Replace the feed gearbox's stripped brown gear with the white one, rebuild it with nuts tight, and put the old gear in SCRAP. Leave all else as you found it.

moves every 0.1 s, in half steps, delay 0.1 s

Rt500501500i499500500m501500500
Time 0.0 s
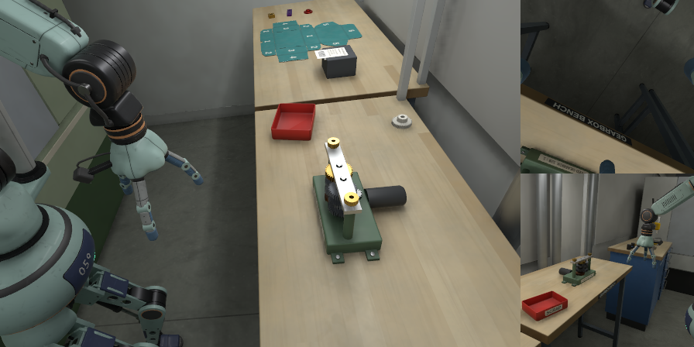C542 R438609355499600500492500600142t500418647i571541647m429541647e366499363

R503498492500518500500t500512500i490494500m510494500
R505496477501548498500
R510494461501578498500t500511499i491495499m509495499
R513492449500600500500t500507499i491495499m509495499
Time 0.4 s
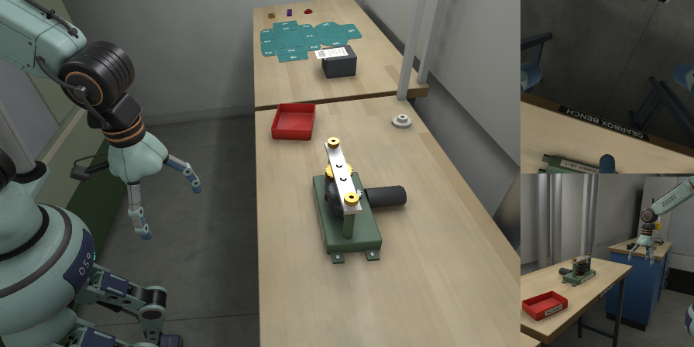C542 R440608350500600500525500597124t500430647i561535647m439535647e367499363

R515490446500612500500t500506500i490495500m510495500
R515490446500616500500t500505500i490494500m510494500
R513492445500616500500t500506500i489494500m511494500
R514492443500618500500t500507500i490494500m510494500
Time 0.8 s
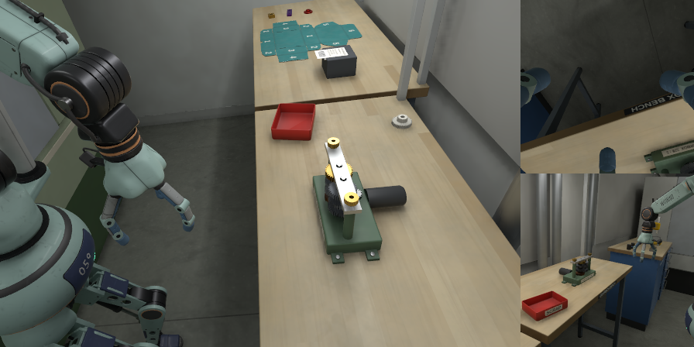C542 R443606338500600500590500544101t500438647i549529647m451529647e370500361

R514490443500618500500t500508500i490494500m510494500
R516490444500616500500t500508500i490494500m510494500
R513492445500614500500t500508500i490494500m510494500
R513490445500616500500t500509500i490494500m510494500
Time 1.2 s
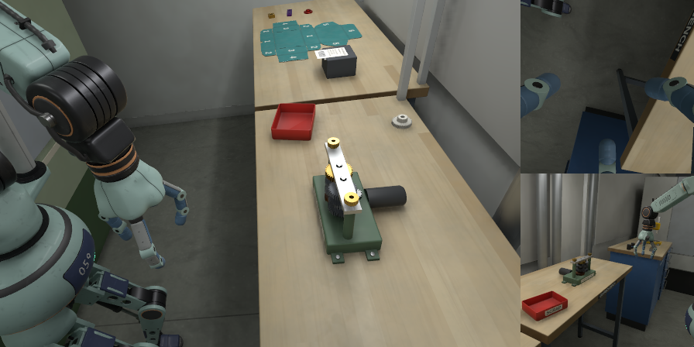C542 R446604326500600500591500459077t500447646i537522647m463522647e375501357

R513490445500616500500t500510500i490494500m510494500
R516490444500618500500t500512500i490494500m511494500
R516492444500618500500t500512500i491495500m509495500
R513492445500616500500t500512500i496497500m505497500
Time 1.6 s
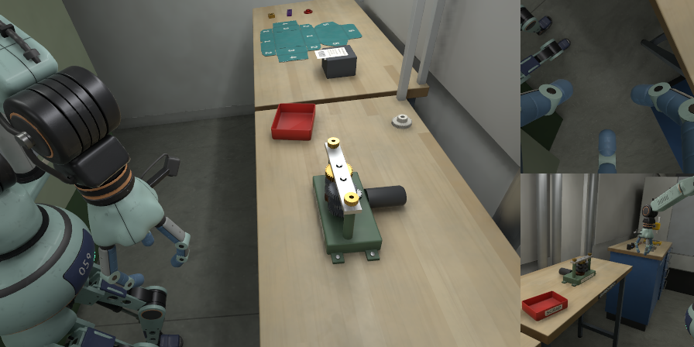C542 R449602313500600501526501404050t500461647i526515647m474515647e380503353

R513490445500616500500t500512500i497498500m503498500
R513490445500616500500t500501500i497498499m503498499
R515492446498616499500t500505498i490494496m510494496
R515492446498616499500t500503499i497499499m503498499
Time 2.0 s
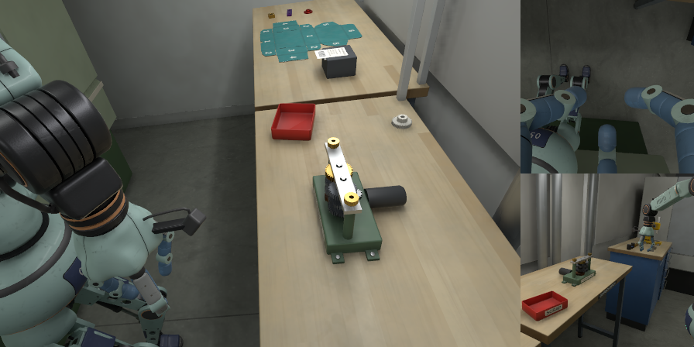C542 R452600301500600500443500418037t500469646i521512646m479512646e384506347

R514490443500616500500t500510498i492496497m508496497
R513490445500616500500t500502501i504503502m495503502
R513492452500602500500t500500501i500500501m499500500
R509494463500582500500i506503502m494503502
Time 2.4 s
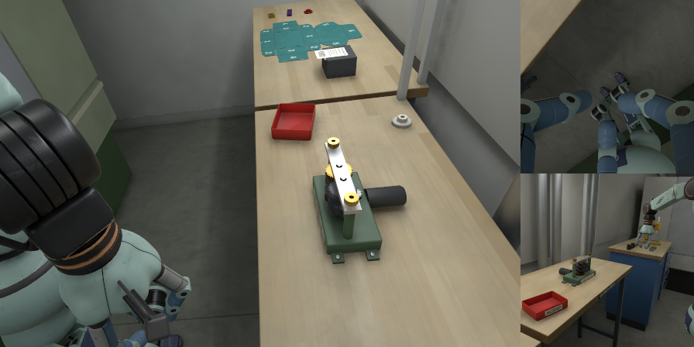C542 R455598290500600500401500488030t500474646i519511645m481511645e389510341

R505496477498550499500
R503498492498520499500
R501500498
hold
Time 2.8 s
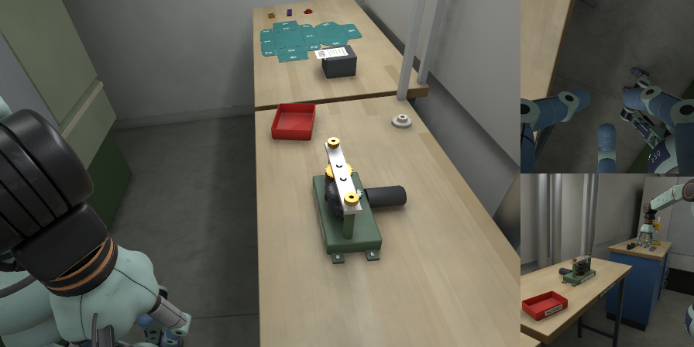C542 R455597287500600500401500511036t500474646i522513646m478512646e390511339

R500500500
B502501500
B507505500
B514510500
B521516500
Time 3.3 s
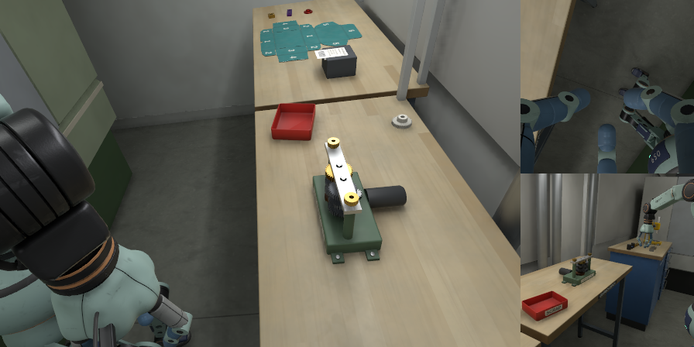C542 R457597288500600500401500510036t500474646i523513646m478512646e393511342

B528521500
B534525500
B539528500
B542531499
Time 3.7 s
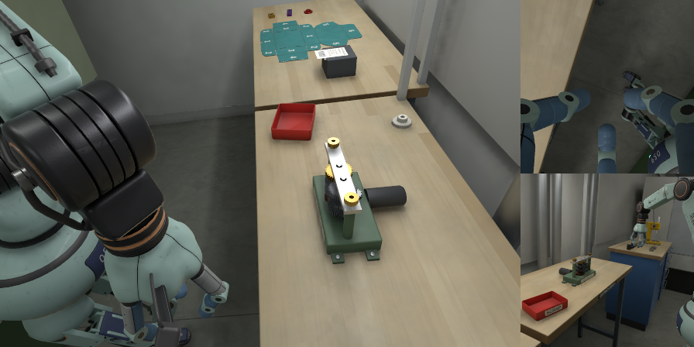C542 R469597298500600500401500510036t500474646i523513646m478512646e406511353

B545533499
B548535500
B550536500
B550537500
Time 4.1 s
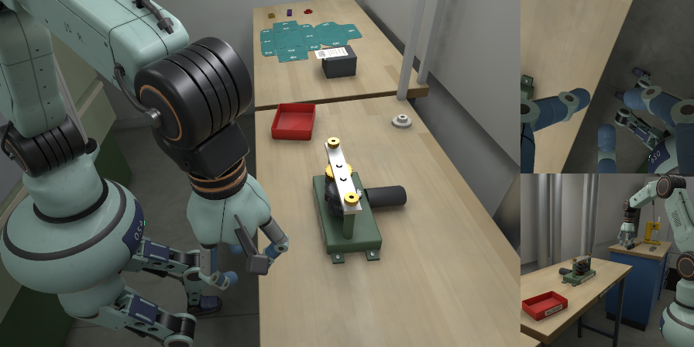C542 R488597315500600500401500510036t500474646i523513646m478512646e425511370

B549536500
B548535500
B544533499
B541530499
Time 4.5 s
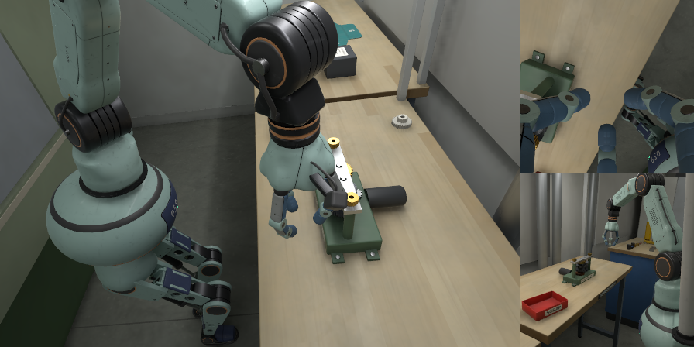C542 R508597332500600500401500510036t500474646i523513646m478512646e445511387

B537527500
B532523500
B525519500
B519514500
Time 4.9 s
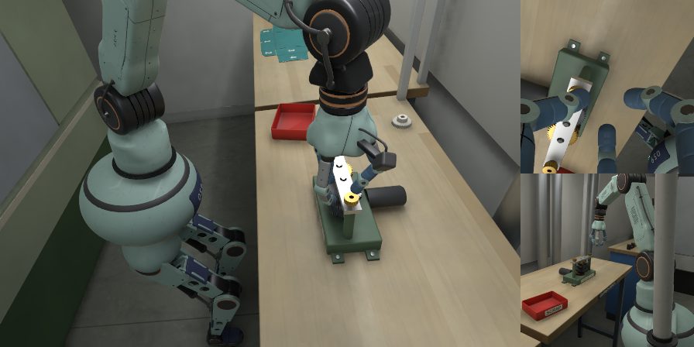C542 R523597345500600500401500510036t500474646i523513646m478512646e458511399

B512509500
B506504500
hold
hold
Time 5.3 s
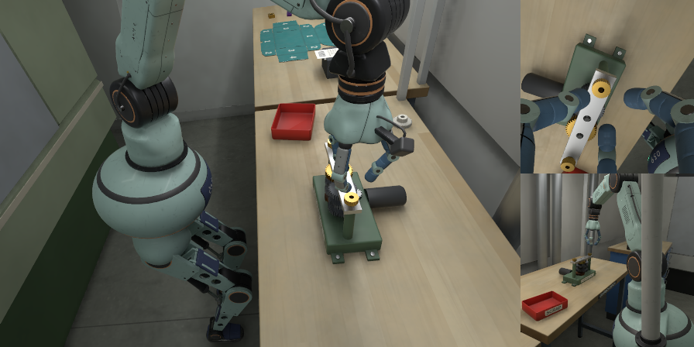C542 R527597349500600500401500510036t500474646i523513646m478512646e461511401

hold
hold
hold
hold
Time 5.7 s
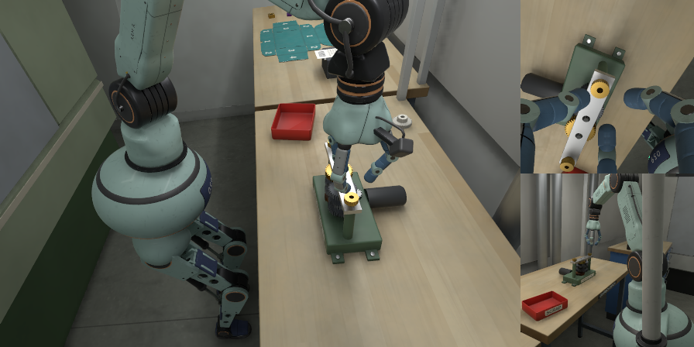C542 R527597348500600500401500510036t500474646i523513646m478512646e461511401

hold
R503522507500520500500
R506546513500540500500
R508554514500546500500
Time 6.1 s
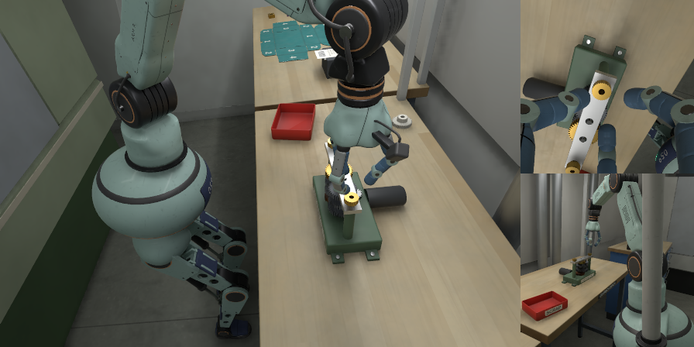C542 R527602350500600500403500525036t500474646i523513646m478512646e462511401

R506548513500542500500
R502536508500526500500
R501526503
R500522500
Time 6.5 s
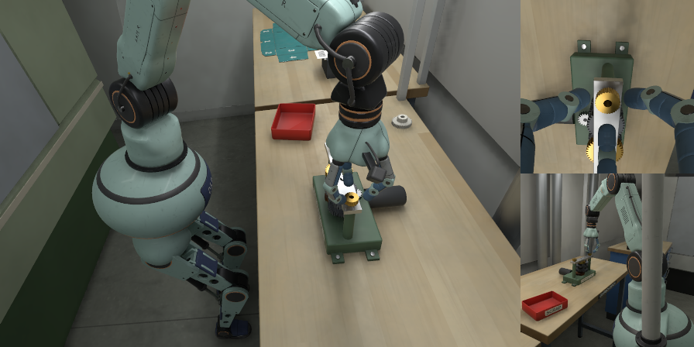C542 R528610351500600500410500544036t500474646i523513646m478512646e465513400

R500520500t500505500i496498500m503498500
R500512500t500509500
R500504500t500504500m504498500
Rt500504500i496498500m504498500
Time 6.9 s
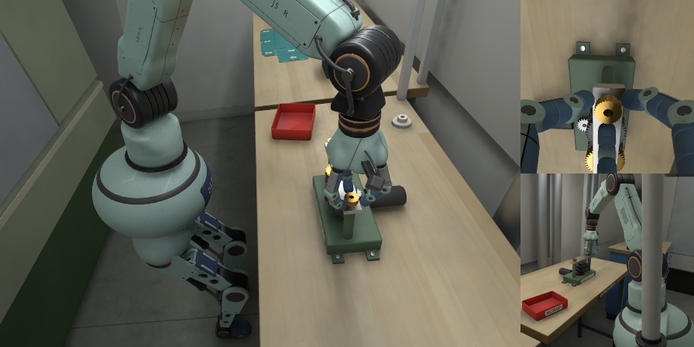C542 R528613351500600500410500544027t500480646i519511646m481511646e465513400

Rt500503500i496498500
Rm504498500
Rt500502499i497498498m504498498
Rt500508496i490494494m511494494
Rt500513493i483490490m517490490
Rt500513493i483490490m518490490
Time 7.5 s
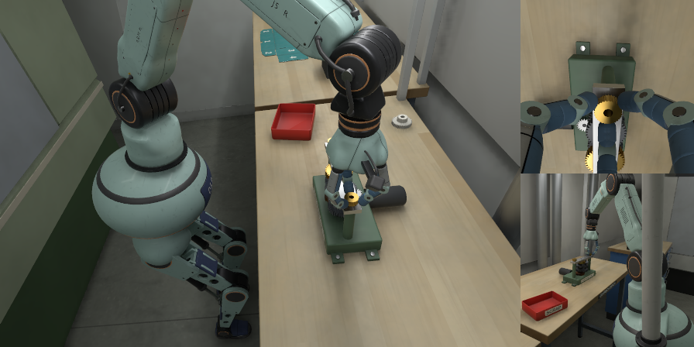C542 R528613351500600500410500544021t500482646i517509646m483509646e466513400

Ri483491491
hold
Rm517491491
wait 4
R498498499
hold
hold
R498498499500450500500
R498498499500400500500
R500498500500384500500
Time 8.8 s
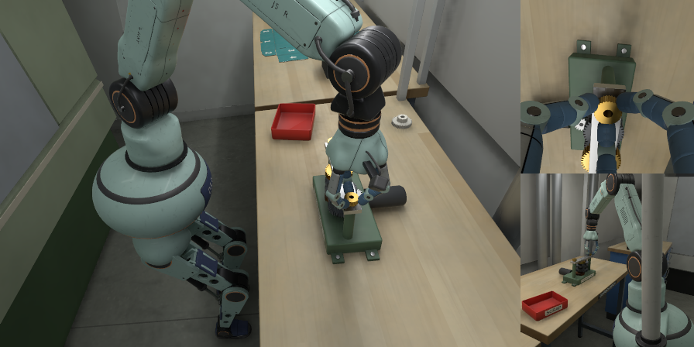C542 R528613351500600500402500519020t500483645i514510645m483507646e465513400

R500498500500382500500i486490492m519493490
R500498500499378502500
R500498500497380501500
R498498499498380499500
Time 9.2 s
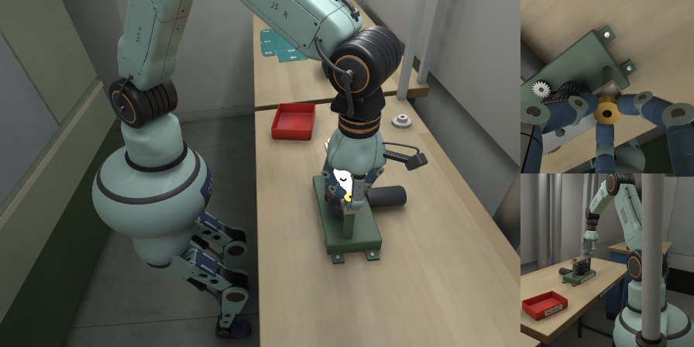C542 R528613351499600500423499436020t500483645i514510645m483507646e466513400

R498498499500380500500i487489491m519494490
R498498499499380502500
R501498498499378502500
R501498498500378500500
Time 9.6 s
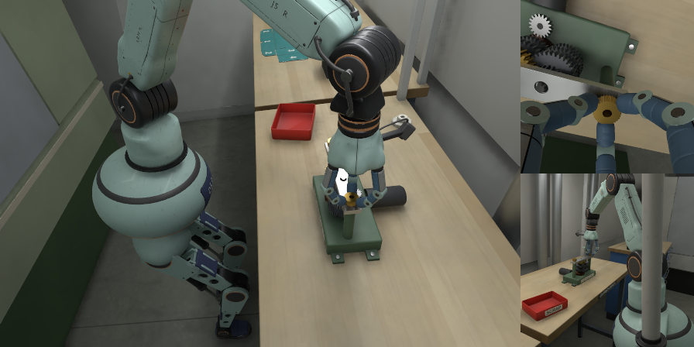C542 R528613352500600500502500400020t500482645i515509645m484508645e465513400

R501498498500380500500
R499498497500380500500
R501498498500382500500
R501498498497380501500
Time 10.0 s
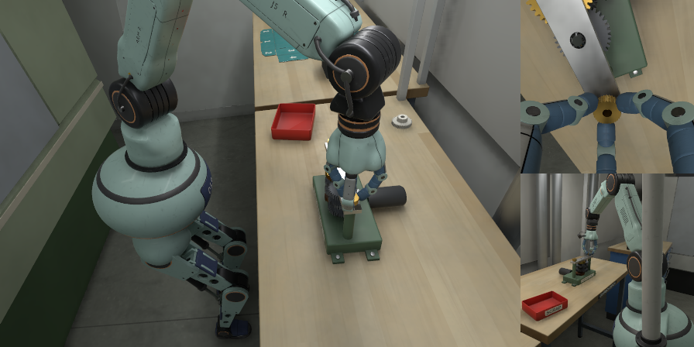C542 R528613351500600500580500440020t500482645i516509645m484508645e465513400

R500496500497380501500
R500496500500382500500
R501498498500380500500
R500498500498380499500
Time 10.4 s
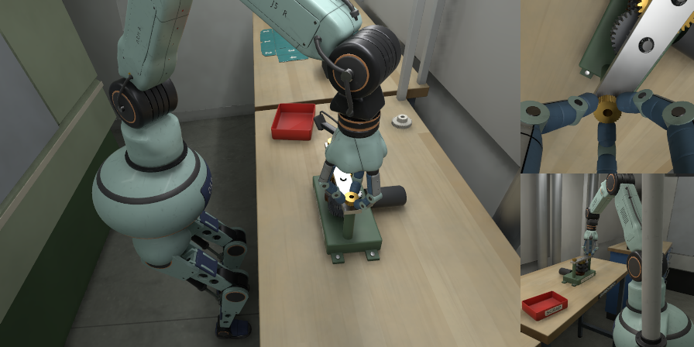C542 R528613351500600500597500525020t500482645i516509645m484509645e465513400

R500498500497380501500
R500498500499380502500
R500496500499380502500
R500498500500380500500
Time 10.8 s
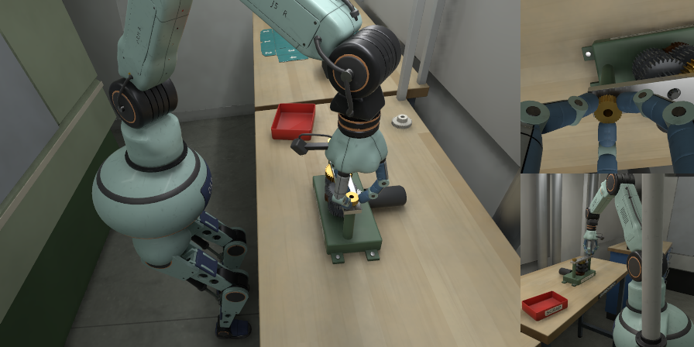C542 R528613351500600500541500591020t500483645i516509645m485509645e465513400

R500498500500380500500t500509496i488492494m513494494
R500496500498380499500t500503499i496497498m504498498
R500498500498396499500t500499500i501500500m499500500
R498498499500480500500t500497500i503501500m498502500
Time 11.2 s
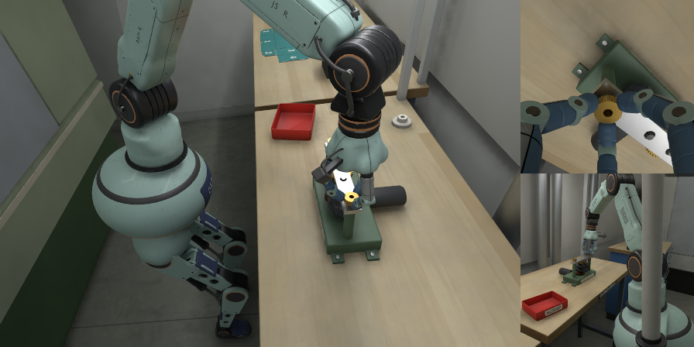C542 R528613351500600500455500589021t500482646i517510646m484509646e465513400

R498498499500568500500t500497500i503501500m498502500
R500500500500612500500
R500502500500620500500
R500502500503620499500t500498500i501501500m499501500
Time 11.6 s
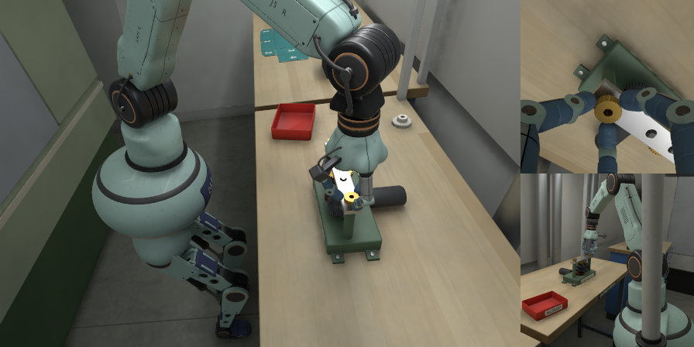C542 R528613351500600500502500600027t500479646i519511646m481511646e465513400

R500500500503620499500t500497500i501501500m498501500
R500500500500620500500t500497501i501501501
R500500500500620500500i501501501m498501501
R500500500501620498500
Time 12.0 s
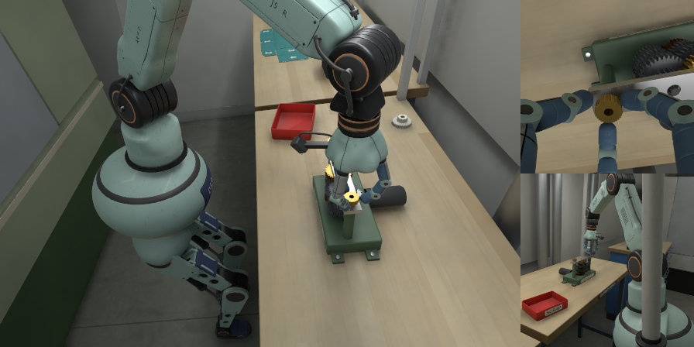C542 R528613351500600499580500561032t500476646i521512646m480512646e465513400

R500500500501618498500
R500502500503618499500i501500500
R500502500503620499500
R500500500500620500500
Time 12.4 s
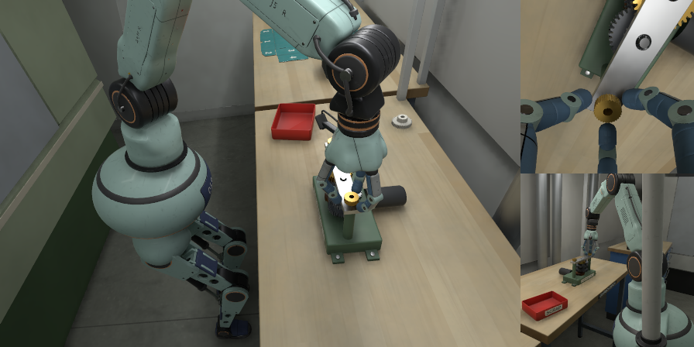C542 R528613351500600500597500476033t500475647i521512647m479513647e465513400

R500500500500620500500
R500500500501620498500
R500500500501620498500
R500500500503618499500
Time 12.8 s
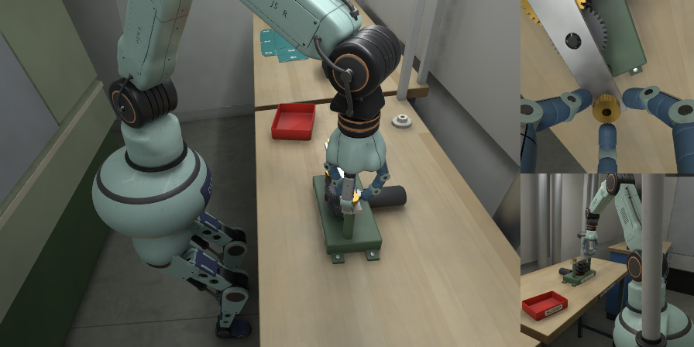C542 R528613351500600500541500409034t500475647i522512647m479513647e465513400

R500500500503620499500
R500502500500622500500
R500502500500620500500
R500500500500620500500
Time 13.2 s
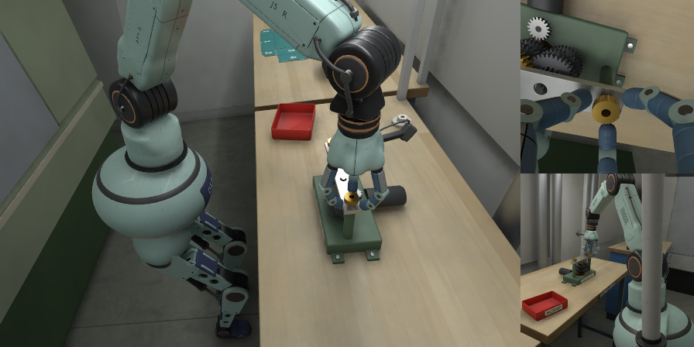C542 R528613351500600500455500411034t500475647i522512647m479513647e465513400

R500500500500620500500t500505500i495498500m505497500
R500500500501620498500
R500500500501612498500t500505500i495498500m505497500
R500500500500572500500t500501499i499499499m502499499
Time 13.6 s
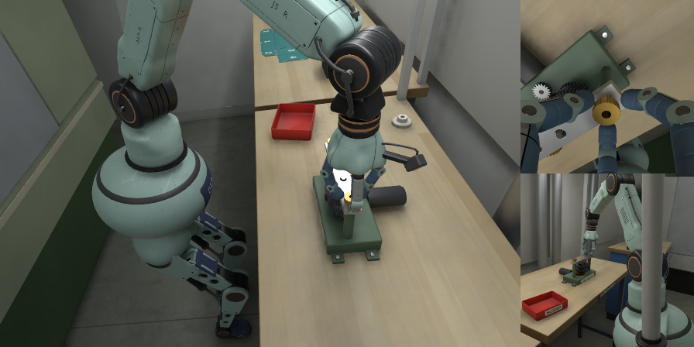C542 R528613351500600500402500480026t500480647i518511647m482511647e465513400

R500500500500524500500t500504498i494496497m506496497
Rt500510496i488493494m513492493
R500500500t500508497i491495496m510493495
R500500500500492500500t500509496i489494494m512492493
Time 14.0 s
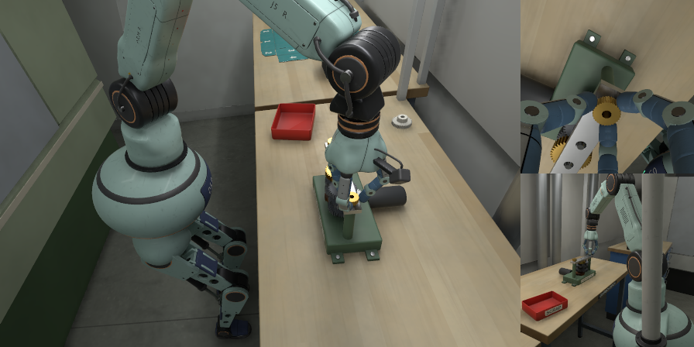C542 R528613351500600500400500500021t500481646i515509645m484510646e465513400

R500498500500450500500
R500498500499404502500
R500498500499384502500t500509495i489493494m513492493
R500498500500380500500t500511495i488492493m515492492
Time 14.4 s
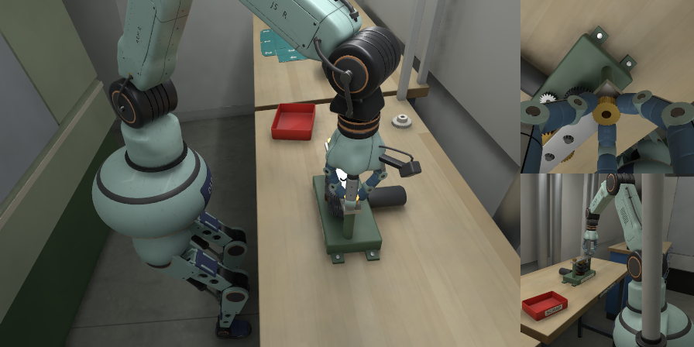C542 R528613351500600500411499454020t500482646i515509645m484509646e466513400

R500498500500380500500t500513494i486491492m517491491
R500498500500380500500i485490491m517490490
R500498500500380500500
R498498499498382499500
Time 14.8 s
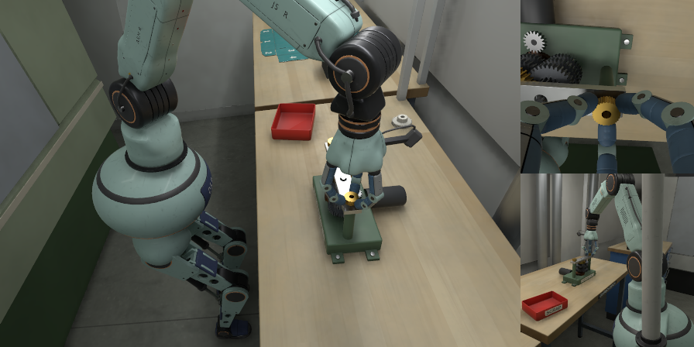C542 R528613351500600500480500402020t500482646i514509645m484509646e466513400

R498498499497380501500
R498498499499380502500
R498498499499380502500
R498498499500380500500
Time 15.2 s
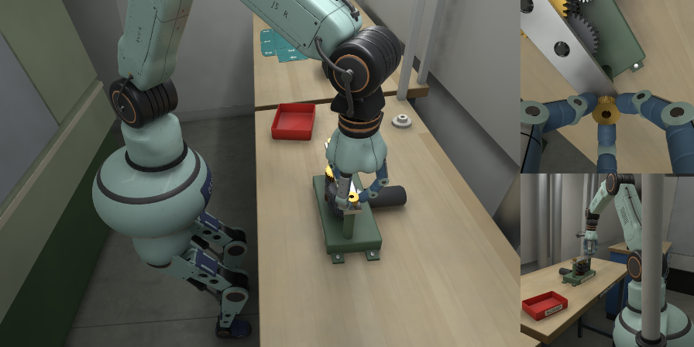C542 R528613351500600500564500423020t500482646i515508645m484509646e465513400

R498498499500380500500
R498498499499382502500
R498498499497380501500
R499498497498380499500
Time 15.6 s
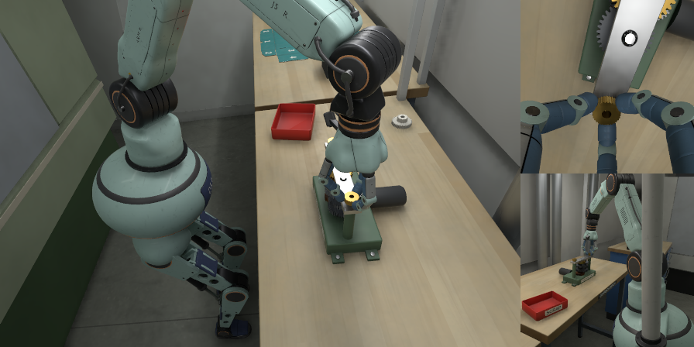C542 R528613352500600500600500502020t500482646i515509645m484509646e465513400

R499498497500380500500
R499498497499382502500
R499498497497380501500
R501498498498380499500
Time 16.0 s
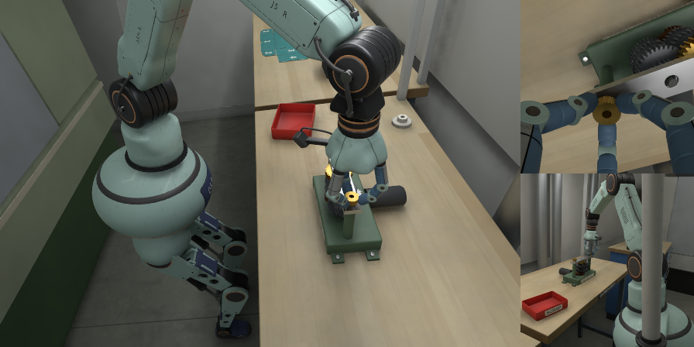C542 R528613352500600500561500579020t500482646i515509645m484509646e465513400

R501498498500380500500
R501498498499378502500t500510496i489492494m513493494
R501498498497378501500t500503499i496497498m504497498
R501498498498396499500t500499500i501500500m499500500
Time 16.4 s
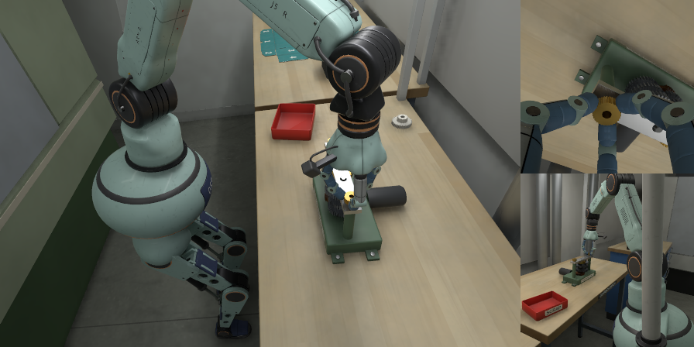C542 R528613351499600500475500597020t500482646i515509645m484509646e465513400

R501498498500480500500t500497500i503501500m497501500
R501500498500568500500t500496500i503501500m497502500
R500500500501612498500
R499500502501620498500
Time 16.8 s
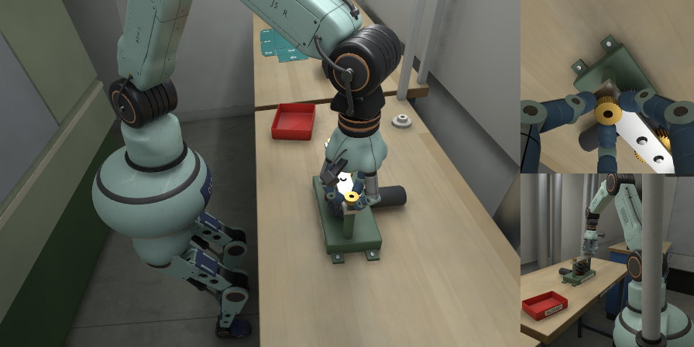C542 R528613351500600499480501598027t500478646i518510646m481511646e465513400

R500500500503618499500i501501500
R500500500503618499500t500499500i502501500m499501500
R500500500500622500500t500498501i502501501
R500500500500620500500i502501501m498501500
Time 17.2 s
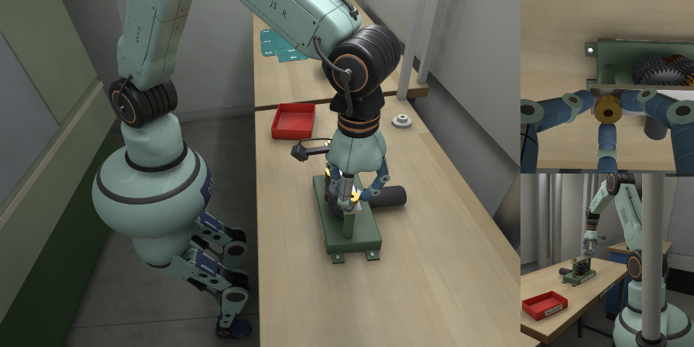C542 R528613351500600500564500577030t500477646i520511646m480512646e465513400

R500500500503620499500
R500500500503620499500
R500500500500620500500
R500500500500620500500
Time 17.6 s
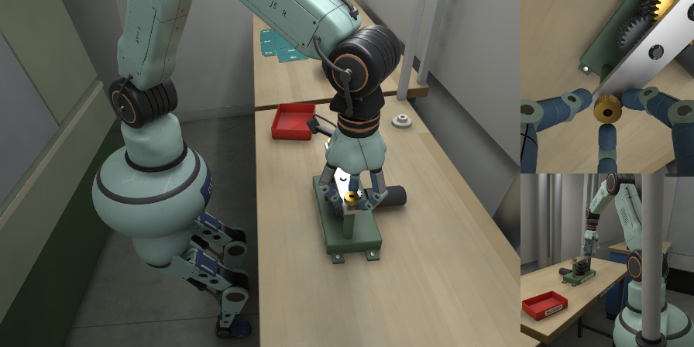C542 R528613351500600500600500498033t500475647i521512647m478513647e465513400

R500500500501620498500
R500500500501620498500
R500500500503622499500
R500500500503620499500
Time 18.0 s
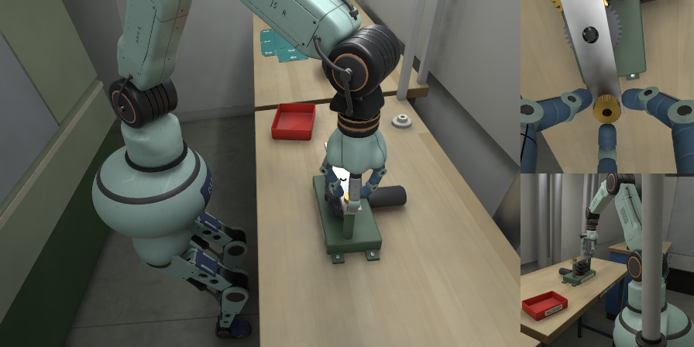C542 R528613351500600500561500421033t500475647i521512647m478513647e465513400

R500502500500620500500
R500500500500620500500
R500500500501618498500
R500500500501620498500
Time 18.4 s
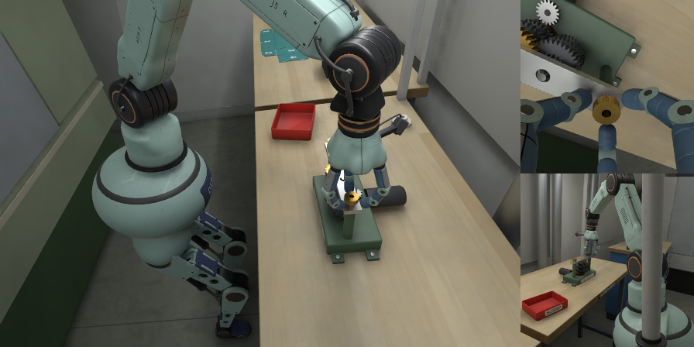C542 R528613351500600500475500403033t500475647i521512647m478513647e465513400

R500500500500620500500
R500500500502620501500t500506500i496498500m504497500
R500500500501620498500
R500500500501610498500t500506500i495497500m504498500
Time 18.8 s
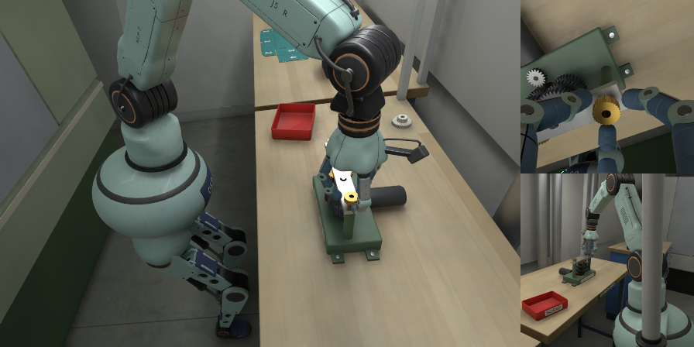C542 R528613351500600500409500459029t500478647i520511647m480512647e465513400

R499500502500570500500i496498500m505498500
R500500500t500504498i496498498m504498498
Rt500510495i489494494m511494494
R500500500500500500500t500515492i483490489m516490490
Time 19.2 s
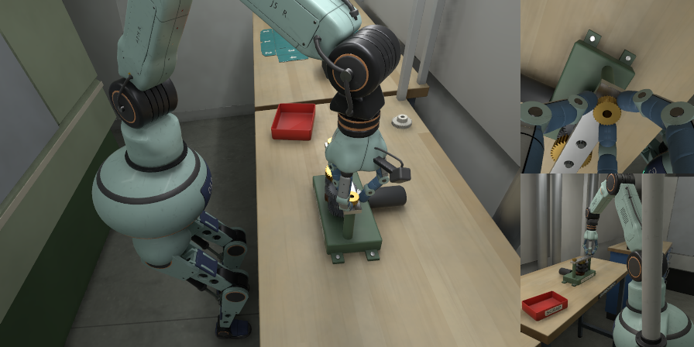C542 R528613351500600500400500500022t500481647i516509647m483510646e465513400

Ri483490490m516490490
R500498500500492500500t500512494i486492492m513491492
R500498500500450500500m513491493
R498498499500404500500
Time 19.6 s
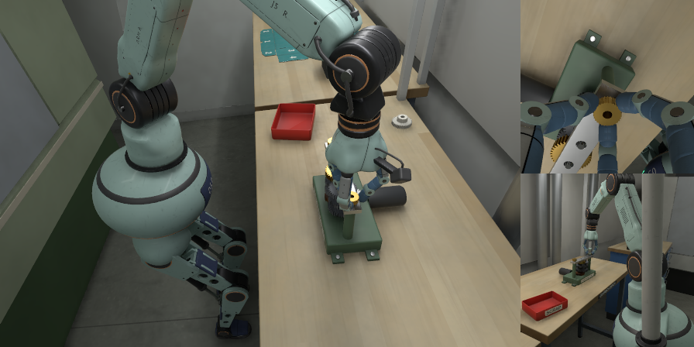C542 R528613351500600500400500493020t500483646i515509646m484509645e465513400

R498498499500386500500t500512494i486491492m515492492
R500498500499382502500t500514493i485490491m517491491
R500498500497380501500
R498498499498378499500
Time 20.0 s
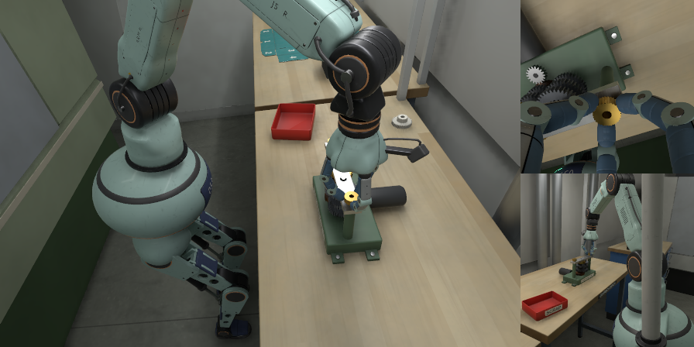C542 R528613351500600500439500421020t500483646i515509645m483509646e465513400

R498498499500378500500
R498498499499380502500
R498498499499380502500
R498498499499380502500
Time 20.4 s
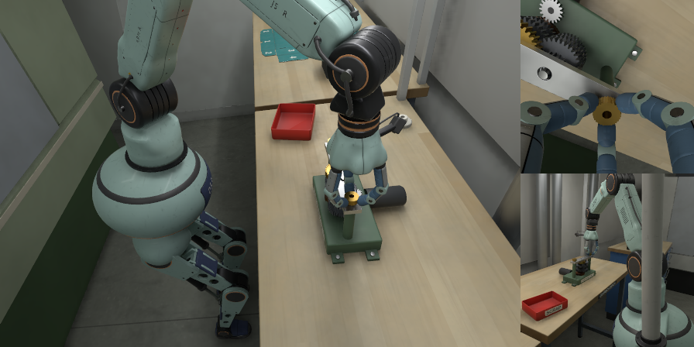C542 R528613352500600500524500403019t500482646i515509645m484509645e465513400

R499498497500380500500
R499498497500380500500
R499498497498380499500
R501498498497380501500
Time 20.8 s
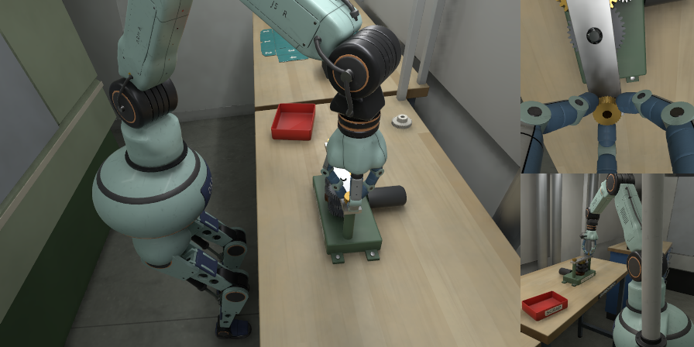C542 R528613352500600500591500459019t500482646i515509646m484509645e465513400

R501498498499382502500
R501498498499380502500
R501498498500378500500
R501498498498380499500i484489490m516491491
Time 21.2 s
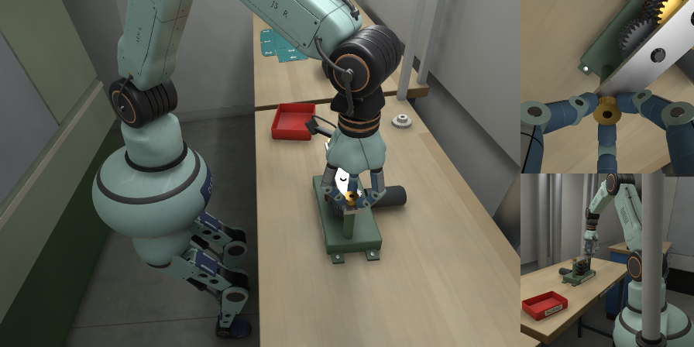C542 R528613352499600500589500546019t500483646i515509646m484509645e465513400

R501498498498380499500
R501498498500378500500
R501498498499380502500
R500498500497382501500t500511495i488492493m512493493
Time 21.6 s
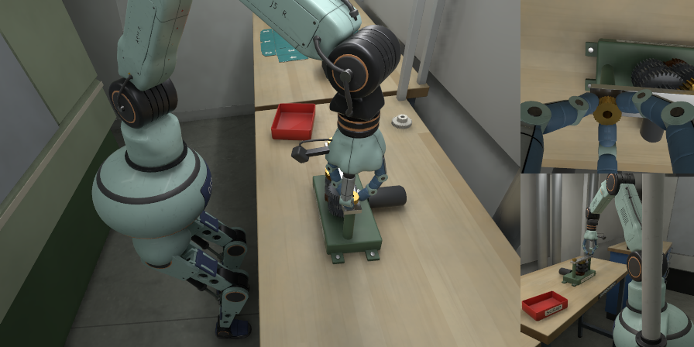C542 R528613351500600500519500598019t500483646i516509646m484509646e465513400

R500498500498382499500t500503499i496497498m504497498
R500498500500396500500t500499500i501500500m499500500
R500498500500478500500t500497500i503501500m498501500
R500498500500570500500t500496500i504502500m497502500
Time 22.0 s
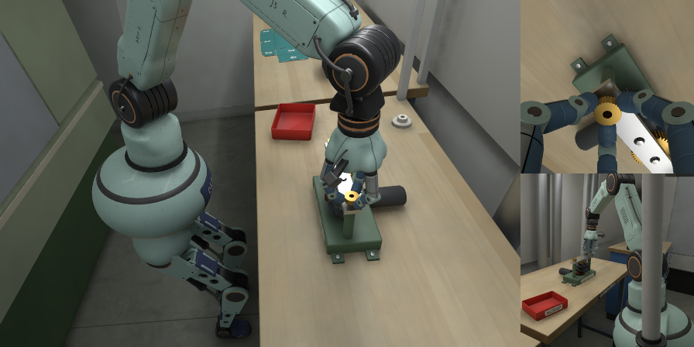C542 R528613351500600500447500585023t500481646i517510646m483510646e465513400

R500500500500612500500
R500500500501620498500
R500500500501620498500t500498500i501501500
R500500500502620501500t500498500i501501500m499501500
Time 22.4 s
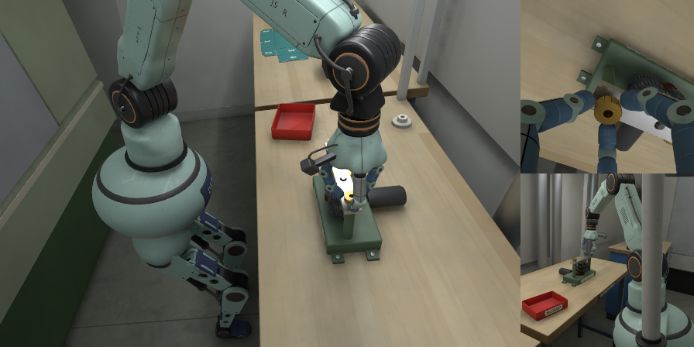C542 R528613351500600500524500597029t500478646i520511646m480511646e465513400

R500500500502620501500t500498500m498501500
R500500500501620498500
R500500500501618498500t500499500i501501501m499500501
R500500500500620500500
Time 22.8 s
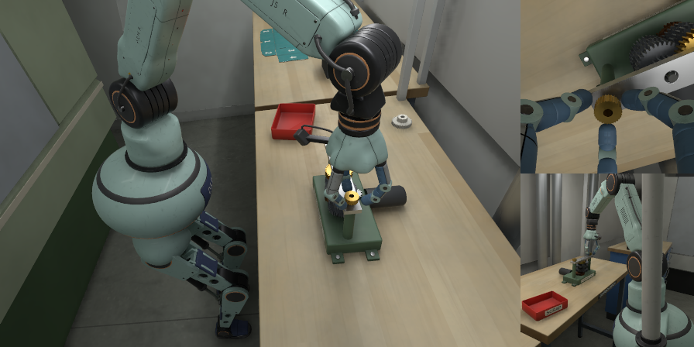C542 R528613351500600500591500542033t500476646i521512646m479512646e465513400

R500500500502620501500
R500500500501620498500
R500500500501620498500
R500500500501620498500
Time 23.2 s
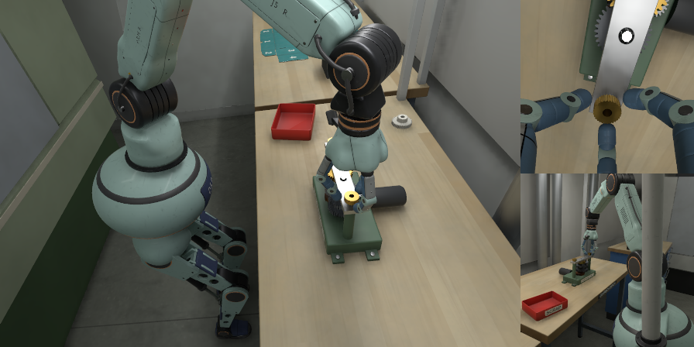C542 R528613351500600500589500454034t500475646i522513647m478512647e465513400

R500500500500618500500
R500500500502620501500
R500500500501622498500
R500500500501620498500
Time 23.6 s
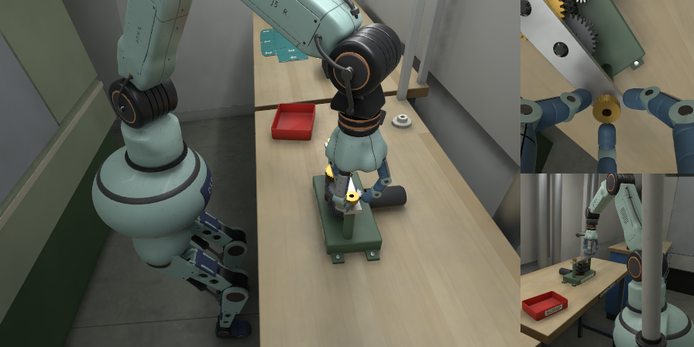C542 R528613351500600500520500402034t500475646i522513647m478512647e465513400

R500500500501618498500
R500500500500620500500
R500500500500620500500
R500500500501620498500t500505500i495497500m505497500
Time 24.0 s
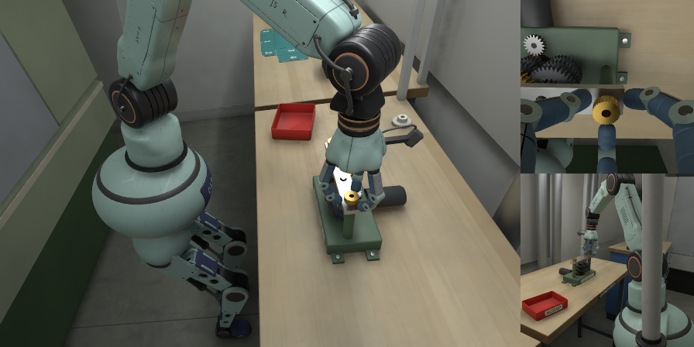C542 R528613351500600500436499423034t500475646i522513647m478512647e465513400

R500500500501622498500
R500500500500610500500i495497500m505497500
R500500500500570500500t500502500i498499499m502499499
R500500500500526500500t500505498i493496496m508496496
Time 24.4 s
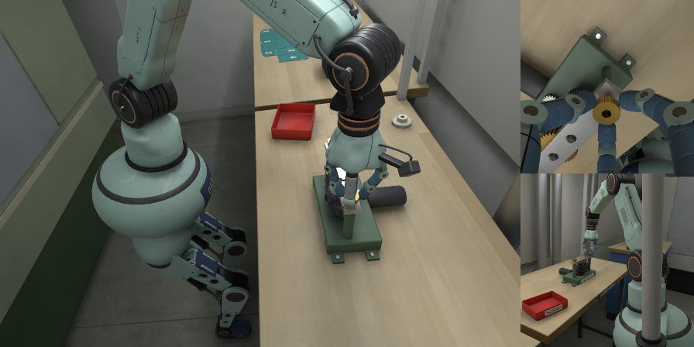C542 R528613351500600499400500495024t500480646i517510647m482510647e465513400

Rt500510496i487492493m514492492
hold
R500500500500490500500t500508496i489494494
R500500500500450500500i490494495
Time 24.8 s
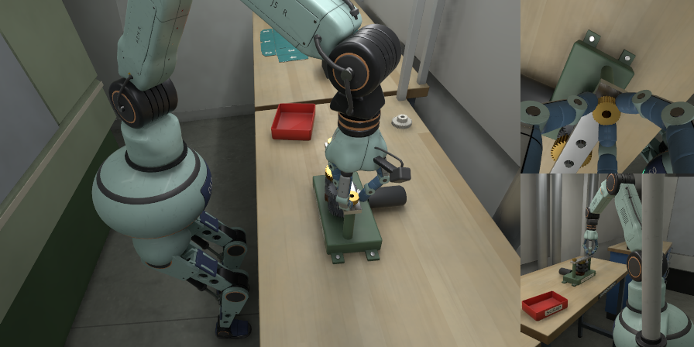C542 R528613351500600500400500499020t500482646i515509645m484510646e465513400

R500498500500406500500
R500498500500384500500t500509496i489493494m513493493
R500498500500380500500t500510495i487492493m515492492
R500498500499380502500t500512495i486491492m517491491
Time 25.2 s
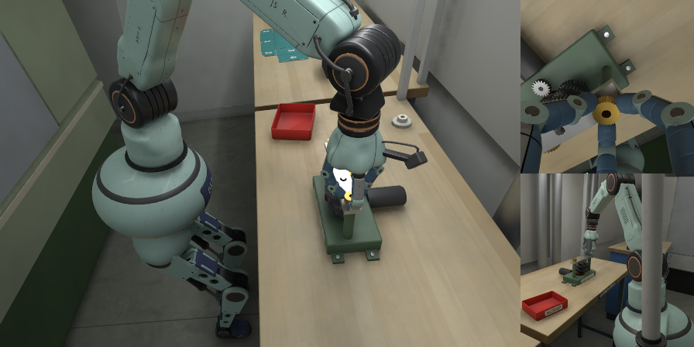C542 R528613351500600500423500436020t500481646i515509645m484509646e465513400

R500498500499380502500t500513494i485490491m518490490
R500498500500380500500i485491491
R500498500500380500500
R500498500498380499500
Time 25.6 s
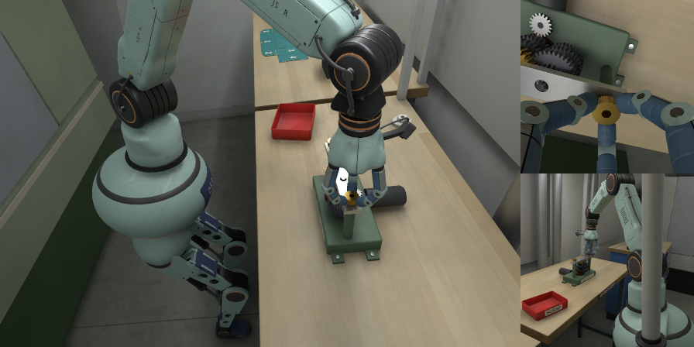C542 R528613351500600500502500400020t500482646i515509645m484509646e465513400

R500498500498380499500
R498498499499380502500
R498498499499380502500
R498498499499378502500
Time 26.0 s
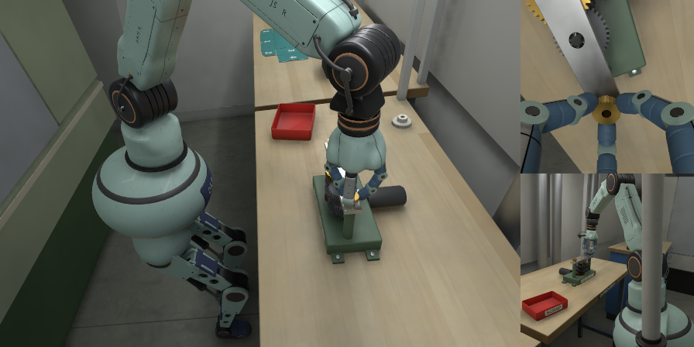C542 R528613351500600500580500440019t500482646i515509645m485509646e465513400

R498498499500380500500
R498498499500380500500
R499498497497382501500
R499498497497380501500
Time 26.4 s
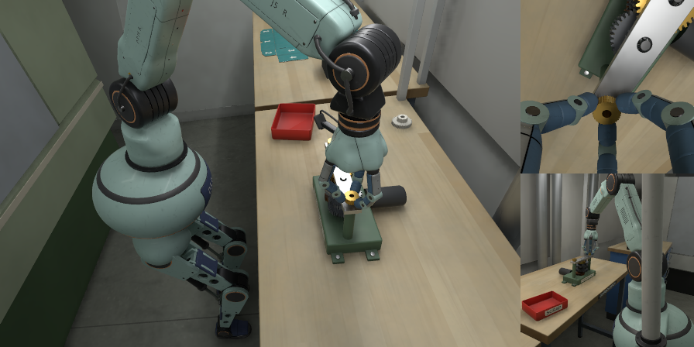C542 R528613352500600500597500524020t500482645i515509645m485509646e465513400

R501498498500378500500
R501498498500380500500
R501498498498380499500
R501498498497380501500
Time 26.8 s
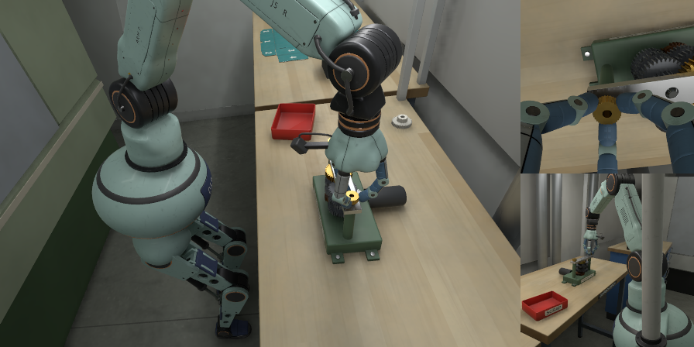C542 R528613352500600500541500591020t500482645i515509645m485509646e465513400

R501498498497380501500t500509495i488492493m513492493
R501498498500378500500t500503499i496497498m505497498
R501498498500398500500t500499500i501500500m499500500
R501500498498480499500t500497500i503501500m498501500
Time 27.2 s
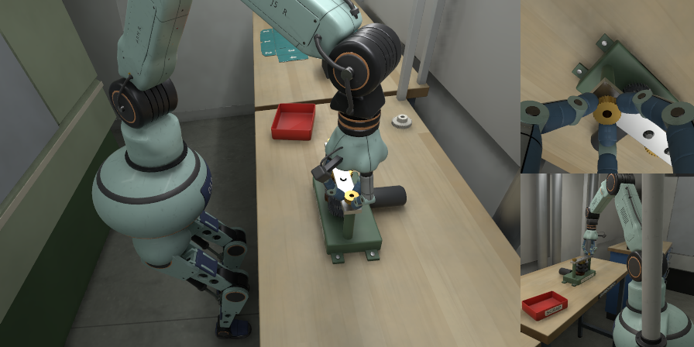C542 R528612351500600500455499589021t500482646i516509646m484510646e465513400

R500500500498570499500t500496500i503501500m497502499
R500500500500610500500
R500500500503620499500i501501500
R500500500503620499500t500499500i502501500m498501500
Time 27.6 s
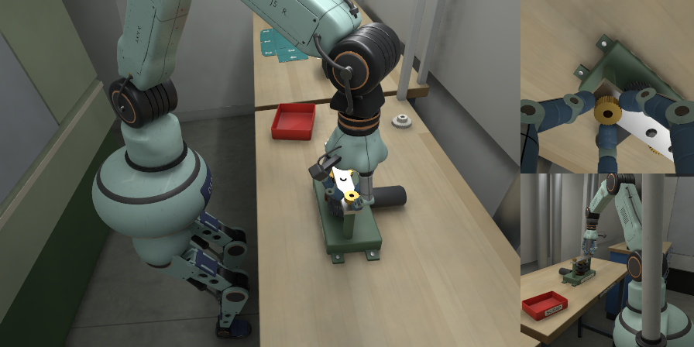C542 R528612351500600500502500600028t500478646i519511646m481512646e465513400

R500500500500620500500t500499501m498501501
R500500500500620500500t500498501i502501501
R500500500501618498500
R500500500501618498500
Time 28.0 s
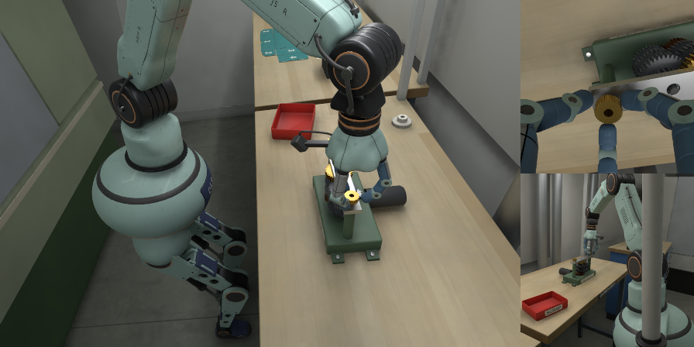C542 R528612351500600500579500561032t500476647i520512646m479513646e465513400

R500500500503620499500t500499500
R500500500503620499500
R500500500500620500500i501500500
R500500500500620500500
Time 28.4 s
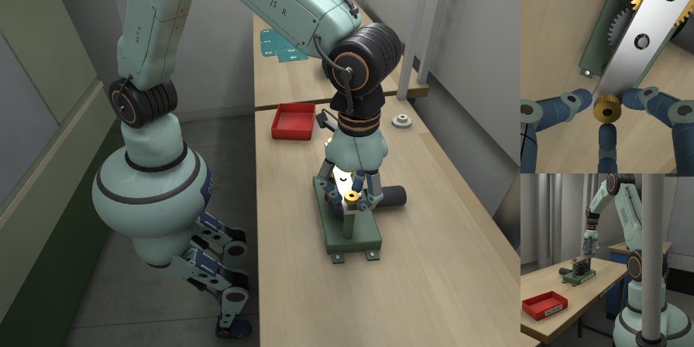C542 R528612351500600500597500476033t500475647i521512647m479513646e465513400

R499500502501620498500
R500500500501620498500
R500500500503620499500
R500500500503620499500
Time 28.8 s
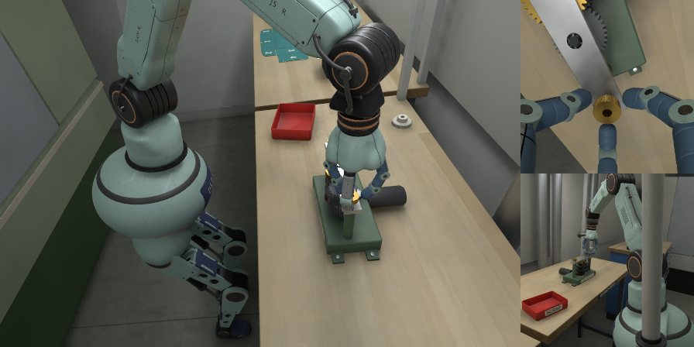C542 R528612351500600500541500409034t500475647i522512647m479513646e465513400

R500500500500620500500
R500500500500620500500
R500500500500618500500t500505500i495498500m504497500
R500500500501618498500
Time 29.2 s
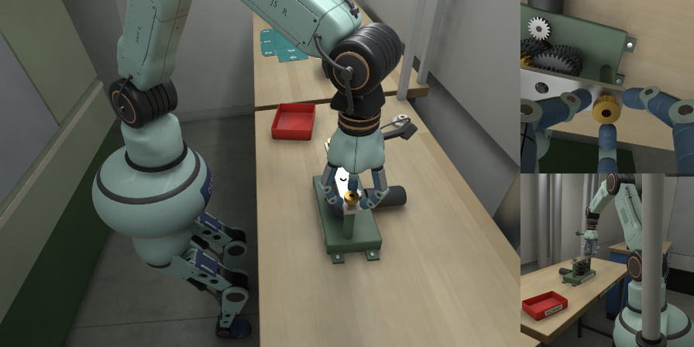C542 R528612351500600500454500411034t500475647i522512647m479513647e465513400

R500500500501612498500t500505500i495498500m504497500
R500500500500572500500m502499500
R500500500500518500500t500505498i494496497m506496497
R500500500500454500500t500510496i488493494m513493494
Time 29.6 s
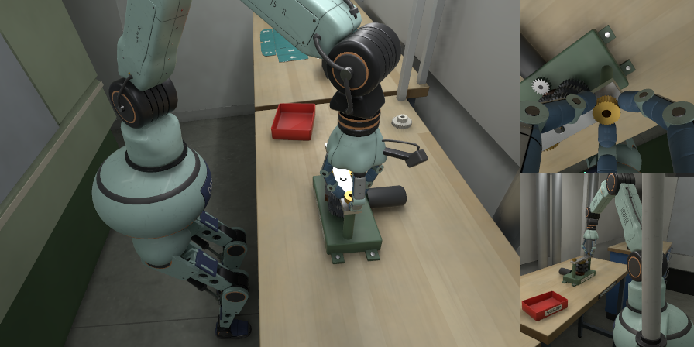C542 R528612351500600500410500456024t500480647i517510647m483510647e465513400

R500498500500404500500t500511495i487492493m513492493
R500498500499384502500m514493493
R500498500499380502500t500512494i486491492m515492492
R500496500500378500500t500513494i485490491m517491491
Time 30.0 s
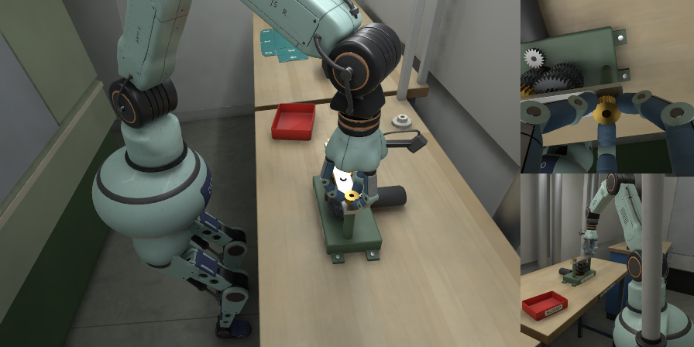C542 R528612351500600500459500409020t500482646i515509646m484509646e465513400

R498496499500380500500t500514493i484490490m518491490
R498496499498382499500
R500496500498380499500
R500496500499380502500
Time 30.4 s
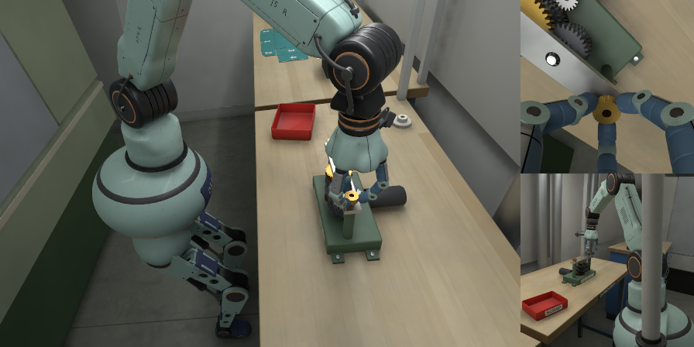C542 R528612351500600500545500411020t500482646i515509646m484509646e465513400

R498496499499380502500
R498496499500380500500
R498494499500380500500
R500494500497380501500
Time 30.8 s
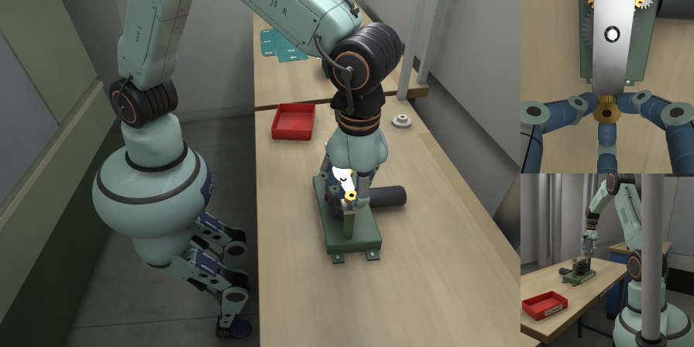C542 R528612352500600500598500480020t500482646i515509646m485509646e465513400

R501494498497378501500
R501494498500380500500
R501494498500380500500
R498494499498380499500
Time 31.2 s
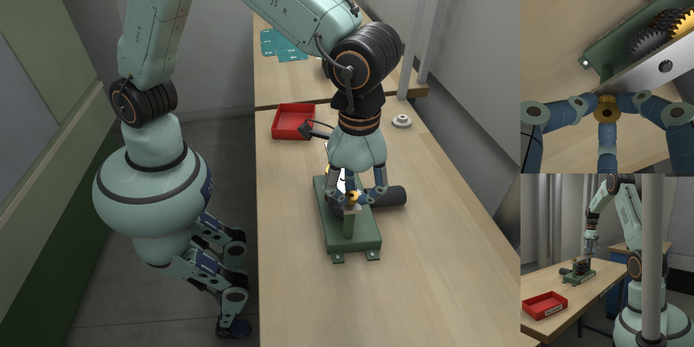C542 R528612351500600500576500564020t500482646i515509646m485509646e465513400

R500492500498380499500
R501492498497380501500
R501492498497380501500
R499496502499382502500
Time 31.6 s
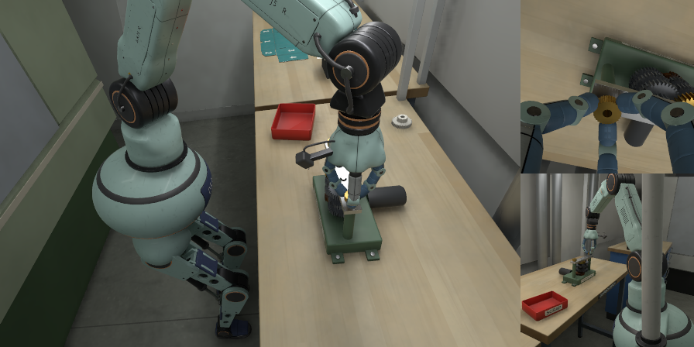C542 R528611351500600499497501600019t500482646i515509646m485510646e465513400

R499500502500390500500
R500500500500430500500
R500500500500474500500
hold
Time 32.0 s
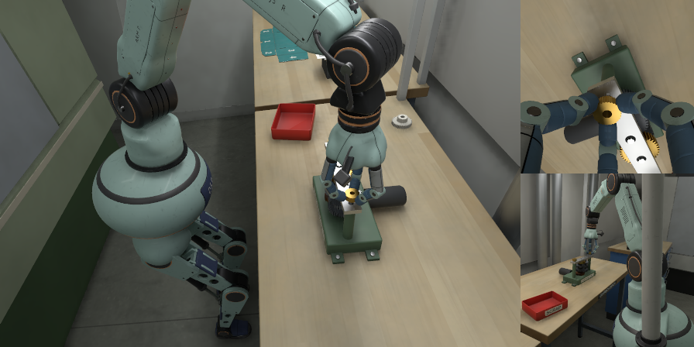C542 R528611351500600500437500578019t500482646i515509646m485510646e465513400

hold
hold
hold
R498472496500508500500
R496448495500516500500t500513494m517489490
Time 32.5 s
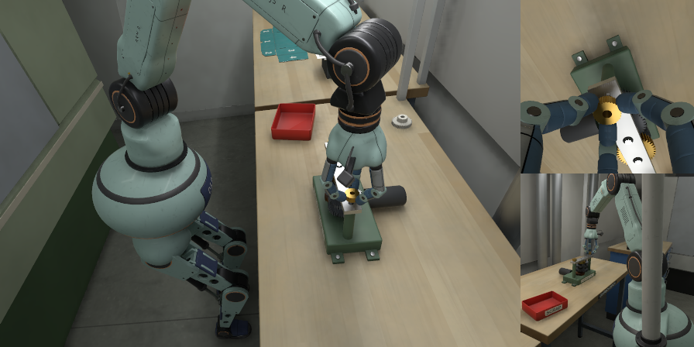C542 R528610351500600500438500578019t500482646i515509646m485510646e464512401

R495456492500522500500
R495482490500532500500
R493506481500548500500
R490522475502566501500
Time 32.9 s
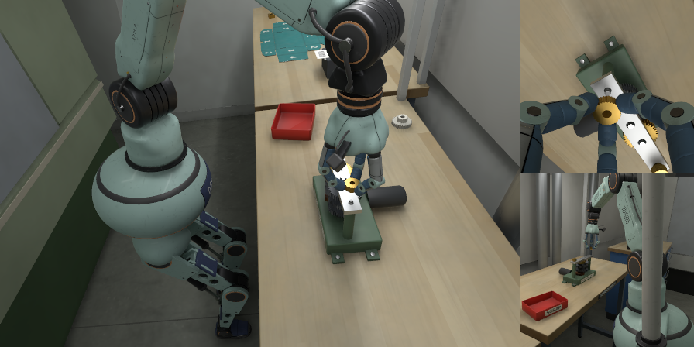C542 R527603349500600500456501590019t500482646i515509645m484509646e463511400

R487538468502588501500
R485548460500606500500
R481554458500618500500
R480554457500620500500
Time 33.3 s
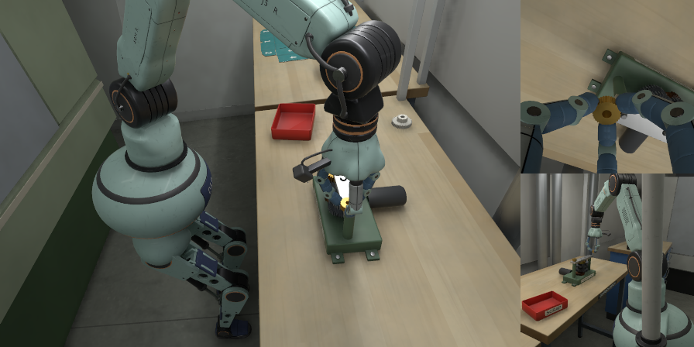C542 R524612342500600500524500597019t500482646i515509645m484509646e465515395

R481552458500620500500
R482552456498620499500
R482552456498618499500
R481554458501618498500
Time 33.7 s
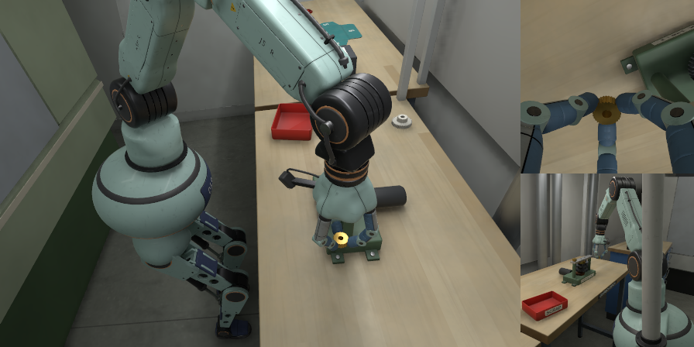C542 R519624332499600500591501542019t500482646i515509645m484509646e467520388

R481554458501620498500
R481552458500620500500
R482548461500612500500
R483546463498600499500
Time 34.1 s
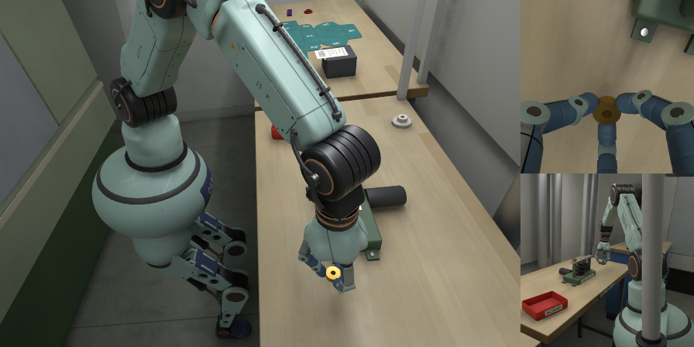C542 R515635323499600500590501456019t500482646i515509645m484509646e469526379

R488546474498574499500
R493544484500546500500
R498532492500522500500
R499522497t500510496i488492494m514492493
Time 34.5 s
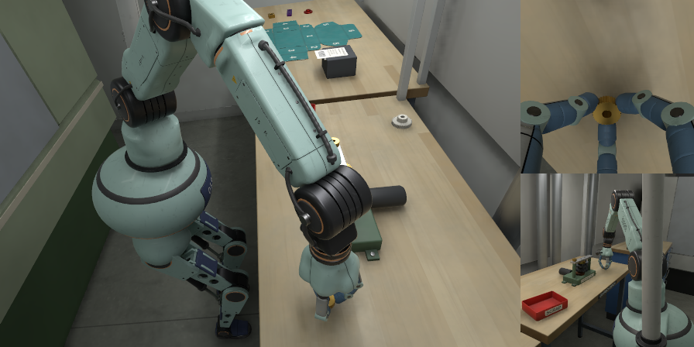C542 R513645318499600500559501419019t500482646i515509645m484509646e471531375

R499510502t500503499i496497498m505497498
R499504502t500499500i501501500m499501500
Rt500497500i502502500m497502500
Rt500495500i504503500m496502500
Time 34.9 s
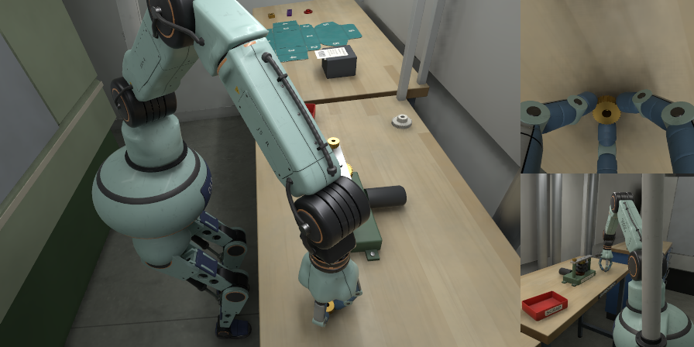C542 R513647318500600500558500418023t500480646i516510646m483510646e471532374

Rt500494500i505503500m495503500
hold
hold
hold
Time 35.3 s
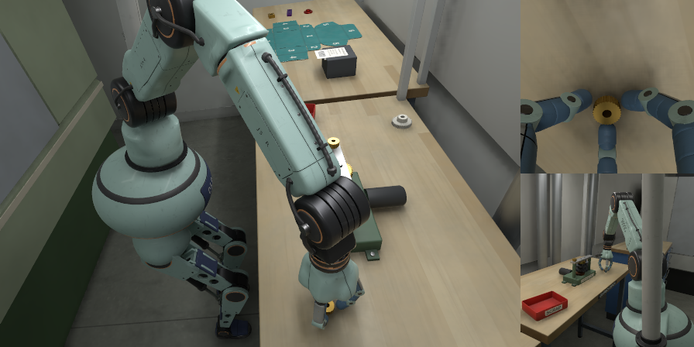C542 R513647318500600500558500419034t500474646i521513646m478513646e471532374

hold
hold
Ri501500500
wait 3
R502470501
R501438503500502500500
R500414507500506500500
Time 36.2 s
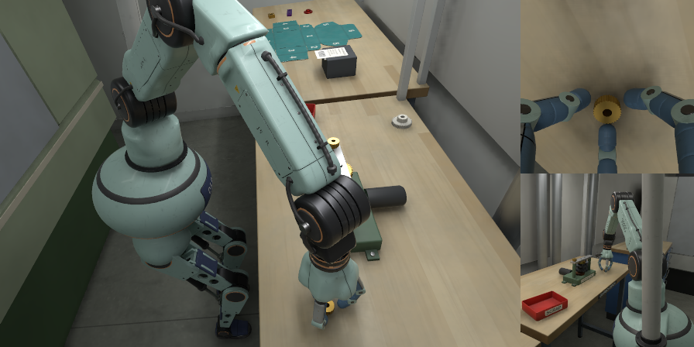C542 R513643318500600500558500418036t500474646i522513646m478513646e470529377

R500408514500512500500
R504406528500524500500
R508408545500538500500
R513422569503558499500
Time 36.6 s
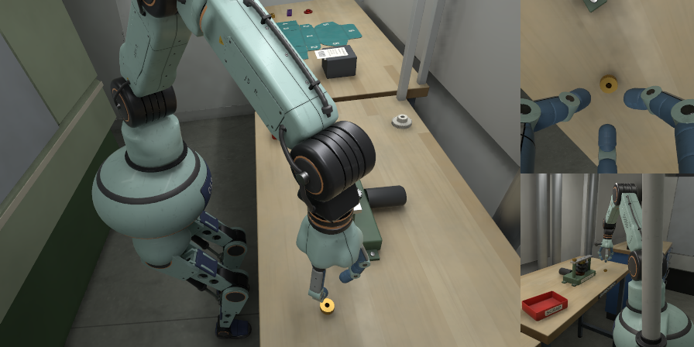C542 R514623323500600499546499411036t500474646i522513646m478513646e465519386

R518438593503578499500
R520462611503596499500
R520480623503608499500
R521488626503610499500
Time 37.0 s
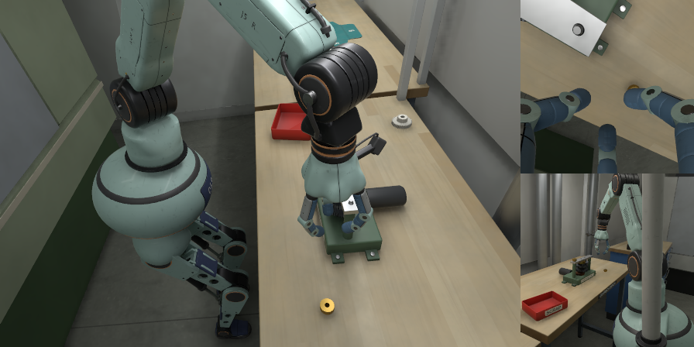C542 R518611344500600500486500401036t500474646i522513646m478513646e460510400

R523488627503612499500
R521490626503610499500
R523490627503612499500
R521490621503608499500
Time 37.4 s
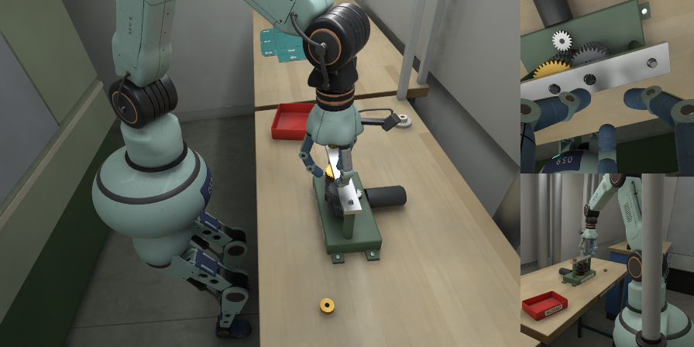C542 R523609372500600499417500444036t500474646i522513646m478513646e455505413

R520492611503600499500
R515502582503574499500
R510514553503548499500
R506528525503524499500
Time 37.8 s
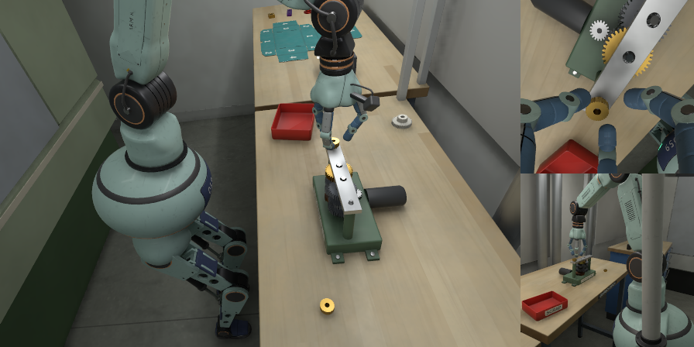C542 R526608393500600499400500504036t500474646i522513646m478513646e454504419

R503536507t500505500i496498500m504498500
R500526500i492496500
Ri497498500m504498500
R500500500500500500500t500505500i497498500m504497500
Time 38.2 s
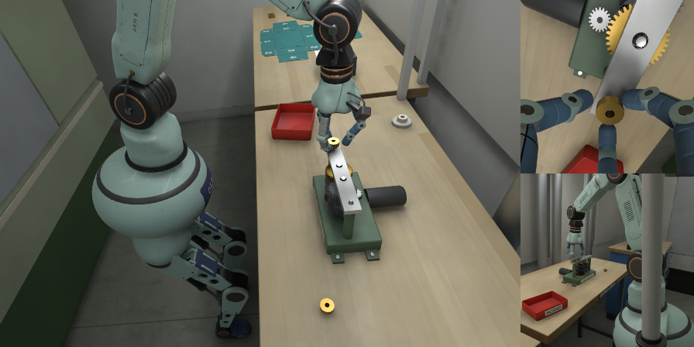C542 R527614395500600500401500511028t500478646i519511646m481512646e456505418

Ri501501500m504497500
Rt500501499i497498499m502499499
Rt500504497i491495496m507496496
Rt500508496i486492493m512493493
Rt500505498i489494495m509495496
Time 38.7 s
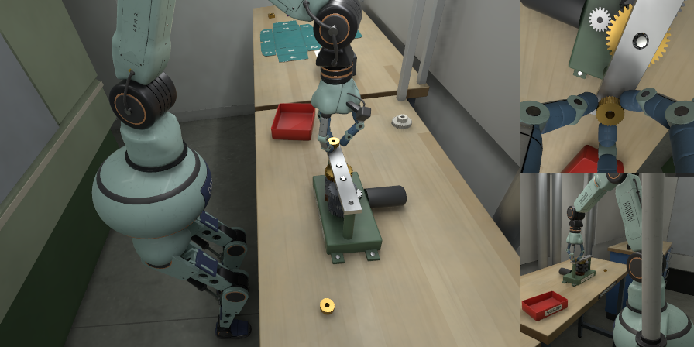C542 R527614395500600500401500511021t500483645i517510646m484509645e456505418

Rt500506498i488493495m510494495
Rt500506497i488493494m511494494
Rt500508496i486491493m513493493
Rt500509495i484490491m515492492
R500498500500492500500t500506497i487492493m512494494
R500498500500450500500t500507497i486491493
R501498498500406500500t500506498i488493494m511495495
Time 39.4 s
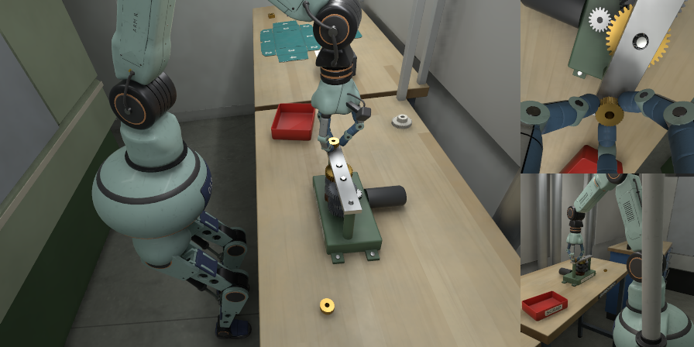C542 R527614395500600500400500504020t500483645i517510646m484509645e456505418

R501498498500386500500
R501498498498382499500t500508497i487492493m514494493
R501498498498380499500t500509495i485490491m516493491
R501498498497378501500t500511495i484489491m518492490
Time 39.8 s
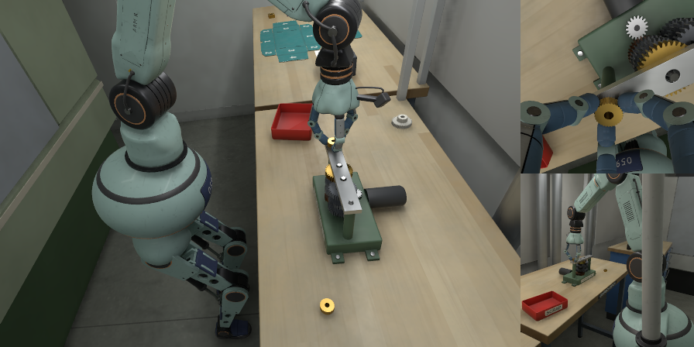C542 R527614395500600500431500428020t500483645i516510646m483508646e456505418

R503498499497380501500
R503498499500380500500i485490491m518493490
R503498499500380500500t500511494
R503498499498380499500
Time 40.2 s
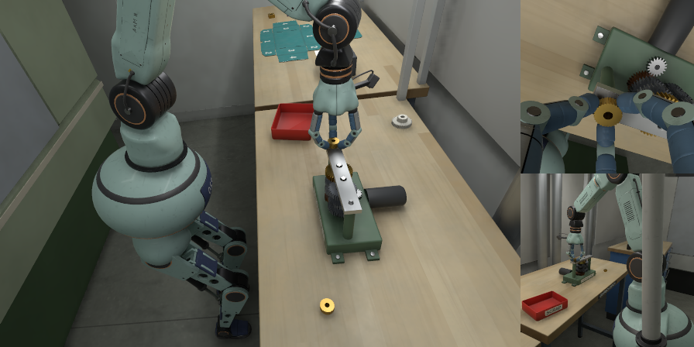C542 R526614395500600500514500401020t500483645i516509646m483508646e456505418

R503498499498378499500
R503498499500380500500
R503498499500380500500
R503498499498378499500
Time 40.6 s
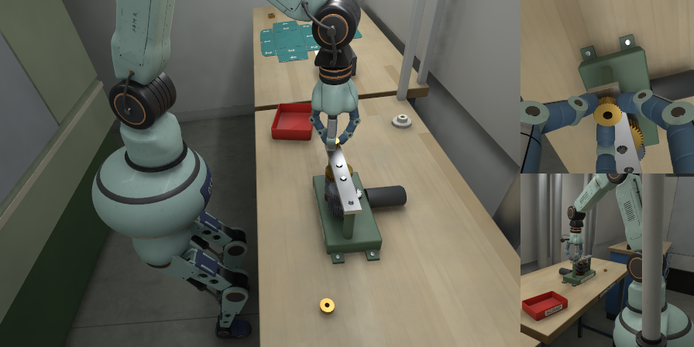C542 R526614394500600500586500449020t500482645i516509646m484508645e456505418

R503498499498378499500
R504498500497380501500m517495491
R503498502497380501500
R502498501500380500500
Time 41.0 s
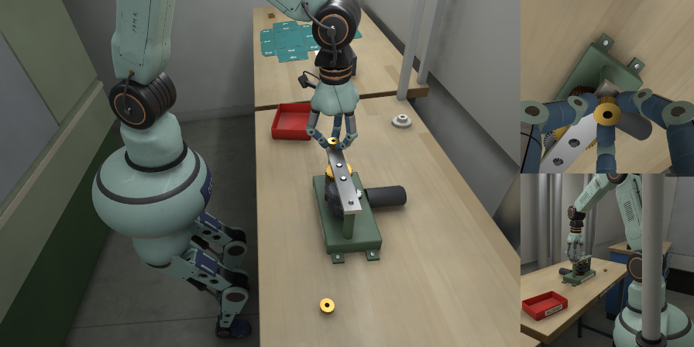C542 R526614394500600500593500536020t500482645i517508646m484508645e456505418

R502498501500380500500
R502498501498378499500
R502498501498380499500
R502498501500382500500
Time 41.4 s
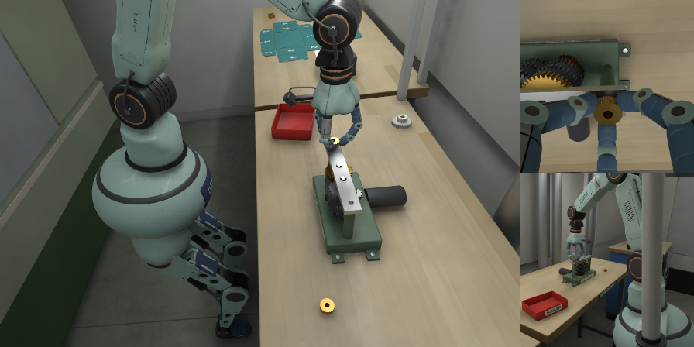C542 R526614394500600500530500595020t500482645i517508646m485509645e456505418

R502498501499378502500
R499498502498380499500t500509496i487494494m512494494
R499498502498380499500t500503499i495498498m504498498
R500498500498396499500t500499500i501500500m499500500
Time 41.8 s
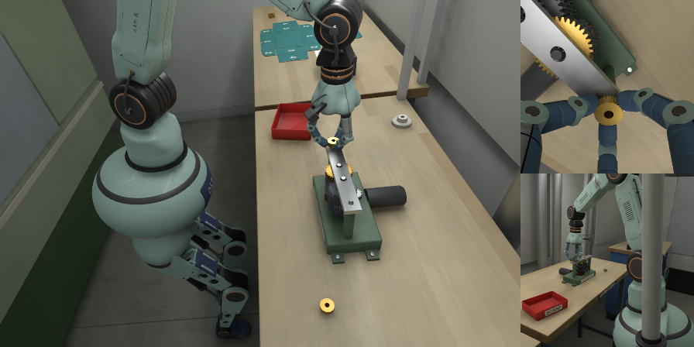C542 R527614394500600500444500583020t500483645i517509646m485509645e456505418

R500498500500480500500t500497500i503501500m498502500
R500498500500568500500t500497500m498502500
R500500500500612500500
R500500500503622499500
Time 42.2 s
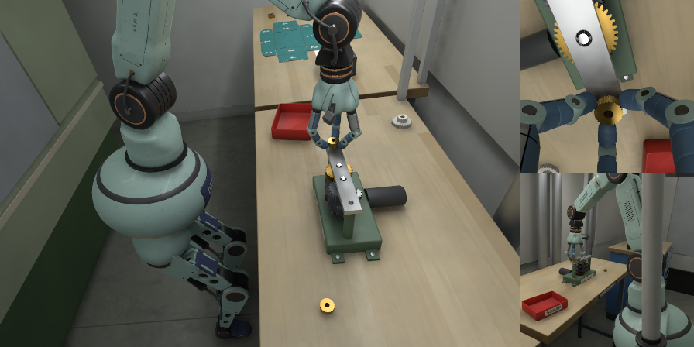C542 R527613394500600499448501585026t500479645i520510646m482510646e456505418

R498500499503618499500i501501500m499500500
R498500499500620500500t500498500m498501500
R500500500500620500500t500497501i501502501m497501501
R502500501503620499500t500497501
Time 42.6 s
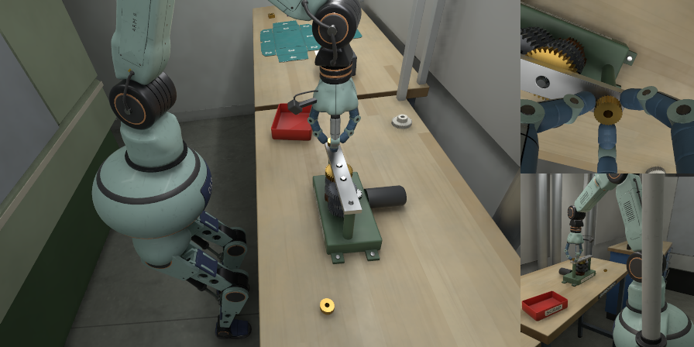C542 R526613394500600499535501594029t500478645i521511646m481511646e456505418

R500500500503620499500m498501501
R500500500502618501500
R500500500500620500500t500499501
R500500500500620500500
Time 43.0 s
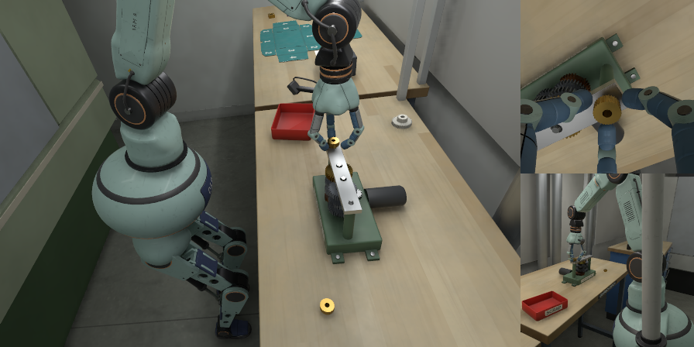C542 R527613394500600500595500532033t500476646i521512647m479512647e456505418

R500500500503620499500
R500500500503620499500
R500500500500622500500
R500500500500618500500
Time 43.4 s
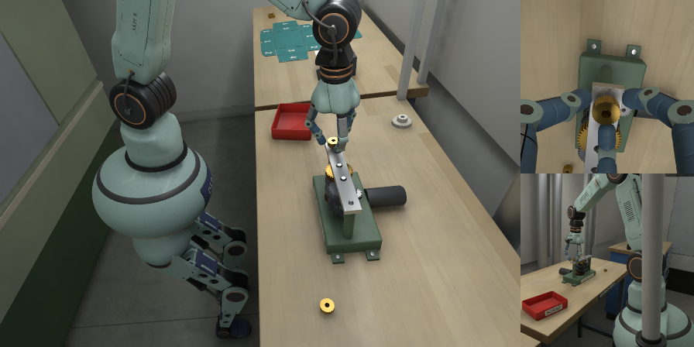C542 R526613394500600500584500445033t500475647i521512647m479512647e456505418

R500500500501620498500
R500500500501620498500
R500500500503620499500
R500500500502620501500
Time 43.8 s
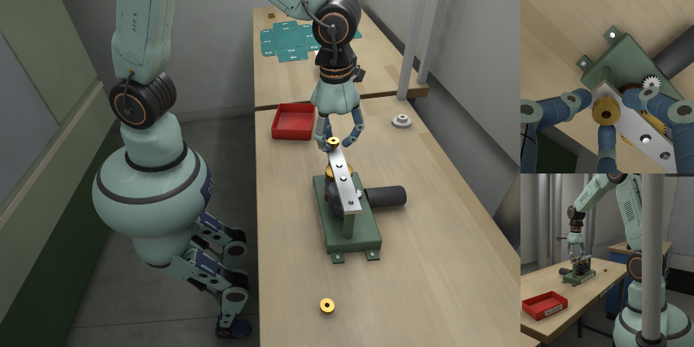C542 R527613394500600500510500400033t500475647i521512647m479512647e456505418

R500500500500620500500
R500500500500620500500t500506500i495497500m504498500
R500500500501622498500
R500500500501610498500t500506500i495497500m505498500
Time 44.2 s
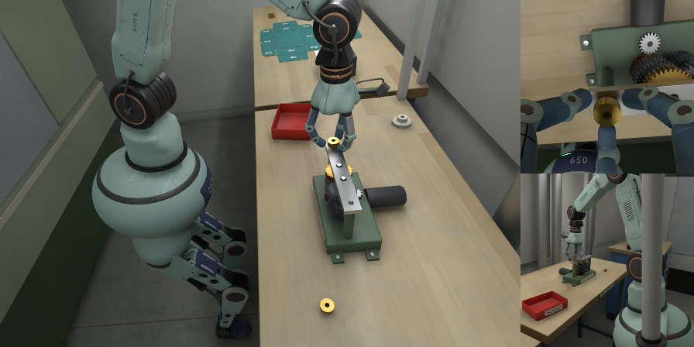C542 R526613394500600500428500431029t500478647i519511647m480511647e456505418

R500500500500570500500t500502500i498499500m502499500
Rt500505498i494497497m506496497
R500500500500504500500t500510495i487493493m512492493
Rt500515492i481489488m518489489
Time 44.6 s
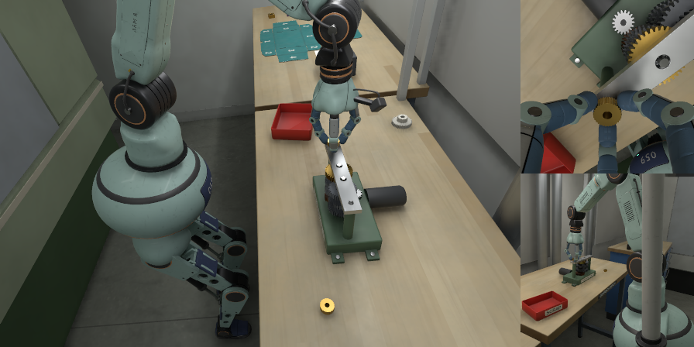C542 R527613394500600500406500467022t500482647i516509647m483510646e456505418

R500498500500492500500
R500498500500450500500
R500498500500404500500i483490490
R499498502500384500500
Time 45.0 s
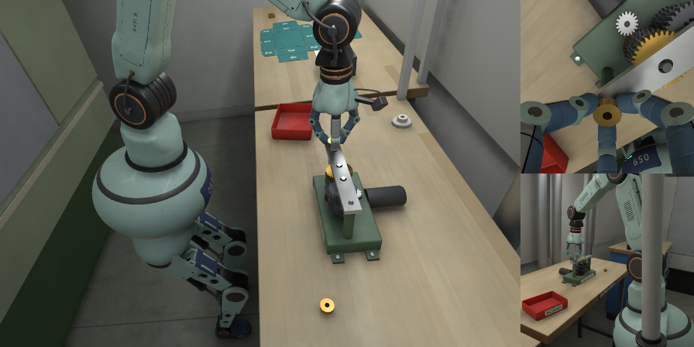C542 R527614394500600500417500444020t500483646i515509646m483509646e456505418

R500498500497380501500
R500498500497380501500
R500498500500380500500
R500498500500380500500
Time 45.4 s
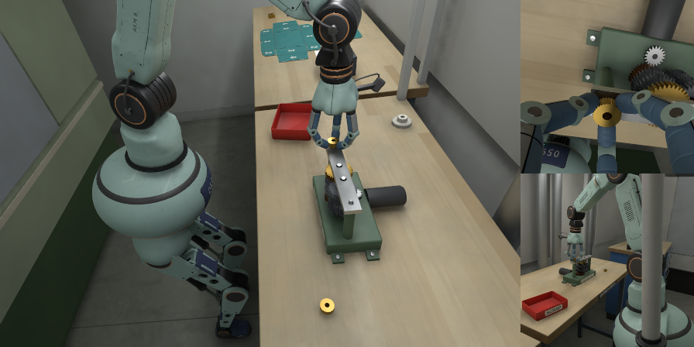C542 R527614394500600499492499400020t500483646i515509646m483509646e456505418

R500498500500380500500
R500498500499378502500
R501498498497382501500
R501498498498382499500
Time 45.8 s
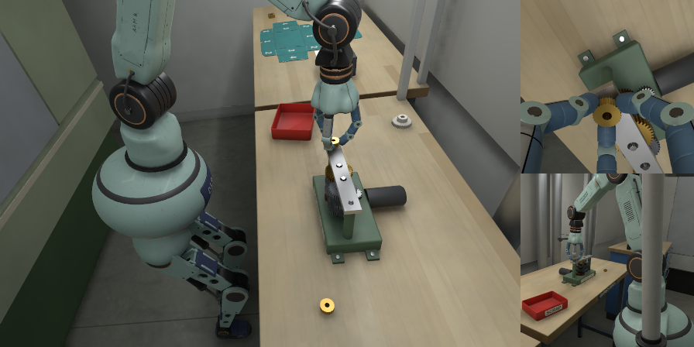C542 R526613395499600500573500431020t500483646i515509646m483509646e456505418

R501498498500378500500
R501498498500378500500i484490491m518492491
R501498498498380499500
R501498498498380499500
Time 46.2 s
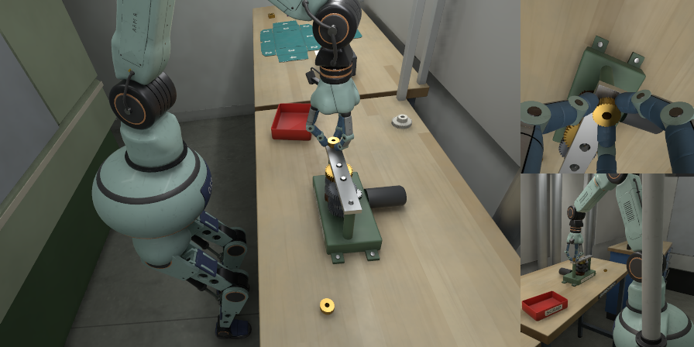C542 R526613394500600500599500514020t500482646i515508646m484509646e456505418

R503498499497380501500
R503498499499382502500
R503498499500380500500
R503498499498378499500
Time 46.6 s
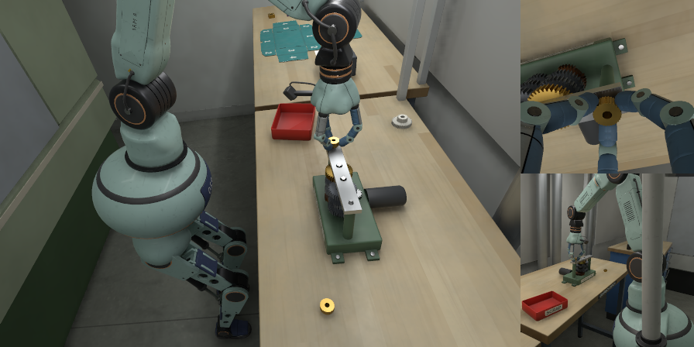C542 R526613394499600500551500586020t500482646i516508646m485510646e456505418

R502498501498378499500i482491489m515490491
R502498501498380499500
R502498501500380500500t500511495i486493492m512492493
R502498501500382500500t500504498i495497498m504498498
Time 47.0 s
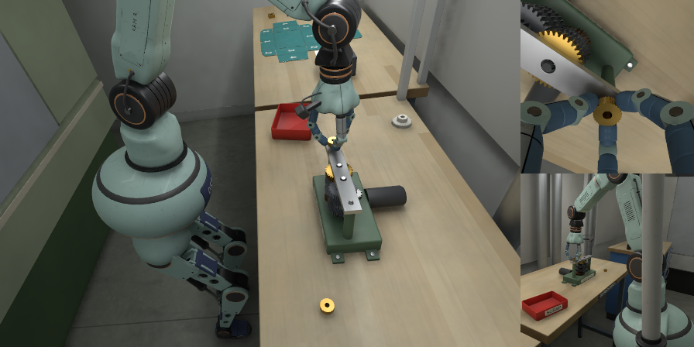C542 R526613394500600500463500593020t500483646i516508646m485509646e456505418

R502498501498398499500t500499500i501500500m500501500
R502498501498480499500t500497500i503501500m498502500
R500498500500568500500t500495500i504502500m496502500
R500500500502610501500m497502500
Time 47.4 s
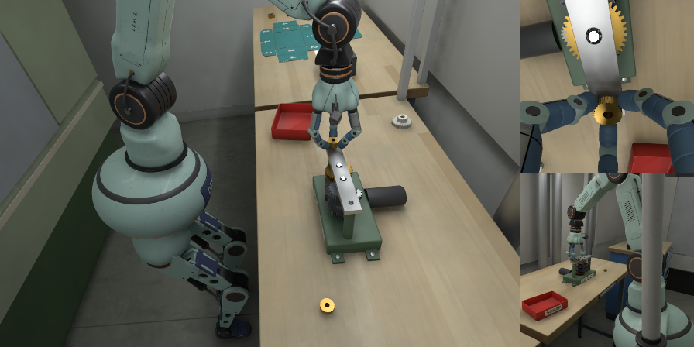C542 R527613394500600500431500572025t500480646i519509646m483511646e456505418

R500500500503620499500i502502500m498501500
R500500500501620498500t500498500m498500500
R500500500500620500500i501502500
R500500500502620501500
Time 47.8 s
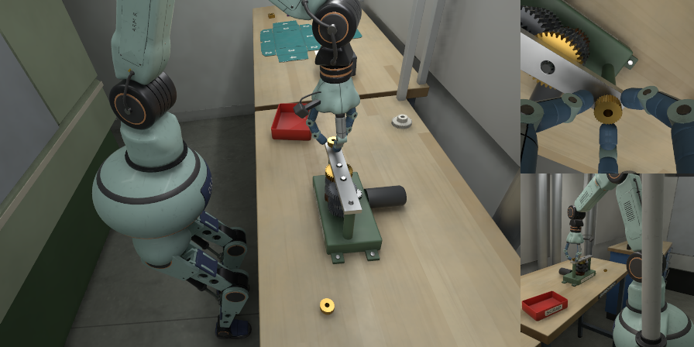C542 R527613394501600500513500599031t500476646i521511646m480512646e456505418

R500500500502620501500
R500500500500620500500t500499501m499500501
R500500500501620498500
R500500500501620498500
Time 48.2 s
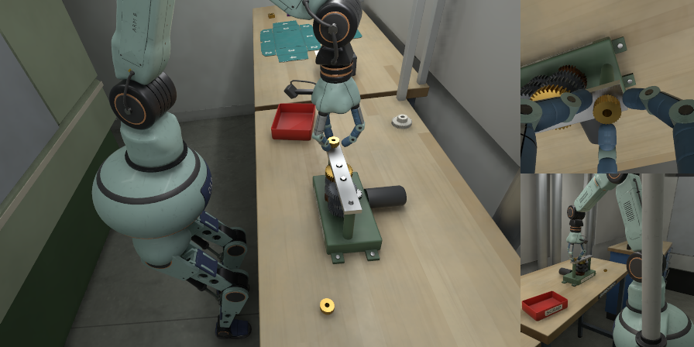C542 R527613394500600499585500552033t500475646i522512646m479512646e456505418

R500500500502620501500
R500500500502620501500
R500500500501620498500
R500500500501618498500
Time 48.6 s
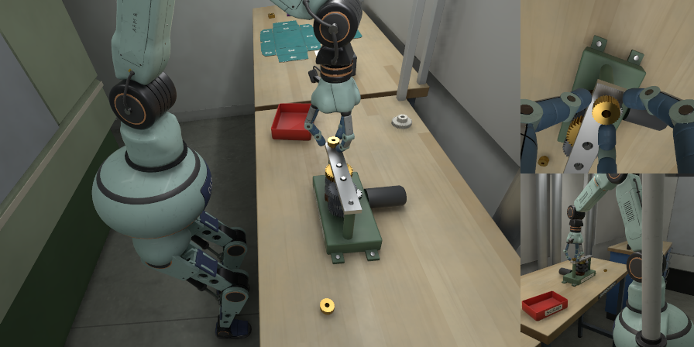C542 R527613394500600500594500466034t500475647i522512646m479512647e456505418

R500500500503620499500
R500500500502620501500
R500500500500620500500
R500500500500620500500
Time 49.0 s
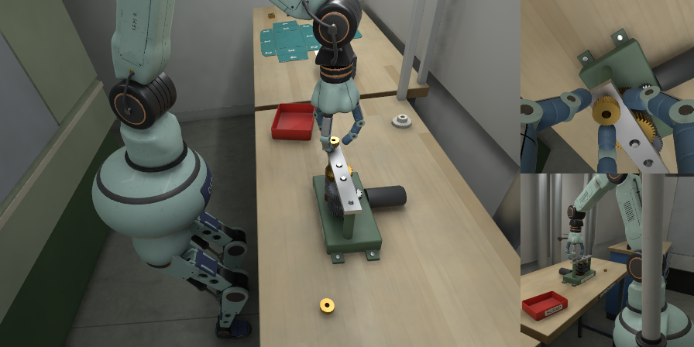C542 R527613394500600500531500405034t500475647i522512646m479512647e456505418

R500500500501620498500
R500500500501620498500
R500500500500620500500t500506500i496498500m505497500
R500500500502620501500
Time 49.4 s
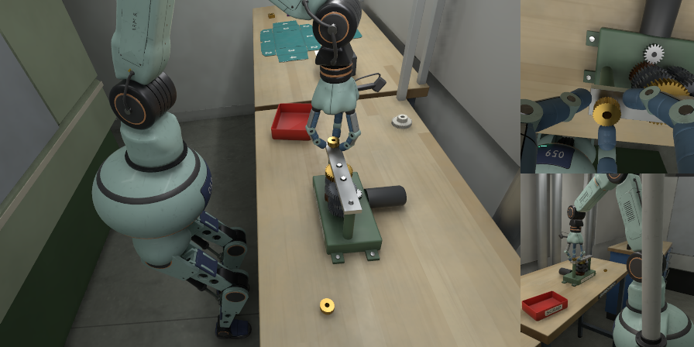C542 R527613394500600500445500417034t500475647i522512646m479512647e456505418

R500500500501610498500t500506500i496498500m505497500
R500500500500570500500t500504500i496498500m504498500
R500500500500524500500t500503499i497498499m505497498
Rt500508496i491495495m511493494
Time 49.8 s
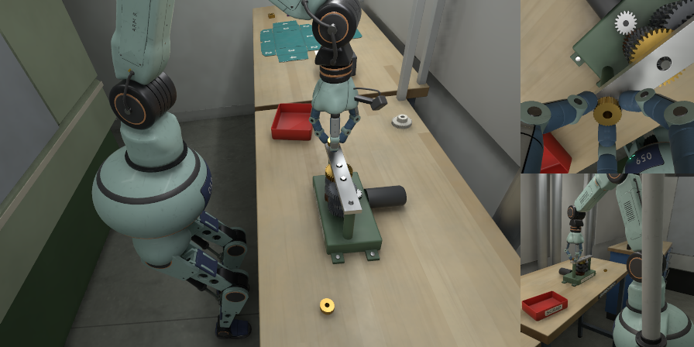C542 R526613394500600500406500466023t500481647i517510647m483510648e456505418

Rt500510495i489493494m513492493
R500500500500492500500
R500498500500450500500t500510495i489494494m513492492
R500498500500406500500t500509496m513492493
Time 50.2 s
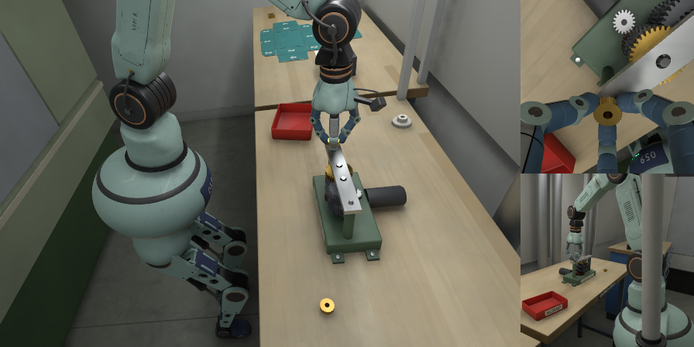C542 R526613394500600500408500460020t500483646i516509646m484509647e456505418

R500498500498384499500t500510495i489493494m514492492
R500498500498380499500t500511494i487492493m516491491
R500498500497380501500t500513494i486491492m518490490
R501498498499380502500t500514493i485490491m519490489
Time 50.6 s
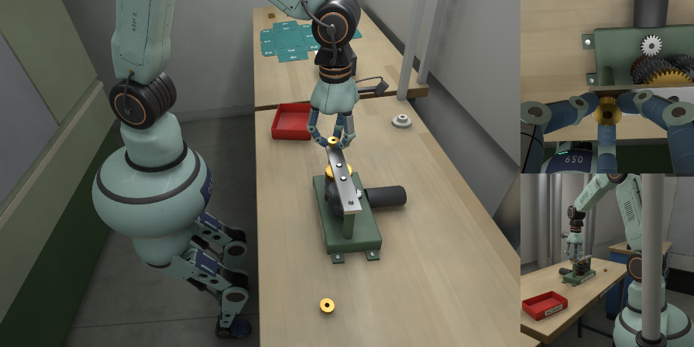C542 R526613394500600500470500405020t500483646i515510645m484509646e456505418

R501498498499380502500
R501498498500380500500
R501498498500380500500
R501498498498382499500
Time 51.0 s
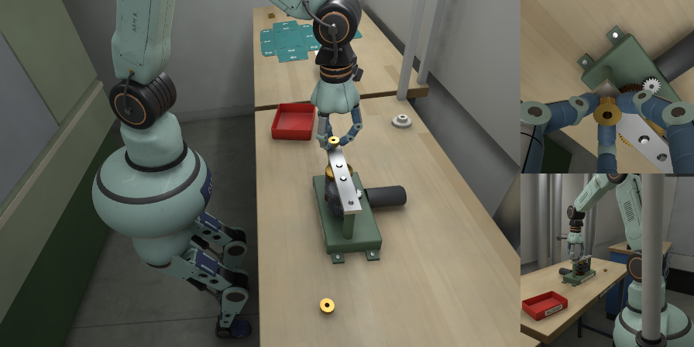C542 R526613394500600500556500417020t500483646i515509645m484509646e456505418

R503498499498378499500
R503498499500378500500
R503498499500380500500
R503498499498382499500
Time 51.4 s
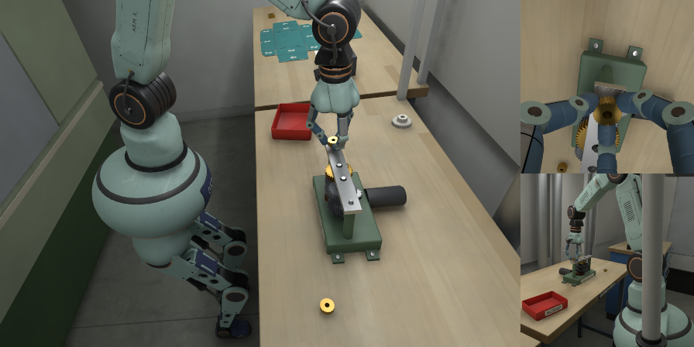C542 R526613394500600500600500492019t500483646i516509645m484509646e456505418

R502498501498380499500
R502498501497380501500
R502498501497380501500
R502498501500380500500
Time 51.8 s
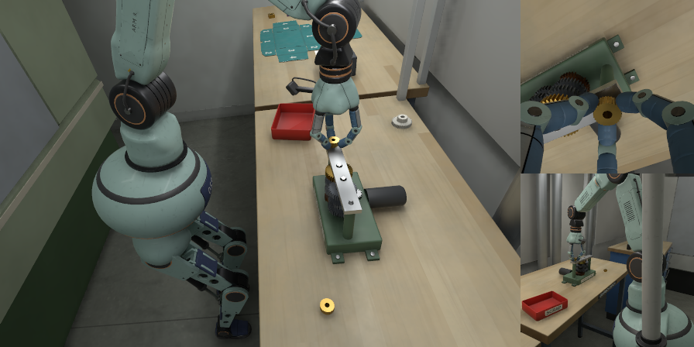C542 R526613394500600499569501573019t500482646i516509645m485509646e456505418

R502498501500380500500m517489490
R502498501500380500500
R502498501498380499500
R500498500498382499500t500511495i488493494m513492493
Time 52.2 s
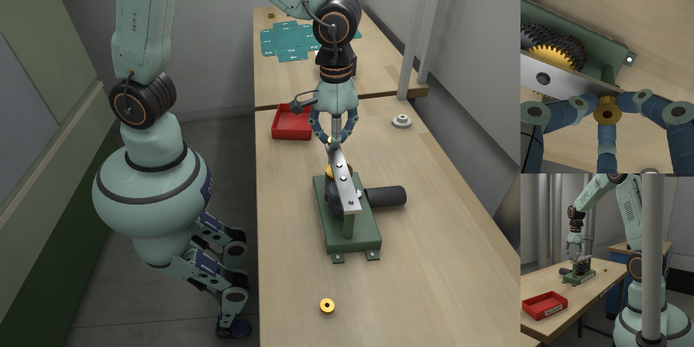C542 R526613394500600500485500599019t500483646i516509645m485508646e456505418

R500498500498382499500t500504498i496497498m505497498
R502498501500396500500t500499500i501500500m499501500
R502498501500480500500t500497500i503501500m498502500
R500500500500570500500t500495500i504502500m496502500
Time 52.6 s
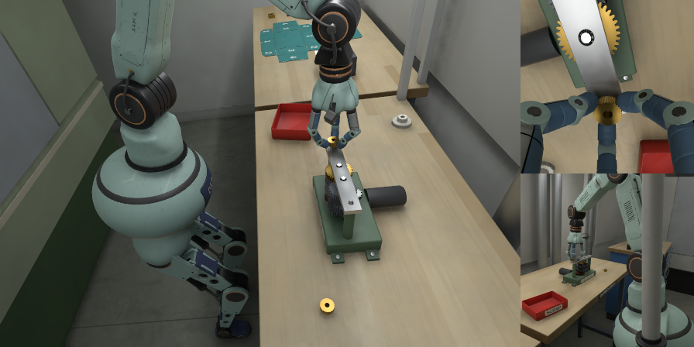C542 R527613394500600500422500562023t500481646i517510646m483509647e456505418

R500500500500612500500
R500500500502620501500
R500500500502620501500t500498500m498501500
R500500500500620500500m498501500
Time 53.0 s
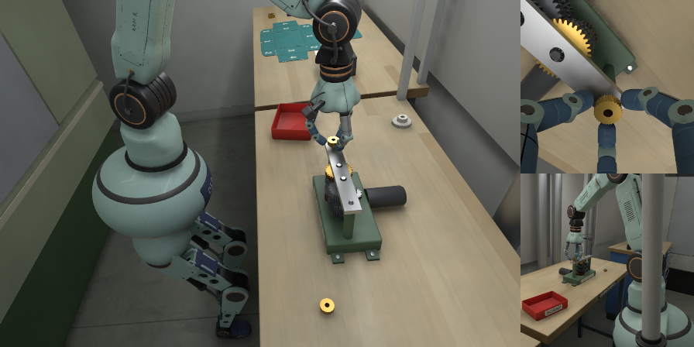C542 R527613394500600500490500600030t500477646i521511646m480511647e456505418

R500500500501620498500i501501501
R500500500501620498500m499501500
R500500500502620501500
R500500500502620501500
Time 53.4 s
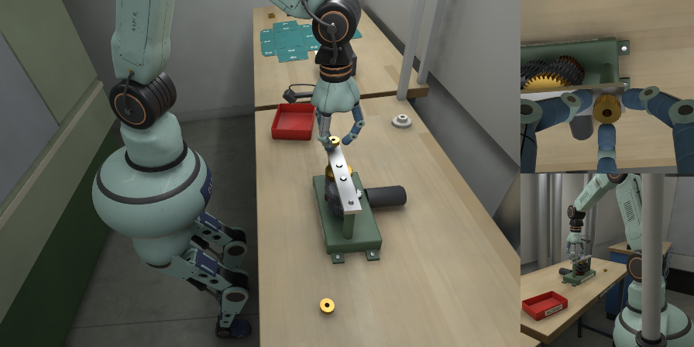C542 R527613394500600500571500570033t500476646i522512647m478512647e456505418

R500500500501622498500
R500500500501620498500
R500500500503620499500
R500500500502620501500
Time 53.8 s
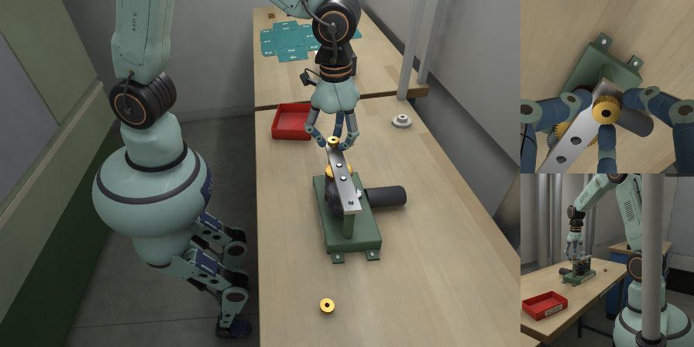C542 R527613394500600500599500488034t500476646i522512647m478512647e456505418

R500500500502620501500
R500500500500622500500
R500500500500622500500
R500500500501618498500
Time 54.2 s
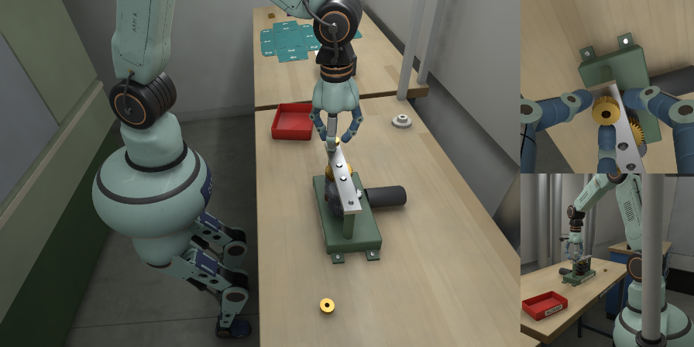C542 R527613394500600500551500414034t500476646i522512647m478512647e456505418

R500500500501618498500
R500500500501620498500
R500500500500620500500
R500500500502620501500t500504501i495498500m505497500
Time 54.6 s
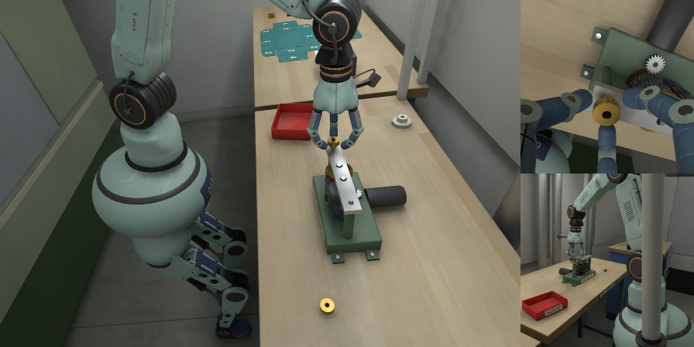C542 R527613394500600500465500406034t500476646i522512647m478512647e456505418

R500500500503620499500
R500500500501612498500t500505500i495497500
R500500500500570500500t500501499i499499499m501499499
R500500500500524500500t500504498i495497497m506497497
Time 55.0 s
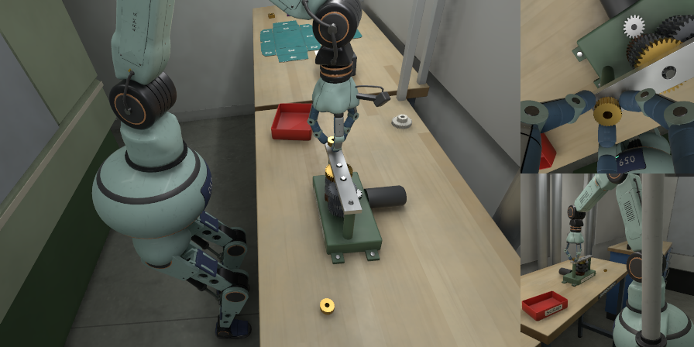C542 R527613394500600500407500462024t500480647i517510647m482510647e456505418

Rt500508496i489494494m512493494
Ri490495495m510494495
R500498500500492500500t500508496i489494494m512493493
R500498500500450500500m512493494
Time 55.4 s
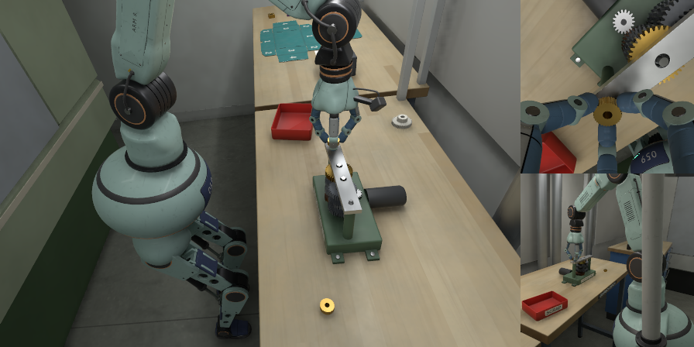C542 R526613394500600500406500466021t500482645i516509645m484509646e456505418

R500498500497406501500
R500498500497384501500t500508496i488493494m513493493
R500498500500380500500t500510496i487492493m516493492
R500498500500380500500t500512495i485491492m517492491
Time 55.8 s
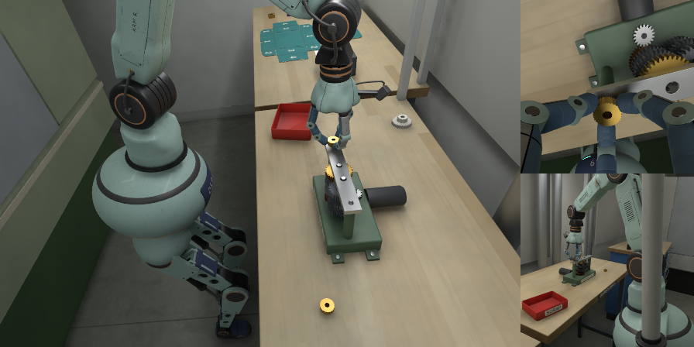C542 R526613394500600500449500414020t500482645i515509645m483509646e456505418

R500498500500380500500i485490491m518491490
R500498500498380499500t500512494
R501498498498380499500
R500498500497380501500
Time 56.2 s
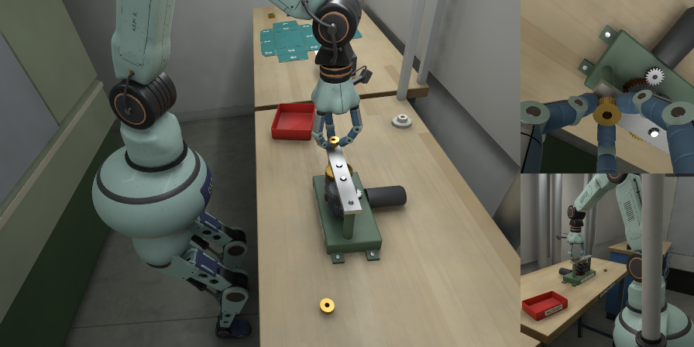C542 R526613394501600500535500406020t500482645i515509645m484509646e455505418

R500498500499380502500
R501498498499378502500
R501498498500378500500
R500498500498380499500
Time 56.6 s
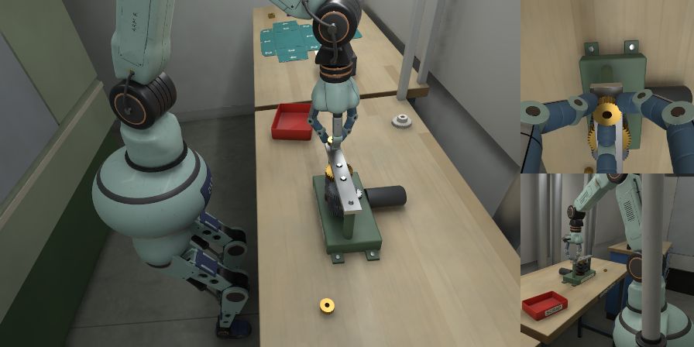C542 R526613394500600500595500470020t500482645i516508645m484508646e456505418

R500498500498382499500
R502498501499378502500
R503498499499380502500
R501498498498380499500
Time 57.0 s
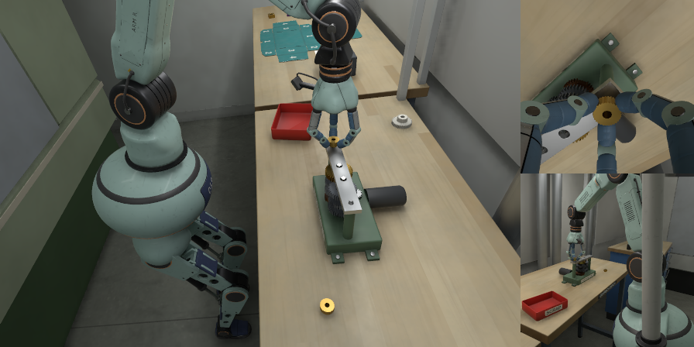C542 R526613394499600500583500556020t500482645i516508645m484508645e456505418

R500498500498382499500t500513494i484492491m517492491
R500498500500380500500
R500498500500378500500
R502498501498378499500
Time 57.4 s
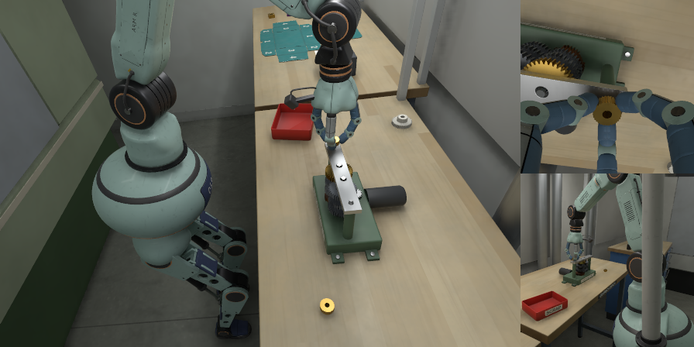C542 R526613394500600500508500600020t500482645i516508645m485509646e456505418

R502498501497380501500t500509496i488493494m513493493
R502498501497380501500t500503499i496498498m504498498
R500498500500396500500t500499500i501500500m499500500
R500498500500480500500t500497500i502501500m497501500
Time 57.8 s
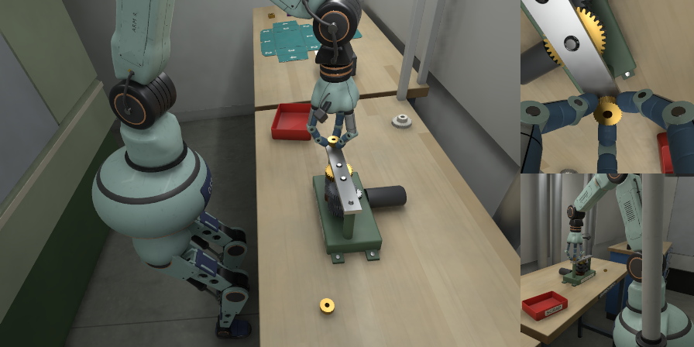C542 R526613394500600500428500569021t500482646i517509646m484509646e455505418

R500500500500568500500t500496500i503501500m497502500
R500500500501612498500
R500500500503620499500t500499500m499501500
R500500500502620501500t500499500i500501500m498501500
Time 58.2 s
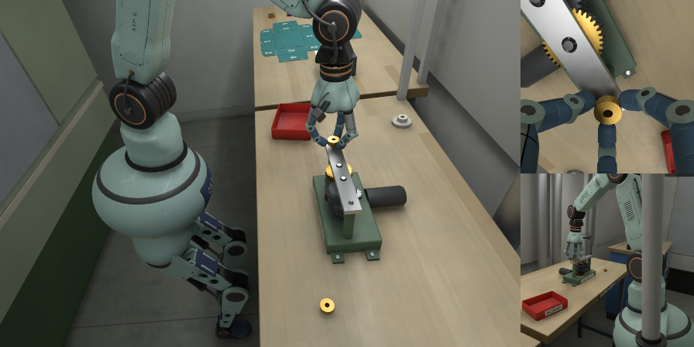C542 R527612394500600500468500595028t500478646i520510646m481511646e455505418

R500500500502620501500t500498500i501501500
R500500500500620500500t500498501i501502501
R500500500500620500500t500498501m499501501
R500500500501620498500i501501501
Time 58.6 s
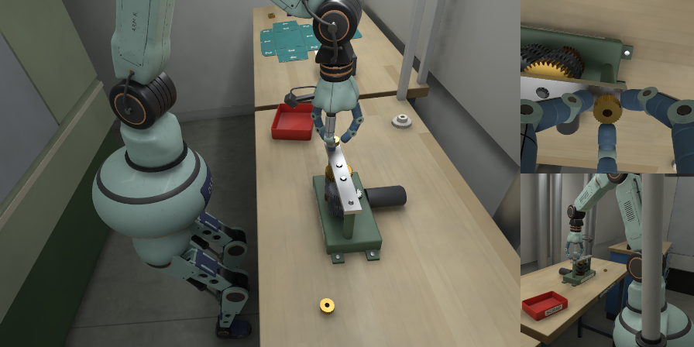C542 R526612394500600500555500584031t500476646i520512646m480512646e455505418

R500500500503620499500m499501500
R500500500503618499500
R500500500500620500500i501500500
R500500500500620500500
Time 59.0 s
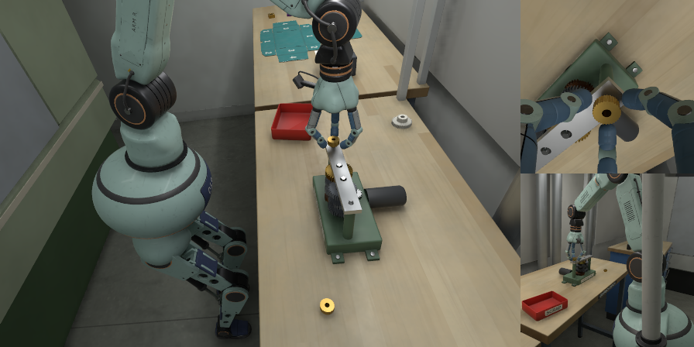C542 R527612394500600500600500509033t500475647i521512647m479512646e455505418

R500500500503618499500
R500500500503620499500
R500500500502622501500
R500500500500620500500
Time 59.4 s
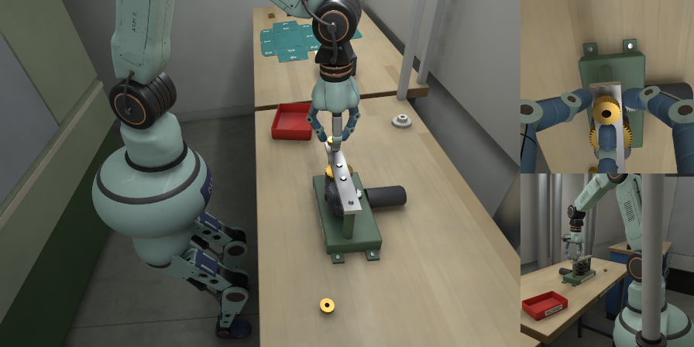C542 R526612394500600500569500428034t500475647i522512647m478513646e456505418

R500500500500618500500
R500500500501618498500
R500500500501620498500t500505500i495498500m503498500
R500500500500620500500
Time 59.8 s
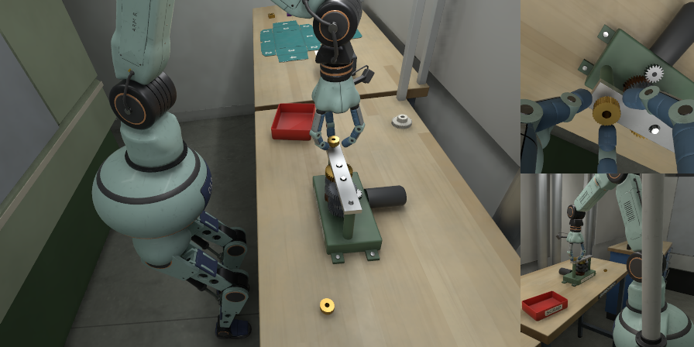C542 R527612394500600500487500401034t500476647i522512647m479513646e455505418

R500500500502612501500t500505500i495497500m503498500
R500500500501570498500t500504500i496497500m504498500
R500500500500518500500i497498500m504498500
R500500500500454500500t500501499i499500499m501499500
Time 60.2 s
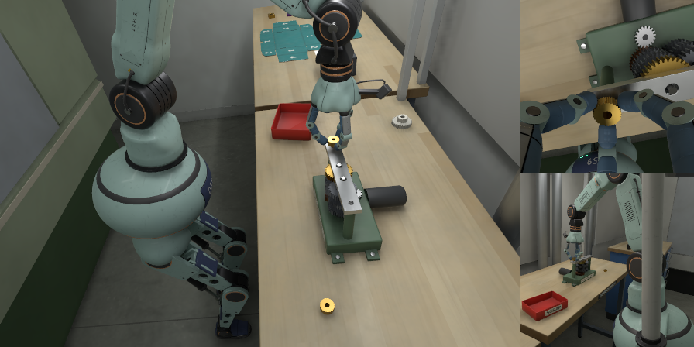C542 R527612394500600500430500428023t500481647i517509647m482511646e455505418

R500500500500404500500t500506497i492496496m506496497
R500498500498384499500t500511495i485491492m513493493
R500498500497382501500t500515493i481488489m519491490
R500498500499382502500t500515493m518491490
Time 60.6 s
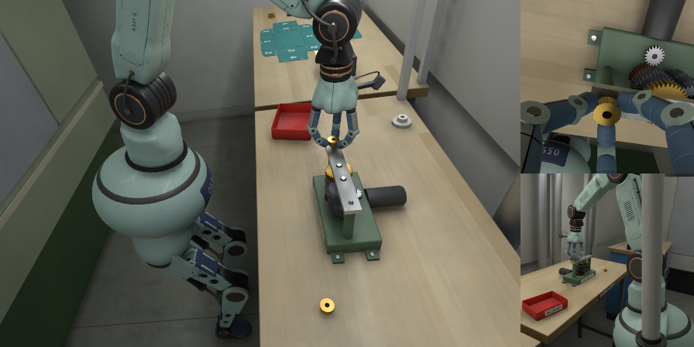C542 R527612394500600500491500400020t500482646i515509646m483509646e455505418

R500496500500378500500i483488489m518492490
R498496499500380500500
R498496499498380499500
R501496498498378499500
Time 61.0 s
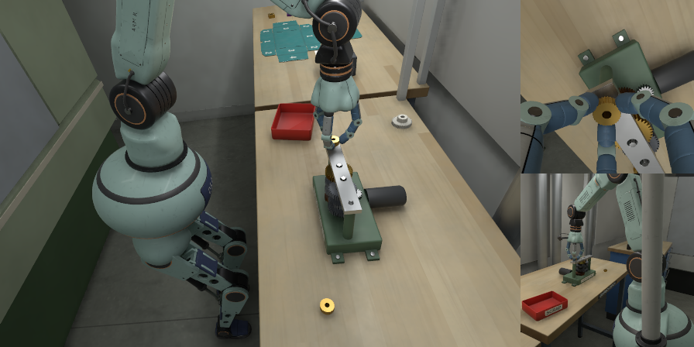C542 R526612394500600500573500431020t500482646i515509646m484509646e455505418

R501496498497380501500
R501496498499380502500
R501494498500382500500
R501494498498382499500
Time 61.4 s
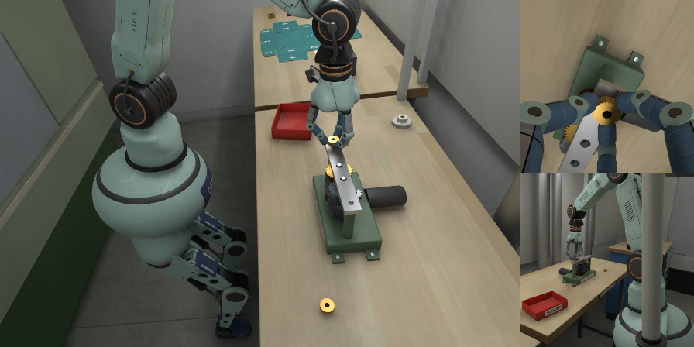C542 R526612394500600500599500514020t500482646i515508646m484509646e455505418

R501494498498380499500
R503494499497380501500
R503494499498380499500
R503494499500380500500
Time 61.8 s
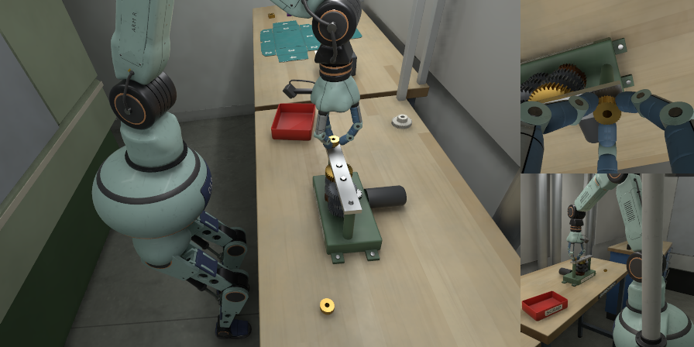C542 R526612394500600500551500586020t500482646i516508646m484509646e455505418

R503494499498380499500
R502492501498380499500
R499496502499378502500i481490489m514490491
R500500500499380502500
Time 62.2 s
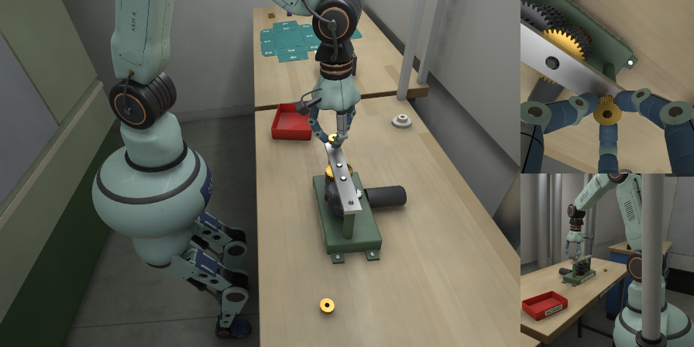C542 R527611394500600500464500593019t500483646i516508646m485510645e455504418

R500500500498388499500
R498500499498428499500
R497500501500474500500
hold
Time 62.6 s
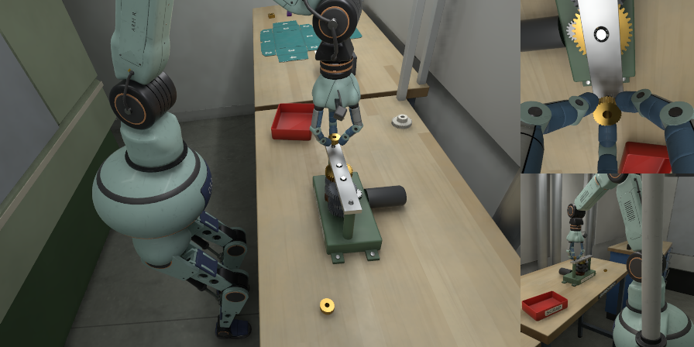C542 R526611394500600499415500552019t500482646i516508646m485509645e455504418

hold
R496484507500508500500
R490474520500522500500
R478492543500548500500
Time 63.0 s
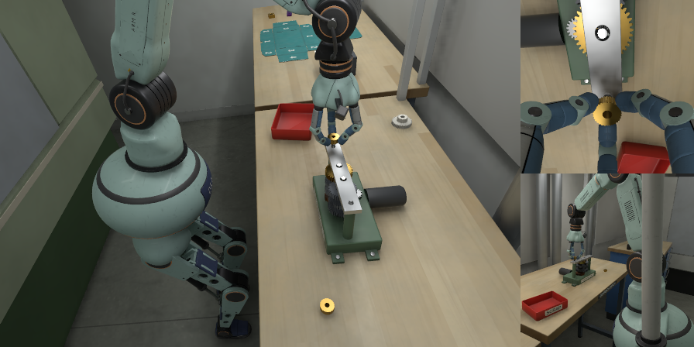C542 R526609395500600500417500556019t500482646i516508646m484509645e452503419

R463522567502576501500
R452542588502598501500
R446552598502612501500
R449562593501608498500
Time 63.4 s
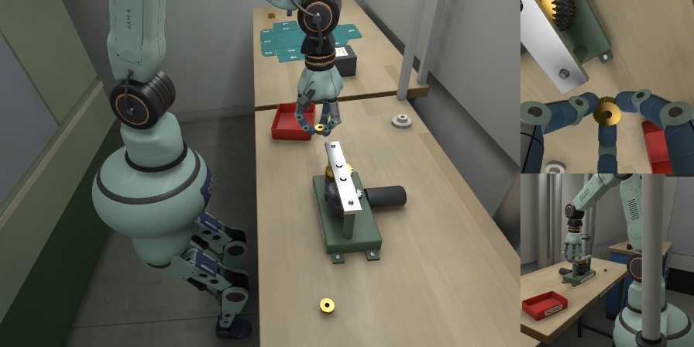C542 R518614411500600500463500593019t500482646i516508646m484509645e447501424

R457574581503594499500
R469586558502568501500
R480594537502544501500
R490592520502524501500
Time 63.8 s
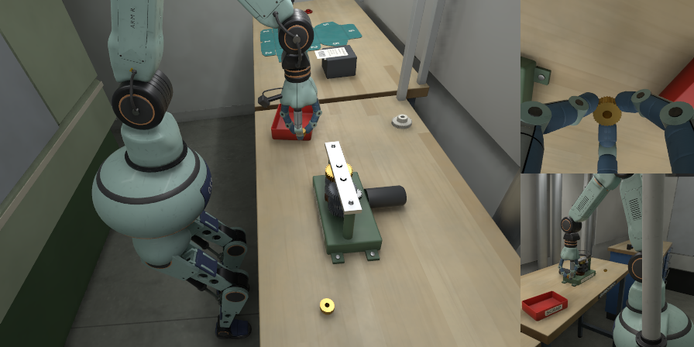C542 R509631427500600499524501597019t500482646i516508646m484509645e454504426

R497580508503512499500
R499556502i481490489m514490492
R500530500t500511494i486492492m511492494
Rt500504498i495497498m504497498
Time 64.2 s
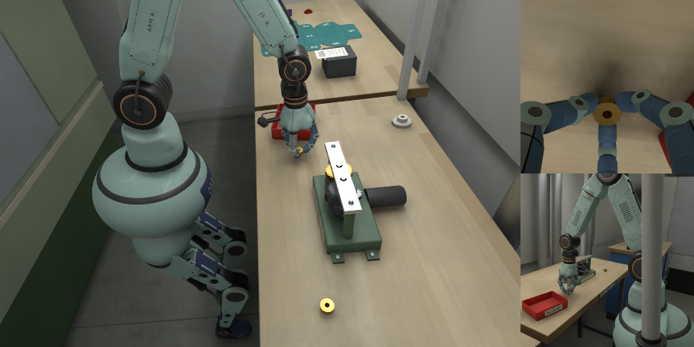C542 R508646428500600500532500595019t500482646i515508646m484509645e464509427

R500502500t500499500i501500500m499501500
Rt500497500i503501500m498502500
Rt500495500i505502500m496503500
Rt500493500i507504500m494503500
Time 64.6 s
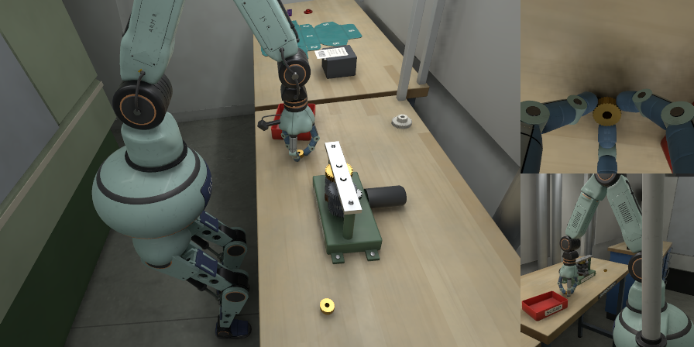C542 R508647428500600500532500595024t500480646i517509646m482511646e464509427

Ri505504500
Rm498501501
R500500500i500501500
hold
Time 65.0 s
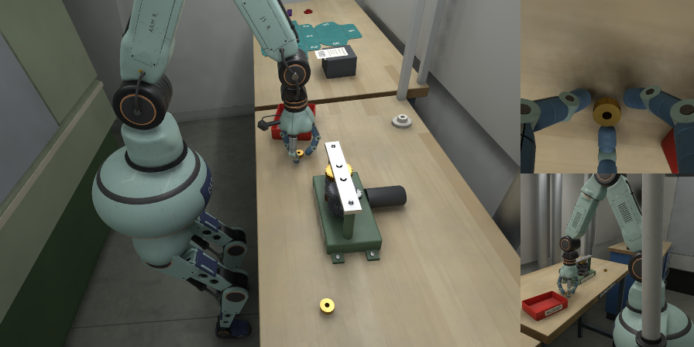C542 R508647428500600500532500595036t500474646i523513646m477513647e464509427

hold
R500470500t500499500i501501500m499501500
R500438500t500501500i499500500m501499500
R499418494497504501500t500501500i500500501m500499500
R503412488499508502500t500494500i506503500m494503500
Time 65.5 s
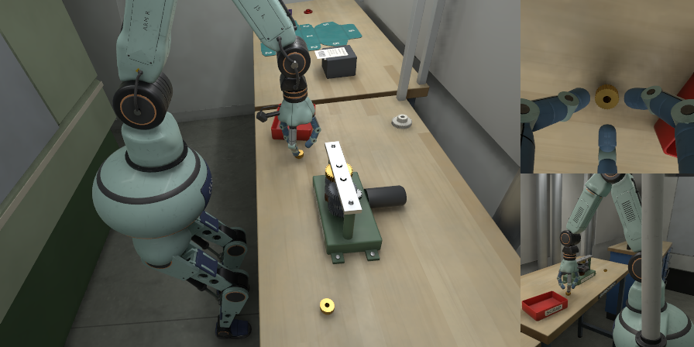C542 R508636428500600500533500595036t500474646i522513647m478513647e455504427

R510406476500516500500t500486500i512507500m488507500
R515410460500524500500
R524420439500536500500t500492500
R531434423500550500500
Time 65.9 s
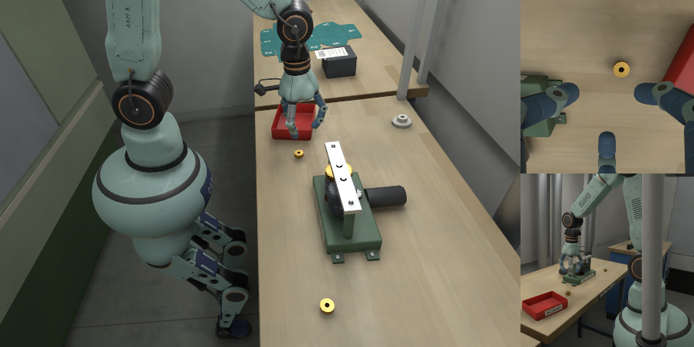C542 R511617419501600500549500587061t500461646i533519647m467519647e443500425

R538452404500562500500
R543470393499568502500
R546480387499570502500
R546484385500572500500
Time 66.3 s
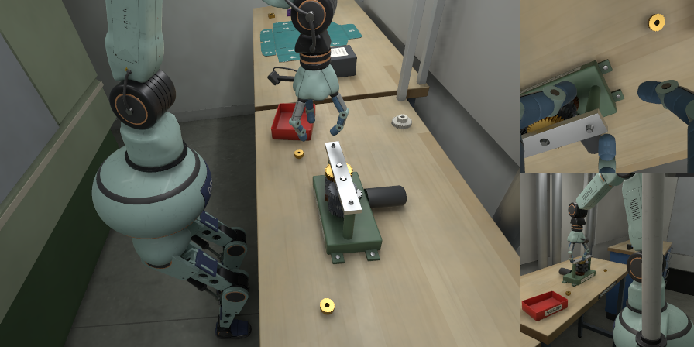C542 R520609397500600500585500553063t500460646i534520647m466520647e449502420

R543486388498570499500
R540492398498564499500
R530516425498548499500
R520540453498530499500
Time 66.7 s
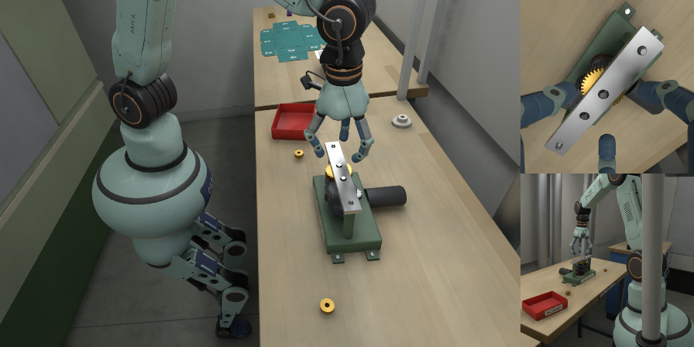C542 R528608376500600500600500509063t500460646i534520647m466520647e459507412

R510548480
R503542495t500506500i495497500m505497500
R500524500500500500500t500512500i490494500m510494500
Ri490494500m510494500
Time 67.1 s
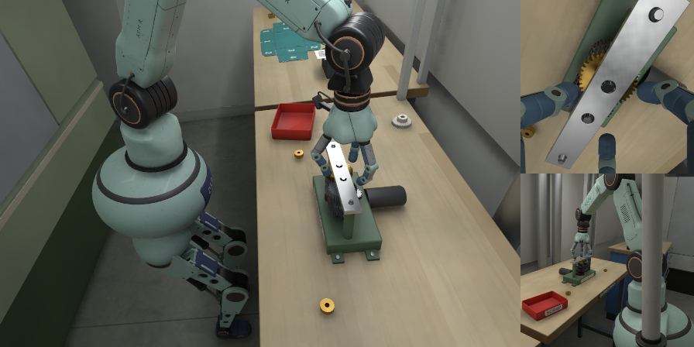C542 R530616373500600500600500503054t500466646i531518647m470517647e463510409

Rt500512500i490494500m511494500
Rt500498500i490494500m511494500
Rt500503499i498499499m502499499
R502502501t500507497i497497497m503497497
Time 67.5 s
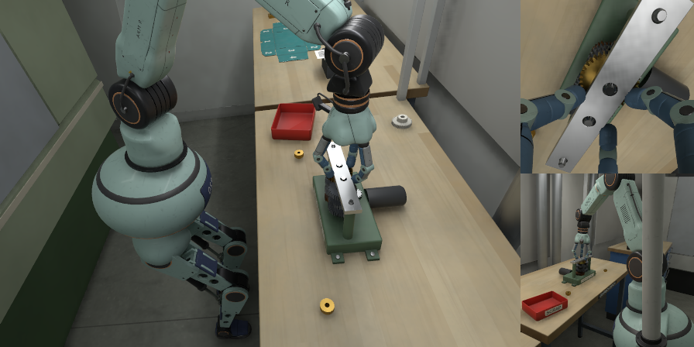C542 R530616373500600500600500503038t500467647i521513647m480513647e463510409

Rt500513496i496496496m504496496
Ri495495497m505494497
Ri496494498m504494498
Rt500510497
Rm502493498
Ri498494498
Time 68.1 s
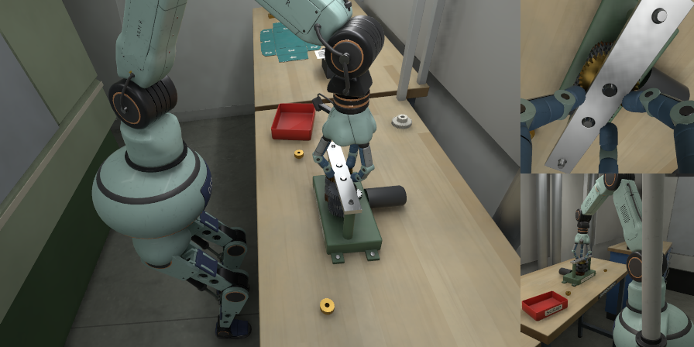C542 R529617373500600500600500503035t500469647i519513645m481513645e463510409

R502498501
R500490500
R500480500
R500472500i499494498m501493498
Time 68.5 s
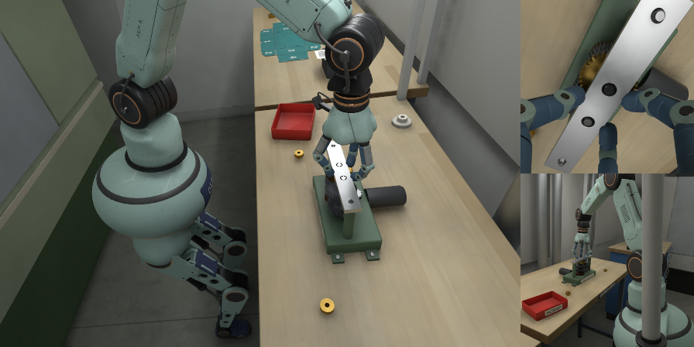C542 R530615373500600500600500504035t500469647i519512645m481512645e463509409

R502468501
R505458510i495497498m506496497
R514454523
R526482545
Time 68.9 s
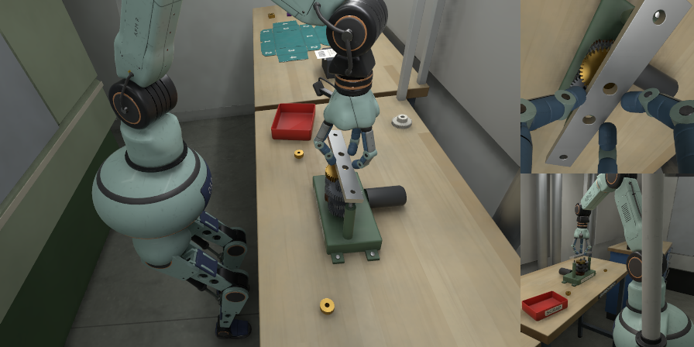C542 R531606375500600500600500503033t500471647i518513644m482513645e460508412

R539518562
R550546575
R553560585
R556566589
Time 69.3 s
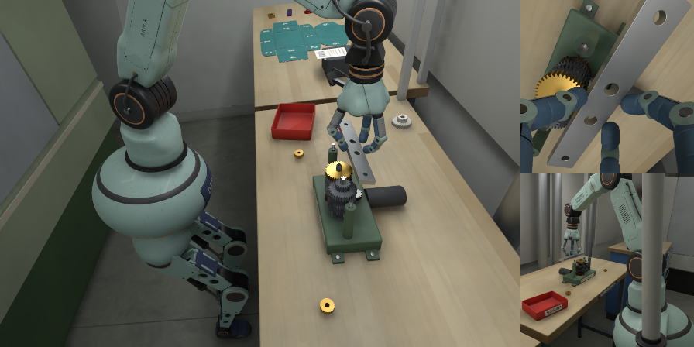C542 R541614391499600500600501503032t500471646i517513644m483513644e467511415

R554566588
R554564588501502498500
R554564588
R552568584
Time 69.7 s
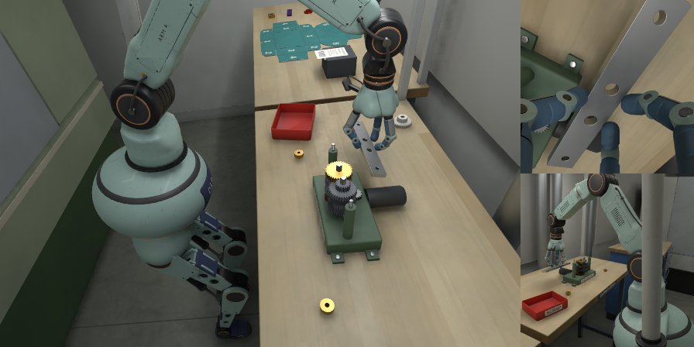C542 R553629410500600499600501503032t500471646i517513644m483513644e480520420

R548570574
R534572552
R517568525
R506548509
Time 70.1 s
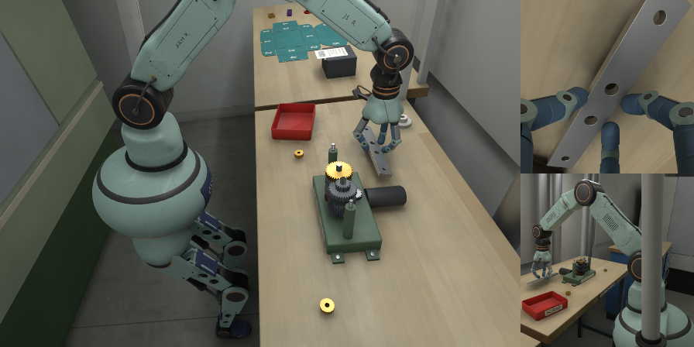C542 R560644422500600499600500502032t500471646i517513644m483513644e490530424

R502526501m503495498
Rt500503498i502498500m497498500
R498506499t500495499i512503502m488503502
Rt500490500i518507503m482507503
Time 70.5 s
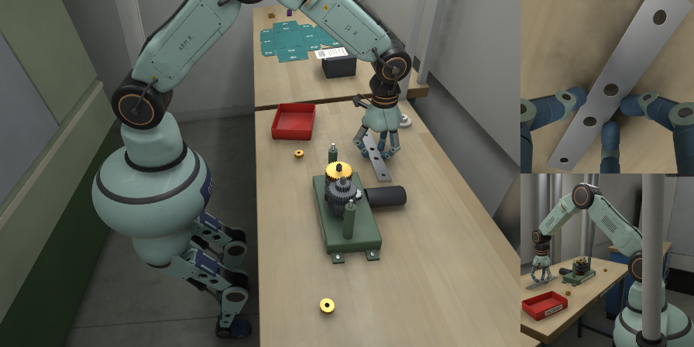C542 R561647422501600500600500503034t500469646i517513644m483513644e491531424

Rt500490501i519507503m481508503
Rt500493501
Ri505502500m495502500
Ri501501500m499500500
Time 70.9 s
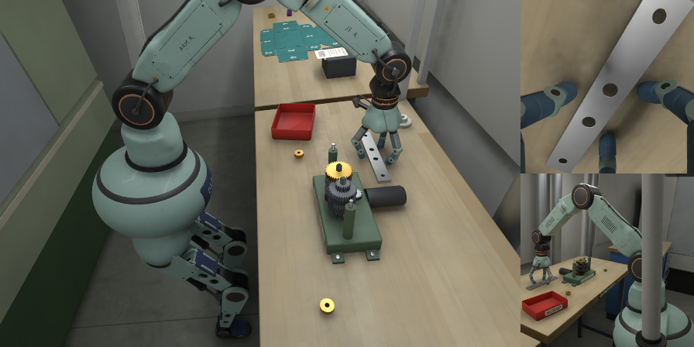C542 R561648422500600500600500503065t500460647i535520646m465520646e491532424

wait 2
R500472500t500501500
R498442499
R494422494500498500500
R489416488500494500500t500498500i501501500m499501500
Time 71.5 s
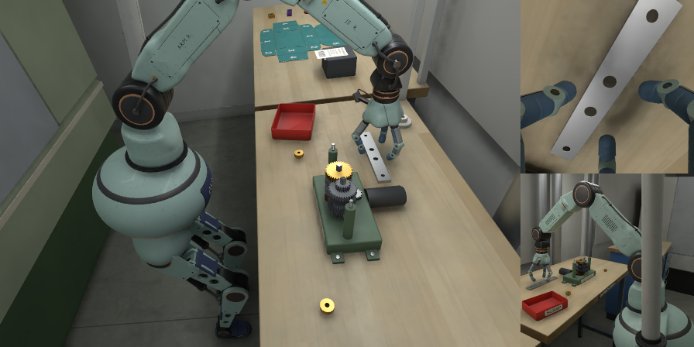C542 R560639422500600500600500503064t500460647i535520646m465520646e487527424

R479414473500488500500
R468418457499480502500
R454434438499472502500
R443448425499466502500
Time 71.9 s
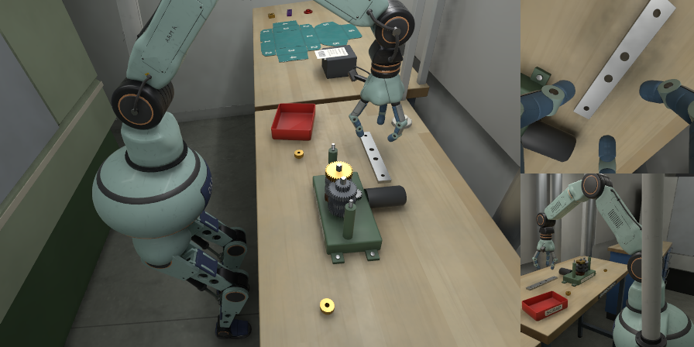C542 R555621415500600500599500515067t500458647i536521646m464521646e476517421

R435462415499460502500
R430470407499458502500
R430474407499458502500
R432474408499458502500
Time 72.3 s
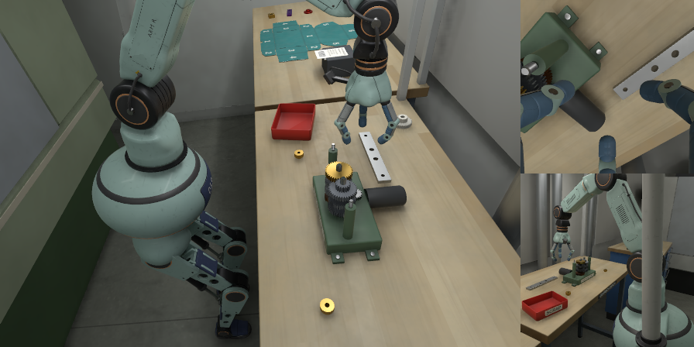C542 R540613396500600500590500543067t500458647i536521646m464521646e464509416

R440480418499462502500
R449490431497468501500
R468518457497480501500
R485546479499490502500
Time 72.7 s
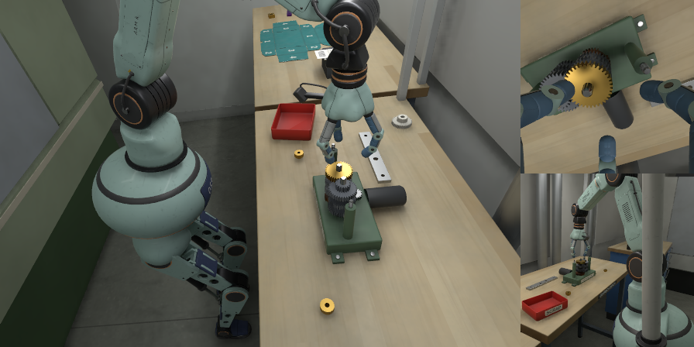C542 R528610380501600500576499565067t500458647i536521646m464521646e459507413

R495552492
R501540498t500506500i495497500m505497500
R502520501t500512500i490494500m510494500
R500506500t500512500i490494500m510494500
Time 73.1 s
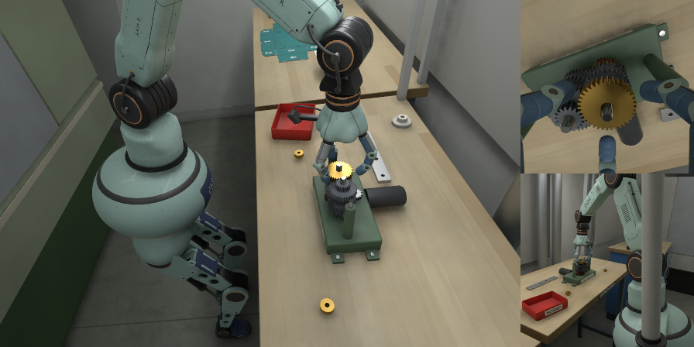C542 R527620378500600500574500567062t500461647i534520646m466520646e462509411

Rt500502500i498499500m502499500
Rt500504498i496497498m504497498
Rt500507497i491495497m509495497
Rt500508497i490494496m510494496
Rt500509498i489494497m511494497
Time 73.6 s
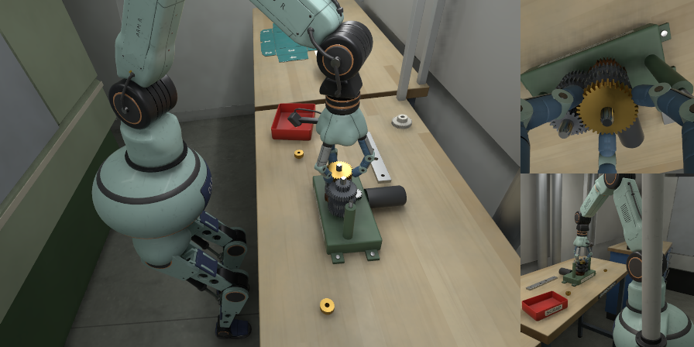C542 R527620378500600500574500567047t500469646i528516646m473516646e462509411

Ri490494497m510494497
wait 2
R499468502
R499436502
R492414502
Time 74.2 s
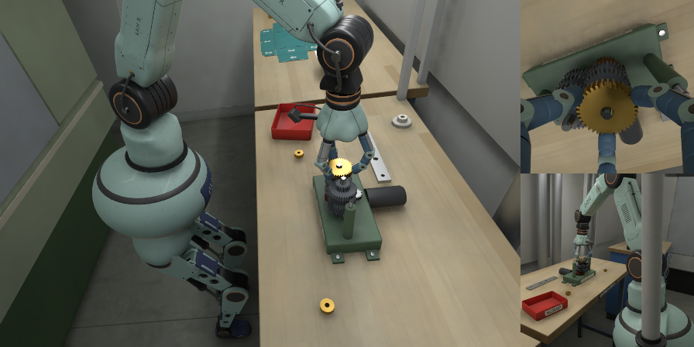C542 R527613378500600500574500567047t500468647i527516646m472516646e459507412

R480416502
R462448500
R444494499
R428542498
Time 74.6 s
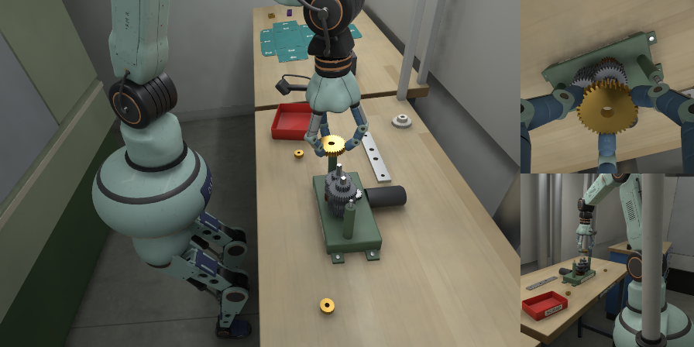C542 R519603378500600500574500567047t500468647i527516646m472516646e450503416

R419580497
R419598497
R426602499
R439604500
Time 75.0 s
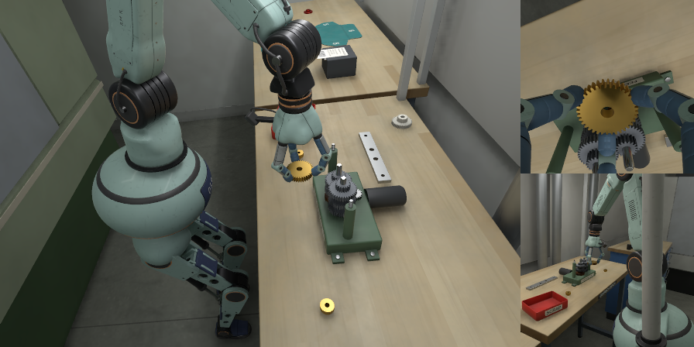C542 R502622378500600500574500567047t500468647i527516646m472516646e448502415

R455604500
R474596500
R488582500
R496554500
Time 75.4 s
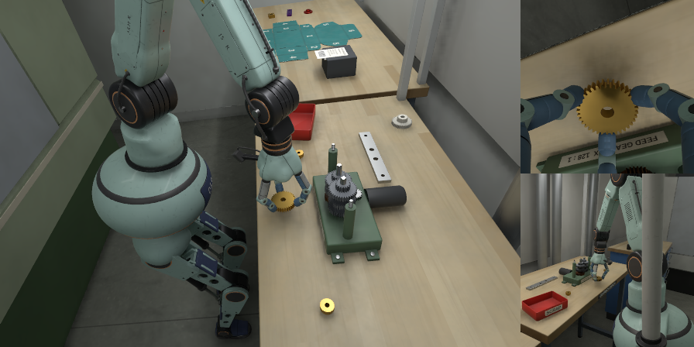C542 R495643378500600500574500567047t500468647i527516646m472516646e458507408

R498530499t500506498i493495498m508496498
R500512500t500502499i498498499m503499499
Rt500499500i501501500m499500500
R500500500t500497500i503502500m497501500
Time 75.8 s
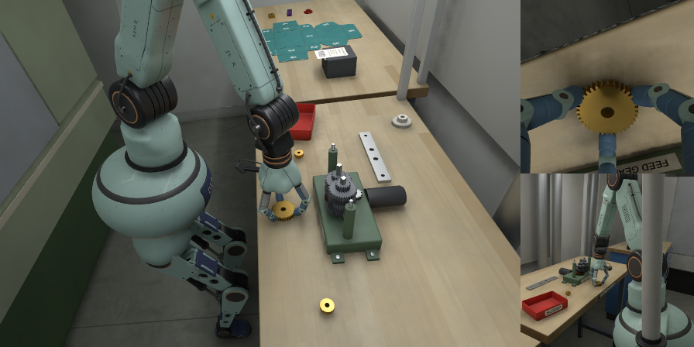C542 R495647378500600500574500567049t500468647i528517646m472516646e461509406

Rt500495500i504503500m496502500
Rt500490500i508505500m491505500
Rt500492500i506503500m494504500
hold
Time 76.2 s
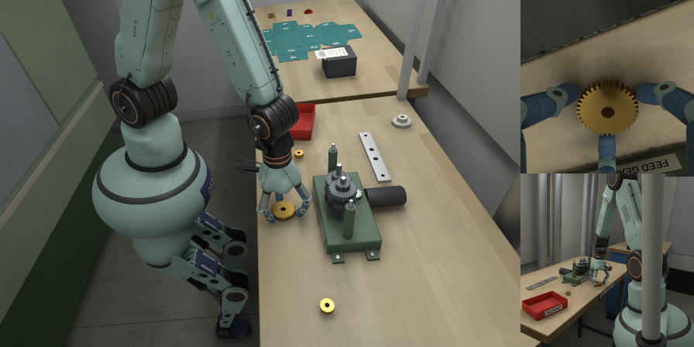C542 R495647378500600500574500567065t500459647i535521646m465520646e461509406

Rt500499500
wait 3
R500468500
R502434501
R506412499500498500500
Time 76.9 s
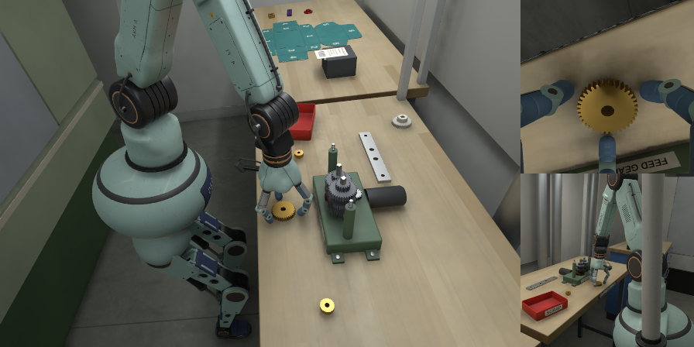C542 R496642378500600500574500567067t500458647i536521646m464521646e456506410

R514406497500494500500t500506500i495497500m505497500
R531404491500488500500t500512500i490494500m510494500
R549408486500480500500t500512500m510494500
R570418478500470500500t500501500i499499500m501499500
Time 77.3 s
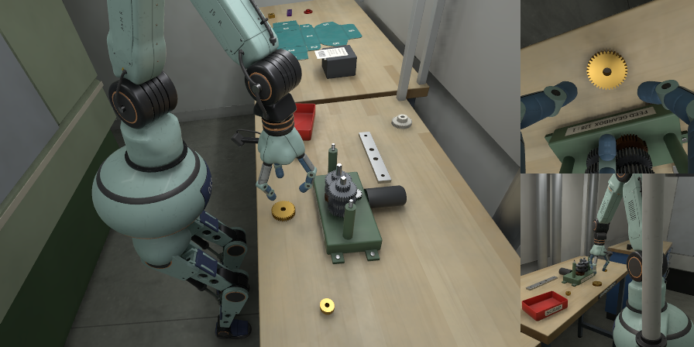C542 R500622377500600499570500572053t500466647i530518646m470517646e447502416

R590434473499464502500t500505499i494496499m506496499
R601456471499460502500t500502500i499500500m501499500
R599478470500460500500t500507498i493496498m507496498
R570514478501472498500t500502501i498499501m501499501
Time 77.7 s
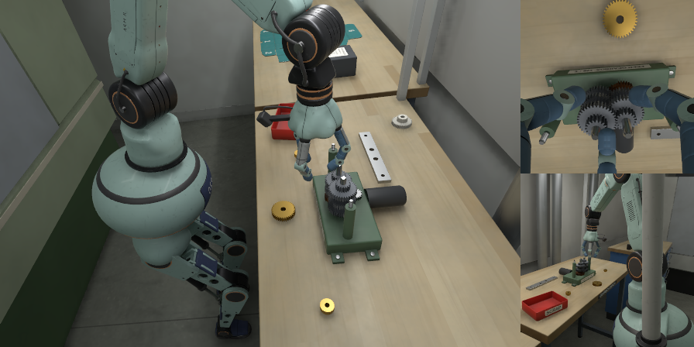C542 R520609371500600499548501588043t500471646i526515646m474514646e456506411

R541542488501484498500t500502499i497498499m504498499
R518550494t500498501i502501501m498501501
R503544499t500504499i496498499m505498499
R500526500t500503501i498499501m503499501
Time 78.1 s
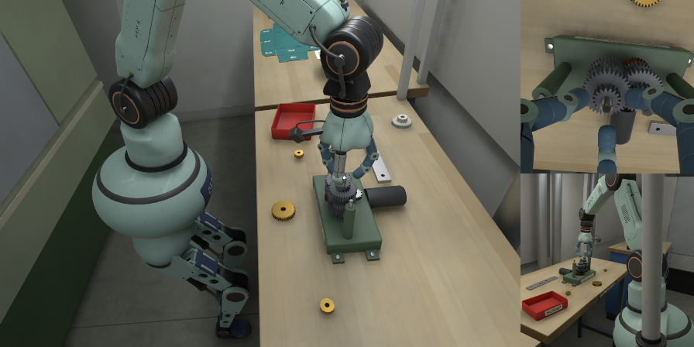C542 R527618368500600500538500593039t500472646i524514646m477513646e464510407

R500510500t500511501i491495501m509495501
Rt500505501i496498501m503498501
Rt500505498i494496498m506496498
Rt500509496i489494495m511493495
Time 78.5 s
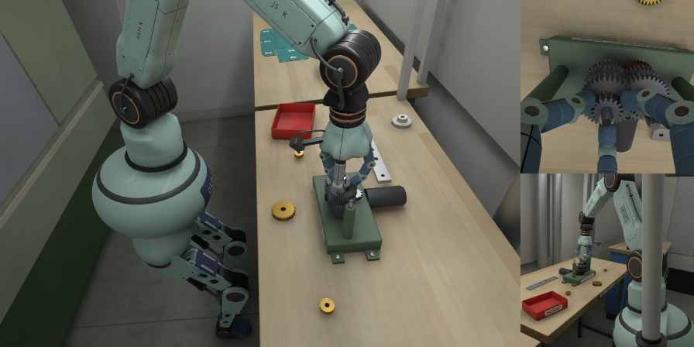C542 R527620368500600500538500592024t500480647i518510647m483510647e464511407

Rt500511495i487492493m514492493
Ri488493494
hold
hold
R500468500
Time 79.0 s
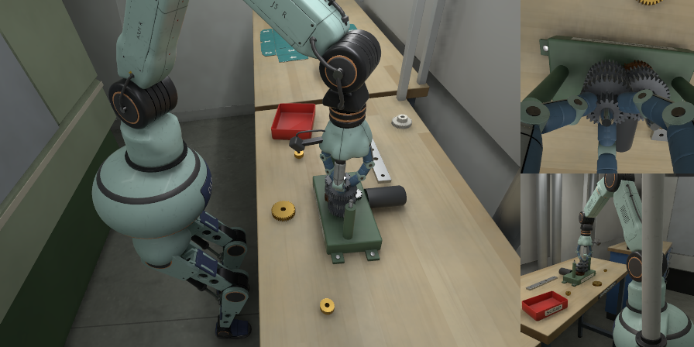C542 R527620368500600500538500592020t500482646i516509645m485509646e464511407

R497434501
R496414500
R492414497
R483434494
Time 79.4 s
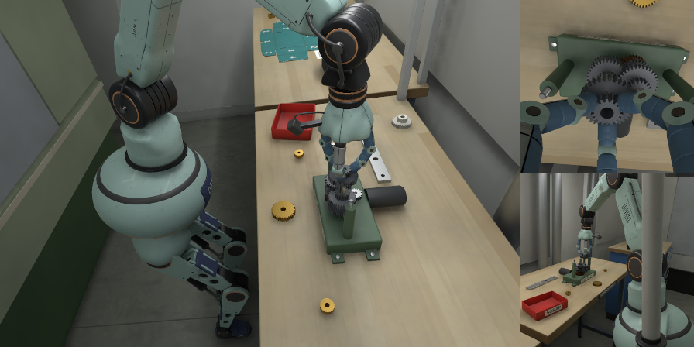C542 R527606368501600500538500592020t500482646i516509645m485509646e458507410

R470468488
R456524480
R446570474
R442598471499498502500
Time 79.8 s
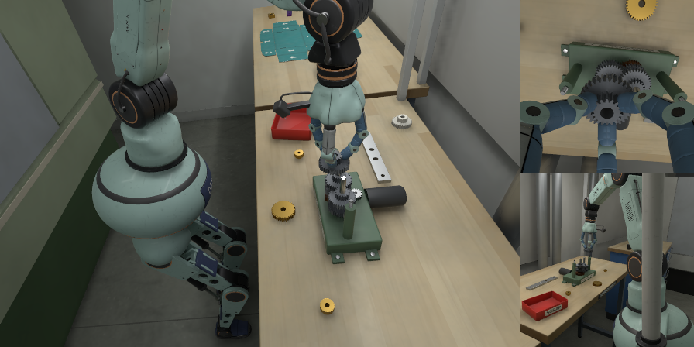C542 R519604365501600500538500592020t500482646i516509645m485509646e454505410

R441608473
R440614472
R441612473
R454598479
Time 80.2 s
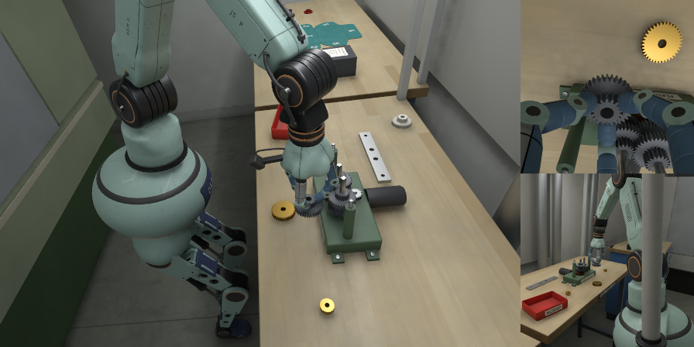C542 R506628359500600500537500593020t500482646i516509645m485509646e458509403

R467584484
R482558491
R494532499t500507497i492494496m509495495
R499512502t500502499i497498499m503498499
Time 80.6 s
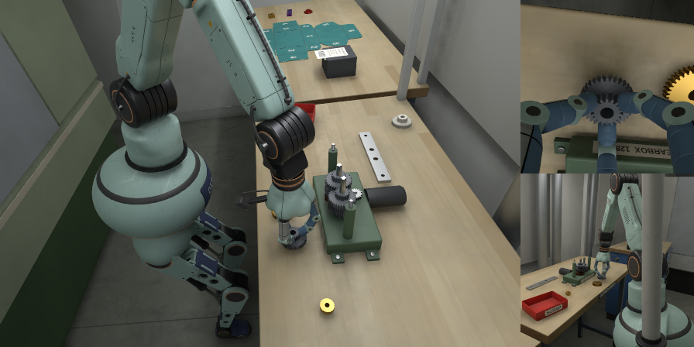C542 R500644356500600500537500593020t500482646i516509645m485509646e463513397

Rt500499500i501501500m499501500
Rt500497500i503502500m497502500
Rt500495500i504503500m496503500
Rt500492500i507504500m492505500
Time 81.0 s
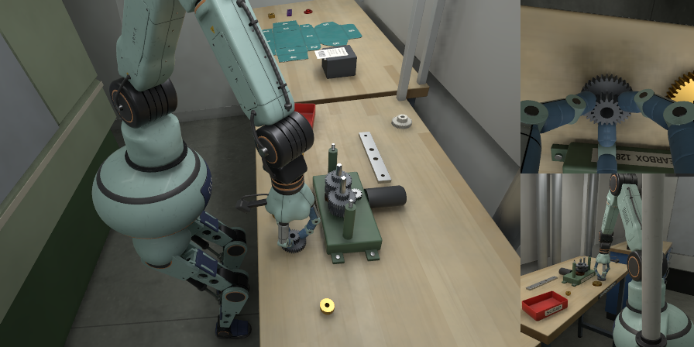C542 R500644356500600500537500593025t500479646i518510646m483510646e463513397

Rt500494500m494504500
hold
Ri502501501
Rm499500501
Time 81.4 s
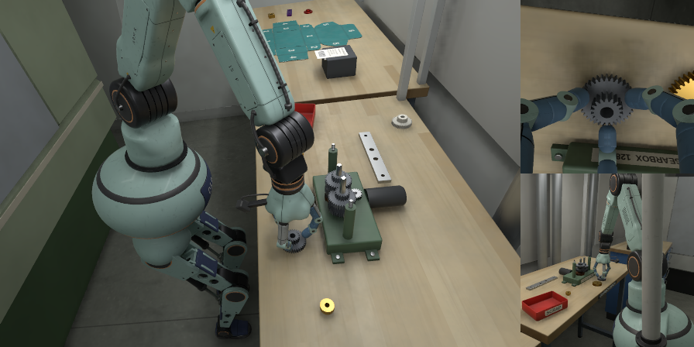C542 R500644356500600500537500593040t500472646i524514647m476514646e463513397

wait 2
R502468501
R505434503500502500500
R511410512500504500500
R522404521500506500500
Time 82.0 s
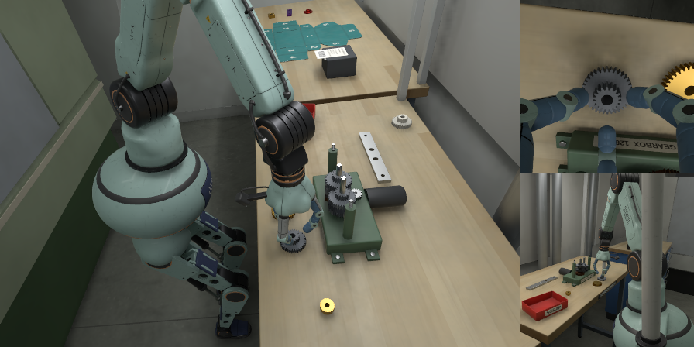C542 R501635357500600499538501592040t500472646i524514647m475514647e458508402

R540408534500508500500
R558416547502512501500
R574428562502516501500
R583442568503518499500
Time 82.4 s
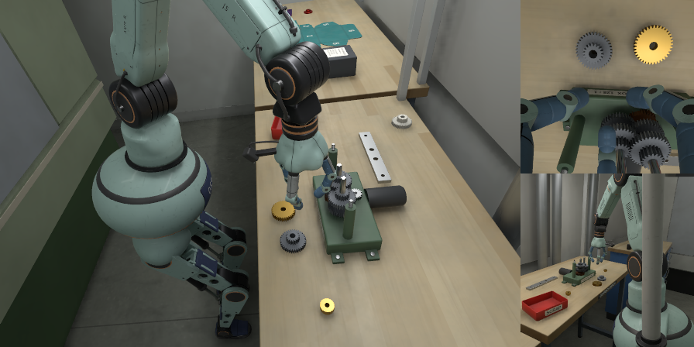C542 R511615365500600499545501589040t500472646i524514647m475514647e453505411

R575464561501518498500
R559492549501514498500
R538532530503508499500
R516566512
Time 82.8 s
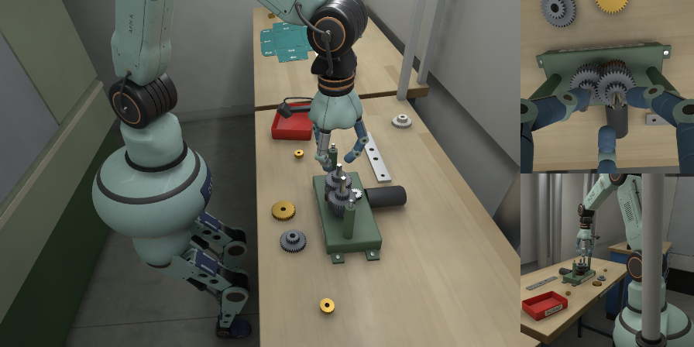C542 R526610377500600499555501583040t500472646i524514647m475514647e458507413

R503568502
R500550500t500505501i495497500m506497500
R500526500t500511501i489494500m511494500
Rt500509501i492495500m508496500
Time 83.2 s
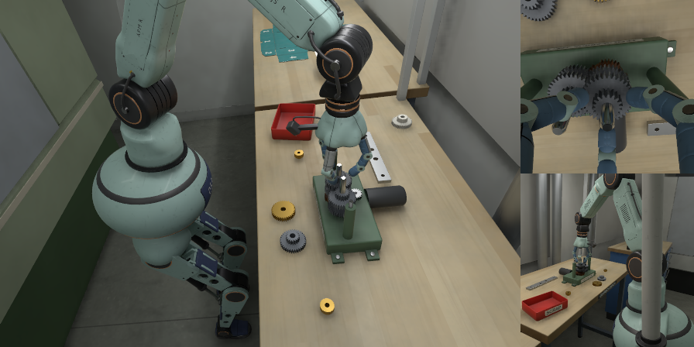C542 R527623378500600500556500583035t500475647i522513647m478513647e463510410

Rt500504498i494496497m507496497
Rt500507496i490494495m511494495
Rt500510495i487493494m513492493
Ri488494495
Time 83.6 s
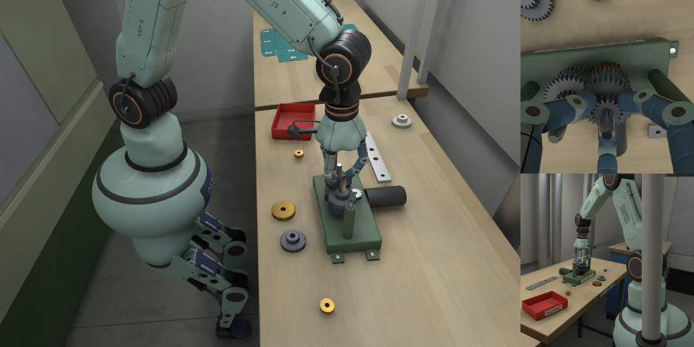C542 R527623378500600500556500583021t500481646i516509646m484509646e463510410

hold
hold
R500470500i488494494m512492494
R500440500t500509496i488493494
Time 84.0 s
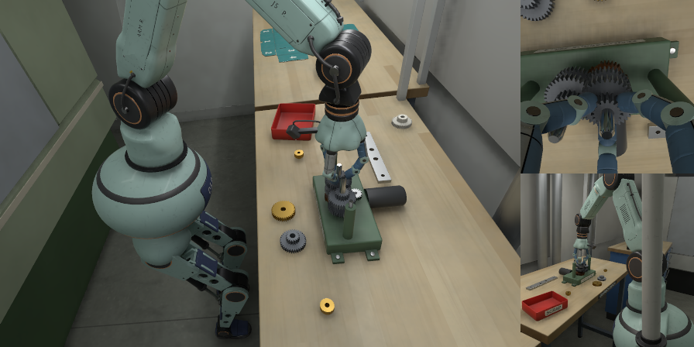C542 R527623378500600500556500583020t500482646i516509646m484509646e462509411

R497422501
R495418504t500510496i487493494m513492493
R489426514
R480446528
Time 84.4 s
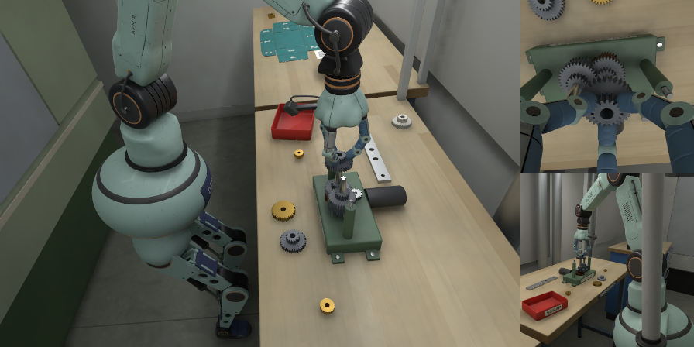C542 R526606379500600500556500583020t500482646i516509646m484509646e455505415

R466492547
R455536561
R450564570
R448576573
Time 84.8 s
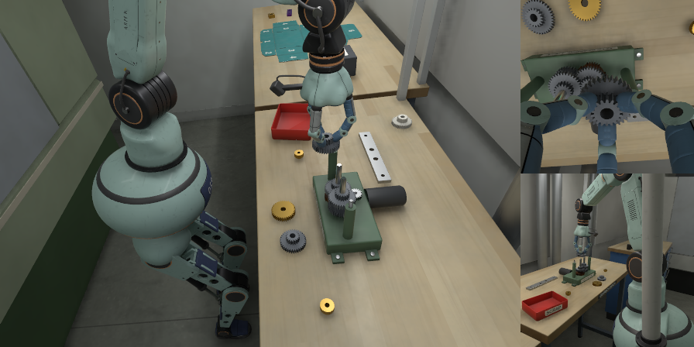C542 R518607390500600500556500583020t500482646i515509646m484509646e447501420

R450582570
R453586565
R461590551
R473592535
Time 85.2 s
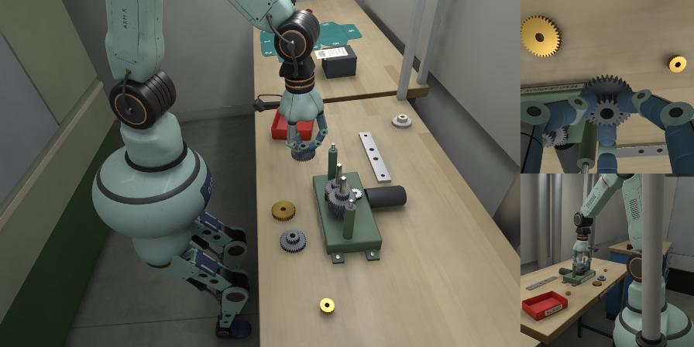C542 R508625404500600499556500583020t500482646i515509646m484509646e449502422

R486586519
R495574509500502500500
R498550503
R499526502t500508497i490495495m510493495
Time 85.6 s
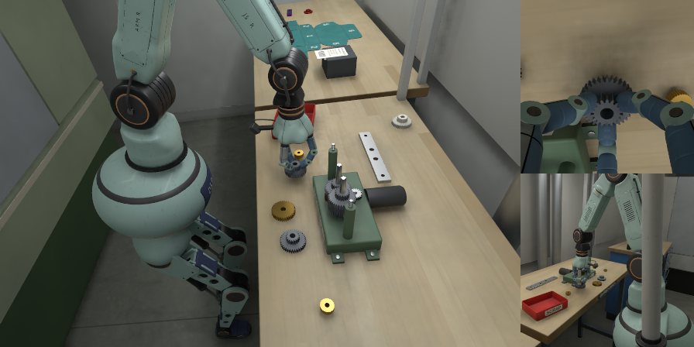C542 R505643408500600500556501583020t500482646i515509646m484509646e460507420

R500510500t500503499i497498499m503498499
Rt500499500i501501500m499501500
Rt500497500i503502500m497502500
Rt500495500i504503500m496502500
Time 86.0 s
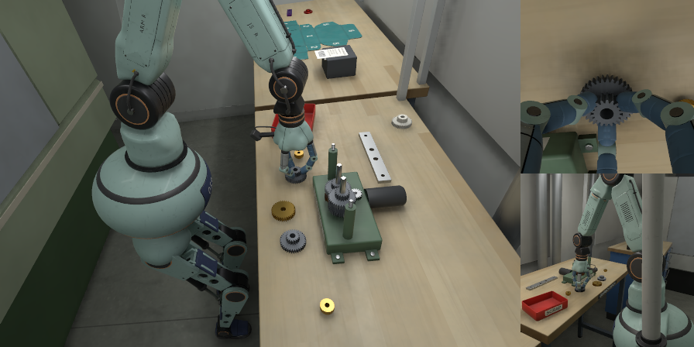C542 R505644409500600500556500583023t500480647i516509646m483510647e461507420

Rt500491500i509505500m492505500
Rt500490500i509505500m493504500
Rt500491500i509505500m493504500
Rt500498500
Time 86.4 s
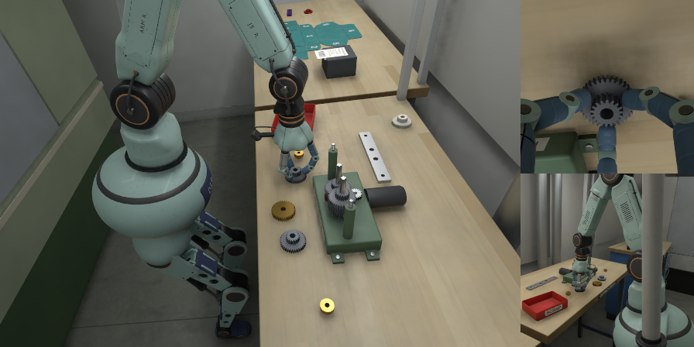C542 R505645408500600500556500583040t500471646i524514646m477514646e461507420

Rt500502500i501501500m499500500
Ri498499500m501499500
Ri497498500
hold
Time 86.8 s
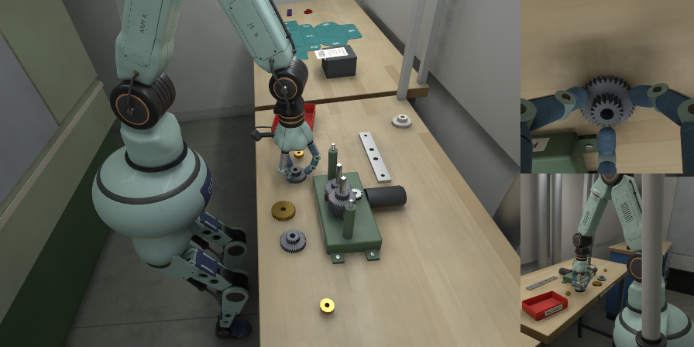C542 R505645408500600500556500583043t500471646i526515646m475514646e461507420

R500496500t500498500i500500501m499501500
R498472499
R499444497t500501500i499500500m501500500
R505424491500498500500t500505499i495497498m506497498
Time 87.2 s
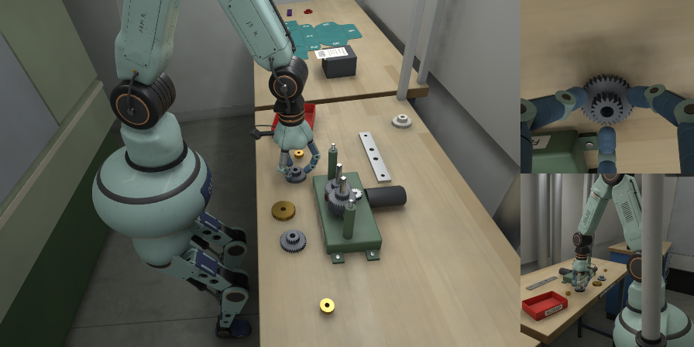C542 R505641408500600500556500583044t500470646i526515647m474515646e456505421

R509414485500496500500t500499500i499499500m501500500
R516414470500496500500t500503499i494496498m505497498
R525418456500494500500t500499501i501501501m498501501
R535428439499490502500
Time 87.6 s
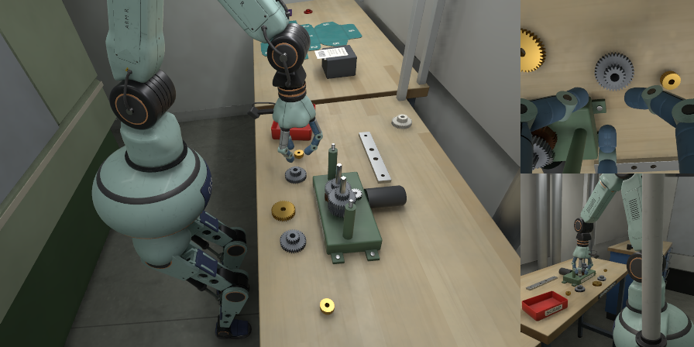C542 R507622403501600500554500584036t500473646i522512646m478513645e445501422

R542442425499488502500i503502501
R550460411500488500500
R555474404500486500500
R556482403500484500500
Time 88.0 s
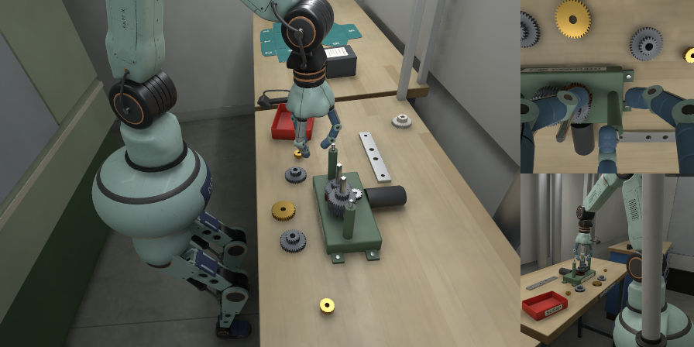C542 R517611386500600500547500589040t500472647i524514647m476514646e451503417

R551490409498486499500
R537512433498490499500
R524534458498494499500
R512558481
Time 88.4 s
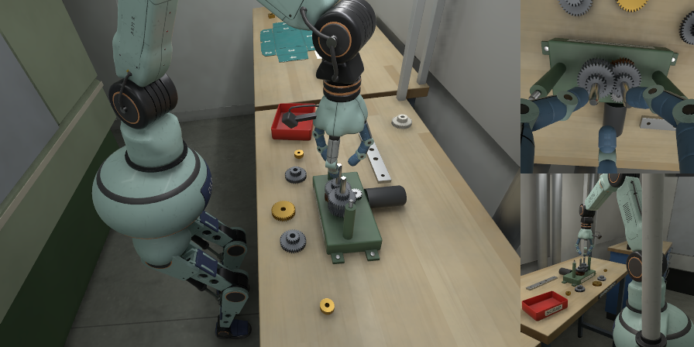C542 R526611369500600501538499593040t500472647i524514647m476514646e461509408

R505570496
R500564500
R500544500t500507500i495497500m505497500
R499522502t500506500i496498500m503498500
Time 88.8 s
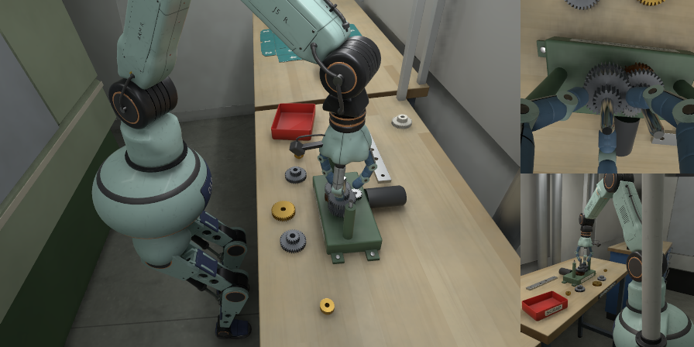C542 R527624368500600500538500593040t500472647i524514647m476514646e466512405

Rt500505498i494496498m506497498
Rt500505500i496498500m504498500
Rt500505500i496498500m503498500
Rt500503501m502498501
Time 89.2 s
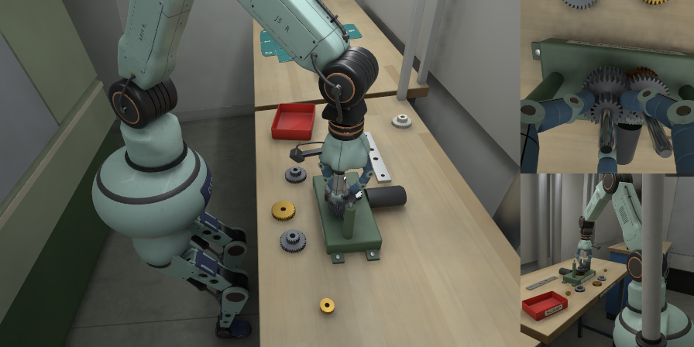C542 R527626368500600500538500593026t500480646i518511646m482511646e466512405

Rt500499500i496498500m503498500
Ri497498500m504498500
Rt500505498i497498498m503498498
Rt500510497i492495496m508495496
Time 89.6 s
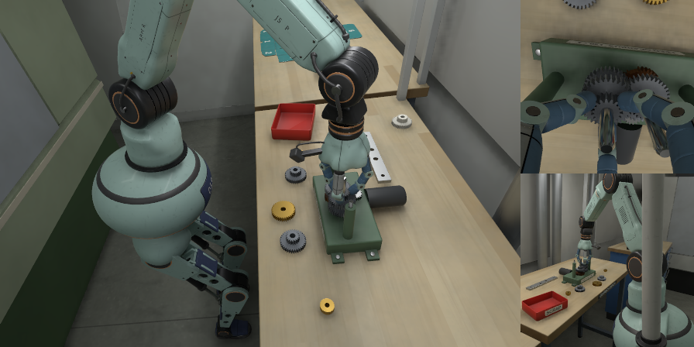C542 R527626368500600500538500593023t500479647i516509647m483510647e466512405

Rt500513495i487493493m513493493
Ri487492493m513493493
R500500500
hold
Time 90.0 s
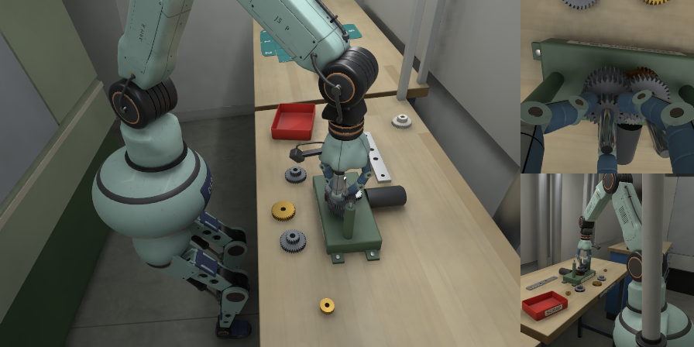C542 R527626368500600500538500593020t500482646i515509646m484509646e467512405

hold
R500468500
R500436500
R499416502
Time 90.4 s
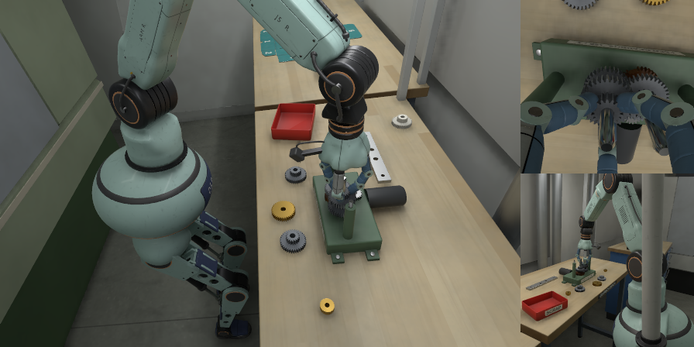C542 R527622368500600500538500593020t500482646i515509646m484509646e464510407

R498410499
R494408494
R491418485
R480454468
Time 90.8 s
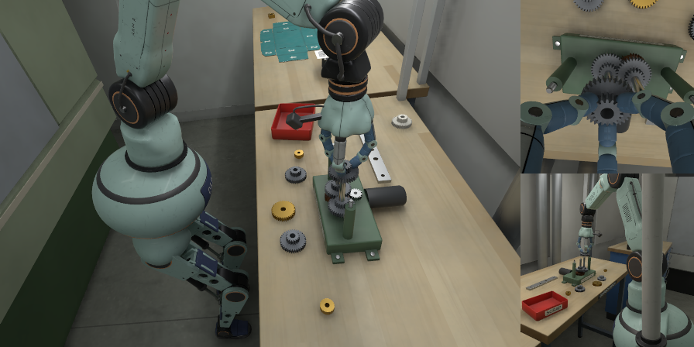C542 R526603367501600500538500593020t500482646i515509646m484509646e457506410

R469504451
R462550436
R458584431499500502500i487494494m513494494
R456598430
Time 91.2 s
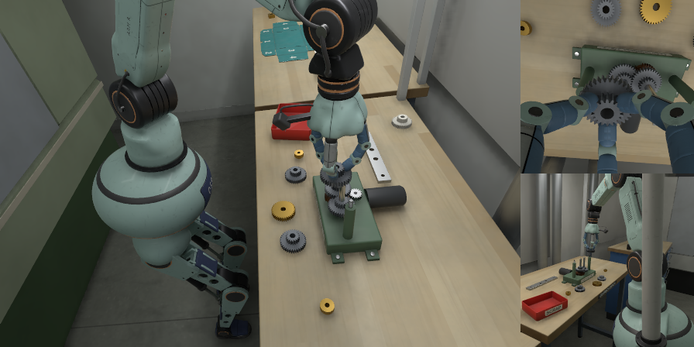C542 R519606356500600500538499593020t500482646i515509646m484509646e458508404

R456600430
R457602433
R459602437
R474594455
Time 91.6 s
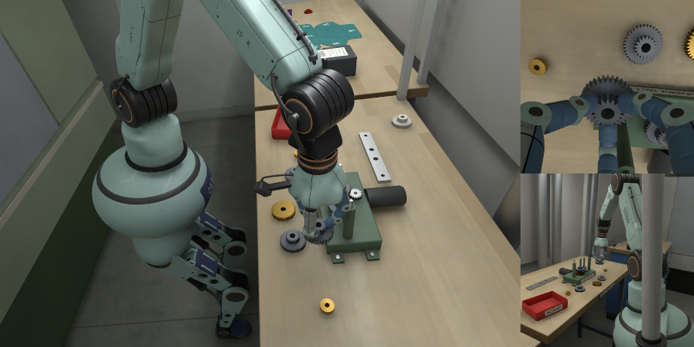C542 R509628341500600501538500593020t500483646i515510646m484510646e463515392

R486584477
R494558491
R498530499t500508496i491494495m510495495
R500512500t500503499i497498499m503498499
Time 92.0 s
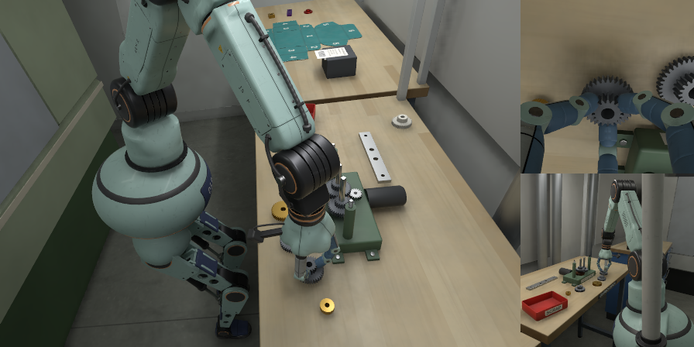C542 R506644336500600500538500593020t500483646i515510646m484510646e467521386

Rt500499500i501501500m499501500
Rt500497500i503502500m497501500
Rt500495500i504502500m496502500
Rt500490500i508504500m492504500
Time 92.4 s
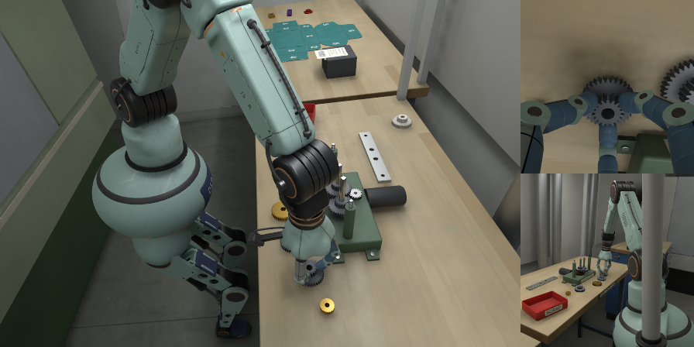C542 R506644336500600500538500593025t500481646i517511646m482511646e467521385

Rt500492500i507503500m494503500
hold
Rt500499500i502500500m499500500
hold
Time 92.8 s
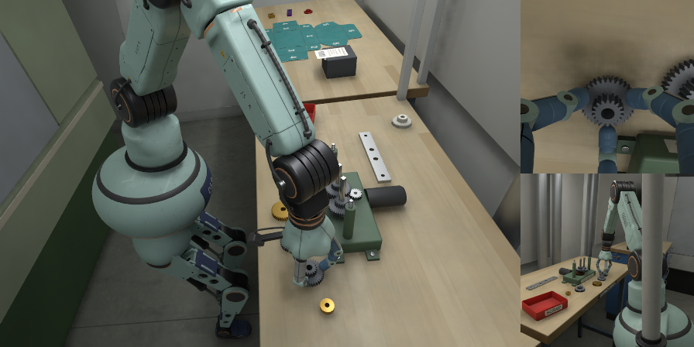C542 R506644336500600500538500593040t500472646i524514646m476514646e467521385

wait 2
R501470503
R501440506
R503420511
R509412520500502500500
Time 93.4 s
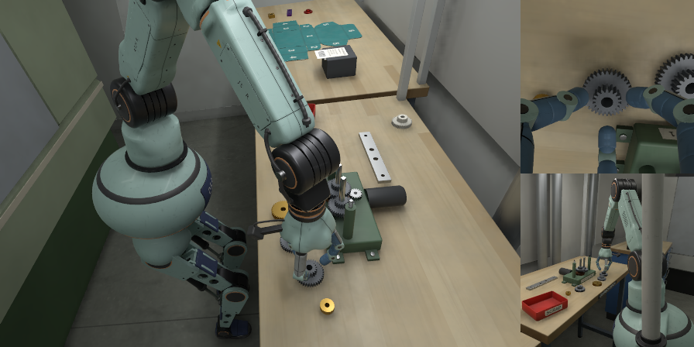C542 R507636337500600500538500593040t500472646i524514646m476514646e463516390

R517412534500506500500
R523416550502508501500
R532430569502510501500
R541444586500512500500
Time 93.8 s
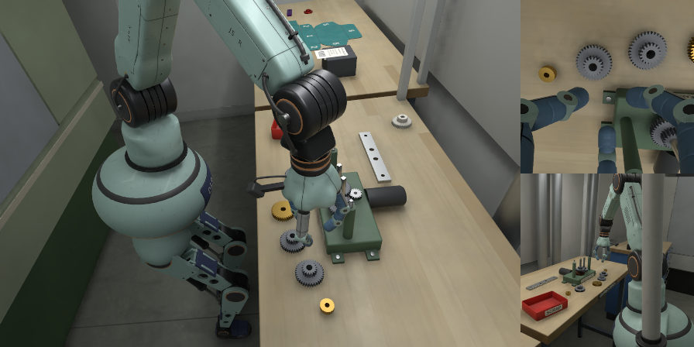C542 R511617346500600500542500591040t500472646i524514646m476514646e458509401

R547462599500514500500
R549476603503514499500
R547486599503514499500
R542496587503512499500
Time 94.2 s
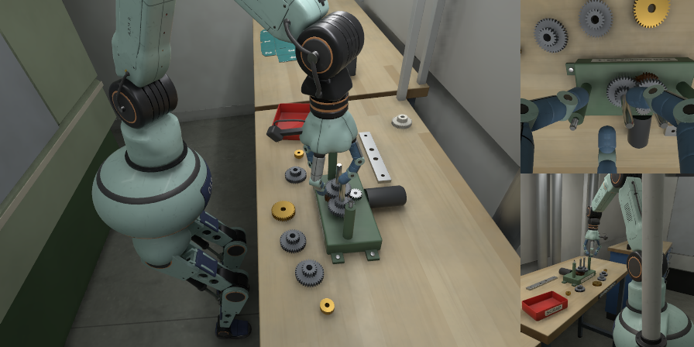C542 R521610367500600499551501586040t500472646i524514646m476514646e457506411

R530522558503508499500
R516550531
R507572511500502500500
R502578501
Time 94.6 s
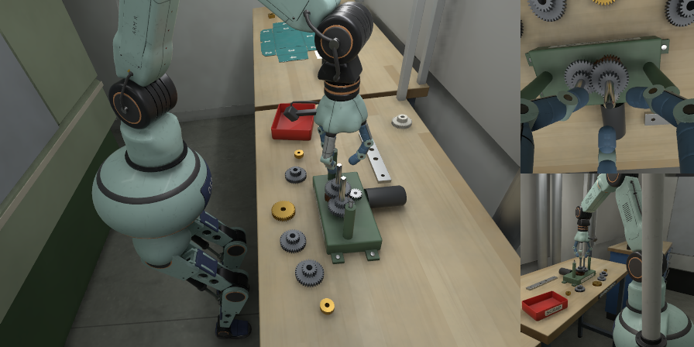C542 R527616378500600500556500583040t500472646i524514646m476514646e461508411

R500568500
R500548500t500506500i495497500m505497500
R500524500t500512500i490494500m510494500
hold
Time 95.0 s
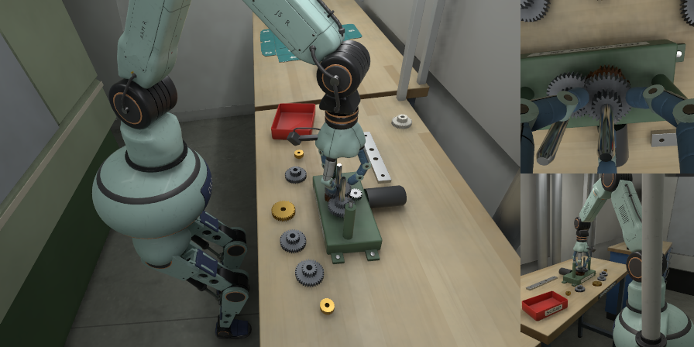C542 R527629378500600499556501583035t500475647i522513646m478513646e466512409

Rt500503499i495497499m504498499
Rt500505497i493496496m508496496
Rt500509495i488493493m513493493
Ri489494494m512493494
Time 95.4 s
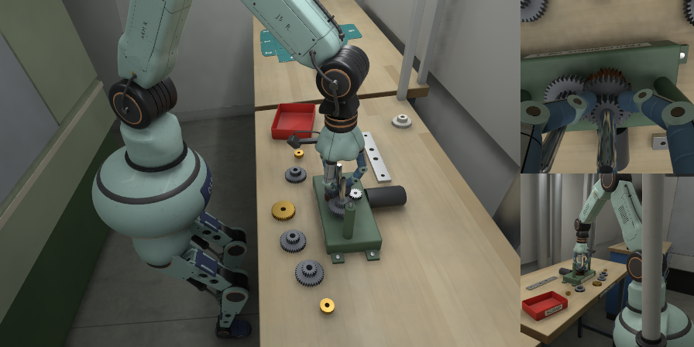C542 R527629378500600499556501583021t500481646i516509646m484509646e466511409

Rm511493494
hold
Rm510493494
hold
R500494500
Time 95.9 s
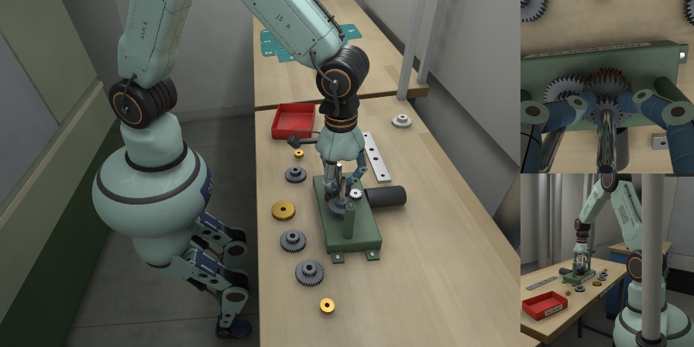C542 R527629378500600499556501583020t500482646i516509645m484509645e466511409

R500470500
R498442499
R498424499
R499414502
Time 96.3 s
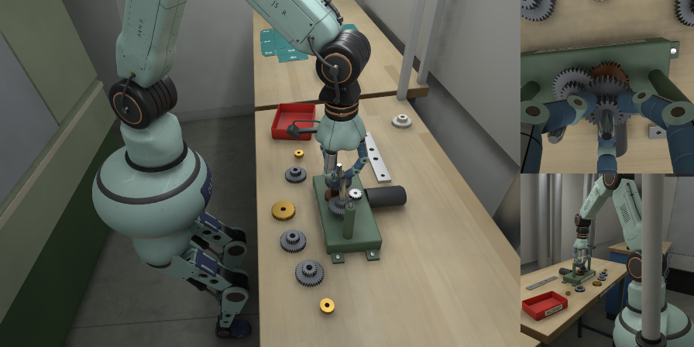C542 R527619378500600499556501583020t500482646i516509645m484509645e461508411

R498412503
R499412506
R499414516502500501500
R497424531
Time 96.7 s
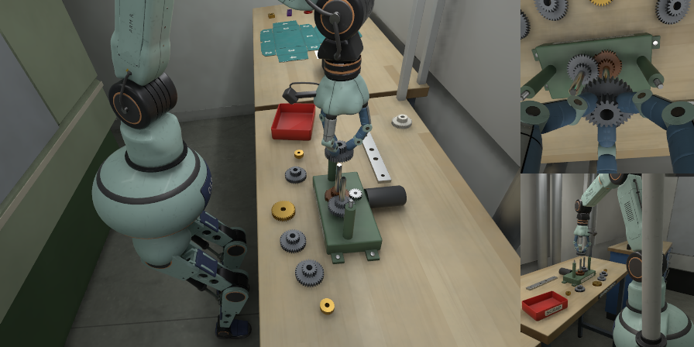C542 R527599380500600500556500583020t500482646i516509645m484509645e454504415

R495460553
R495498572
R496540582
R497568585
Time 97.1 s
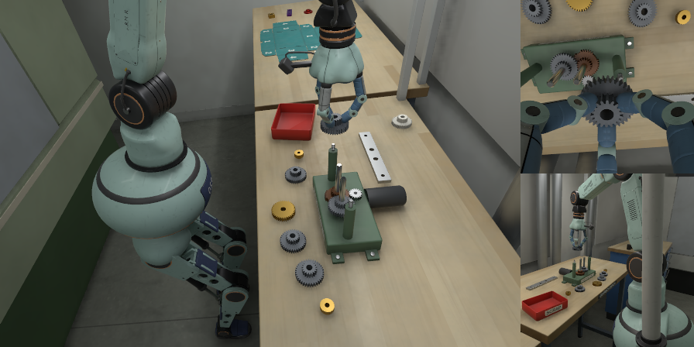C542 R526598394500600499556501583020t500482646i516509645m484509645e449502420

R495586584
R495590577
R496592563
R497594550
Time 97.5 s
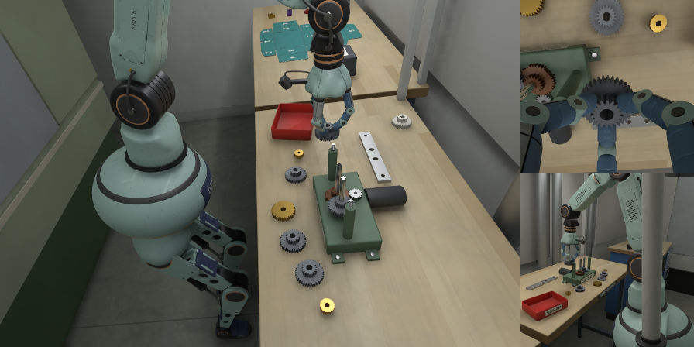C542 R525617411499600499556501583020t500482646i516509645m484509645e454504422

R497598538
R499594525
R500584514
R500574507
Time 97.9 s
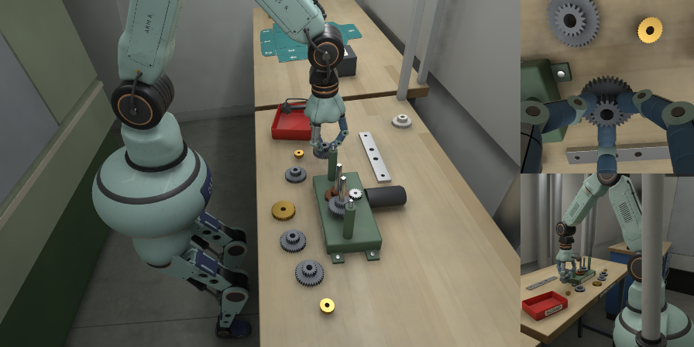C542 R524637417499600499556501583020t500482646i516509645m484509645e466510423

R501550503
R500528500t500507497i493495496m507494496
Rt500502499i498498499m502498499
R498502499t500499500i501501500m499501500
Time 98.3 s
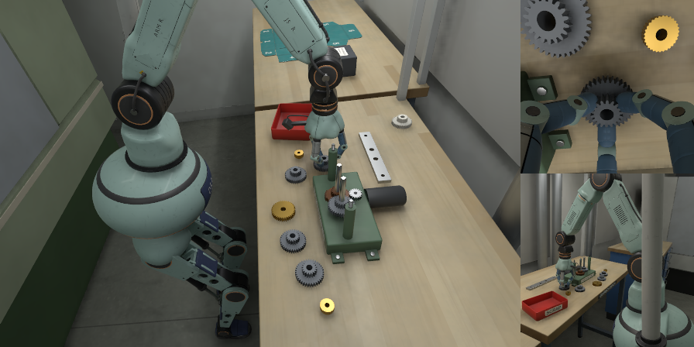C542 R524645417500600500556500583021t500481646i516509645m484509645e471513423

Rt500497500i503502500m497502500
Rt500495500i504503500m496502500
Rt500492500i506504500m494504500
Ri505503501m495503501
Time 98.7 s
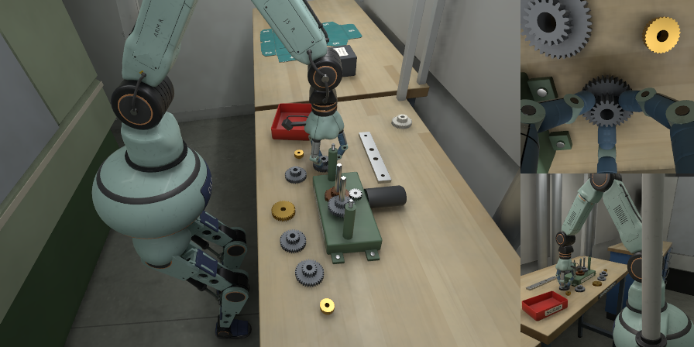C542 R524645417500600500556500583031t500476646i520511646m480511646e471513423

Rt500496501
Ri502501501m498501501
Ri502501501
Ri502502501
Ri503502501
hold
R500496500
R500472500
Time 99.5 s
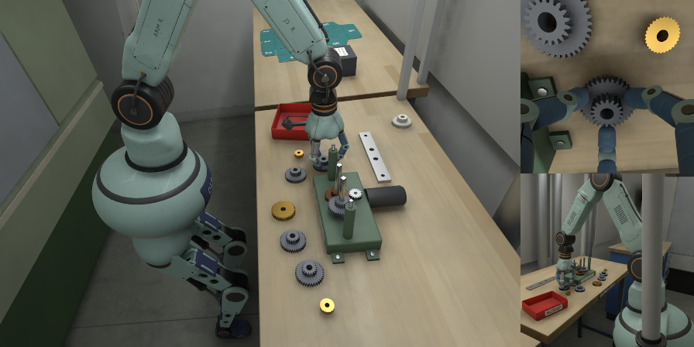C542 R524645417500600500556500583040t500472647i525514647m476514647e471513423

R499444497i499500500
R500422493
R500412486500498500500
R502410473500496500500
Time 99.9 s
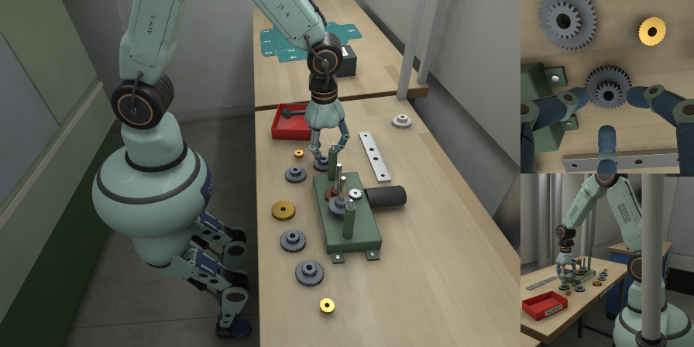C542 R524632416500600500556500583040t500472647i524514647m476514647e461507423

R502416459500496500500
R504424441500492500500
R505436423499490502500
R507454405499488502500
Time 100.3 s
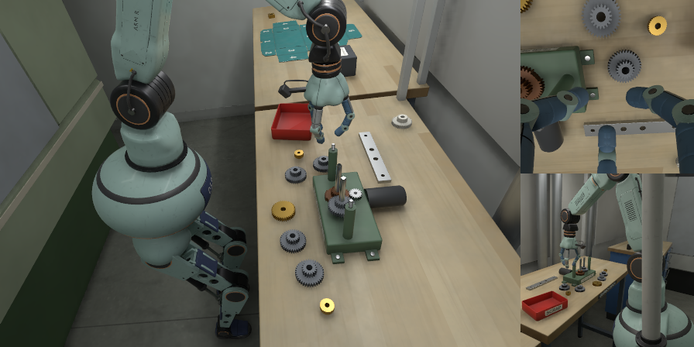C542 R525614405501600500552500586040t500472647i524514647m476514647e453503421

R507472394500488500500
R507490387500486500500
R509502383497486501500
R507512401497488501500
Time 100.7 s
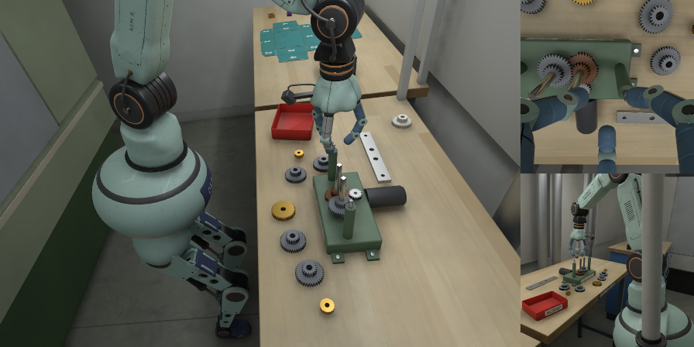C542 R526609382500600501543499590040t500472647i524514647m476514647e457506413

R505520423498490499500
R503542457
R502564482
R502576497
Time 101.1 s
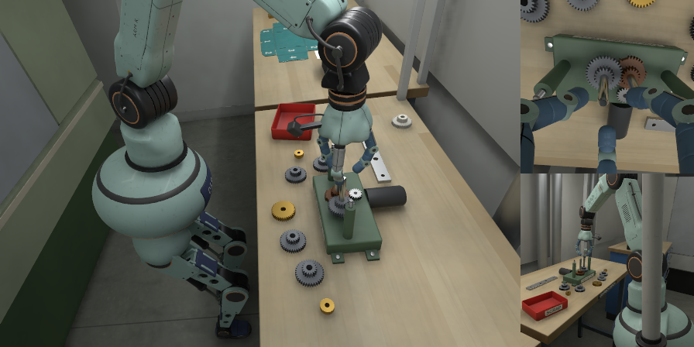C542 R527616368500600501538499593040t500472647i524514647m476514647e463510407

R502578501
R500564500
R500546500t500506500i494496500m505497500
R500524500t500503499i498498499m502499499
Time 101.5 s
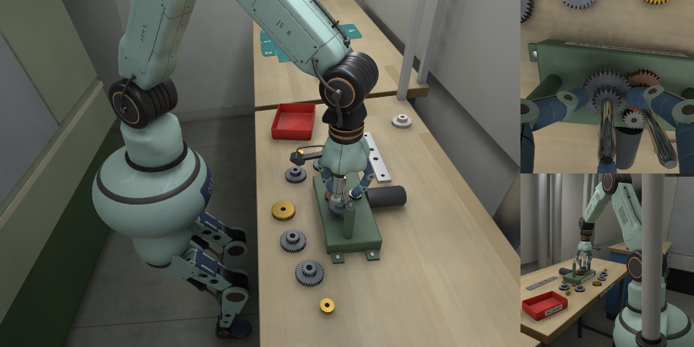C542 R527631368500600500538500593039t500472647i524514647m476514647e469514404

Rt500506498i493496497m507496497
Rt500505500i495497500m504498500
Rt500503501i497498501
Rt500503501i498499501
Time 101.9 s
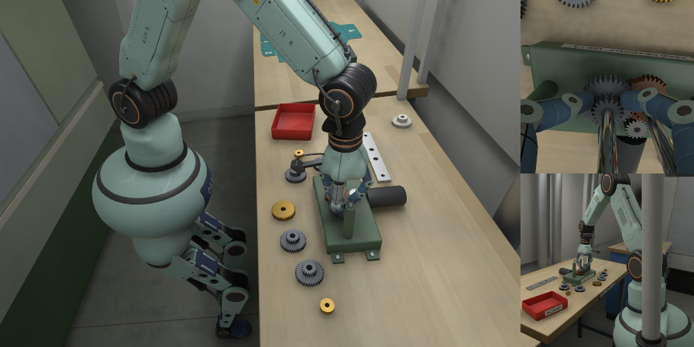C542 R527633368500600500538500593025t500479646i518510646m482510646e469515404

Rt500504500i496498500m503498500
Rt500501500i499499500m501500500
Rt500504498i494496497m506497497
Rt500508496i489493494m511494495
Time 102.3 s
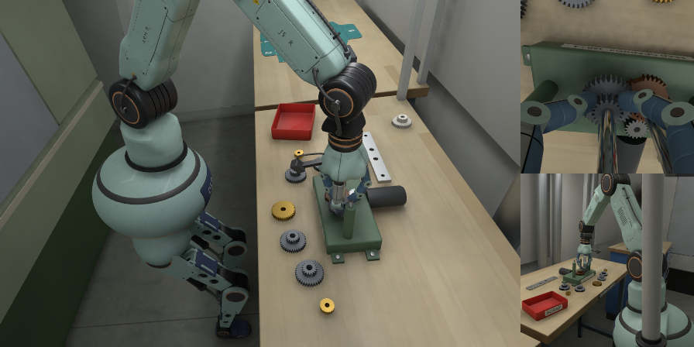C542 R527632368500600500538500593023t500481647i517510647m483510647e469515404

Rt500511495i486492492m513492493
hold
hold
R500470500i488493494m512494494
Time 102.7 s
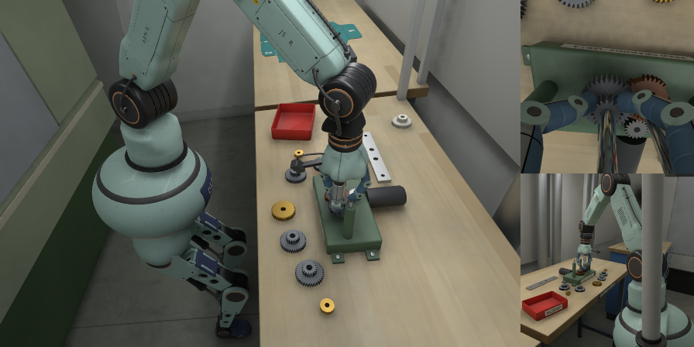C542 R527632368500600500538500593020t500482646i515509646m484509646e469515404

R500440500
R499422502
R500414500
R500410500
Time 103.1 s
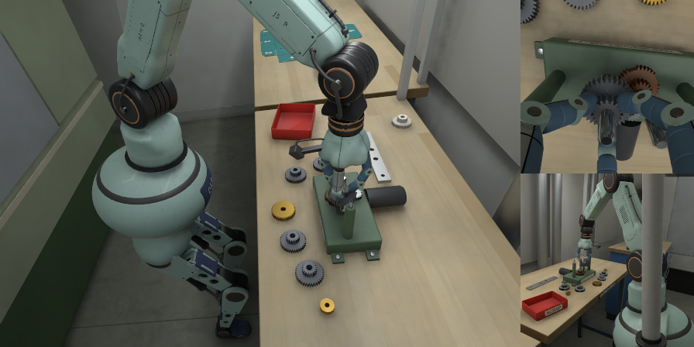C542 R527619368501600500538500593020t500482646i515509646m484509646e463510407

R499412497
R499418483
R502430463
R503462434
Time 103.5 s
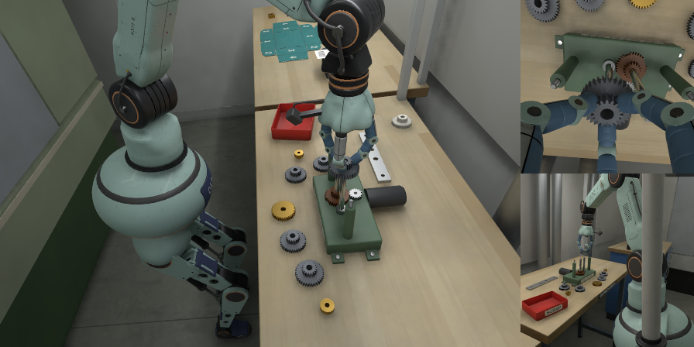C542 R527601365501600500538500593020t500482646i515509646m484509646e458507409

R505496409
R506532400499500502500
R504554402
R505570416
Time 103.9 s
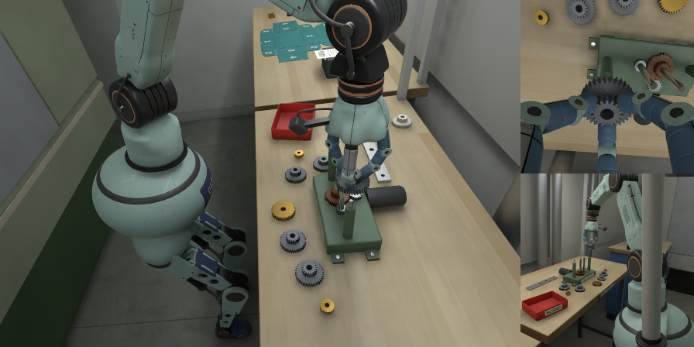C542 R528602346500600500538500593020t500482646i515509646m484509646e465514397

R504582429
R504588448
R503592462i489492494
R502594473
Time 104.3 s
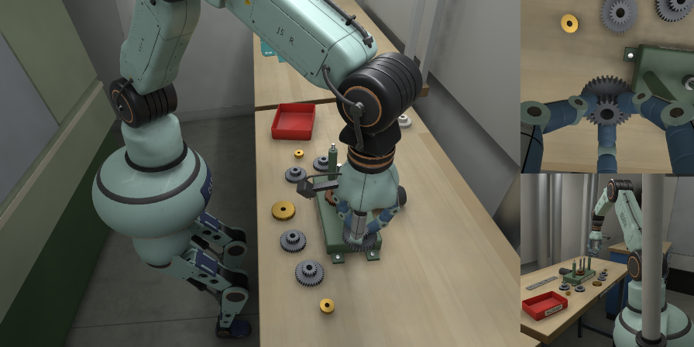C542 R528620333500600500538500593020t500482646i515509646m484509646e472523387

R502594482
R501584491
R499572497
R500548500
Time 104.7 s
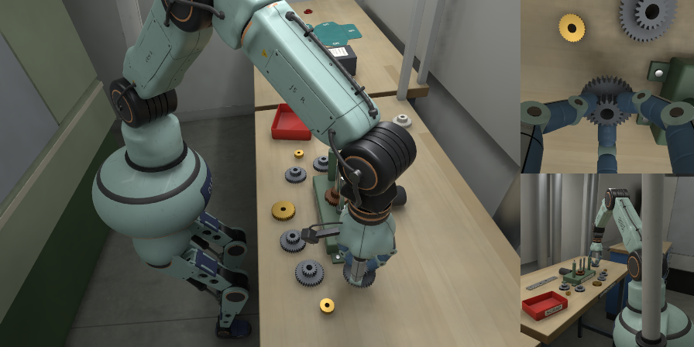C542 R529639329500600500538500593020t500482646i515509646m484509646e477531381

R500526500t500507497i491494496m509495496
R500510500t500502499i497498499m503498499
Rt500499500i501500500m499501500
Rt500497500i503501500m497502500
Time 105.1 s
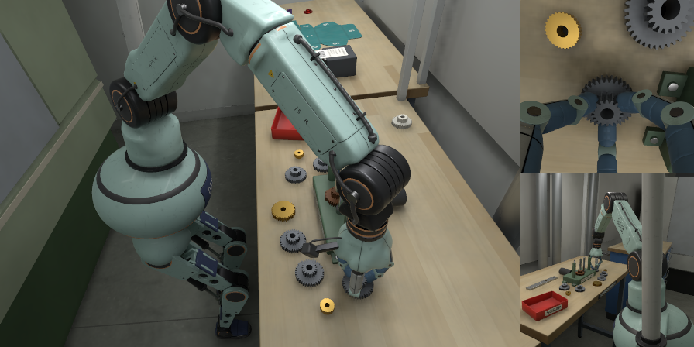C542 R529645329500600500538500593021t500481646i516509646m483509646e478533380

Rt500495500i504502500m496503500
Rt500491500i508505500m493504500
Rt500493500i506504500m495503500
Rt500496500
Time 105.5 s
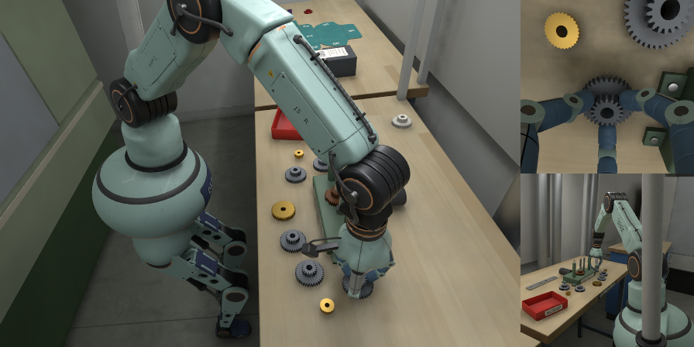C542 R528645329500600500538500593034t500474646i521512646m478513646e478533380

hold
hold
R499470502
R500438504
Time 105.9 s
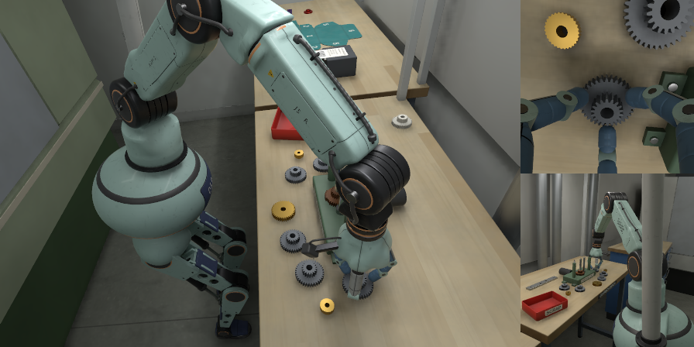C542 R528642329500600500538500593039t500472646i524514646m476514646e477532381

R499416509
R498408518500502500500
R498406529500504500500
R498412546502506501500
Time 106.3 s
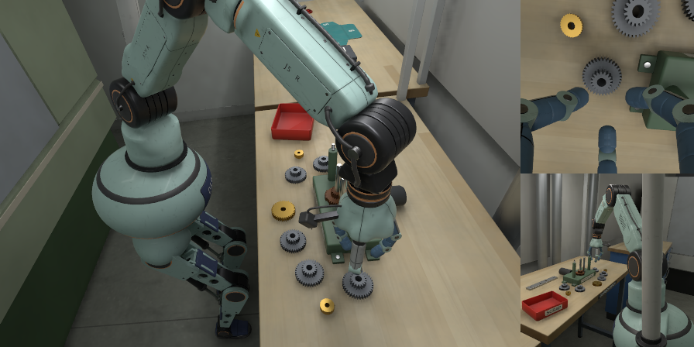C542 R528623333500600499539501592039t500472646i524514646m476514646e471522388

R498420564502508501500
R496432582502510501500
R494448597502512501500
R494466609500512500500
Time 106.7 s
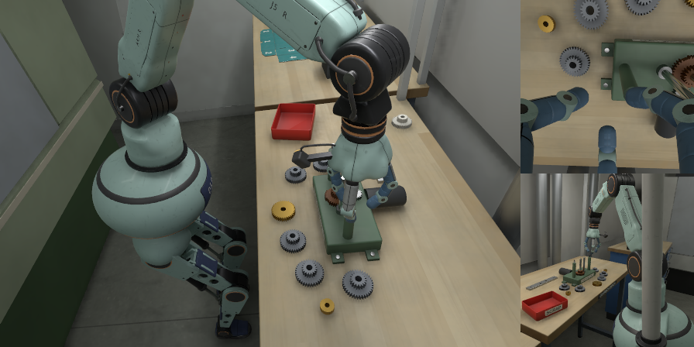C542 R528608350500600500546500589039t500472646i524514646m476514646e464512400

R495482619500514500500
R496498617502514501500
R498522595503512499500
R498546564503508499500
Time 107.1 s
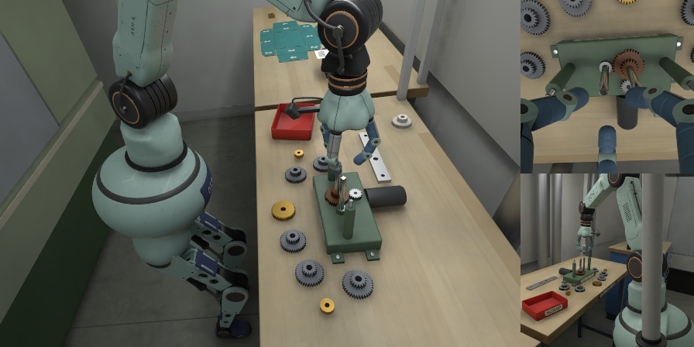C542 R527608374500600499554501584039t500472646i524514646m476514646e458506412

R499570532
R501584510
R502588501
R500586500
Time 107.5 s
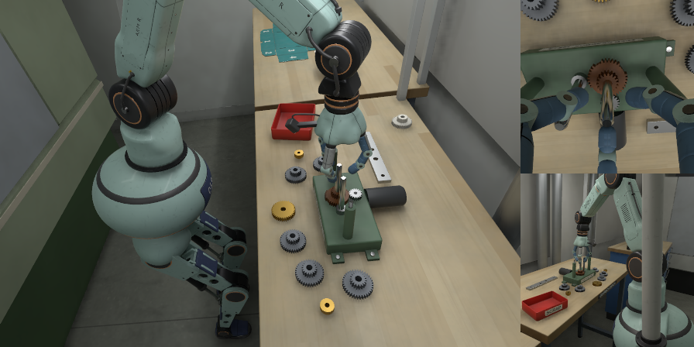C542 R527625378500600500556500583039t500472646i524514646m476514646e464510410

R500568500500500500500
R500550500t500505500i495497500m504498500
R501524498t500511500i490494500m509495500
Rt500511500m509495500
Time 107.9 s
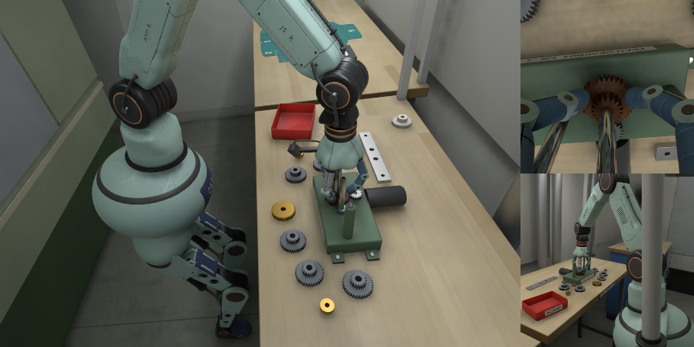C542 R527636378500600500556500583031t500477646i520512647m479512646e469514408

R500500500t500503499i496498498m504497499
Rt500506497i491495495m508495496
Rt500510495i487492493m513492493
Rm513493494
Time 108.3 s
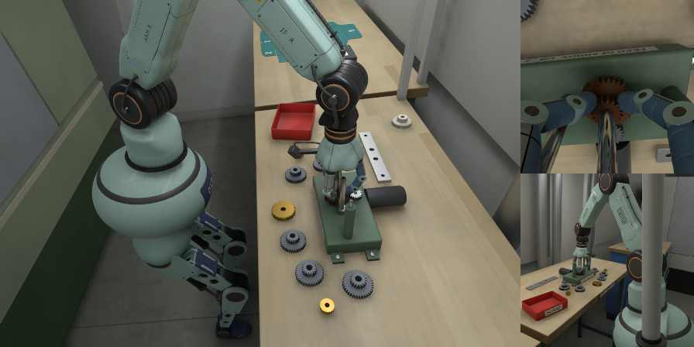C542 R527636378500600500556500583021t500482646i516509645m484509646e469514408

Ri488494495
hold
Ri488494494m511493494
hold
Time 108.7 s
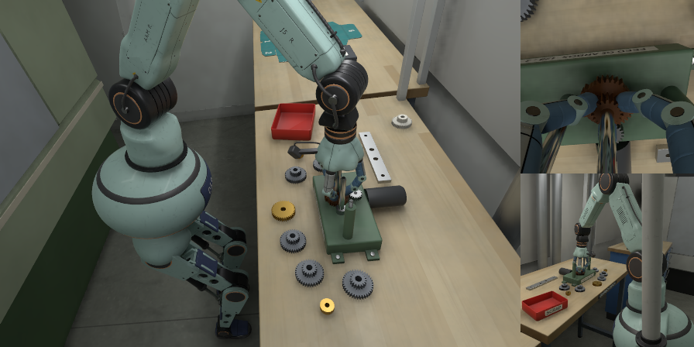C542 R527636378500600500556500583020t500482646i516509646m484509646e469514408

R500494500
R500468500
R500440500
R499420502
R497412501
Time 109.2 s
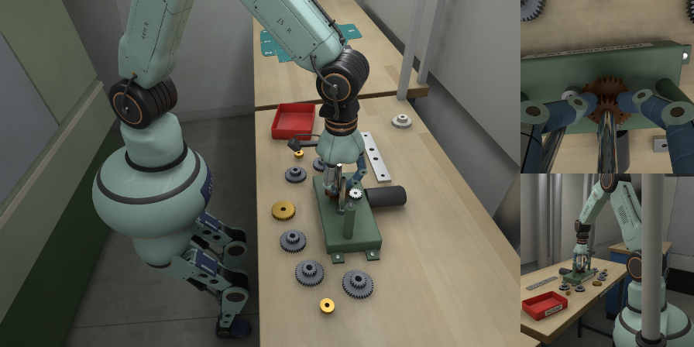C542 R527627378500600500556500583020t500482646i516509646m484509646e464510410

R499410502
R498410503
R496408510
R492412524
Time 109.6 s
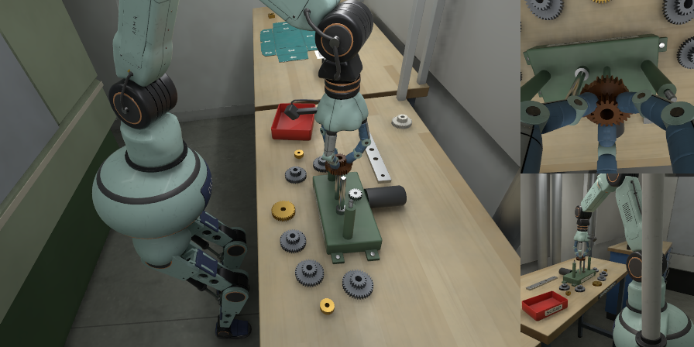C542 R526607379500600500556500583020t500482646i516509646m484509646e455505414

R489434552
R484462579
R478500597
R475532609
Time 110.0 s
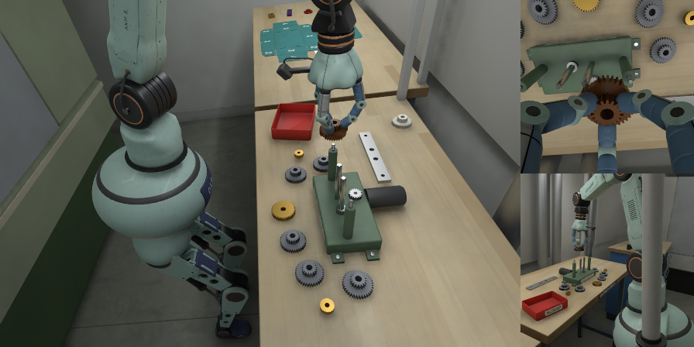C542 R524595391500600499556501583020t500482646i516509646m484509646e446501421

R474548614
R475550612
R476552615
R476552615
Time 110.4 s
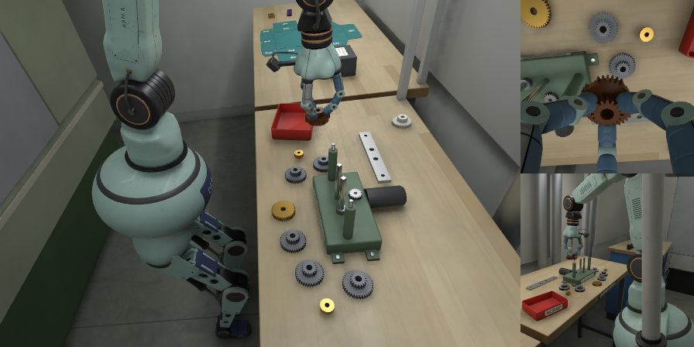C542 R518605416500600499556501583020t500482646i516509646m484509646e442500425

R474552614
R474552614
R475554616504500500500
R476554615
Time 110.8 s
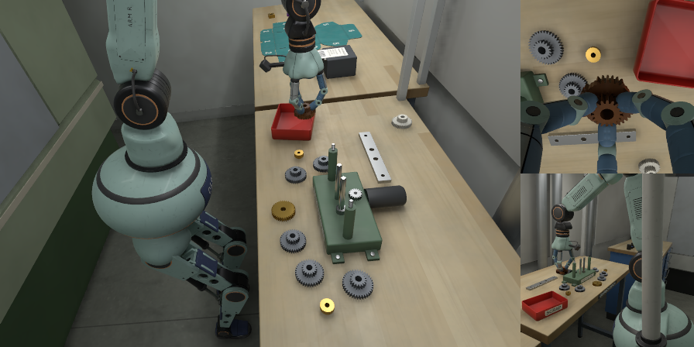C542 R513616441500600498556501583020t500482646i516509646m484509646e445501429

R475552612
R477550606
R483546581i489493494
R490540550
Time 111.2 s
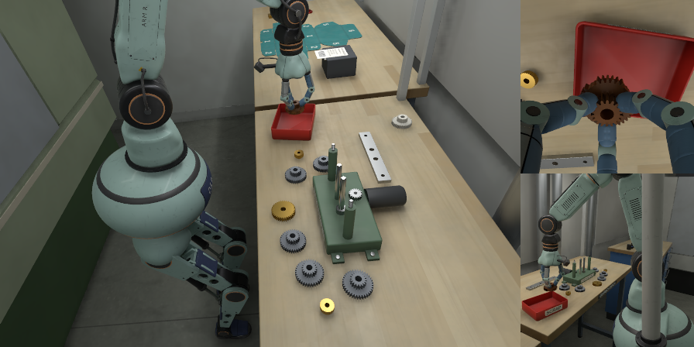C542 R508627463500600499556501583020t500482646i516509646m484509646e453504436

R495524523
hold
hold
hold
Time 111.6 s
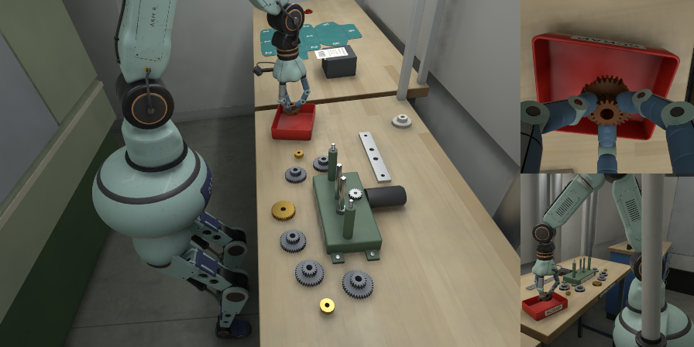C542 R507631468500600500556500583020t500482646i516508646m484509646e455505438

R499522497
R498544496
R496550495
R496544495
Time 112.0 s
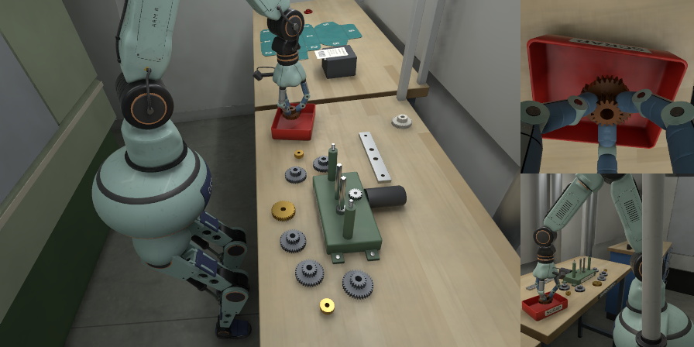C542 R506637467500600500556500583020t500482646i516508646m484509646e459508440

R498532496
R498518499t500507497i492495496m509494496
R500508500t500502499i497498499m503498499
Rt500499500i501501500m499501500
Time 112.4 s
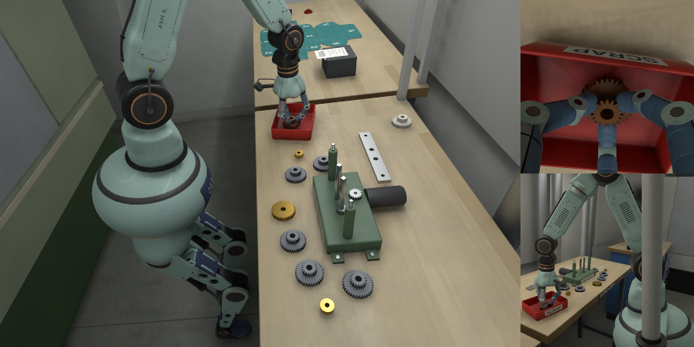C542 R506644467500600500556500583020t500482646i516508646m484509646e462509442

Rt500497500i503502500m497502500
Rt500495500i504502500m496502500
Rt500492500i507504500m493504500
hold
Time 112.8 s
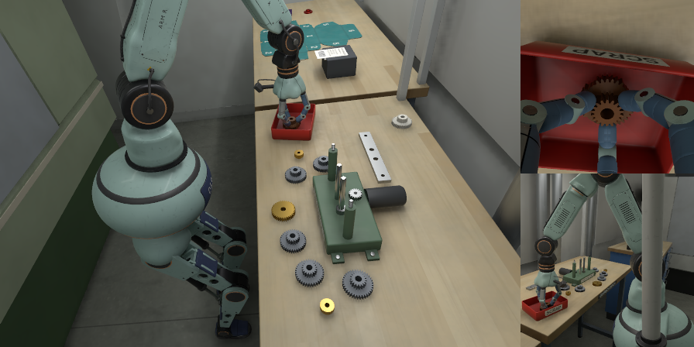C542 R506644467500600500556500583028t500478646i519510646m481511646e462509442

Rt500496501
Rm498501501
hold
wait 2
R498474499
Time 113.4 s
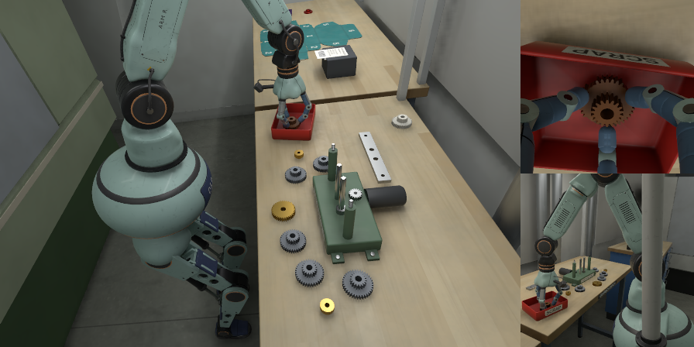C542 R506644467500600500556500583040t500472647i524513646m476514647e462509442

R501448498
R515450498
R533468497
R567486494
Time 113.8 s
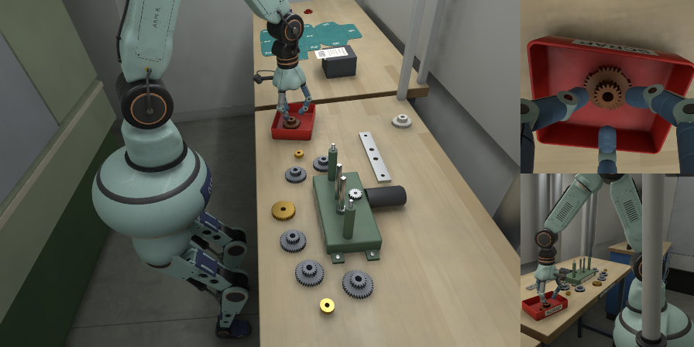C542 R508635466500600500556500583040t500472647i525513646m476514647e458507439

R598498490
R613502488
R619502487
R619502487
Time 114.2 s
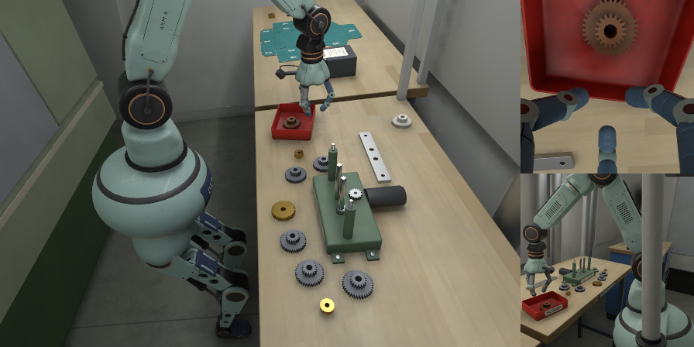C542 R529634464499600500556500583040t500472647i525513646m476514647e471514440

R619504487
R616504487
R618502488
R619502487
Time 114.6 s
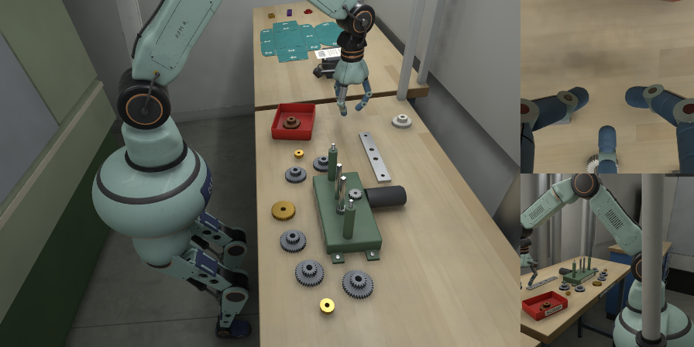C542 R555635461499600500556500583040t500472647i525513646m476514647e486528441

R619504487
R613504488
R603504489
R574510491
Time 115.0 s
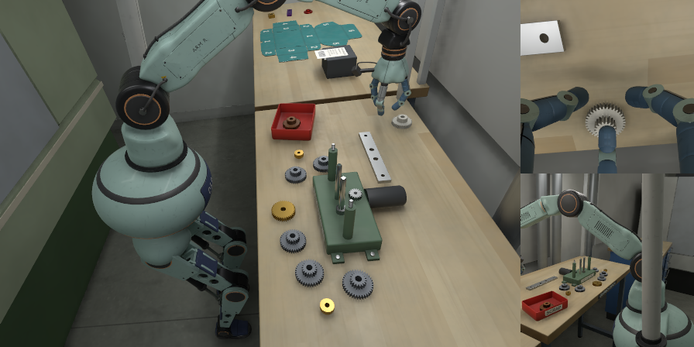C542 R580636458499600500556500583040t500472647i525513646m476514647e501549441

R543518496
R519512500
R506504501
hold
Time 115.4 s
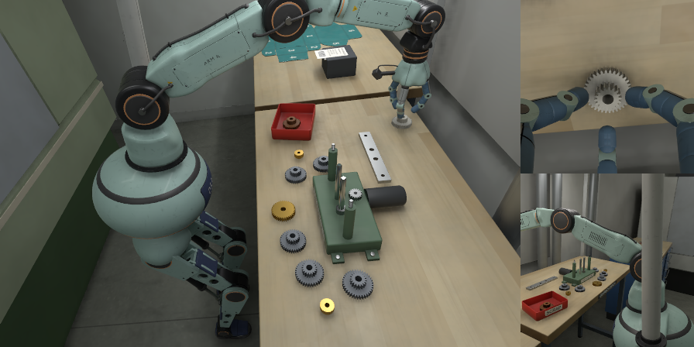C542 R588638457499600500556500583040t500472647i525513646m476514647e505558441

R500500500
R500502500498502499500
R500514500498508499500
R500528500500514500500
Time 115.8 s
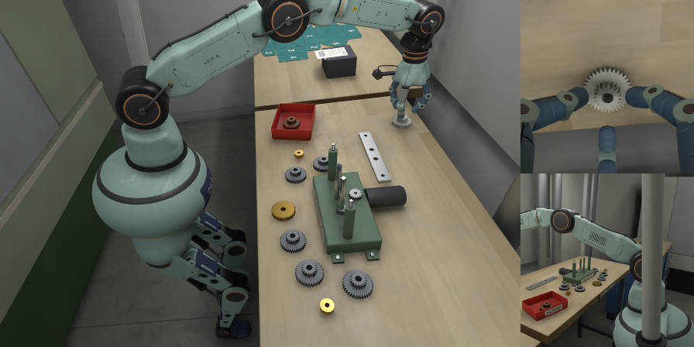C542 R588639457500600500557500582040t500472647i525513646m476514647e505558441

R500530500500512500500
R500524500500506500500
hold
R500504500500502500500
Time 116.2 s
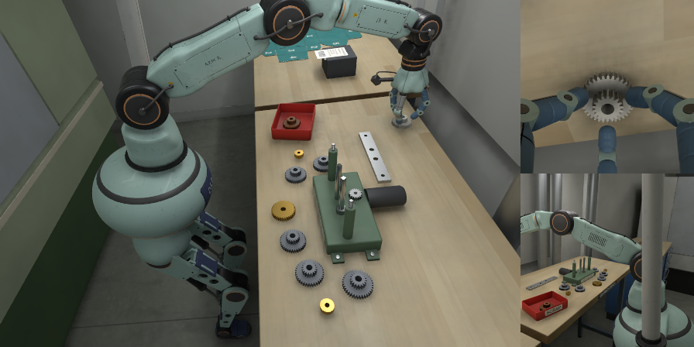C542 R588645457500600500563500578040t500472647i525513646m476514647e505560441

Rt500507500i495498501m506497500
Rt500512500i490495501m510494500
Rt500508500i490495500m510494500
Rt500504499i495497498m506497498
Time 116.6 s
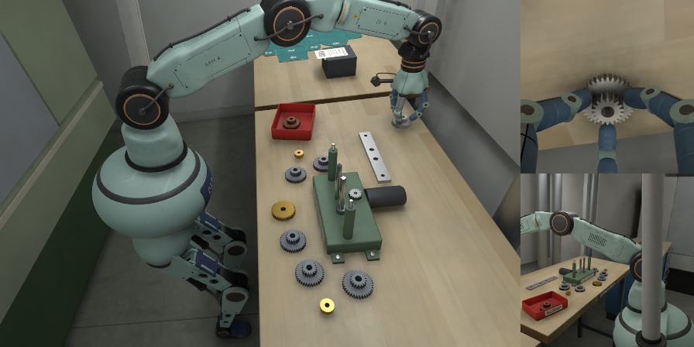C542 R588645457500600499563500578026t500480647i519511647m482511647e505560441

Rt500508497i491495495m510494495
Rt500512494i486492492m514492492
Ri486493493
hold
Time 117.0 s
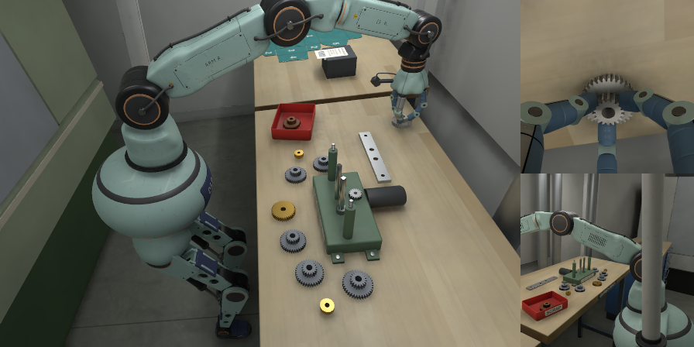C542 R588645457500600499563500578020t500483646i517509646m484509646e505560441

Rt500509496
Ri486492493m514493493
hold
R498496499
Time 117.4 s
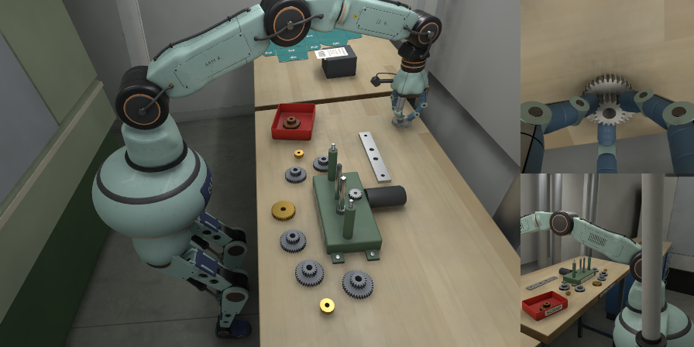C542 R588645457500600499563500578020t500483646i517510646m484509646e505560441

R497478498
R492458490
R476454466500498500500
R457460440
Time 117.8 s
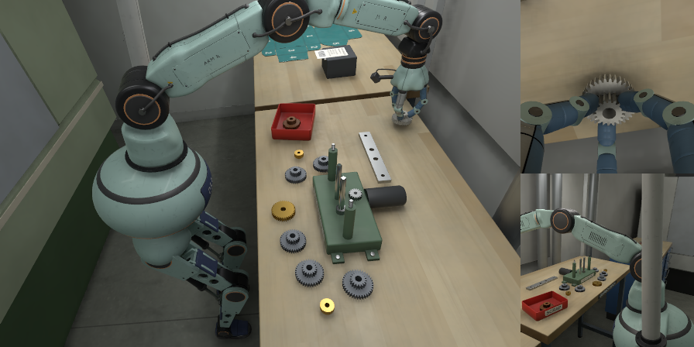C542 R587639456500600500563500578020t500483646i517510646m484509646e503552439

R441462421500498500500
R433460411
R428458408499498502500
R427458405499496502500i487492493m515494493
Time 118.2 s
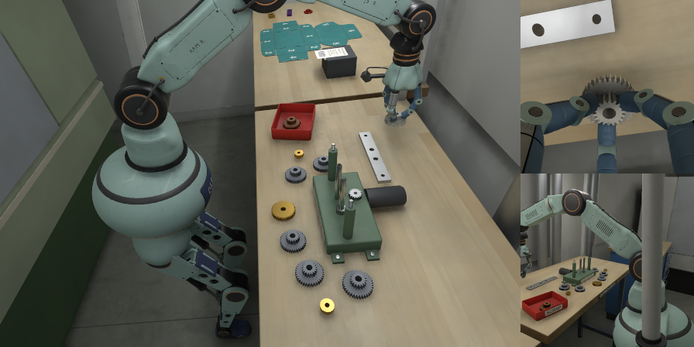C542 R574630438501600500562500579020t500483646i517510646m484509646e491532430

R429460406
R429460406499498502500
R429460406499496502500
R429458406
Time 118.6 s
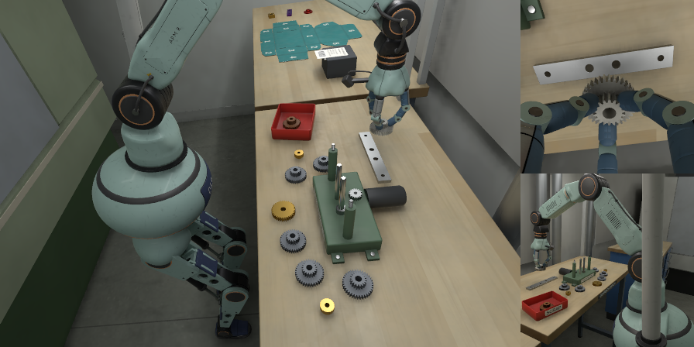C542 R558622418501600500560500580020t500483646i517509646m485509646e478518422

R429458406499498502500
R430460407499498502500
R430460405499496502500
R431460406
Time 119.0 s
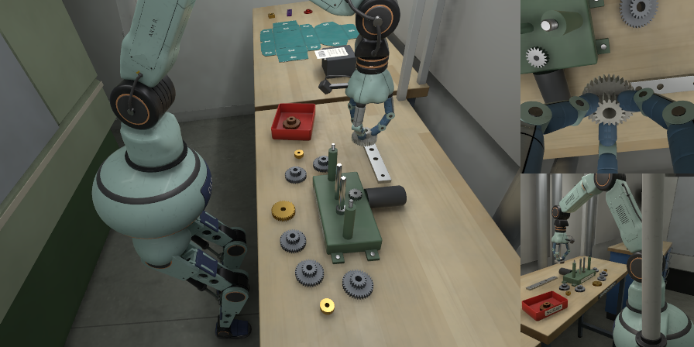C542 R542613398501600500558499581020t500483646i517509646m485509646e464509417

R434462412499498502500
R443470425499498502500
R462494448
R480516471i485493493m514493493
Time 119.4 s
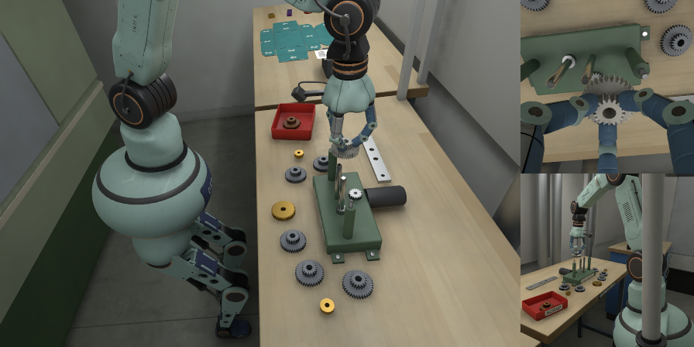C542 R528606380501600500557499582020t500483646i517509646m485509646e456505414

R494518487
hold
R500500500
hold
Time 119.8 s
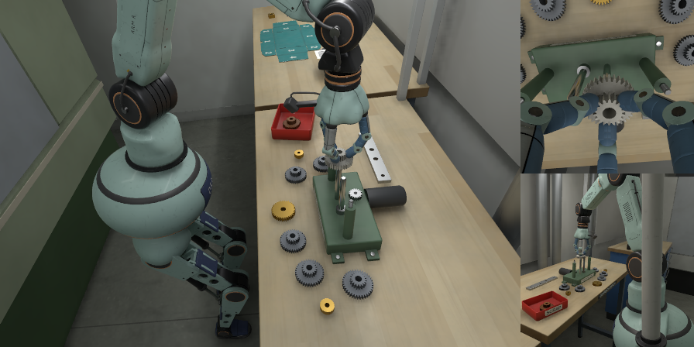C542 R526608378500600500557500582020t500483646i517509646m485509646e457506413

R500502500
R501506498
R499512497
R499524497
R501538498
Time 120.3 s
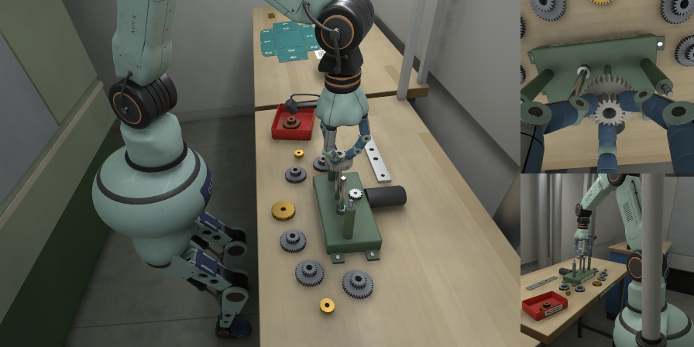C542 R526610378500600500557500582020t500483646i517509646m485509646e458506413

R500560500
R500578500
R500584500
R500580500
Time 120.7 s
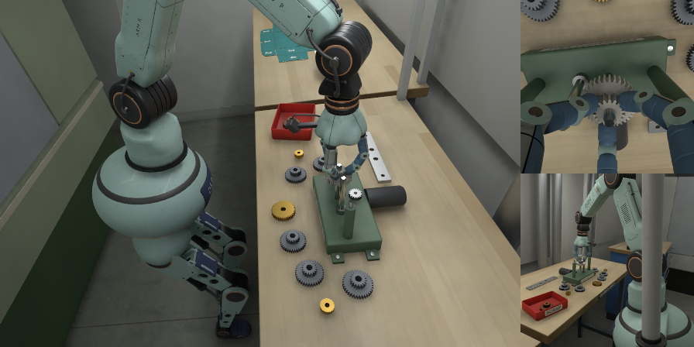C542 R527624378500600500557500582020t500483646i517510646m484509646e465511409

R500560500
R500538500t500507497i489495495m511495495
R500516500t500502499i496498498m504498498
R500504500t500499500i501500500m499501500
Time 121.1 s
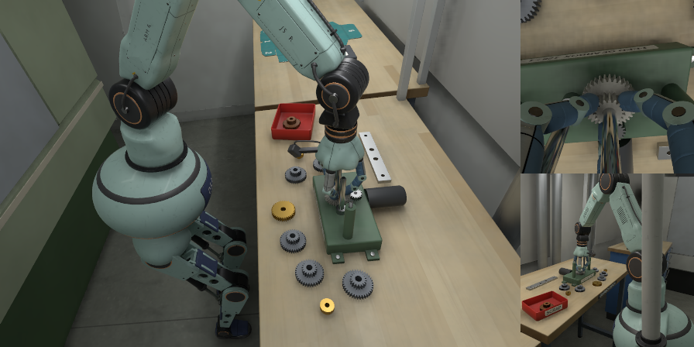C542 R527636378500600500557500582020t500483646i517510646m484509646e470514407

Rt500497500i503501500m497502500
Rt500495500i504502500m496502500
Rt500490500i507505500m492504500
Ri508505500m494504500
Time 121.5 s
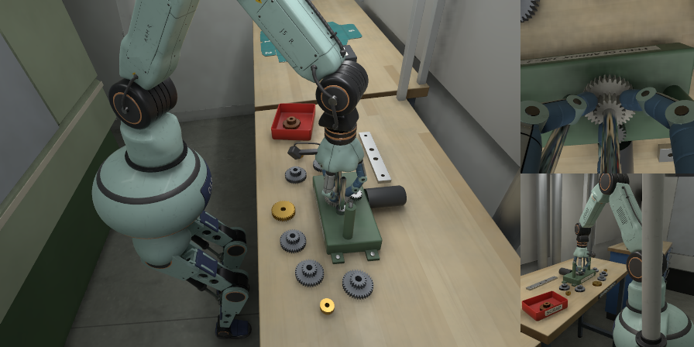C542 R527636378500600500557500582028t500479646i520511646m481511646e470514407

Ri508505500m496502500
Ri506504500
Ri500501500
Ri497498500
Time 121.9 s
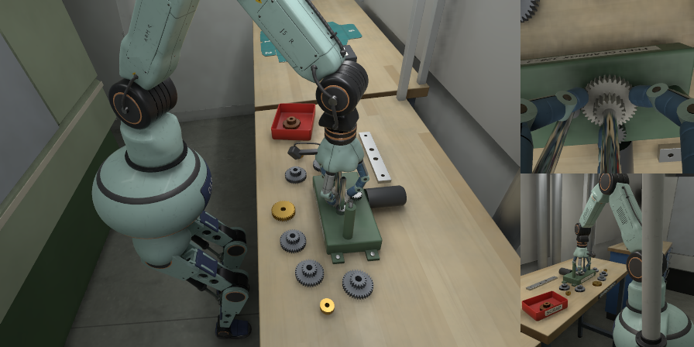C542 R527636378500600500557500582043t500472646i528516646m476514646e470514407

hold
hold
R500468500t500498500i501500500m498501500
R500434500t500499500i500500501m501500500
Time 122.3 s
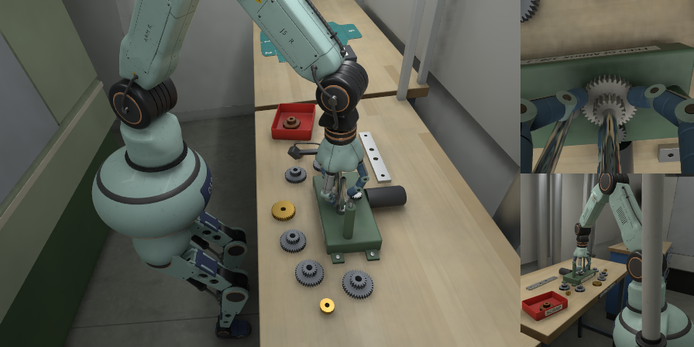C542 R526635378500600500557500582041t500472646i525514646m476514646e468513408

R497408501t500503500i496498499m505497499
R497400501t500502500i499499500m501500500
R501414491499498502500t500503499i495497498m504497498
R501438475499496502500t500499501i501501501m498501501
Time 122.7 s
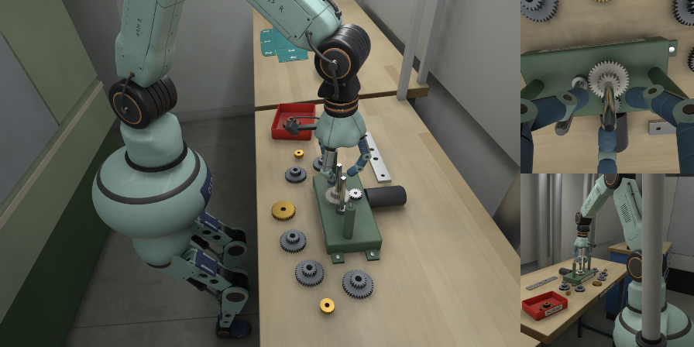C542 R526616377501600499556500583037t500473646i524513646m478513646e459507412

R505460439500492500500t500499501
R504474406502488501500m497502501
R504486387502486501500
R505496381500486500500
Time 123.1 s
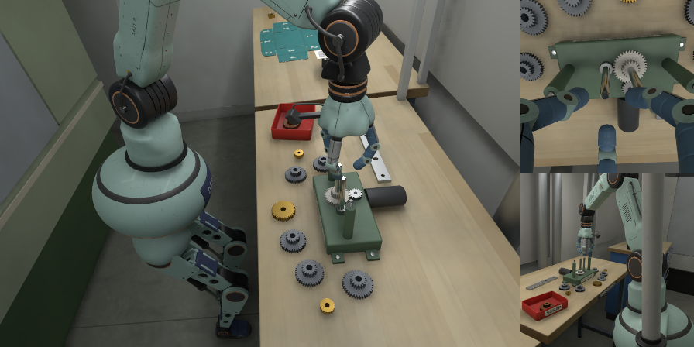C542 R527607362500600500550500586039t500472647i524514647m476513647e462510405

R505516385497486501500
R506536395497486501500
R504560413498488499500
R504578432498492499500
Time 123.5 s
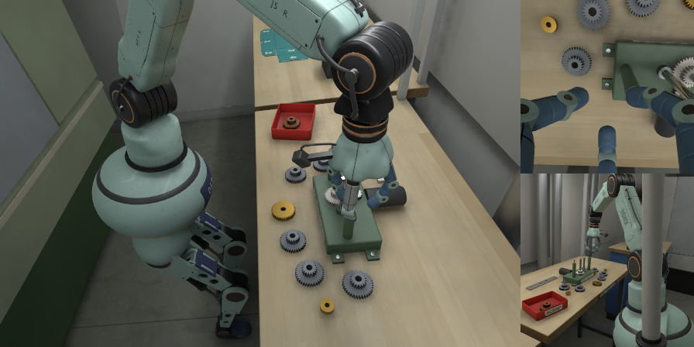C542 R528612338500600500541500591040t500472647i524514647m476514647e469519391

R502588454
R501592472498496499500
R501582487
R501568494
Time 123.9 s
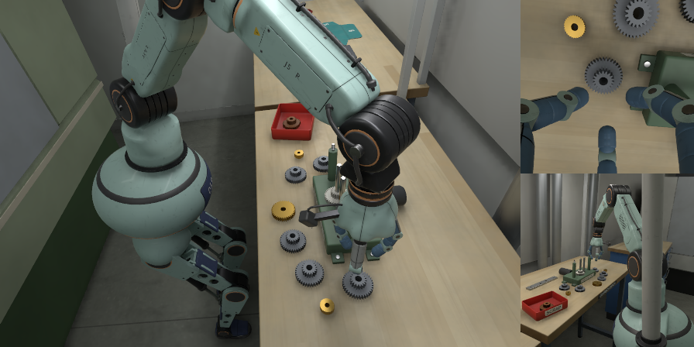C542 R528631329500600500537500593040t500472647i524514647m476514647e474528383

R501538498
hold
hold
hold
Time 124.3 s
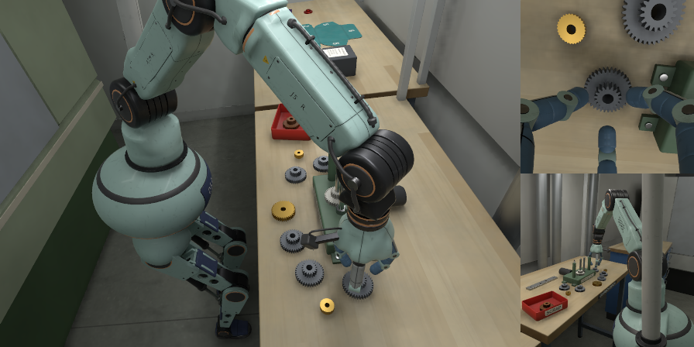C542 R528638329500600500537500593040t500472647i524514647m476514647e476530382

R500516500
R502530501
R502530501
R500522500
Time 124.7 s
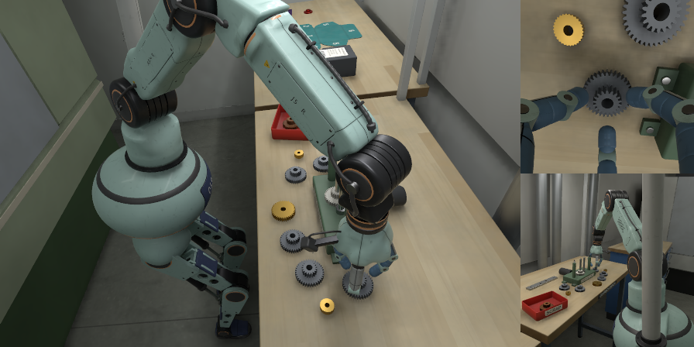C542 R528642329500600500537500593040t500472647i524514647m476514647e477532381

R500512500
hold
hold
Rt500506500i494497500m505497500
Rt500504499i498499499m502499499
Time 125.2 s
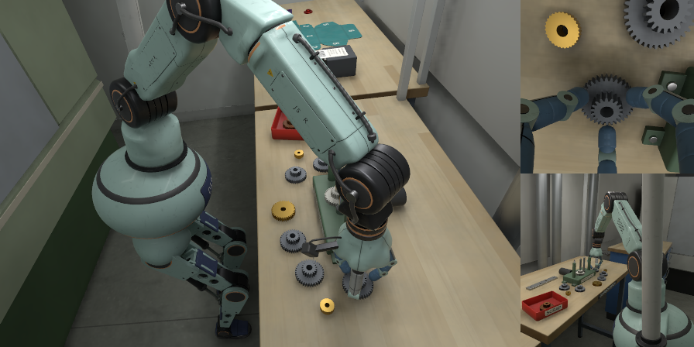C542 R529644329500600500537500593040t500472647i524514647m476514647e477533381

Rt500506498i493496497m507496498
Rt500505500i495497500m504498500
Rt500503501i497498501m507496501
Rt500503501i498499501m502499501
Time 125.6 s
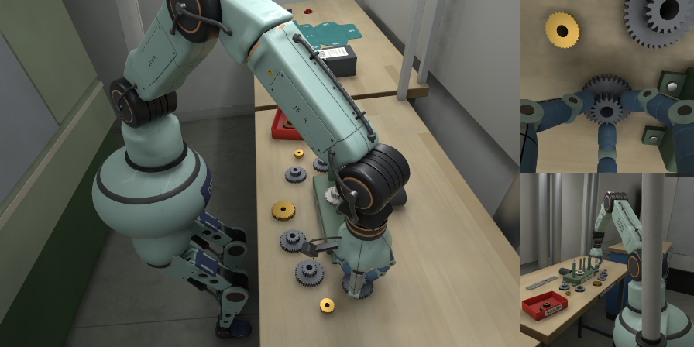C542 R529644329500600500537500593026t500479646i518511646m482511646e477533381

Rt500504500i496498500m504498500
Rt500503498i496498498m503498498
Rt500505497i492495496m507496496
Rt500507497i491494495m510494495
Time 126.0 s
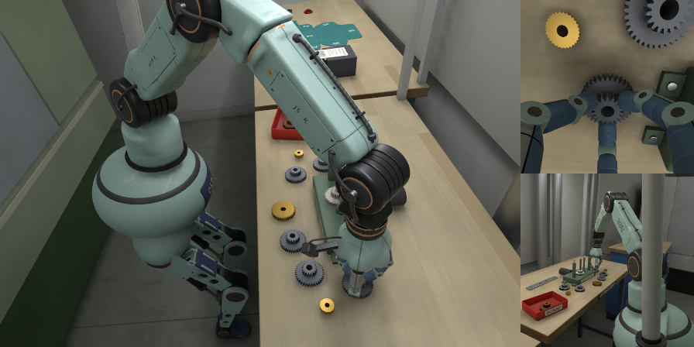C542 R529644329500600500537500593022t500481646i516510647m484509647e477533381

Rt500507497
hold
Rt500507497i491495496
hold
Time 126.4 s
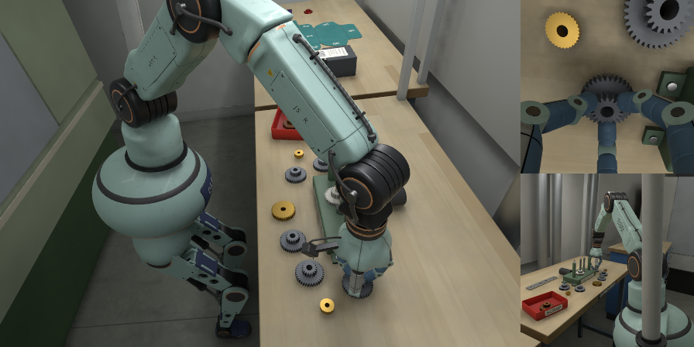C542 R529644329500600500537500593020t500482646i516509646m484509646e477533381

Ri490495495m509495495
R500496500t500508497i490494495m510495495
R500470500
R499442502m510494495
R499416506t500508496i489494494
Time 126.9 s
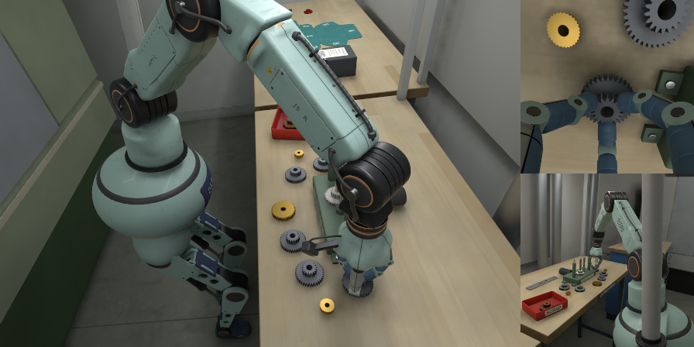C542 R529640329500600500537500593020t500482646i516509646m485509646e476530382

R498402511m511494494
R499398521t500509496
R499400532i488493494m512494494
R497406550
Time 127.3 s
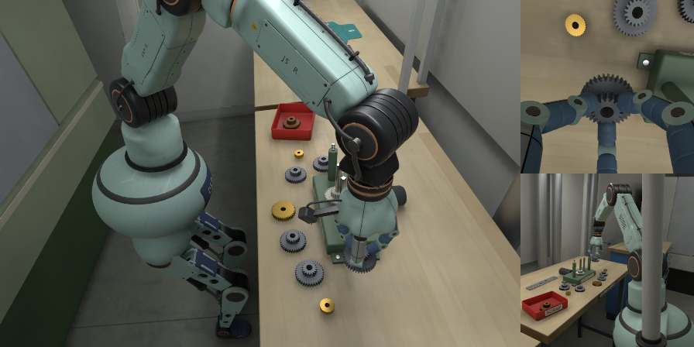C542 R528619332500600500538500593020t500482646i515509646m484509646e470520389

R496418568
R496446589
R495470603
R496496606
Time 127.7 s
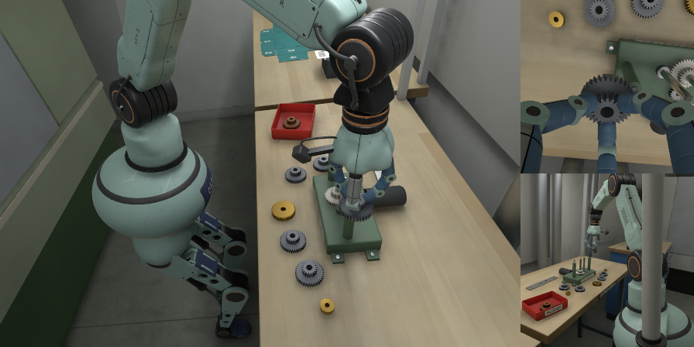C542 R528604349500600499537501593020t500482646i515509646m484509646e462511402

R496512598
R497524569
R499528539
R499520516
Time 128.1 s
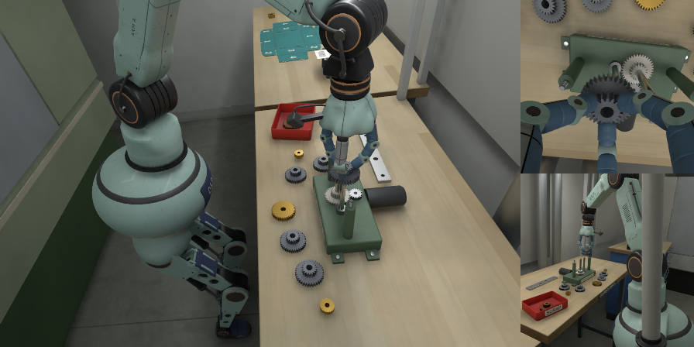C542 R527607367500600499537501593020t500482646i515509646m485509646e460508409

hold
hold
hold
R501504498
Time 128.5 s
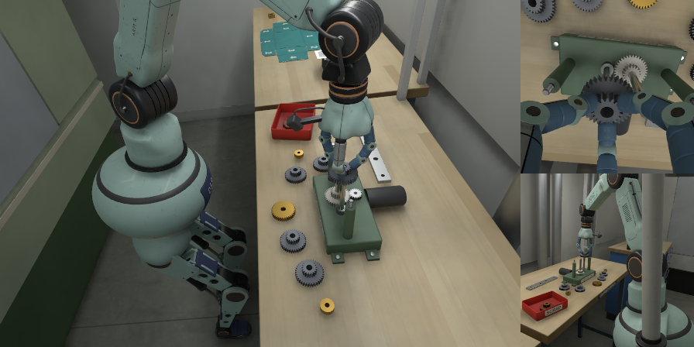C542 R527609368500600500537500593020t500482646i515509646m485509646e460508409

R501508498
R500520500
R500534500
R503552499
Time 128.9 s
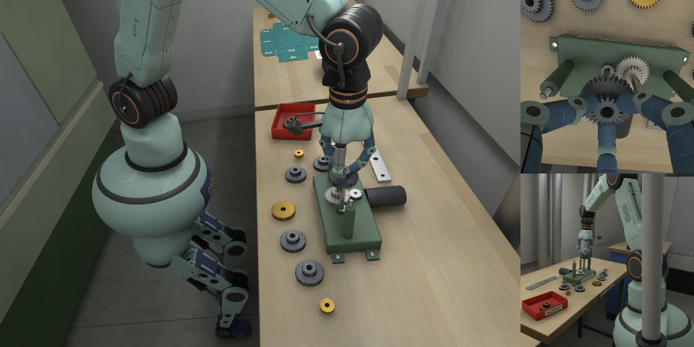C542 R527613368500600500537500593020t500482646i515509646m484509646e461509408

R500568500
R500574500
R501570498
R500552500
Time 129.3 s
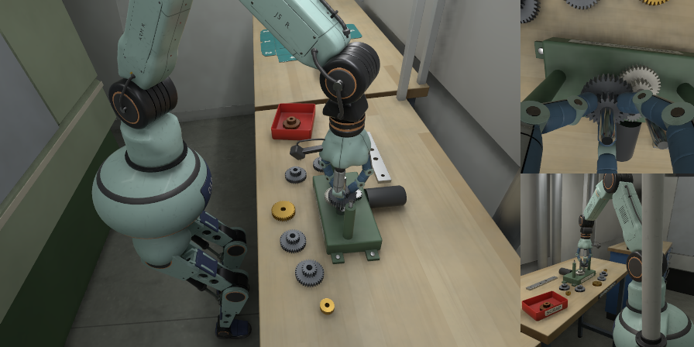C542 R527628368500600500537500593020t500482646i515509646m485509646e468513405

R500532500t500507497i491494496m509495496
R498514499t500502499i497498499m503498499
R500504500t500499500i501501500m499500500
R500502500t500497500i503502500m497501500
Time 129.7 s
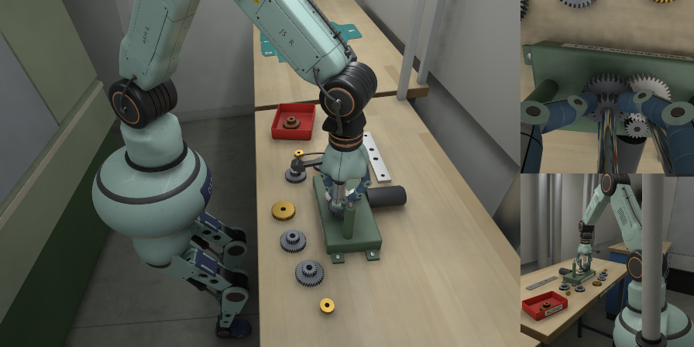C542 R527632368500600500537500593022t500481646i516510646m484509646e469515404

Rt500495500i504502500m496502500
Rt500491500i507504500m492505500
Rt500493500m494504500
hold
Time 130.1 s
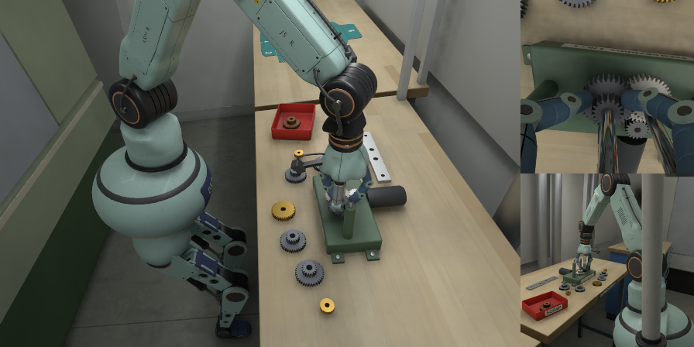C542 R527633368500600500537500593037t500473646i522513646m477513646e469515404

Rt500499501
hold
Rm500500501
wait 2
R500470500
R500440500
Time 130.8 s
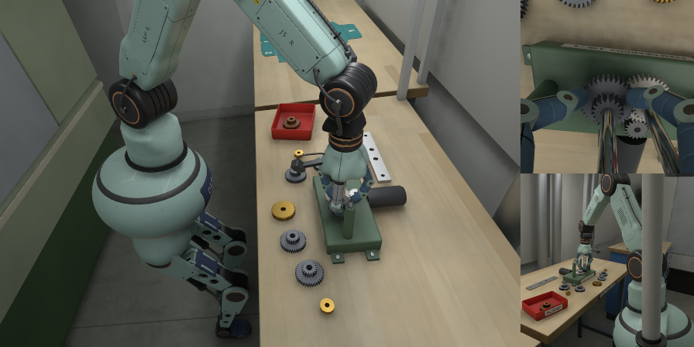C542 R527632368500600500537500593040t500472647i524514646m476514647e468514404

R499416502
R499412502
R498430511502502501500
R499454528502504501500
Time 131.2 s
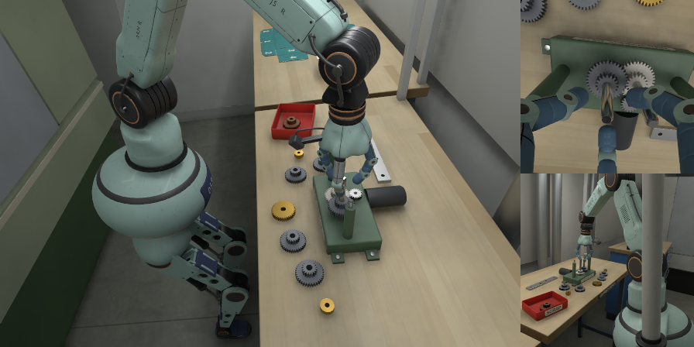C542 R527614368500600499538500593040t500472647i524514646m476514647e461509408

R496478559500508500500
R494494590500510500500
R493500611500514500500
R492504615502514501500
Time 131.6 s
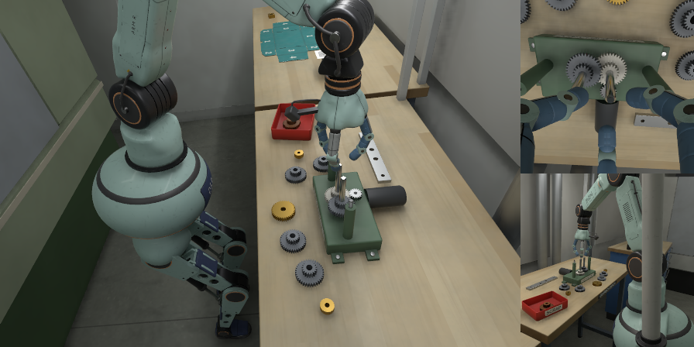C542 R526610383500600499543500590040t500472647i524514646m476514647e456505416

R493516611502514501500
R492532603502512501500
R495550588502510501500
R496568571503510499500
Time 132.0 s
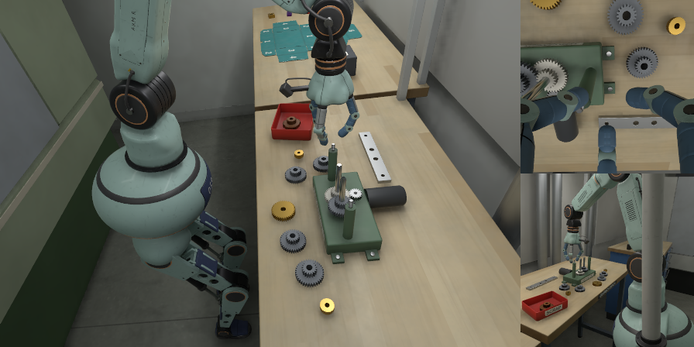C542 R525615407500600499552501585040t500472647i524514646m476514647e455504422

R498580548
R499584532500504500500
R501576517
R500560507
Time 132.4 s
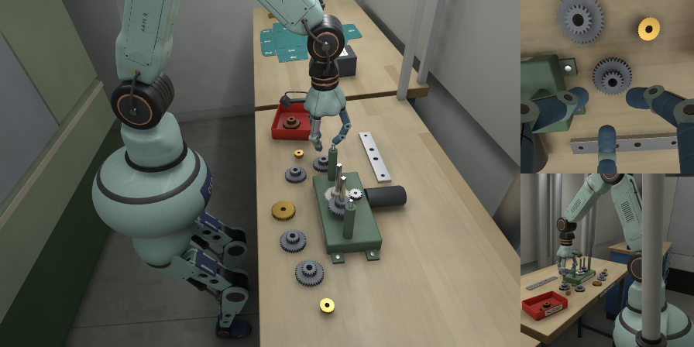C542 R524632416499600499556501583040t500472647i524514646m476514647e464509423

R499534502
R498512499501500498500
hold
hold
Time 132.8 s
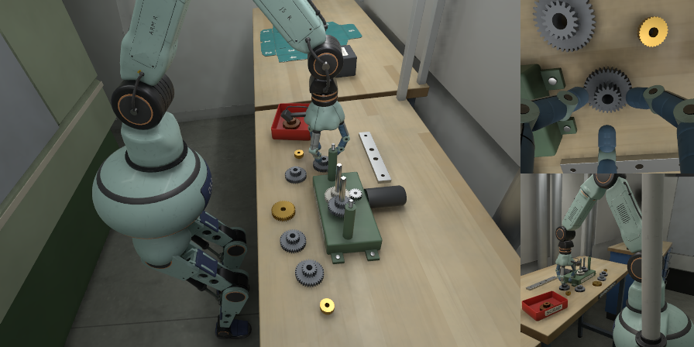C542 R524639417500600499556501583040t500472647i524514646m476514647e467510423

R502514501
R502528501
R502530501
R500522500
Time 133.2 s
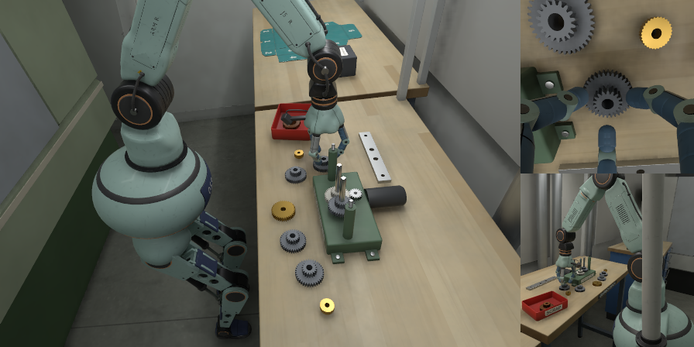C542 R524642417500600499556501583040t500472647i524514646m476514647e470512423

R500512500
hold
hold
Rt500507500i496497501m506497500
Rt500512500i491494501m510494500
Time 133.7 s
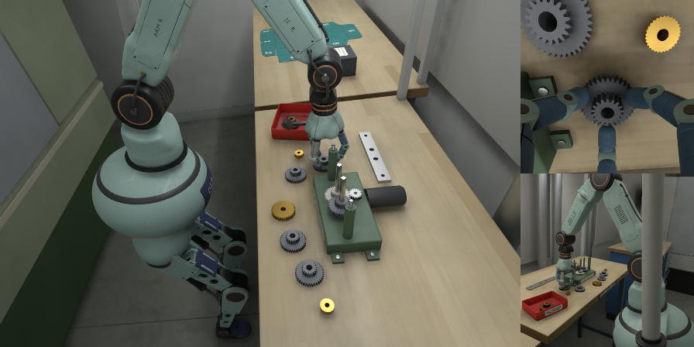C542 R524644417500600499556500583040t500472647i524514646m476514647e471513423

Rt500508499i490494500m505497499
Rt500506499i495497499m506497499
R500500500i498499499
Rt500507497i494497496m509495496
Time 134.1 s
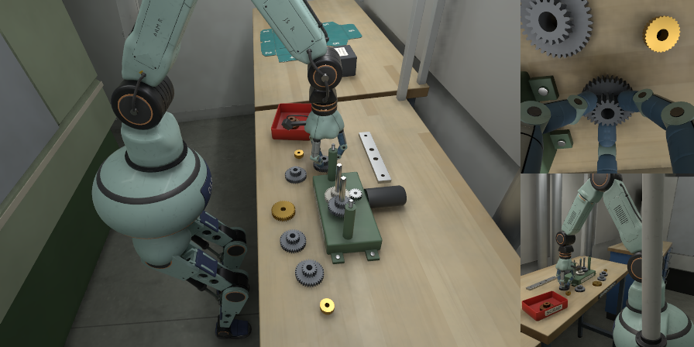C542 R524644417500600499556500583023t500481647i517510647m483510647e471513423

Rt500510495i488493493m513492493
Rt500508497i490495495m510493495
Rt500507497
Ri491495496
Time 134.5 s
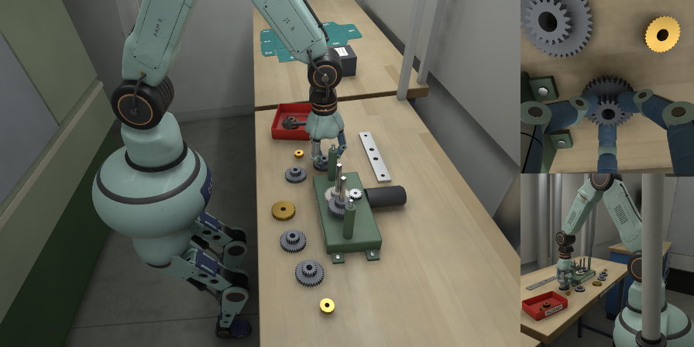C542 R524644417500600499556500583020t500483646i516509646m484509646e471513423

Rm510494495
hold
hold
R500470500
R500438500
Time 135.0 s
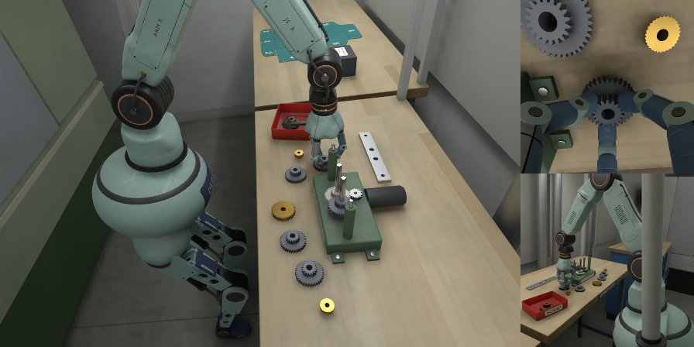C542 R524644417500600499556501583020t500483646i516509646m484509646e469512423

R499414494
R499402490
R501396479502500501500
R502400471t500509496i489494495m512493494
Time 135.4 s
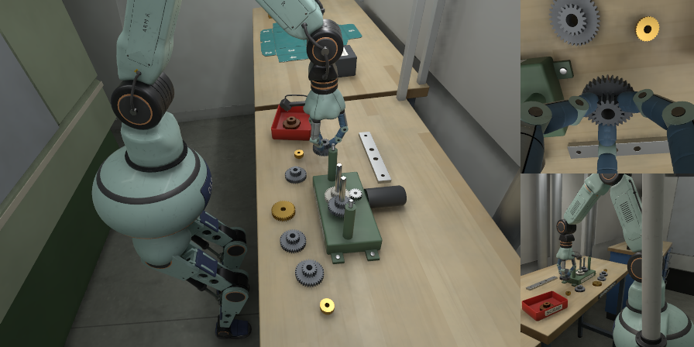C542 R524625415500600500556500583020t500483646i516509646m484509646e456505423

R504408451t500510495i488493494m513492493
R504420432m514491492
R505444412
R508468397i487493494
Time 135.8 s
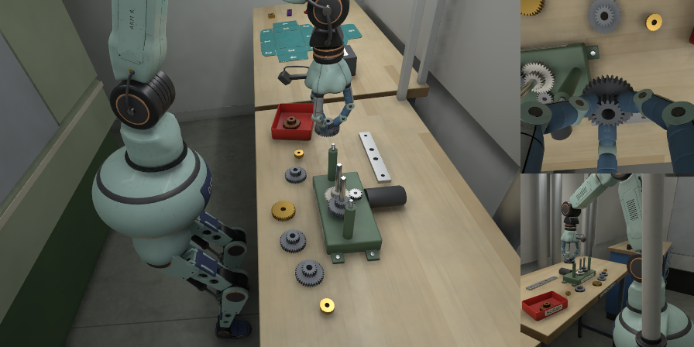C542 R525606403500600501556499583020t500483646i516509646m485509646e450502421

R510494393
R508512399497500501500
R505526428
R504530460
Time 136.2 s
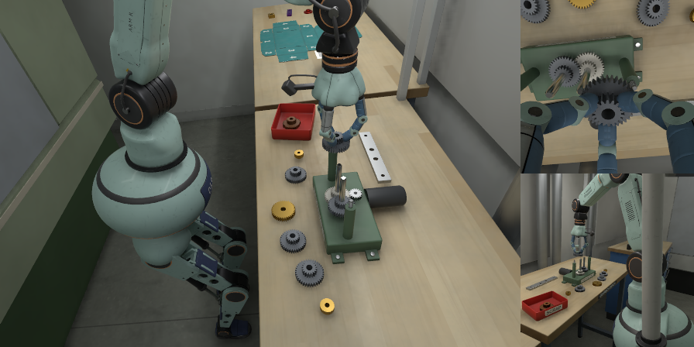C542 R526605381499600501556500583020t500483646i516509646m485509646e456505414

R502520482t500509496i489495495m511493494
Rt500507497i492496496m509494495
hold
hold
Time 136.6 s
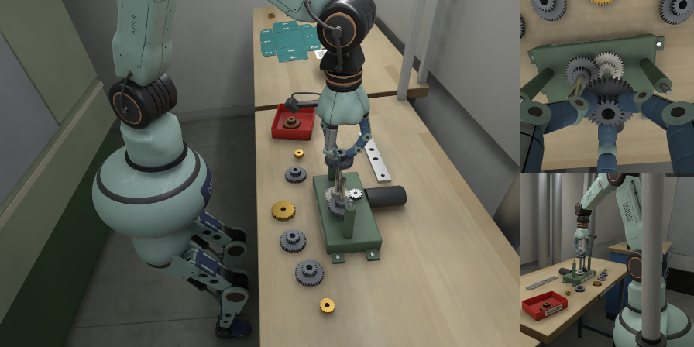C542 R527609378500600500556500583020t500483646i516509646m484509646e458506413

R500506500
R498512499
R498520499
R500530500
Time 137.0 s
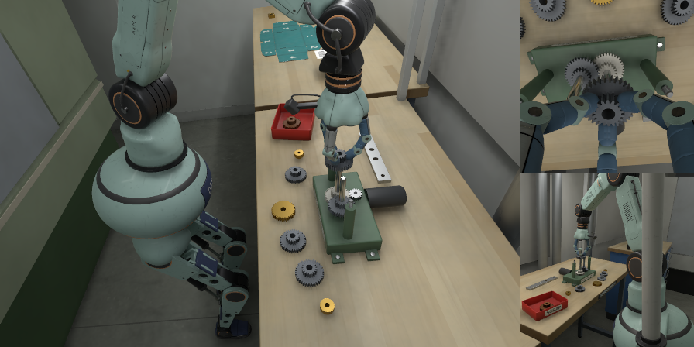C542 R526610378500600500556500583020t500483646i517509646m484509646e458507413

R502546501
R500562500t500508497i490494496m511493495
R500564500t500509496i489494495m513492494
R500562500t500510496i488493494m514491493
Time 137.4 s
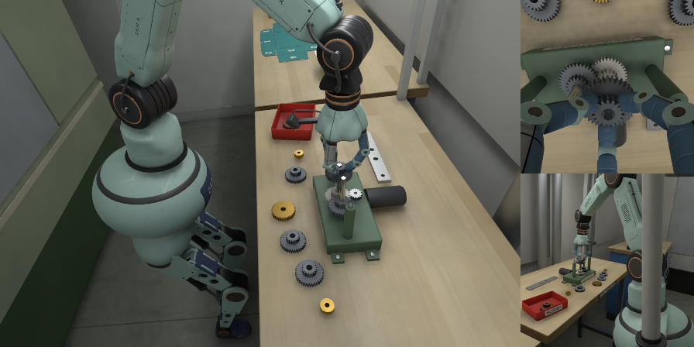C542 R527621378499600500556500583020t500483646i516510646m484509646e464510410

R500546500
R500528500t500506497i492495496m509494495
Rt500502499i497498499m503498499
Rt500499500i501501500m499501500
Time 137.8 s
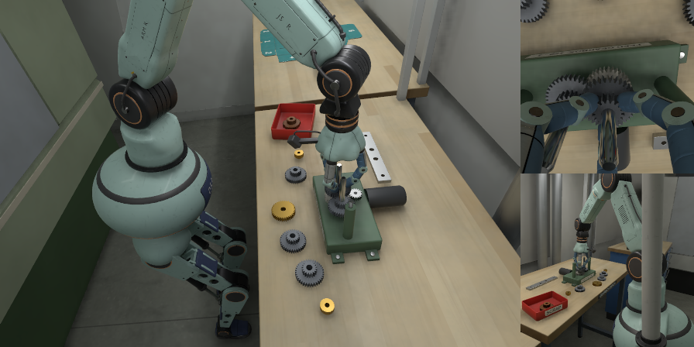C542 R527630378499600500556500583020t500483646i516509646m484509646e467512409

Rt500497500i503502500m497502500
Rt500495500i504503500m496502500
Rt500490500i508505500m492504500
Rt500492500i509505500m492504500
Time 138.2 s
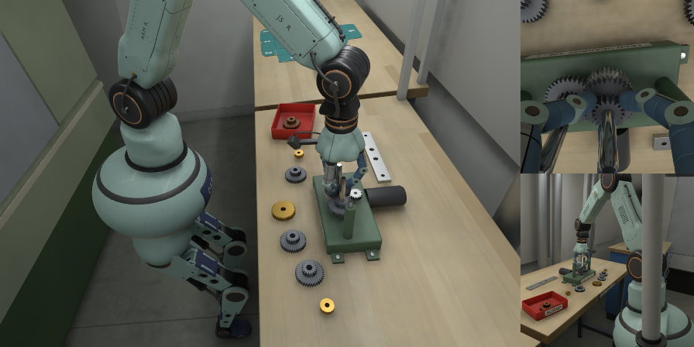C542 R527630378500600500556500583027t500479646i519511646m481511646e467512409

Ri508505500m493504500
Ri506503500
Ri500500501m500501500
Ri497498500m502499500
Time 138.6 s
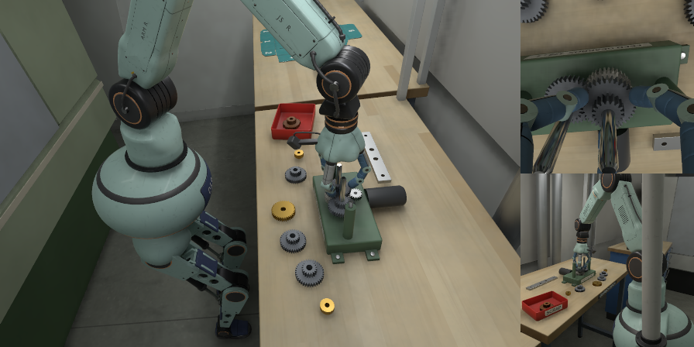C542 R527630378500600500556500583044t500472646i528516646m474515646e467512409

Ri496498500
hold
R500496500t500498500i501500500m499501500
R500468500
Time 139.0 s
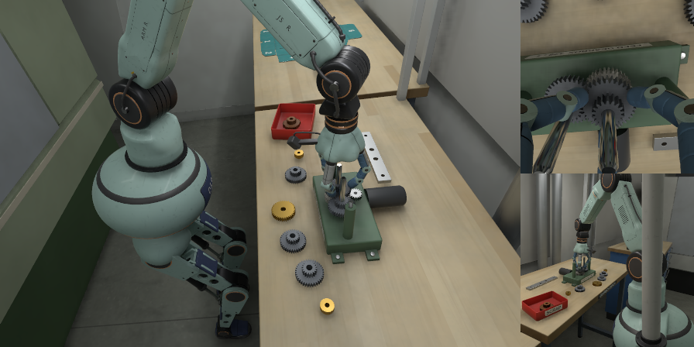C542 R527630378500600500556500583040t500472646i525514646m476514646e467512409

R500438500t500501500i499499500m501500500
R497420501t500505499i494497498m506496498
R496420495t500499500i499500500m499500500
R487444475500496500500t500503499i495497498m505497498
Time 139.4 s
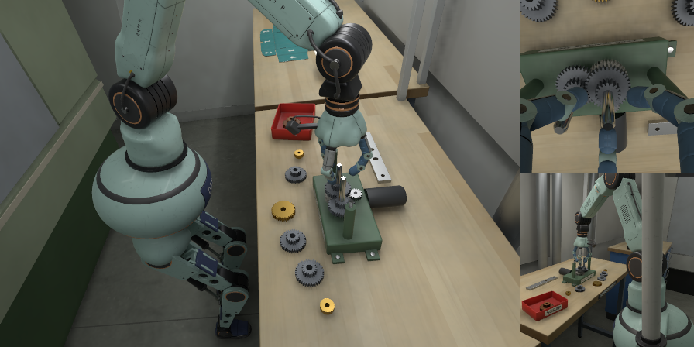C542 R526616378500600500556500583037t500473646i523513646m478513646e459507412

R477472450500492500500t500499501i502501501m498501501
R463490419500488500500
R453498398500486500500
R448510390500484500500
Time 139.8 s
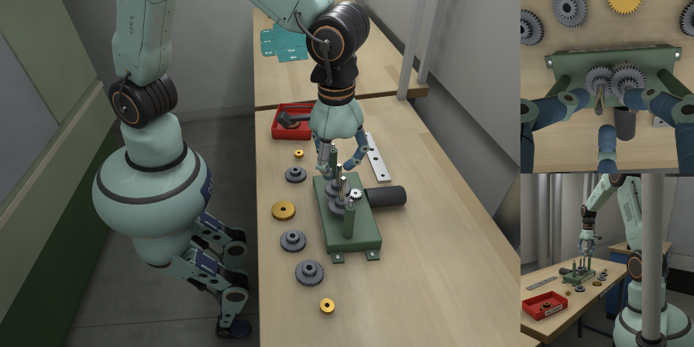C542 R520610365500600500550500586038t500472647i523514646m477513646e457507408

R452526395499484502500
R458548408497486501500
R465566424497490501500
R475580445497492501500
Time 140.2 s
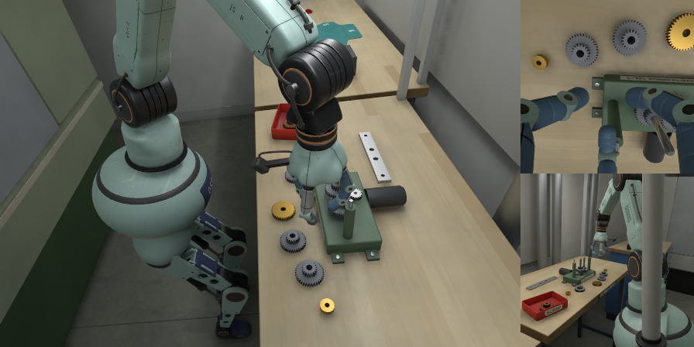C542 R510618344500600500541499591039t500472647i524514646m476514646e459511397

R484586464
R493582481
R497568493500498500500
R498538499
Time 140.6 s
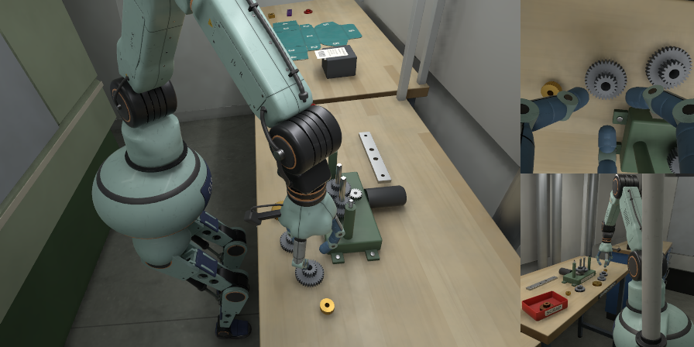C542 R507635337500600500538500593039t500472647i524514646m476514646e465518388

R500512500
hold
hold
R500516500
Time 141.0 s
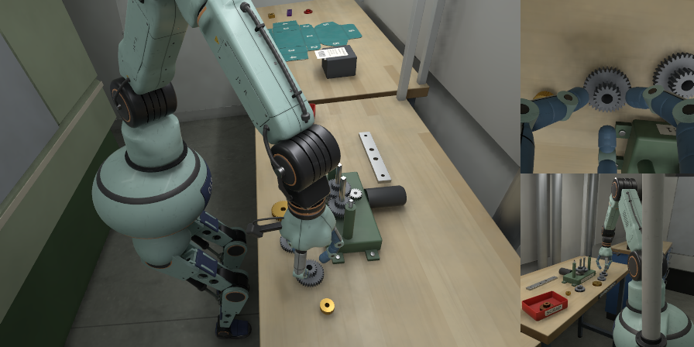C542 R507638337500600500537500593039t500472647i524514646m476514646e465518388

R500530500
R500530500
R500522500
R500512500
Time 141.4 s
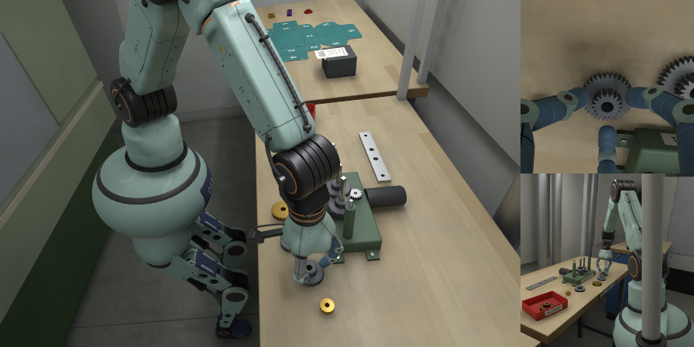C542 R507643337500600500537500593039t500472647i524514646m476514646e467521386

hold
hold
Rt500512500i490494500m510494500
Rt500503499i497498499m503498499
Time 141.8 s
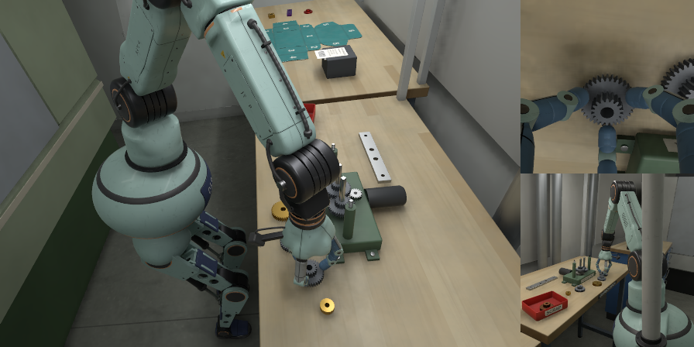C542 R507644337500600500537500593036t500474647i523513647m478513647e467521385

Rt500507498i492495497m508495497
Rt500505500i496498500m504498500
Rt500503501i498499501m502499501
Rt500498500i502501501m498501501
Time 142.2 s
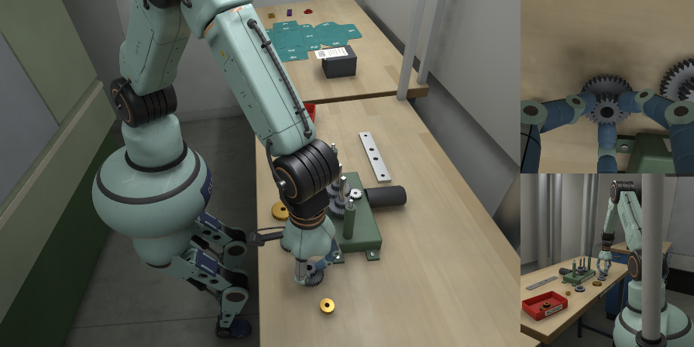C542 R507644337500600500537500593023t500481647i517510646m483510646e467521385

Rt500502498i496497497m504498497
Rt500507496i491495495m509495495
Rt500511496i487493494m513493494
hold
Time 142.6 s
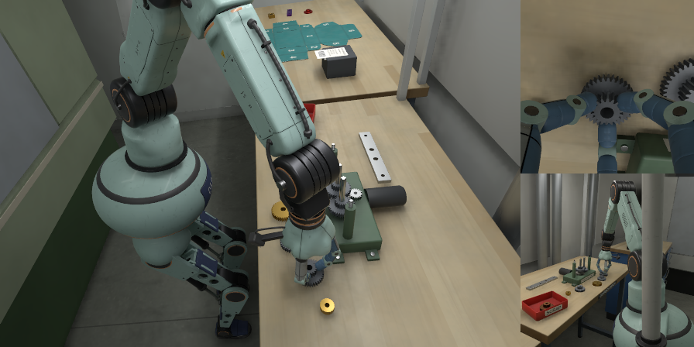C542 R507644337500600500537500593020t500482645i516509645m484509645e467521385

hold
hold
hold
R502468501i489493494
R502432504
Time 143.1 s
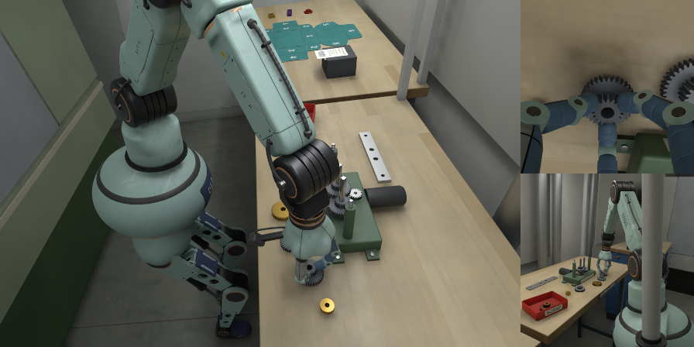C542 R507644337500600500537500593020t500482646i516509645m485509645e467520386

R506406513
R511398523
R524398541
R534406556
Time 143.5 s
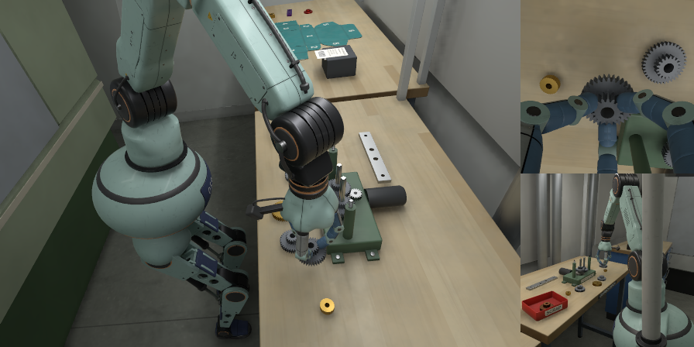C542 R509623340500600500537500593020t500482646i516509645m485509645e460511396

R546420573
R555440586
R559458591
R555476586
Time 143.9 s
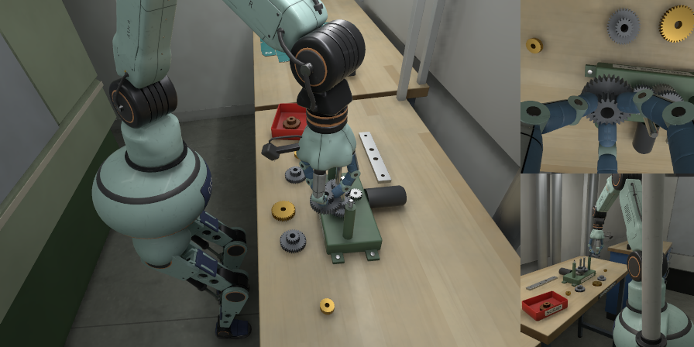C542 R520607357500600499537501593020t500482646i516509645m485509645e458507407

R539502562
R523520535
R509520512
hold
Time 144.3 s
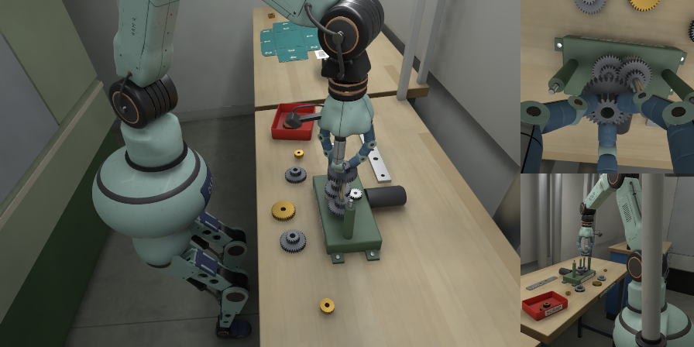C542 R527608368500600500537501593020t500482646i516509645m485509645e460508409

hold
hold
R501502498
R501508498
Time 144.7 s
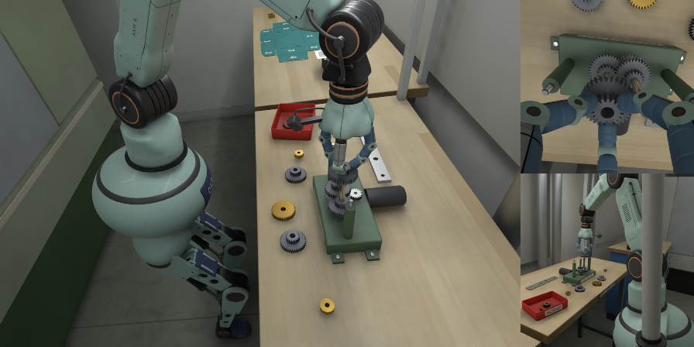C542 R527609368500600500537500593020t500482646i516509645m485509645e460508409

R501522498
R500538500
R500558500
R500570500
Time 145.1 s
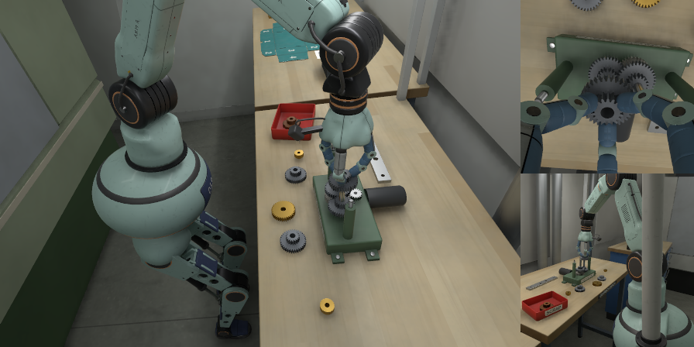C542 R527617368500600500537500593020t500482646i516509645m485509645e463510407

R500560500
R500538500t500507497i491495496m508495496
R498516499t500502499i497498499m503498499
Rt500499500i501501500m499501500
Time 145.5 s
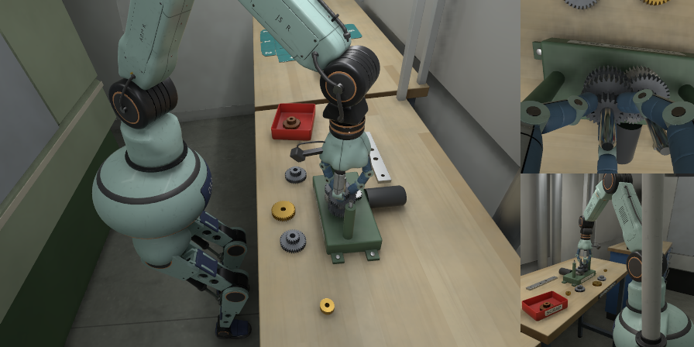C542 R527626368500600500537500593021t500482646i516509645m484509645e467513405

Rt500497500i503501500m497502500
Rt500495500i504502500m496502500
Rt500492500i507504500m493504500
Ri506503501m494503501
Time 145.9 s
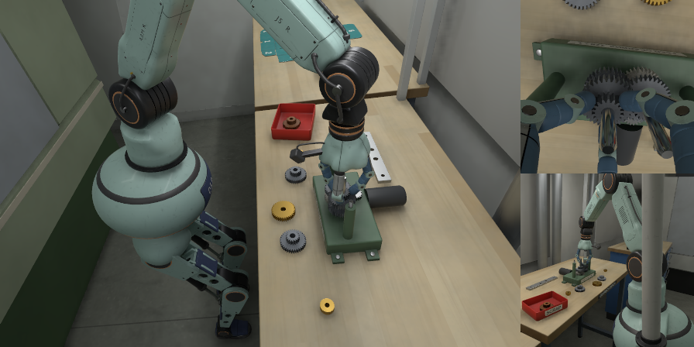C542 R527626368500600500537500593030t500477646i520511646m480512646e467513405

Rt500496501
hold
hold
R500470500i500501500
R499440502
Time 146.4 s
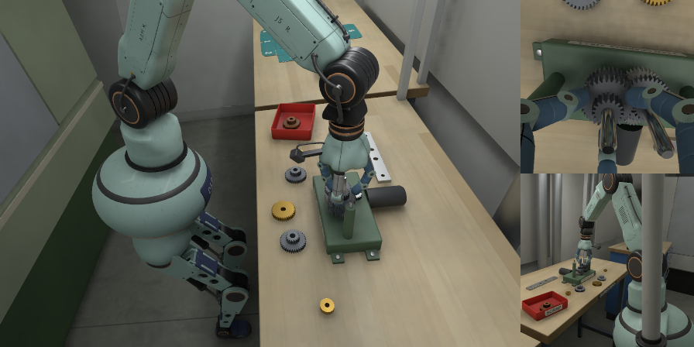C542 R527626368500600500537500593039t500472647i524513646m476514646e466512406

R498428503500502500500
R494434510
R482458533500506500500
R467484562500510500500
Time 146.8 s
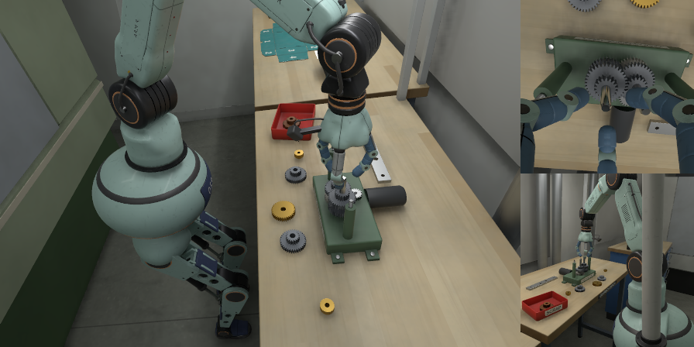C542 R526611369500600500539500592039t500472647i524514646m476514646e459507410

R453496586500512500500
R445502600500514500500
R444514602502516501500
R448528595502514501500
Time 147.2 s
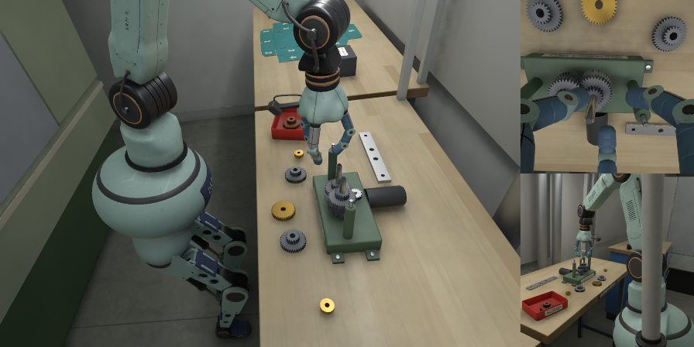C542 R516611389501600499548501588039t500473647i524514646m476514646e446501420

R457548581502512501500
R463566567502510501500
R475582548502508501500
R484588530
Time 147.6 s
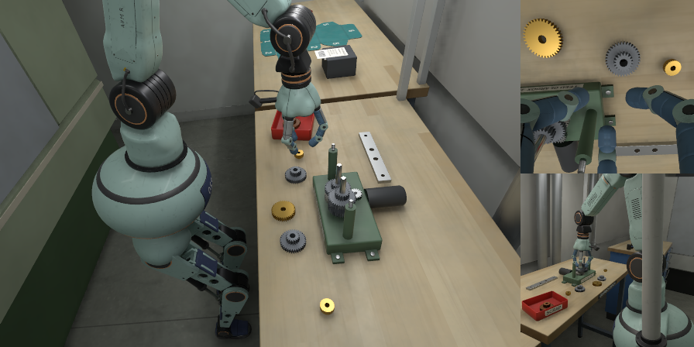C542 R507622405500600499555501584039t500473647i524514646m476514646e446501422

R492580516
R496562507
R499534502501502498500
R500512500
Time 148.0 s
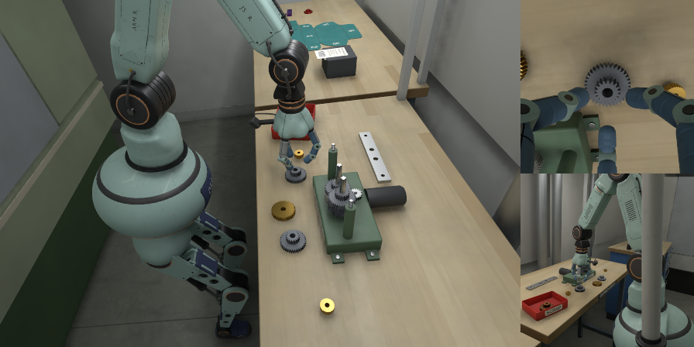C542 R505638408500600499556501583039t500473647i524514646m476514646e456505421

R500500500500500500500
hold
hold
R501516498
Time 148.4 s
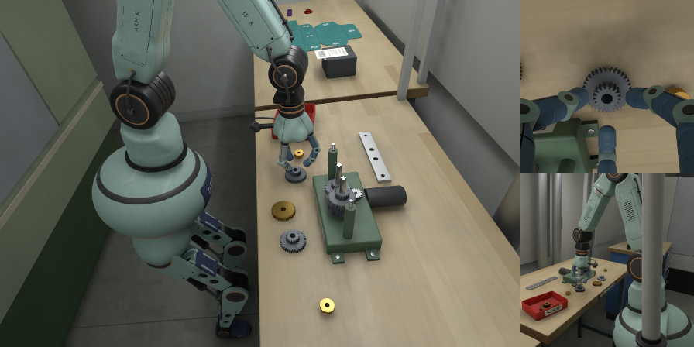C542 R505638409500600500556500583039t500473647i524514646m476514646e456505421

R501530498
R500530500
R500522500
R500510500
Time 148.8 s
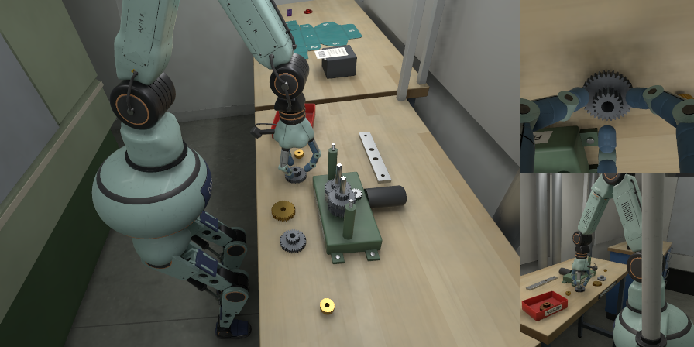C542 R505644408500600500556500583039t500473647i524514646m476514646e461507420

hold
hold
Rt500511500i490494500m510494500
Rt500504499i497498499m504498499
Rt500504500i497498500m503498500
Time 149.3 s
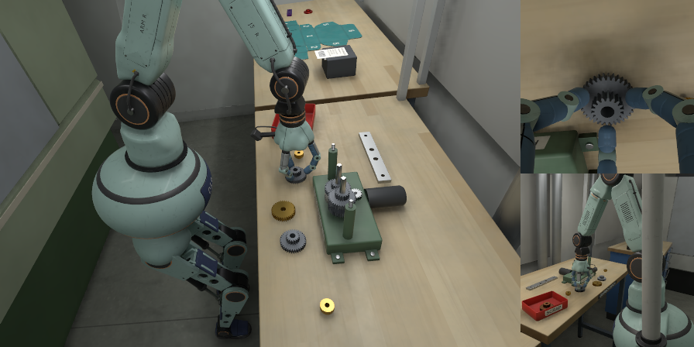C542 R505644408500600500556500583030t500477647i520512647m480512647e461507420

Rt500505500i496497500m504498500
Rt500505500i497498500m503498500
Rt500505500i496498500m504498500
Rt500502499i497498499m502499499
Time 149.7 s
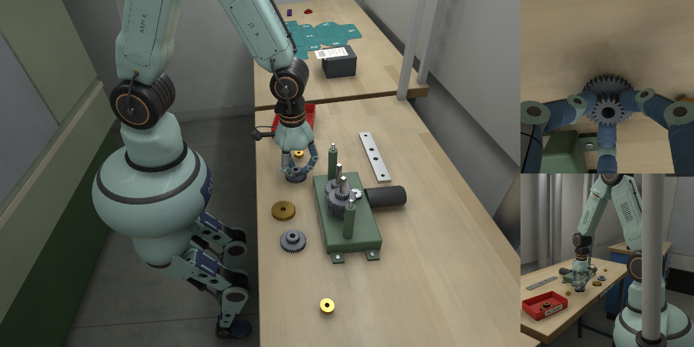C542 R505644408500600500556500583023t500481647i518511647m483510647e461507420

Rt500505497i493495496m506497497
Rt500508496i490493495m509495495
hold
Rt500507497
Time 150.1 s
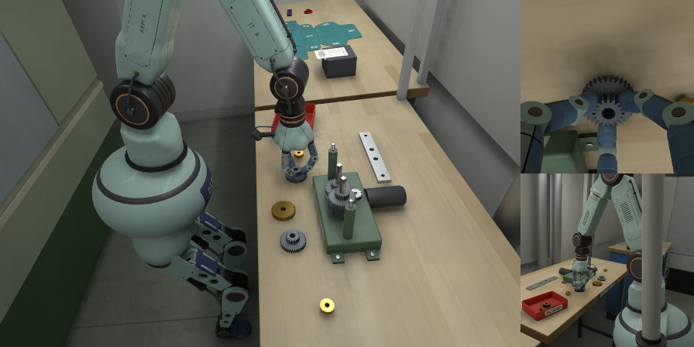C542 R505644408500600500556500583021t500482646i517510646m485509646e461507420

hold
hold
R500468500m507496497
R501432498
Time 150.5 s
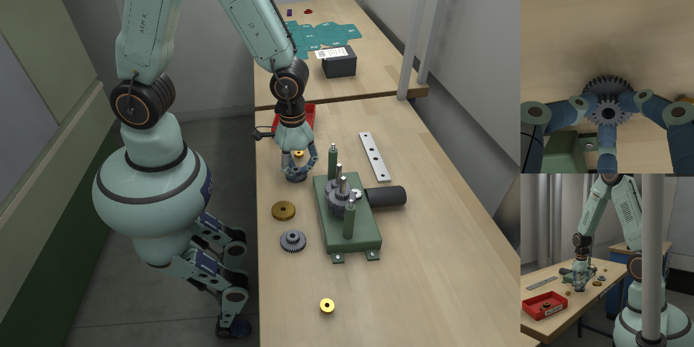C542 R505642408500600500556500583020t500482646i517510646m485509646e459506420

R503406492
R509396485t500508497i490494495m509495496
R522394469t500509496i488493494m510494495
R533402455t500510495i487492493m511493494
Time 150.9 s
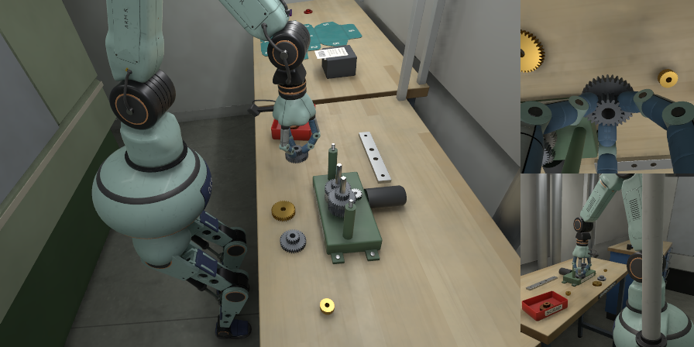C542 R507620405500600499556500583020t500483646i517510646m485509646e444500423

R547418435
R559438419
R567464410
R565486411
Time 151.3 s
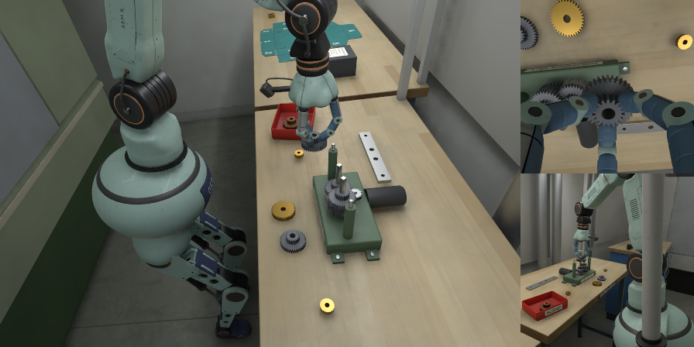C542 R519606388500600500556500583020t500483646i516510646m485509646e449502419

R548506433
R530518460
R513516482
Rt500506498i491494496m507496497
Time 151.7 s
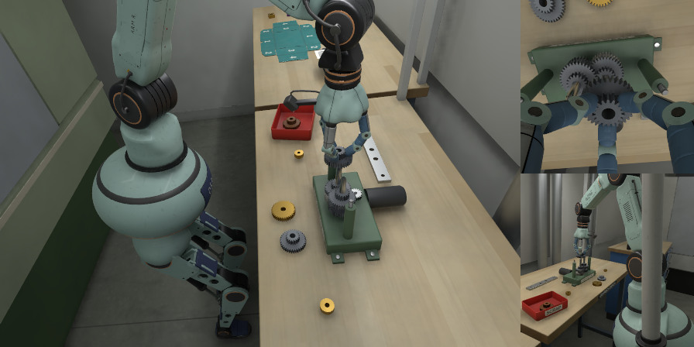C542 R527609378500600500556500583020t500483646i516510646m485509646e458506413

hold
hold
R498504499t500507497
R498510499
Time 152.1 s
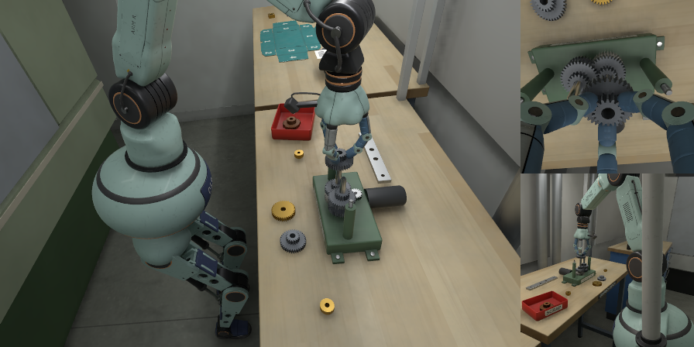C542 R527609378500600500556500583020t500482647i517509646m485509646e458506413

R500520500
R500532500
R500548500
R500558500
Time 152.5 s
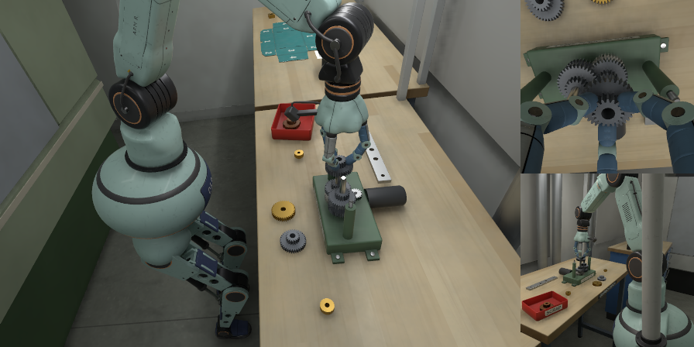C542 R527616378500600500556500583020t500482646i516510646m484509646e460508412

R500548500t500509496i489493494m510494495
R498532499t500507497i491494495m508495496
R497514501t500502499i497498499m503498499
Rt500499500i501500500m499501500
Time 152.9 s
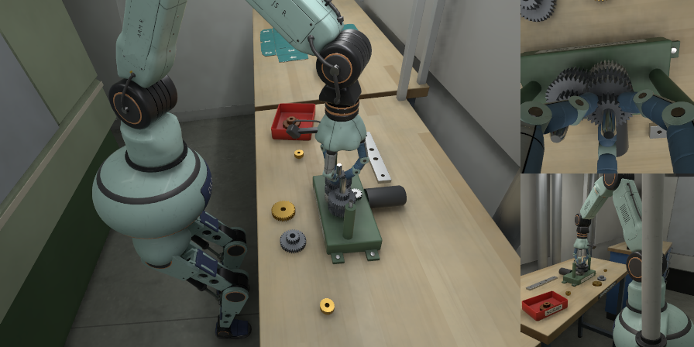C542 R527623378500600500556500583021t500483646i516510646m484509646e463510410

R500500500t500496500i503501500m497502500
Rt500495500i505502500m496503500
R500500500t500490500i508504500m492504500
Rt500493500m494503500
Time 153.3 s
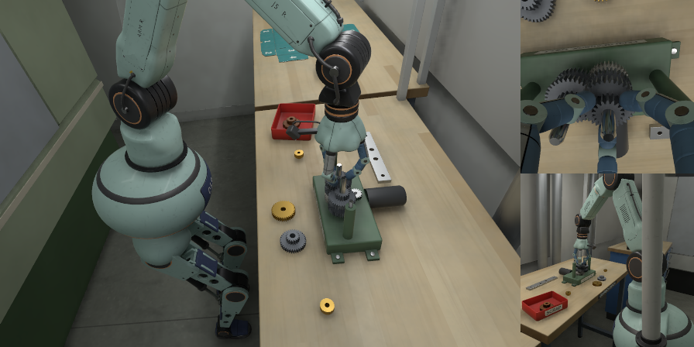C542 R527623378500600500556500583031t500477646i521512646m480512646e463510410

hold
Ri502501500
Ri500500501
Ri499500500
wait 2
R500472500
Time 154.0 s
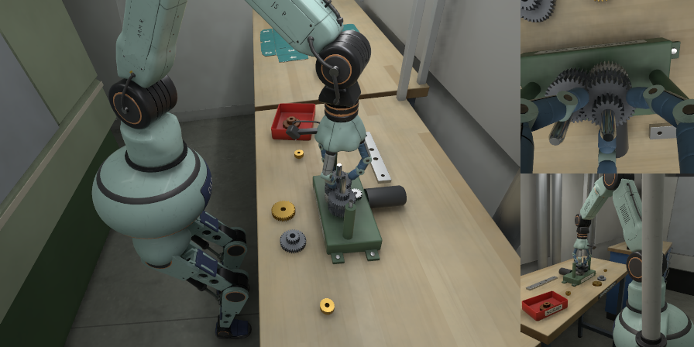C542 R527623378500600500556500583040t500472646i524514646m476514646e463510410

R498444499
R493434496500498500500
R486442492500496500500
R467472473500492500500
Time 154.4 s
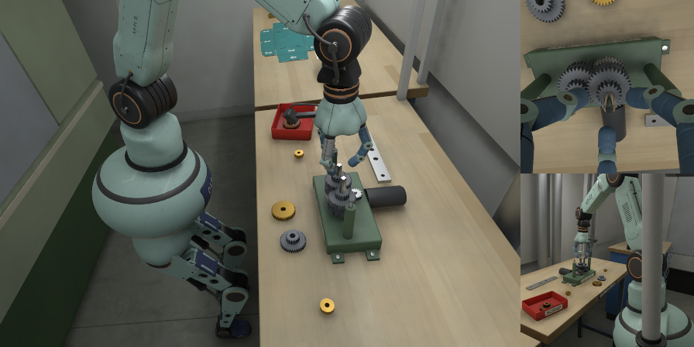C542 R525611377500600500555500583040t500472646i524514646m476514646e457506413

R447502456500488500500
R431522441500484500500
R421536434499482502500
R427550439499484502500
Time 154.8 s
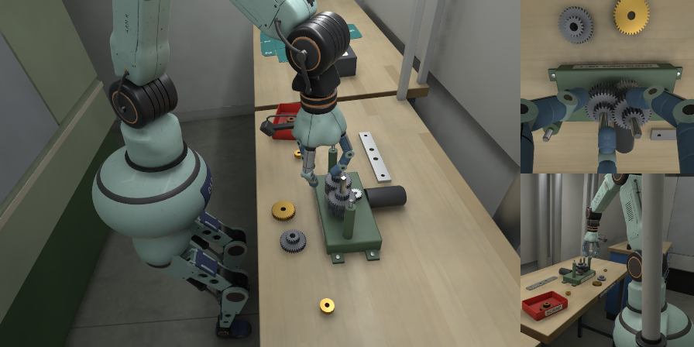C542 R511614365500600500545500589040t500472646i524514646m476514646e453504410

R440564449499486502500
R457576464499490502500
R471582475498494499500
R483574485498496499500
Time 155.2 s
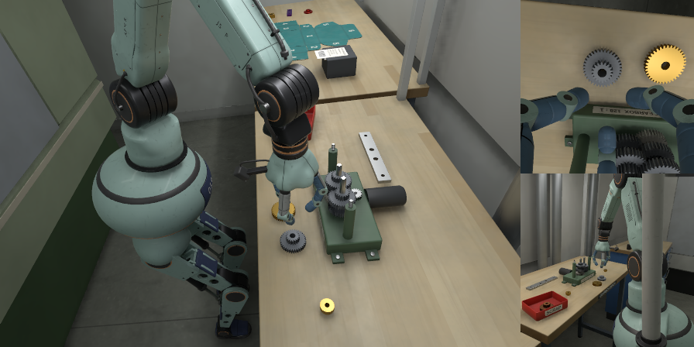C542 R501630357500600500538500592040t500472646i524514646m476514646e456508403

R493558493
R498532499
R499510502
hold
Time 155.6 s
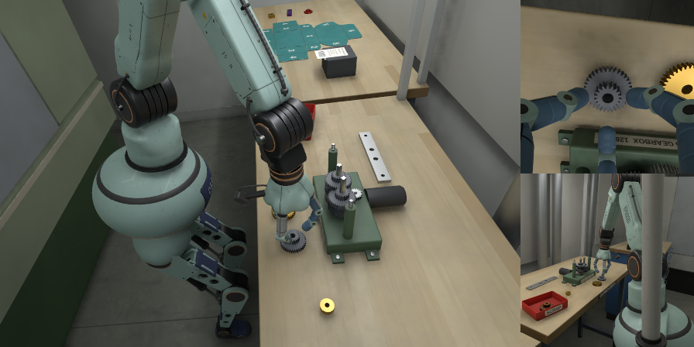C542 R500638356500600500537500593040t500472646i524514646m476514646e460510399

R500500500
R500504500
R500516500
R500528500
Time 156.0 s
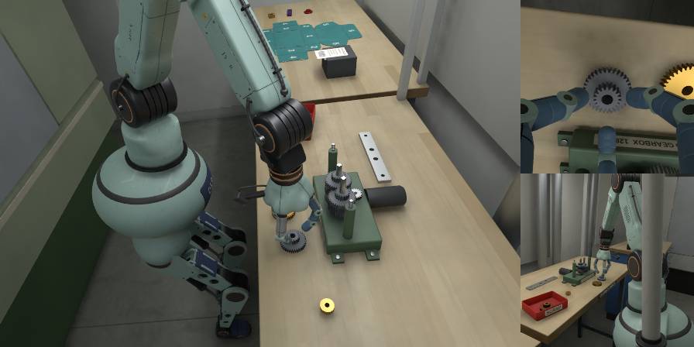C542 R499640356500600500537500593040t500472646i524514646m476514646e461511399

R503528499
R502522501
R500512500
hold
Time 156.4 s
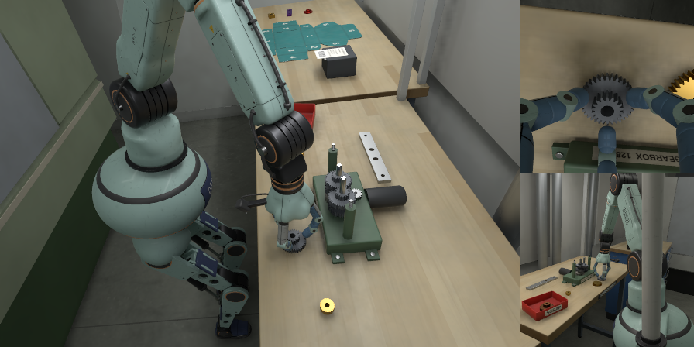C542 R500644356500600500537500593040t500472646i524514646m476514646e463513396

hold
Rt500505500i495497500m504498500
Rt500511500i490494500m510495500
Rt500511500m510495500
Rt500502499i497498499m503498499
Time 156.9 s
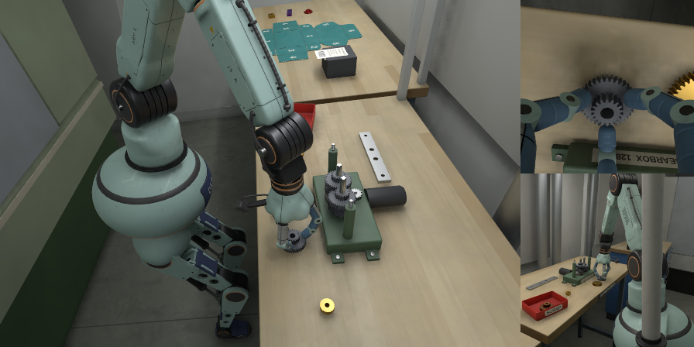C542 R500644356500600500537500593027t500479646i518511647m481511647e463513396

Rt500505498i493495497m507496497
Rt500509496i488493494m511493494
Rt500511496i487492493m512493494
hold
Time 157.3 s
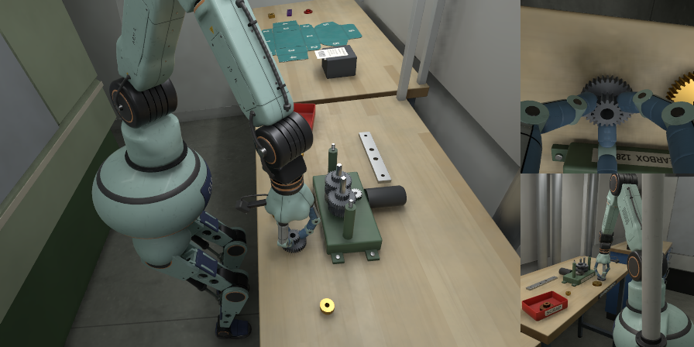C542 R500644356500600500537500593020t500482646i515509646m484509646e463513396

Rt500509496
Ri489493494
hold
R500494500
R500470500
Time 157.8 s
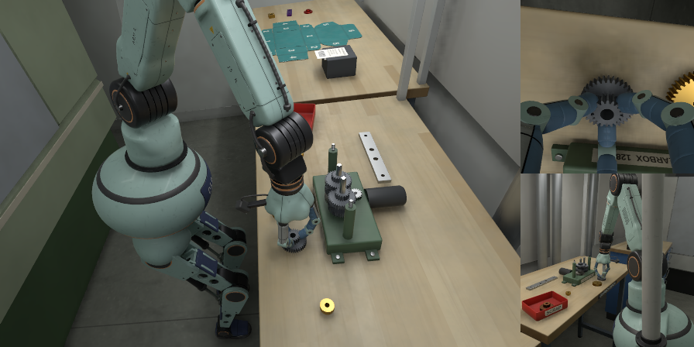C542 R500644356500600500537500593020t500482646i515509646m484509646e463513397

R502442501
R509418505
R516404508
R531402515
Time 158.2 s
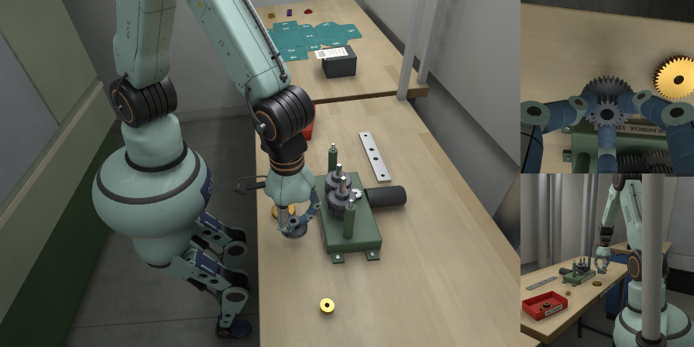C542 R502628357501600499538500593020t500482646i515509646m484509646e455507404

R546406521
R562416529
R576430533502500501500
R581450536
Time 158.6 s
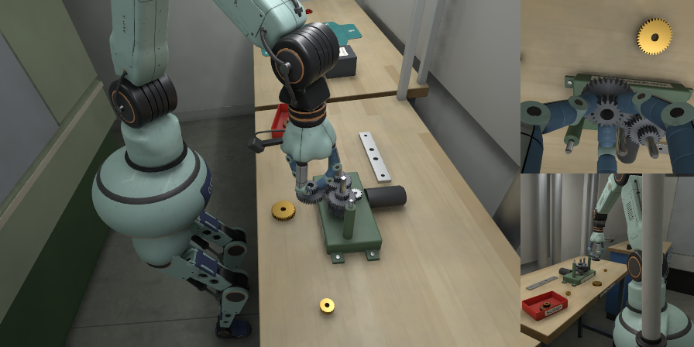C542 R514609363500600499538501593020t500482646i515509646m484509646e454505410

R578470534
R555498525
R530520512
R511520505
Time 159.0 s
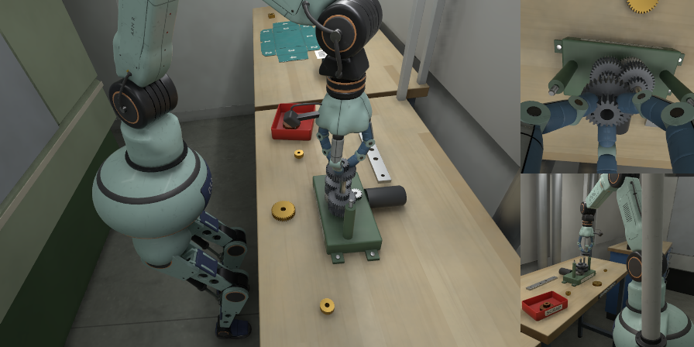C542 R527608368500600500538501593020t500482646i515509646m484509646e460508409

hold
hold
hold
R499504497
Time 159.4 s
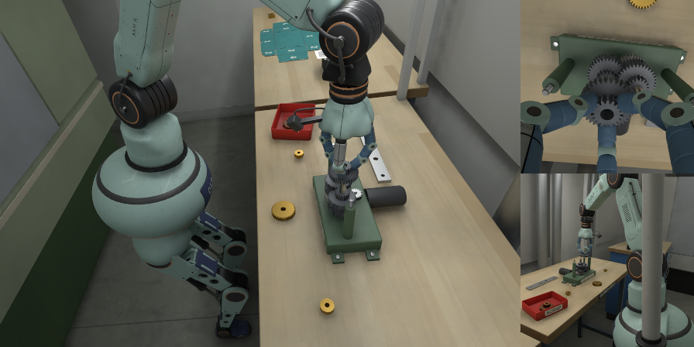C542 R527609368500600500538500593020t500482646i515509646m484509646e460508409

R499510497
R498518499
R499526502
R500538500
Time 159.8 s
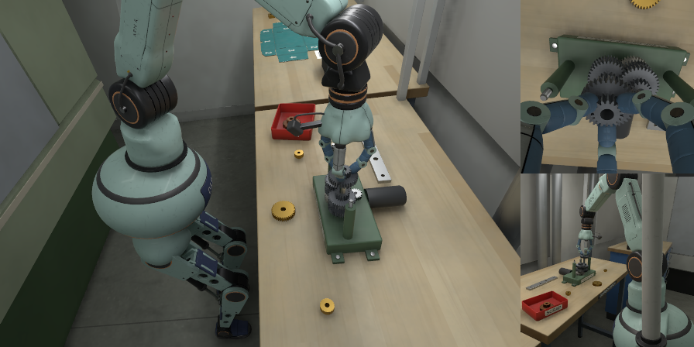C542 R527612368500600500538500593020t500482646i515509646m484509645e461509408

R500546500
R500538500i490492494
R500524500t500507497i492494496m509496496
Rt500502499i497498499m503499499
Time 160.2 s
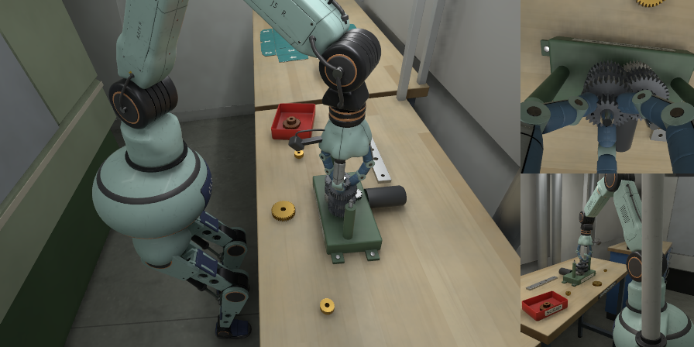C542 R527620368500600500538500593020t500482646i515509646m484509645e464511407

R498502499t500499500i501501500m499500500
Rt500497500i503502500m497501500
Rt500495500i504502500m496502500
Rt500491500i508504500m493504500
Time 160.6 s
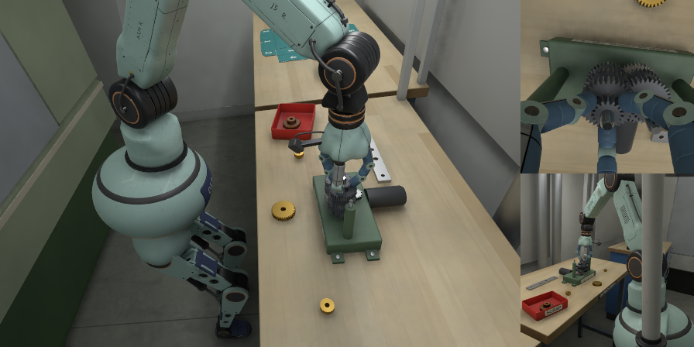C542 R527620368500600500538500593026t500479646i517511646m481511646e464511407

Ri509504501
Rt500495501i509504501m497502501
Ri507503501
Ri502501500
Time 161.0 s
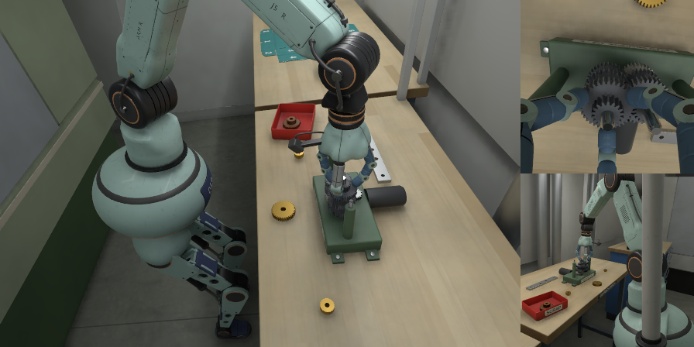C542 R527620368500600500538500593041t500472647i526515647m476514646e464511406

Ri498499500
Rm499501500
hold
R500496500
R500466500
R496438502500502500500t500494500i505503500m495503500
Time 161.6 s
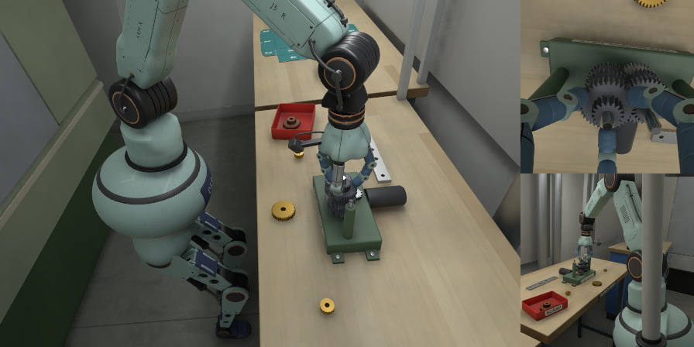C542 R527619368500600500538500593040t500472647i525514646m476514646e463510407

R481440507500508500500t500486500i512507500m488507500
R459462512500516500500
R430498522500530500500
R406532531500540500500
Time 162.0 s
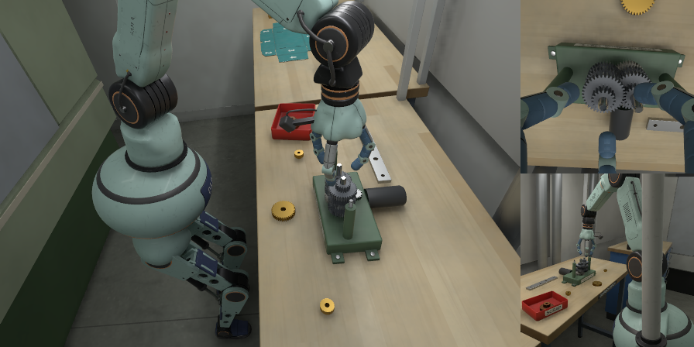C542 R521609370501600500546500589064t500459647i535520647m466520647e454504412

R400558532502540501500
R408574528502538501500
R434586520500528500500
R456594515499520502500
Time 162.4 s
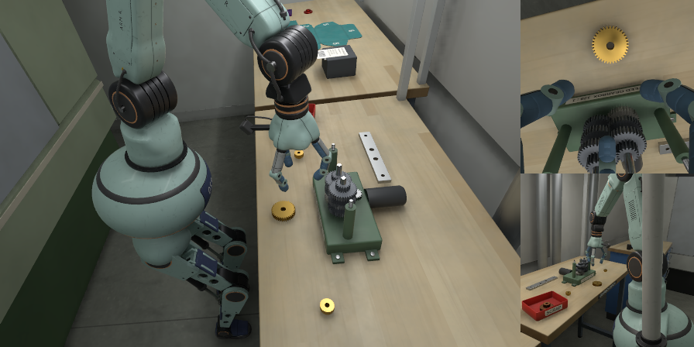C542 R500622376501600500569500572068t500458647i537521647m464521647e448502415

R475586506501510503500
R489572503502504501500
R494542501500502500500
hold
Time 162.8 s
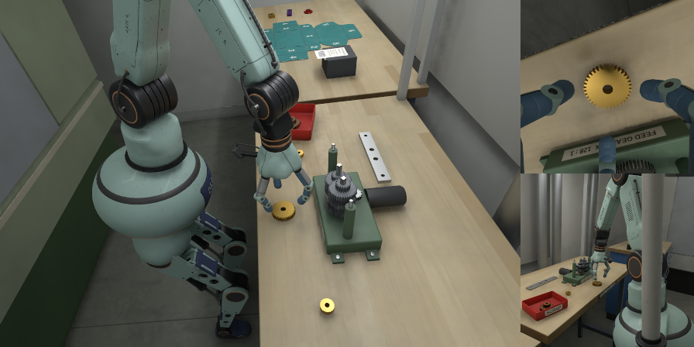C542 R495639378500600500574500567068t500458647i537521647m464521647e456506410

R500500500
hold
hold
hold
R500518500
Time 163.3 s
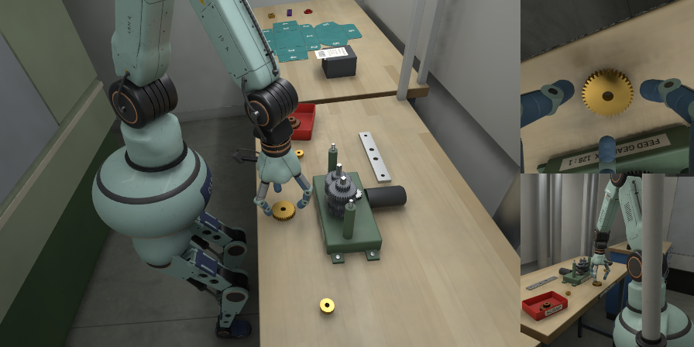C542 R495640378500600500574500567068t500458647i537521647m464521647e456506410

R502536501
R502538501
R500528500
R500514500
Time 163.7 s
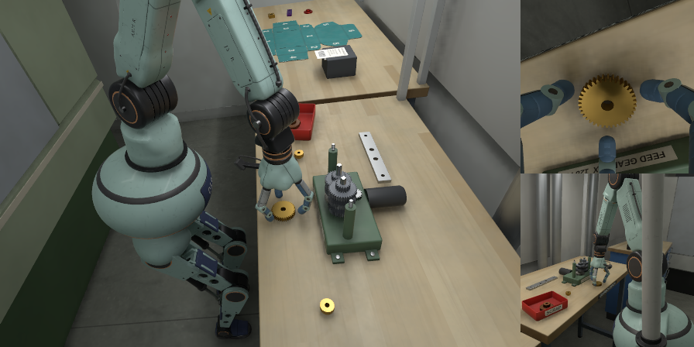C542 R496646378500600500574500567068t500458647i537521647m464521647e461509406

hold
R500502500
Rt500506500i495498500m505497500
Rt500512500i490495500m510494500
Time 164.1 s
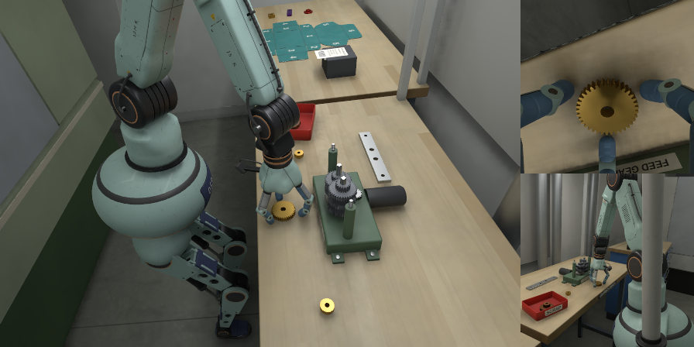C542 R495647378500600500574500567067t500459647i536521646m464521647e461509406

Rt500513500m510494500
Rt500506500i491495500m506497500
Ri500499500m504498500
Rt500504499i497498499m503498499
Rt500508498i493496498m508496498
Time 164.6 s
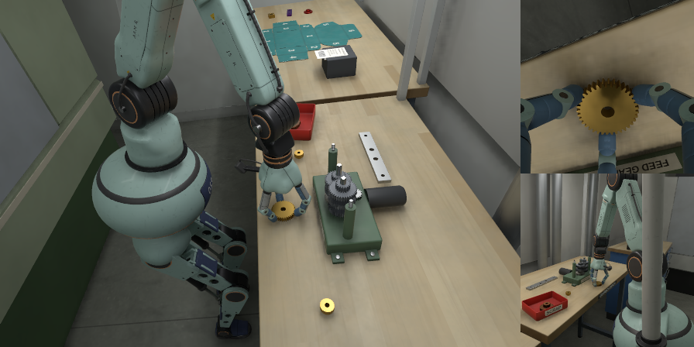C542 R495647378500600500574500567048t500468647i529517646m473516647e461509406

Rt500511496i488493496m511494495
Rm511494496
hold
Rt500509497
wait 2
R500472500
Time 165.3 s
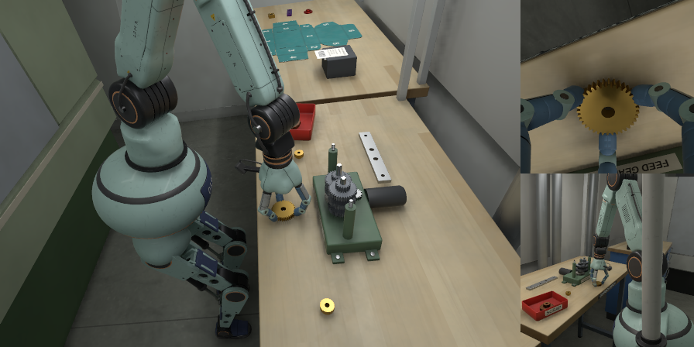C542 R495647378500600500574500567047t500469646i528516646m474516646e461509406

R503440499
R509414501
R518400502
R537396502
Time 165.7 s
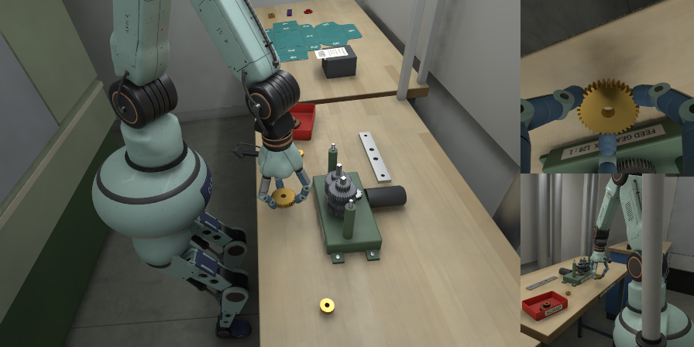C542 R498631378500600500574500567047t500469646i528516646m473516646e451503413

R554404500
R573418500
R586430502
R592450500
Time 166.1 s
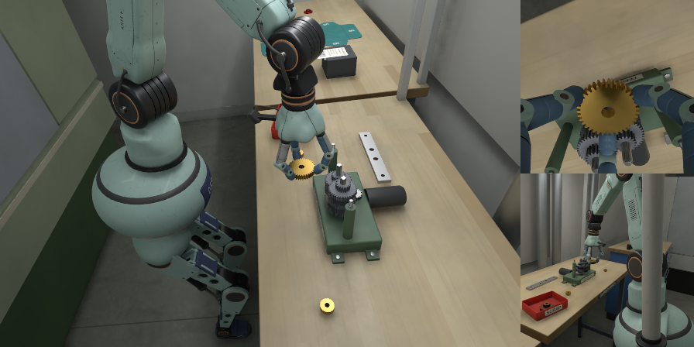C542 R512612378500600499574501567047t500469646i528516646m473516646e449502416

R587468500
R561498500
R535520500
R514520500
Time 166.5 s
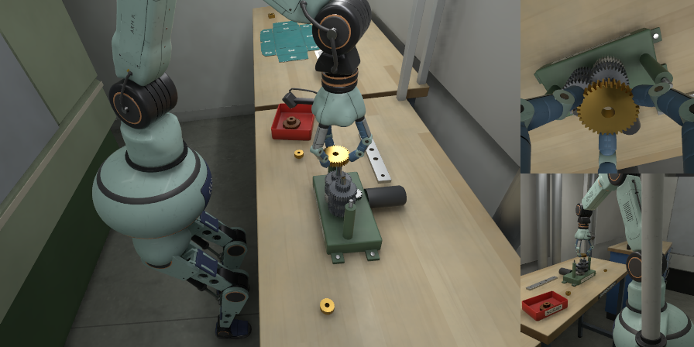C542 R526611378499600500574501567047t500469646i528517646m473516646e458506413

hold
hold
hold
R498502499
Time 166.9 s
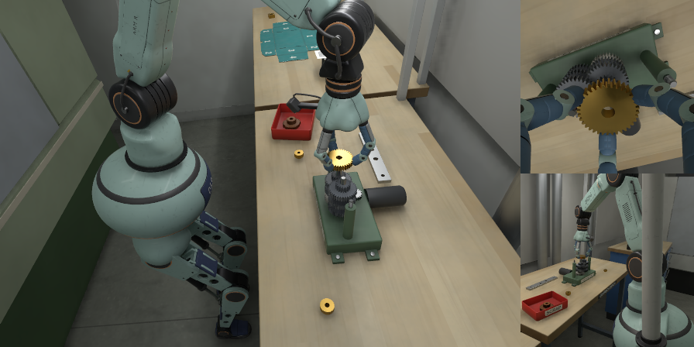C542 R527612378500600500574500567047t500469646i528517646m473516646e459507413

R498508499
R498520499m510493496
R500532500
R500534500
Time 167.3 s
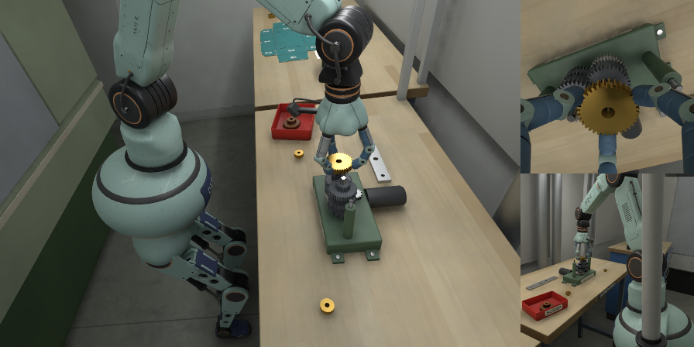C542 R527616378500600500574500567047t500469646i528517646m473516646e460508412

R498530499t500506498i492495497m508495497
R497516501t500502499i497498499m503498499
R499504502t500499500i501500500m499501500
Rt500497500i503501500m498502500
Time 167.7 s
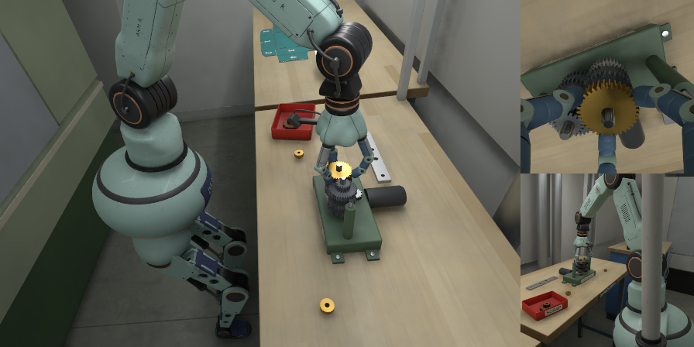C542 R527620378500600500574500567049t500468646i528518646m472516646e462509411

Rt500495500i505502500m496503500
Rt500490500i509505500m492505500
Rt500492500i506503500m493504500
hold
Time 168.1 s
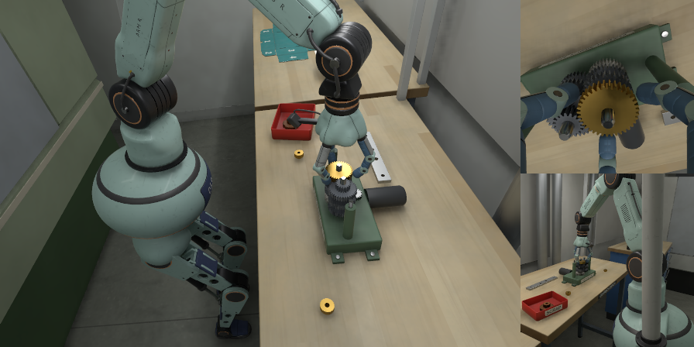C542 R527620378500600500574500567065t500459646i535521646m465520646e462509411

Rm498501500
hold
hold
R500470500
R502444501i500499500m501499500
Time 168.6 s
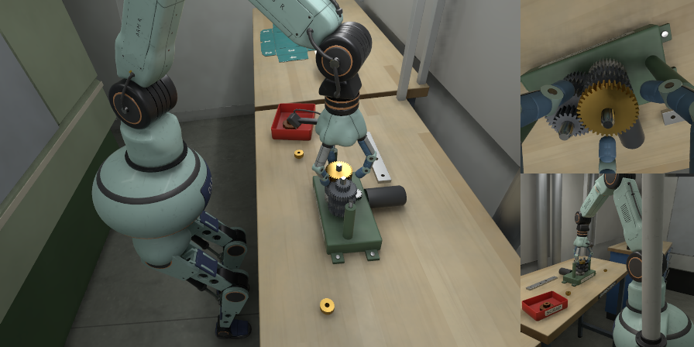C542 R527618378500600500574500567068t500458646i536521646m464521646e461508412

R507440511501504498500t500504500i495497500m505497500
R517454525500512500500t500500501i500500501m500499500
R537484546500522500500t500504500i496498500m504497500
R552516568502530501500t500500501i501500500m499500500
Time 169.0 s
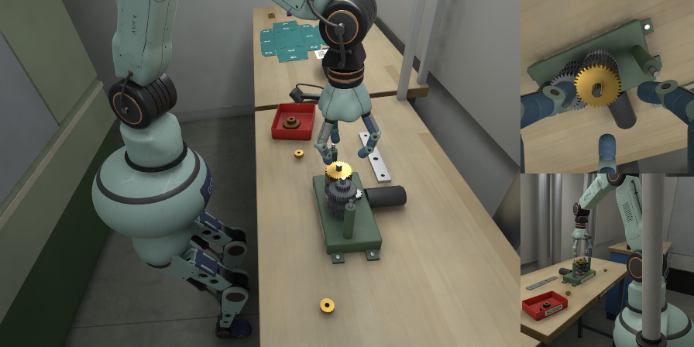C542 R531608383500600499580500560064t500460647i534520647m466519646e459507414

R563532581502536501500t500501500
R567536586501540498500t500499500
R567538589501542498500
R567538589501542498500
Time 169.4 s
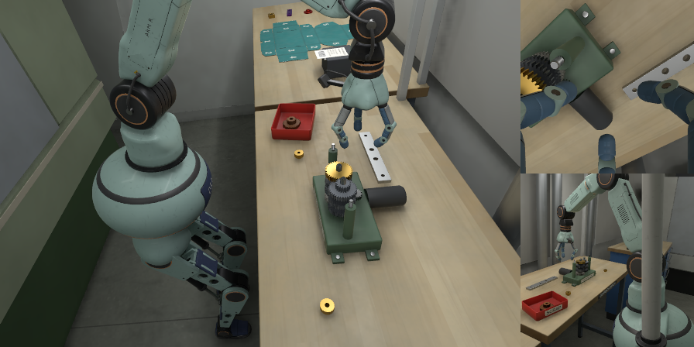C542 R545616402500600499594501534064t500460647i535520646m465519646e470512418

R565542585501538498500
R562550578503536499500
R550564564503530499500
R537576546501522498500
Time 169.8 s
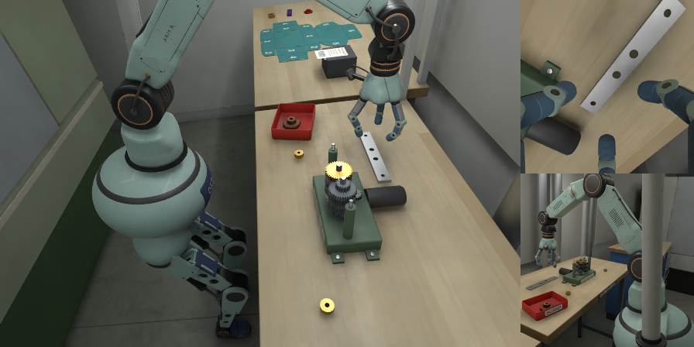C542 R558627418499600500600501508064t500460647i535520646m465520646e482522423

R520572524501512498500
R508560510
R503534502501502498500
R500512500
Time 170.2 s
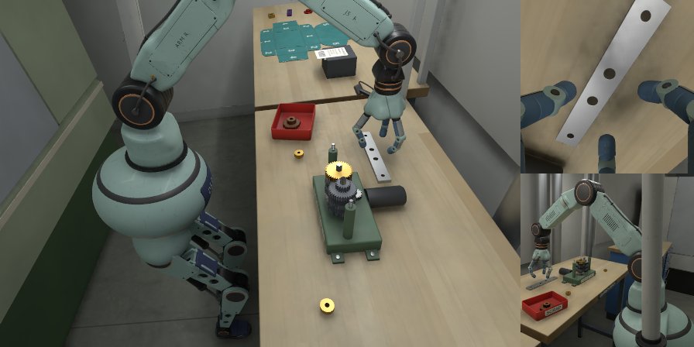C542 R561640422500600500600500502064t500460647i535520646m465520646e489528424

hold
hold
R500520500
R500538500
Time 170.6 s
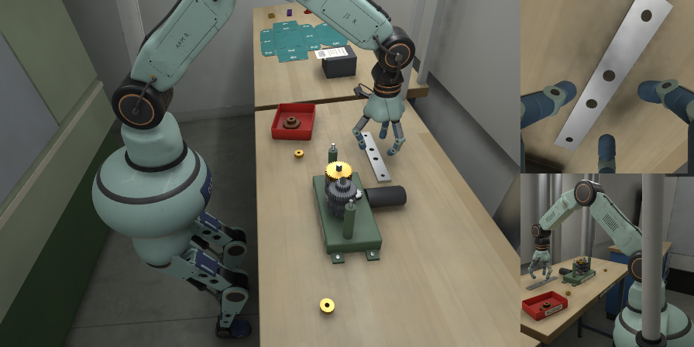C542 R561641422500600500600500502064t500460647i535520646m465520646e489529424

R500540500
R500528500
R500516500
hold
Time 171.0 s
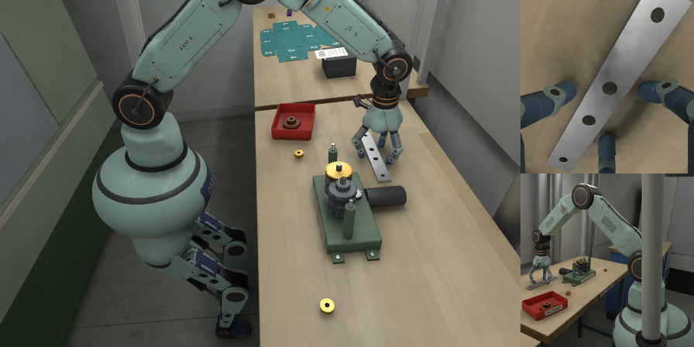C542 R561648422500600500600500502064t500460647i535520646m465519646e492532424

hold
Rt500506500i495498500m505498500
Rt500512500i490494500m510495500
Rt500512500i490494500
Rt500513500i490494500m510494500
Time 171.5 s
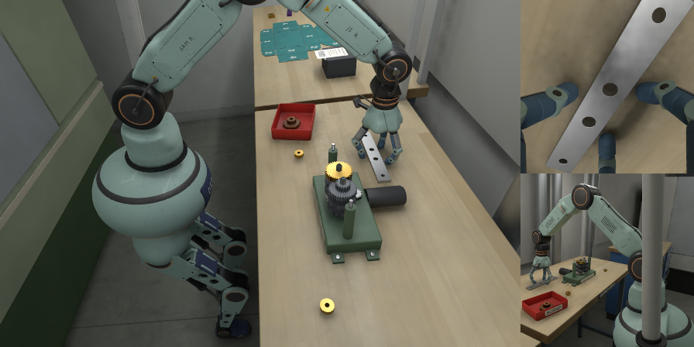C542 R561648422500600500600500502051t500467647i529517646m471517646e492532424

Rt500507500i490494500m510494500
Rt500500499i501500500m510494500
Rt500505497i498497498m502497498
Rt500510496i495495496m503496496
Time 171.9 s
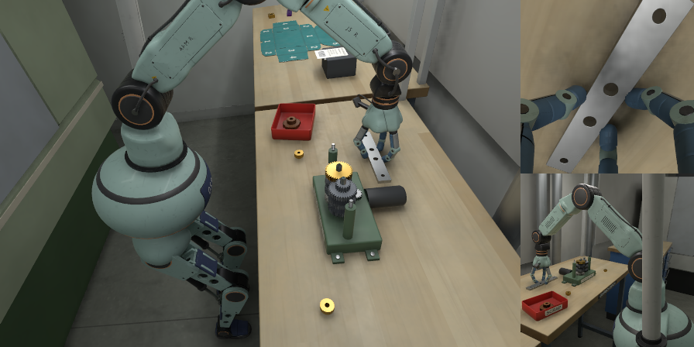C542 R561647422500600500600500502039t500469648i523514647m479513647e492532424

Rt500513496i490494495m507495495
hold
Rt500511497i494494498m506494497
Ri497494499m504493498
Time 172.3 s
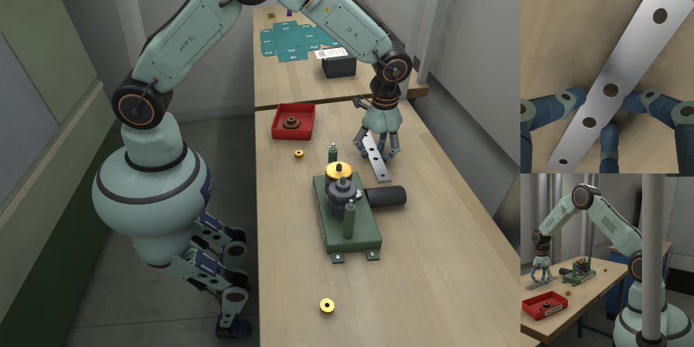C542 R561648422499600500600501502034t500470647i518514644m482514645e492532424

Ri496494498m504494498
R502500501
R502490501
R501476498
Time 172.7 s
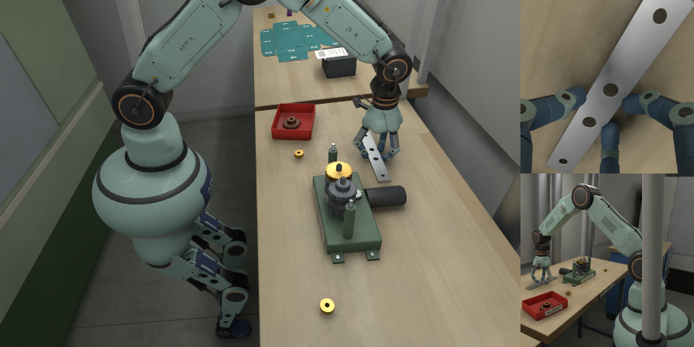C542 R561648422499600500600501502033t500470647i517513644m483513644e491532424

R498450496
R491426488
R480412468
R466412448
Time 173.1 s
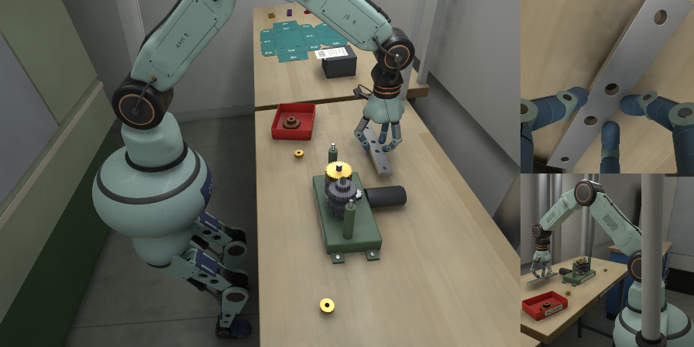C542 R560635420500600500600500502031t500471647i516513644m484513644e485524423

R454426427500498500500
R446442412
R440452404
R438454403
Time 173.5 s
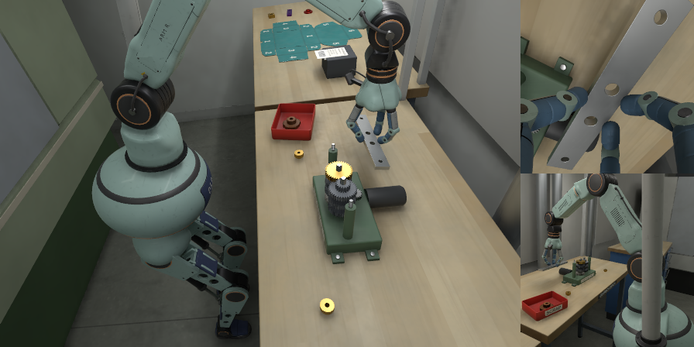C542 R549621404501600501600499503031t500471647i516513644m484513644e472514417

R440454404
R441454405
R444460411
R451468423497498501500
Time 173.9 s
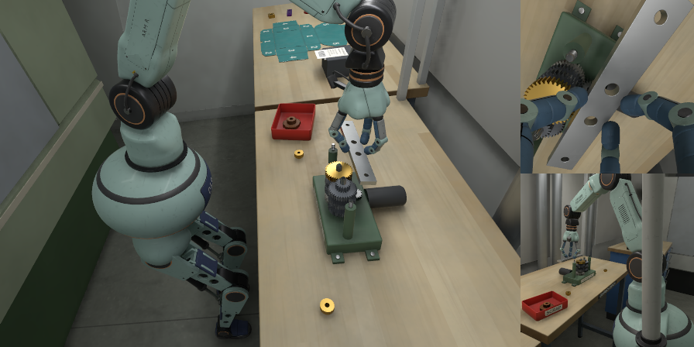C542 R536611383501600501600499503031t500471647i516513644m484513644e462509412

R467492447
R483514471
R493518489
hold
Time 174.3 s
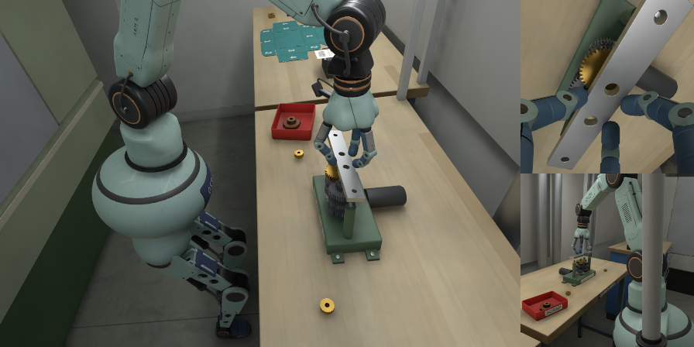C542 R530610373501600500600499504031t500471647i516513644m484513644e461508410

hold
R500498500
hold
R499502497499502502500
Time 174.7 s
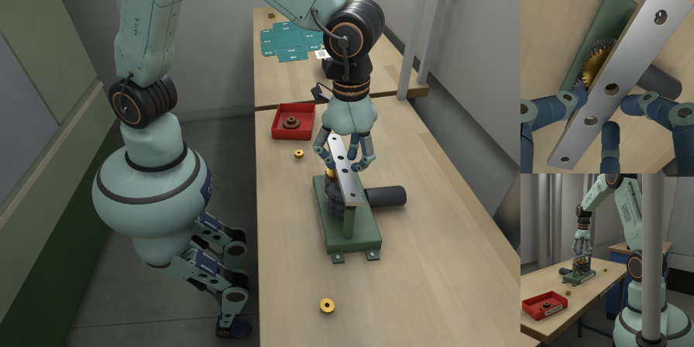C542 R529611373501600500600499504031t500471647i516513644m484513644e461508410

R498506496
R498514499
R498518499
R500522500
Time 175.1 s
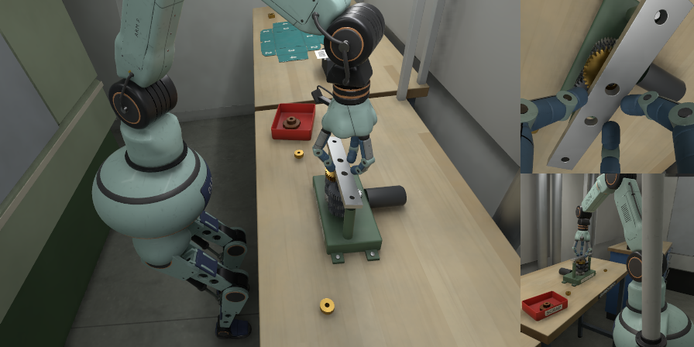C542 R529613373500600499600500503031t500472647i516513644m484513644e462509410

R500520500i498495498m502495498
R500516500t500504498i503498500m496498500
Rt500495499i512503502m487504502
Rt500489500i519507503m481507503
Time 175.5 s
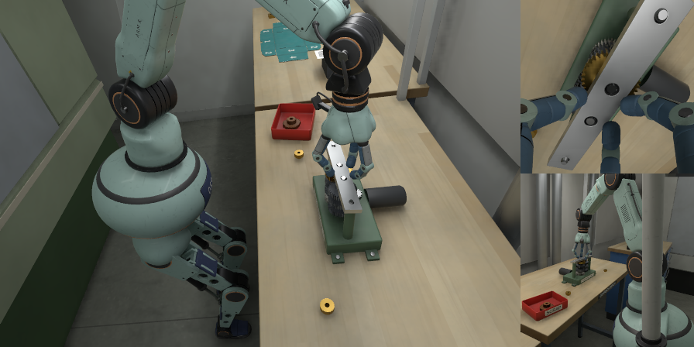C542 R529616373500600499600500503033t500470646i517513643m483514644e463509409

Rt500488500i520508503m480508503
Ri512506501m488505501
Rt500497500m495502500
Ri501500500
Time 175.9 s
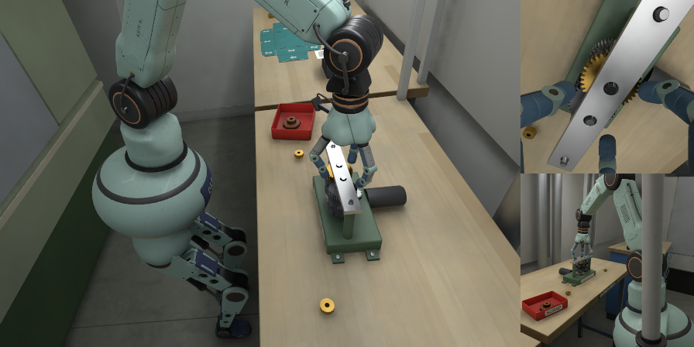C542 R529616373500600499600500503067t500459646i536521646m464521646e463509409

hold
hold
R499470502500498500500
R496442507500494500500t500505500i495497500m505497500
R489442526500484500500t500511500i490494500m510494500
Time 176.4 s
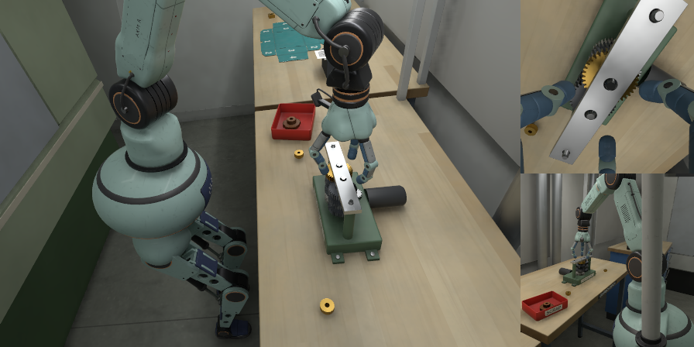C542 R529610373500600499600500505065t500460646i535520646m465520646e460508411

R481460549500470500500t500511500i490494500m510494500
R472492579500452500500t500508500i493496500
R464518600502438501500t500503499i495498499m505497499
R459530608502430501500t500504500i497498500m503498500
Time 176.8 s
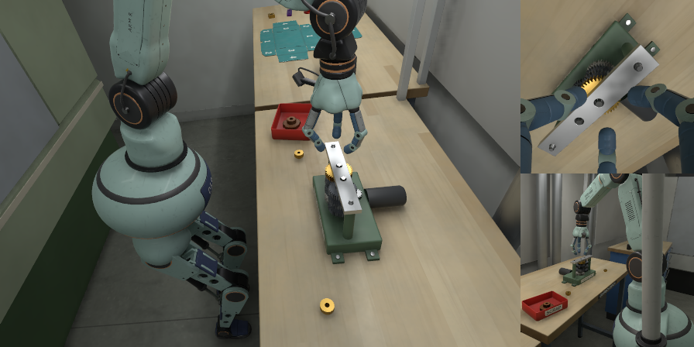C542 R523607389500600500592500538042t500471646i525514646m475514646e452503418

R458532610500430500500t500502499i497499499m503499499
R458534613500430500500t500505499i494497498m506497498
R460538610502432501500t500499500i499500500m501500500
R463550597502438501500t500502500i497498499m504498499
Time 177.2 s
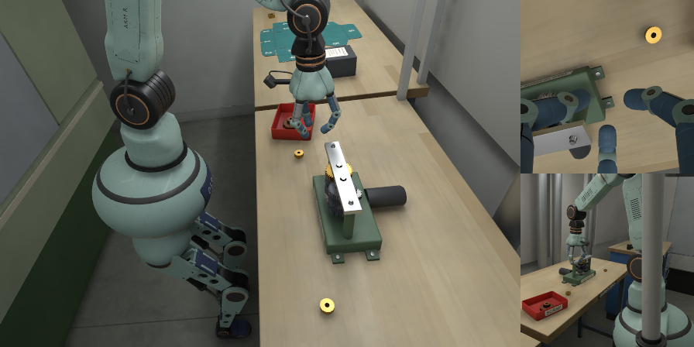C542 R514615413500600499561500579033t500475645i521512645m479512645e444500424

R469566584502448501500t500499501i501500501m499500501
R478580562502462501500t500503499i497498499m503498499
R486586538502474501500t500500501i500500501m500500501
R492580521502486501500t500503499i496498499m504497499
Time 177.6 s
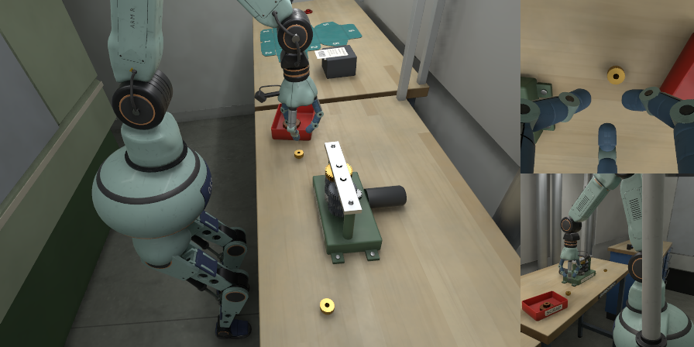C542 R509631427500600500533501594031t500475645i520511645m480511645e451503426

R497564508t500499501i503502501m497502501
R499538502i503502501m497502501
R500512500501500498500t500498501
R500500500m498501501
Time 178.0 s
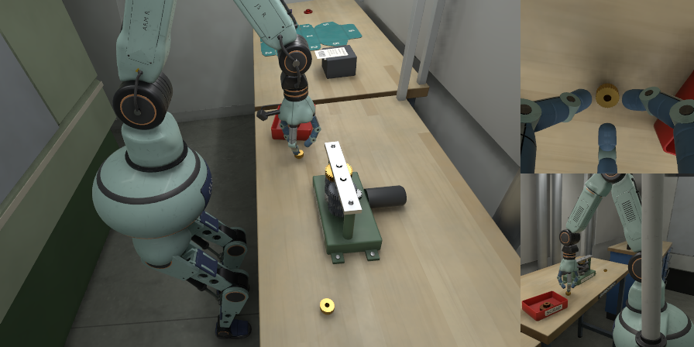C542 R508640428500600500531500595035t500475646i522513646m478513646e458506427

hold
R500502500
R502518501
R502534501
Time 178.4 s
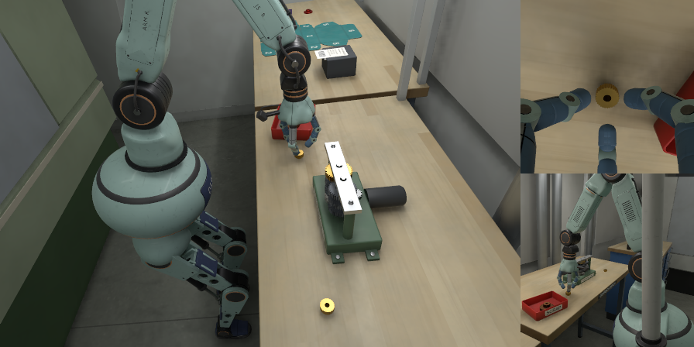C542 R508641428500600500532500595036t500474646i522513646m478513647e460506427

R500536500
R500526500
R500514500
hold
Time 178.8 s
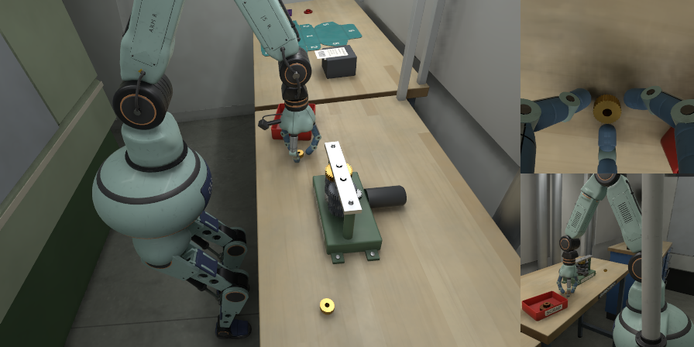C542 R509647428500600500532500595036t500474646i522513646m478513647e465509427

hold
Rt500505500i497498500m504497500
hold
Rt500505500i496498500m505497500
Rt500505500i496498500m505498500
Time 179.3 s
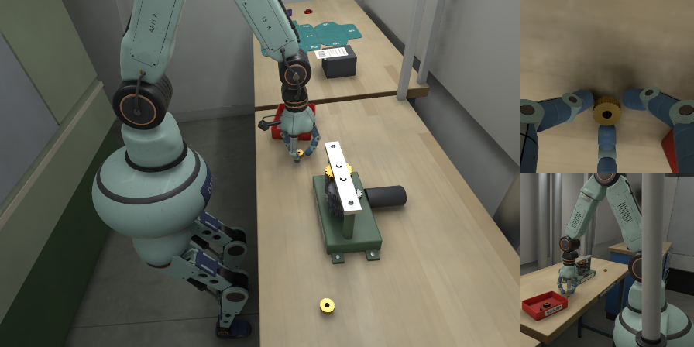C542 R508647428500600500532500595029t500479646i520512646m480511647e465509427

Ri497498500m504498500
Ri496498500
Rt500503499i497498499m504497498
Rt500508496i490494495m511493494
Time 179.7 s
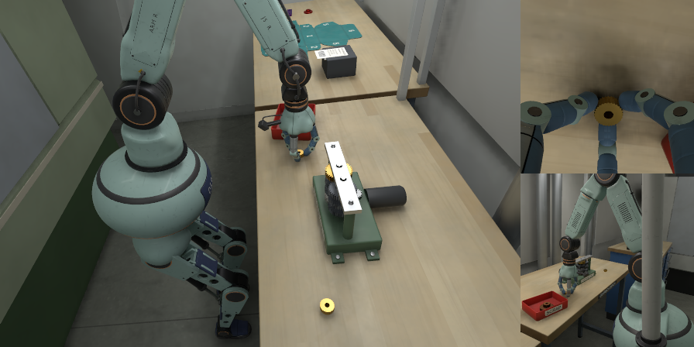C542 R509647428500600500532500595023t500481647i517510647m483510647e465509427

Rt500514493i484490490m518490489
Rt500515493i482490490m519489489
Rt500514493
Rm517490490
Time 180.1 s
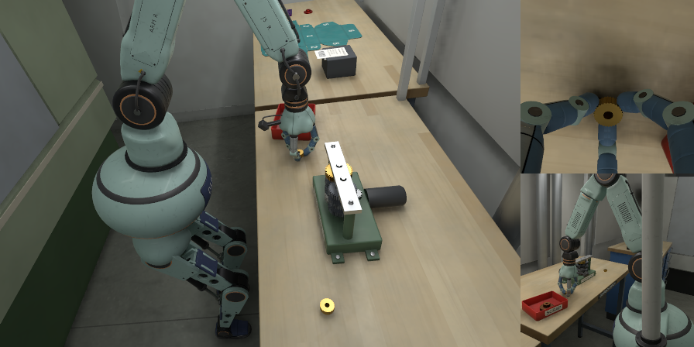C542 R508647428500600500532500595019t500483646i516509646m485509646e465509427

hold
hold
R501464498500498500500
R503428495498494499500
R507404481498480499500
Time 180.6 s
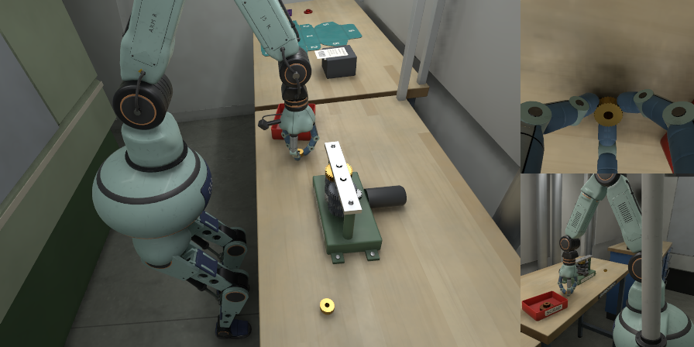C542 R509642428500600500530500595019t500483646i516510646m485509646e458506427

R518396464499460502500
R533402438499430502500
R544418417499406502500
R549424406499394502500
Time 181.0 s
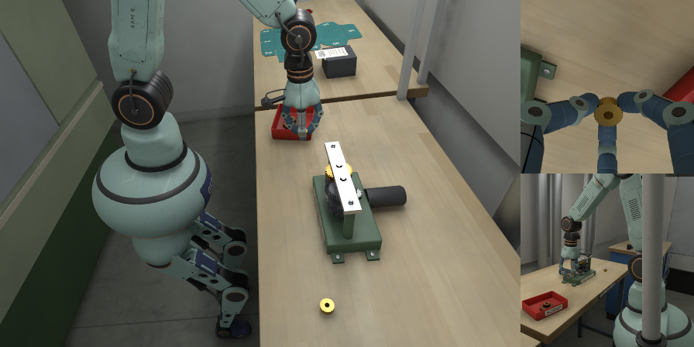C542 R514621418500600500491500600019t500483646i516510646m485509646e448501424

R549430406497392501500
R544442417498404499500
R535462432498422499500
R523498455498448499500
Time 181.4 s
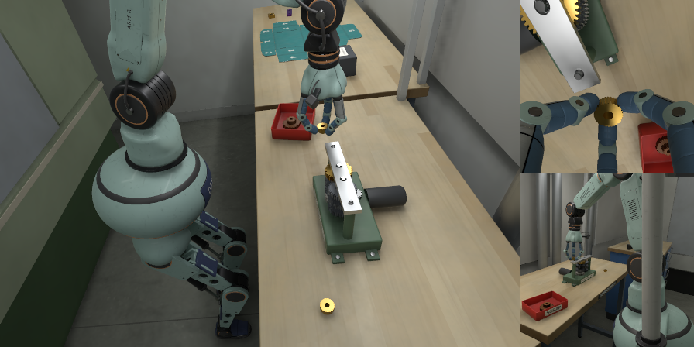C542 R524607399500600501427500568019t500483646i516510646m485509646e451503420

R514526478498472499500
R505524491497488501500
hold
R500502500
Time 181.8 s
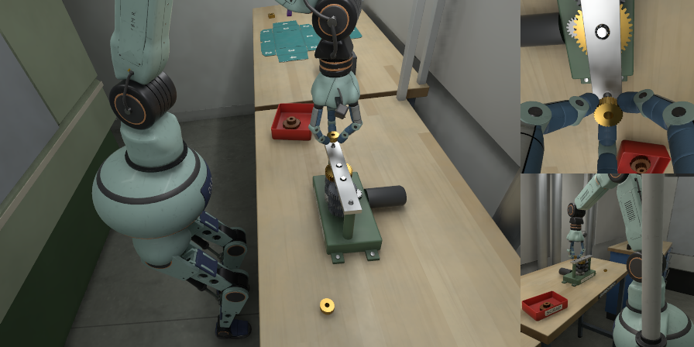C542 R526610394500600500415500552019t500483646i516510646m485509646e454504418

hold
hold
hold
R500504500
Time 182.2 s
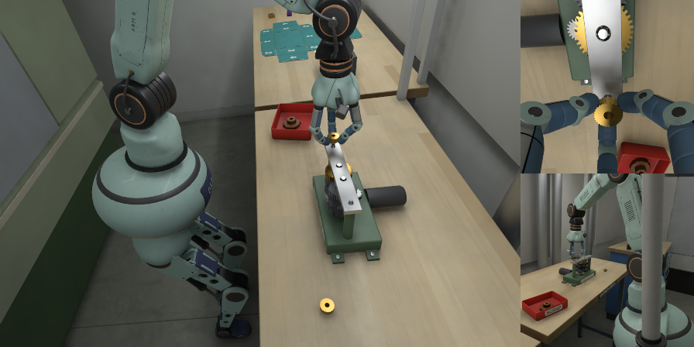C542 R526611394500600499415500552019t500483646i516510646m485509646e455504418

R500508500
R501512498
R502510501
R502506501501500498500
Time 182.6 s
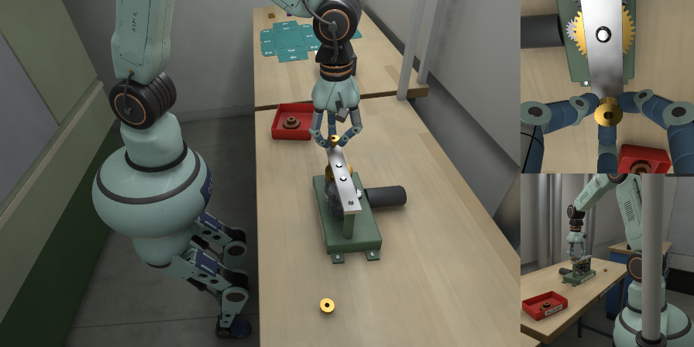C542 R527613394500600499415500552019t500483646i516510646m485509646e456505418

hold
hold
R500500500500550500500
R500500500502600501500
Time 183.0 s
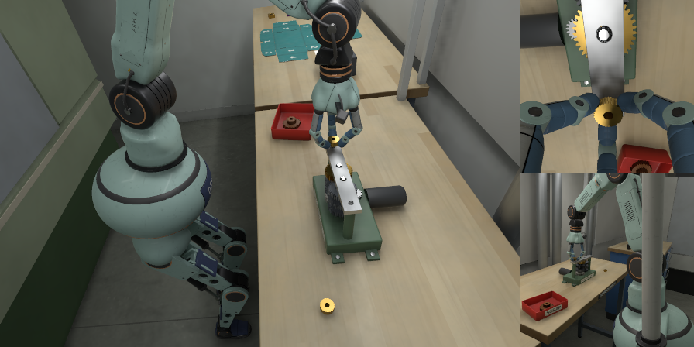C542 R527613394500600500423500564019t500483646i516509646m485509646e456505418

R500500500502618501500
R500500500502620501500
R500500500501620498500
R499500502501620498500
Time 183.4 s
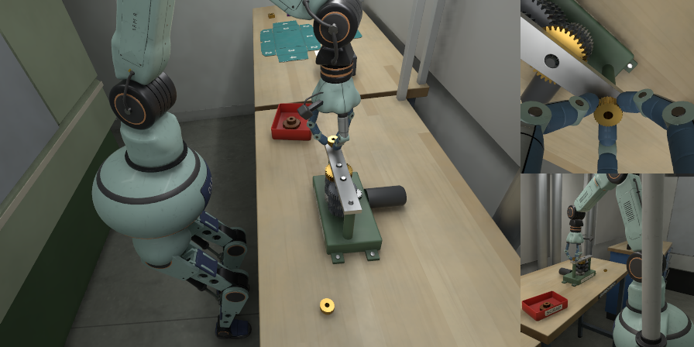C542 R527613394500600500501500600019t500483646i516509646m485509646e456505418

R499500502500622500500m516489490
R502502501502620501500
R501500503503620499500
R499500502501618498500
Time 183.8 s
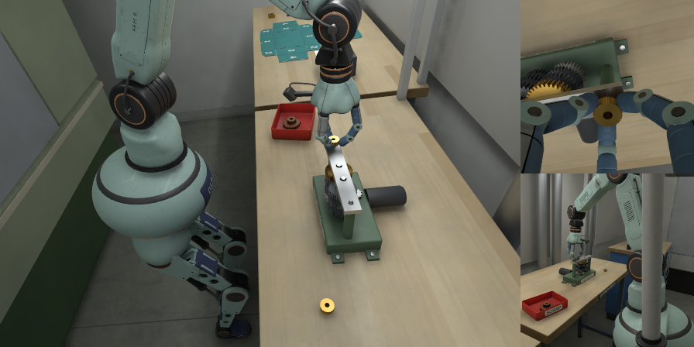C542 R526613394500600500579500561019t500482646i516509645m485508646e456505418

R502502501500620500500
R502500501502620501500
R502500501503620499500
R502500501501622498500
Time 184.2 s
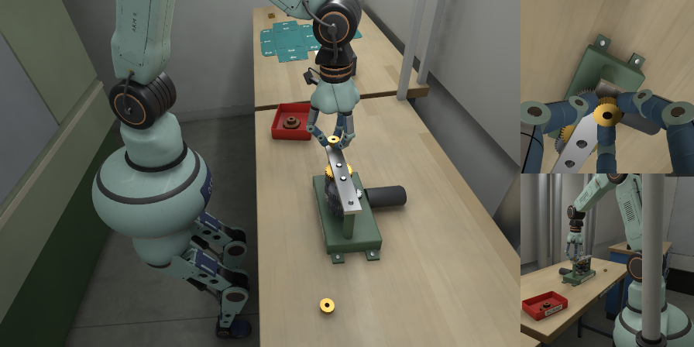C542 R526613394500600500597500476019t500482646i516509645m484508646e456505418

R502500501501620498500
R502500501501620498500
R502500501502620501500
R502500501502620501500
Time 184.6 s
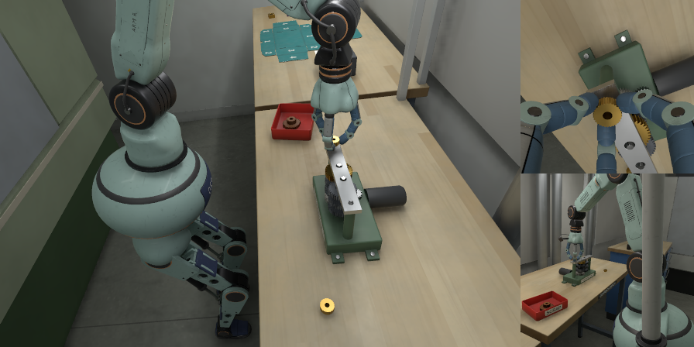C542 R526613394500600500542500409019t500483646i515509645m484508646e456505418

R500500500500620500500
R500500500501618498500
R500502500501620498500
R500500500500620500500
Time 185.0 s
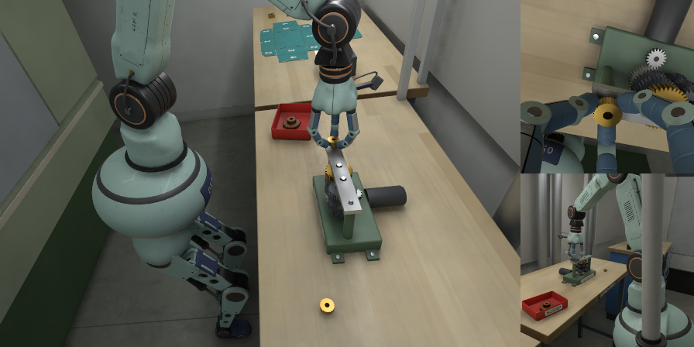C542 R526613394500600500455500411019t500483646i516509645m484508646e456505418

R500500500500620500500
R500502500502618501500t500511495i488493494m513492494
R500502500502620501500t500504498i496498498m505497498
R500500500500604500500t500499500i501501500m499500500
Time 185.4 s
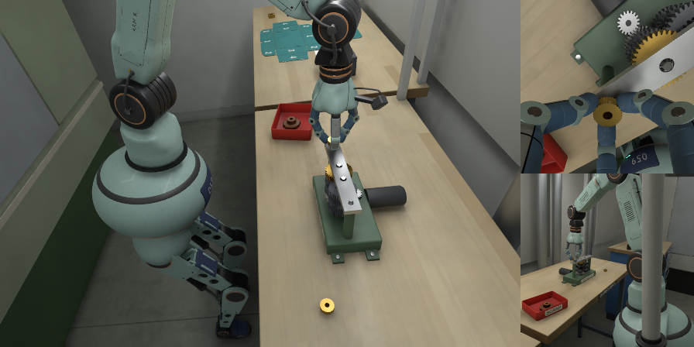C542 R526613394500600500402500480020t500482646i516509646m484508646e456505418

R500500500500520500500t500497500i502502500m497501500
R500502500500430500500t500496500i503502500m496502500
R500502500498388499500
R500500500498380499500t500498500i502501500
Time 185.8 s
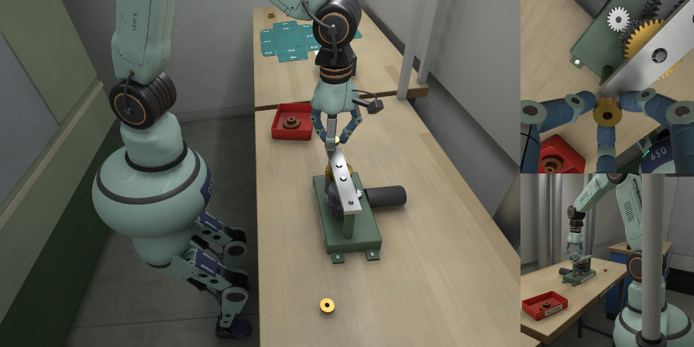C542 R526613394500600500411500454028t500478646i519511646m481510646e456505418

R499498502500382500500t500498500m498502500
R500498500500380500500t500498500i502501500
R500500500498380499500
R500500500497380501500
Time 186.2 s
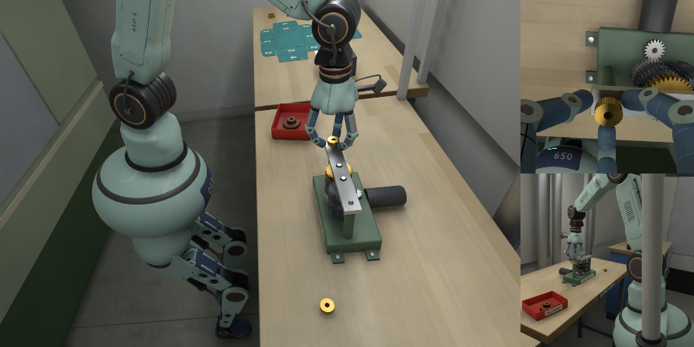C542 R526613395500600500480500402032t500476646i521512646m479512646e455505418

R500500500499380502500i501500501
R500500500500380500500
R500500500500380500500t500499500
R500498500498380499500
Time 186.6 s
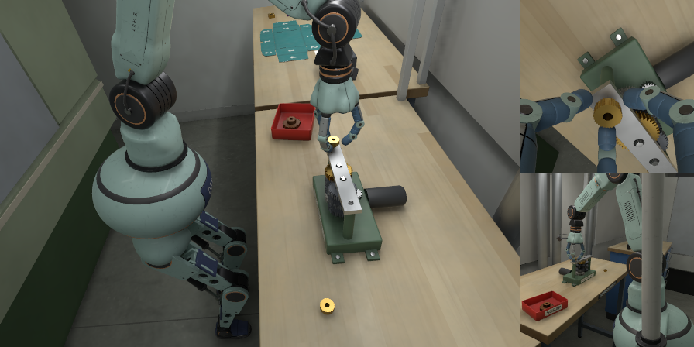C542 R526613395500600500565500424033t500476646i522512647m479512646e456505418

R500500500498382499500
R500500500499382502500
R500500500499378502500
R500500500498378499500
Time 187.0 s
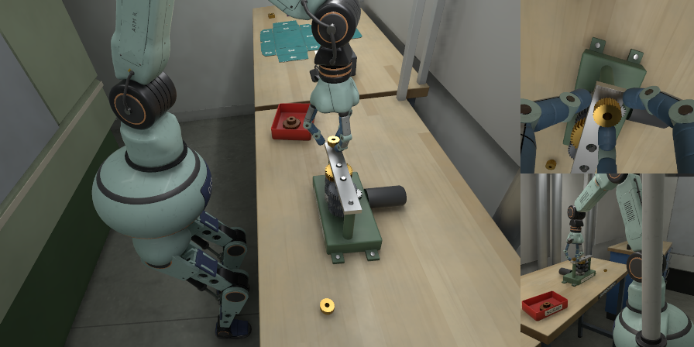C542 R526613395500600500600500503034t500475646i522512647m479512646e456505418

R500498500498382499500
R500498500499380502500
R500500500499380502500
R501500498498378499500
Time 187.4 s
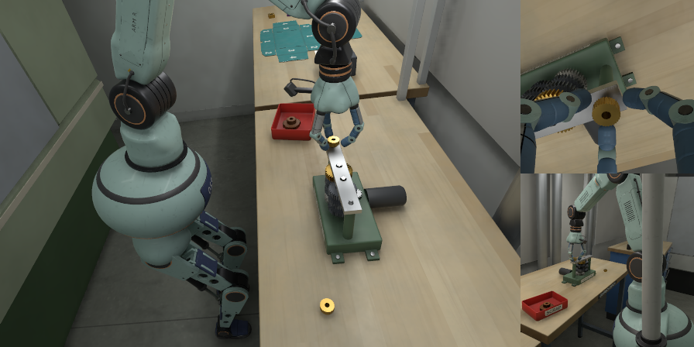C542 R526613395500600500560500580034t500475646i522512647m479512646e456505418

R500500500498380499500
R500500500497382501500
R500500500499380502500
R500500500500380500500t500504501i495498500m504498501
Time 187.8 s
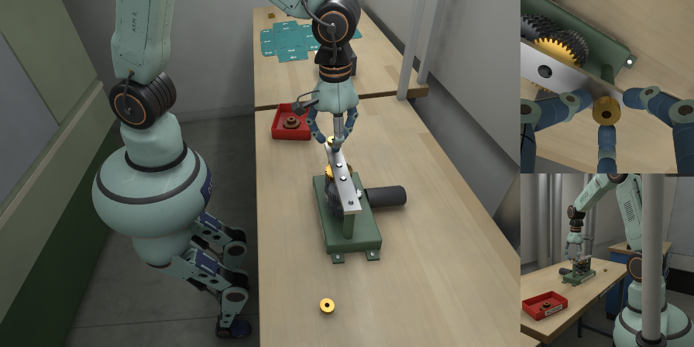C542 R526613395500600500475500597034t500475646i522512647m479512646e456505418

R500500500500380500500
R500498500498390499500t500504500i495497500m504498500
R500500500498428499500t500503499
R500500500t500505498i494496497m507496497
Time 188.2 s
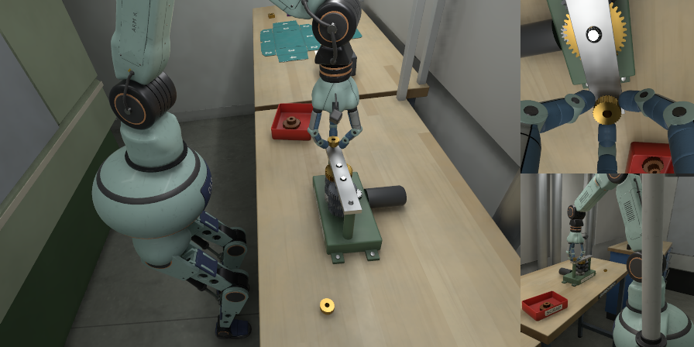C542 R526613394500600500416500554025t500479647i517510647m483510647e455505418

Rt500510496i488493494m513493494
Rt500511496i487492493m514492493
R500500500500508500500t500510496
R500500500500550500500
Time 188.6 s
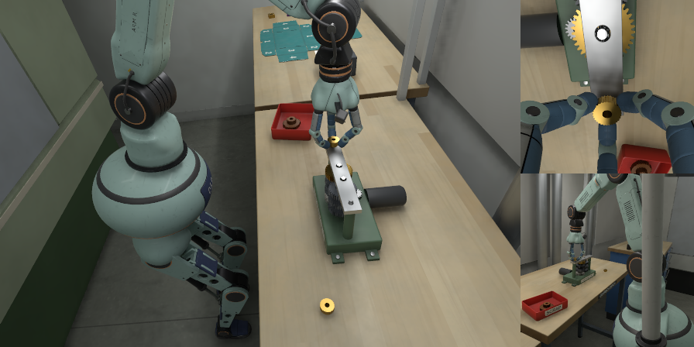C542 R526613394500600500416500554020t500482646i516509646m485509646e455505418

R500500500502594501500i487493493m512493494
R500498500503616499500i486493493m512492493
R500500500500620500500t500511495i484492492m514491492
R500500500500620500500t500513494i482491490m516490490
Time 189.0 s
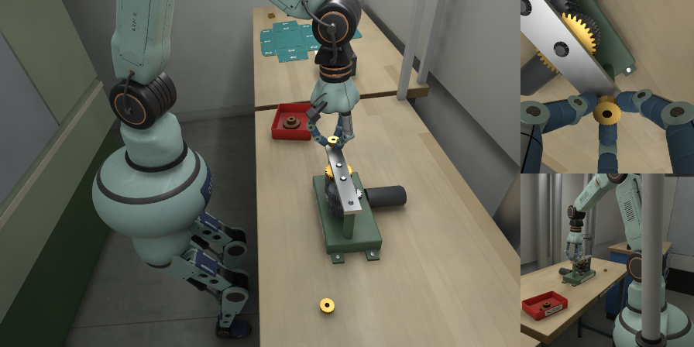C542 R526613394500600500478500598020t500482646i516509646m485509646e455505418

R500498500502622501500m517489490
R500498500503622499500t500514493
R499500502501622498500
R497500501500618500500
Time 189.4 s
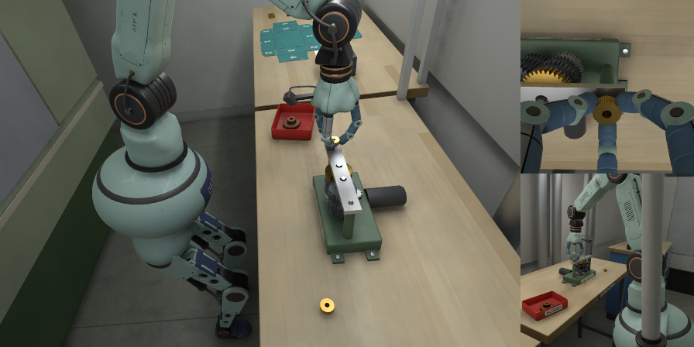C542 R526613394500600500564500577019t500482646i515509646m485509646e455505418

R499498502502620501500
R499498502503620499500
R499500502503622499500
R499500502502620501500
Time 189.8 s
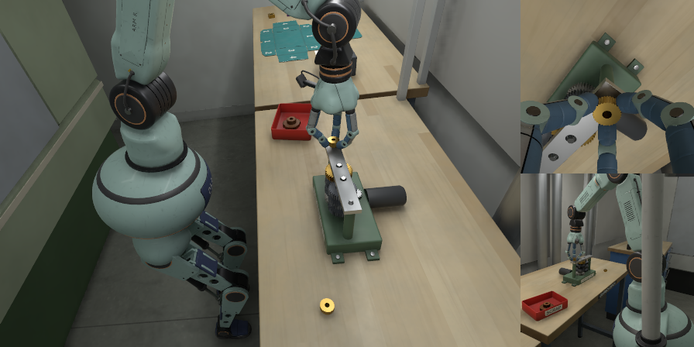C542 R526613394500600500600500498019t500482646i515509646m485509646e455505418

R499498502502620501500
R499498502500620500500
R499500502500620500500
R499500502501620498500
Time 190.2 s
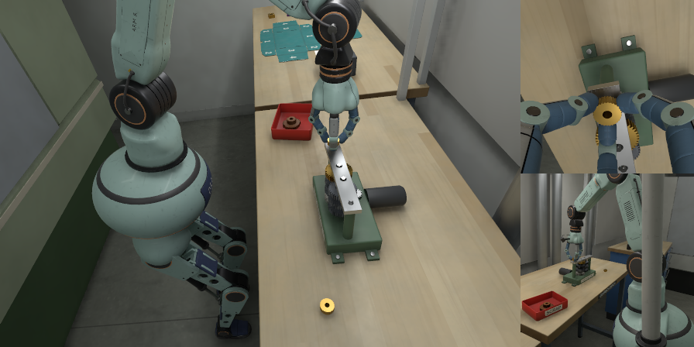C542 R526613394500600500560500420019t500482645i515509646m485509646e456505418

R499498502501618498500
R499498502503620499500
R500500500503622499500
R500500500500620500500
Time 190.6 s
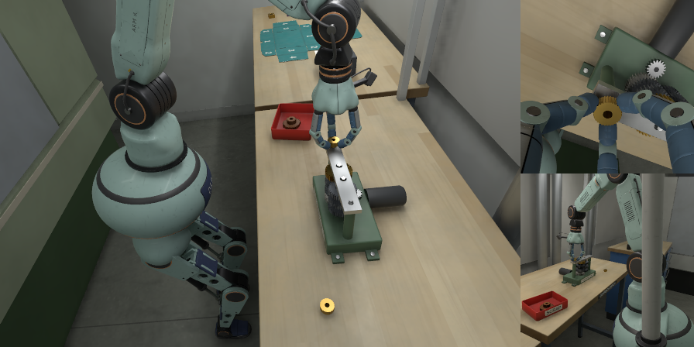C542 R526613394500600500475500403019t500482646i515509646m485509646e455505418

R499498502500618500500
R500500500503620499500
R500500500503620499500t500510496i487492493m513491493
R500498500500620500500t500503499i495497498m505497498
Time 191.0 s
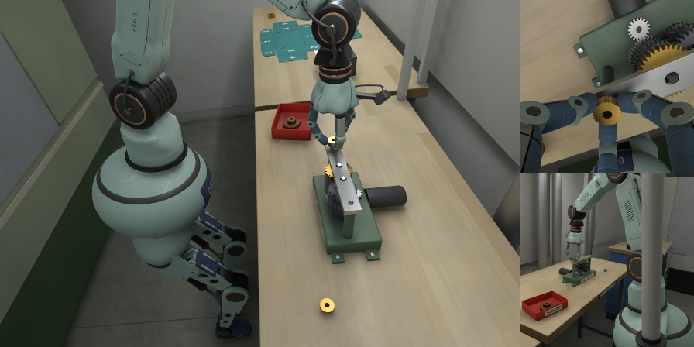C542 R526613394500600501409500459020t500482646i516509646m485509646e456505418

R500500500500602500500t500499500i501501500m499501500
R502500501500520500500t500497500i503502500m497502500
R500500500500432500500t500496500i503503500m496502500
R500500500499390502500
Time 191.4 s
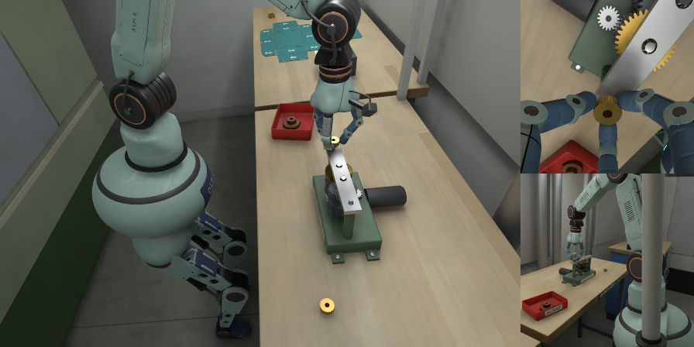C542 R526613395500600500403500475026t500479646i518511646m483511646e456505418

R500500500497380501500t500499500i502501500m497502500
R500500500498378499500t500499500i502501500m497501500
R500500500500380500500t500498500
R500500500500382500500
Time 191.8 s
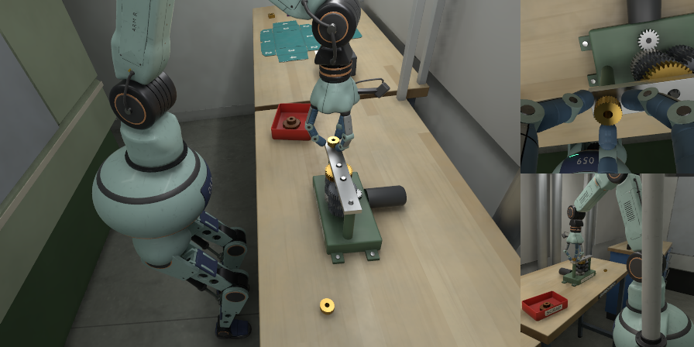C542 R526613394500600500459500409032t500477646i521512646m479512646e456505418

R500500500500380500500i501500500
R500500500500382500500
R500500500498380499500
R500500500498380499500
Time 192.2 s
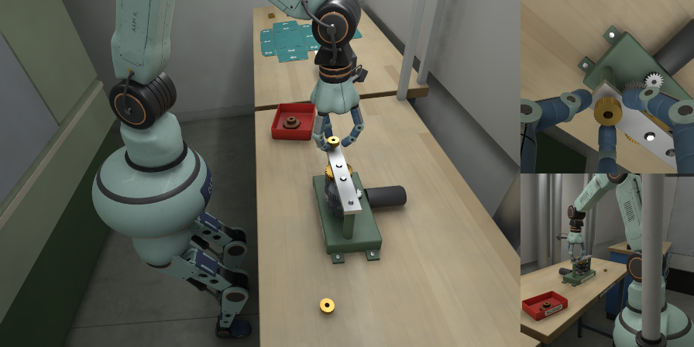C542 R526613394500600500546500411033t500475646i521512647m479512646e455505418

R500500500499380502500
R500500500499380502500
R500500500498380499500
R500500500498382499500
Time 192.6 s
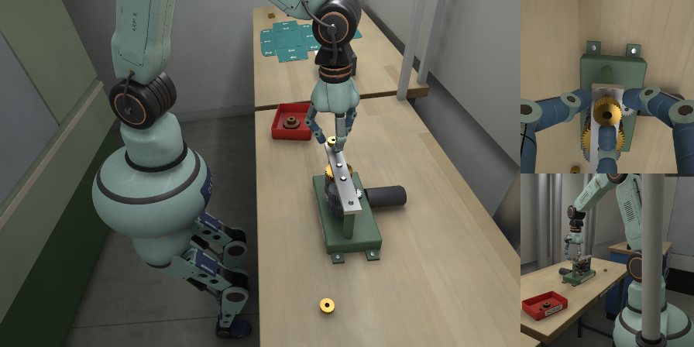C542 R526613395500600500598500481033t500475646i521512647m479512646e455505418

R500500500499380502500
R500500500499380502500
R500500500498380499500
R500500500498380499500
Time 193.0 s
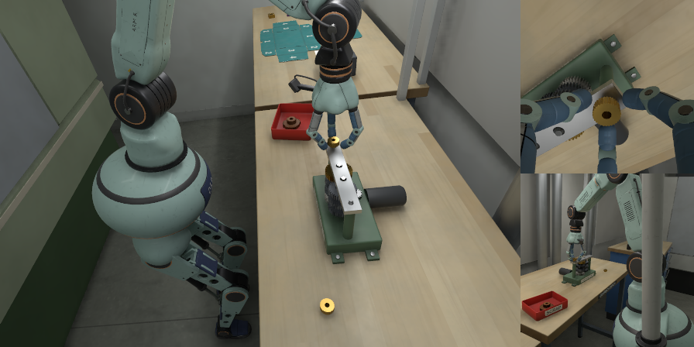C542 R526613394500600500576500565033t500475646i521512647m479512646e455505418

R500500500499380502500
R500500500499380502500
R500500500498378499500t500504500i496498500m504498500
R500500500498380499500
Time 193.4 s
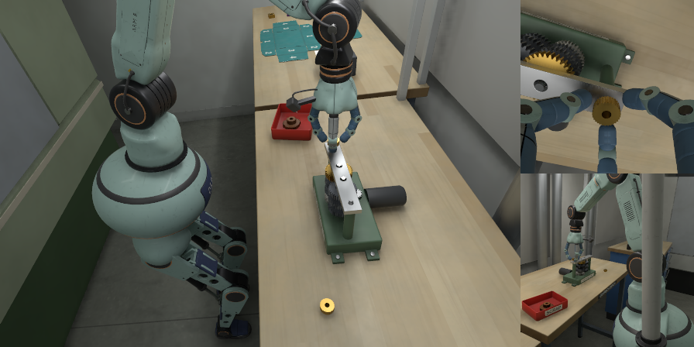C542 R526613394500600500497500600032t500476646i521512647m479512646e455505418

R500500500500388500500t500504500i496498500m504498500
R500500500500430500500t500504500i496497500m504497500
Rt500501500i498499499m501499499
Rt500505498i492496497m507495497
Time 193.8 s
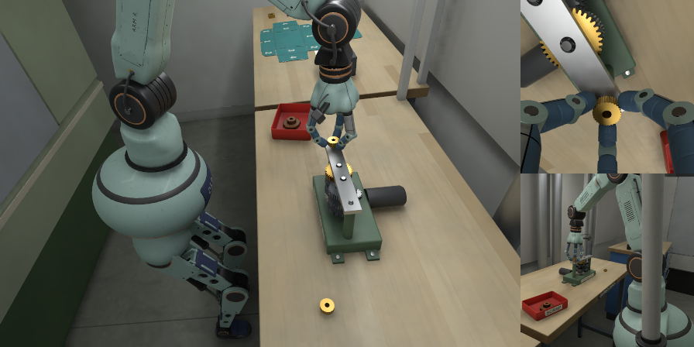C542 R526613394500600500446500584023t500480647i517510647m483510647e455505418

R500500500500500500500t500511495i486492492m514492492
Rt500514493i482490490m518490490
R500500500500508500500
R500498500500550500500
R500498500500594500500
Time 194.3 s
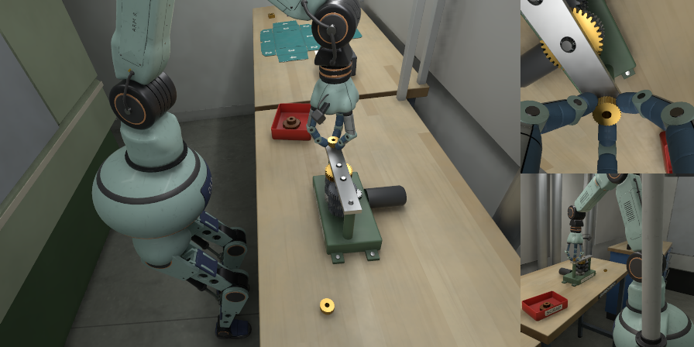C542 R526613394500600500452500588020t500482645i515509646m485509646e456505418

R500498500500616500500
R500498500502620501500
R500500500503620499500
R500498500501618498500
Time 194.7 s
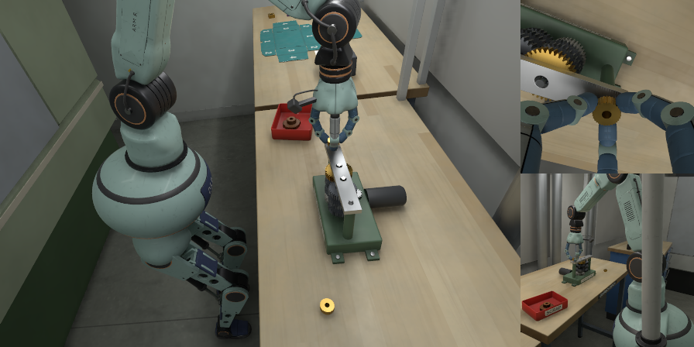C542 R526613394500600500535500594020t500482645i515509646m485509646e456505418

R499498502500620500500
R499500502502620501500
R500498500503620499500
R500498500503620499500
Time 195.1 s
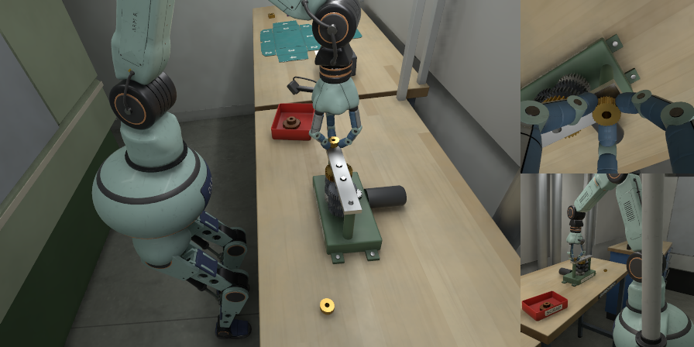C542 R526613394500600500595500532020t500482645i515509646m485509646e456505418

R499500502500622500500
R499498502500620500500
R499498502503620499500
R499500502503620499500
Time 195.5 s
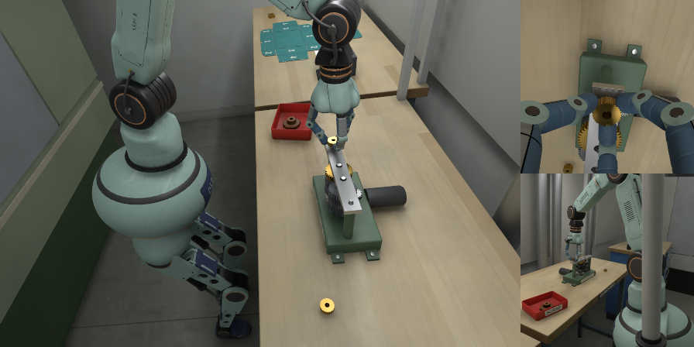C542 R526613394500600500584500445020t500482645i515509646m485509646e456505418

R499498502502620501500
R499498502500622500500
R499500502500620500500
R499498502501620498500
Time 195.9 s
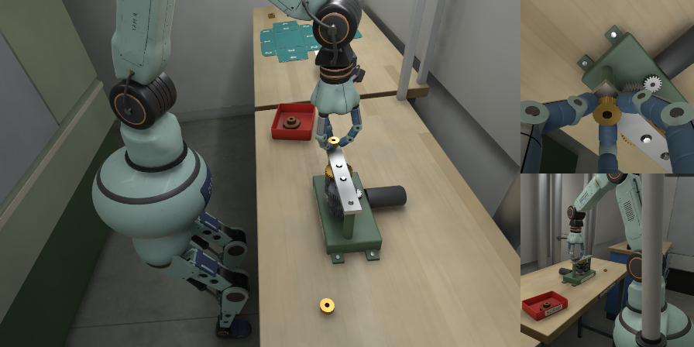C542 R526613394500600500510500400020t500482645i515509646m485510646e456505418

R499498502503622499500i483490490m515489491
R499500502503620499500
R500500500500618500500
R499498502500620500500t500509496i487492493m512492493
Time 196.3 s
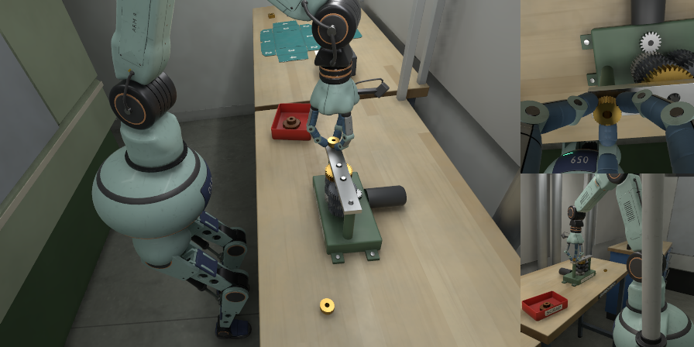C542 R526613394500600500428500430020t500482645i515509646m485509646e456505418

R501498503500622500500t500503499i496497498m504497498
R502500501503604499500t500499500i501501500m499501500
R500500500500522500500t500497500i502502500m497502500
R500500500500432500500t500496500i502502500m496502500
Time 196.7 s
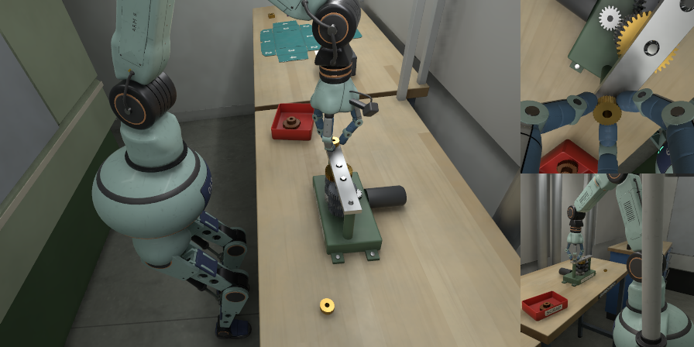C542 R526613394500600500400500500023t500480646i517509646m484510646e456505418

R500500500500388500500
R500500500498378499500t500499500i502501500
R500500500498380499500i502501500
R500500500499380502500t500499500i502501500m498500500
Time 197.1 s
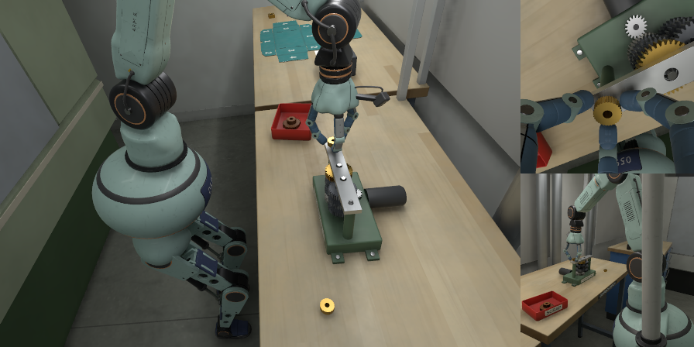C542 R526613395500600500431500427029t500477646i519511646m481512646e456505418

R500500500499382502500
R500500500500380500500t500498501i501501500m498500501
R500500500500380500500
R500500500498380499500
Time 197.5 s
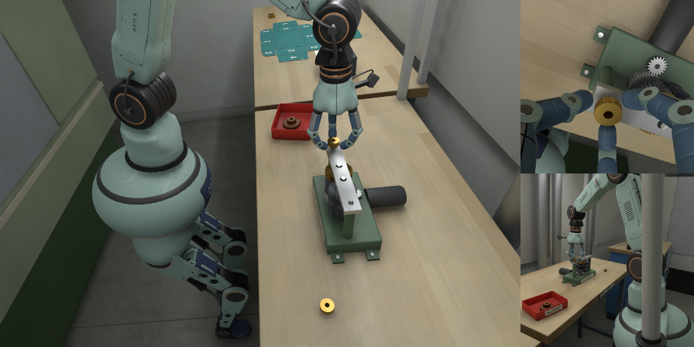C542 R526613395500600500514500401032t500476646i521512646m479512646e456505418

R500500500498380499500
R500500500500380500500
R500500500499380502500
R500500500499382502500
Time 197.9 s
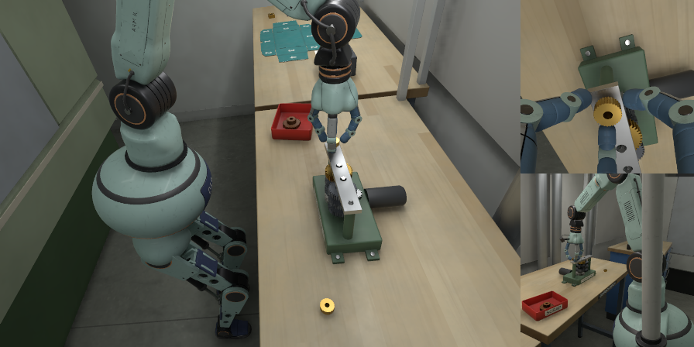C542 R526613395500600500586500449033t500475647i521513646m479512647e456505418

R500500500500380500500
R500500500498380499500
R500500500498378499500
R500500500499380502500
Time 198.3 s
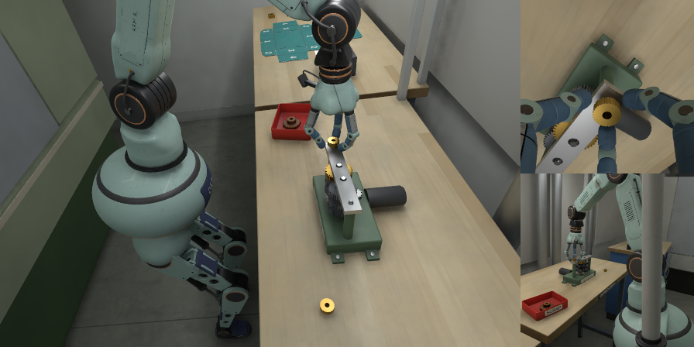C542 R526613395500600500593500536033t500475647i521513646m479512647e455505418

R500500500499380502500
R500500500498380499500
R500500500498380499500
R500500500500380500500t500505500i496498500m505498500
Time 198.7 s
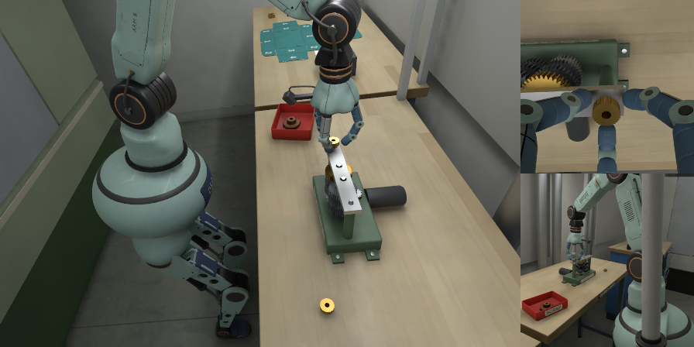C542 R526613394500600500530500596033t500475647i521513646m479512647e456505418

R500500500499382502500
R500500500498390499500t500505500i496497500m505497500
R500500500498428499500t500504500i496497500m504498500
Rt500504498i496498498m504497498
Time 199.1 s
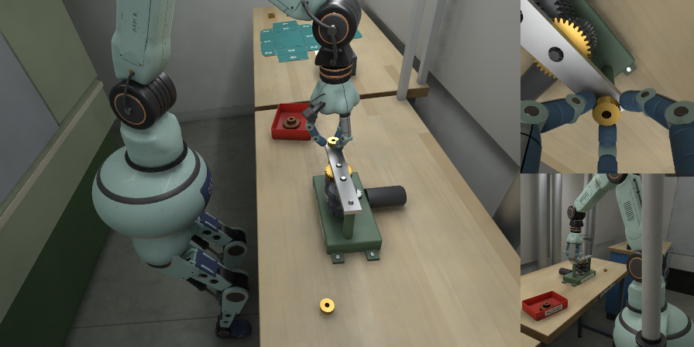C542 R526613394500600500450500587024t500480647i518510647m483510647e456505418

Rt500509496i490494495m511494494
Rt500513493i486491491m516491490
R500498500500508500500t500512494
R500498500500550500500t500509496i490494495m512493494
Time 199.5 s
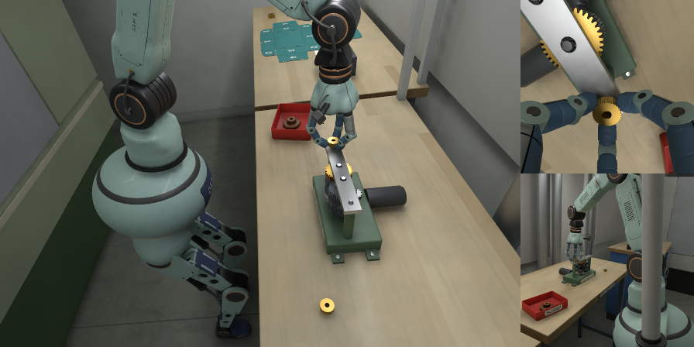C542 R526614394500600500447500585020t500482646i516509645m485509646e456505418

R500498500502594501500m511493494
R500498500503616499500t500510495i488494494m512492493
R500498500501620498500t500511495i486493493m514491492
R499498502500620500500t500513494i484492492m515490491
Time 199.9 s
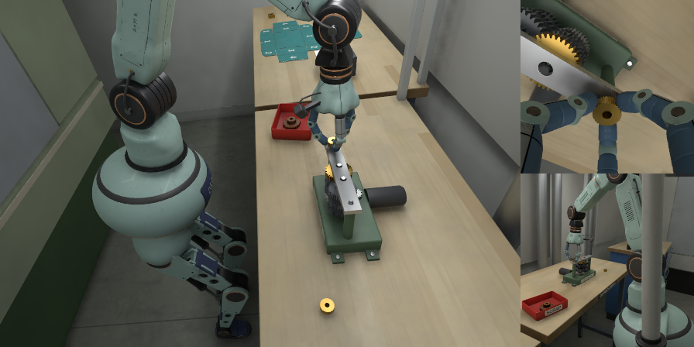C542 R526614394500600500513500599020t500482646i516509646m485509646e456505418

R499498502502620501500i483492491m516489490
R500498500502620501500i484492491
R500498500501620498500m517490490
R499498502501622498500
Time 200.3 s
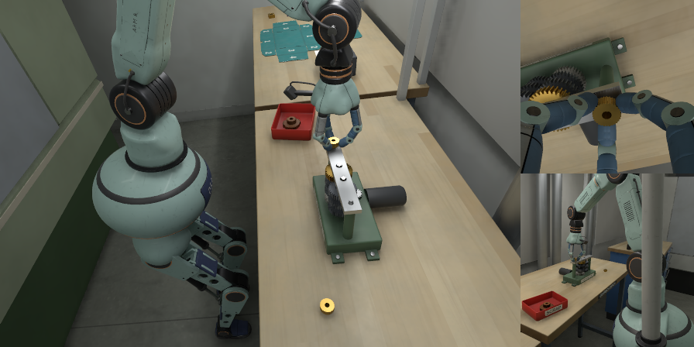C542 R526614394500600500585500552020t500482646i515509645m485509646e456505418

R499498502503620499500
R500498500502620501500
R499498502502620501500
R499498502500620500500
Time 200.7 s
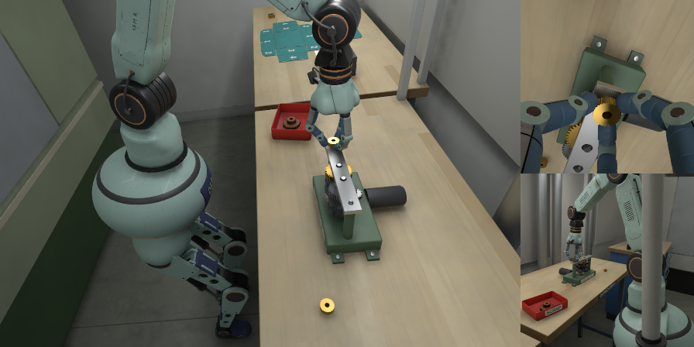C542 R526614394500600500594500465020t500482646i515509645m485509646e456505418

R499498502501620498500
R499498502501620498500
R499498502503620499500
R499498502502620501500
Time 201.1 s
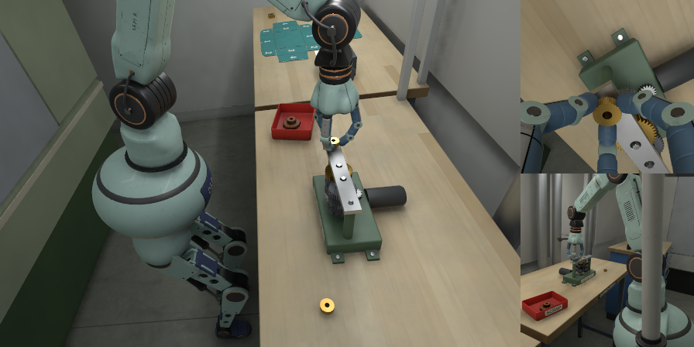C542 R526614394500600500531500405020t500482646i515509645m485509646e456505418

R500498500500620500500
R500498500500618500500
R499498502501620498500
R499498502501622498500
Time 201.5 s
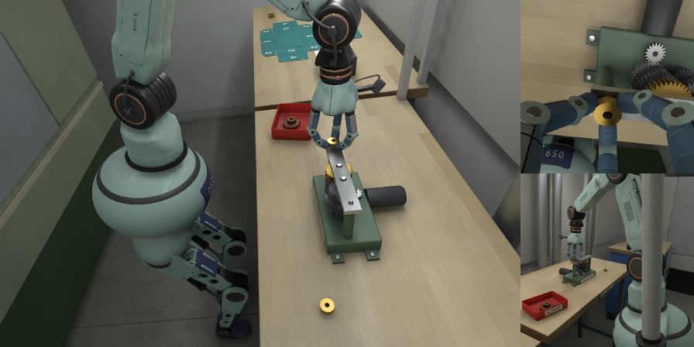C542 R526614394500600500445500416020t500482646i515509646m485509646e456505418

R500498500500620500500t500510496i488493494m513492493
R500498500502618501500t500503499i496498498m504497498
R499498502502602501500t500499500i501501500m499501500
R500500500500522500500t500497500i502502500m497502500
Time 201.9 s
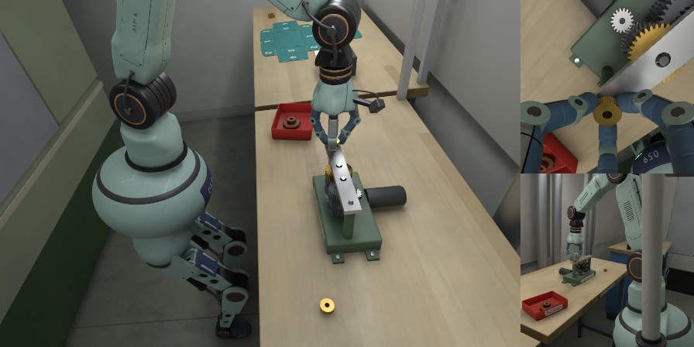C542 R526614394500600500401500489021t500481646i517509646m485510646e456505418

R500500500498432499500t500496500i503503500m496502500
R500500500498388499500
R500500500500380500500t500498500i502501500m497501500
R500500500499380502500t500498500i502501500
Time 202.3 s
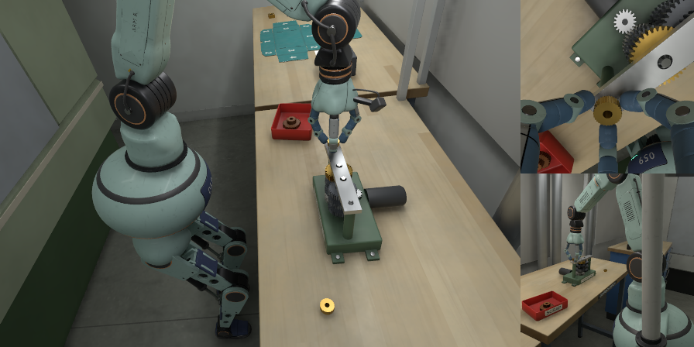C542 R526614394500600500417500445029t500477647i519512646m481512646e456505418

R500500500498380499500m498501500
R500500500500380500500
R500500500500380500500t500499500i501500501
R500500500498382499500
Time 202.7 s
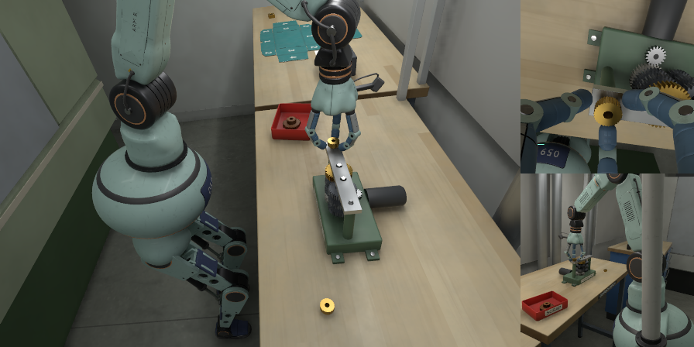C542 R526614395500600500492500400033t500476647i521513646m479513646e456505418

R500500500498380499500
R500500500499380502500
R500500500499380502500
R500500500498382499500
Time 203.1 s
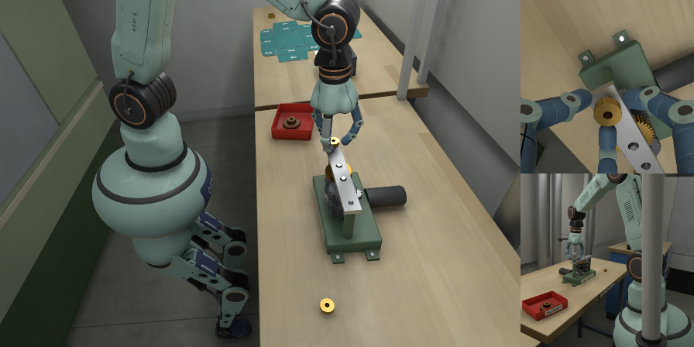C542 R526614394500600500573500431034t500475646i522512647m479513646e456505418

R500500500498380499500
R500500500499380502500
R500500500499380502500
R500500500500380500500
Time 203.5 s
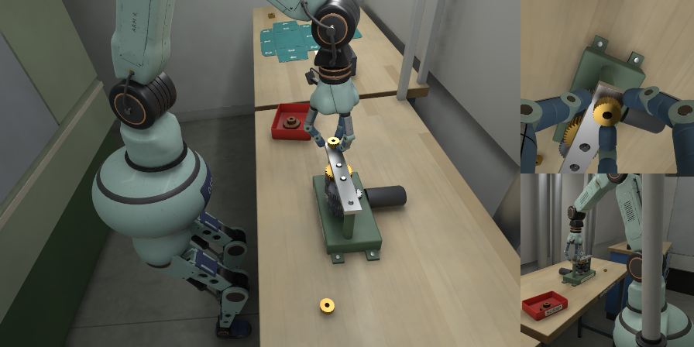C542 R526614395500600500599500514034t500475646i522512647m479513646e456505418

R500500500498380499500
R500500500498382499500
R500500500497380501500
R500500500497380501500
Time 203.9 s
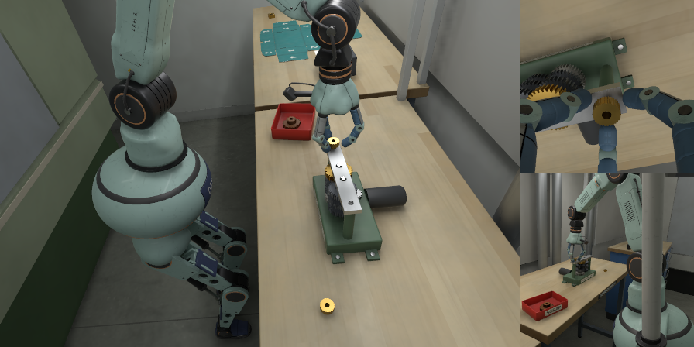C542 R526614394500600500550500586034t500475646i522512647m479513646e456505418

R500500500499382502500
R500500500500380500500
R500500500500380500500t500505500i495497500m503498501
R500500500498382499500
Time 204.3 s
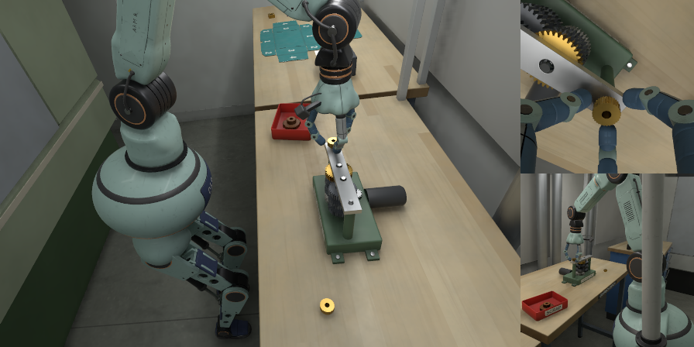C542 R526614394500600500463500593033t500475646i522512647m479513646e456505418

R500500500498390499500t500505500i495497499m504497500
R500500500500428500500t500504500i496498500m505497500
R500500500500474500500t500504498i494497497m505497497
Rt500509496i488493494m511494494
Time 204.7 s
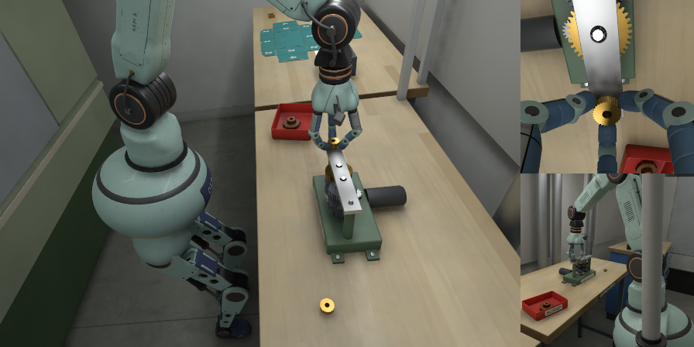C542 R526614394500600500415500553023t500480647i517510647m483510647e456505418

Rt500510495i486491492m512493493
R500498500500508500500i487492493
R500498500500548500500
R500498500500592500500
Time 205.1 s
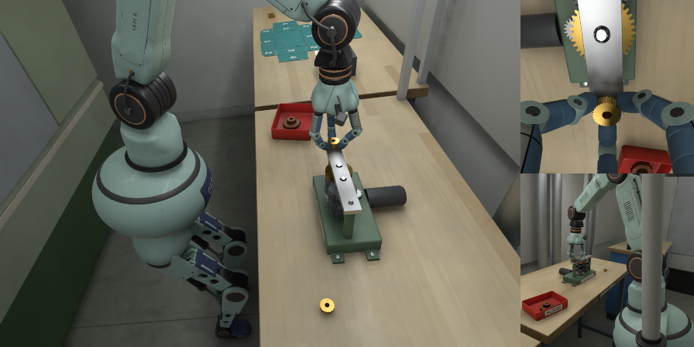C542 R526614394500600500418500558021t500481646i516509646m484509646e456505418

R500498500500612500500
R500498500502614501500t500510495i486491492m512492493
R500498500503614499500t500512494i484490491m514491492
R500498500501616498500t500514494i482489490m516490491
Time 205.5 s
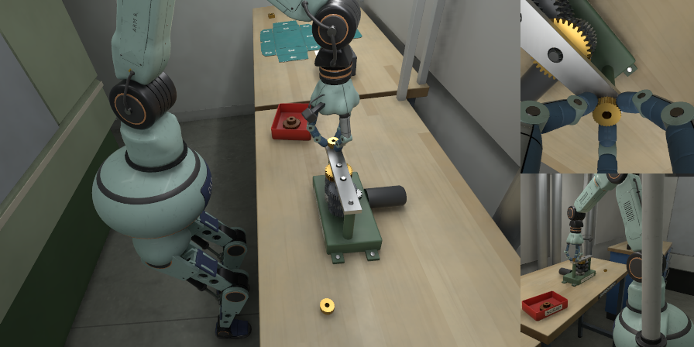C542 R526614394500600500487500599020t500482646i516509646m484509646e456505418

R499498502500616500500t500513494
R500498500502614501500
R500498500503614499500i483490490m516491491
R500498500501616498500
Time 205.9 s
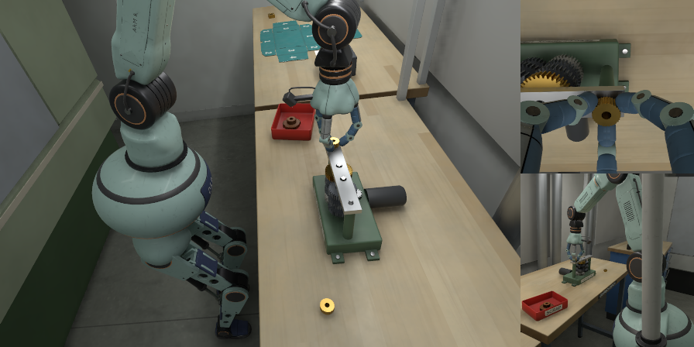C542 R526614394500600500567500574020t500482646i515509646m484509646e456505418

R500498500500616500500
R500498500502616501500
R500498500503616499500
R499498502501616498500
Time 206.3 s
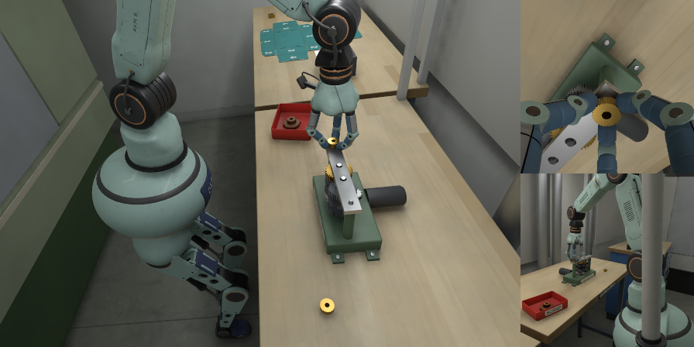C542 R526614394500600500600500498020t500482646i515509646m484509646e456505418

R499498502500616500500
R499498502502616501500
R499498502503616499500
R499498502501616498500
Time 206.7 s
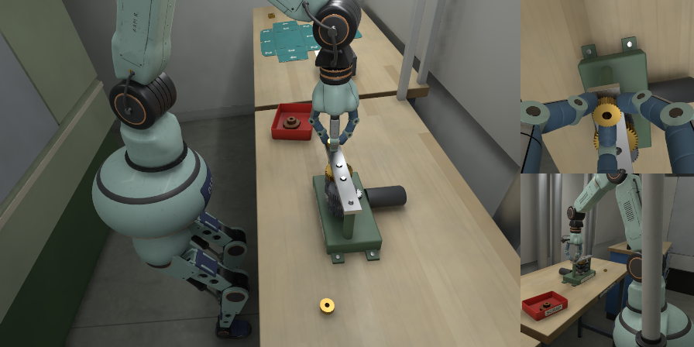C542 R526614394500600500563500423020t500482646i516508646m485511646e456505418

R497498501500616500500m514486491
R499498502500614500500i481494490m512484491
R500500500500598500500t500511495i480498491m508483493
R498500499503578499500t500512494i479501490m509479491
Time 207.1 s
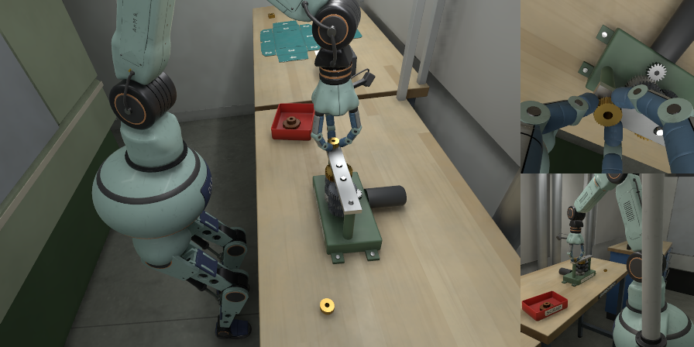C542 R527614394500600500484500401019t500483645i517501645m489515645e456505418

R497498501503570499500i479504491m507477491
R497498501500570500500i479505491m507476491
R496498502500572500500i479506492m506475491
R496498502500568500500i479508492
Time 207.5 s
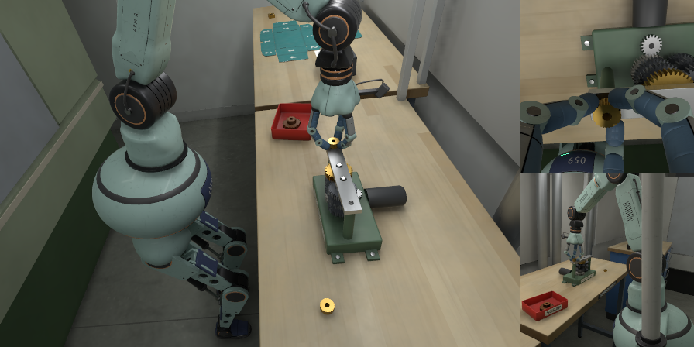C542 R527614394500600500436500423019t500482645i516500644m489516645e456505418

R495500504500542500500
Rt501514493
hold
R500500504i485494492m509478490
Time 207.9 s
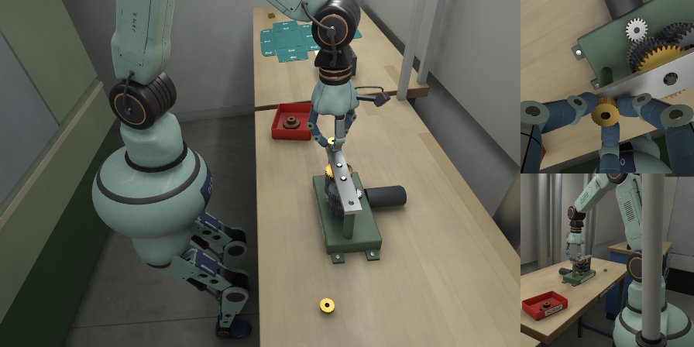C542 R526614394501600500419500441020t500482646i511512645m486512646e456505418

Rt500511495i491493495m509486493
Rt500504499i500496500m502495499
Rt500499500i505499501m499501500
Rt500497500i506500501m496501500
Rt500495500i507500501m494502500
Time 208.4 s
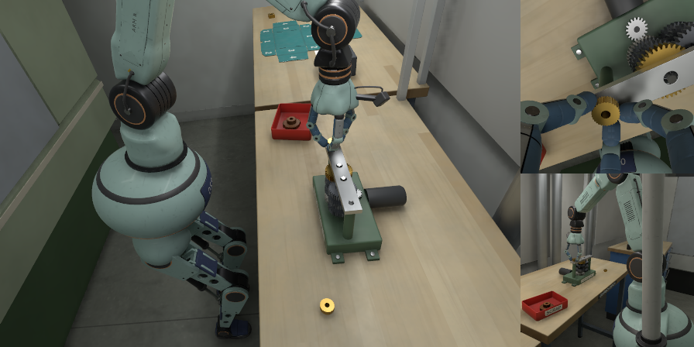C542 R526614394500600500419500441023t500480646i509516645m486513646e456505418

Rt500494500i511499501m493501500
Rt500496500i512498501m494500501
Ri509497501
Ri503498501
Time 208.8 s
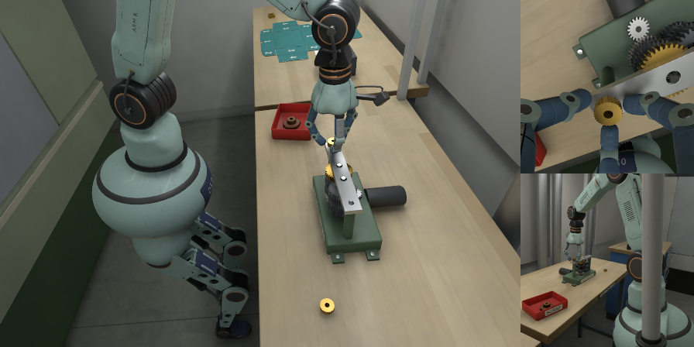C542 R526614395500600500419500441035t500474646i521515646m479514646e456505418

hold
R500496500
R499476497
R497460489500494500500
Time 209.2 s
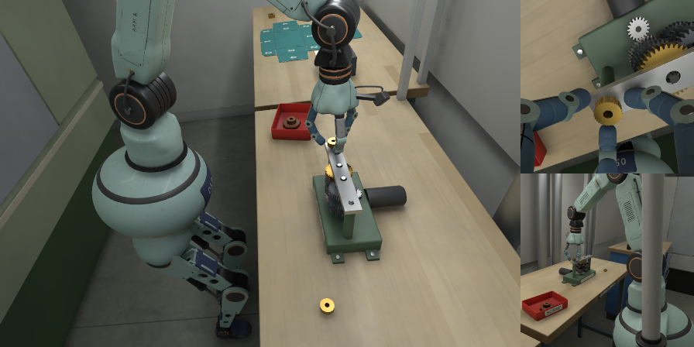C542 R526613395500600500419500441036t500474646i523513647m478513647e455504418

R492470460500476500500
R488490429500458500500
R484502401499442502500
R481506382499430502500
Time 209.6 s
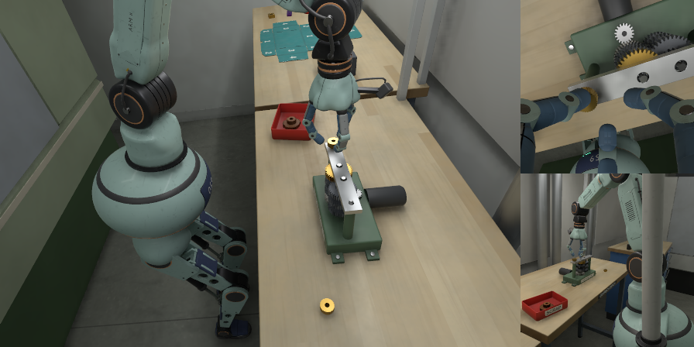C542 R524608383501600500435501424036t500474646i522513647m478513647e454505415

R477508373499426502500
R479506371497424501500
R479506371497422501500
R477508373498424499500
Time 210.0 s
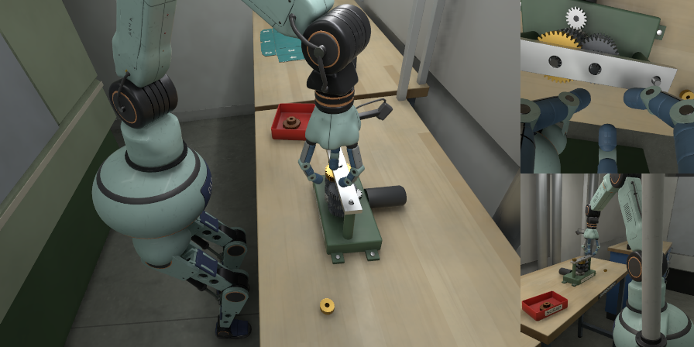C542 R519609356500600501485501401036t500474646i522513647m478513647e459509403

R480516377498426499500
R480528384497430501500
R483550398497440501500
R487572419497452501500
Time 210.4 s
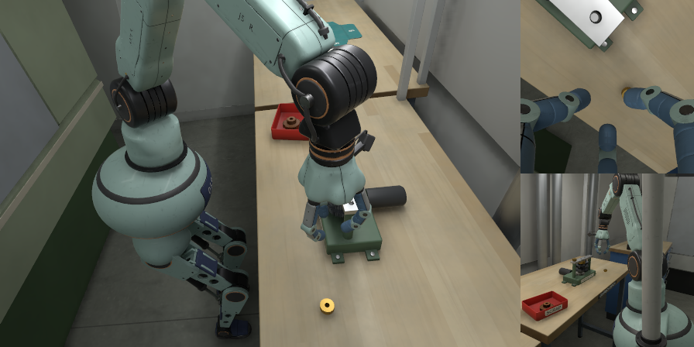C542 R515614330500600501537501407036t500474646i522513647m478513647e463517388

R493588444497466501500
R496592465498478499500
R497586482498488499500
R499570494498494499500
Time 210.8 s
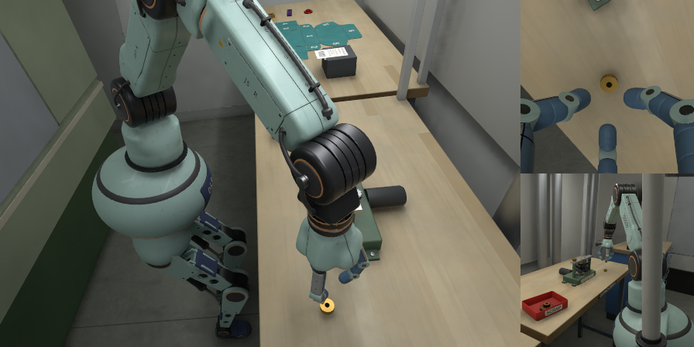C542 R513633319500600501557501418036t500474646i522513647m478513647e468526378

R500538500
R500512500
hold
hold
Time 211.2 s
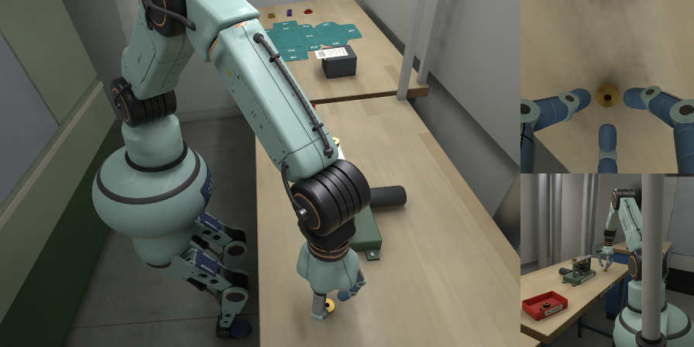C542 R513640318500600500558500419036t500474646i522513647m478513647e469528376

R502516501
R502534501
R500536500
R500526500
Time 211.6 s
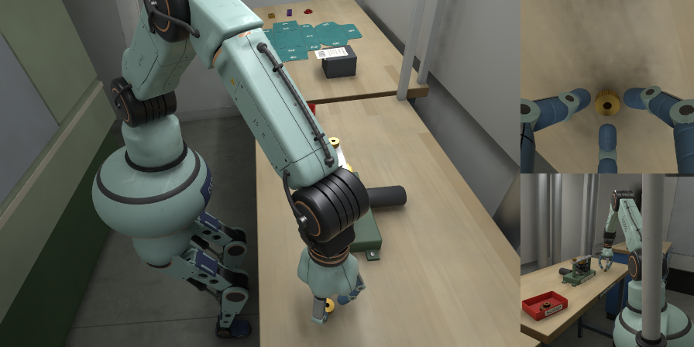C542 R513645319500600500558500419036t500474646i522513647m478513647e471531375

R500514500
hold
hold
Rt500504500i495497500m504497500
hold
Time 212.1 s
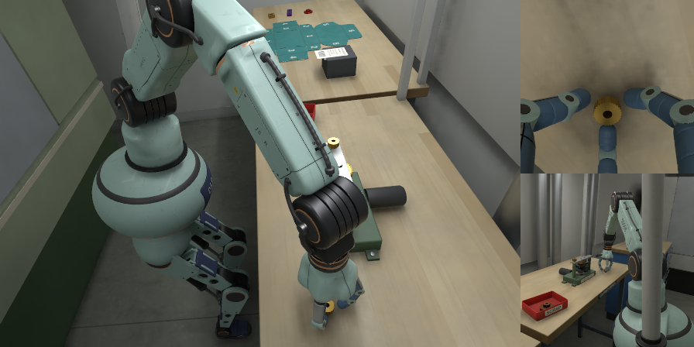C542 R513647319500600500558500419034t500475646i522513647m478513647e471531375

Rm504497500
Rt500504501i495497500m504497500
Rt500504501m504498500
Rt500504500
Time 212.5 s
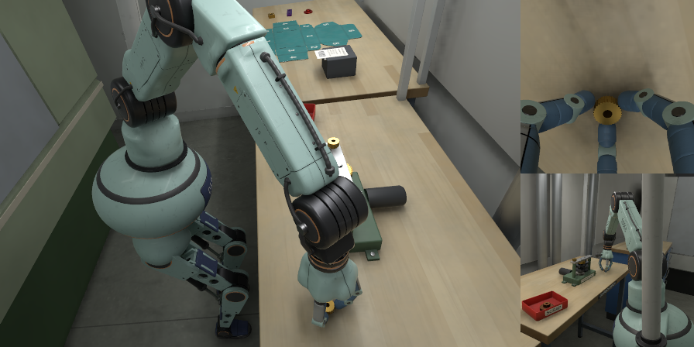C542 R513647319500600500558500419023t500480647i517509647m483510647e471531375

Rt500503498i495497497m505497497
Rt500508495i487493493m512493493
Rt500511494i483491490m517491490
Rt500513494i482490490m518491490
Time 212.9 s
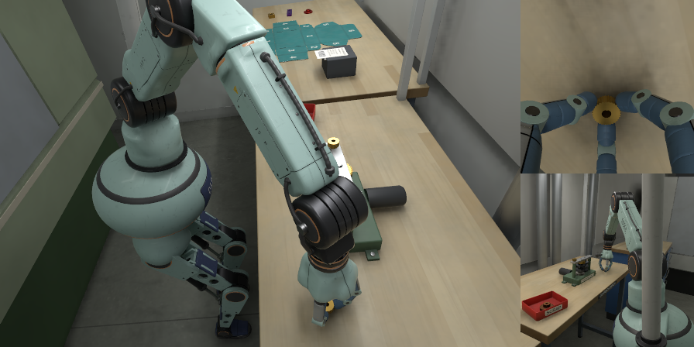C542 R513647319500600500558500419020t500481646i515508646m484508646e471531375

Ri482490489
hold
hold
R500470500499498502500
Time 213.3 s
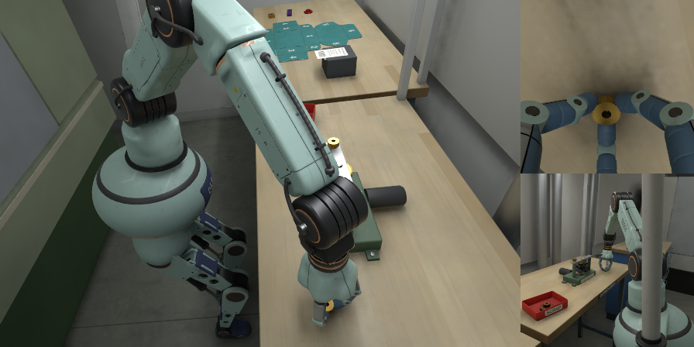C542 R513647319500600500558500419019t500482646i515508646m484508646e471531375

R501438503499494502500
R505412510500474500500
R507406519500450500500
R510428525500434500500
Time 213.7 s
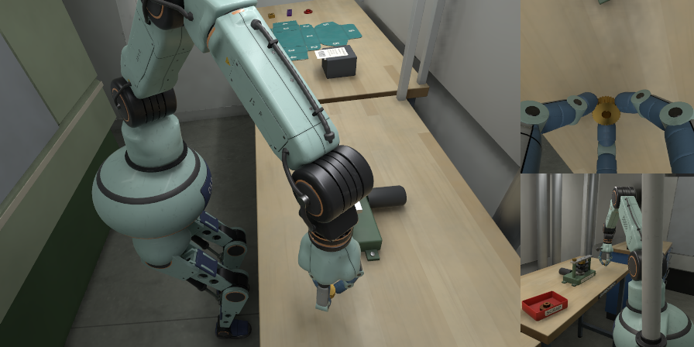C542 R514630321500600500573500432019t500481646i515508646m484508646e467524381

R511456528499426502500
R516472531499412502500
R517474537502398501500
R518474539502390501500
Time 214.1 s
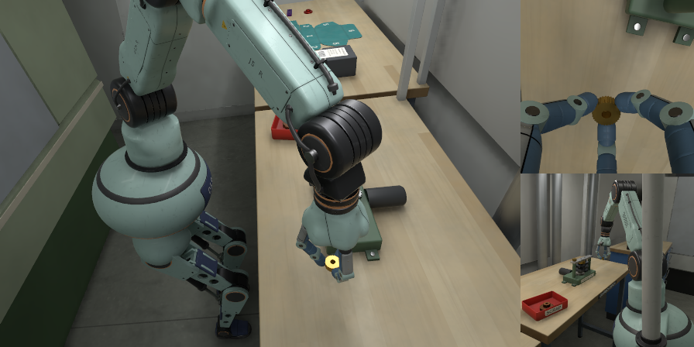C542 R517622327500600500600500491019t500481646i515508646m484508646e466519386

R517474541499388502500
R517474541499390502500
R519472542500388500500
R520472540500388500500
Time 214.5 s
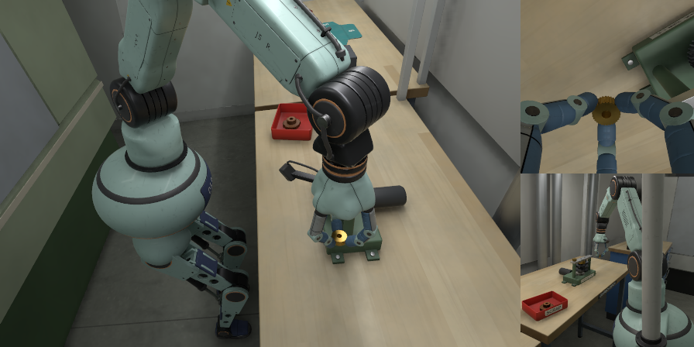C542 R521617336500600500573500568019t500481646i515508646m484508646e465516392

R518474539500386500500
R518474539500388500500
R517472541500388500500
R516474538499394502500
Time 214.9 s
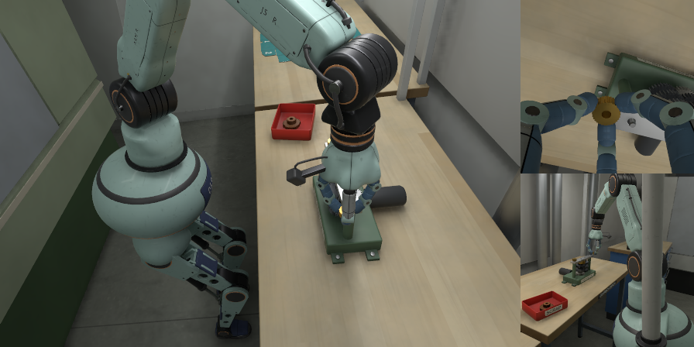C542 R525611345500600500498500600019t500482646i515508646m484508646e464513398

R514476535499402502500
R511484523500428500500
R508494517501454498500
R505512510500470500500
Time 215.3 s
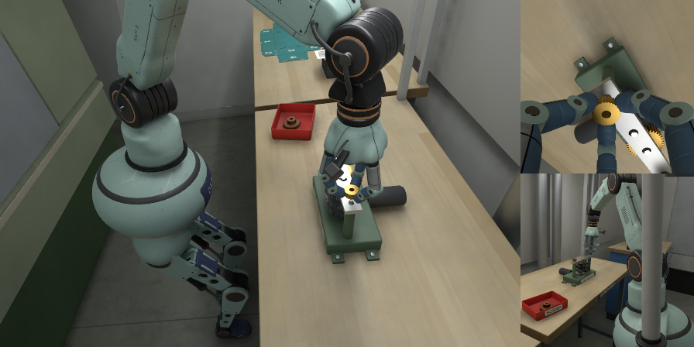C542 R527607351500600500445500584019t500481646i515508646m484508646e464512401

R503524507500480500500
R502518504500490500500
R500506500
hold
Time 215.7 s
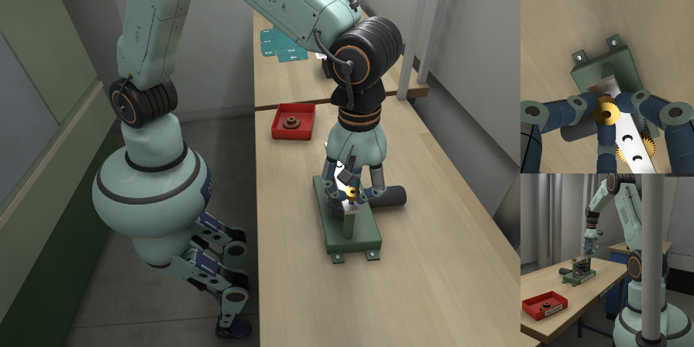C542 R528611352500600500437500578019t500481646i515508646m484508646e465513400

R500500500500500500500
hold
R500502500
R498506499
R498510499i482491490m518490490
R498510499
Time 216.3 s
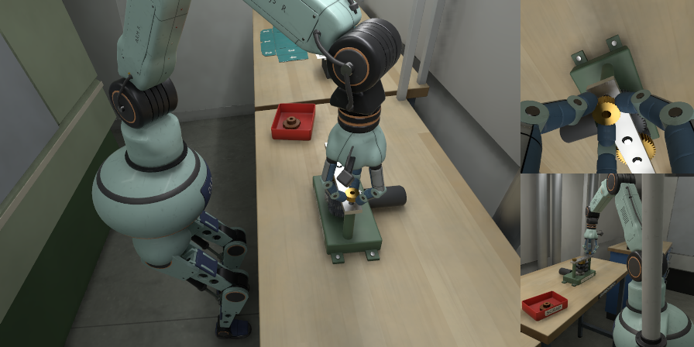C542 R528612352500600500437500578019t500481646i515508646m484508646e465513400

R500506500
hold
hold
R500502500500550500500
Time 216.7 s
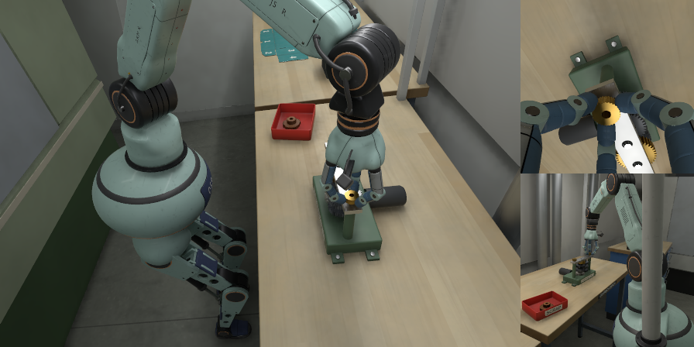C542 R528613352500600500437500578019t500482646i515508646m484508646e465513400

R500502500500600500500
R500502500501618498500
R500502500501620498500
R500502500503620499500
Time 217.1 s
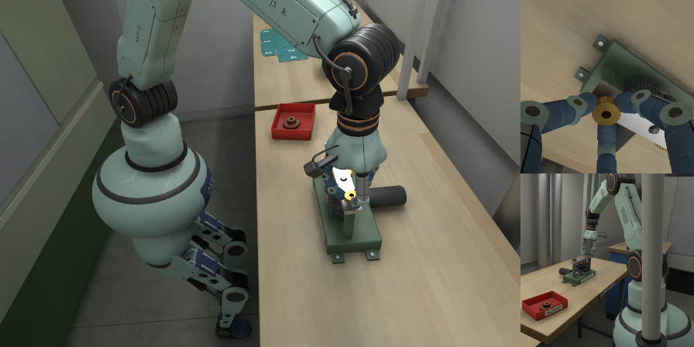C542 R528613352500600500512500599019t500482646i515508646m484508646e465513400

R500502500502622501500
R500502500500620500500
R498502499500620500500
R498502499501620498500
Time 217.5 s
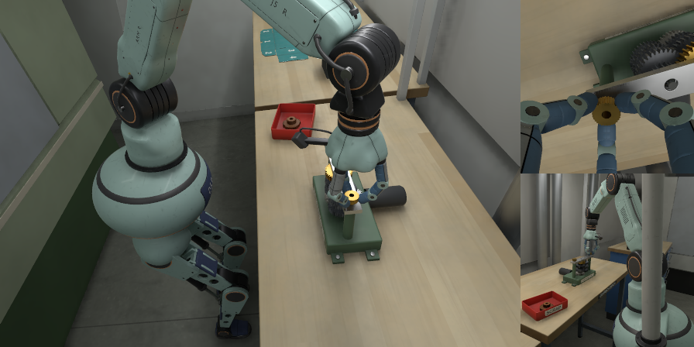C542 R528613352500600499586500551019t500482646i515508646m484509646e465513400

R500502500501620498500
R498502499503618499500
R498502499503620499500
R500502500500620500500
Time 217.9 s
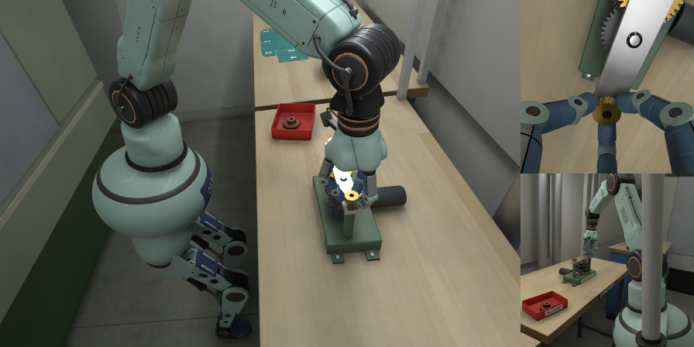C542 R528613352500600500594500465019t500482646i515508646m484509646e465513400

R500502500500620500500
R498502499503620499500
R498502499503620499500
R499502502500622500500
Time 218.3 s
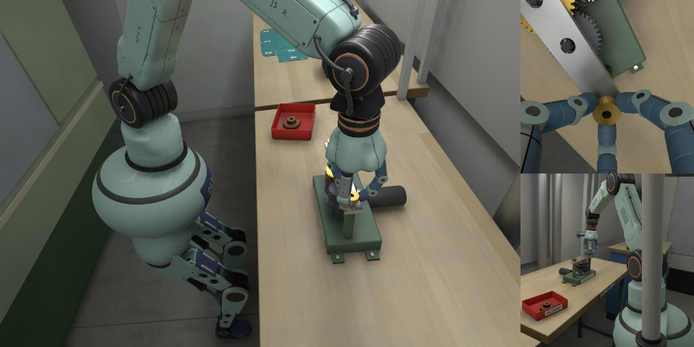C542 R528613351500600500531500405019t500482646i515508646m485509646e465513400

R499502502500622500500
R499502502501620498500
R500502500501618498500
R500502500501620498500
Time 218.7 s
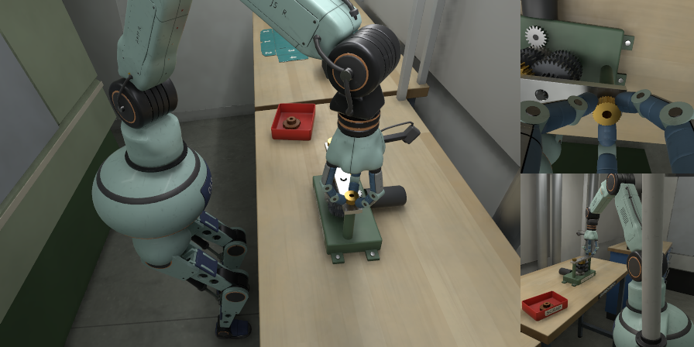C542 R528613351500600500445500416019t500482646i515508646m485509646e465513400

R500502500502622501500
R502502501502620501500
R502502501501620498500t500509496i486493493m513492493
R502502501501620498500t500503499i495498498m505497498
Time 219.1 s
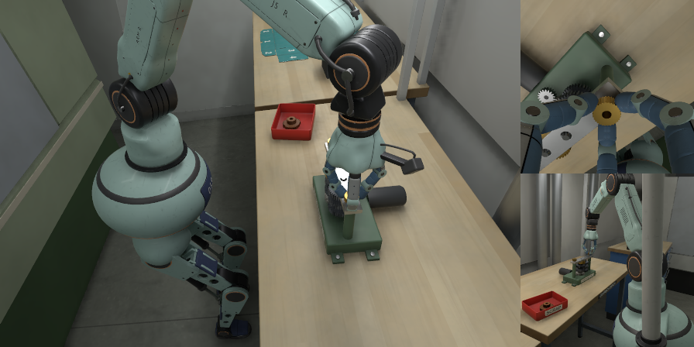C542 R528613351500600500400500491019t500482646i515508646m485509646e465513400

R502502501500604500500t500499500i501500500m499500500
R502502501500522500500t500497500i502502500m497501500
R500502500500432500500t500495500i503502500m496502500
R500500500500388500500
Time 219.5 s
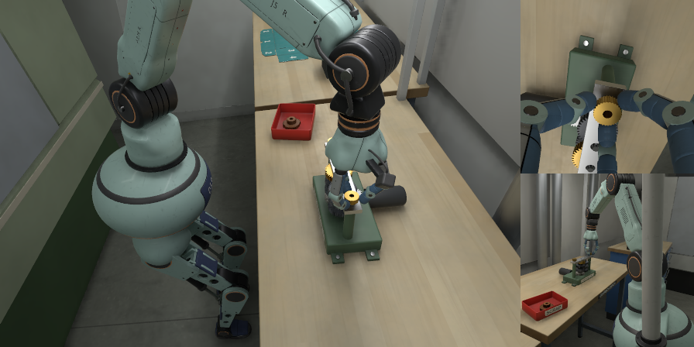C542 R528613352500600500400500509026t500479646i518510646m482510646e465513400

R500500500497380501500t500499500
R500500500497380501500t500499500i502501500m498501500
R500500500500380500500i502502500
R500500500500380500500m499501500
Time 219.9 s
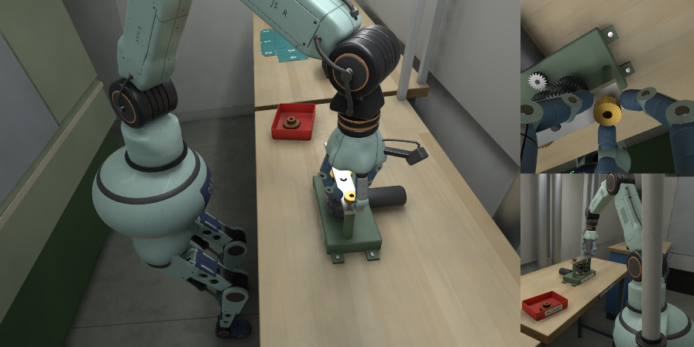C542 R528613352500600500431500427031t500476646i520511646m480512646e465513400

R500500500500380500500
R500498500499382502500t500499500
R501500498499380502500i501500500m499500500
R500500500500380500500
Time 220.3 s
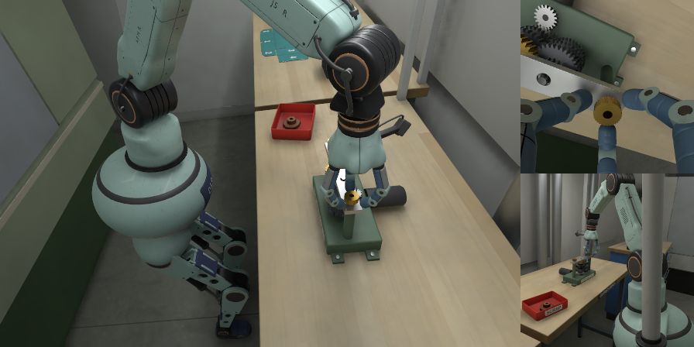C542 R528613352500600500514500401033t500475646i521512646m479512646e465513400

R500500500500382500500
R500500500500382500500
R500500500499378502500
R500500500497378501500
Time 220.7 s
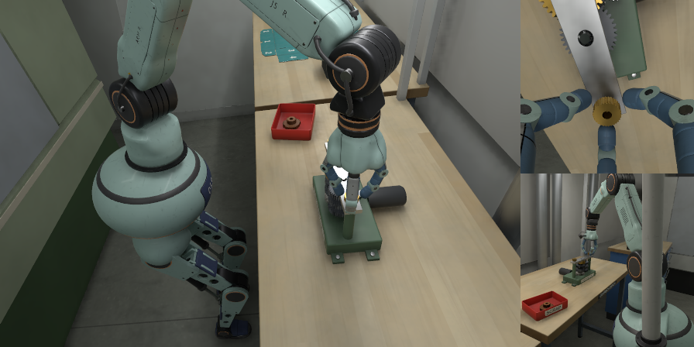C542 R528613352500600500586500449034t500475646i522512646m478512646e465513400

R500500500498380499500
R500500500500380500500
R500500500499380502500
R500500500499380502500
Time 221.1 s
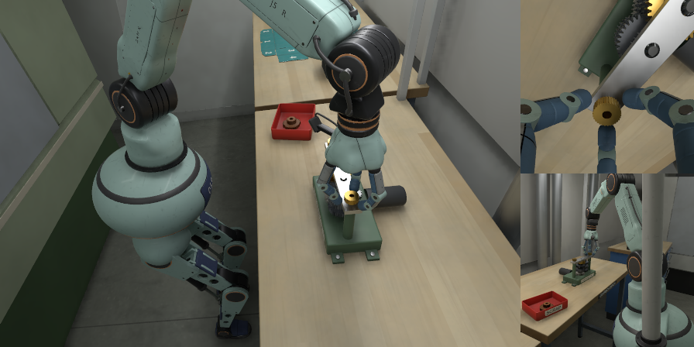C542 R528613352500600500593500536034t500475646i522512646m478512646e465513400

R500500500499380502500
R500500500500380500500
R500500500500380500500
R500500500497380501500
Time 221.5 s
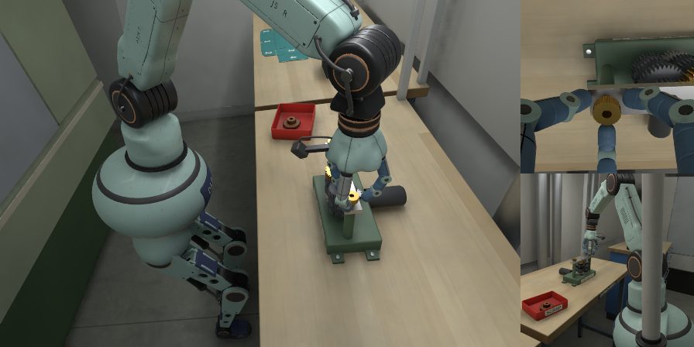C542 R528613352500600500530500595034t500475646i522512646m478512646e465513400

R500500500497382501500t500504500i496498500m504498500
R500498500500382500500
R500498500500388500500i496498500
R500500500500430500500t500504500i496498500m504498500
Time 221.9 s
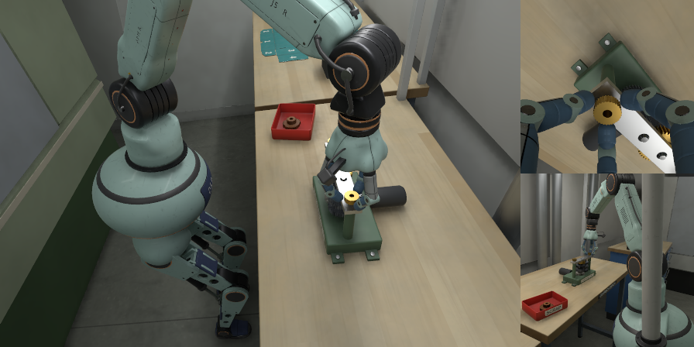C542 R528613351500600500447500585026t500479646i518510647m482510646e465513400

R500500500500474500500i496498500m504498500
R500500500500496500500t500501501i499500500m501500501
Rt500503499i494496497m505497498
R500502500500508500500t500508496i488493493m511494494
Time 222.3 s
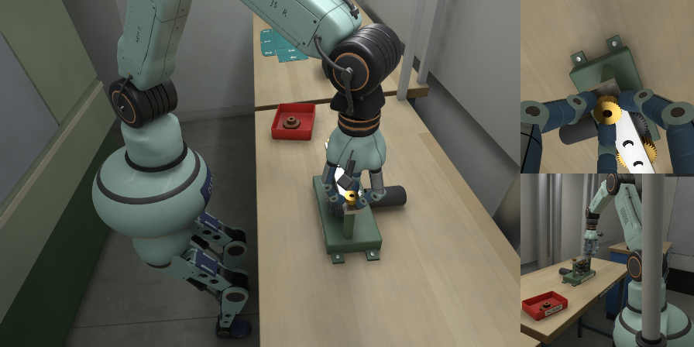C542 R528613352500600500437500578023t500480647i517510647m483510647e465513400

R500502500500550500500t500512494i484490491m516491491
R500500500500596500500i484491491m515491491
R500500500500616500500i483491491m515491491
R500500500500618500500t500512494i482491490m516490490
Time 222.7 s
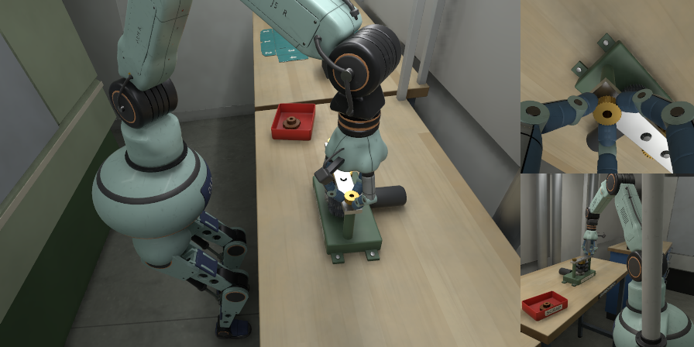C542 R528613352500600500491500600020t500482646i516509646m485509646e465513400

R500500500501620498500
R500500500501620498500i483491490
R500498500503618499500
R500498500502620501500
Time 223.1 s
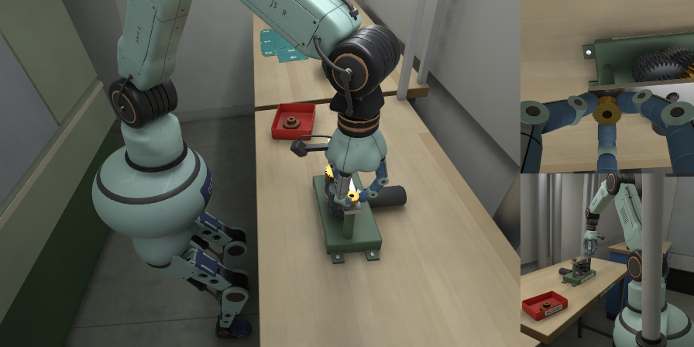C542 R528613352500600500571500570020t500482646i516509646m485508646e465513400

R500500500500622500500
R500500500500620500500
R500498500501618498500
R500500500501620498500
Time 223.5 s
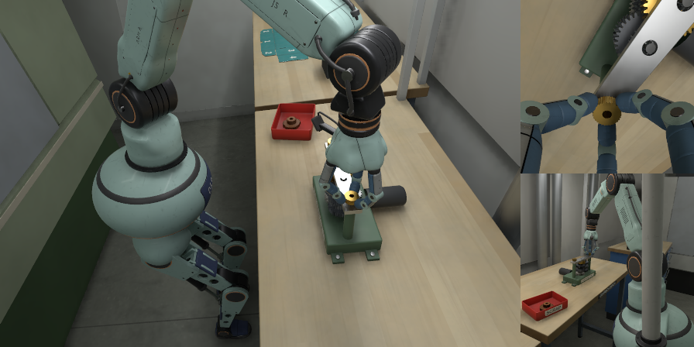C542 R528613351500600500599500487020t500482646i516509646m485508646e465513400

R500500500501622498500
R500500500501620498500
R500500500501620498500
R500498500500618500500
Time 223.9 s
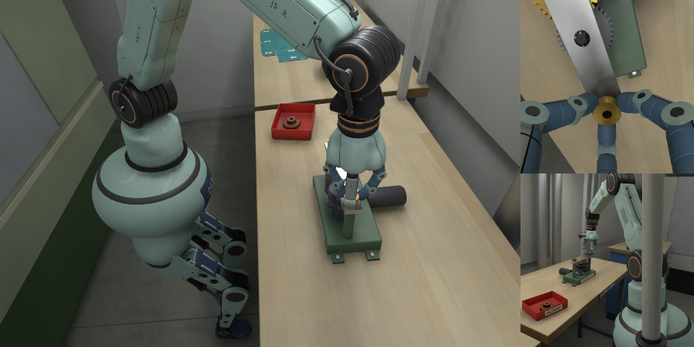C542 R528613351500600500552500414020t500482645i516509646m485508646e465513400

R502498501502620501500
R502500501501620498500
R500500500501620498500
R500498500501620498500
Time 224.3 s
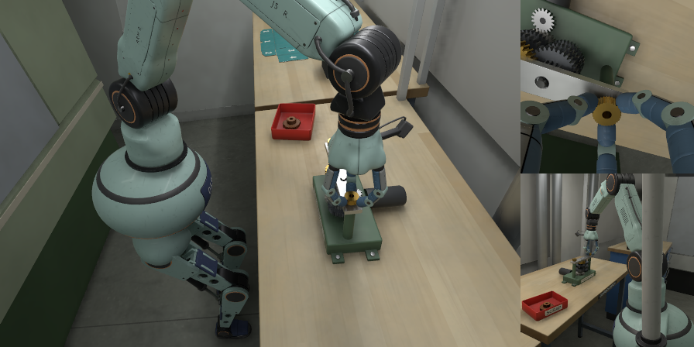C542 R528613351500600500465500406020t500482645i515509646m484508646e465513400

R500500500500620500500
R500500500500618500500
R502498501500618500500
R502500501501622498500t500509496i488493494m512493494
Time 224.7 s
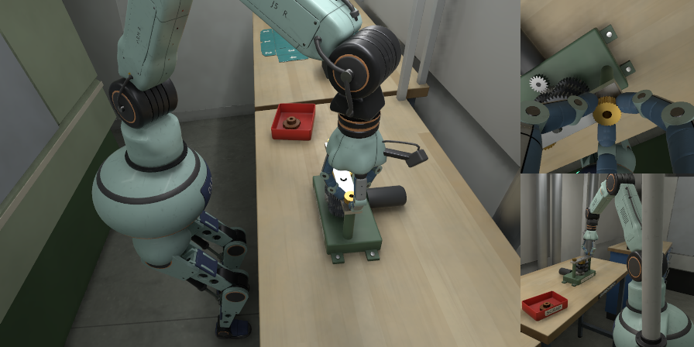C542 R528613351500600500405500469020t500482645i515509646m484509646e465513400

R500500500501620498500t500503499i496497498m504497498
R500498500500604500500t500499500i501500500m499500500
R500500500500520500500t500497500i502502500m497501500
R500500500500432500500t500496500i503502500m497501500
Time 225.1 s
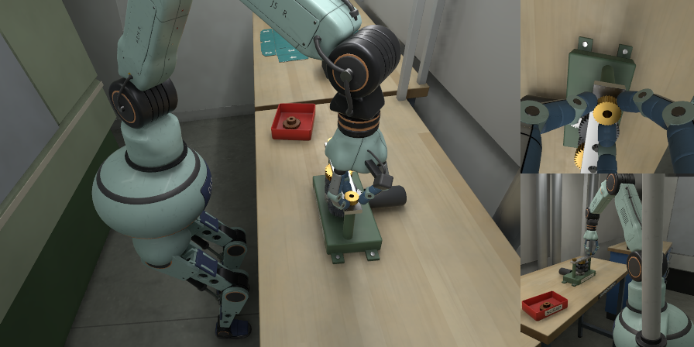C542 R528613352500600500404500527024t500480646i517510646m483510646e465513400

R500500500499388502500m498501500
R500500500499380502500t500499500m498501500
R500500500500382500500t500499500i502501500m498502500
R500500500500380500500t500498500
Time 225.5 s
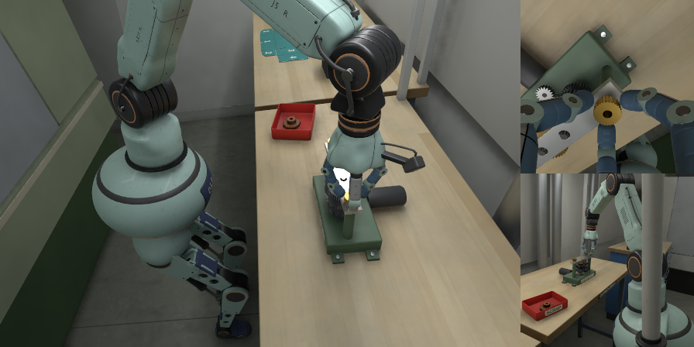C542 R528613352500600500416500445029t500477646i520511646m480511646e465513400

R500500500500380500500t500498501m498502501
R500500500500380500500i501501501
R500500500498380499500
R500500500497380501500
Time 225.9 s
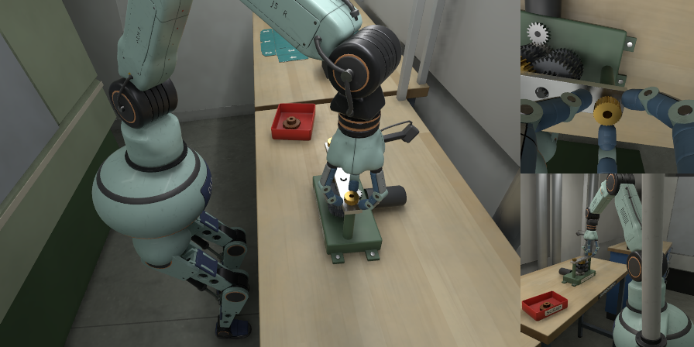C542 R528613352500600500491500400033t500475647i521512647m479512647e465513400

R500500500499380502500
R500500500499382502500
R500500500500378500500
R500500500500378500500
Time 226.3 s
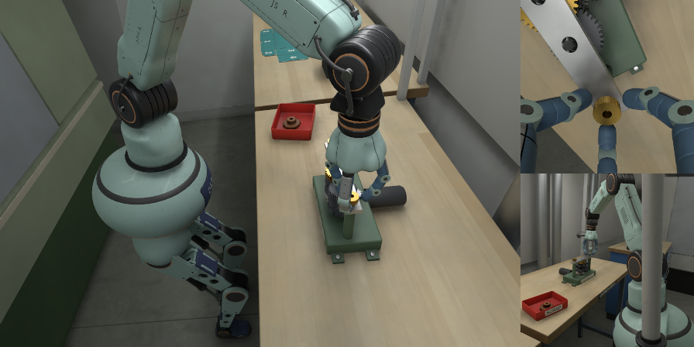C542 R528613352500600500572500431033t500475647i521513647m479512647e465513400

R500500500499380502500
R500500500499382502500
R500500500500380500500
R500500500500378500500
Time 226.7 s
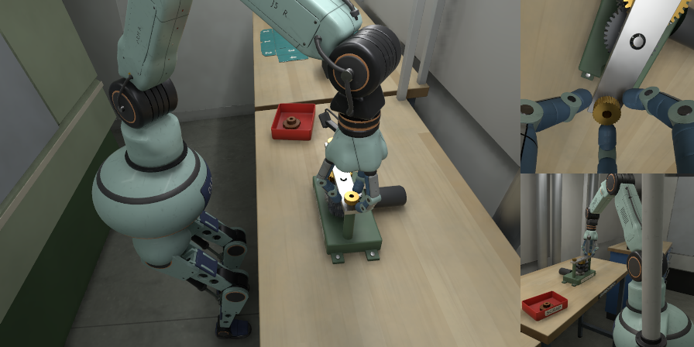C542 R528613352500600500599500514033t500475647i521513647m479512647e465513400

R500500500497380501500
R500500500497380501500
R500500500499382502500
R500500500500380500500t500505500i495497500m505497500
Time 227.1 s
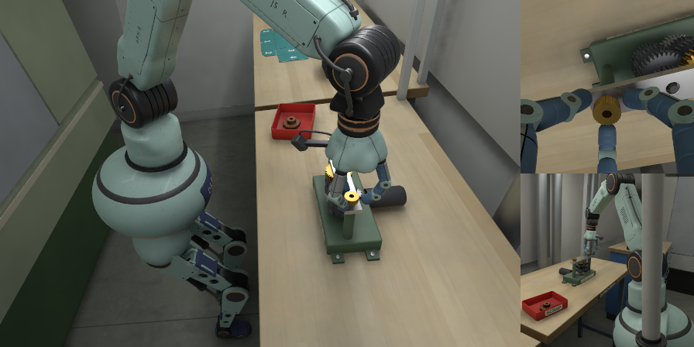C542 R528613352500600500551500586033t500475647i521513647m479512647e465513400

R500500500500380500500
R500500500499388502500t500506500i495497500
R500500500499430502500t500502499i497498499m502499499
R500500500500474500500t500507497i491495496m508495496
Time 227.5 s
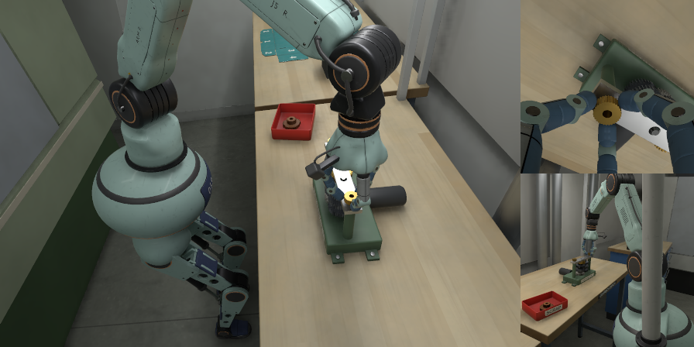C542 R528613352499600500479500598024t500480647i517510647m483510647e465513400

Rt500511494i485491491m514492492
R500500500t500510495i487492492m513493493
R500500500500510500500m512493494
R500498500500550500500t500509496
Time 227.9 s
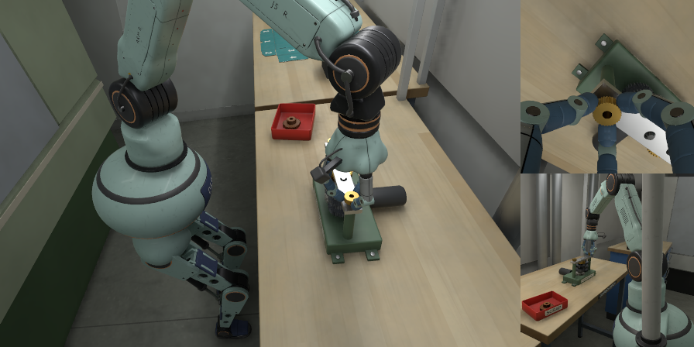C542 R528613352500600500479500598020t500482646i516509646m484509646e465513400

R500498500500594500500i488493494
R500500500500616500500t500510496i487492493m512492494
R500500500501620498500t500511495i485491492m514491492
R500498500501620498500t500513494i483490490m516490491
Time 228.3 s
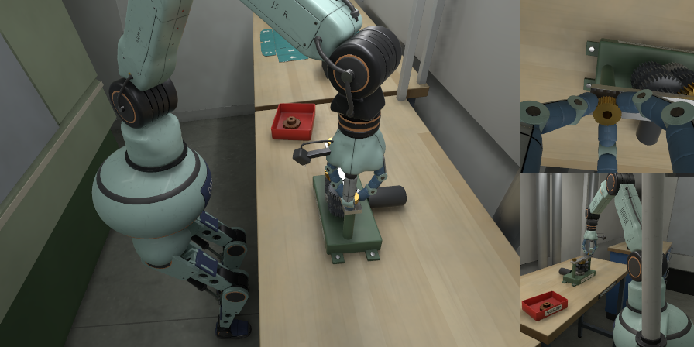C542 R528613352500600500555500584020t500482646i516509646m485509646e465513400

R500498500500620500500t500514494i482490490
R500500500500622500500
R500500500501620498500m516490491
R500498500501620498500
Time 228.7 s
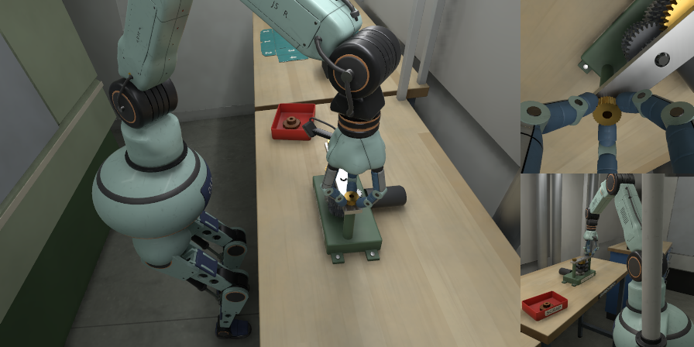C542 R528613351500600499600500510020t500482646i516509646m485509646e465513400

R500498500503620499500
R500500500503622499500
R500500500501620498500
R500498500500620500500
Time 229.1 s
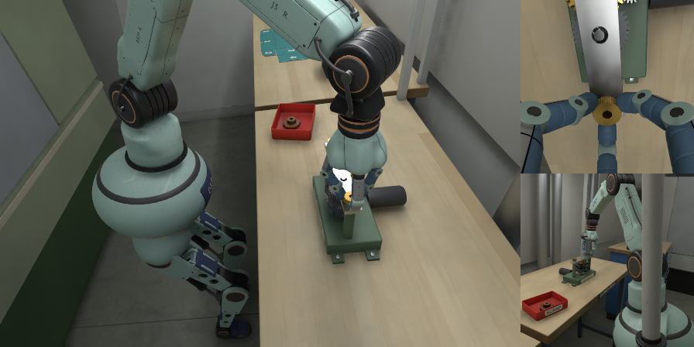C542 R528613351500600500570500428020t500482646i515509646m485509646e465513400

R500500500500620500500
R500500500501620498500
R500498500501620498500
R500500500500620500500
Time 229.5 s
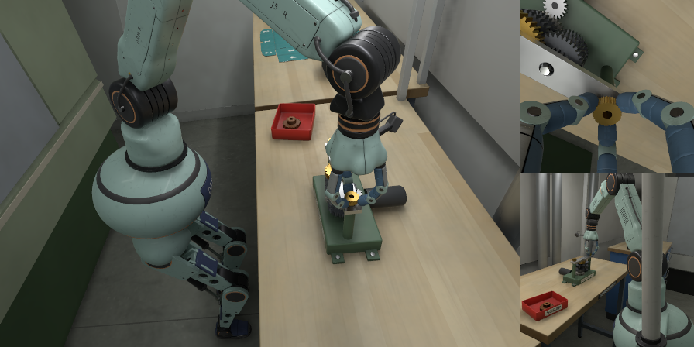C542 R528613351500600500486500401020t500482646i515509646m485509646e465513400

R502500501500620500500
R500500500501620498500
R500500500501620498500
R500500500500620500500
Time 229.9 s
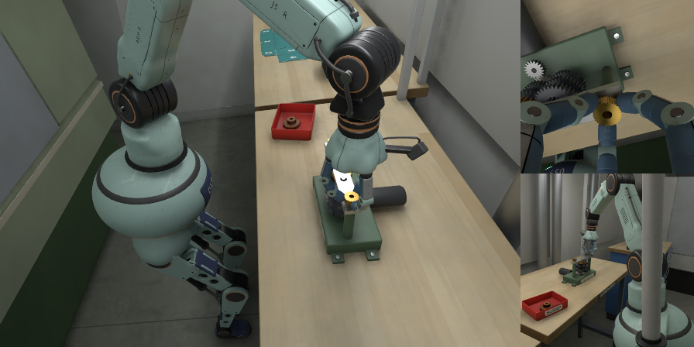C542 R528613352500600500414500449020t500482646i515509646m485509646e465513400

R500500500500620500500t500510495i486492493m513492493
R500500500501622498500t500503499i495497498m504497498
R500500500501604498500t500499500i501500500m499500500
R500500500500522500500t500497500i503502500m497501500
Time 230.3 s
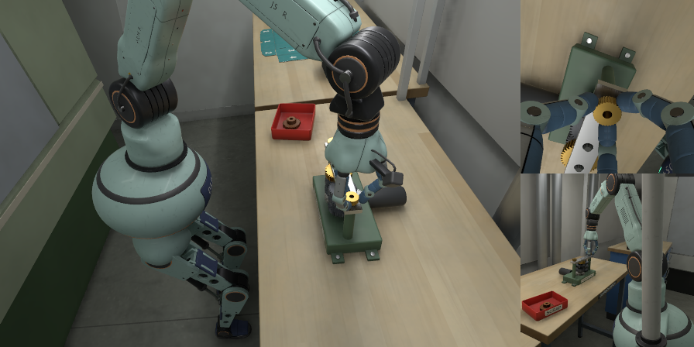C542 R528613352500600500405500531022t500481646i516509646m484510646e465513400

R502500501499432502500t500496500i504503500m496502500
R500500500499388502500
R500500500499378502500
R500500500500380500500t500498500m498501500
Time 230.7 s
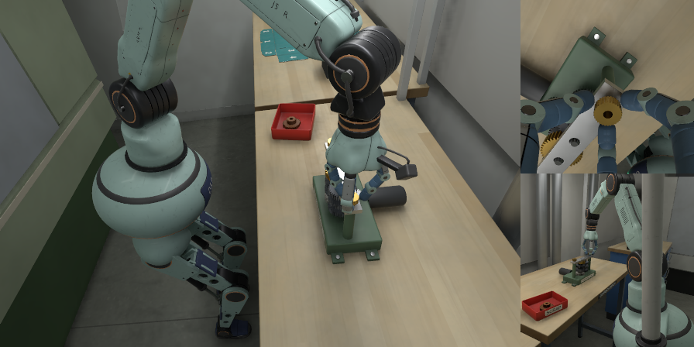C542 R528613352500600500407499464030t500477646i520512646m480511646e466513400

R500500500500382500500t500498500i501500500
R500500500500380500500
R500500500500380500500i501500500m499501501
R500500500499380502500
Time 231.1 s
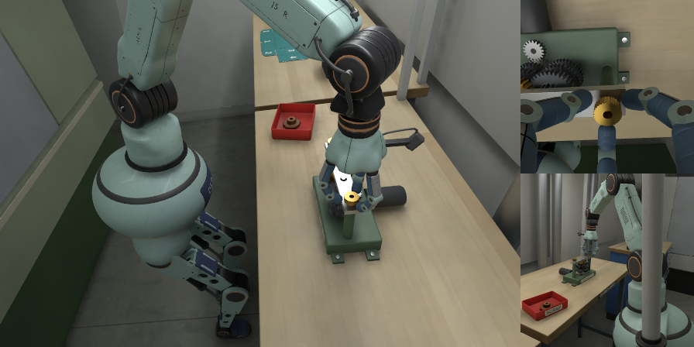C542 R528613352500600500470500405033t500475646i521512647m479512646e465513400

R500500500497380501500
R500500500500380500500
R500500500500380500500
R500500500500382500500
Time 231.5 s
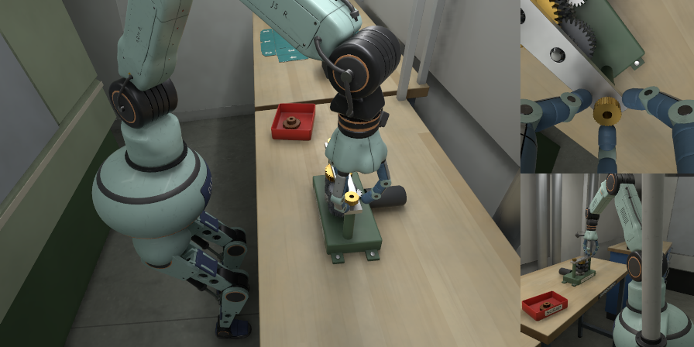C542 R528613352500600500556500417033t500475646i521512647m478513647e465513400

R500500500499380502500
R500500500499380502500
R500500500500380500500
R500500500500380500500
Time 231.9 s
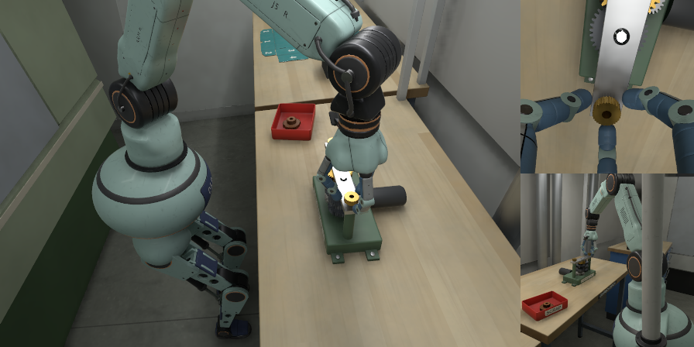C542 R528613352500600500600500492033t500475646i521512647m478513647e465513400

R500500500497382501500
R500500500497380501500
R500500500500380500500
R500500500500380500500
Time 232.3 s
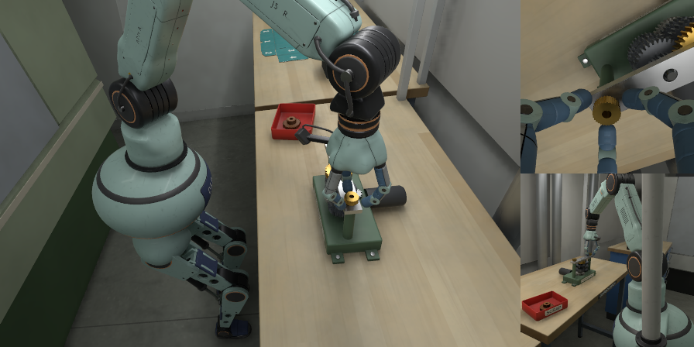C542 R528613352500600500569500573033t500475646i521512647m478513647e465513400

R500500500499380502500t500505500i496498500m505497500
R500500500497380501500
R500500500500388500500i496498500m505497500
R500500500500432500500t500502500m502499499
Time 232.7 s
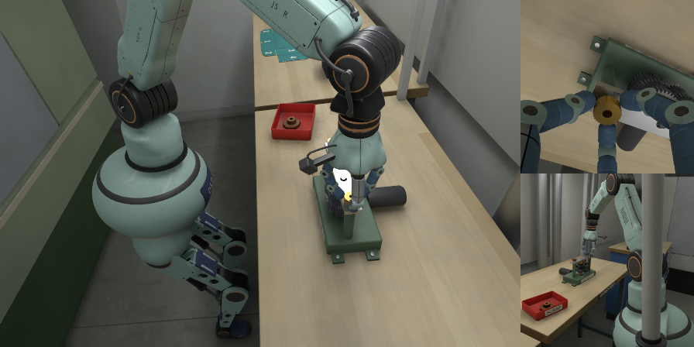C542 R528613352500600500488500599025t500480647i518510647m482510647e465513400

R500500500500476500500t500504498i494497497m506497497
Rt500509495i488493493m513493493
Rt500512494i485491491m516491491
R500500500500508500500
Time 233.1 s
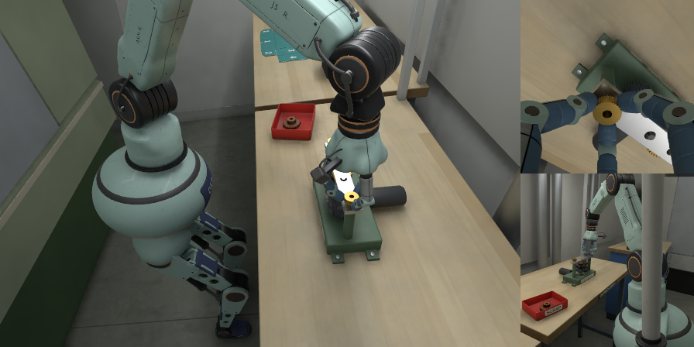C542 R528614352500600500477500597020t500482645i516509645m485509646e465513400

R500498500500550500500
R500498500500596500500t500511495i485492492m514491492
R500498500500616500500t500512494i484491491m515490491
R500498500500620500500t500513494i483491491
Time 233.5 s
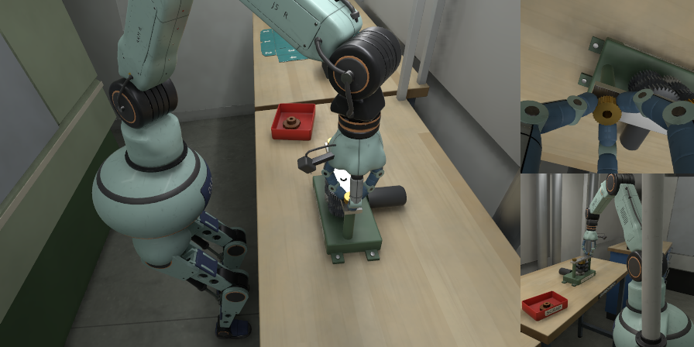C542 R528614352500600500534500594020t500482645i516509645m485509645e466513400

R500498500501620498500
R500498500501620498500m516490491
R500498500501620498500
R500498500502620501500
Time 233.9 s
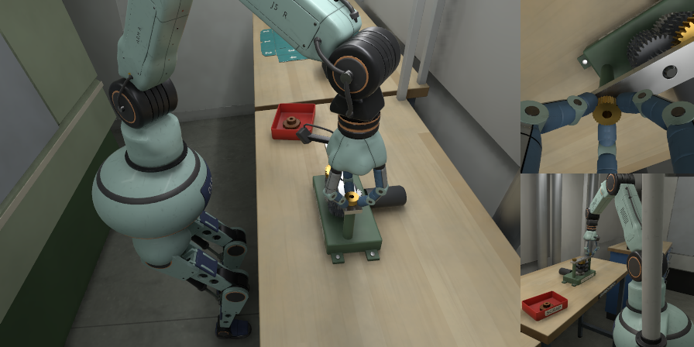C542 R528614351500600500595500531020t500482645i516509645m485508645e465513400

R500498500503620499500
R499500502501618498500
R499498502500622500500
R500498500500620500500
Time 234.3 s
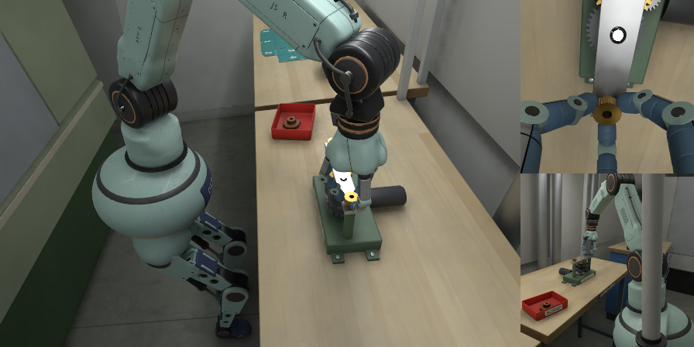C542 R528614351500600500583500445020t500482645i516509645m485509646e466513400

R502500501501618498500
R502498501501618498500
R500498500501620498500
R502500501501620498500
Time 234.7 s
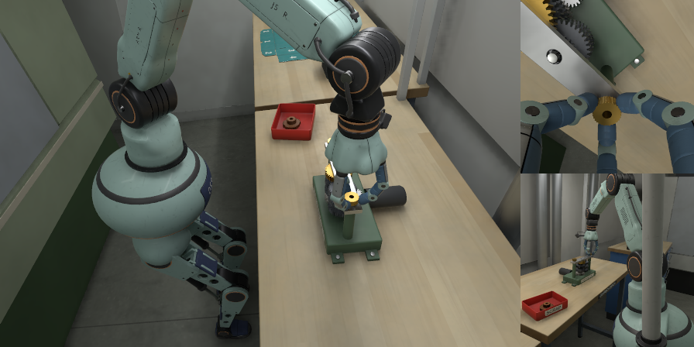C542 R528614351500600500509500400020t500482645i515509645m485508646e465513400

R502500501501620498500
R502498501501622498500
R502498501500622500500
R502500501500620500500
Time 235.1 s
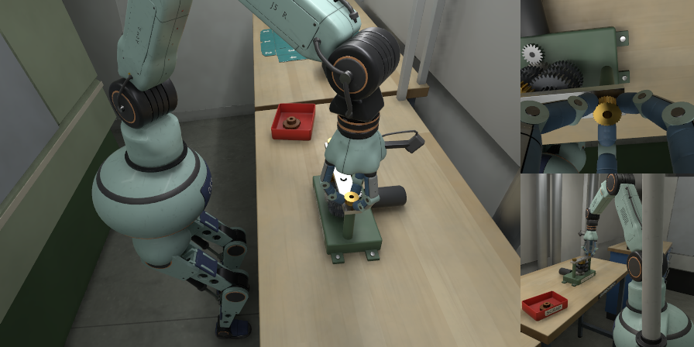C542 R528614352500600500428500431020t500482645i515509645m485509646e466513400

R500500500501620498500
R500498500501620498500t500509496i488492494m513492493
R500500500501620498500t500503499i496497498m504497498
R502500501500604500500t500499500i501501500m499500500
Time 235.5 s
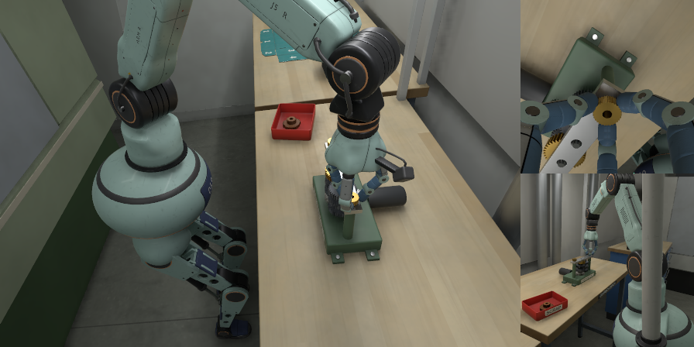C542 R528614352500600500401500513020t500482646i516509646m485509646e465513400

R501500498500520500500t500497500i502502500m497501500
R501500498500430500500t500497500i502502500m497502500
R500500500499390502500
R500500500499380502500t500499500m499501500
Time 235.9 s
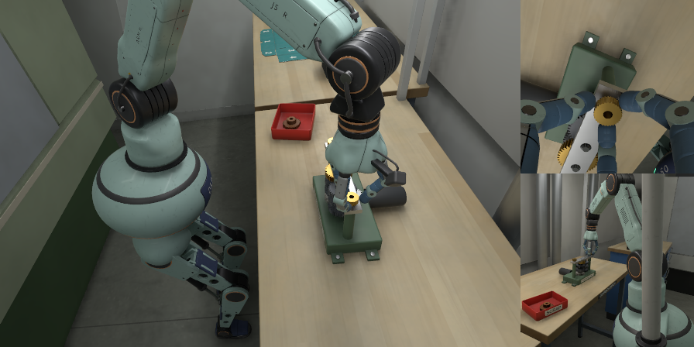C542 R528614351500600500401500486027t500478646i519511646m482511646e466513400

R500500500500380500500i501501500m498501500
R500500500500380500500t500498500i502501500
R500500500500380500500m498501500
R500500500500380500500t500498501
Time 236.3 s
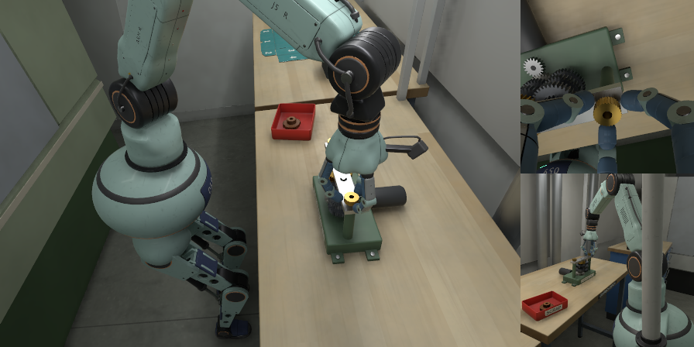C542 R528614352500600500449500414031t500477646i520512646m480512646e466513400

R500500500499380502500t500498501i501500501m498501501
R500500500497380501500
R500500500500380500500
R499500502500378500500
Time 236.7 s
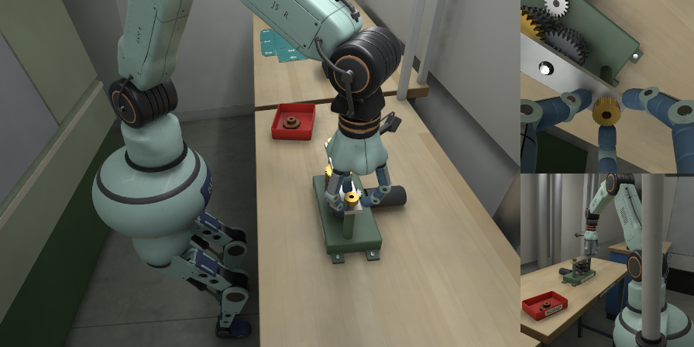C542 R528614352500600500536500407034t500475647i521512647m478513647e466513400

R500500500500380500500
R500500500499380502500
R500500500497382501500
R500500500500380500500
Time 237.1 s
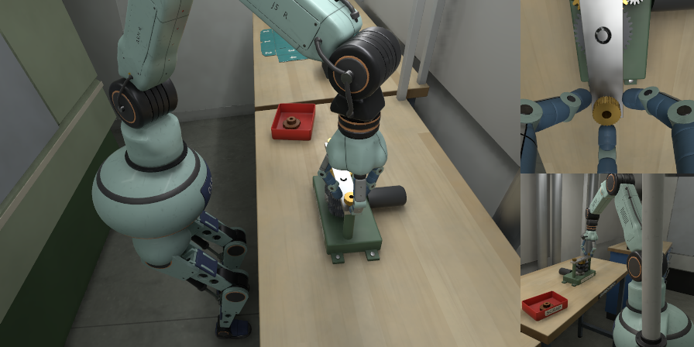C542 R528614352500600500595500470034t500475647i521512647m478513647e465513400

R500500500500380500500
R500500500499380502500
R500500500497380501500
R500500500500382500500
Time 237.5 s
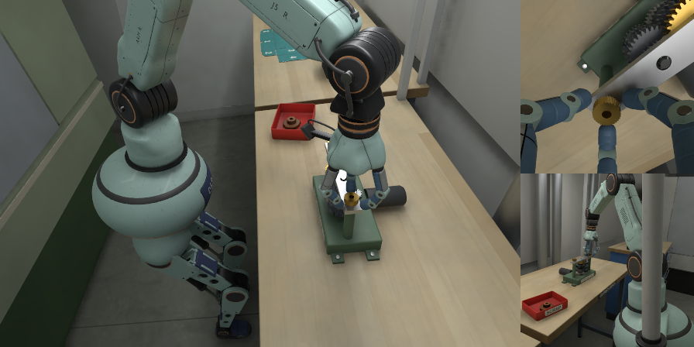C542 R528614352500600500583500556034t500475647i521512647m478513647e465513400

R500500500500382500500
R500500500497380501500
R500500500497380501500
R500500500499380502500t500505500i495497500m505497500
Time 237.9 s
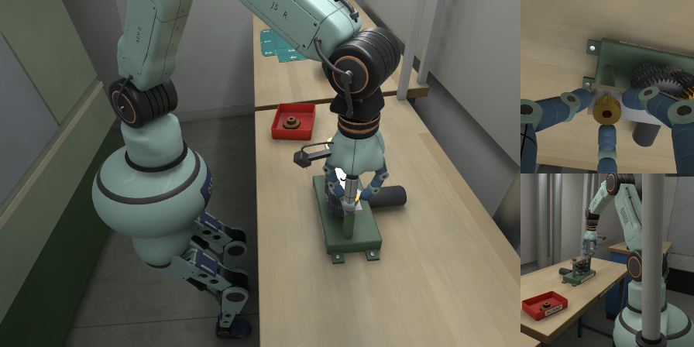C542 R528614352500600500508500600034t500475647i521512647m478513647e465513400

R500500500500380500500
R500500500500388500500t500505500i495497500m505497500
R500500500500430500500t500501500i498499499m502499499
Rt500505498i492495496m507496497
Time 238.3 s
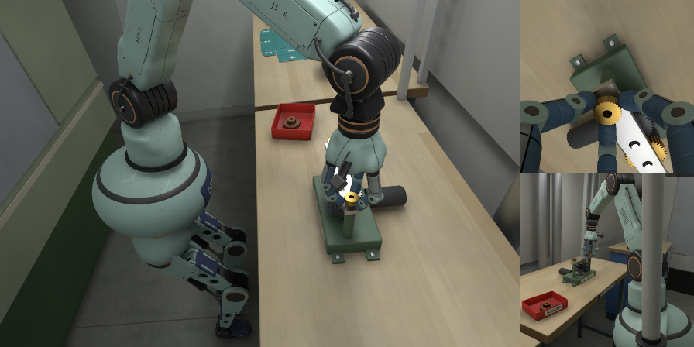C542 R528614352500600500438500579024t500480647i517510647m483510647e466513400

Rt500510495i486492492m513493493
Rt500510495m513493493
R500500500500508500500
R500498500500548500500i487492493m511493494
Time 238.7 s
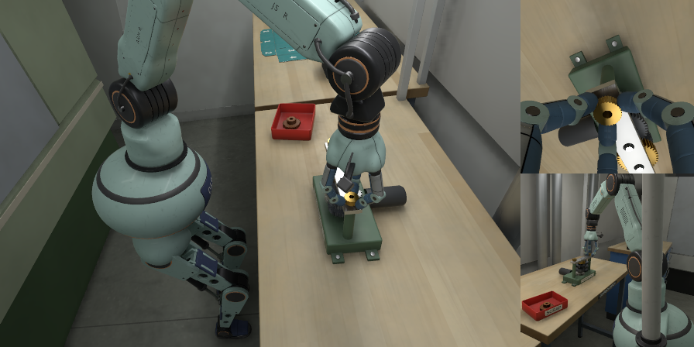C542 R528614352500600500439500579020t500482646i516510646m485509646e466513400

R500498500500592500500
R500498500500612500500t500509496i486492492m512493493
R500498500500614500500t500511495i484491491m514492492
R500500500500614500500t500512494i482490490m515491491
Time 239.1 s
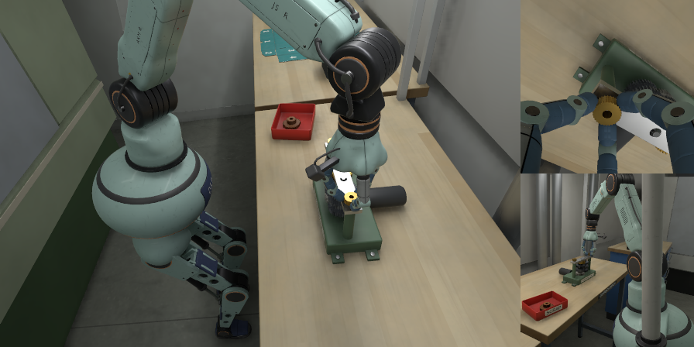C542 R528614352500600500510500599020t500482646i516509646m485509646e466513400

R500498500501614498500t500513494i481490490m516490491
R500498500501616498500
R500498500501616498500
R500498500500614500500
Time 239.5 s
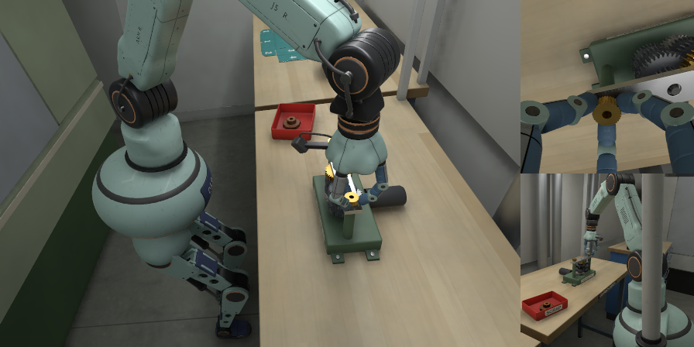C542 R528614352500600500582500557020t500482646i515509646m485508646e465513400

R500498500502616501500
R500500500503616499500
R500500500501616498500
R500498500500616500500
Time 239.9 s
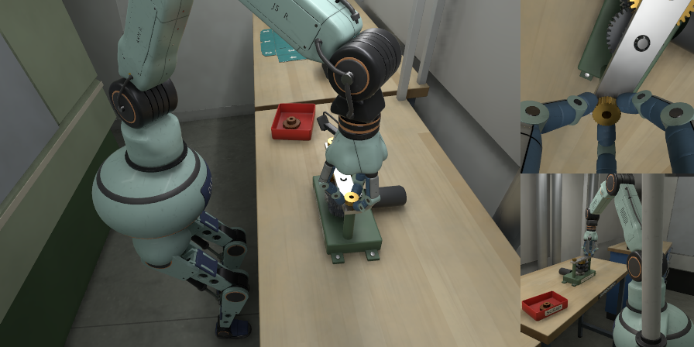C542 R528614351500600500597500475020t500482646i515509646m484508646e466513400

R500498500500616500500i483489490m517492490
R500500500501616498500
R499500502501614498500
R499498502501614498500
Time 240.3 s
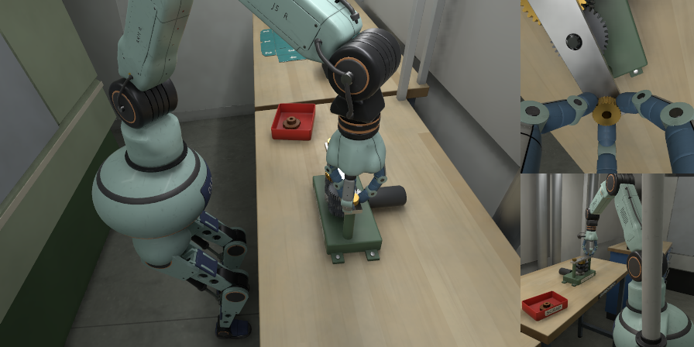C542 R528614351500600500543500410020t500482646i515509646m485509645e466513400

R502498501500614500500
R502500501500614500500
R502500501501612498500
R502498501501598498500
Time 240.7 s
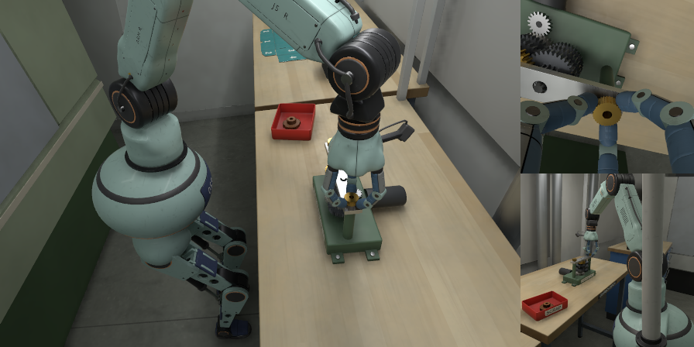C542 R528614352500600500461500408020t500482646i517507646m486511645e466513400

R502498501500582500500i480492489m515487490
R500500500500572500500i479494489m513484490
R500500500501570498500i479496489m512482490
R500498500501570498500i478498489
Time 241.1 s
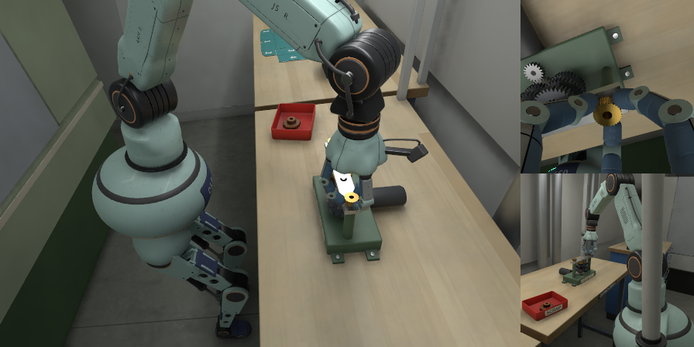C542 R528614352500600500418500443020t500482645i517504646m488513645e466513400

R500498500500566500500
R501498503500542500500i479501490m510480490
hold
Ri479503491m509476490
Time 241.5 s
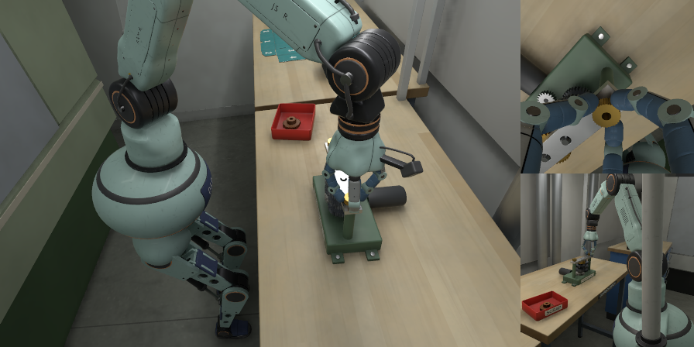C542 R528614351500600500404500471019t500482645i516503645m488514645e466513400

Ri478504491m508476490
Rt500509496i484500494m509483493
Rt500503499i495501498m503494498
Rt500499500i501500500m500501500
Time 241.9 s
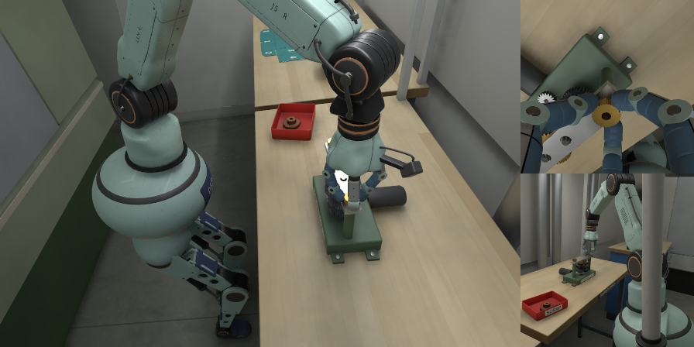C542 R528614351500600500404500471020t500482646i516504645m488515645e466513400

Rt500497500i503501500m497501500
R499500502t500495500i503503500m495502500
Rt500494500i504507500m492500500
Ri505508501m492498501
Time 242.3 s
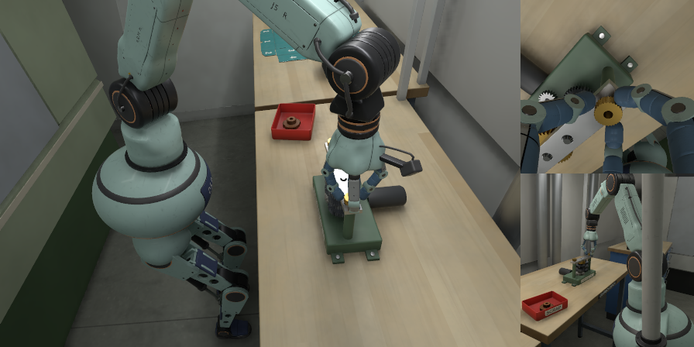C542 R528614352500600500404500472029t500477646i521506646m484517646e465513400

Rt500497501i503507501m494497501
Ri501503501
hold
R500494500m499499500
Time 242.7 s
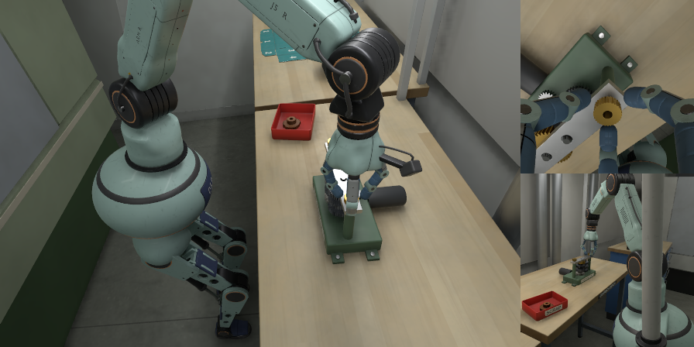C542 R528614352500600500404500471036t500474647i523513647m478514646e465513400

R500470500i499500500
R497442501500496500500t500494500i504503500m494502500
R486420500500482500500t500488500i510507500m489506500
R472416499499464502500
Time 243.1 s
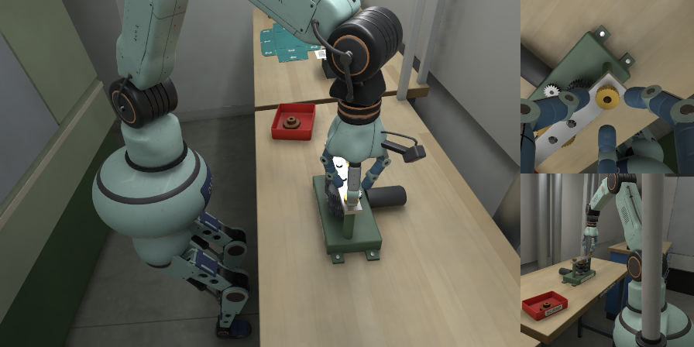C542 R527603352500600500406500466045t500469647i526515647m474515646e462510402

R456438499499442502500
R443464497500422500500
R431480497501404503500
R422484496499390502500
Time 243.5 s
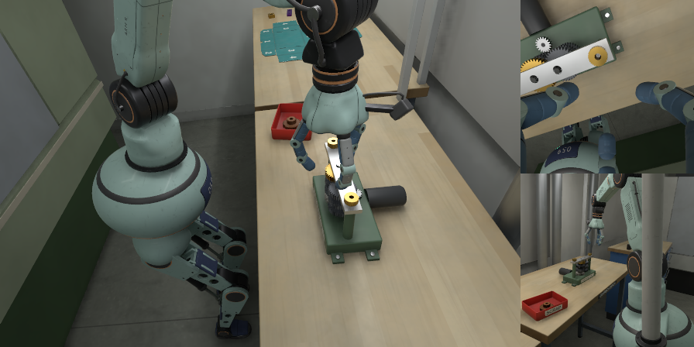C542 R515593351500600500439500421060t500462647i533519647m467519646e452505407

R420488495499386502500
R420488495499388502500
R436490498499410502500
R452494498499432502500
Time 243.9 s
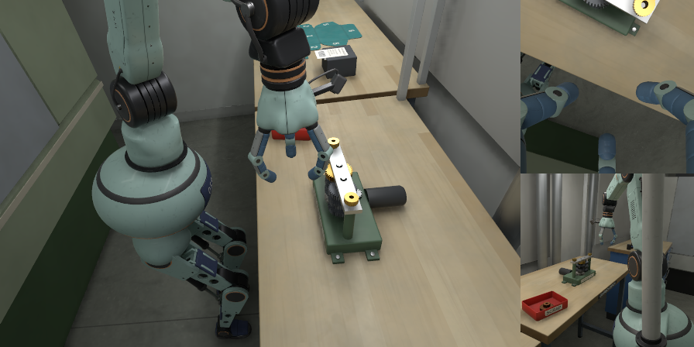C542 R499590351501600500512499401060t500462647i533519647m467519646e443501413

R475498499501462503500
hold
hold
R500500500500500500500
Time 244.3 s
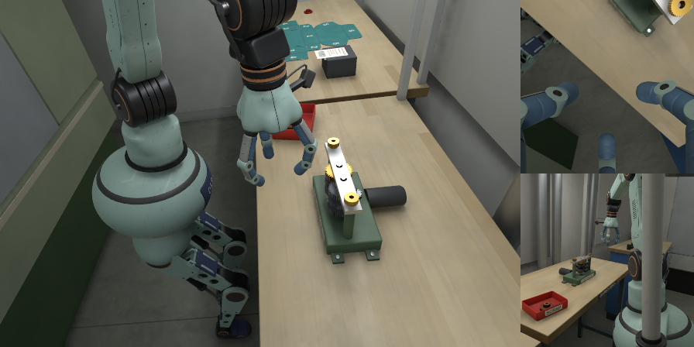C542 R496590350500600500528500404060t500462647i533519647m467519646e442500414

hold
hold
hold
hold
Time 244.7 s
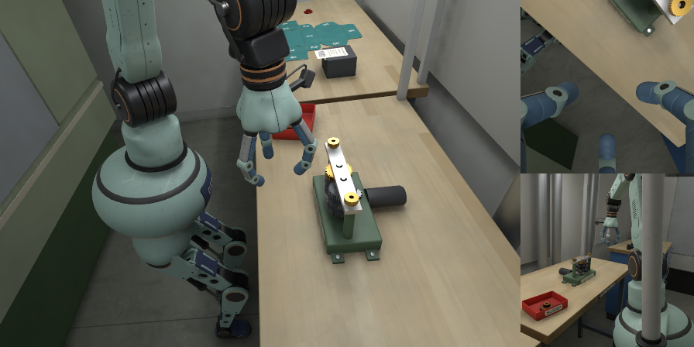C542 R495590350500600500528500404060t500462647i533519647m467519646e442500414

hold
hold
hold
hold
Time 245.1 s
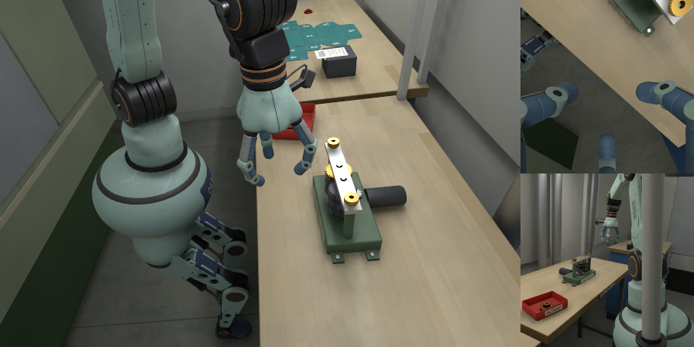C542 R495590350500600500528500404060t500462647i533519647m467519646e442500414

hold
hold
hold
hold
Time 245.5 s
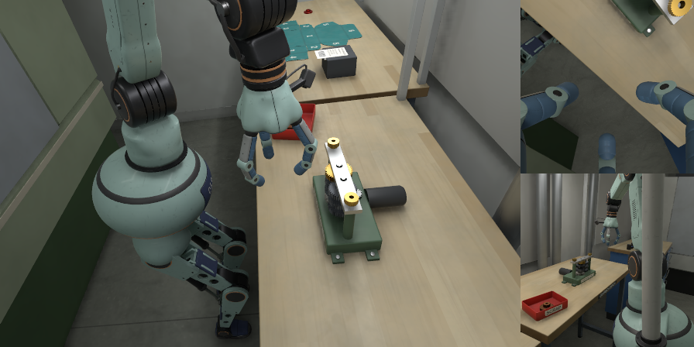C542 R495590350500600500528500404060t500462647i533519647m467519646e442500414

done
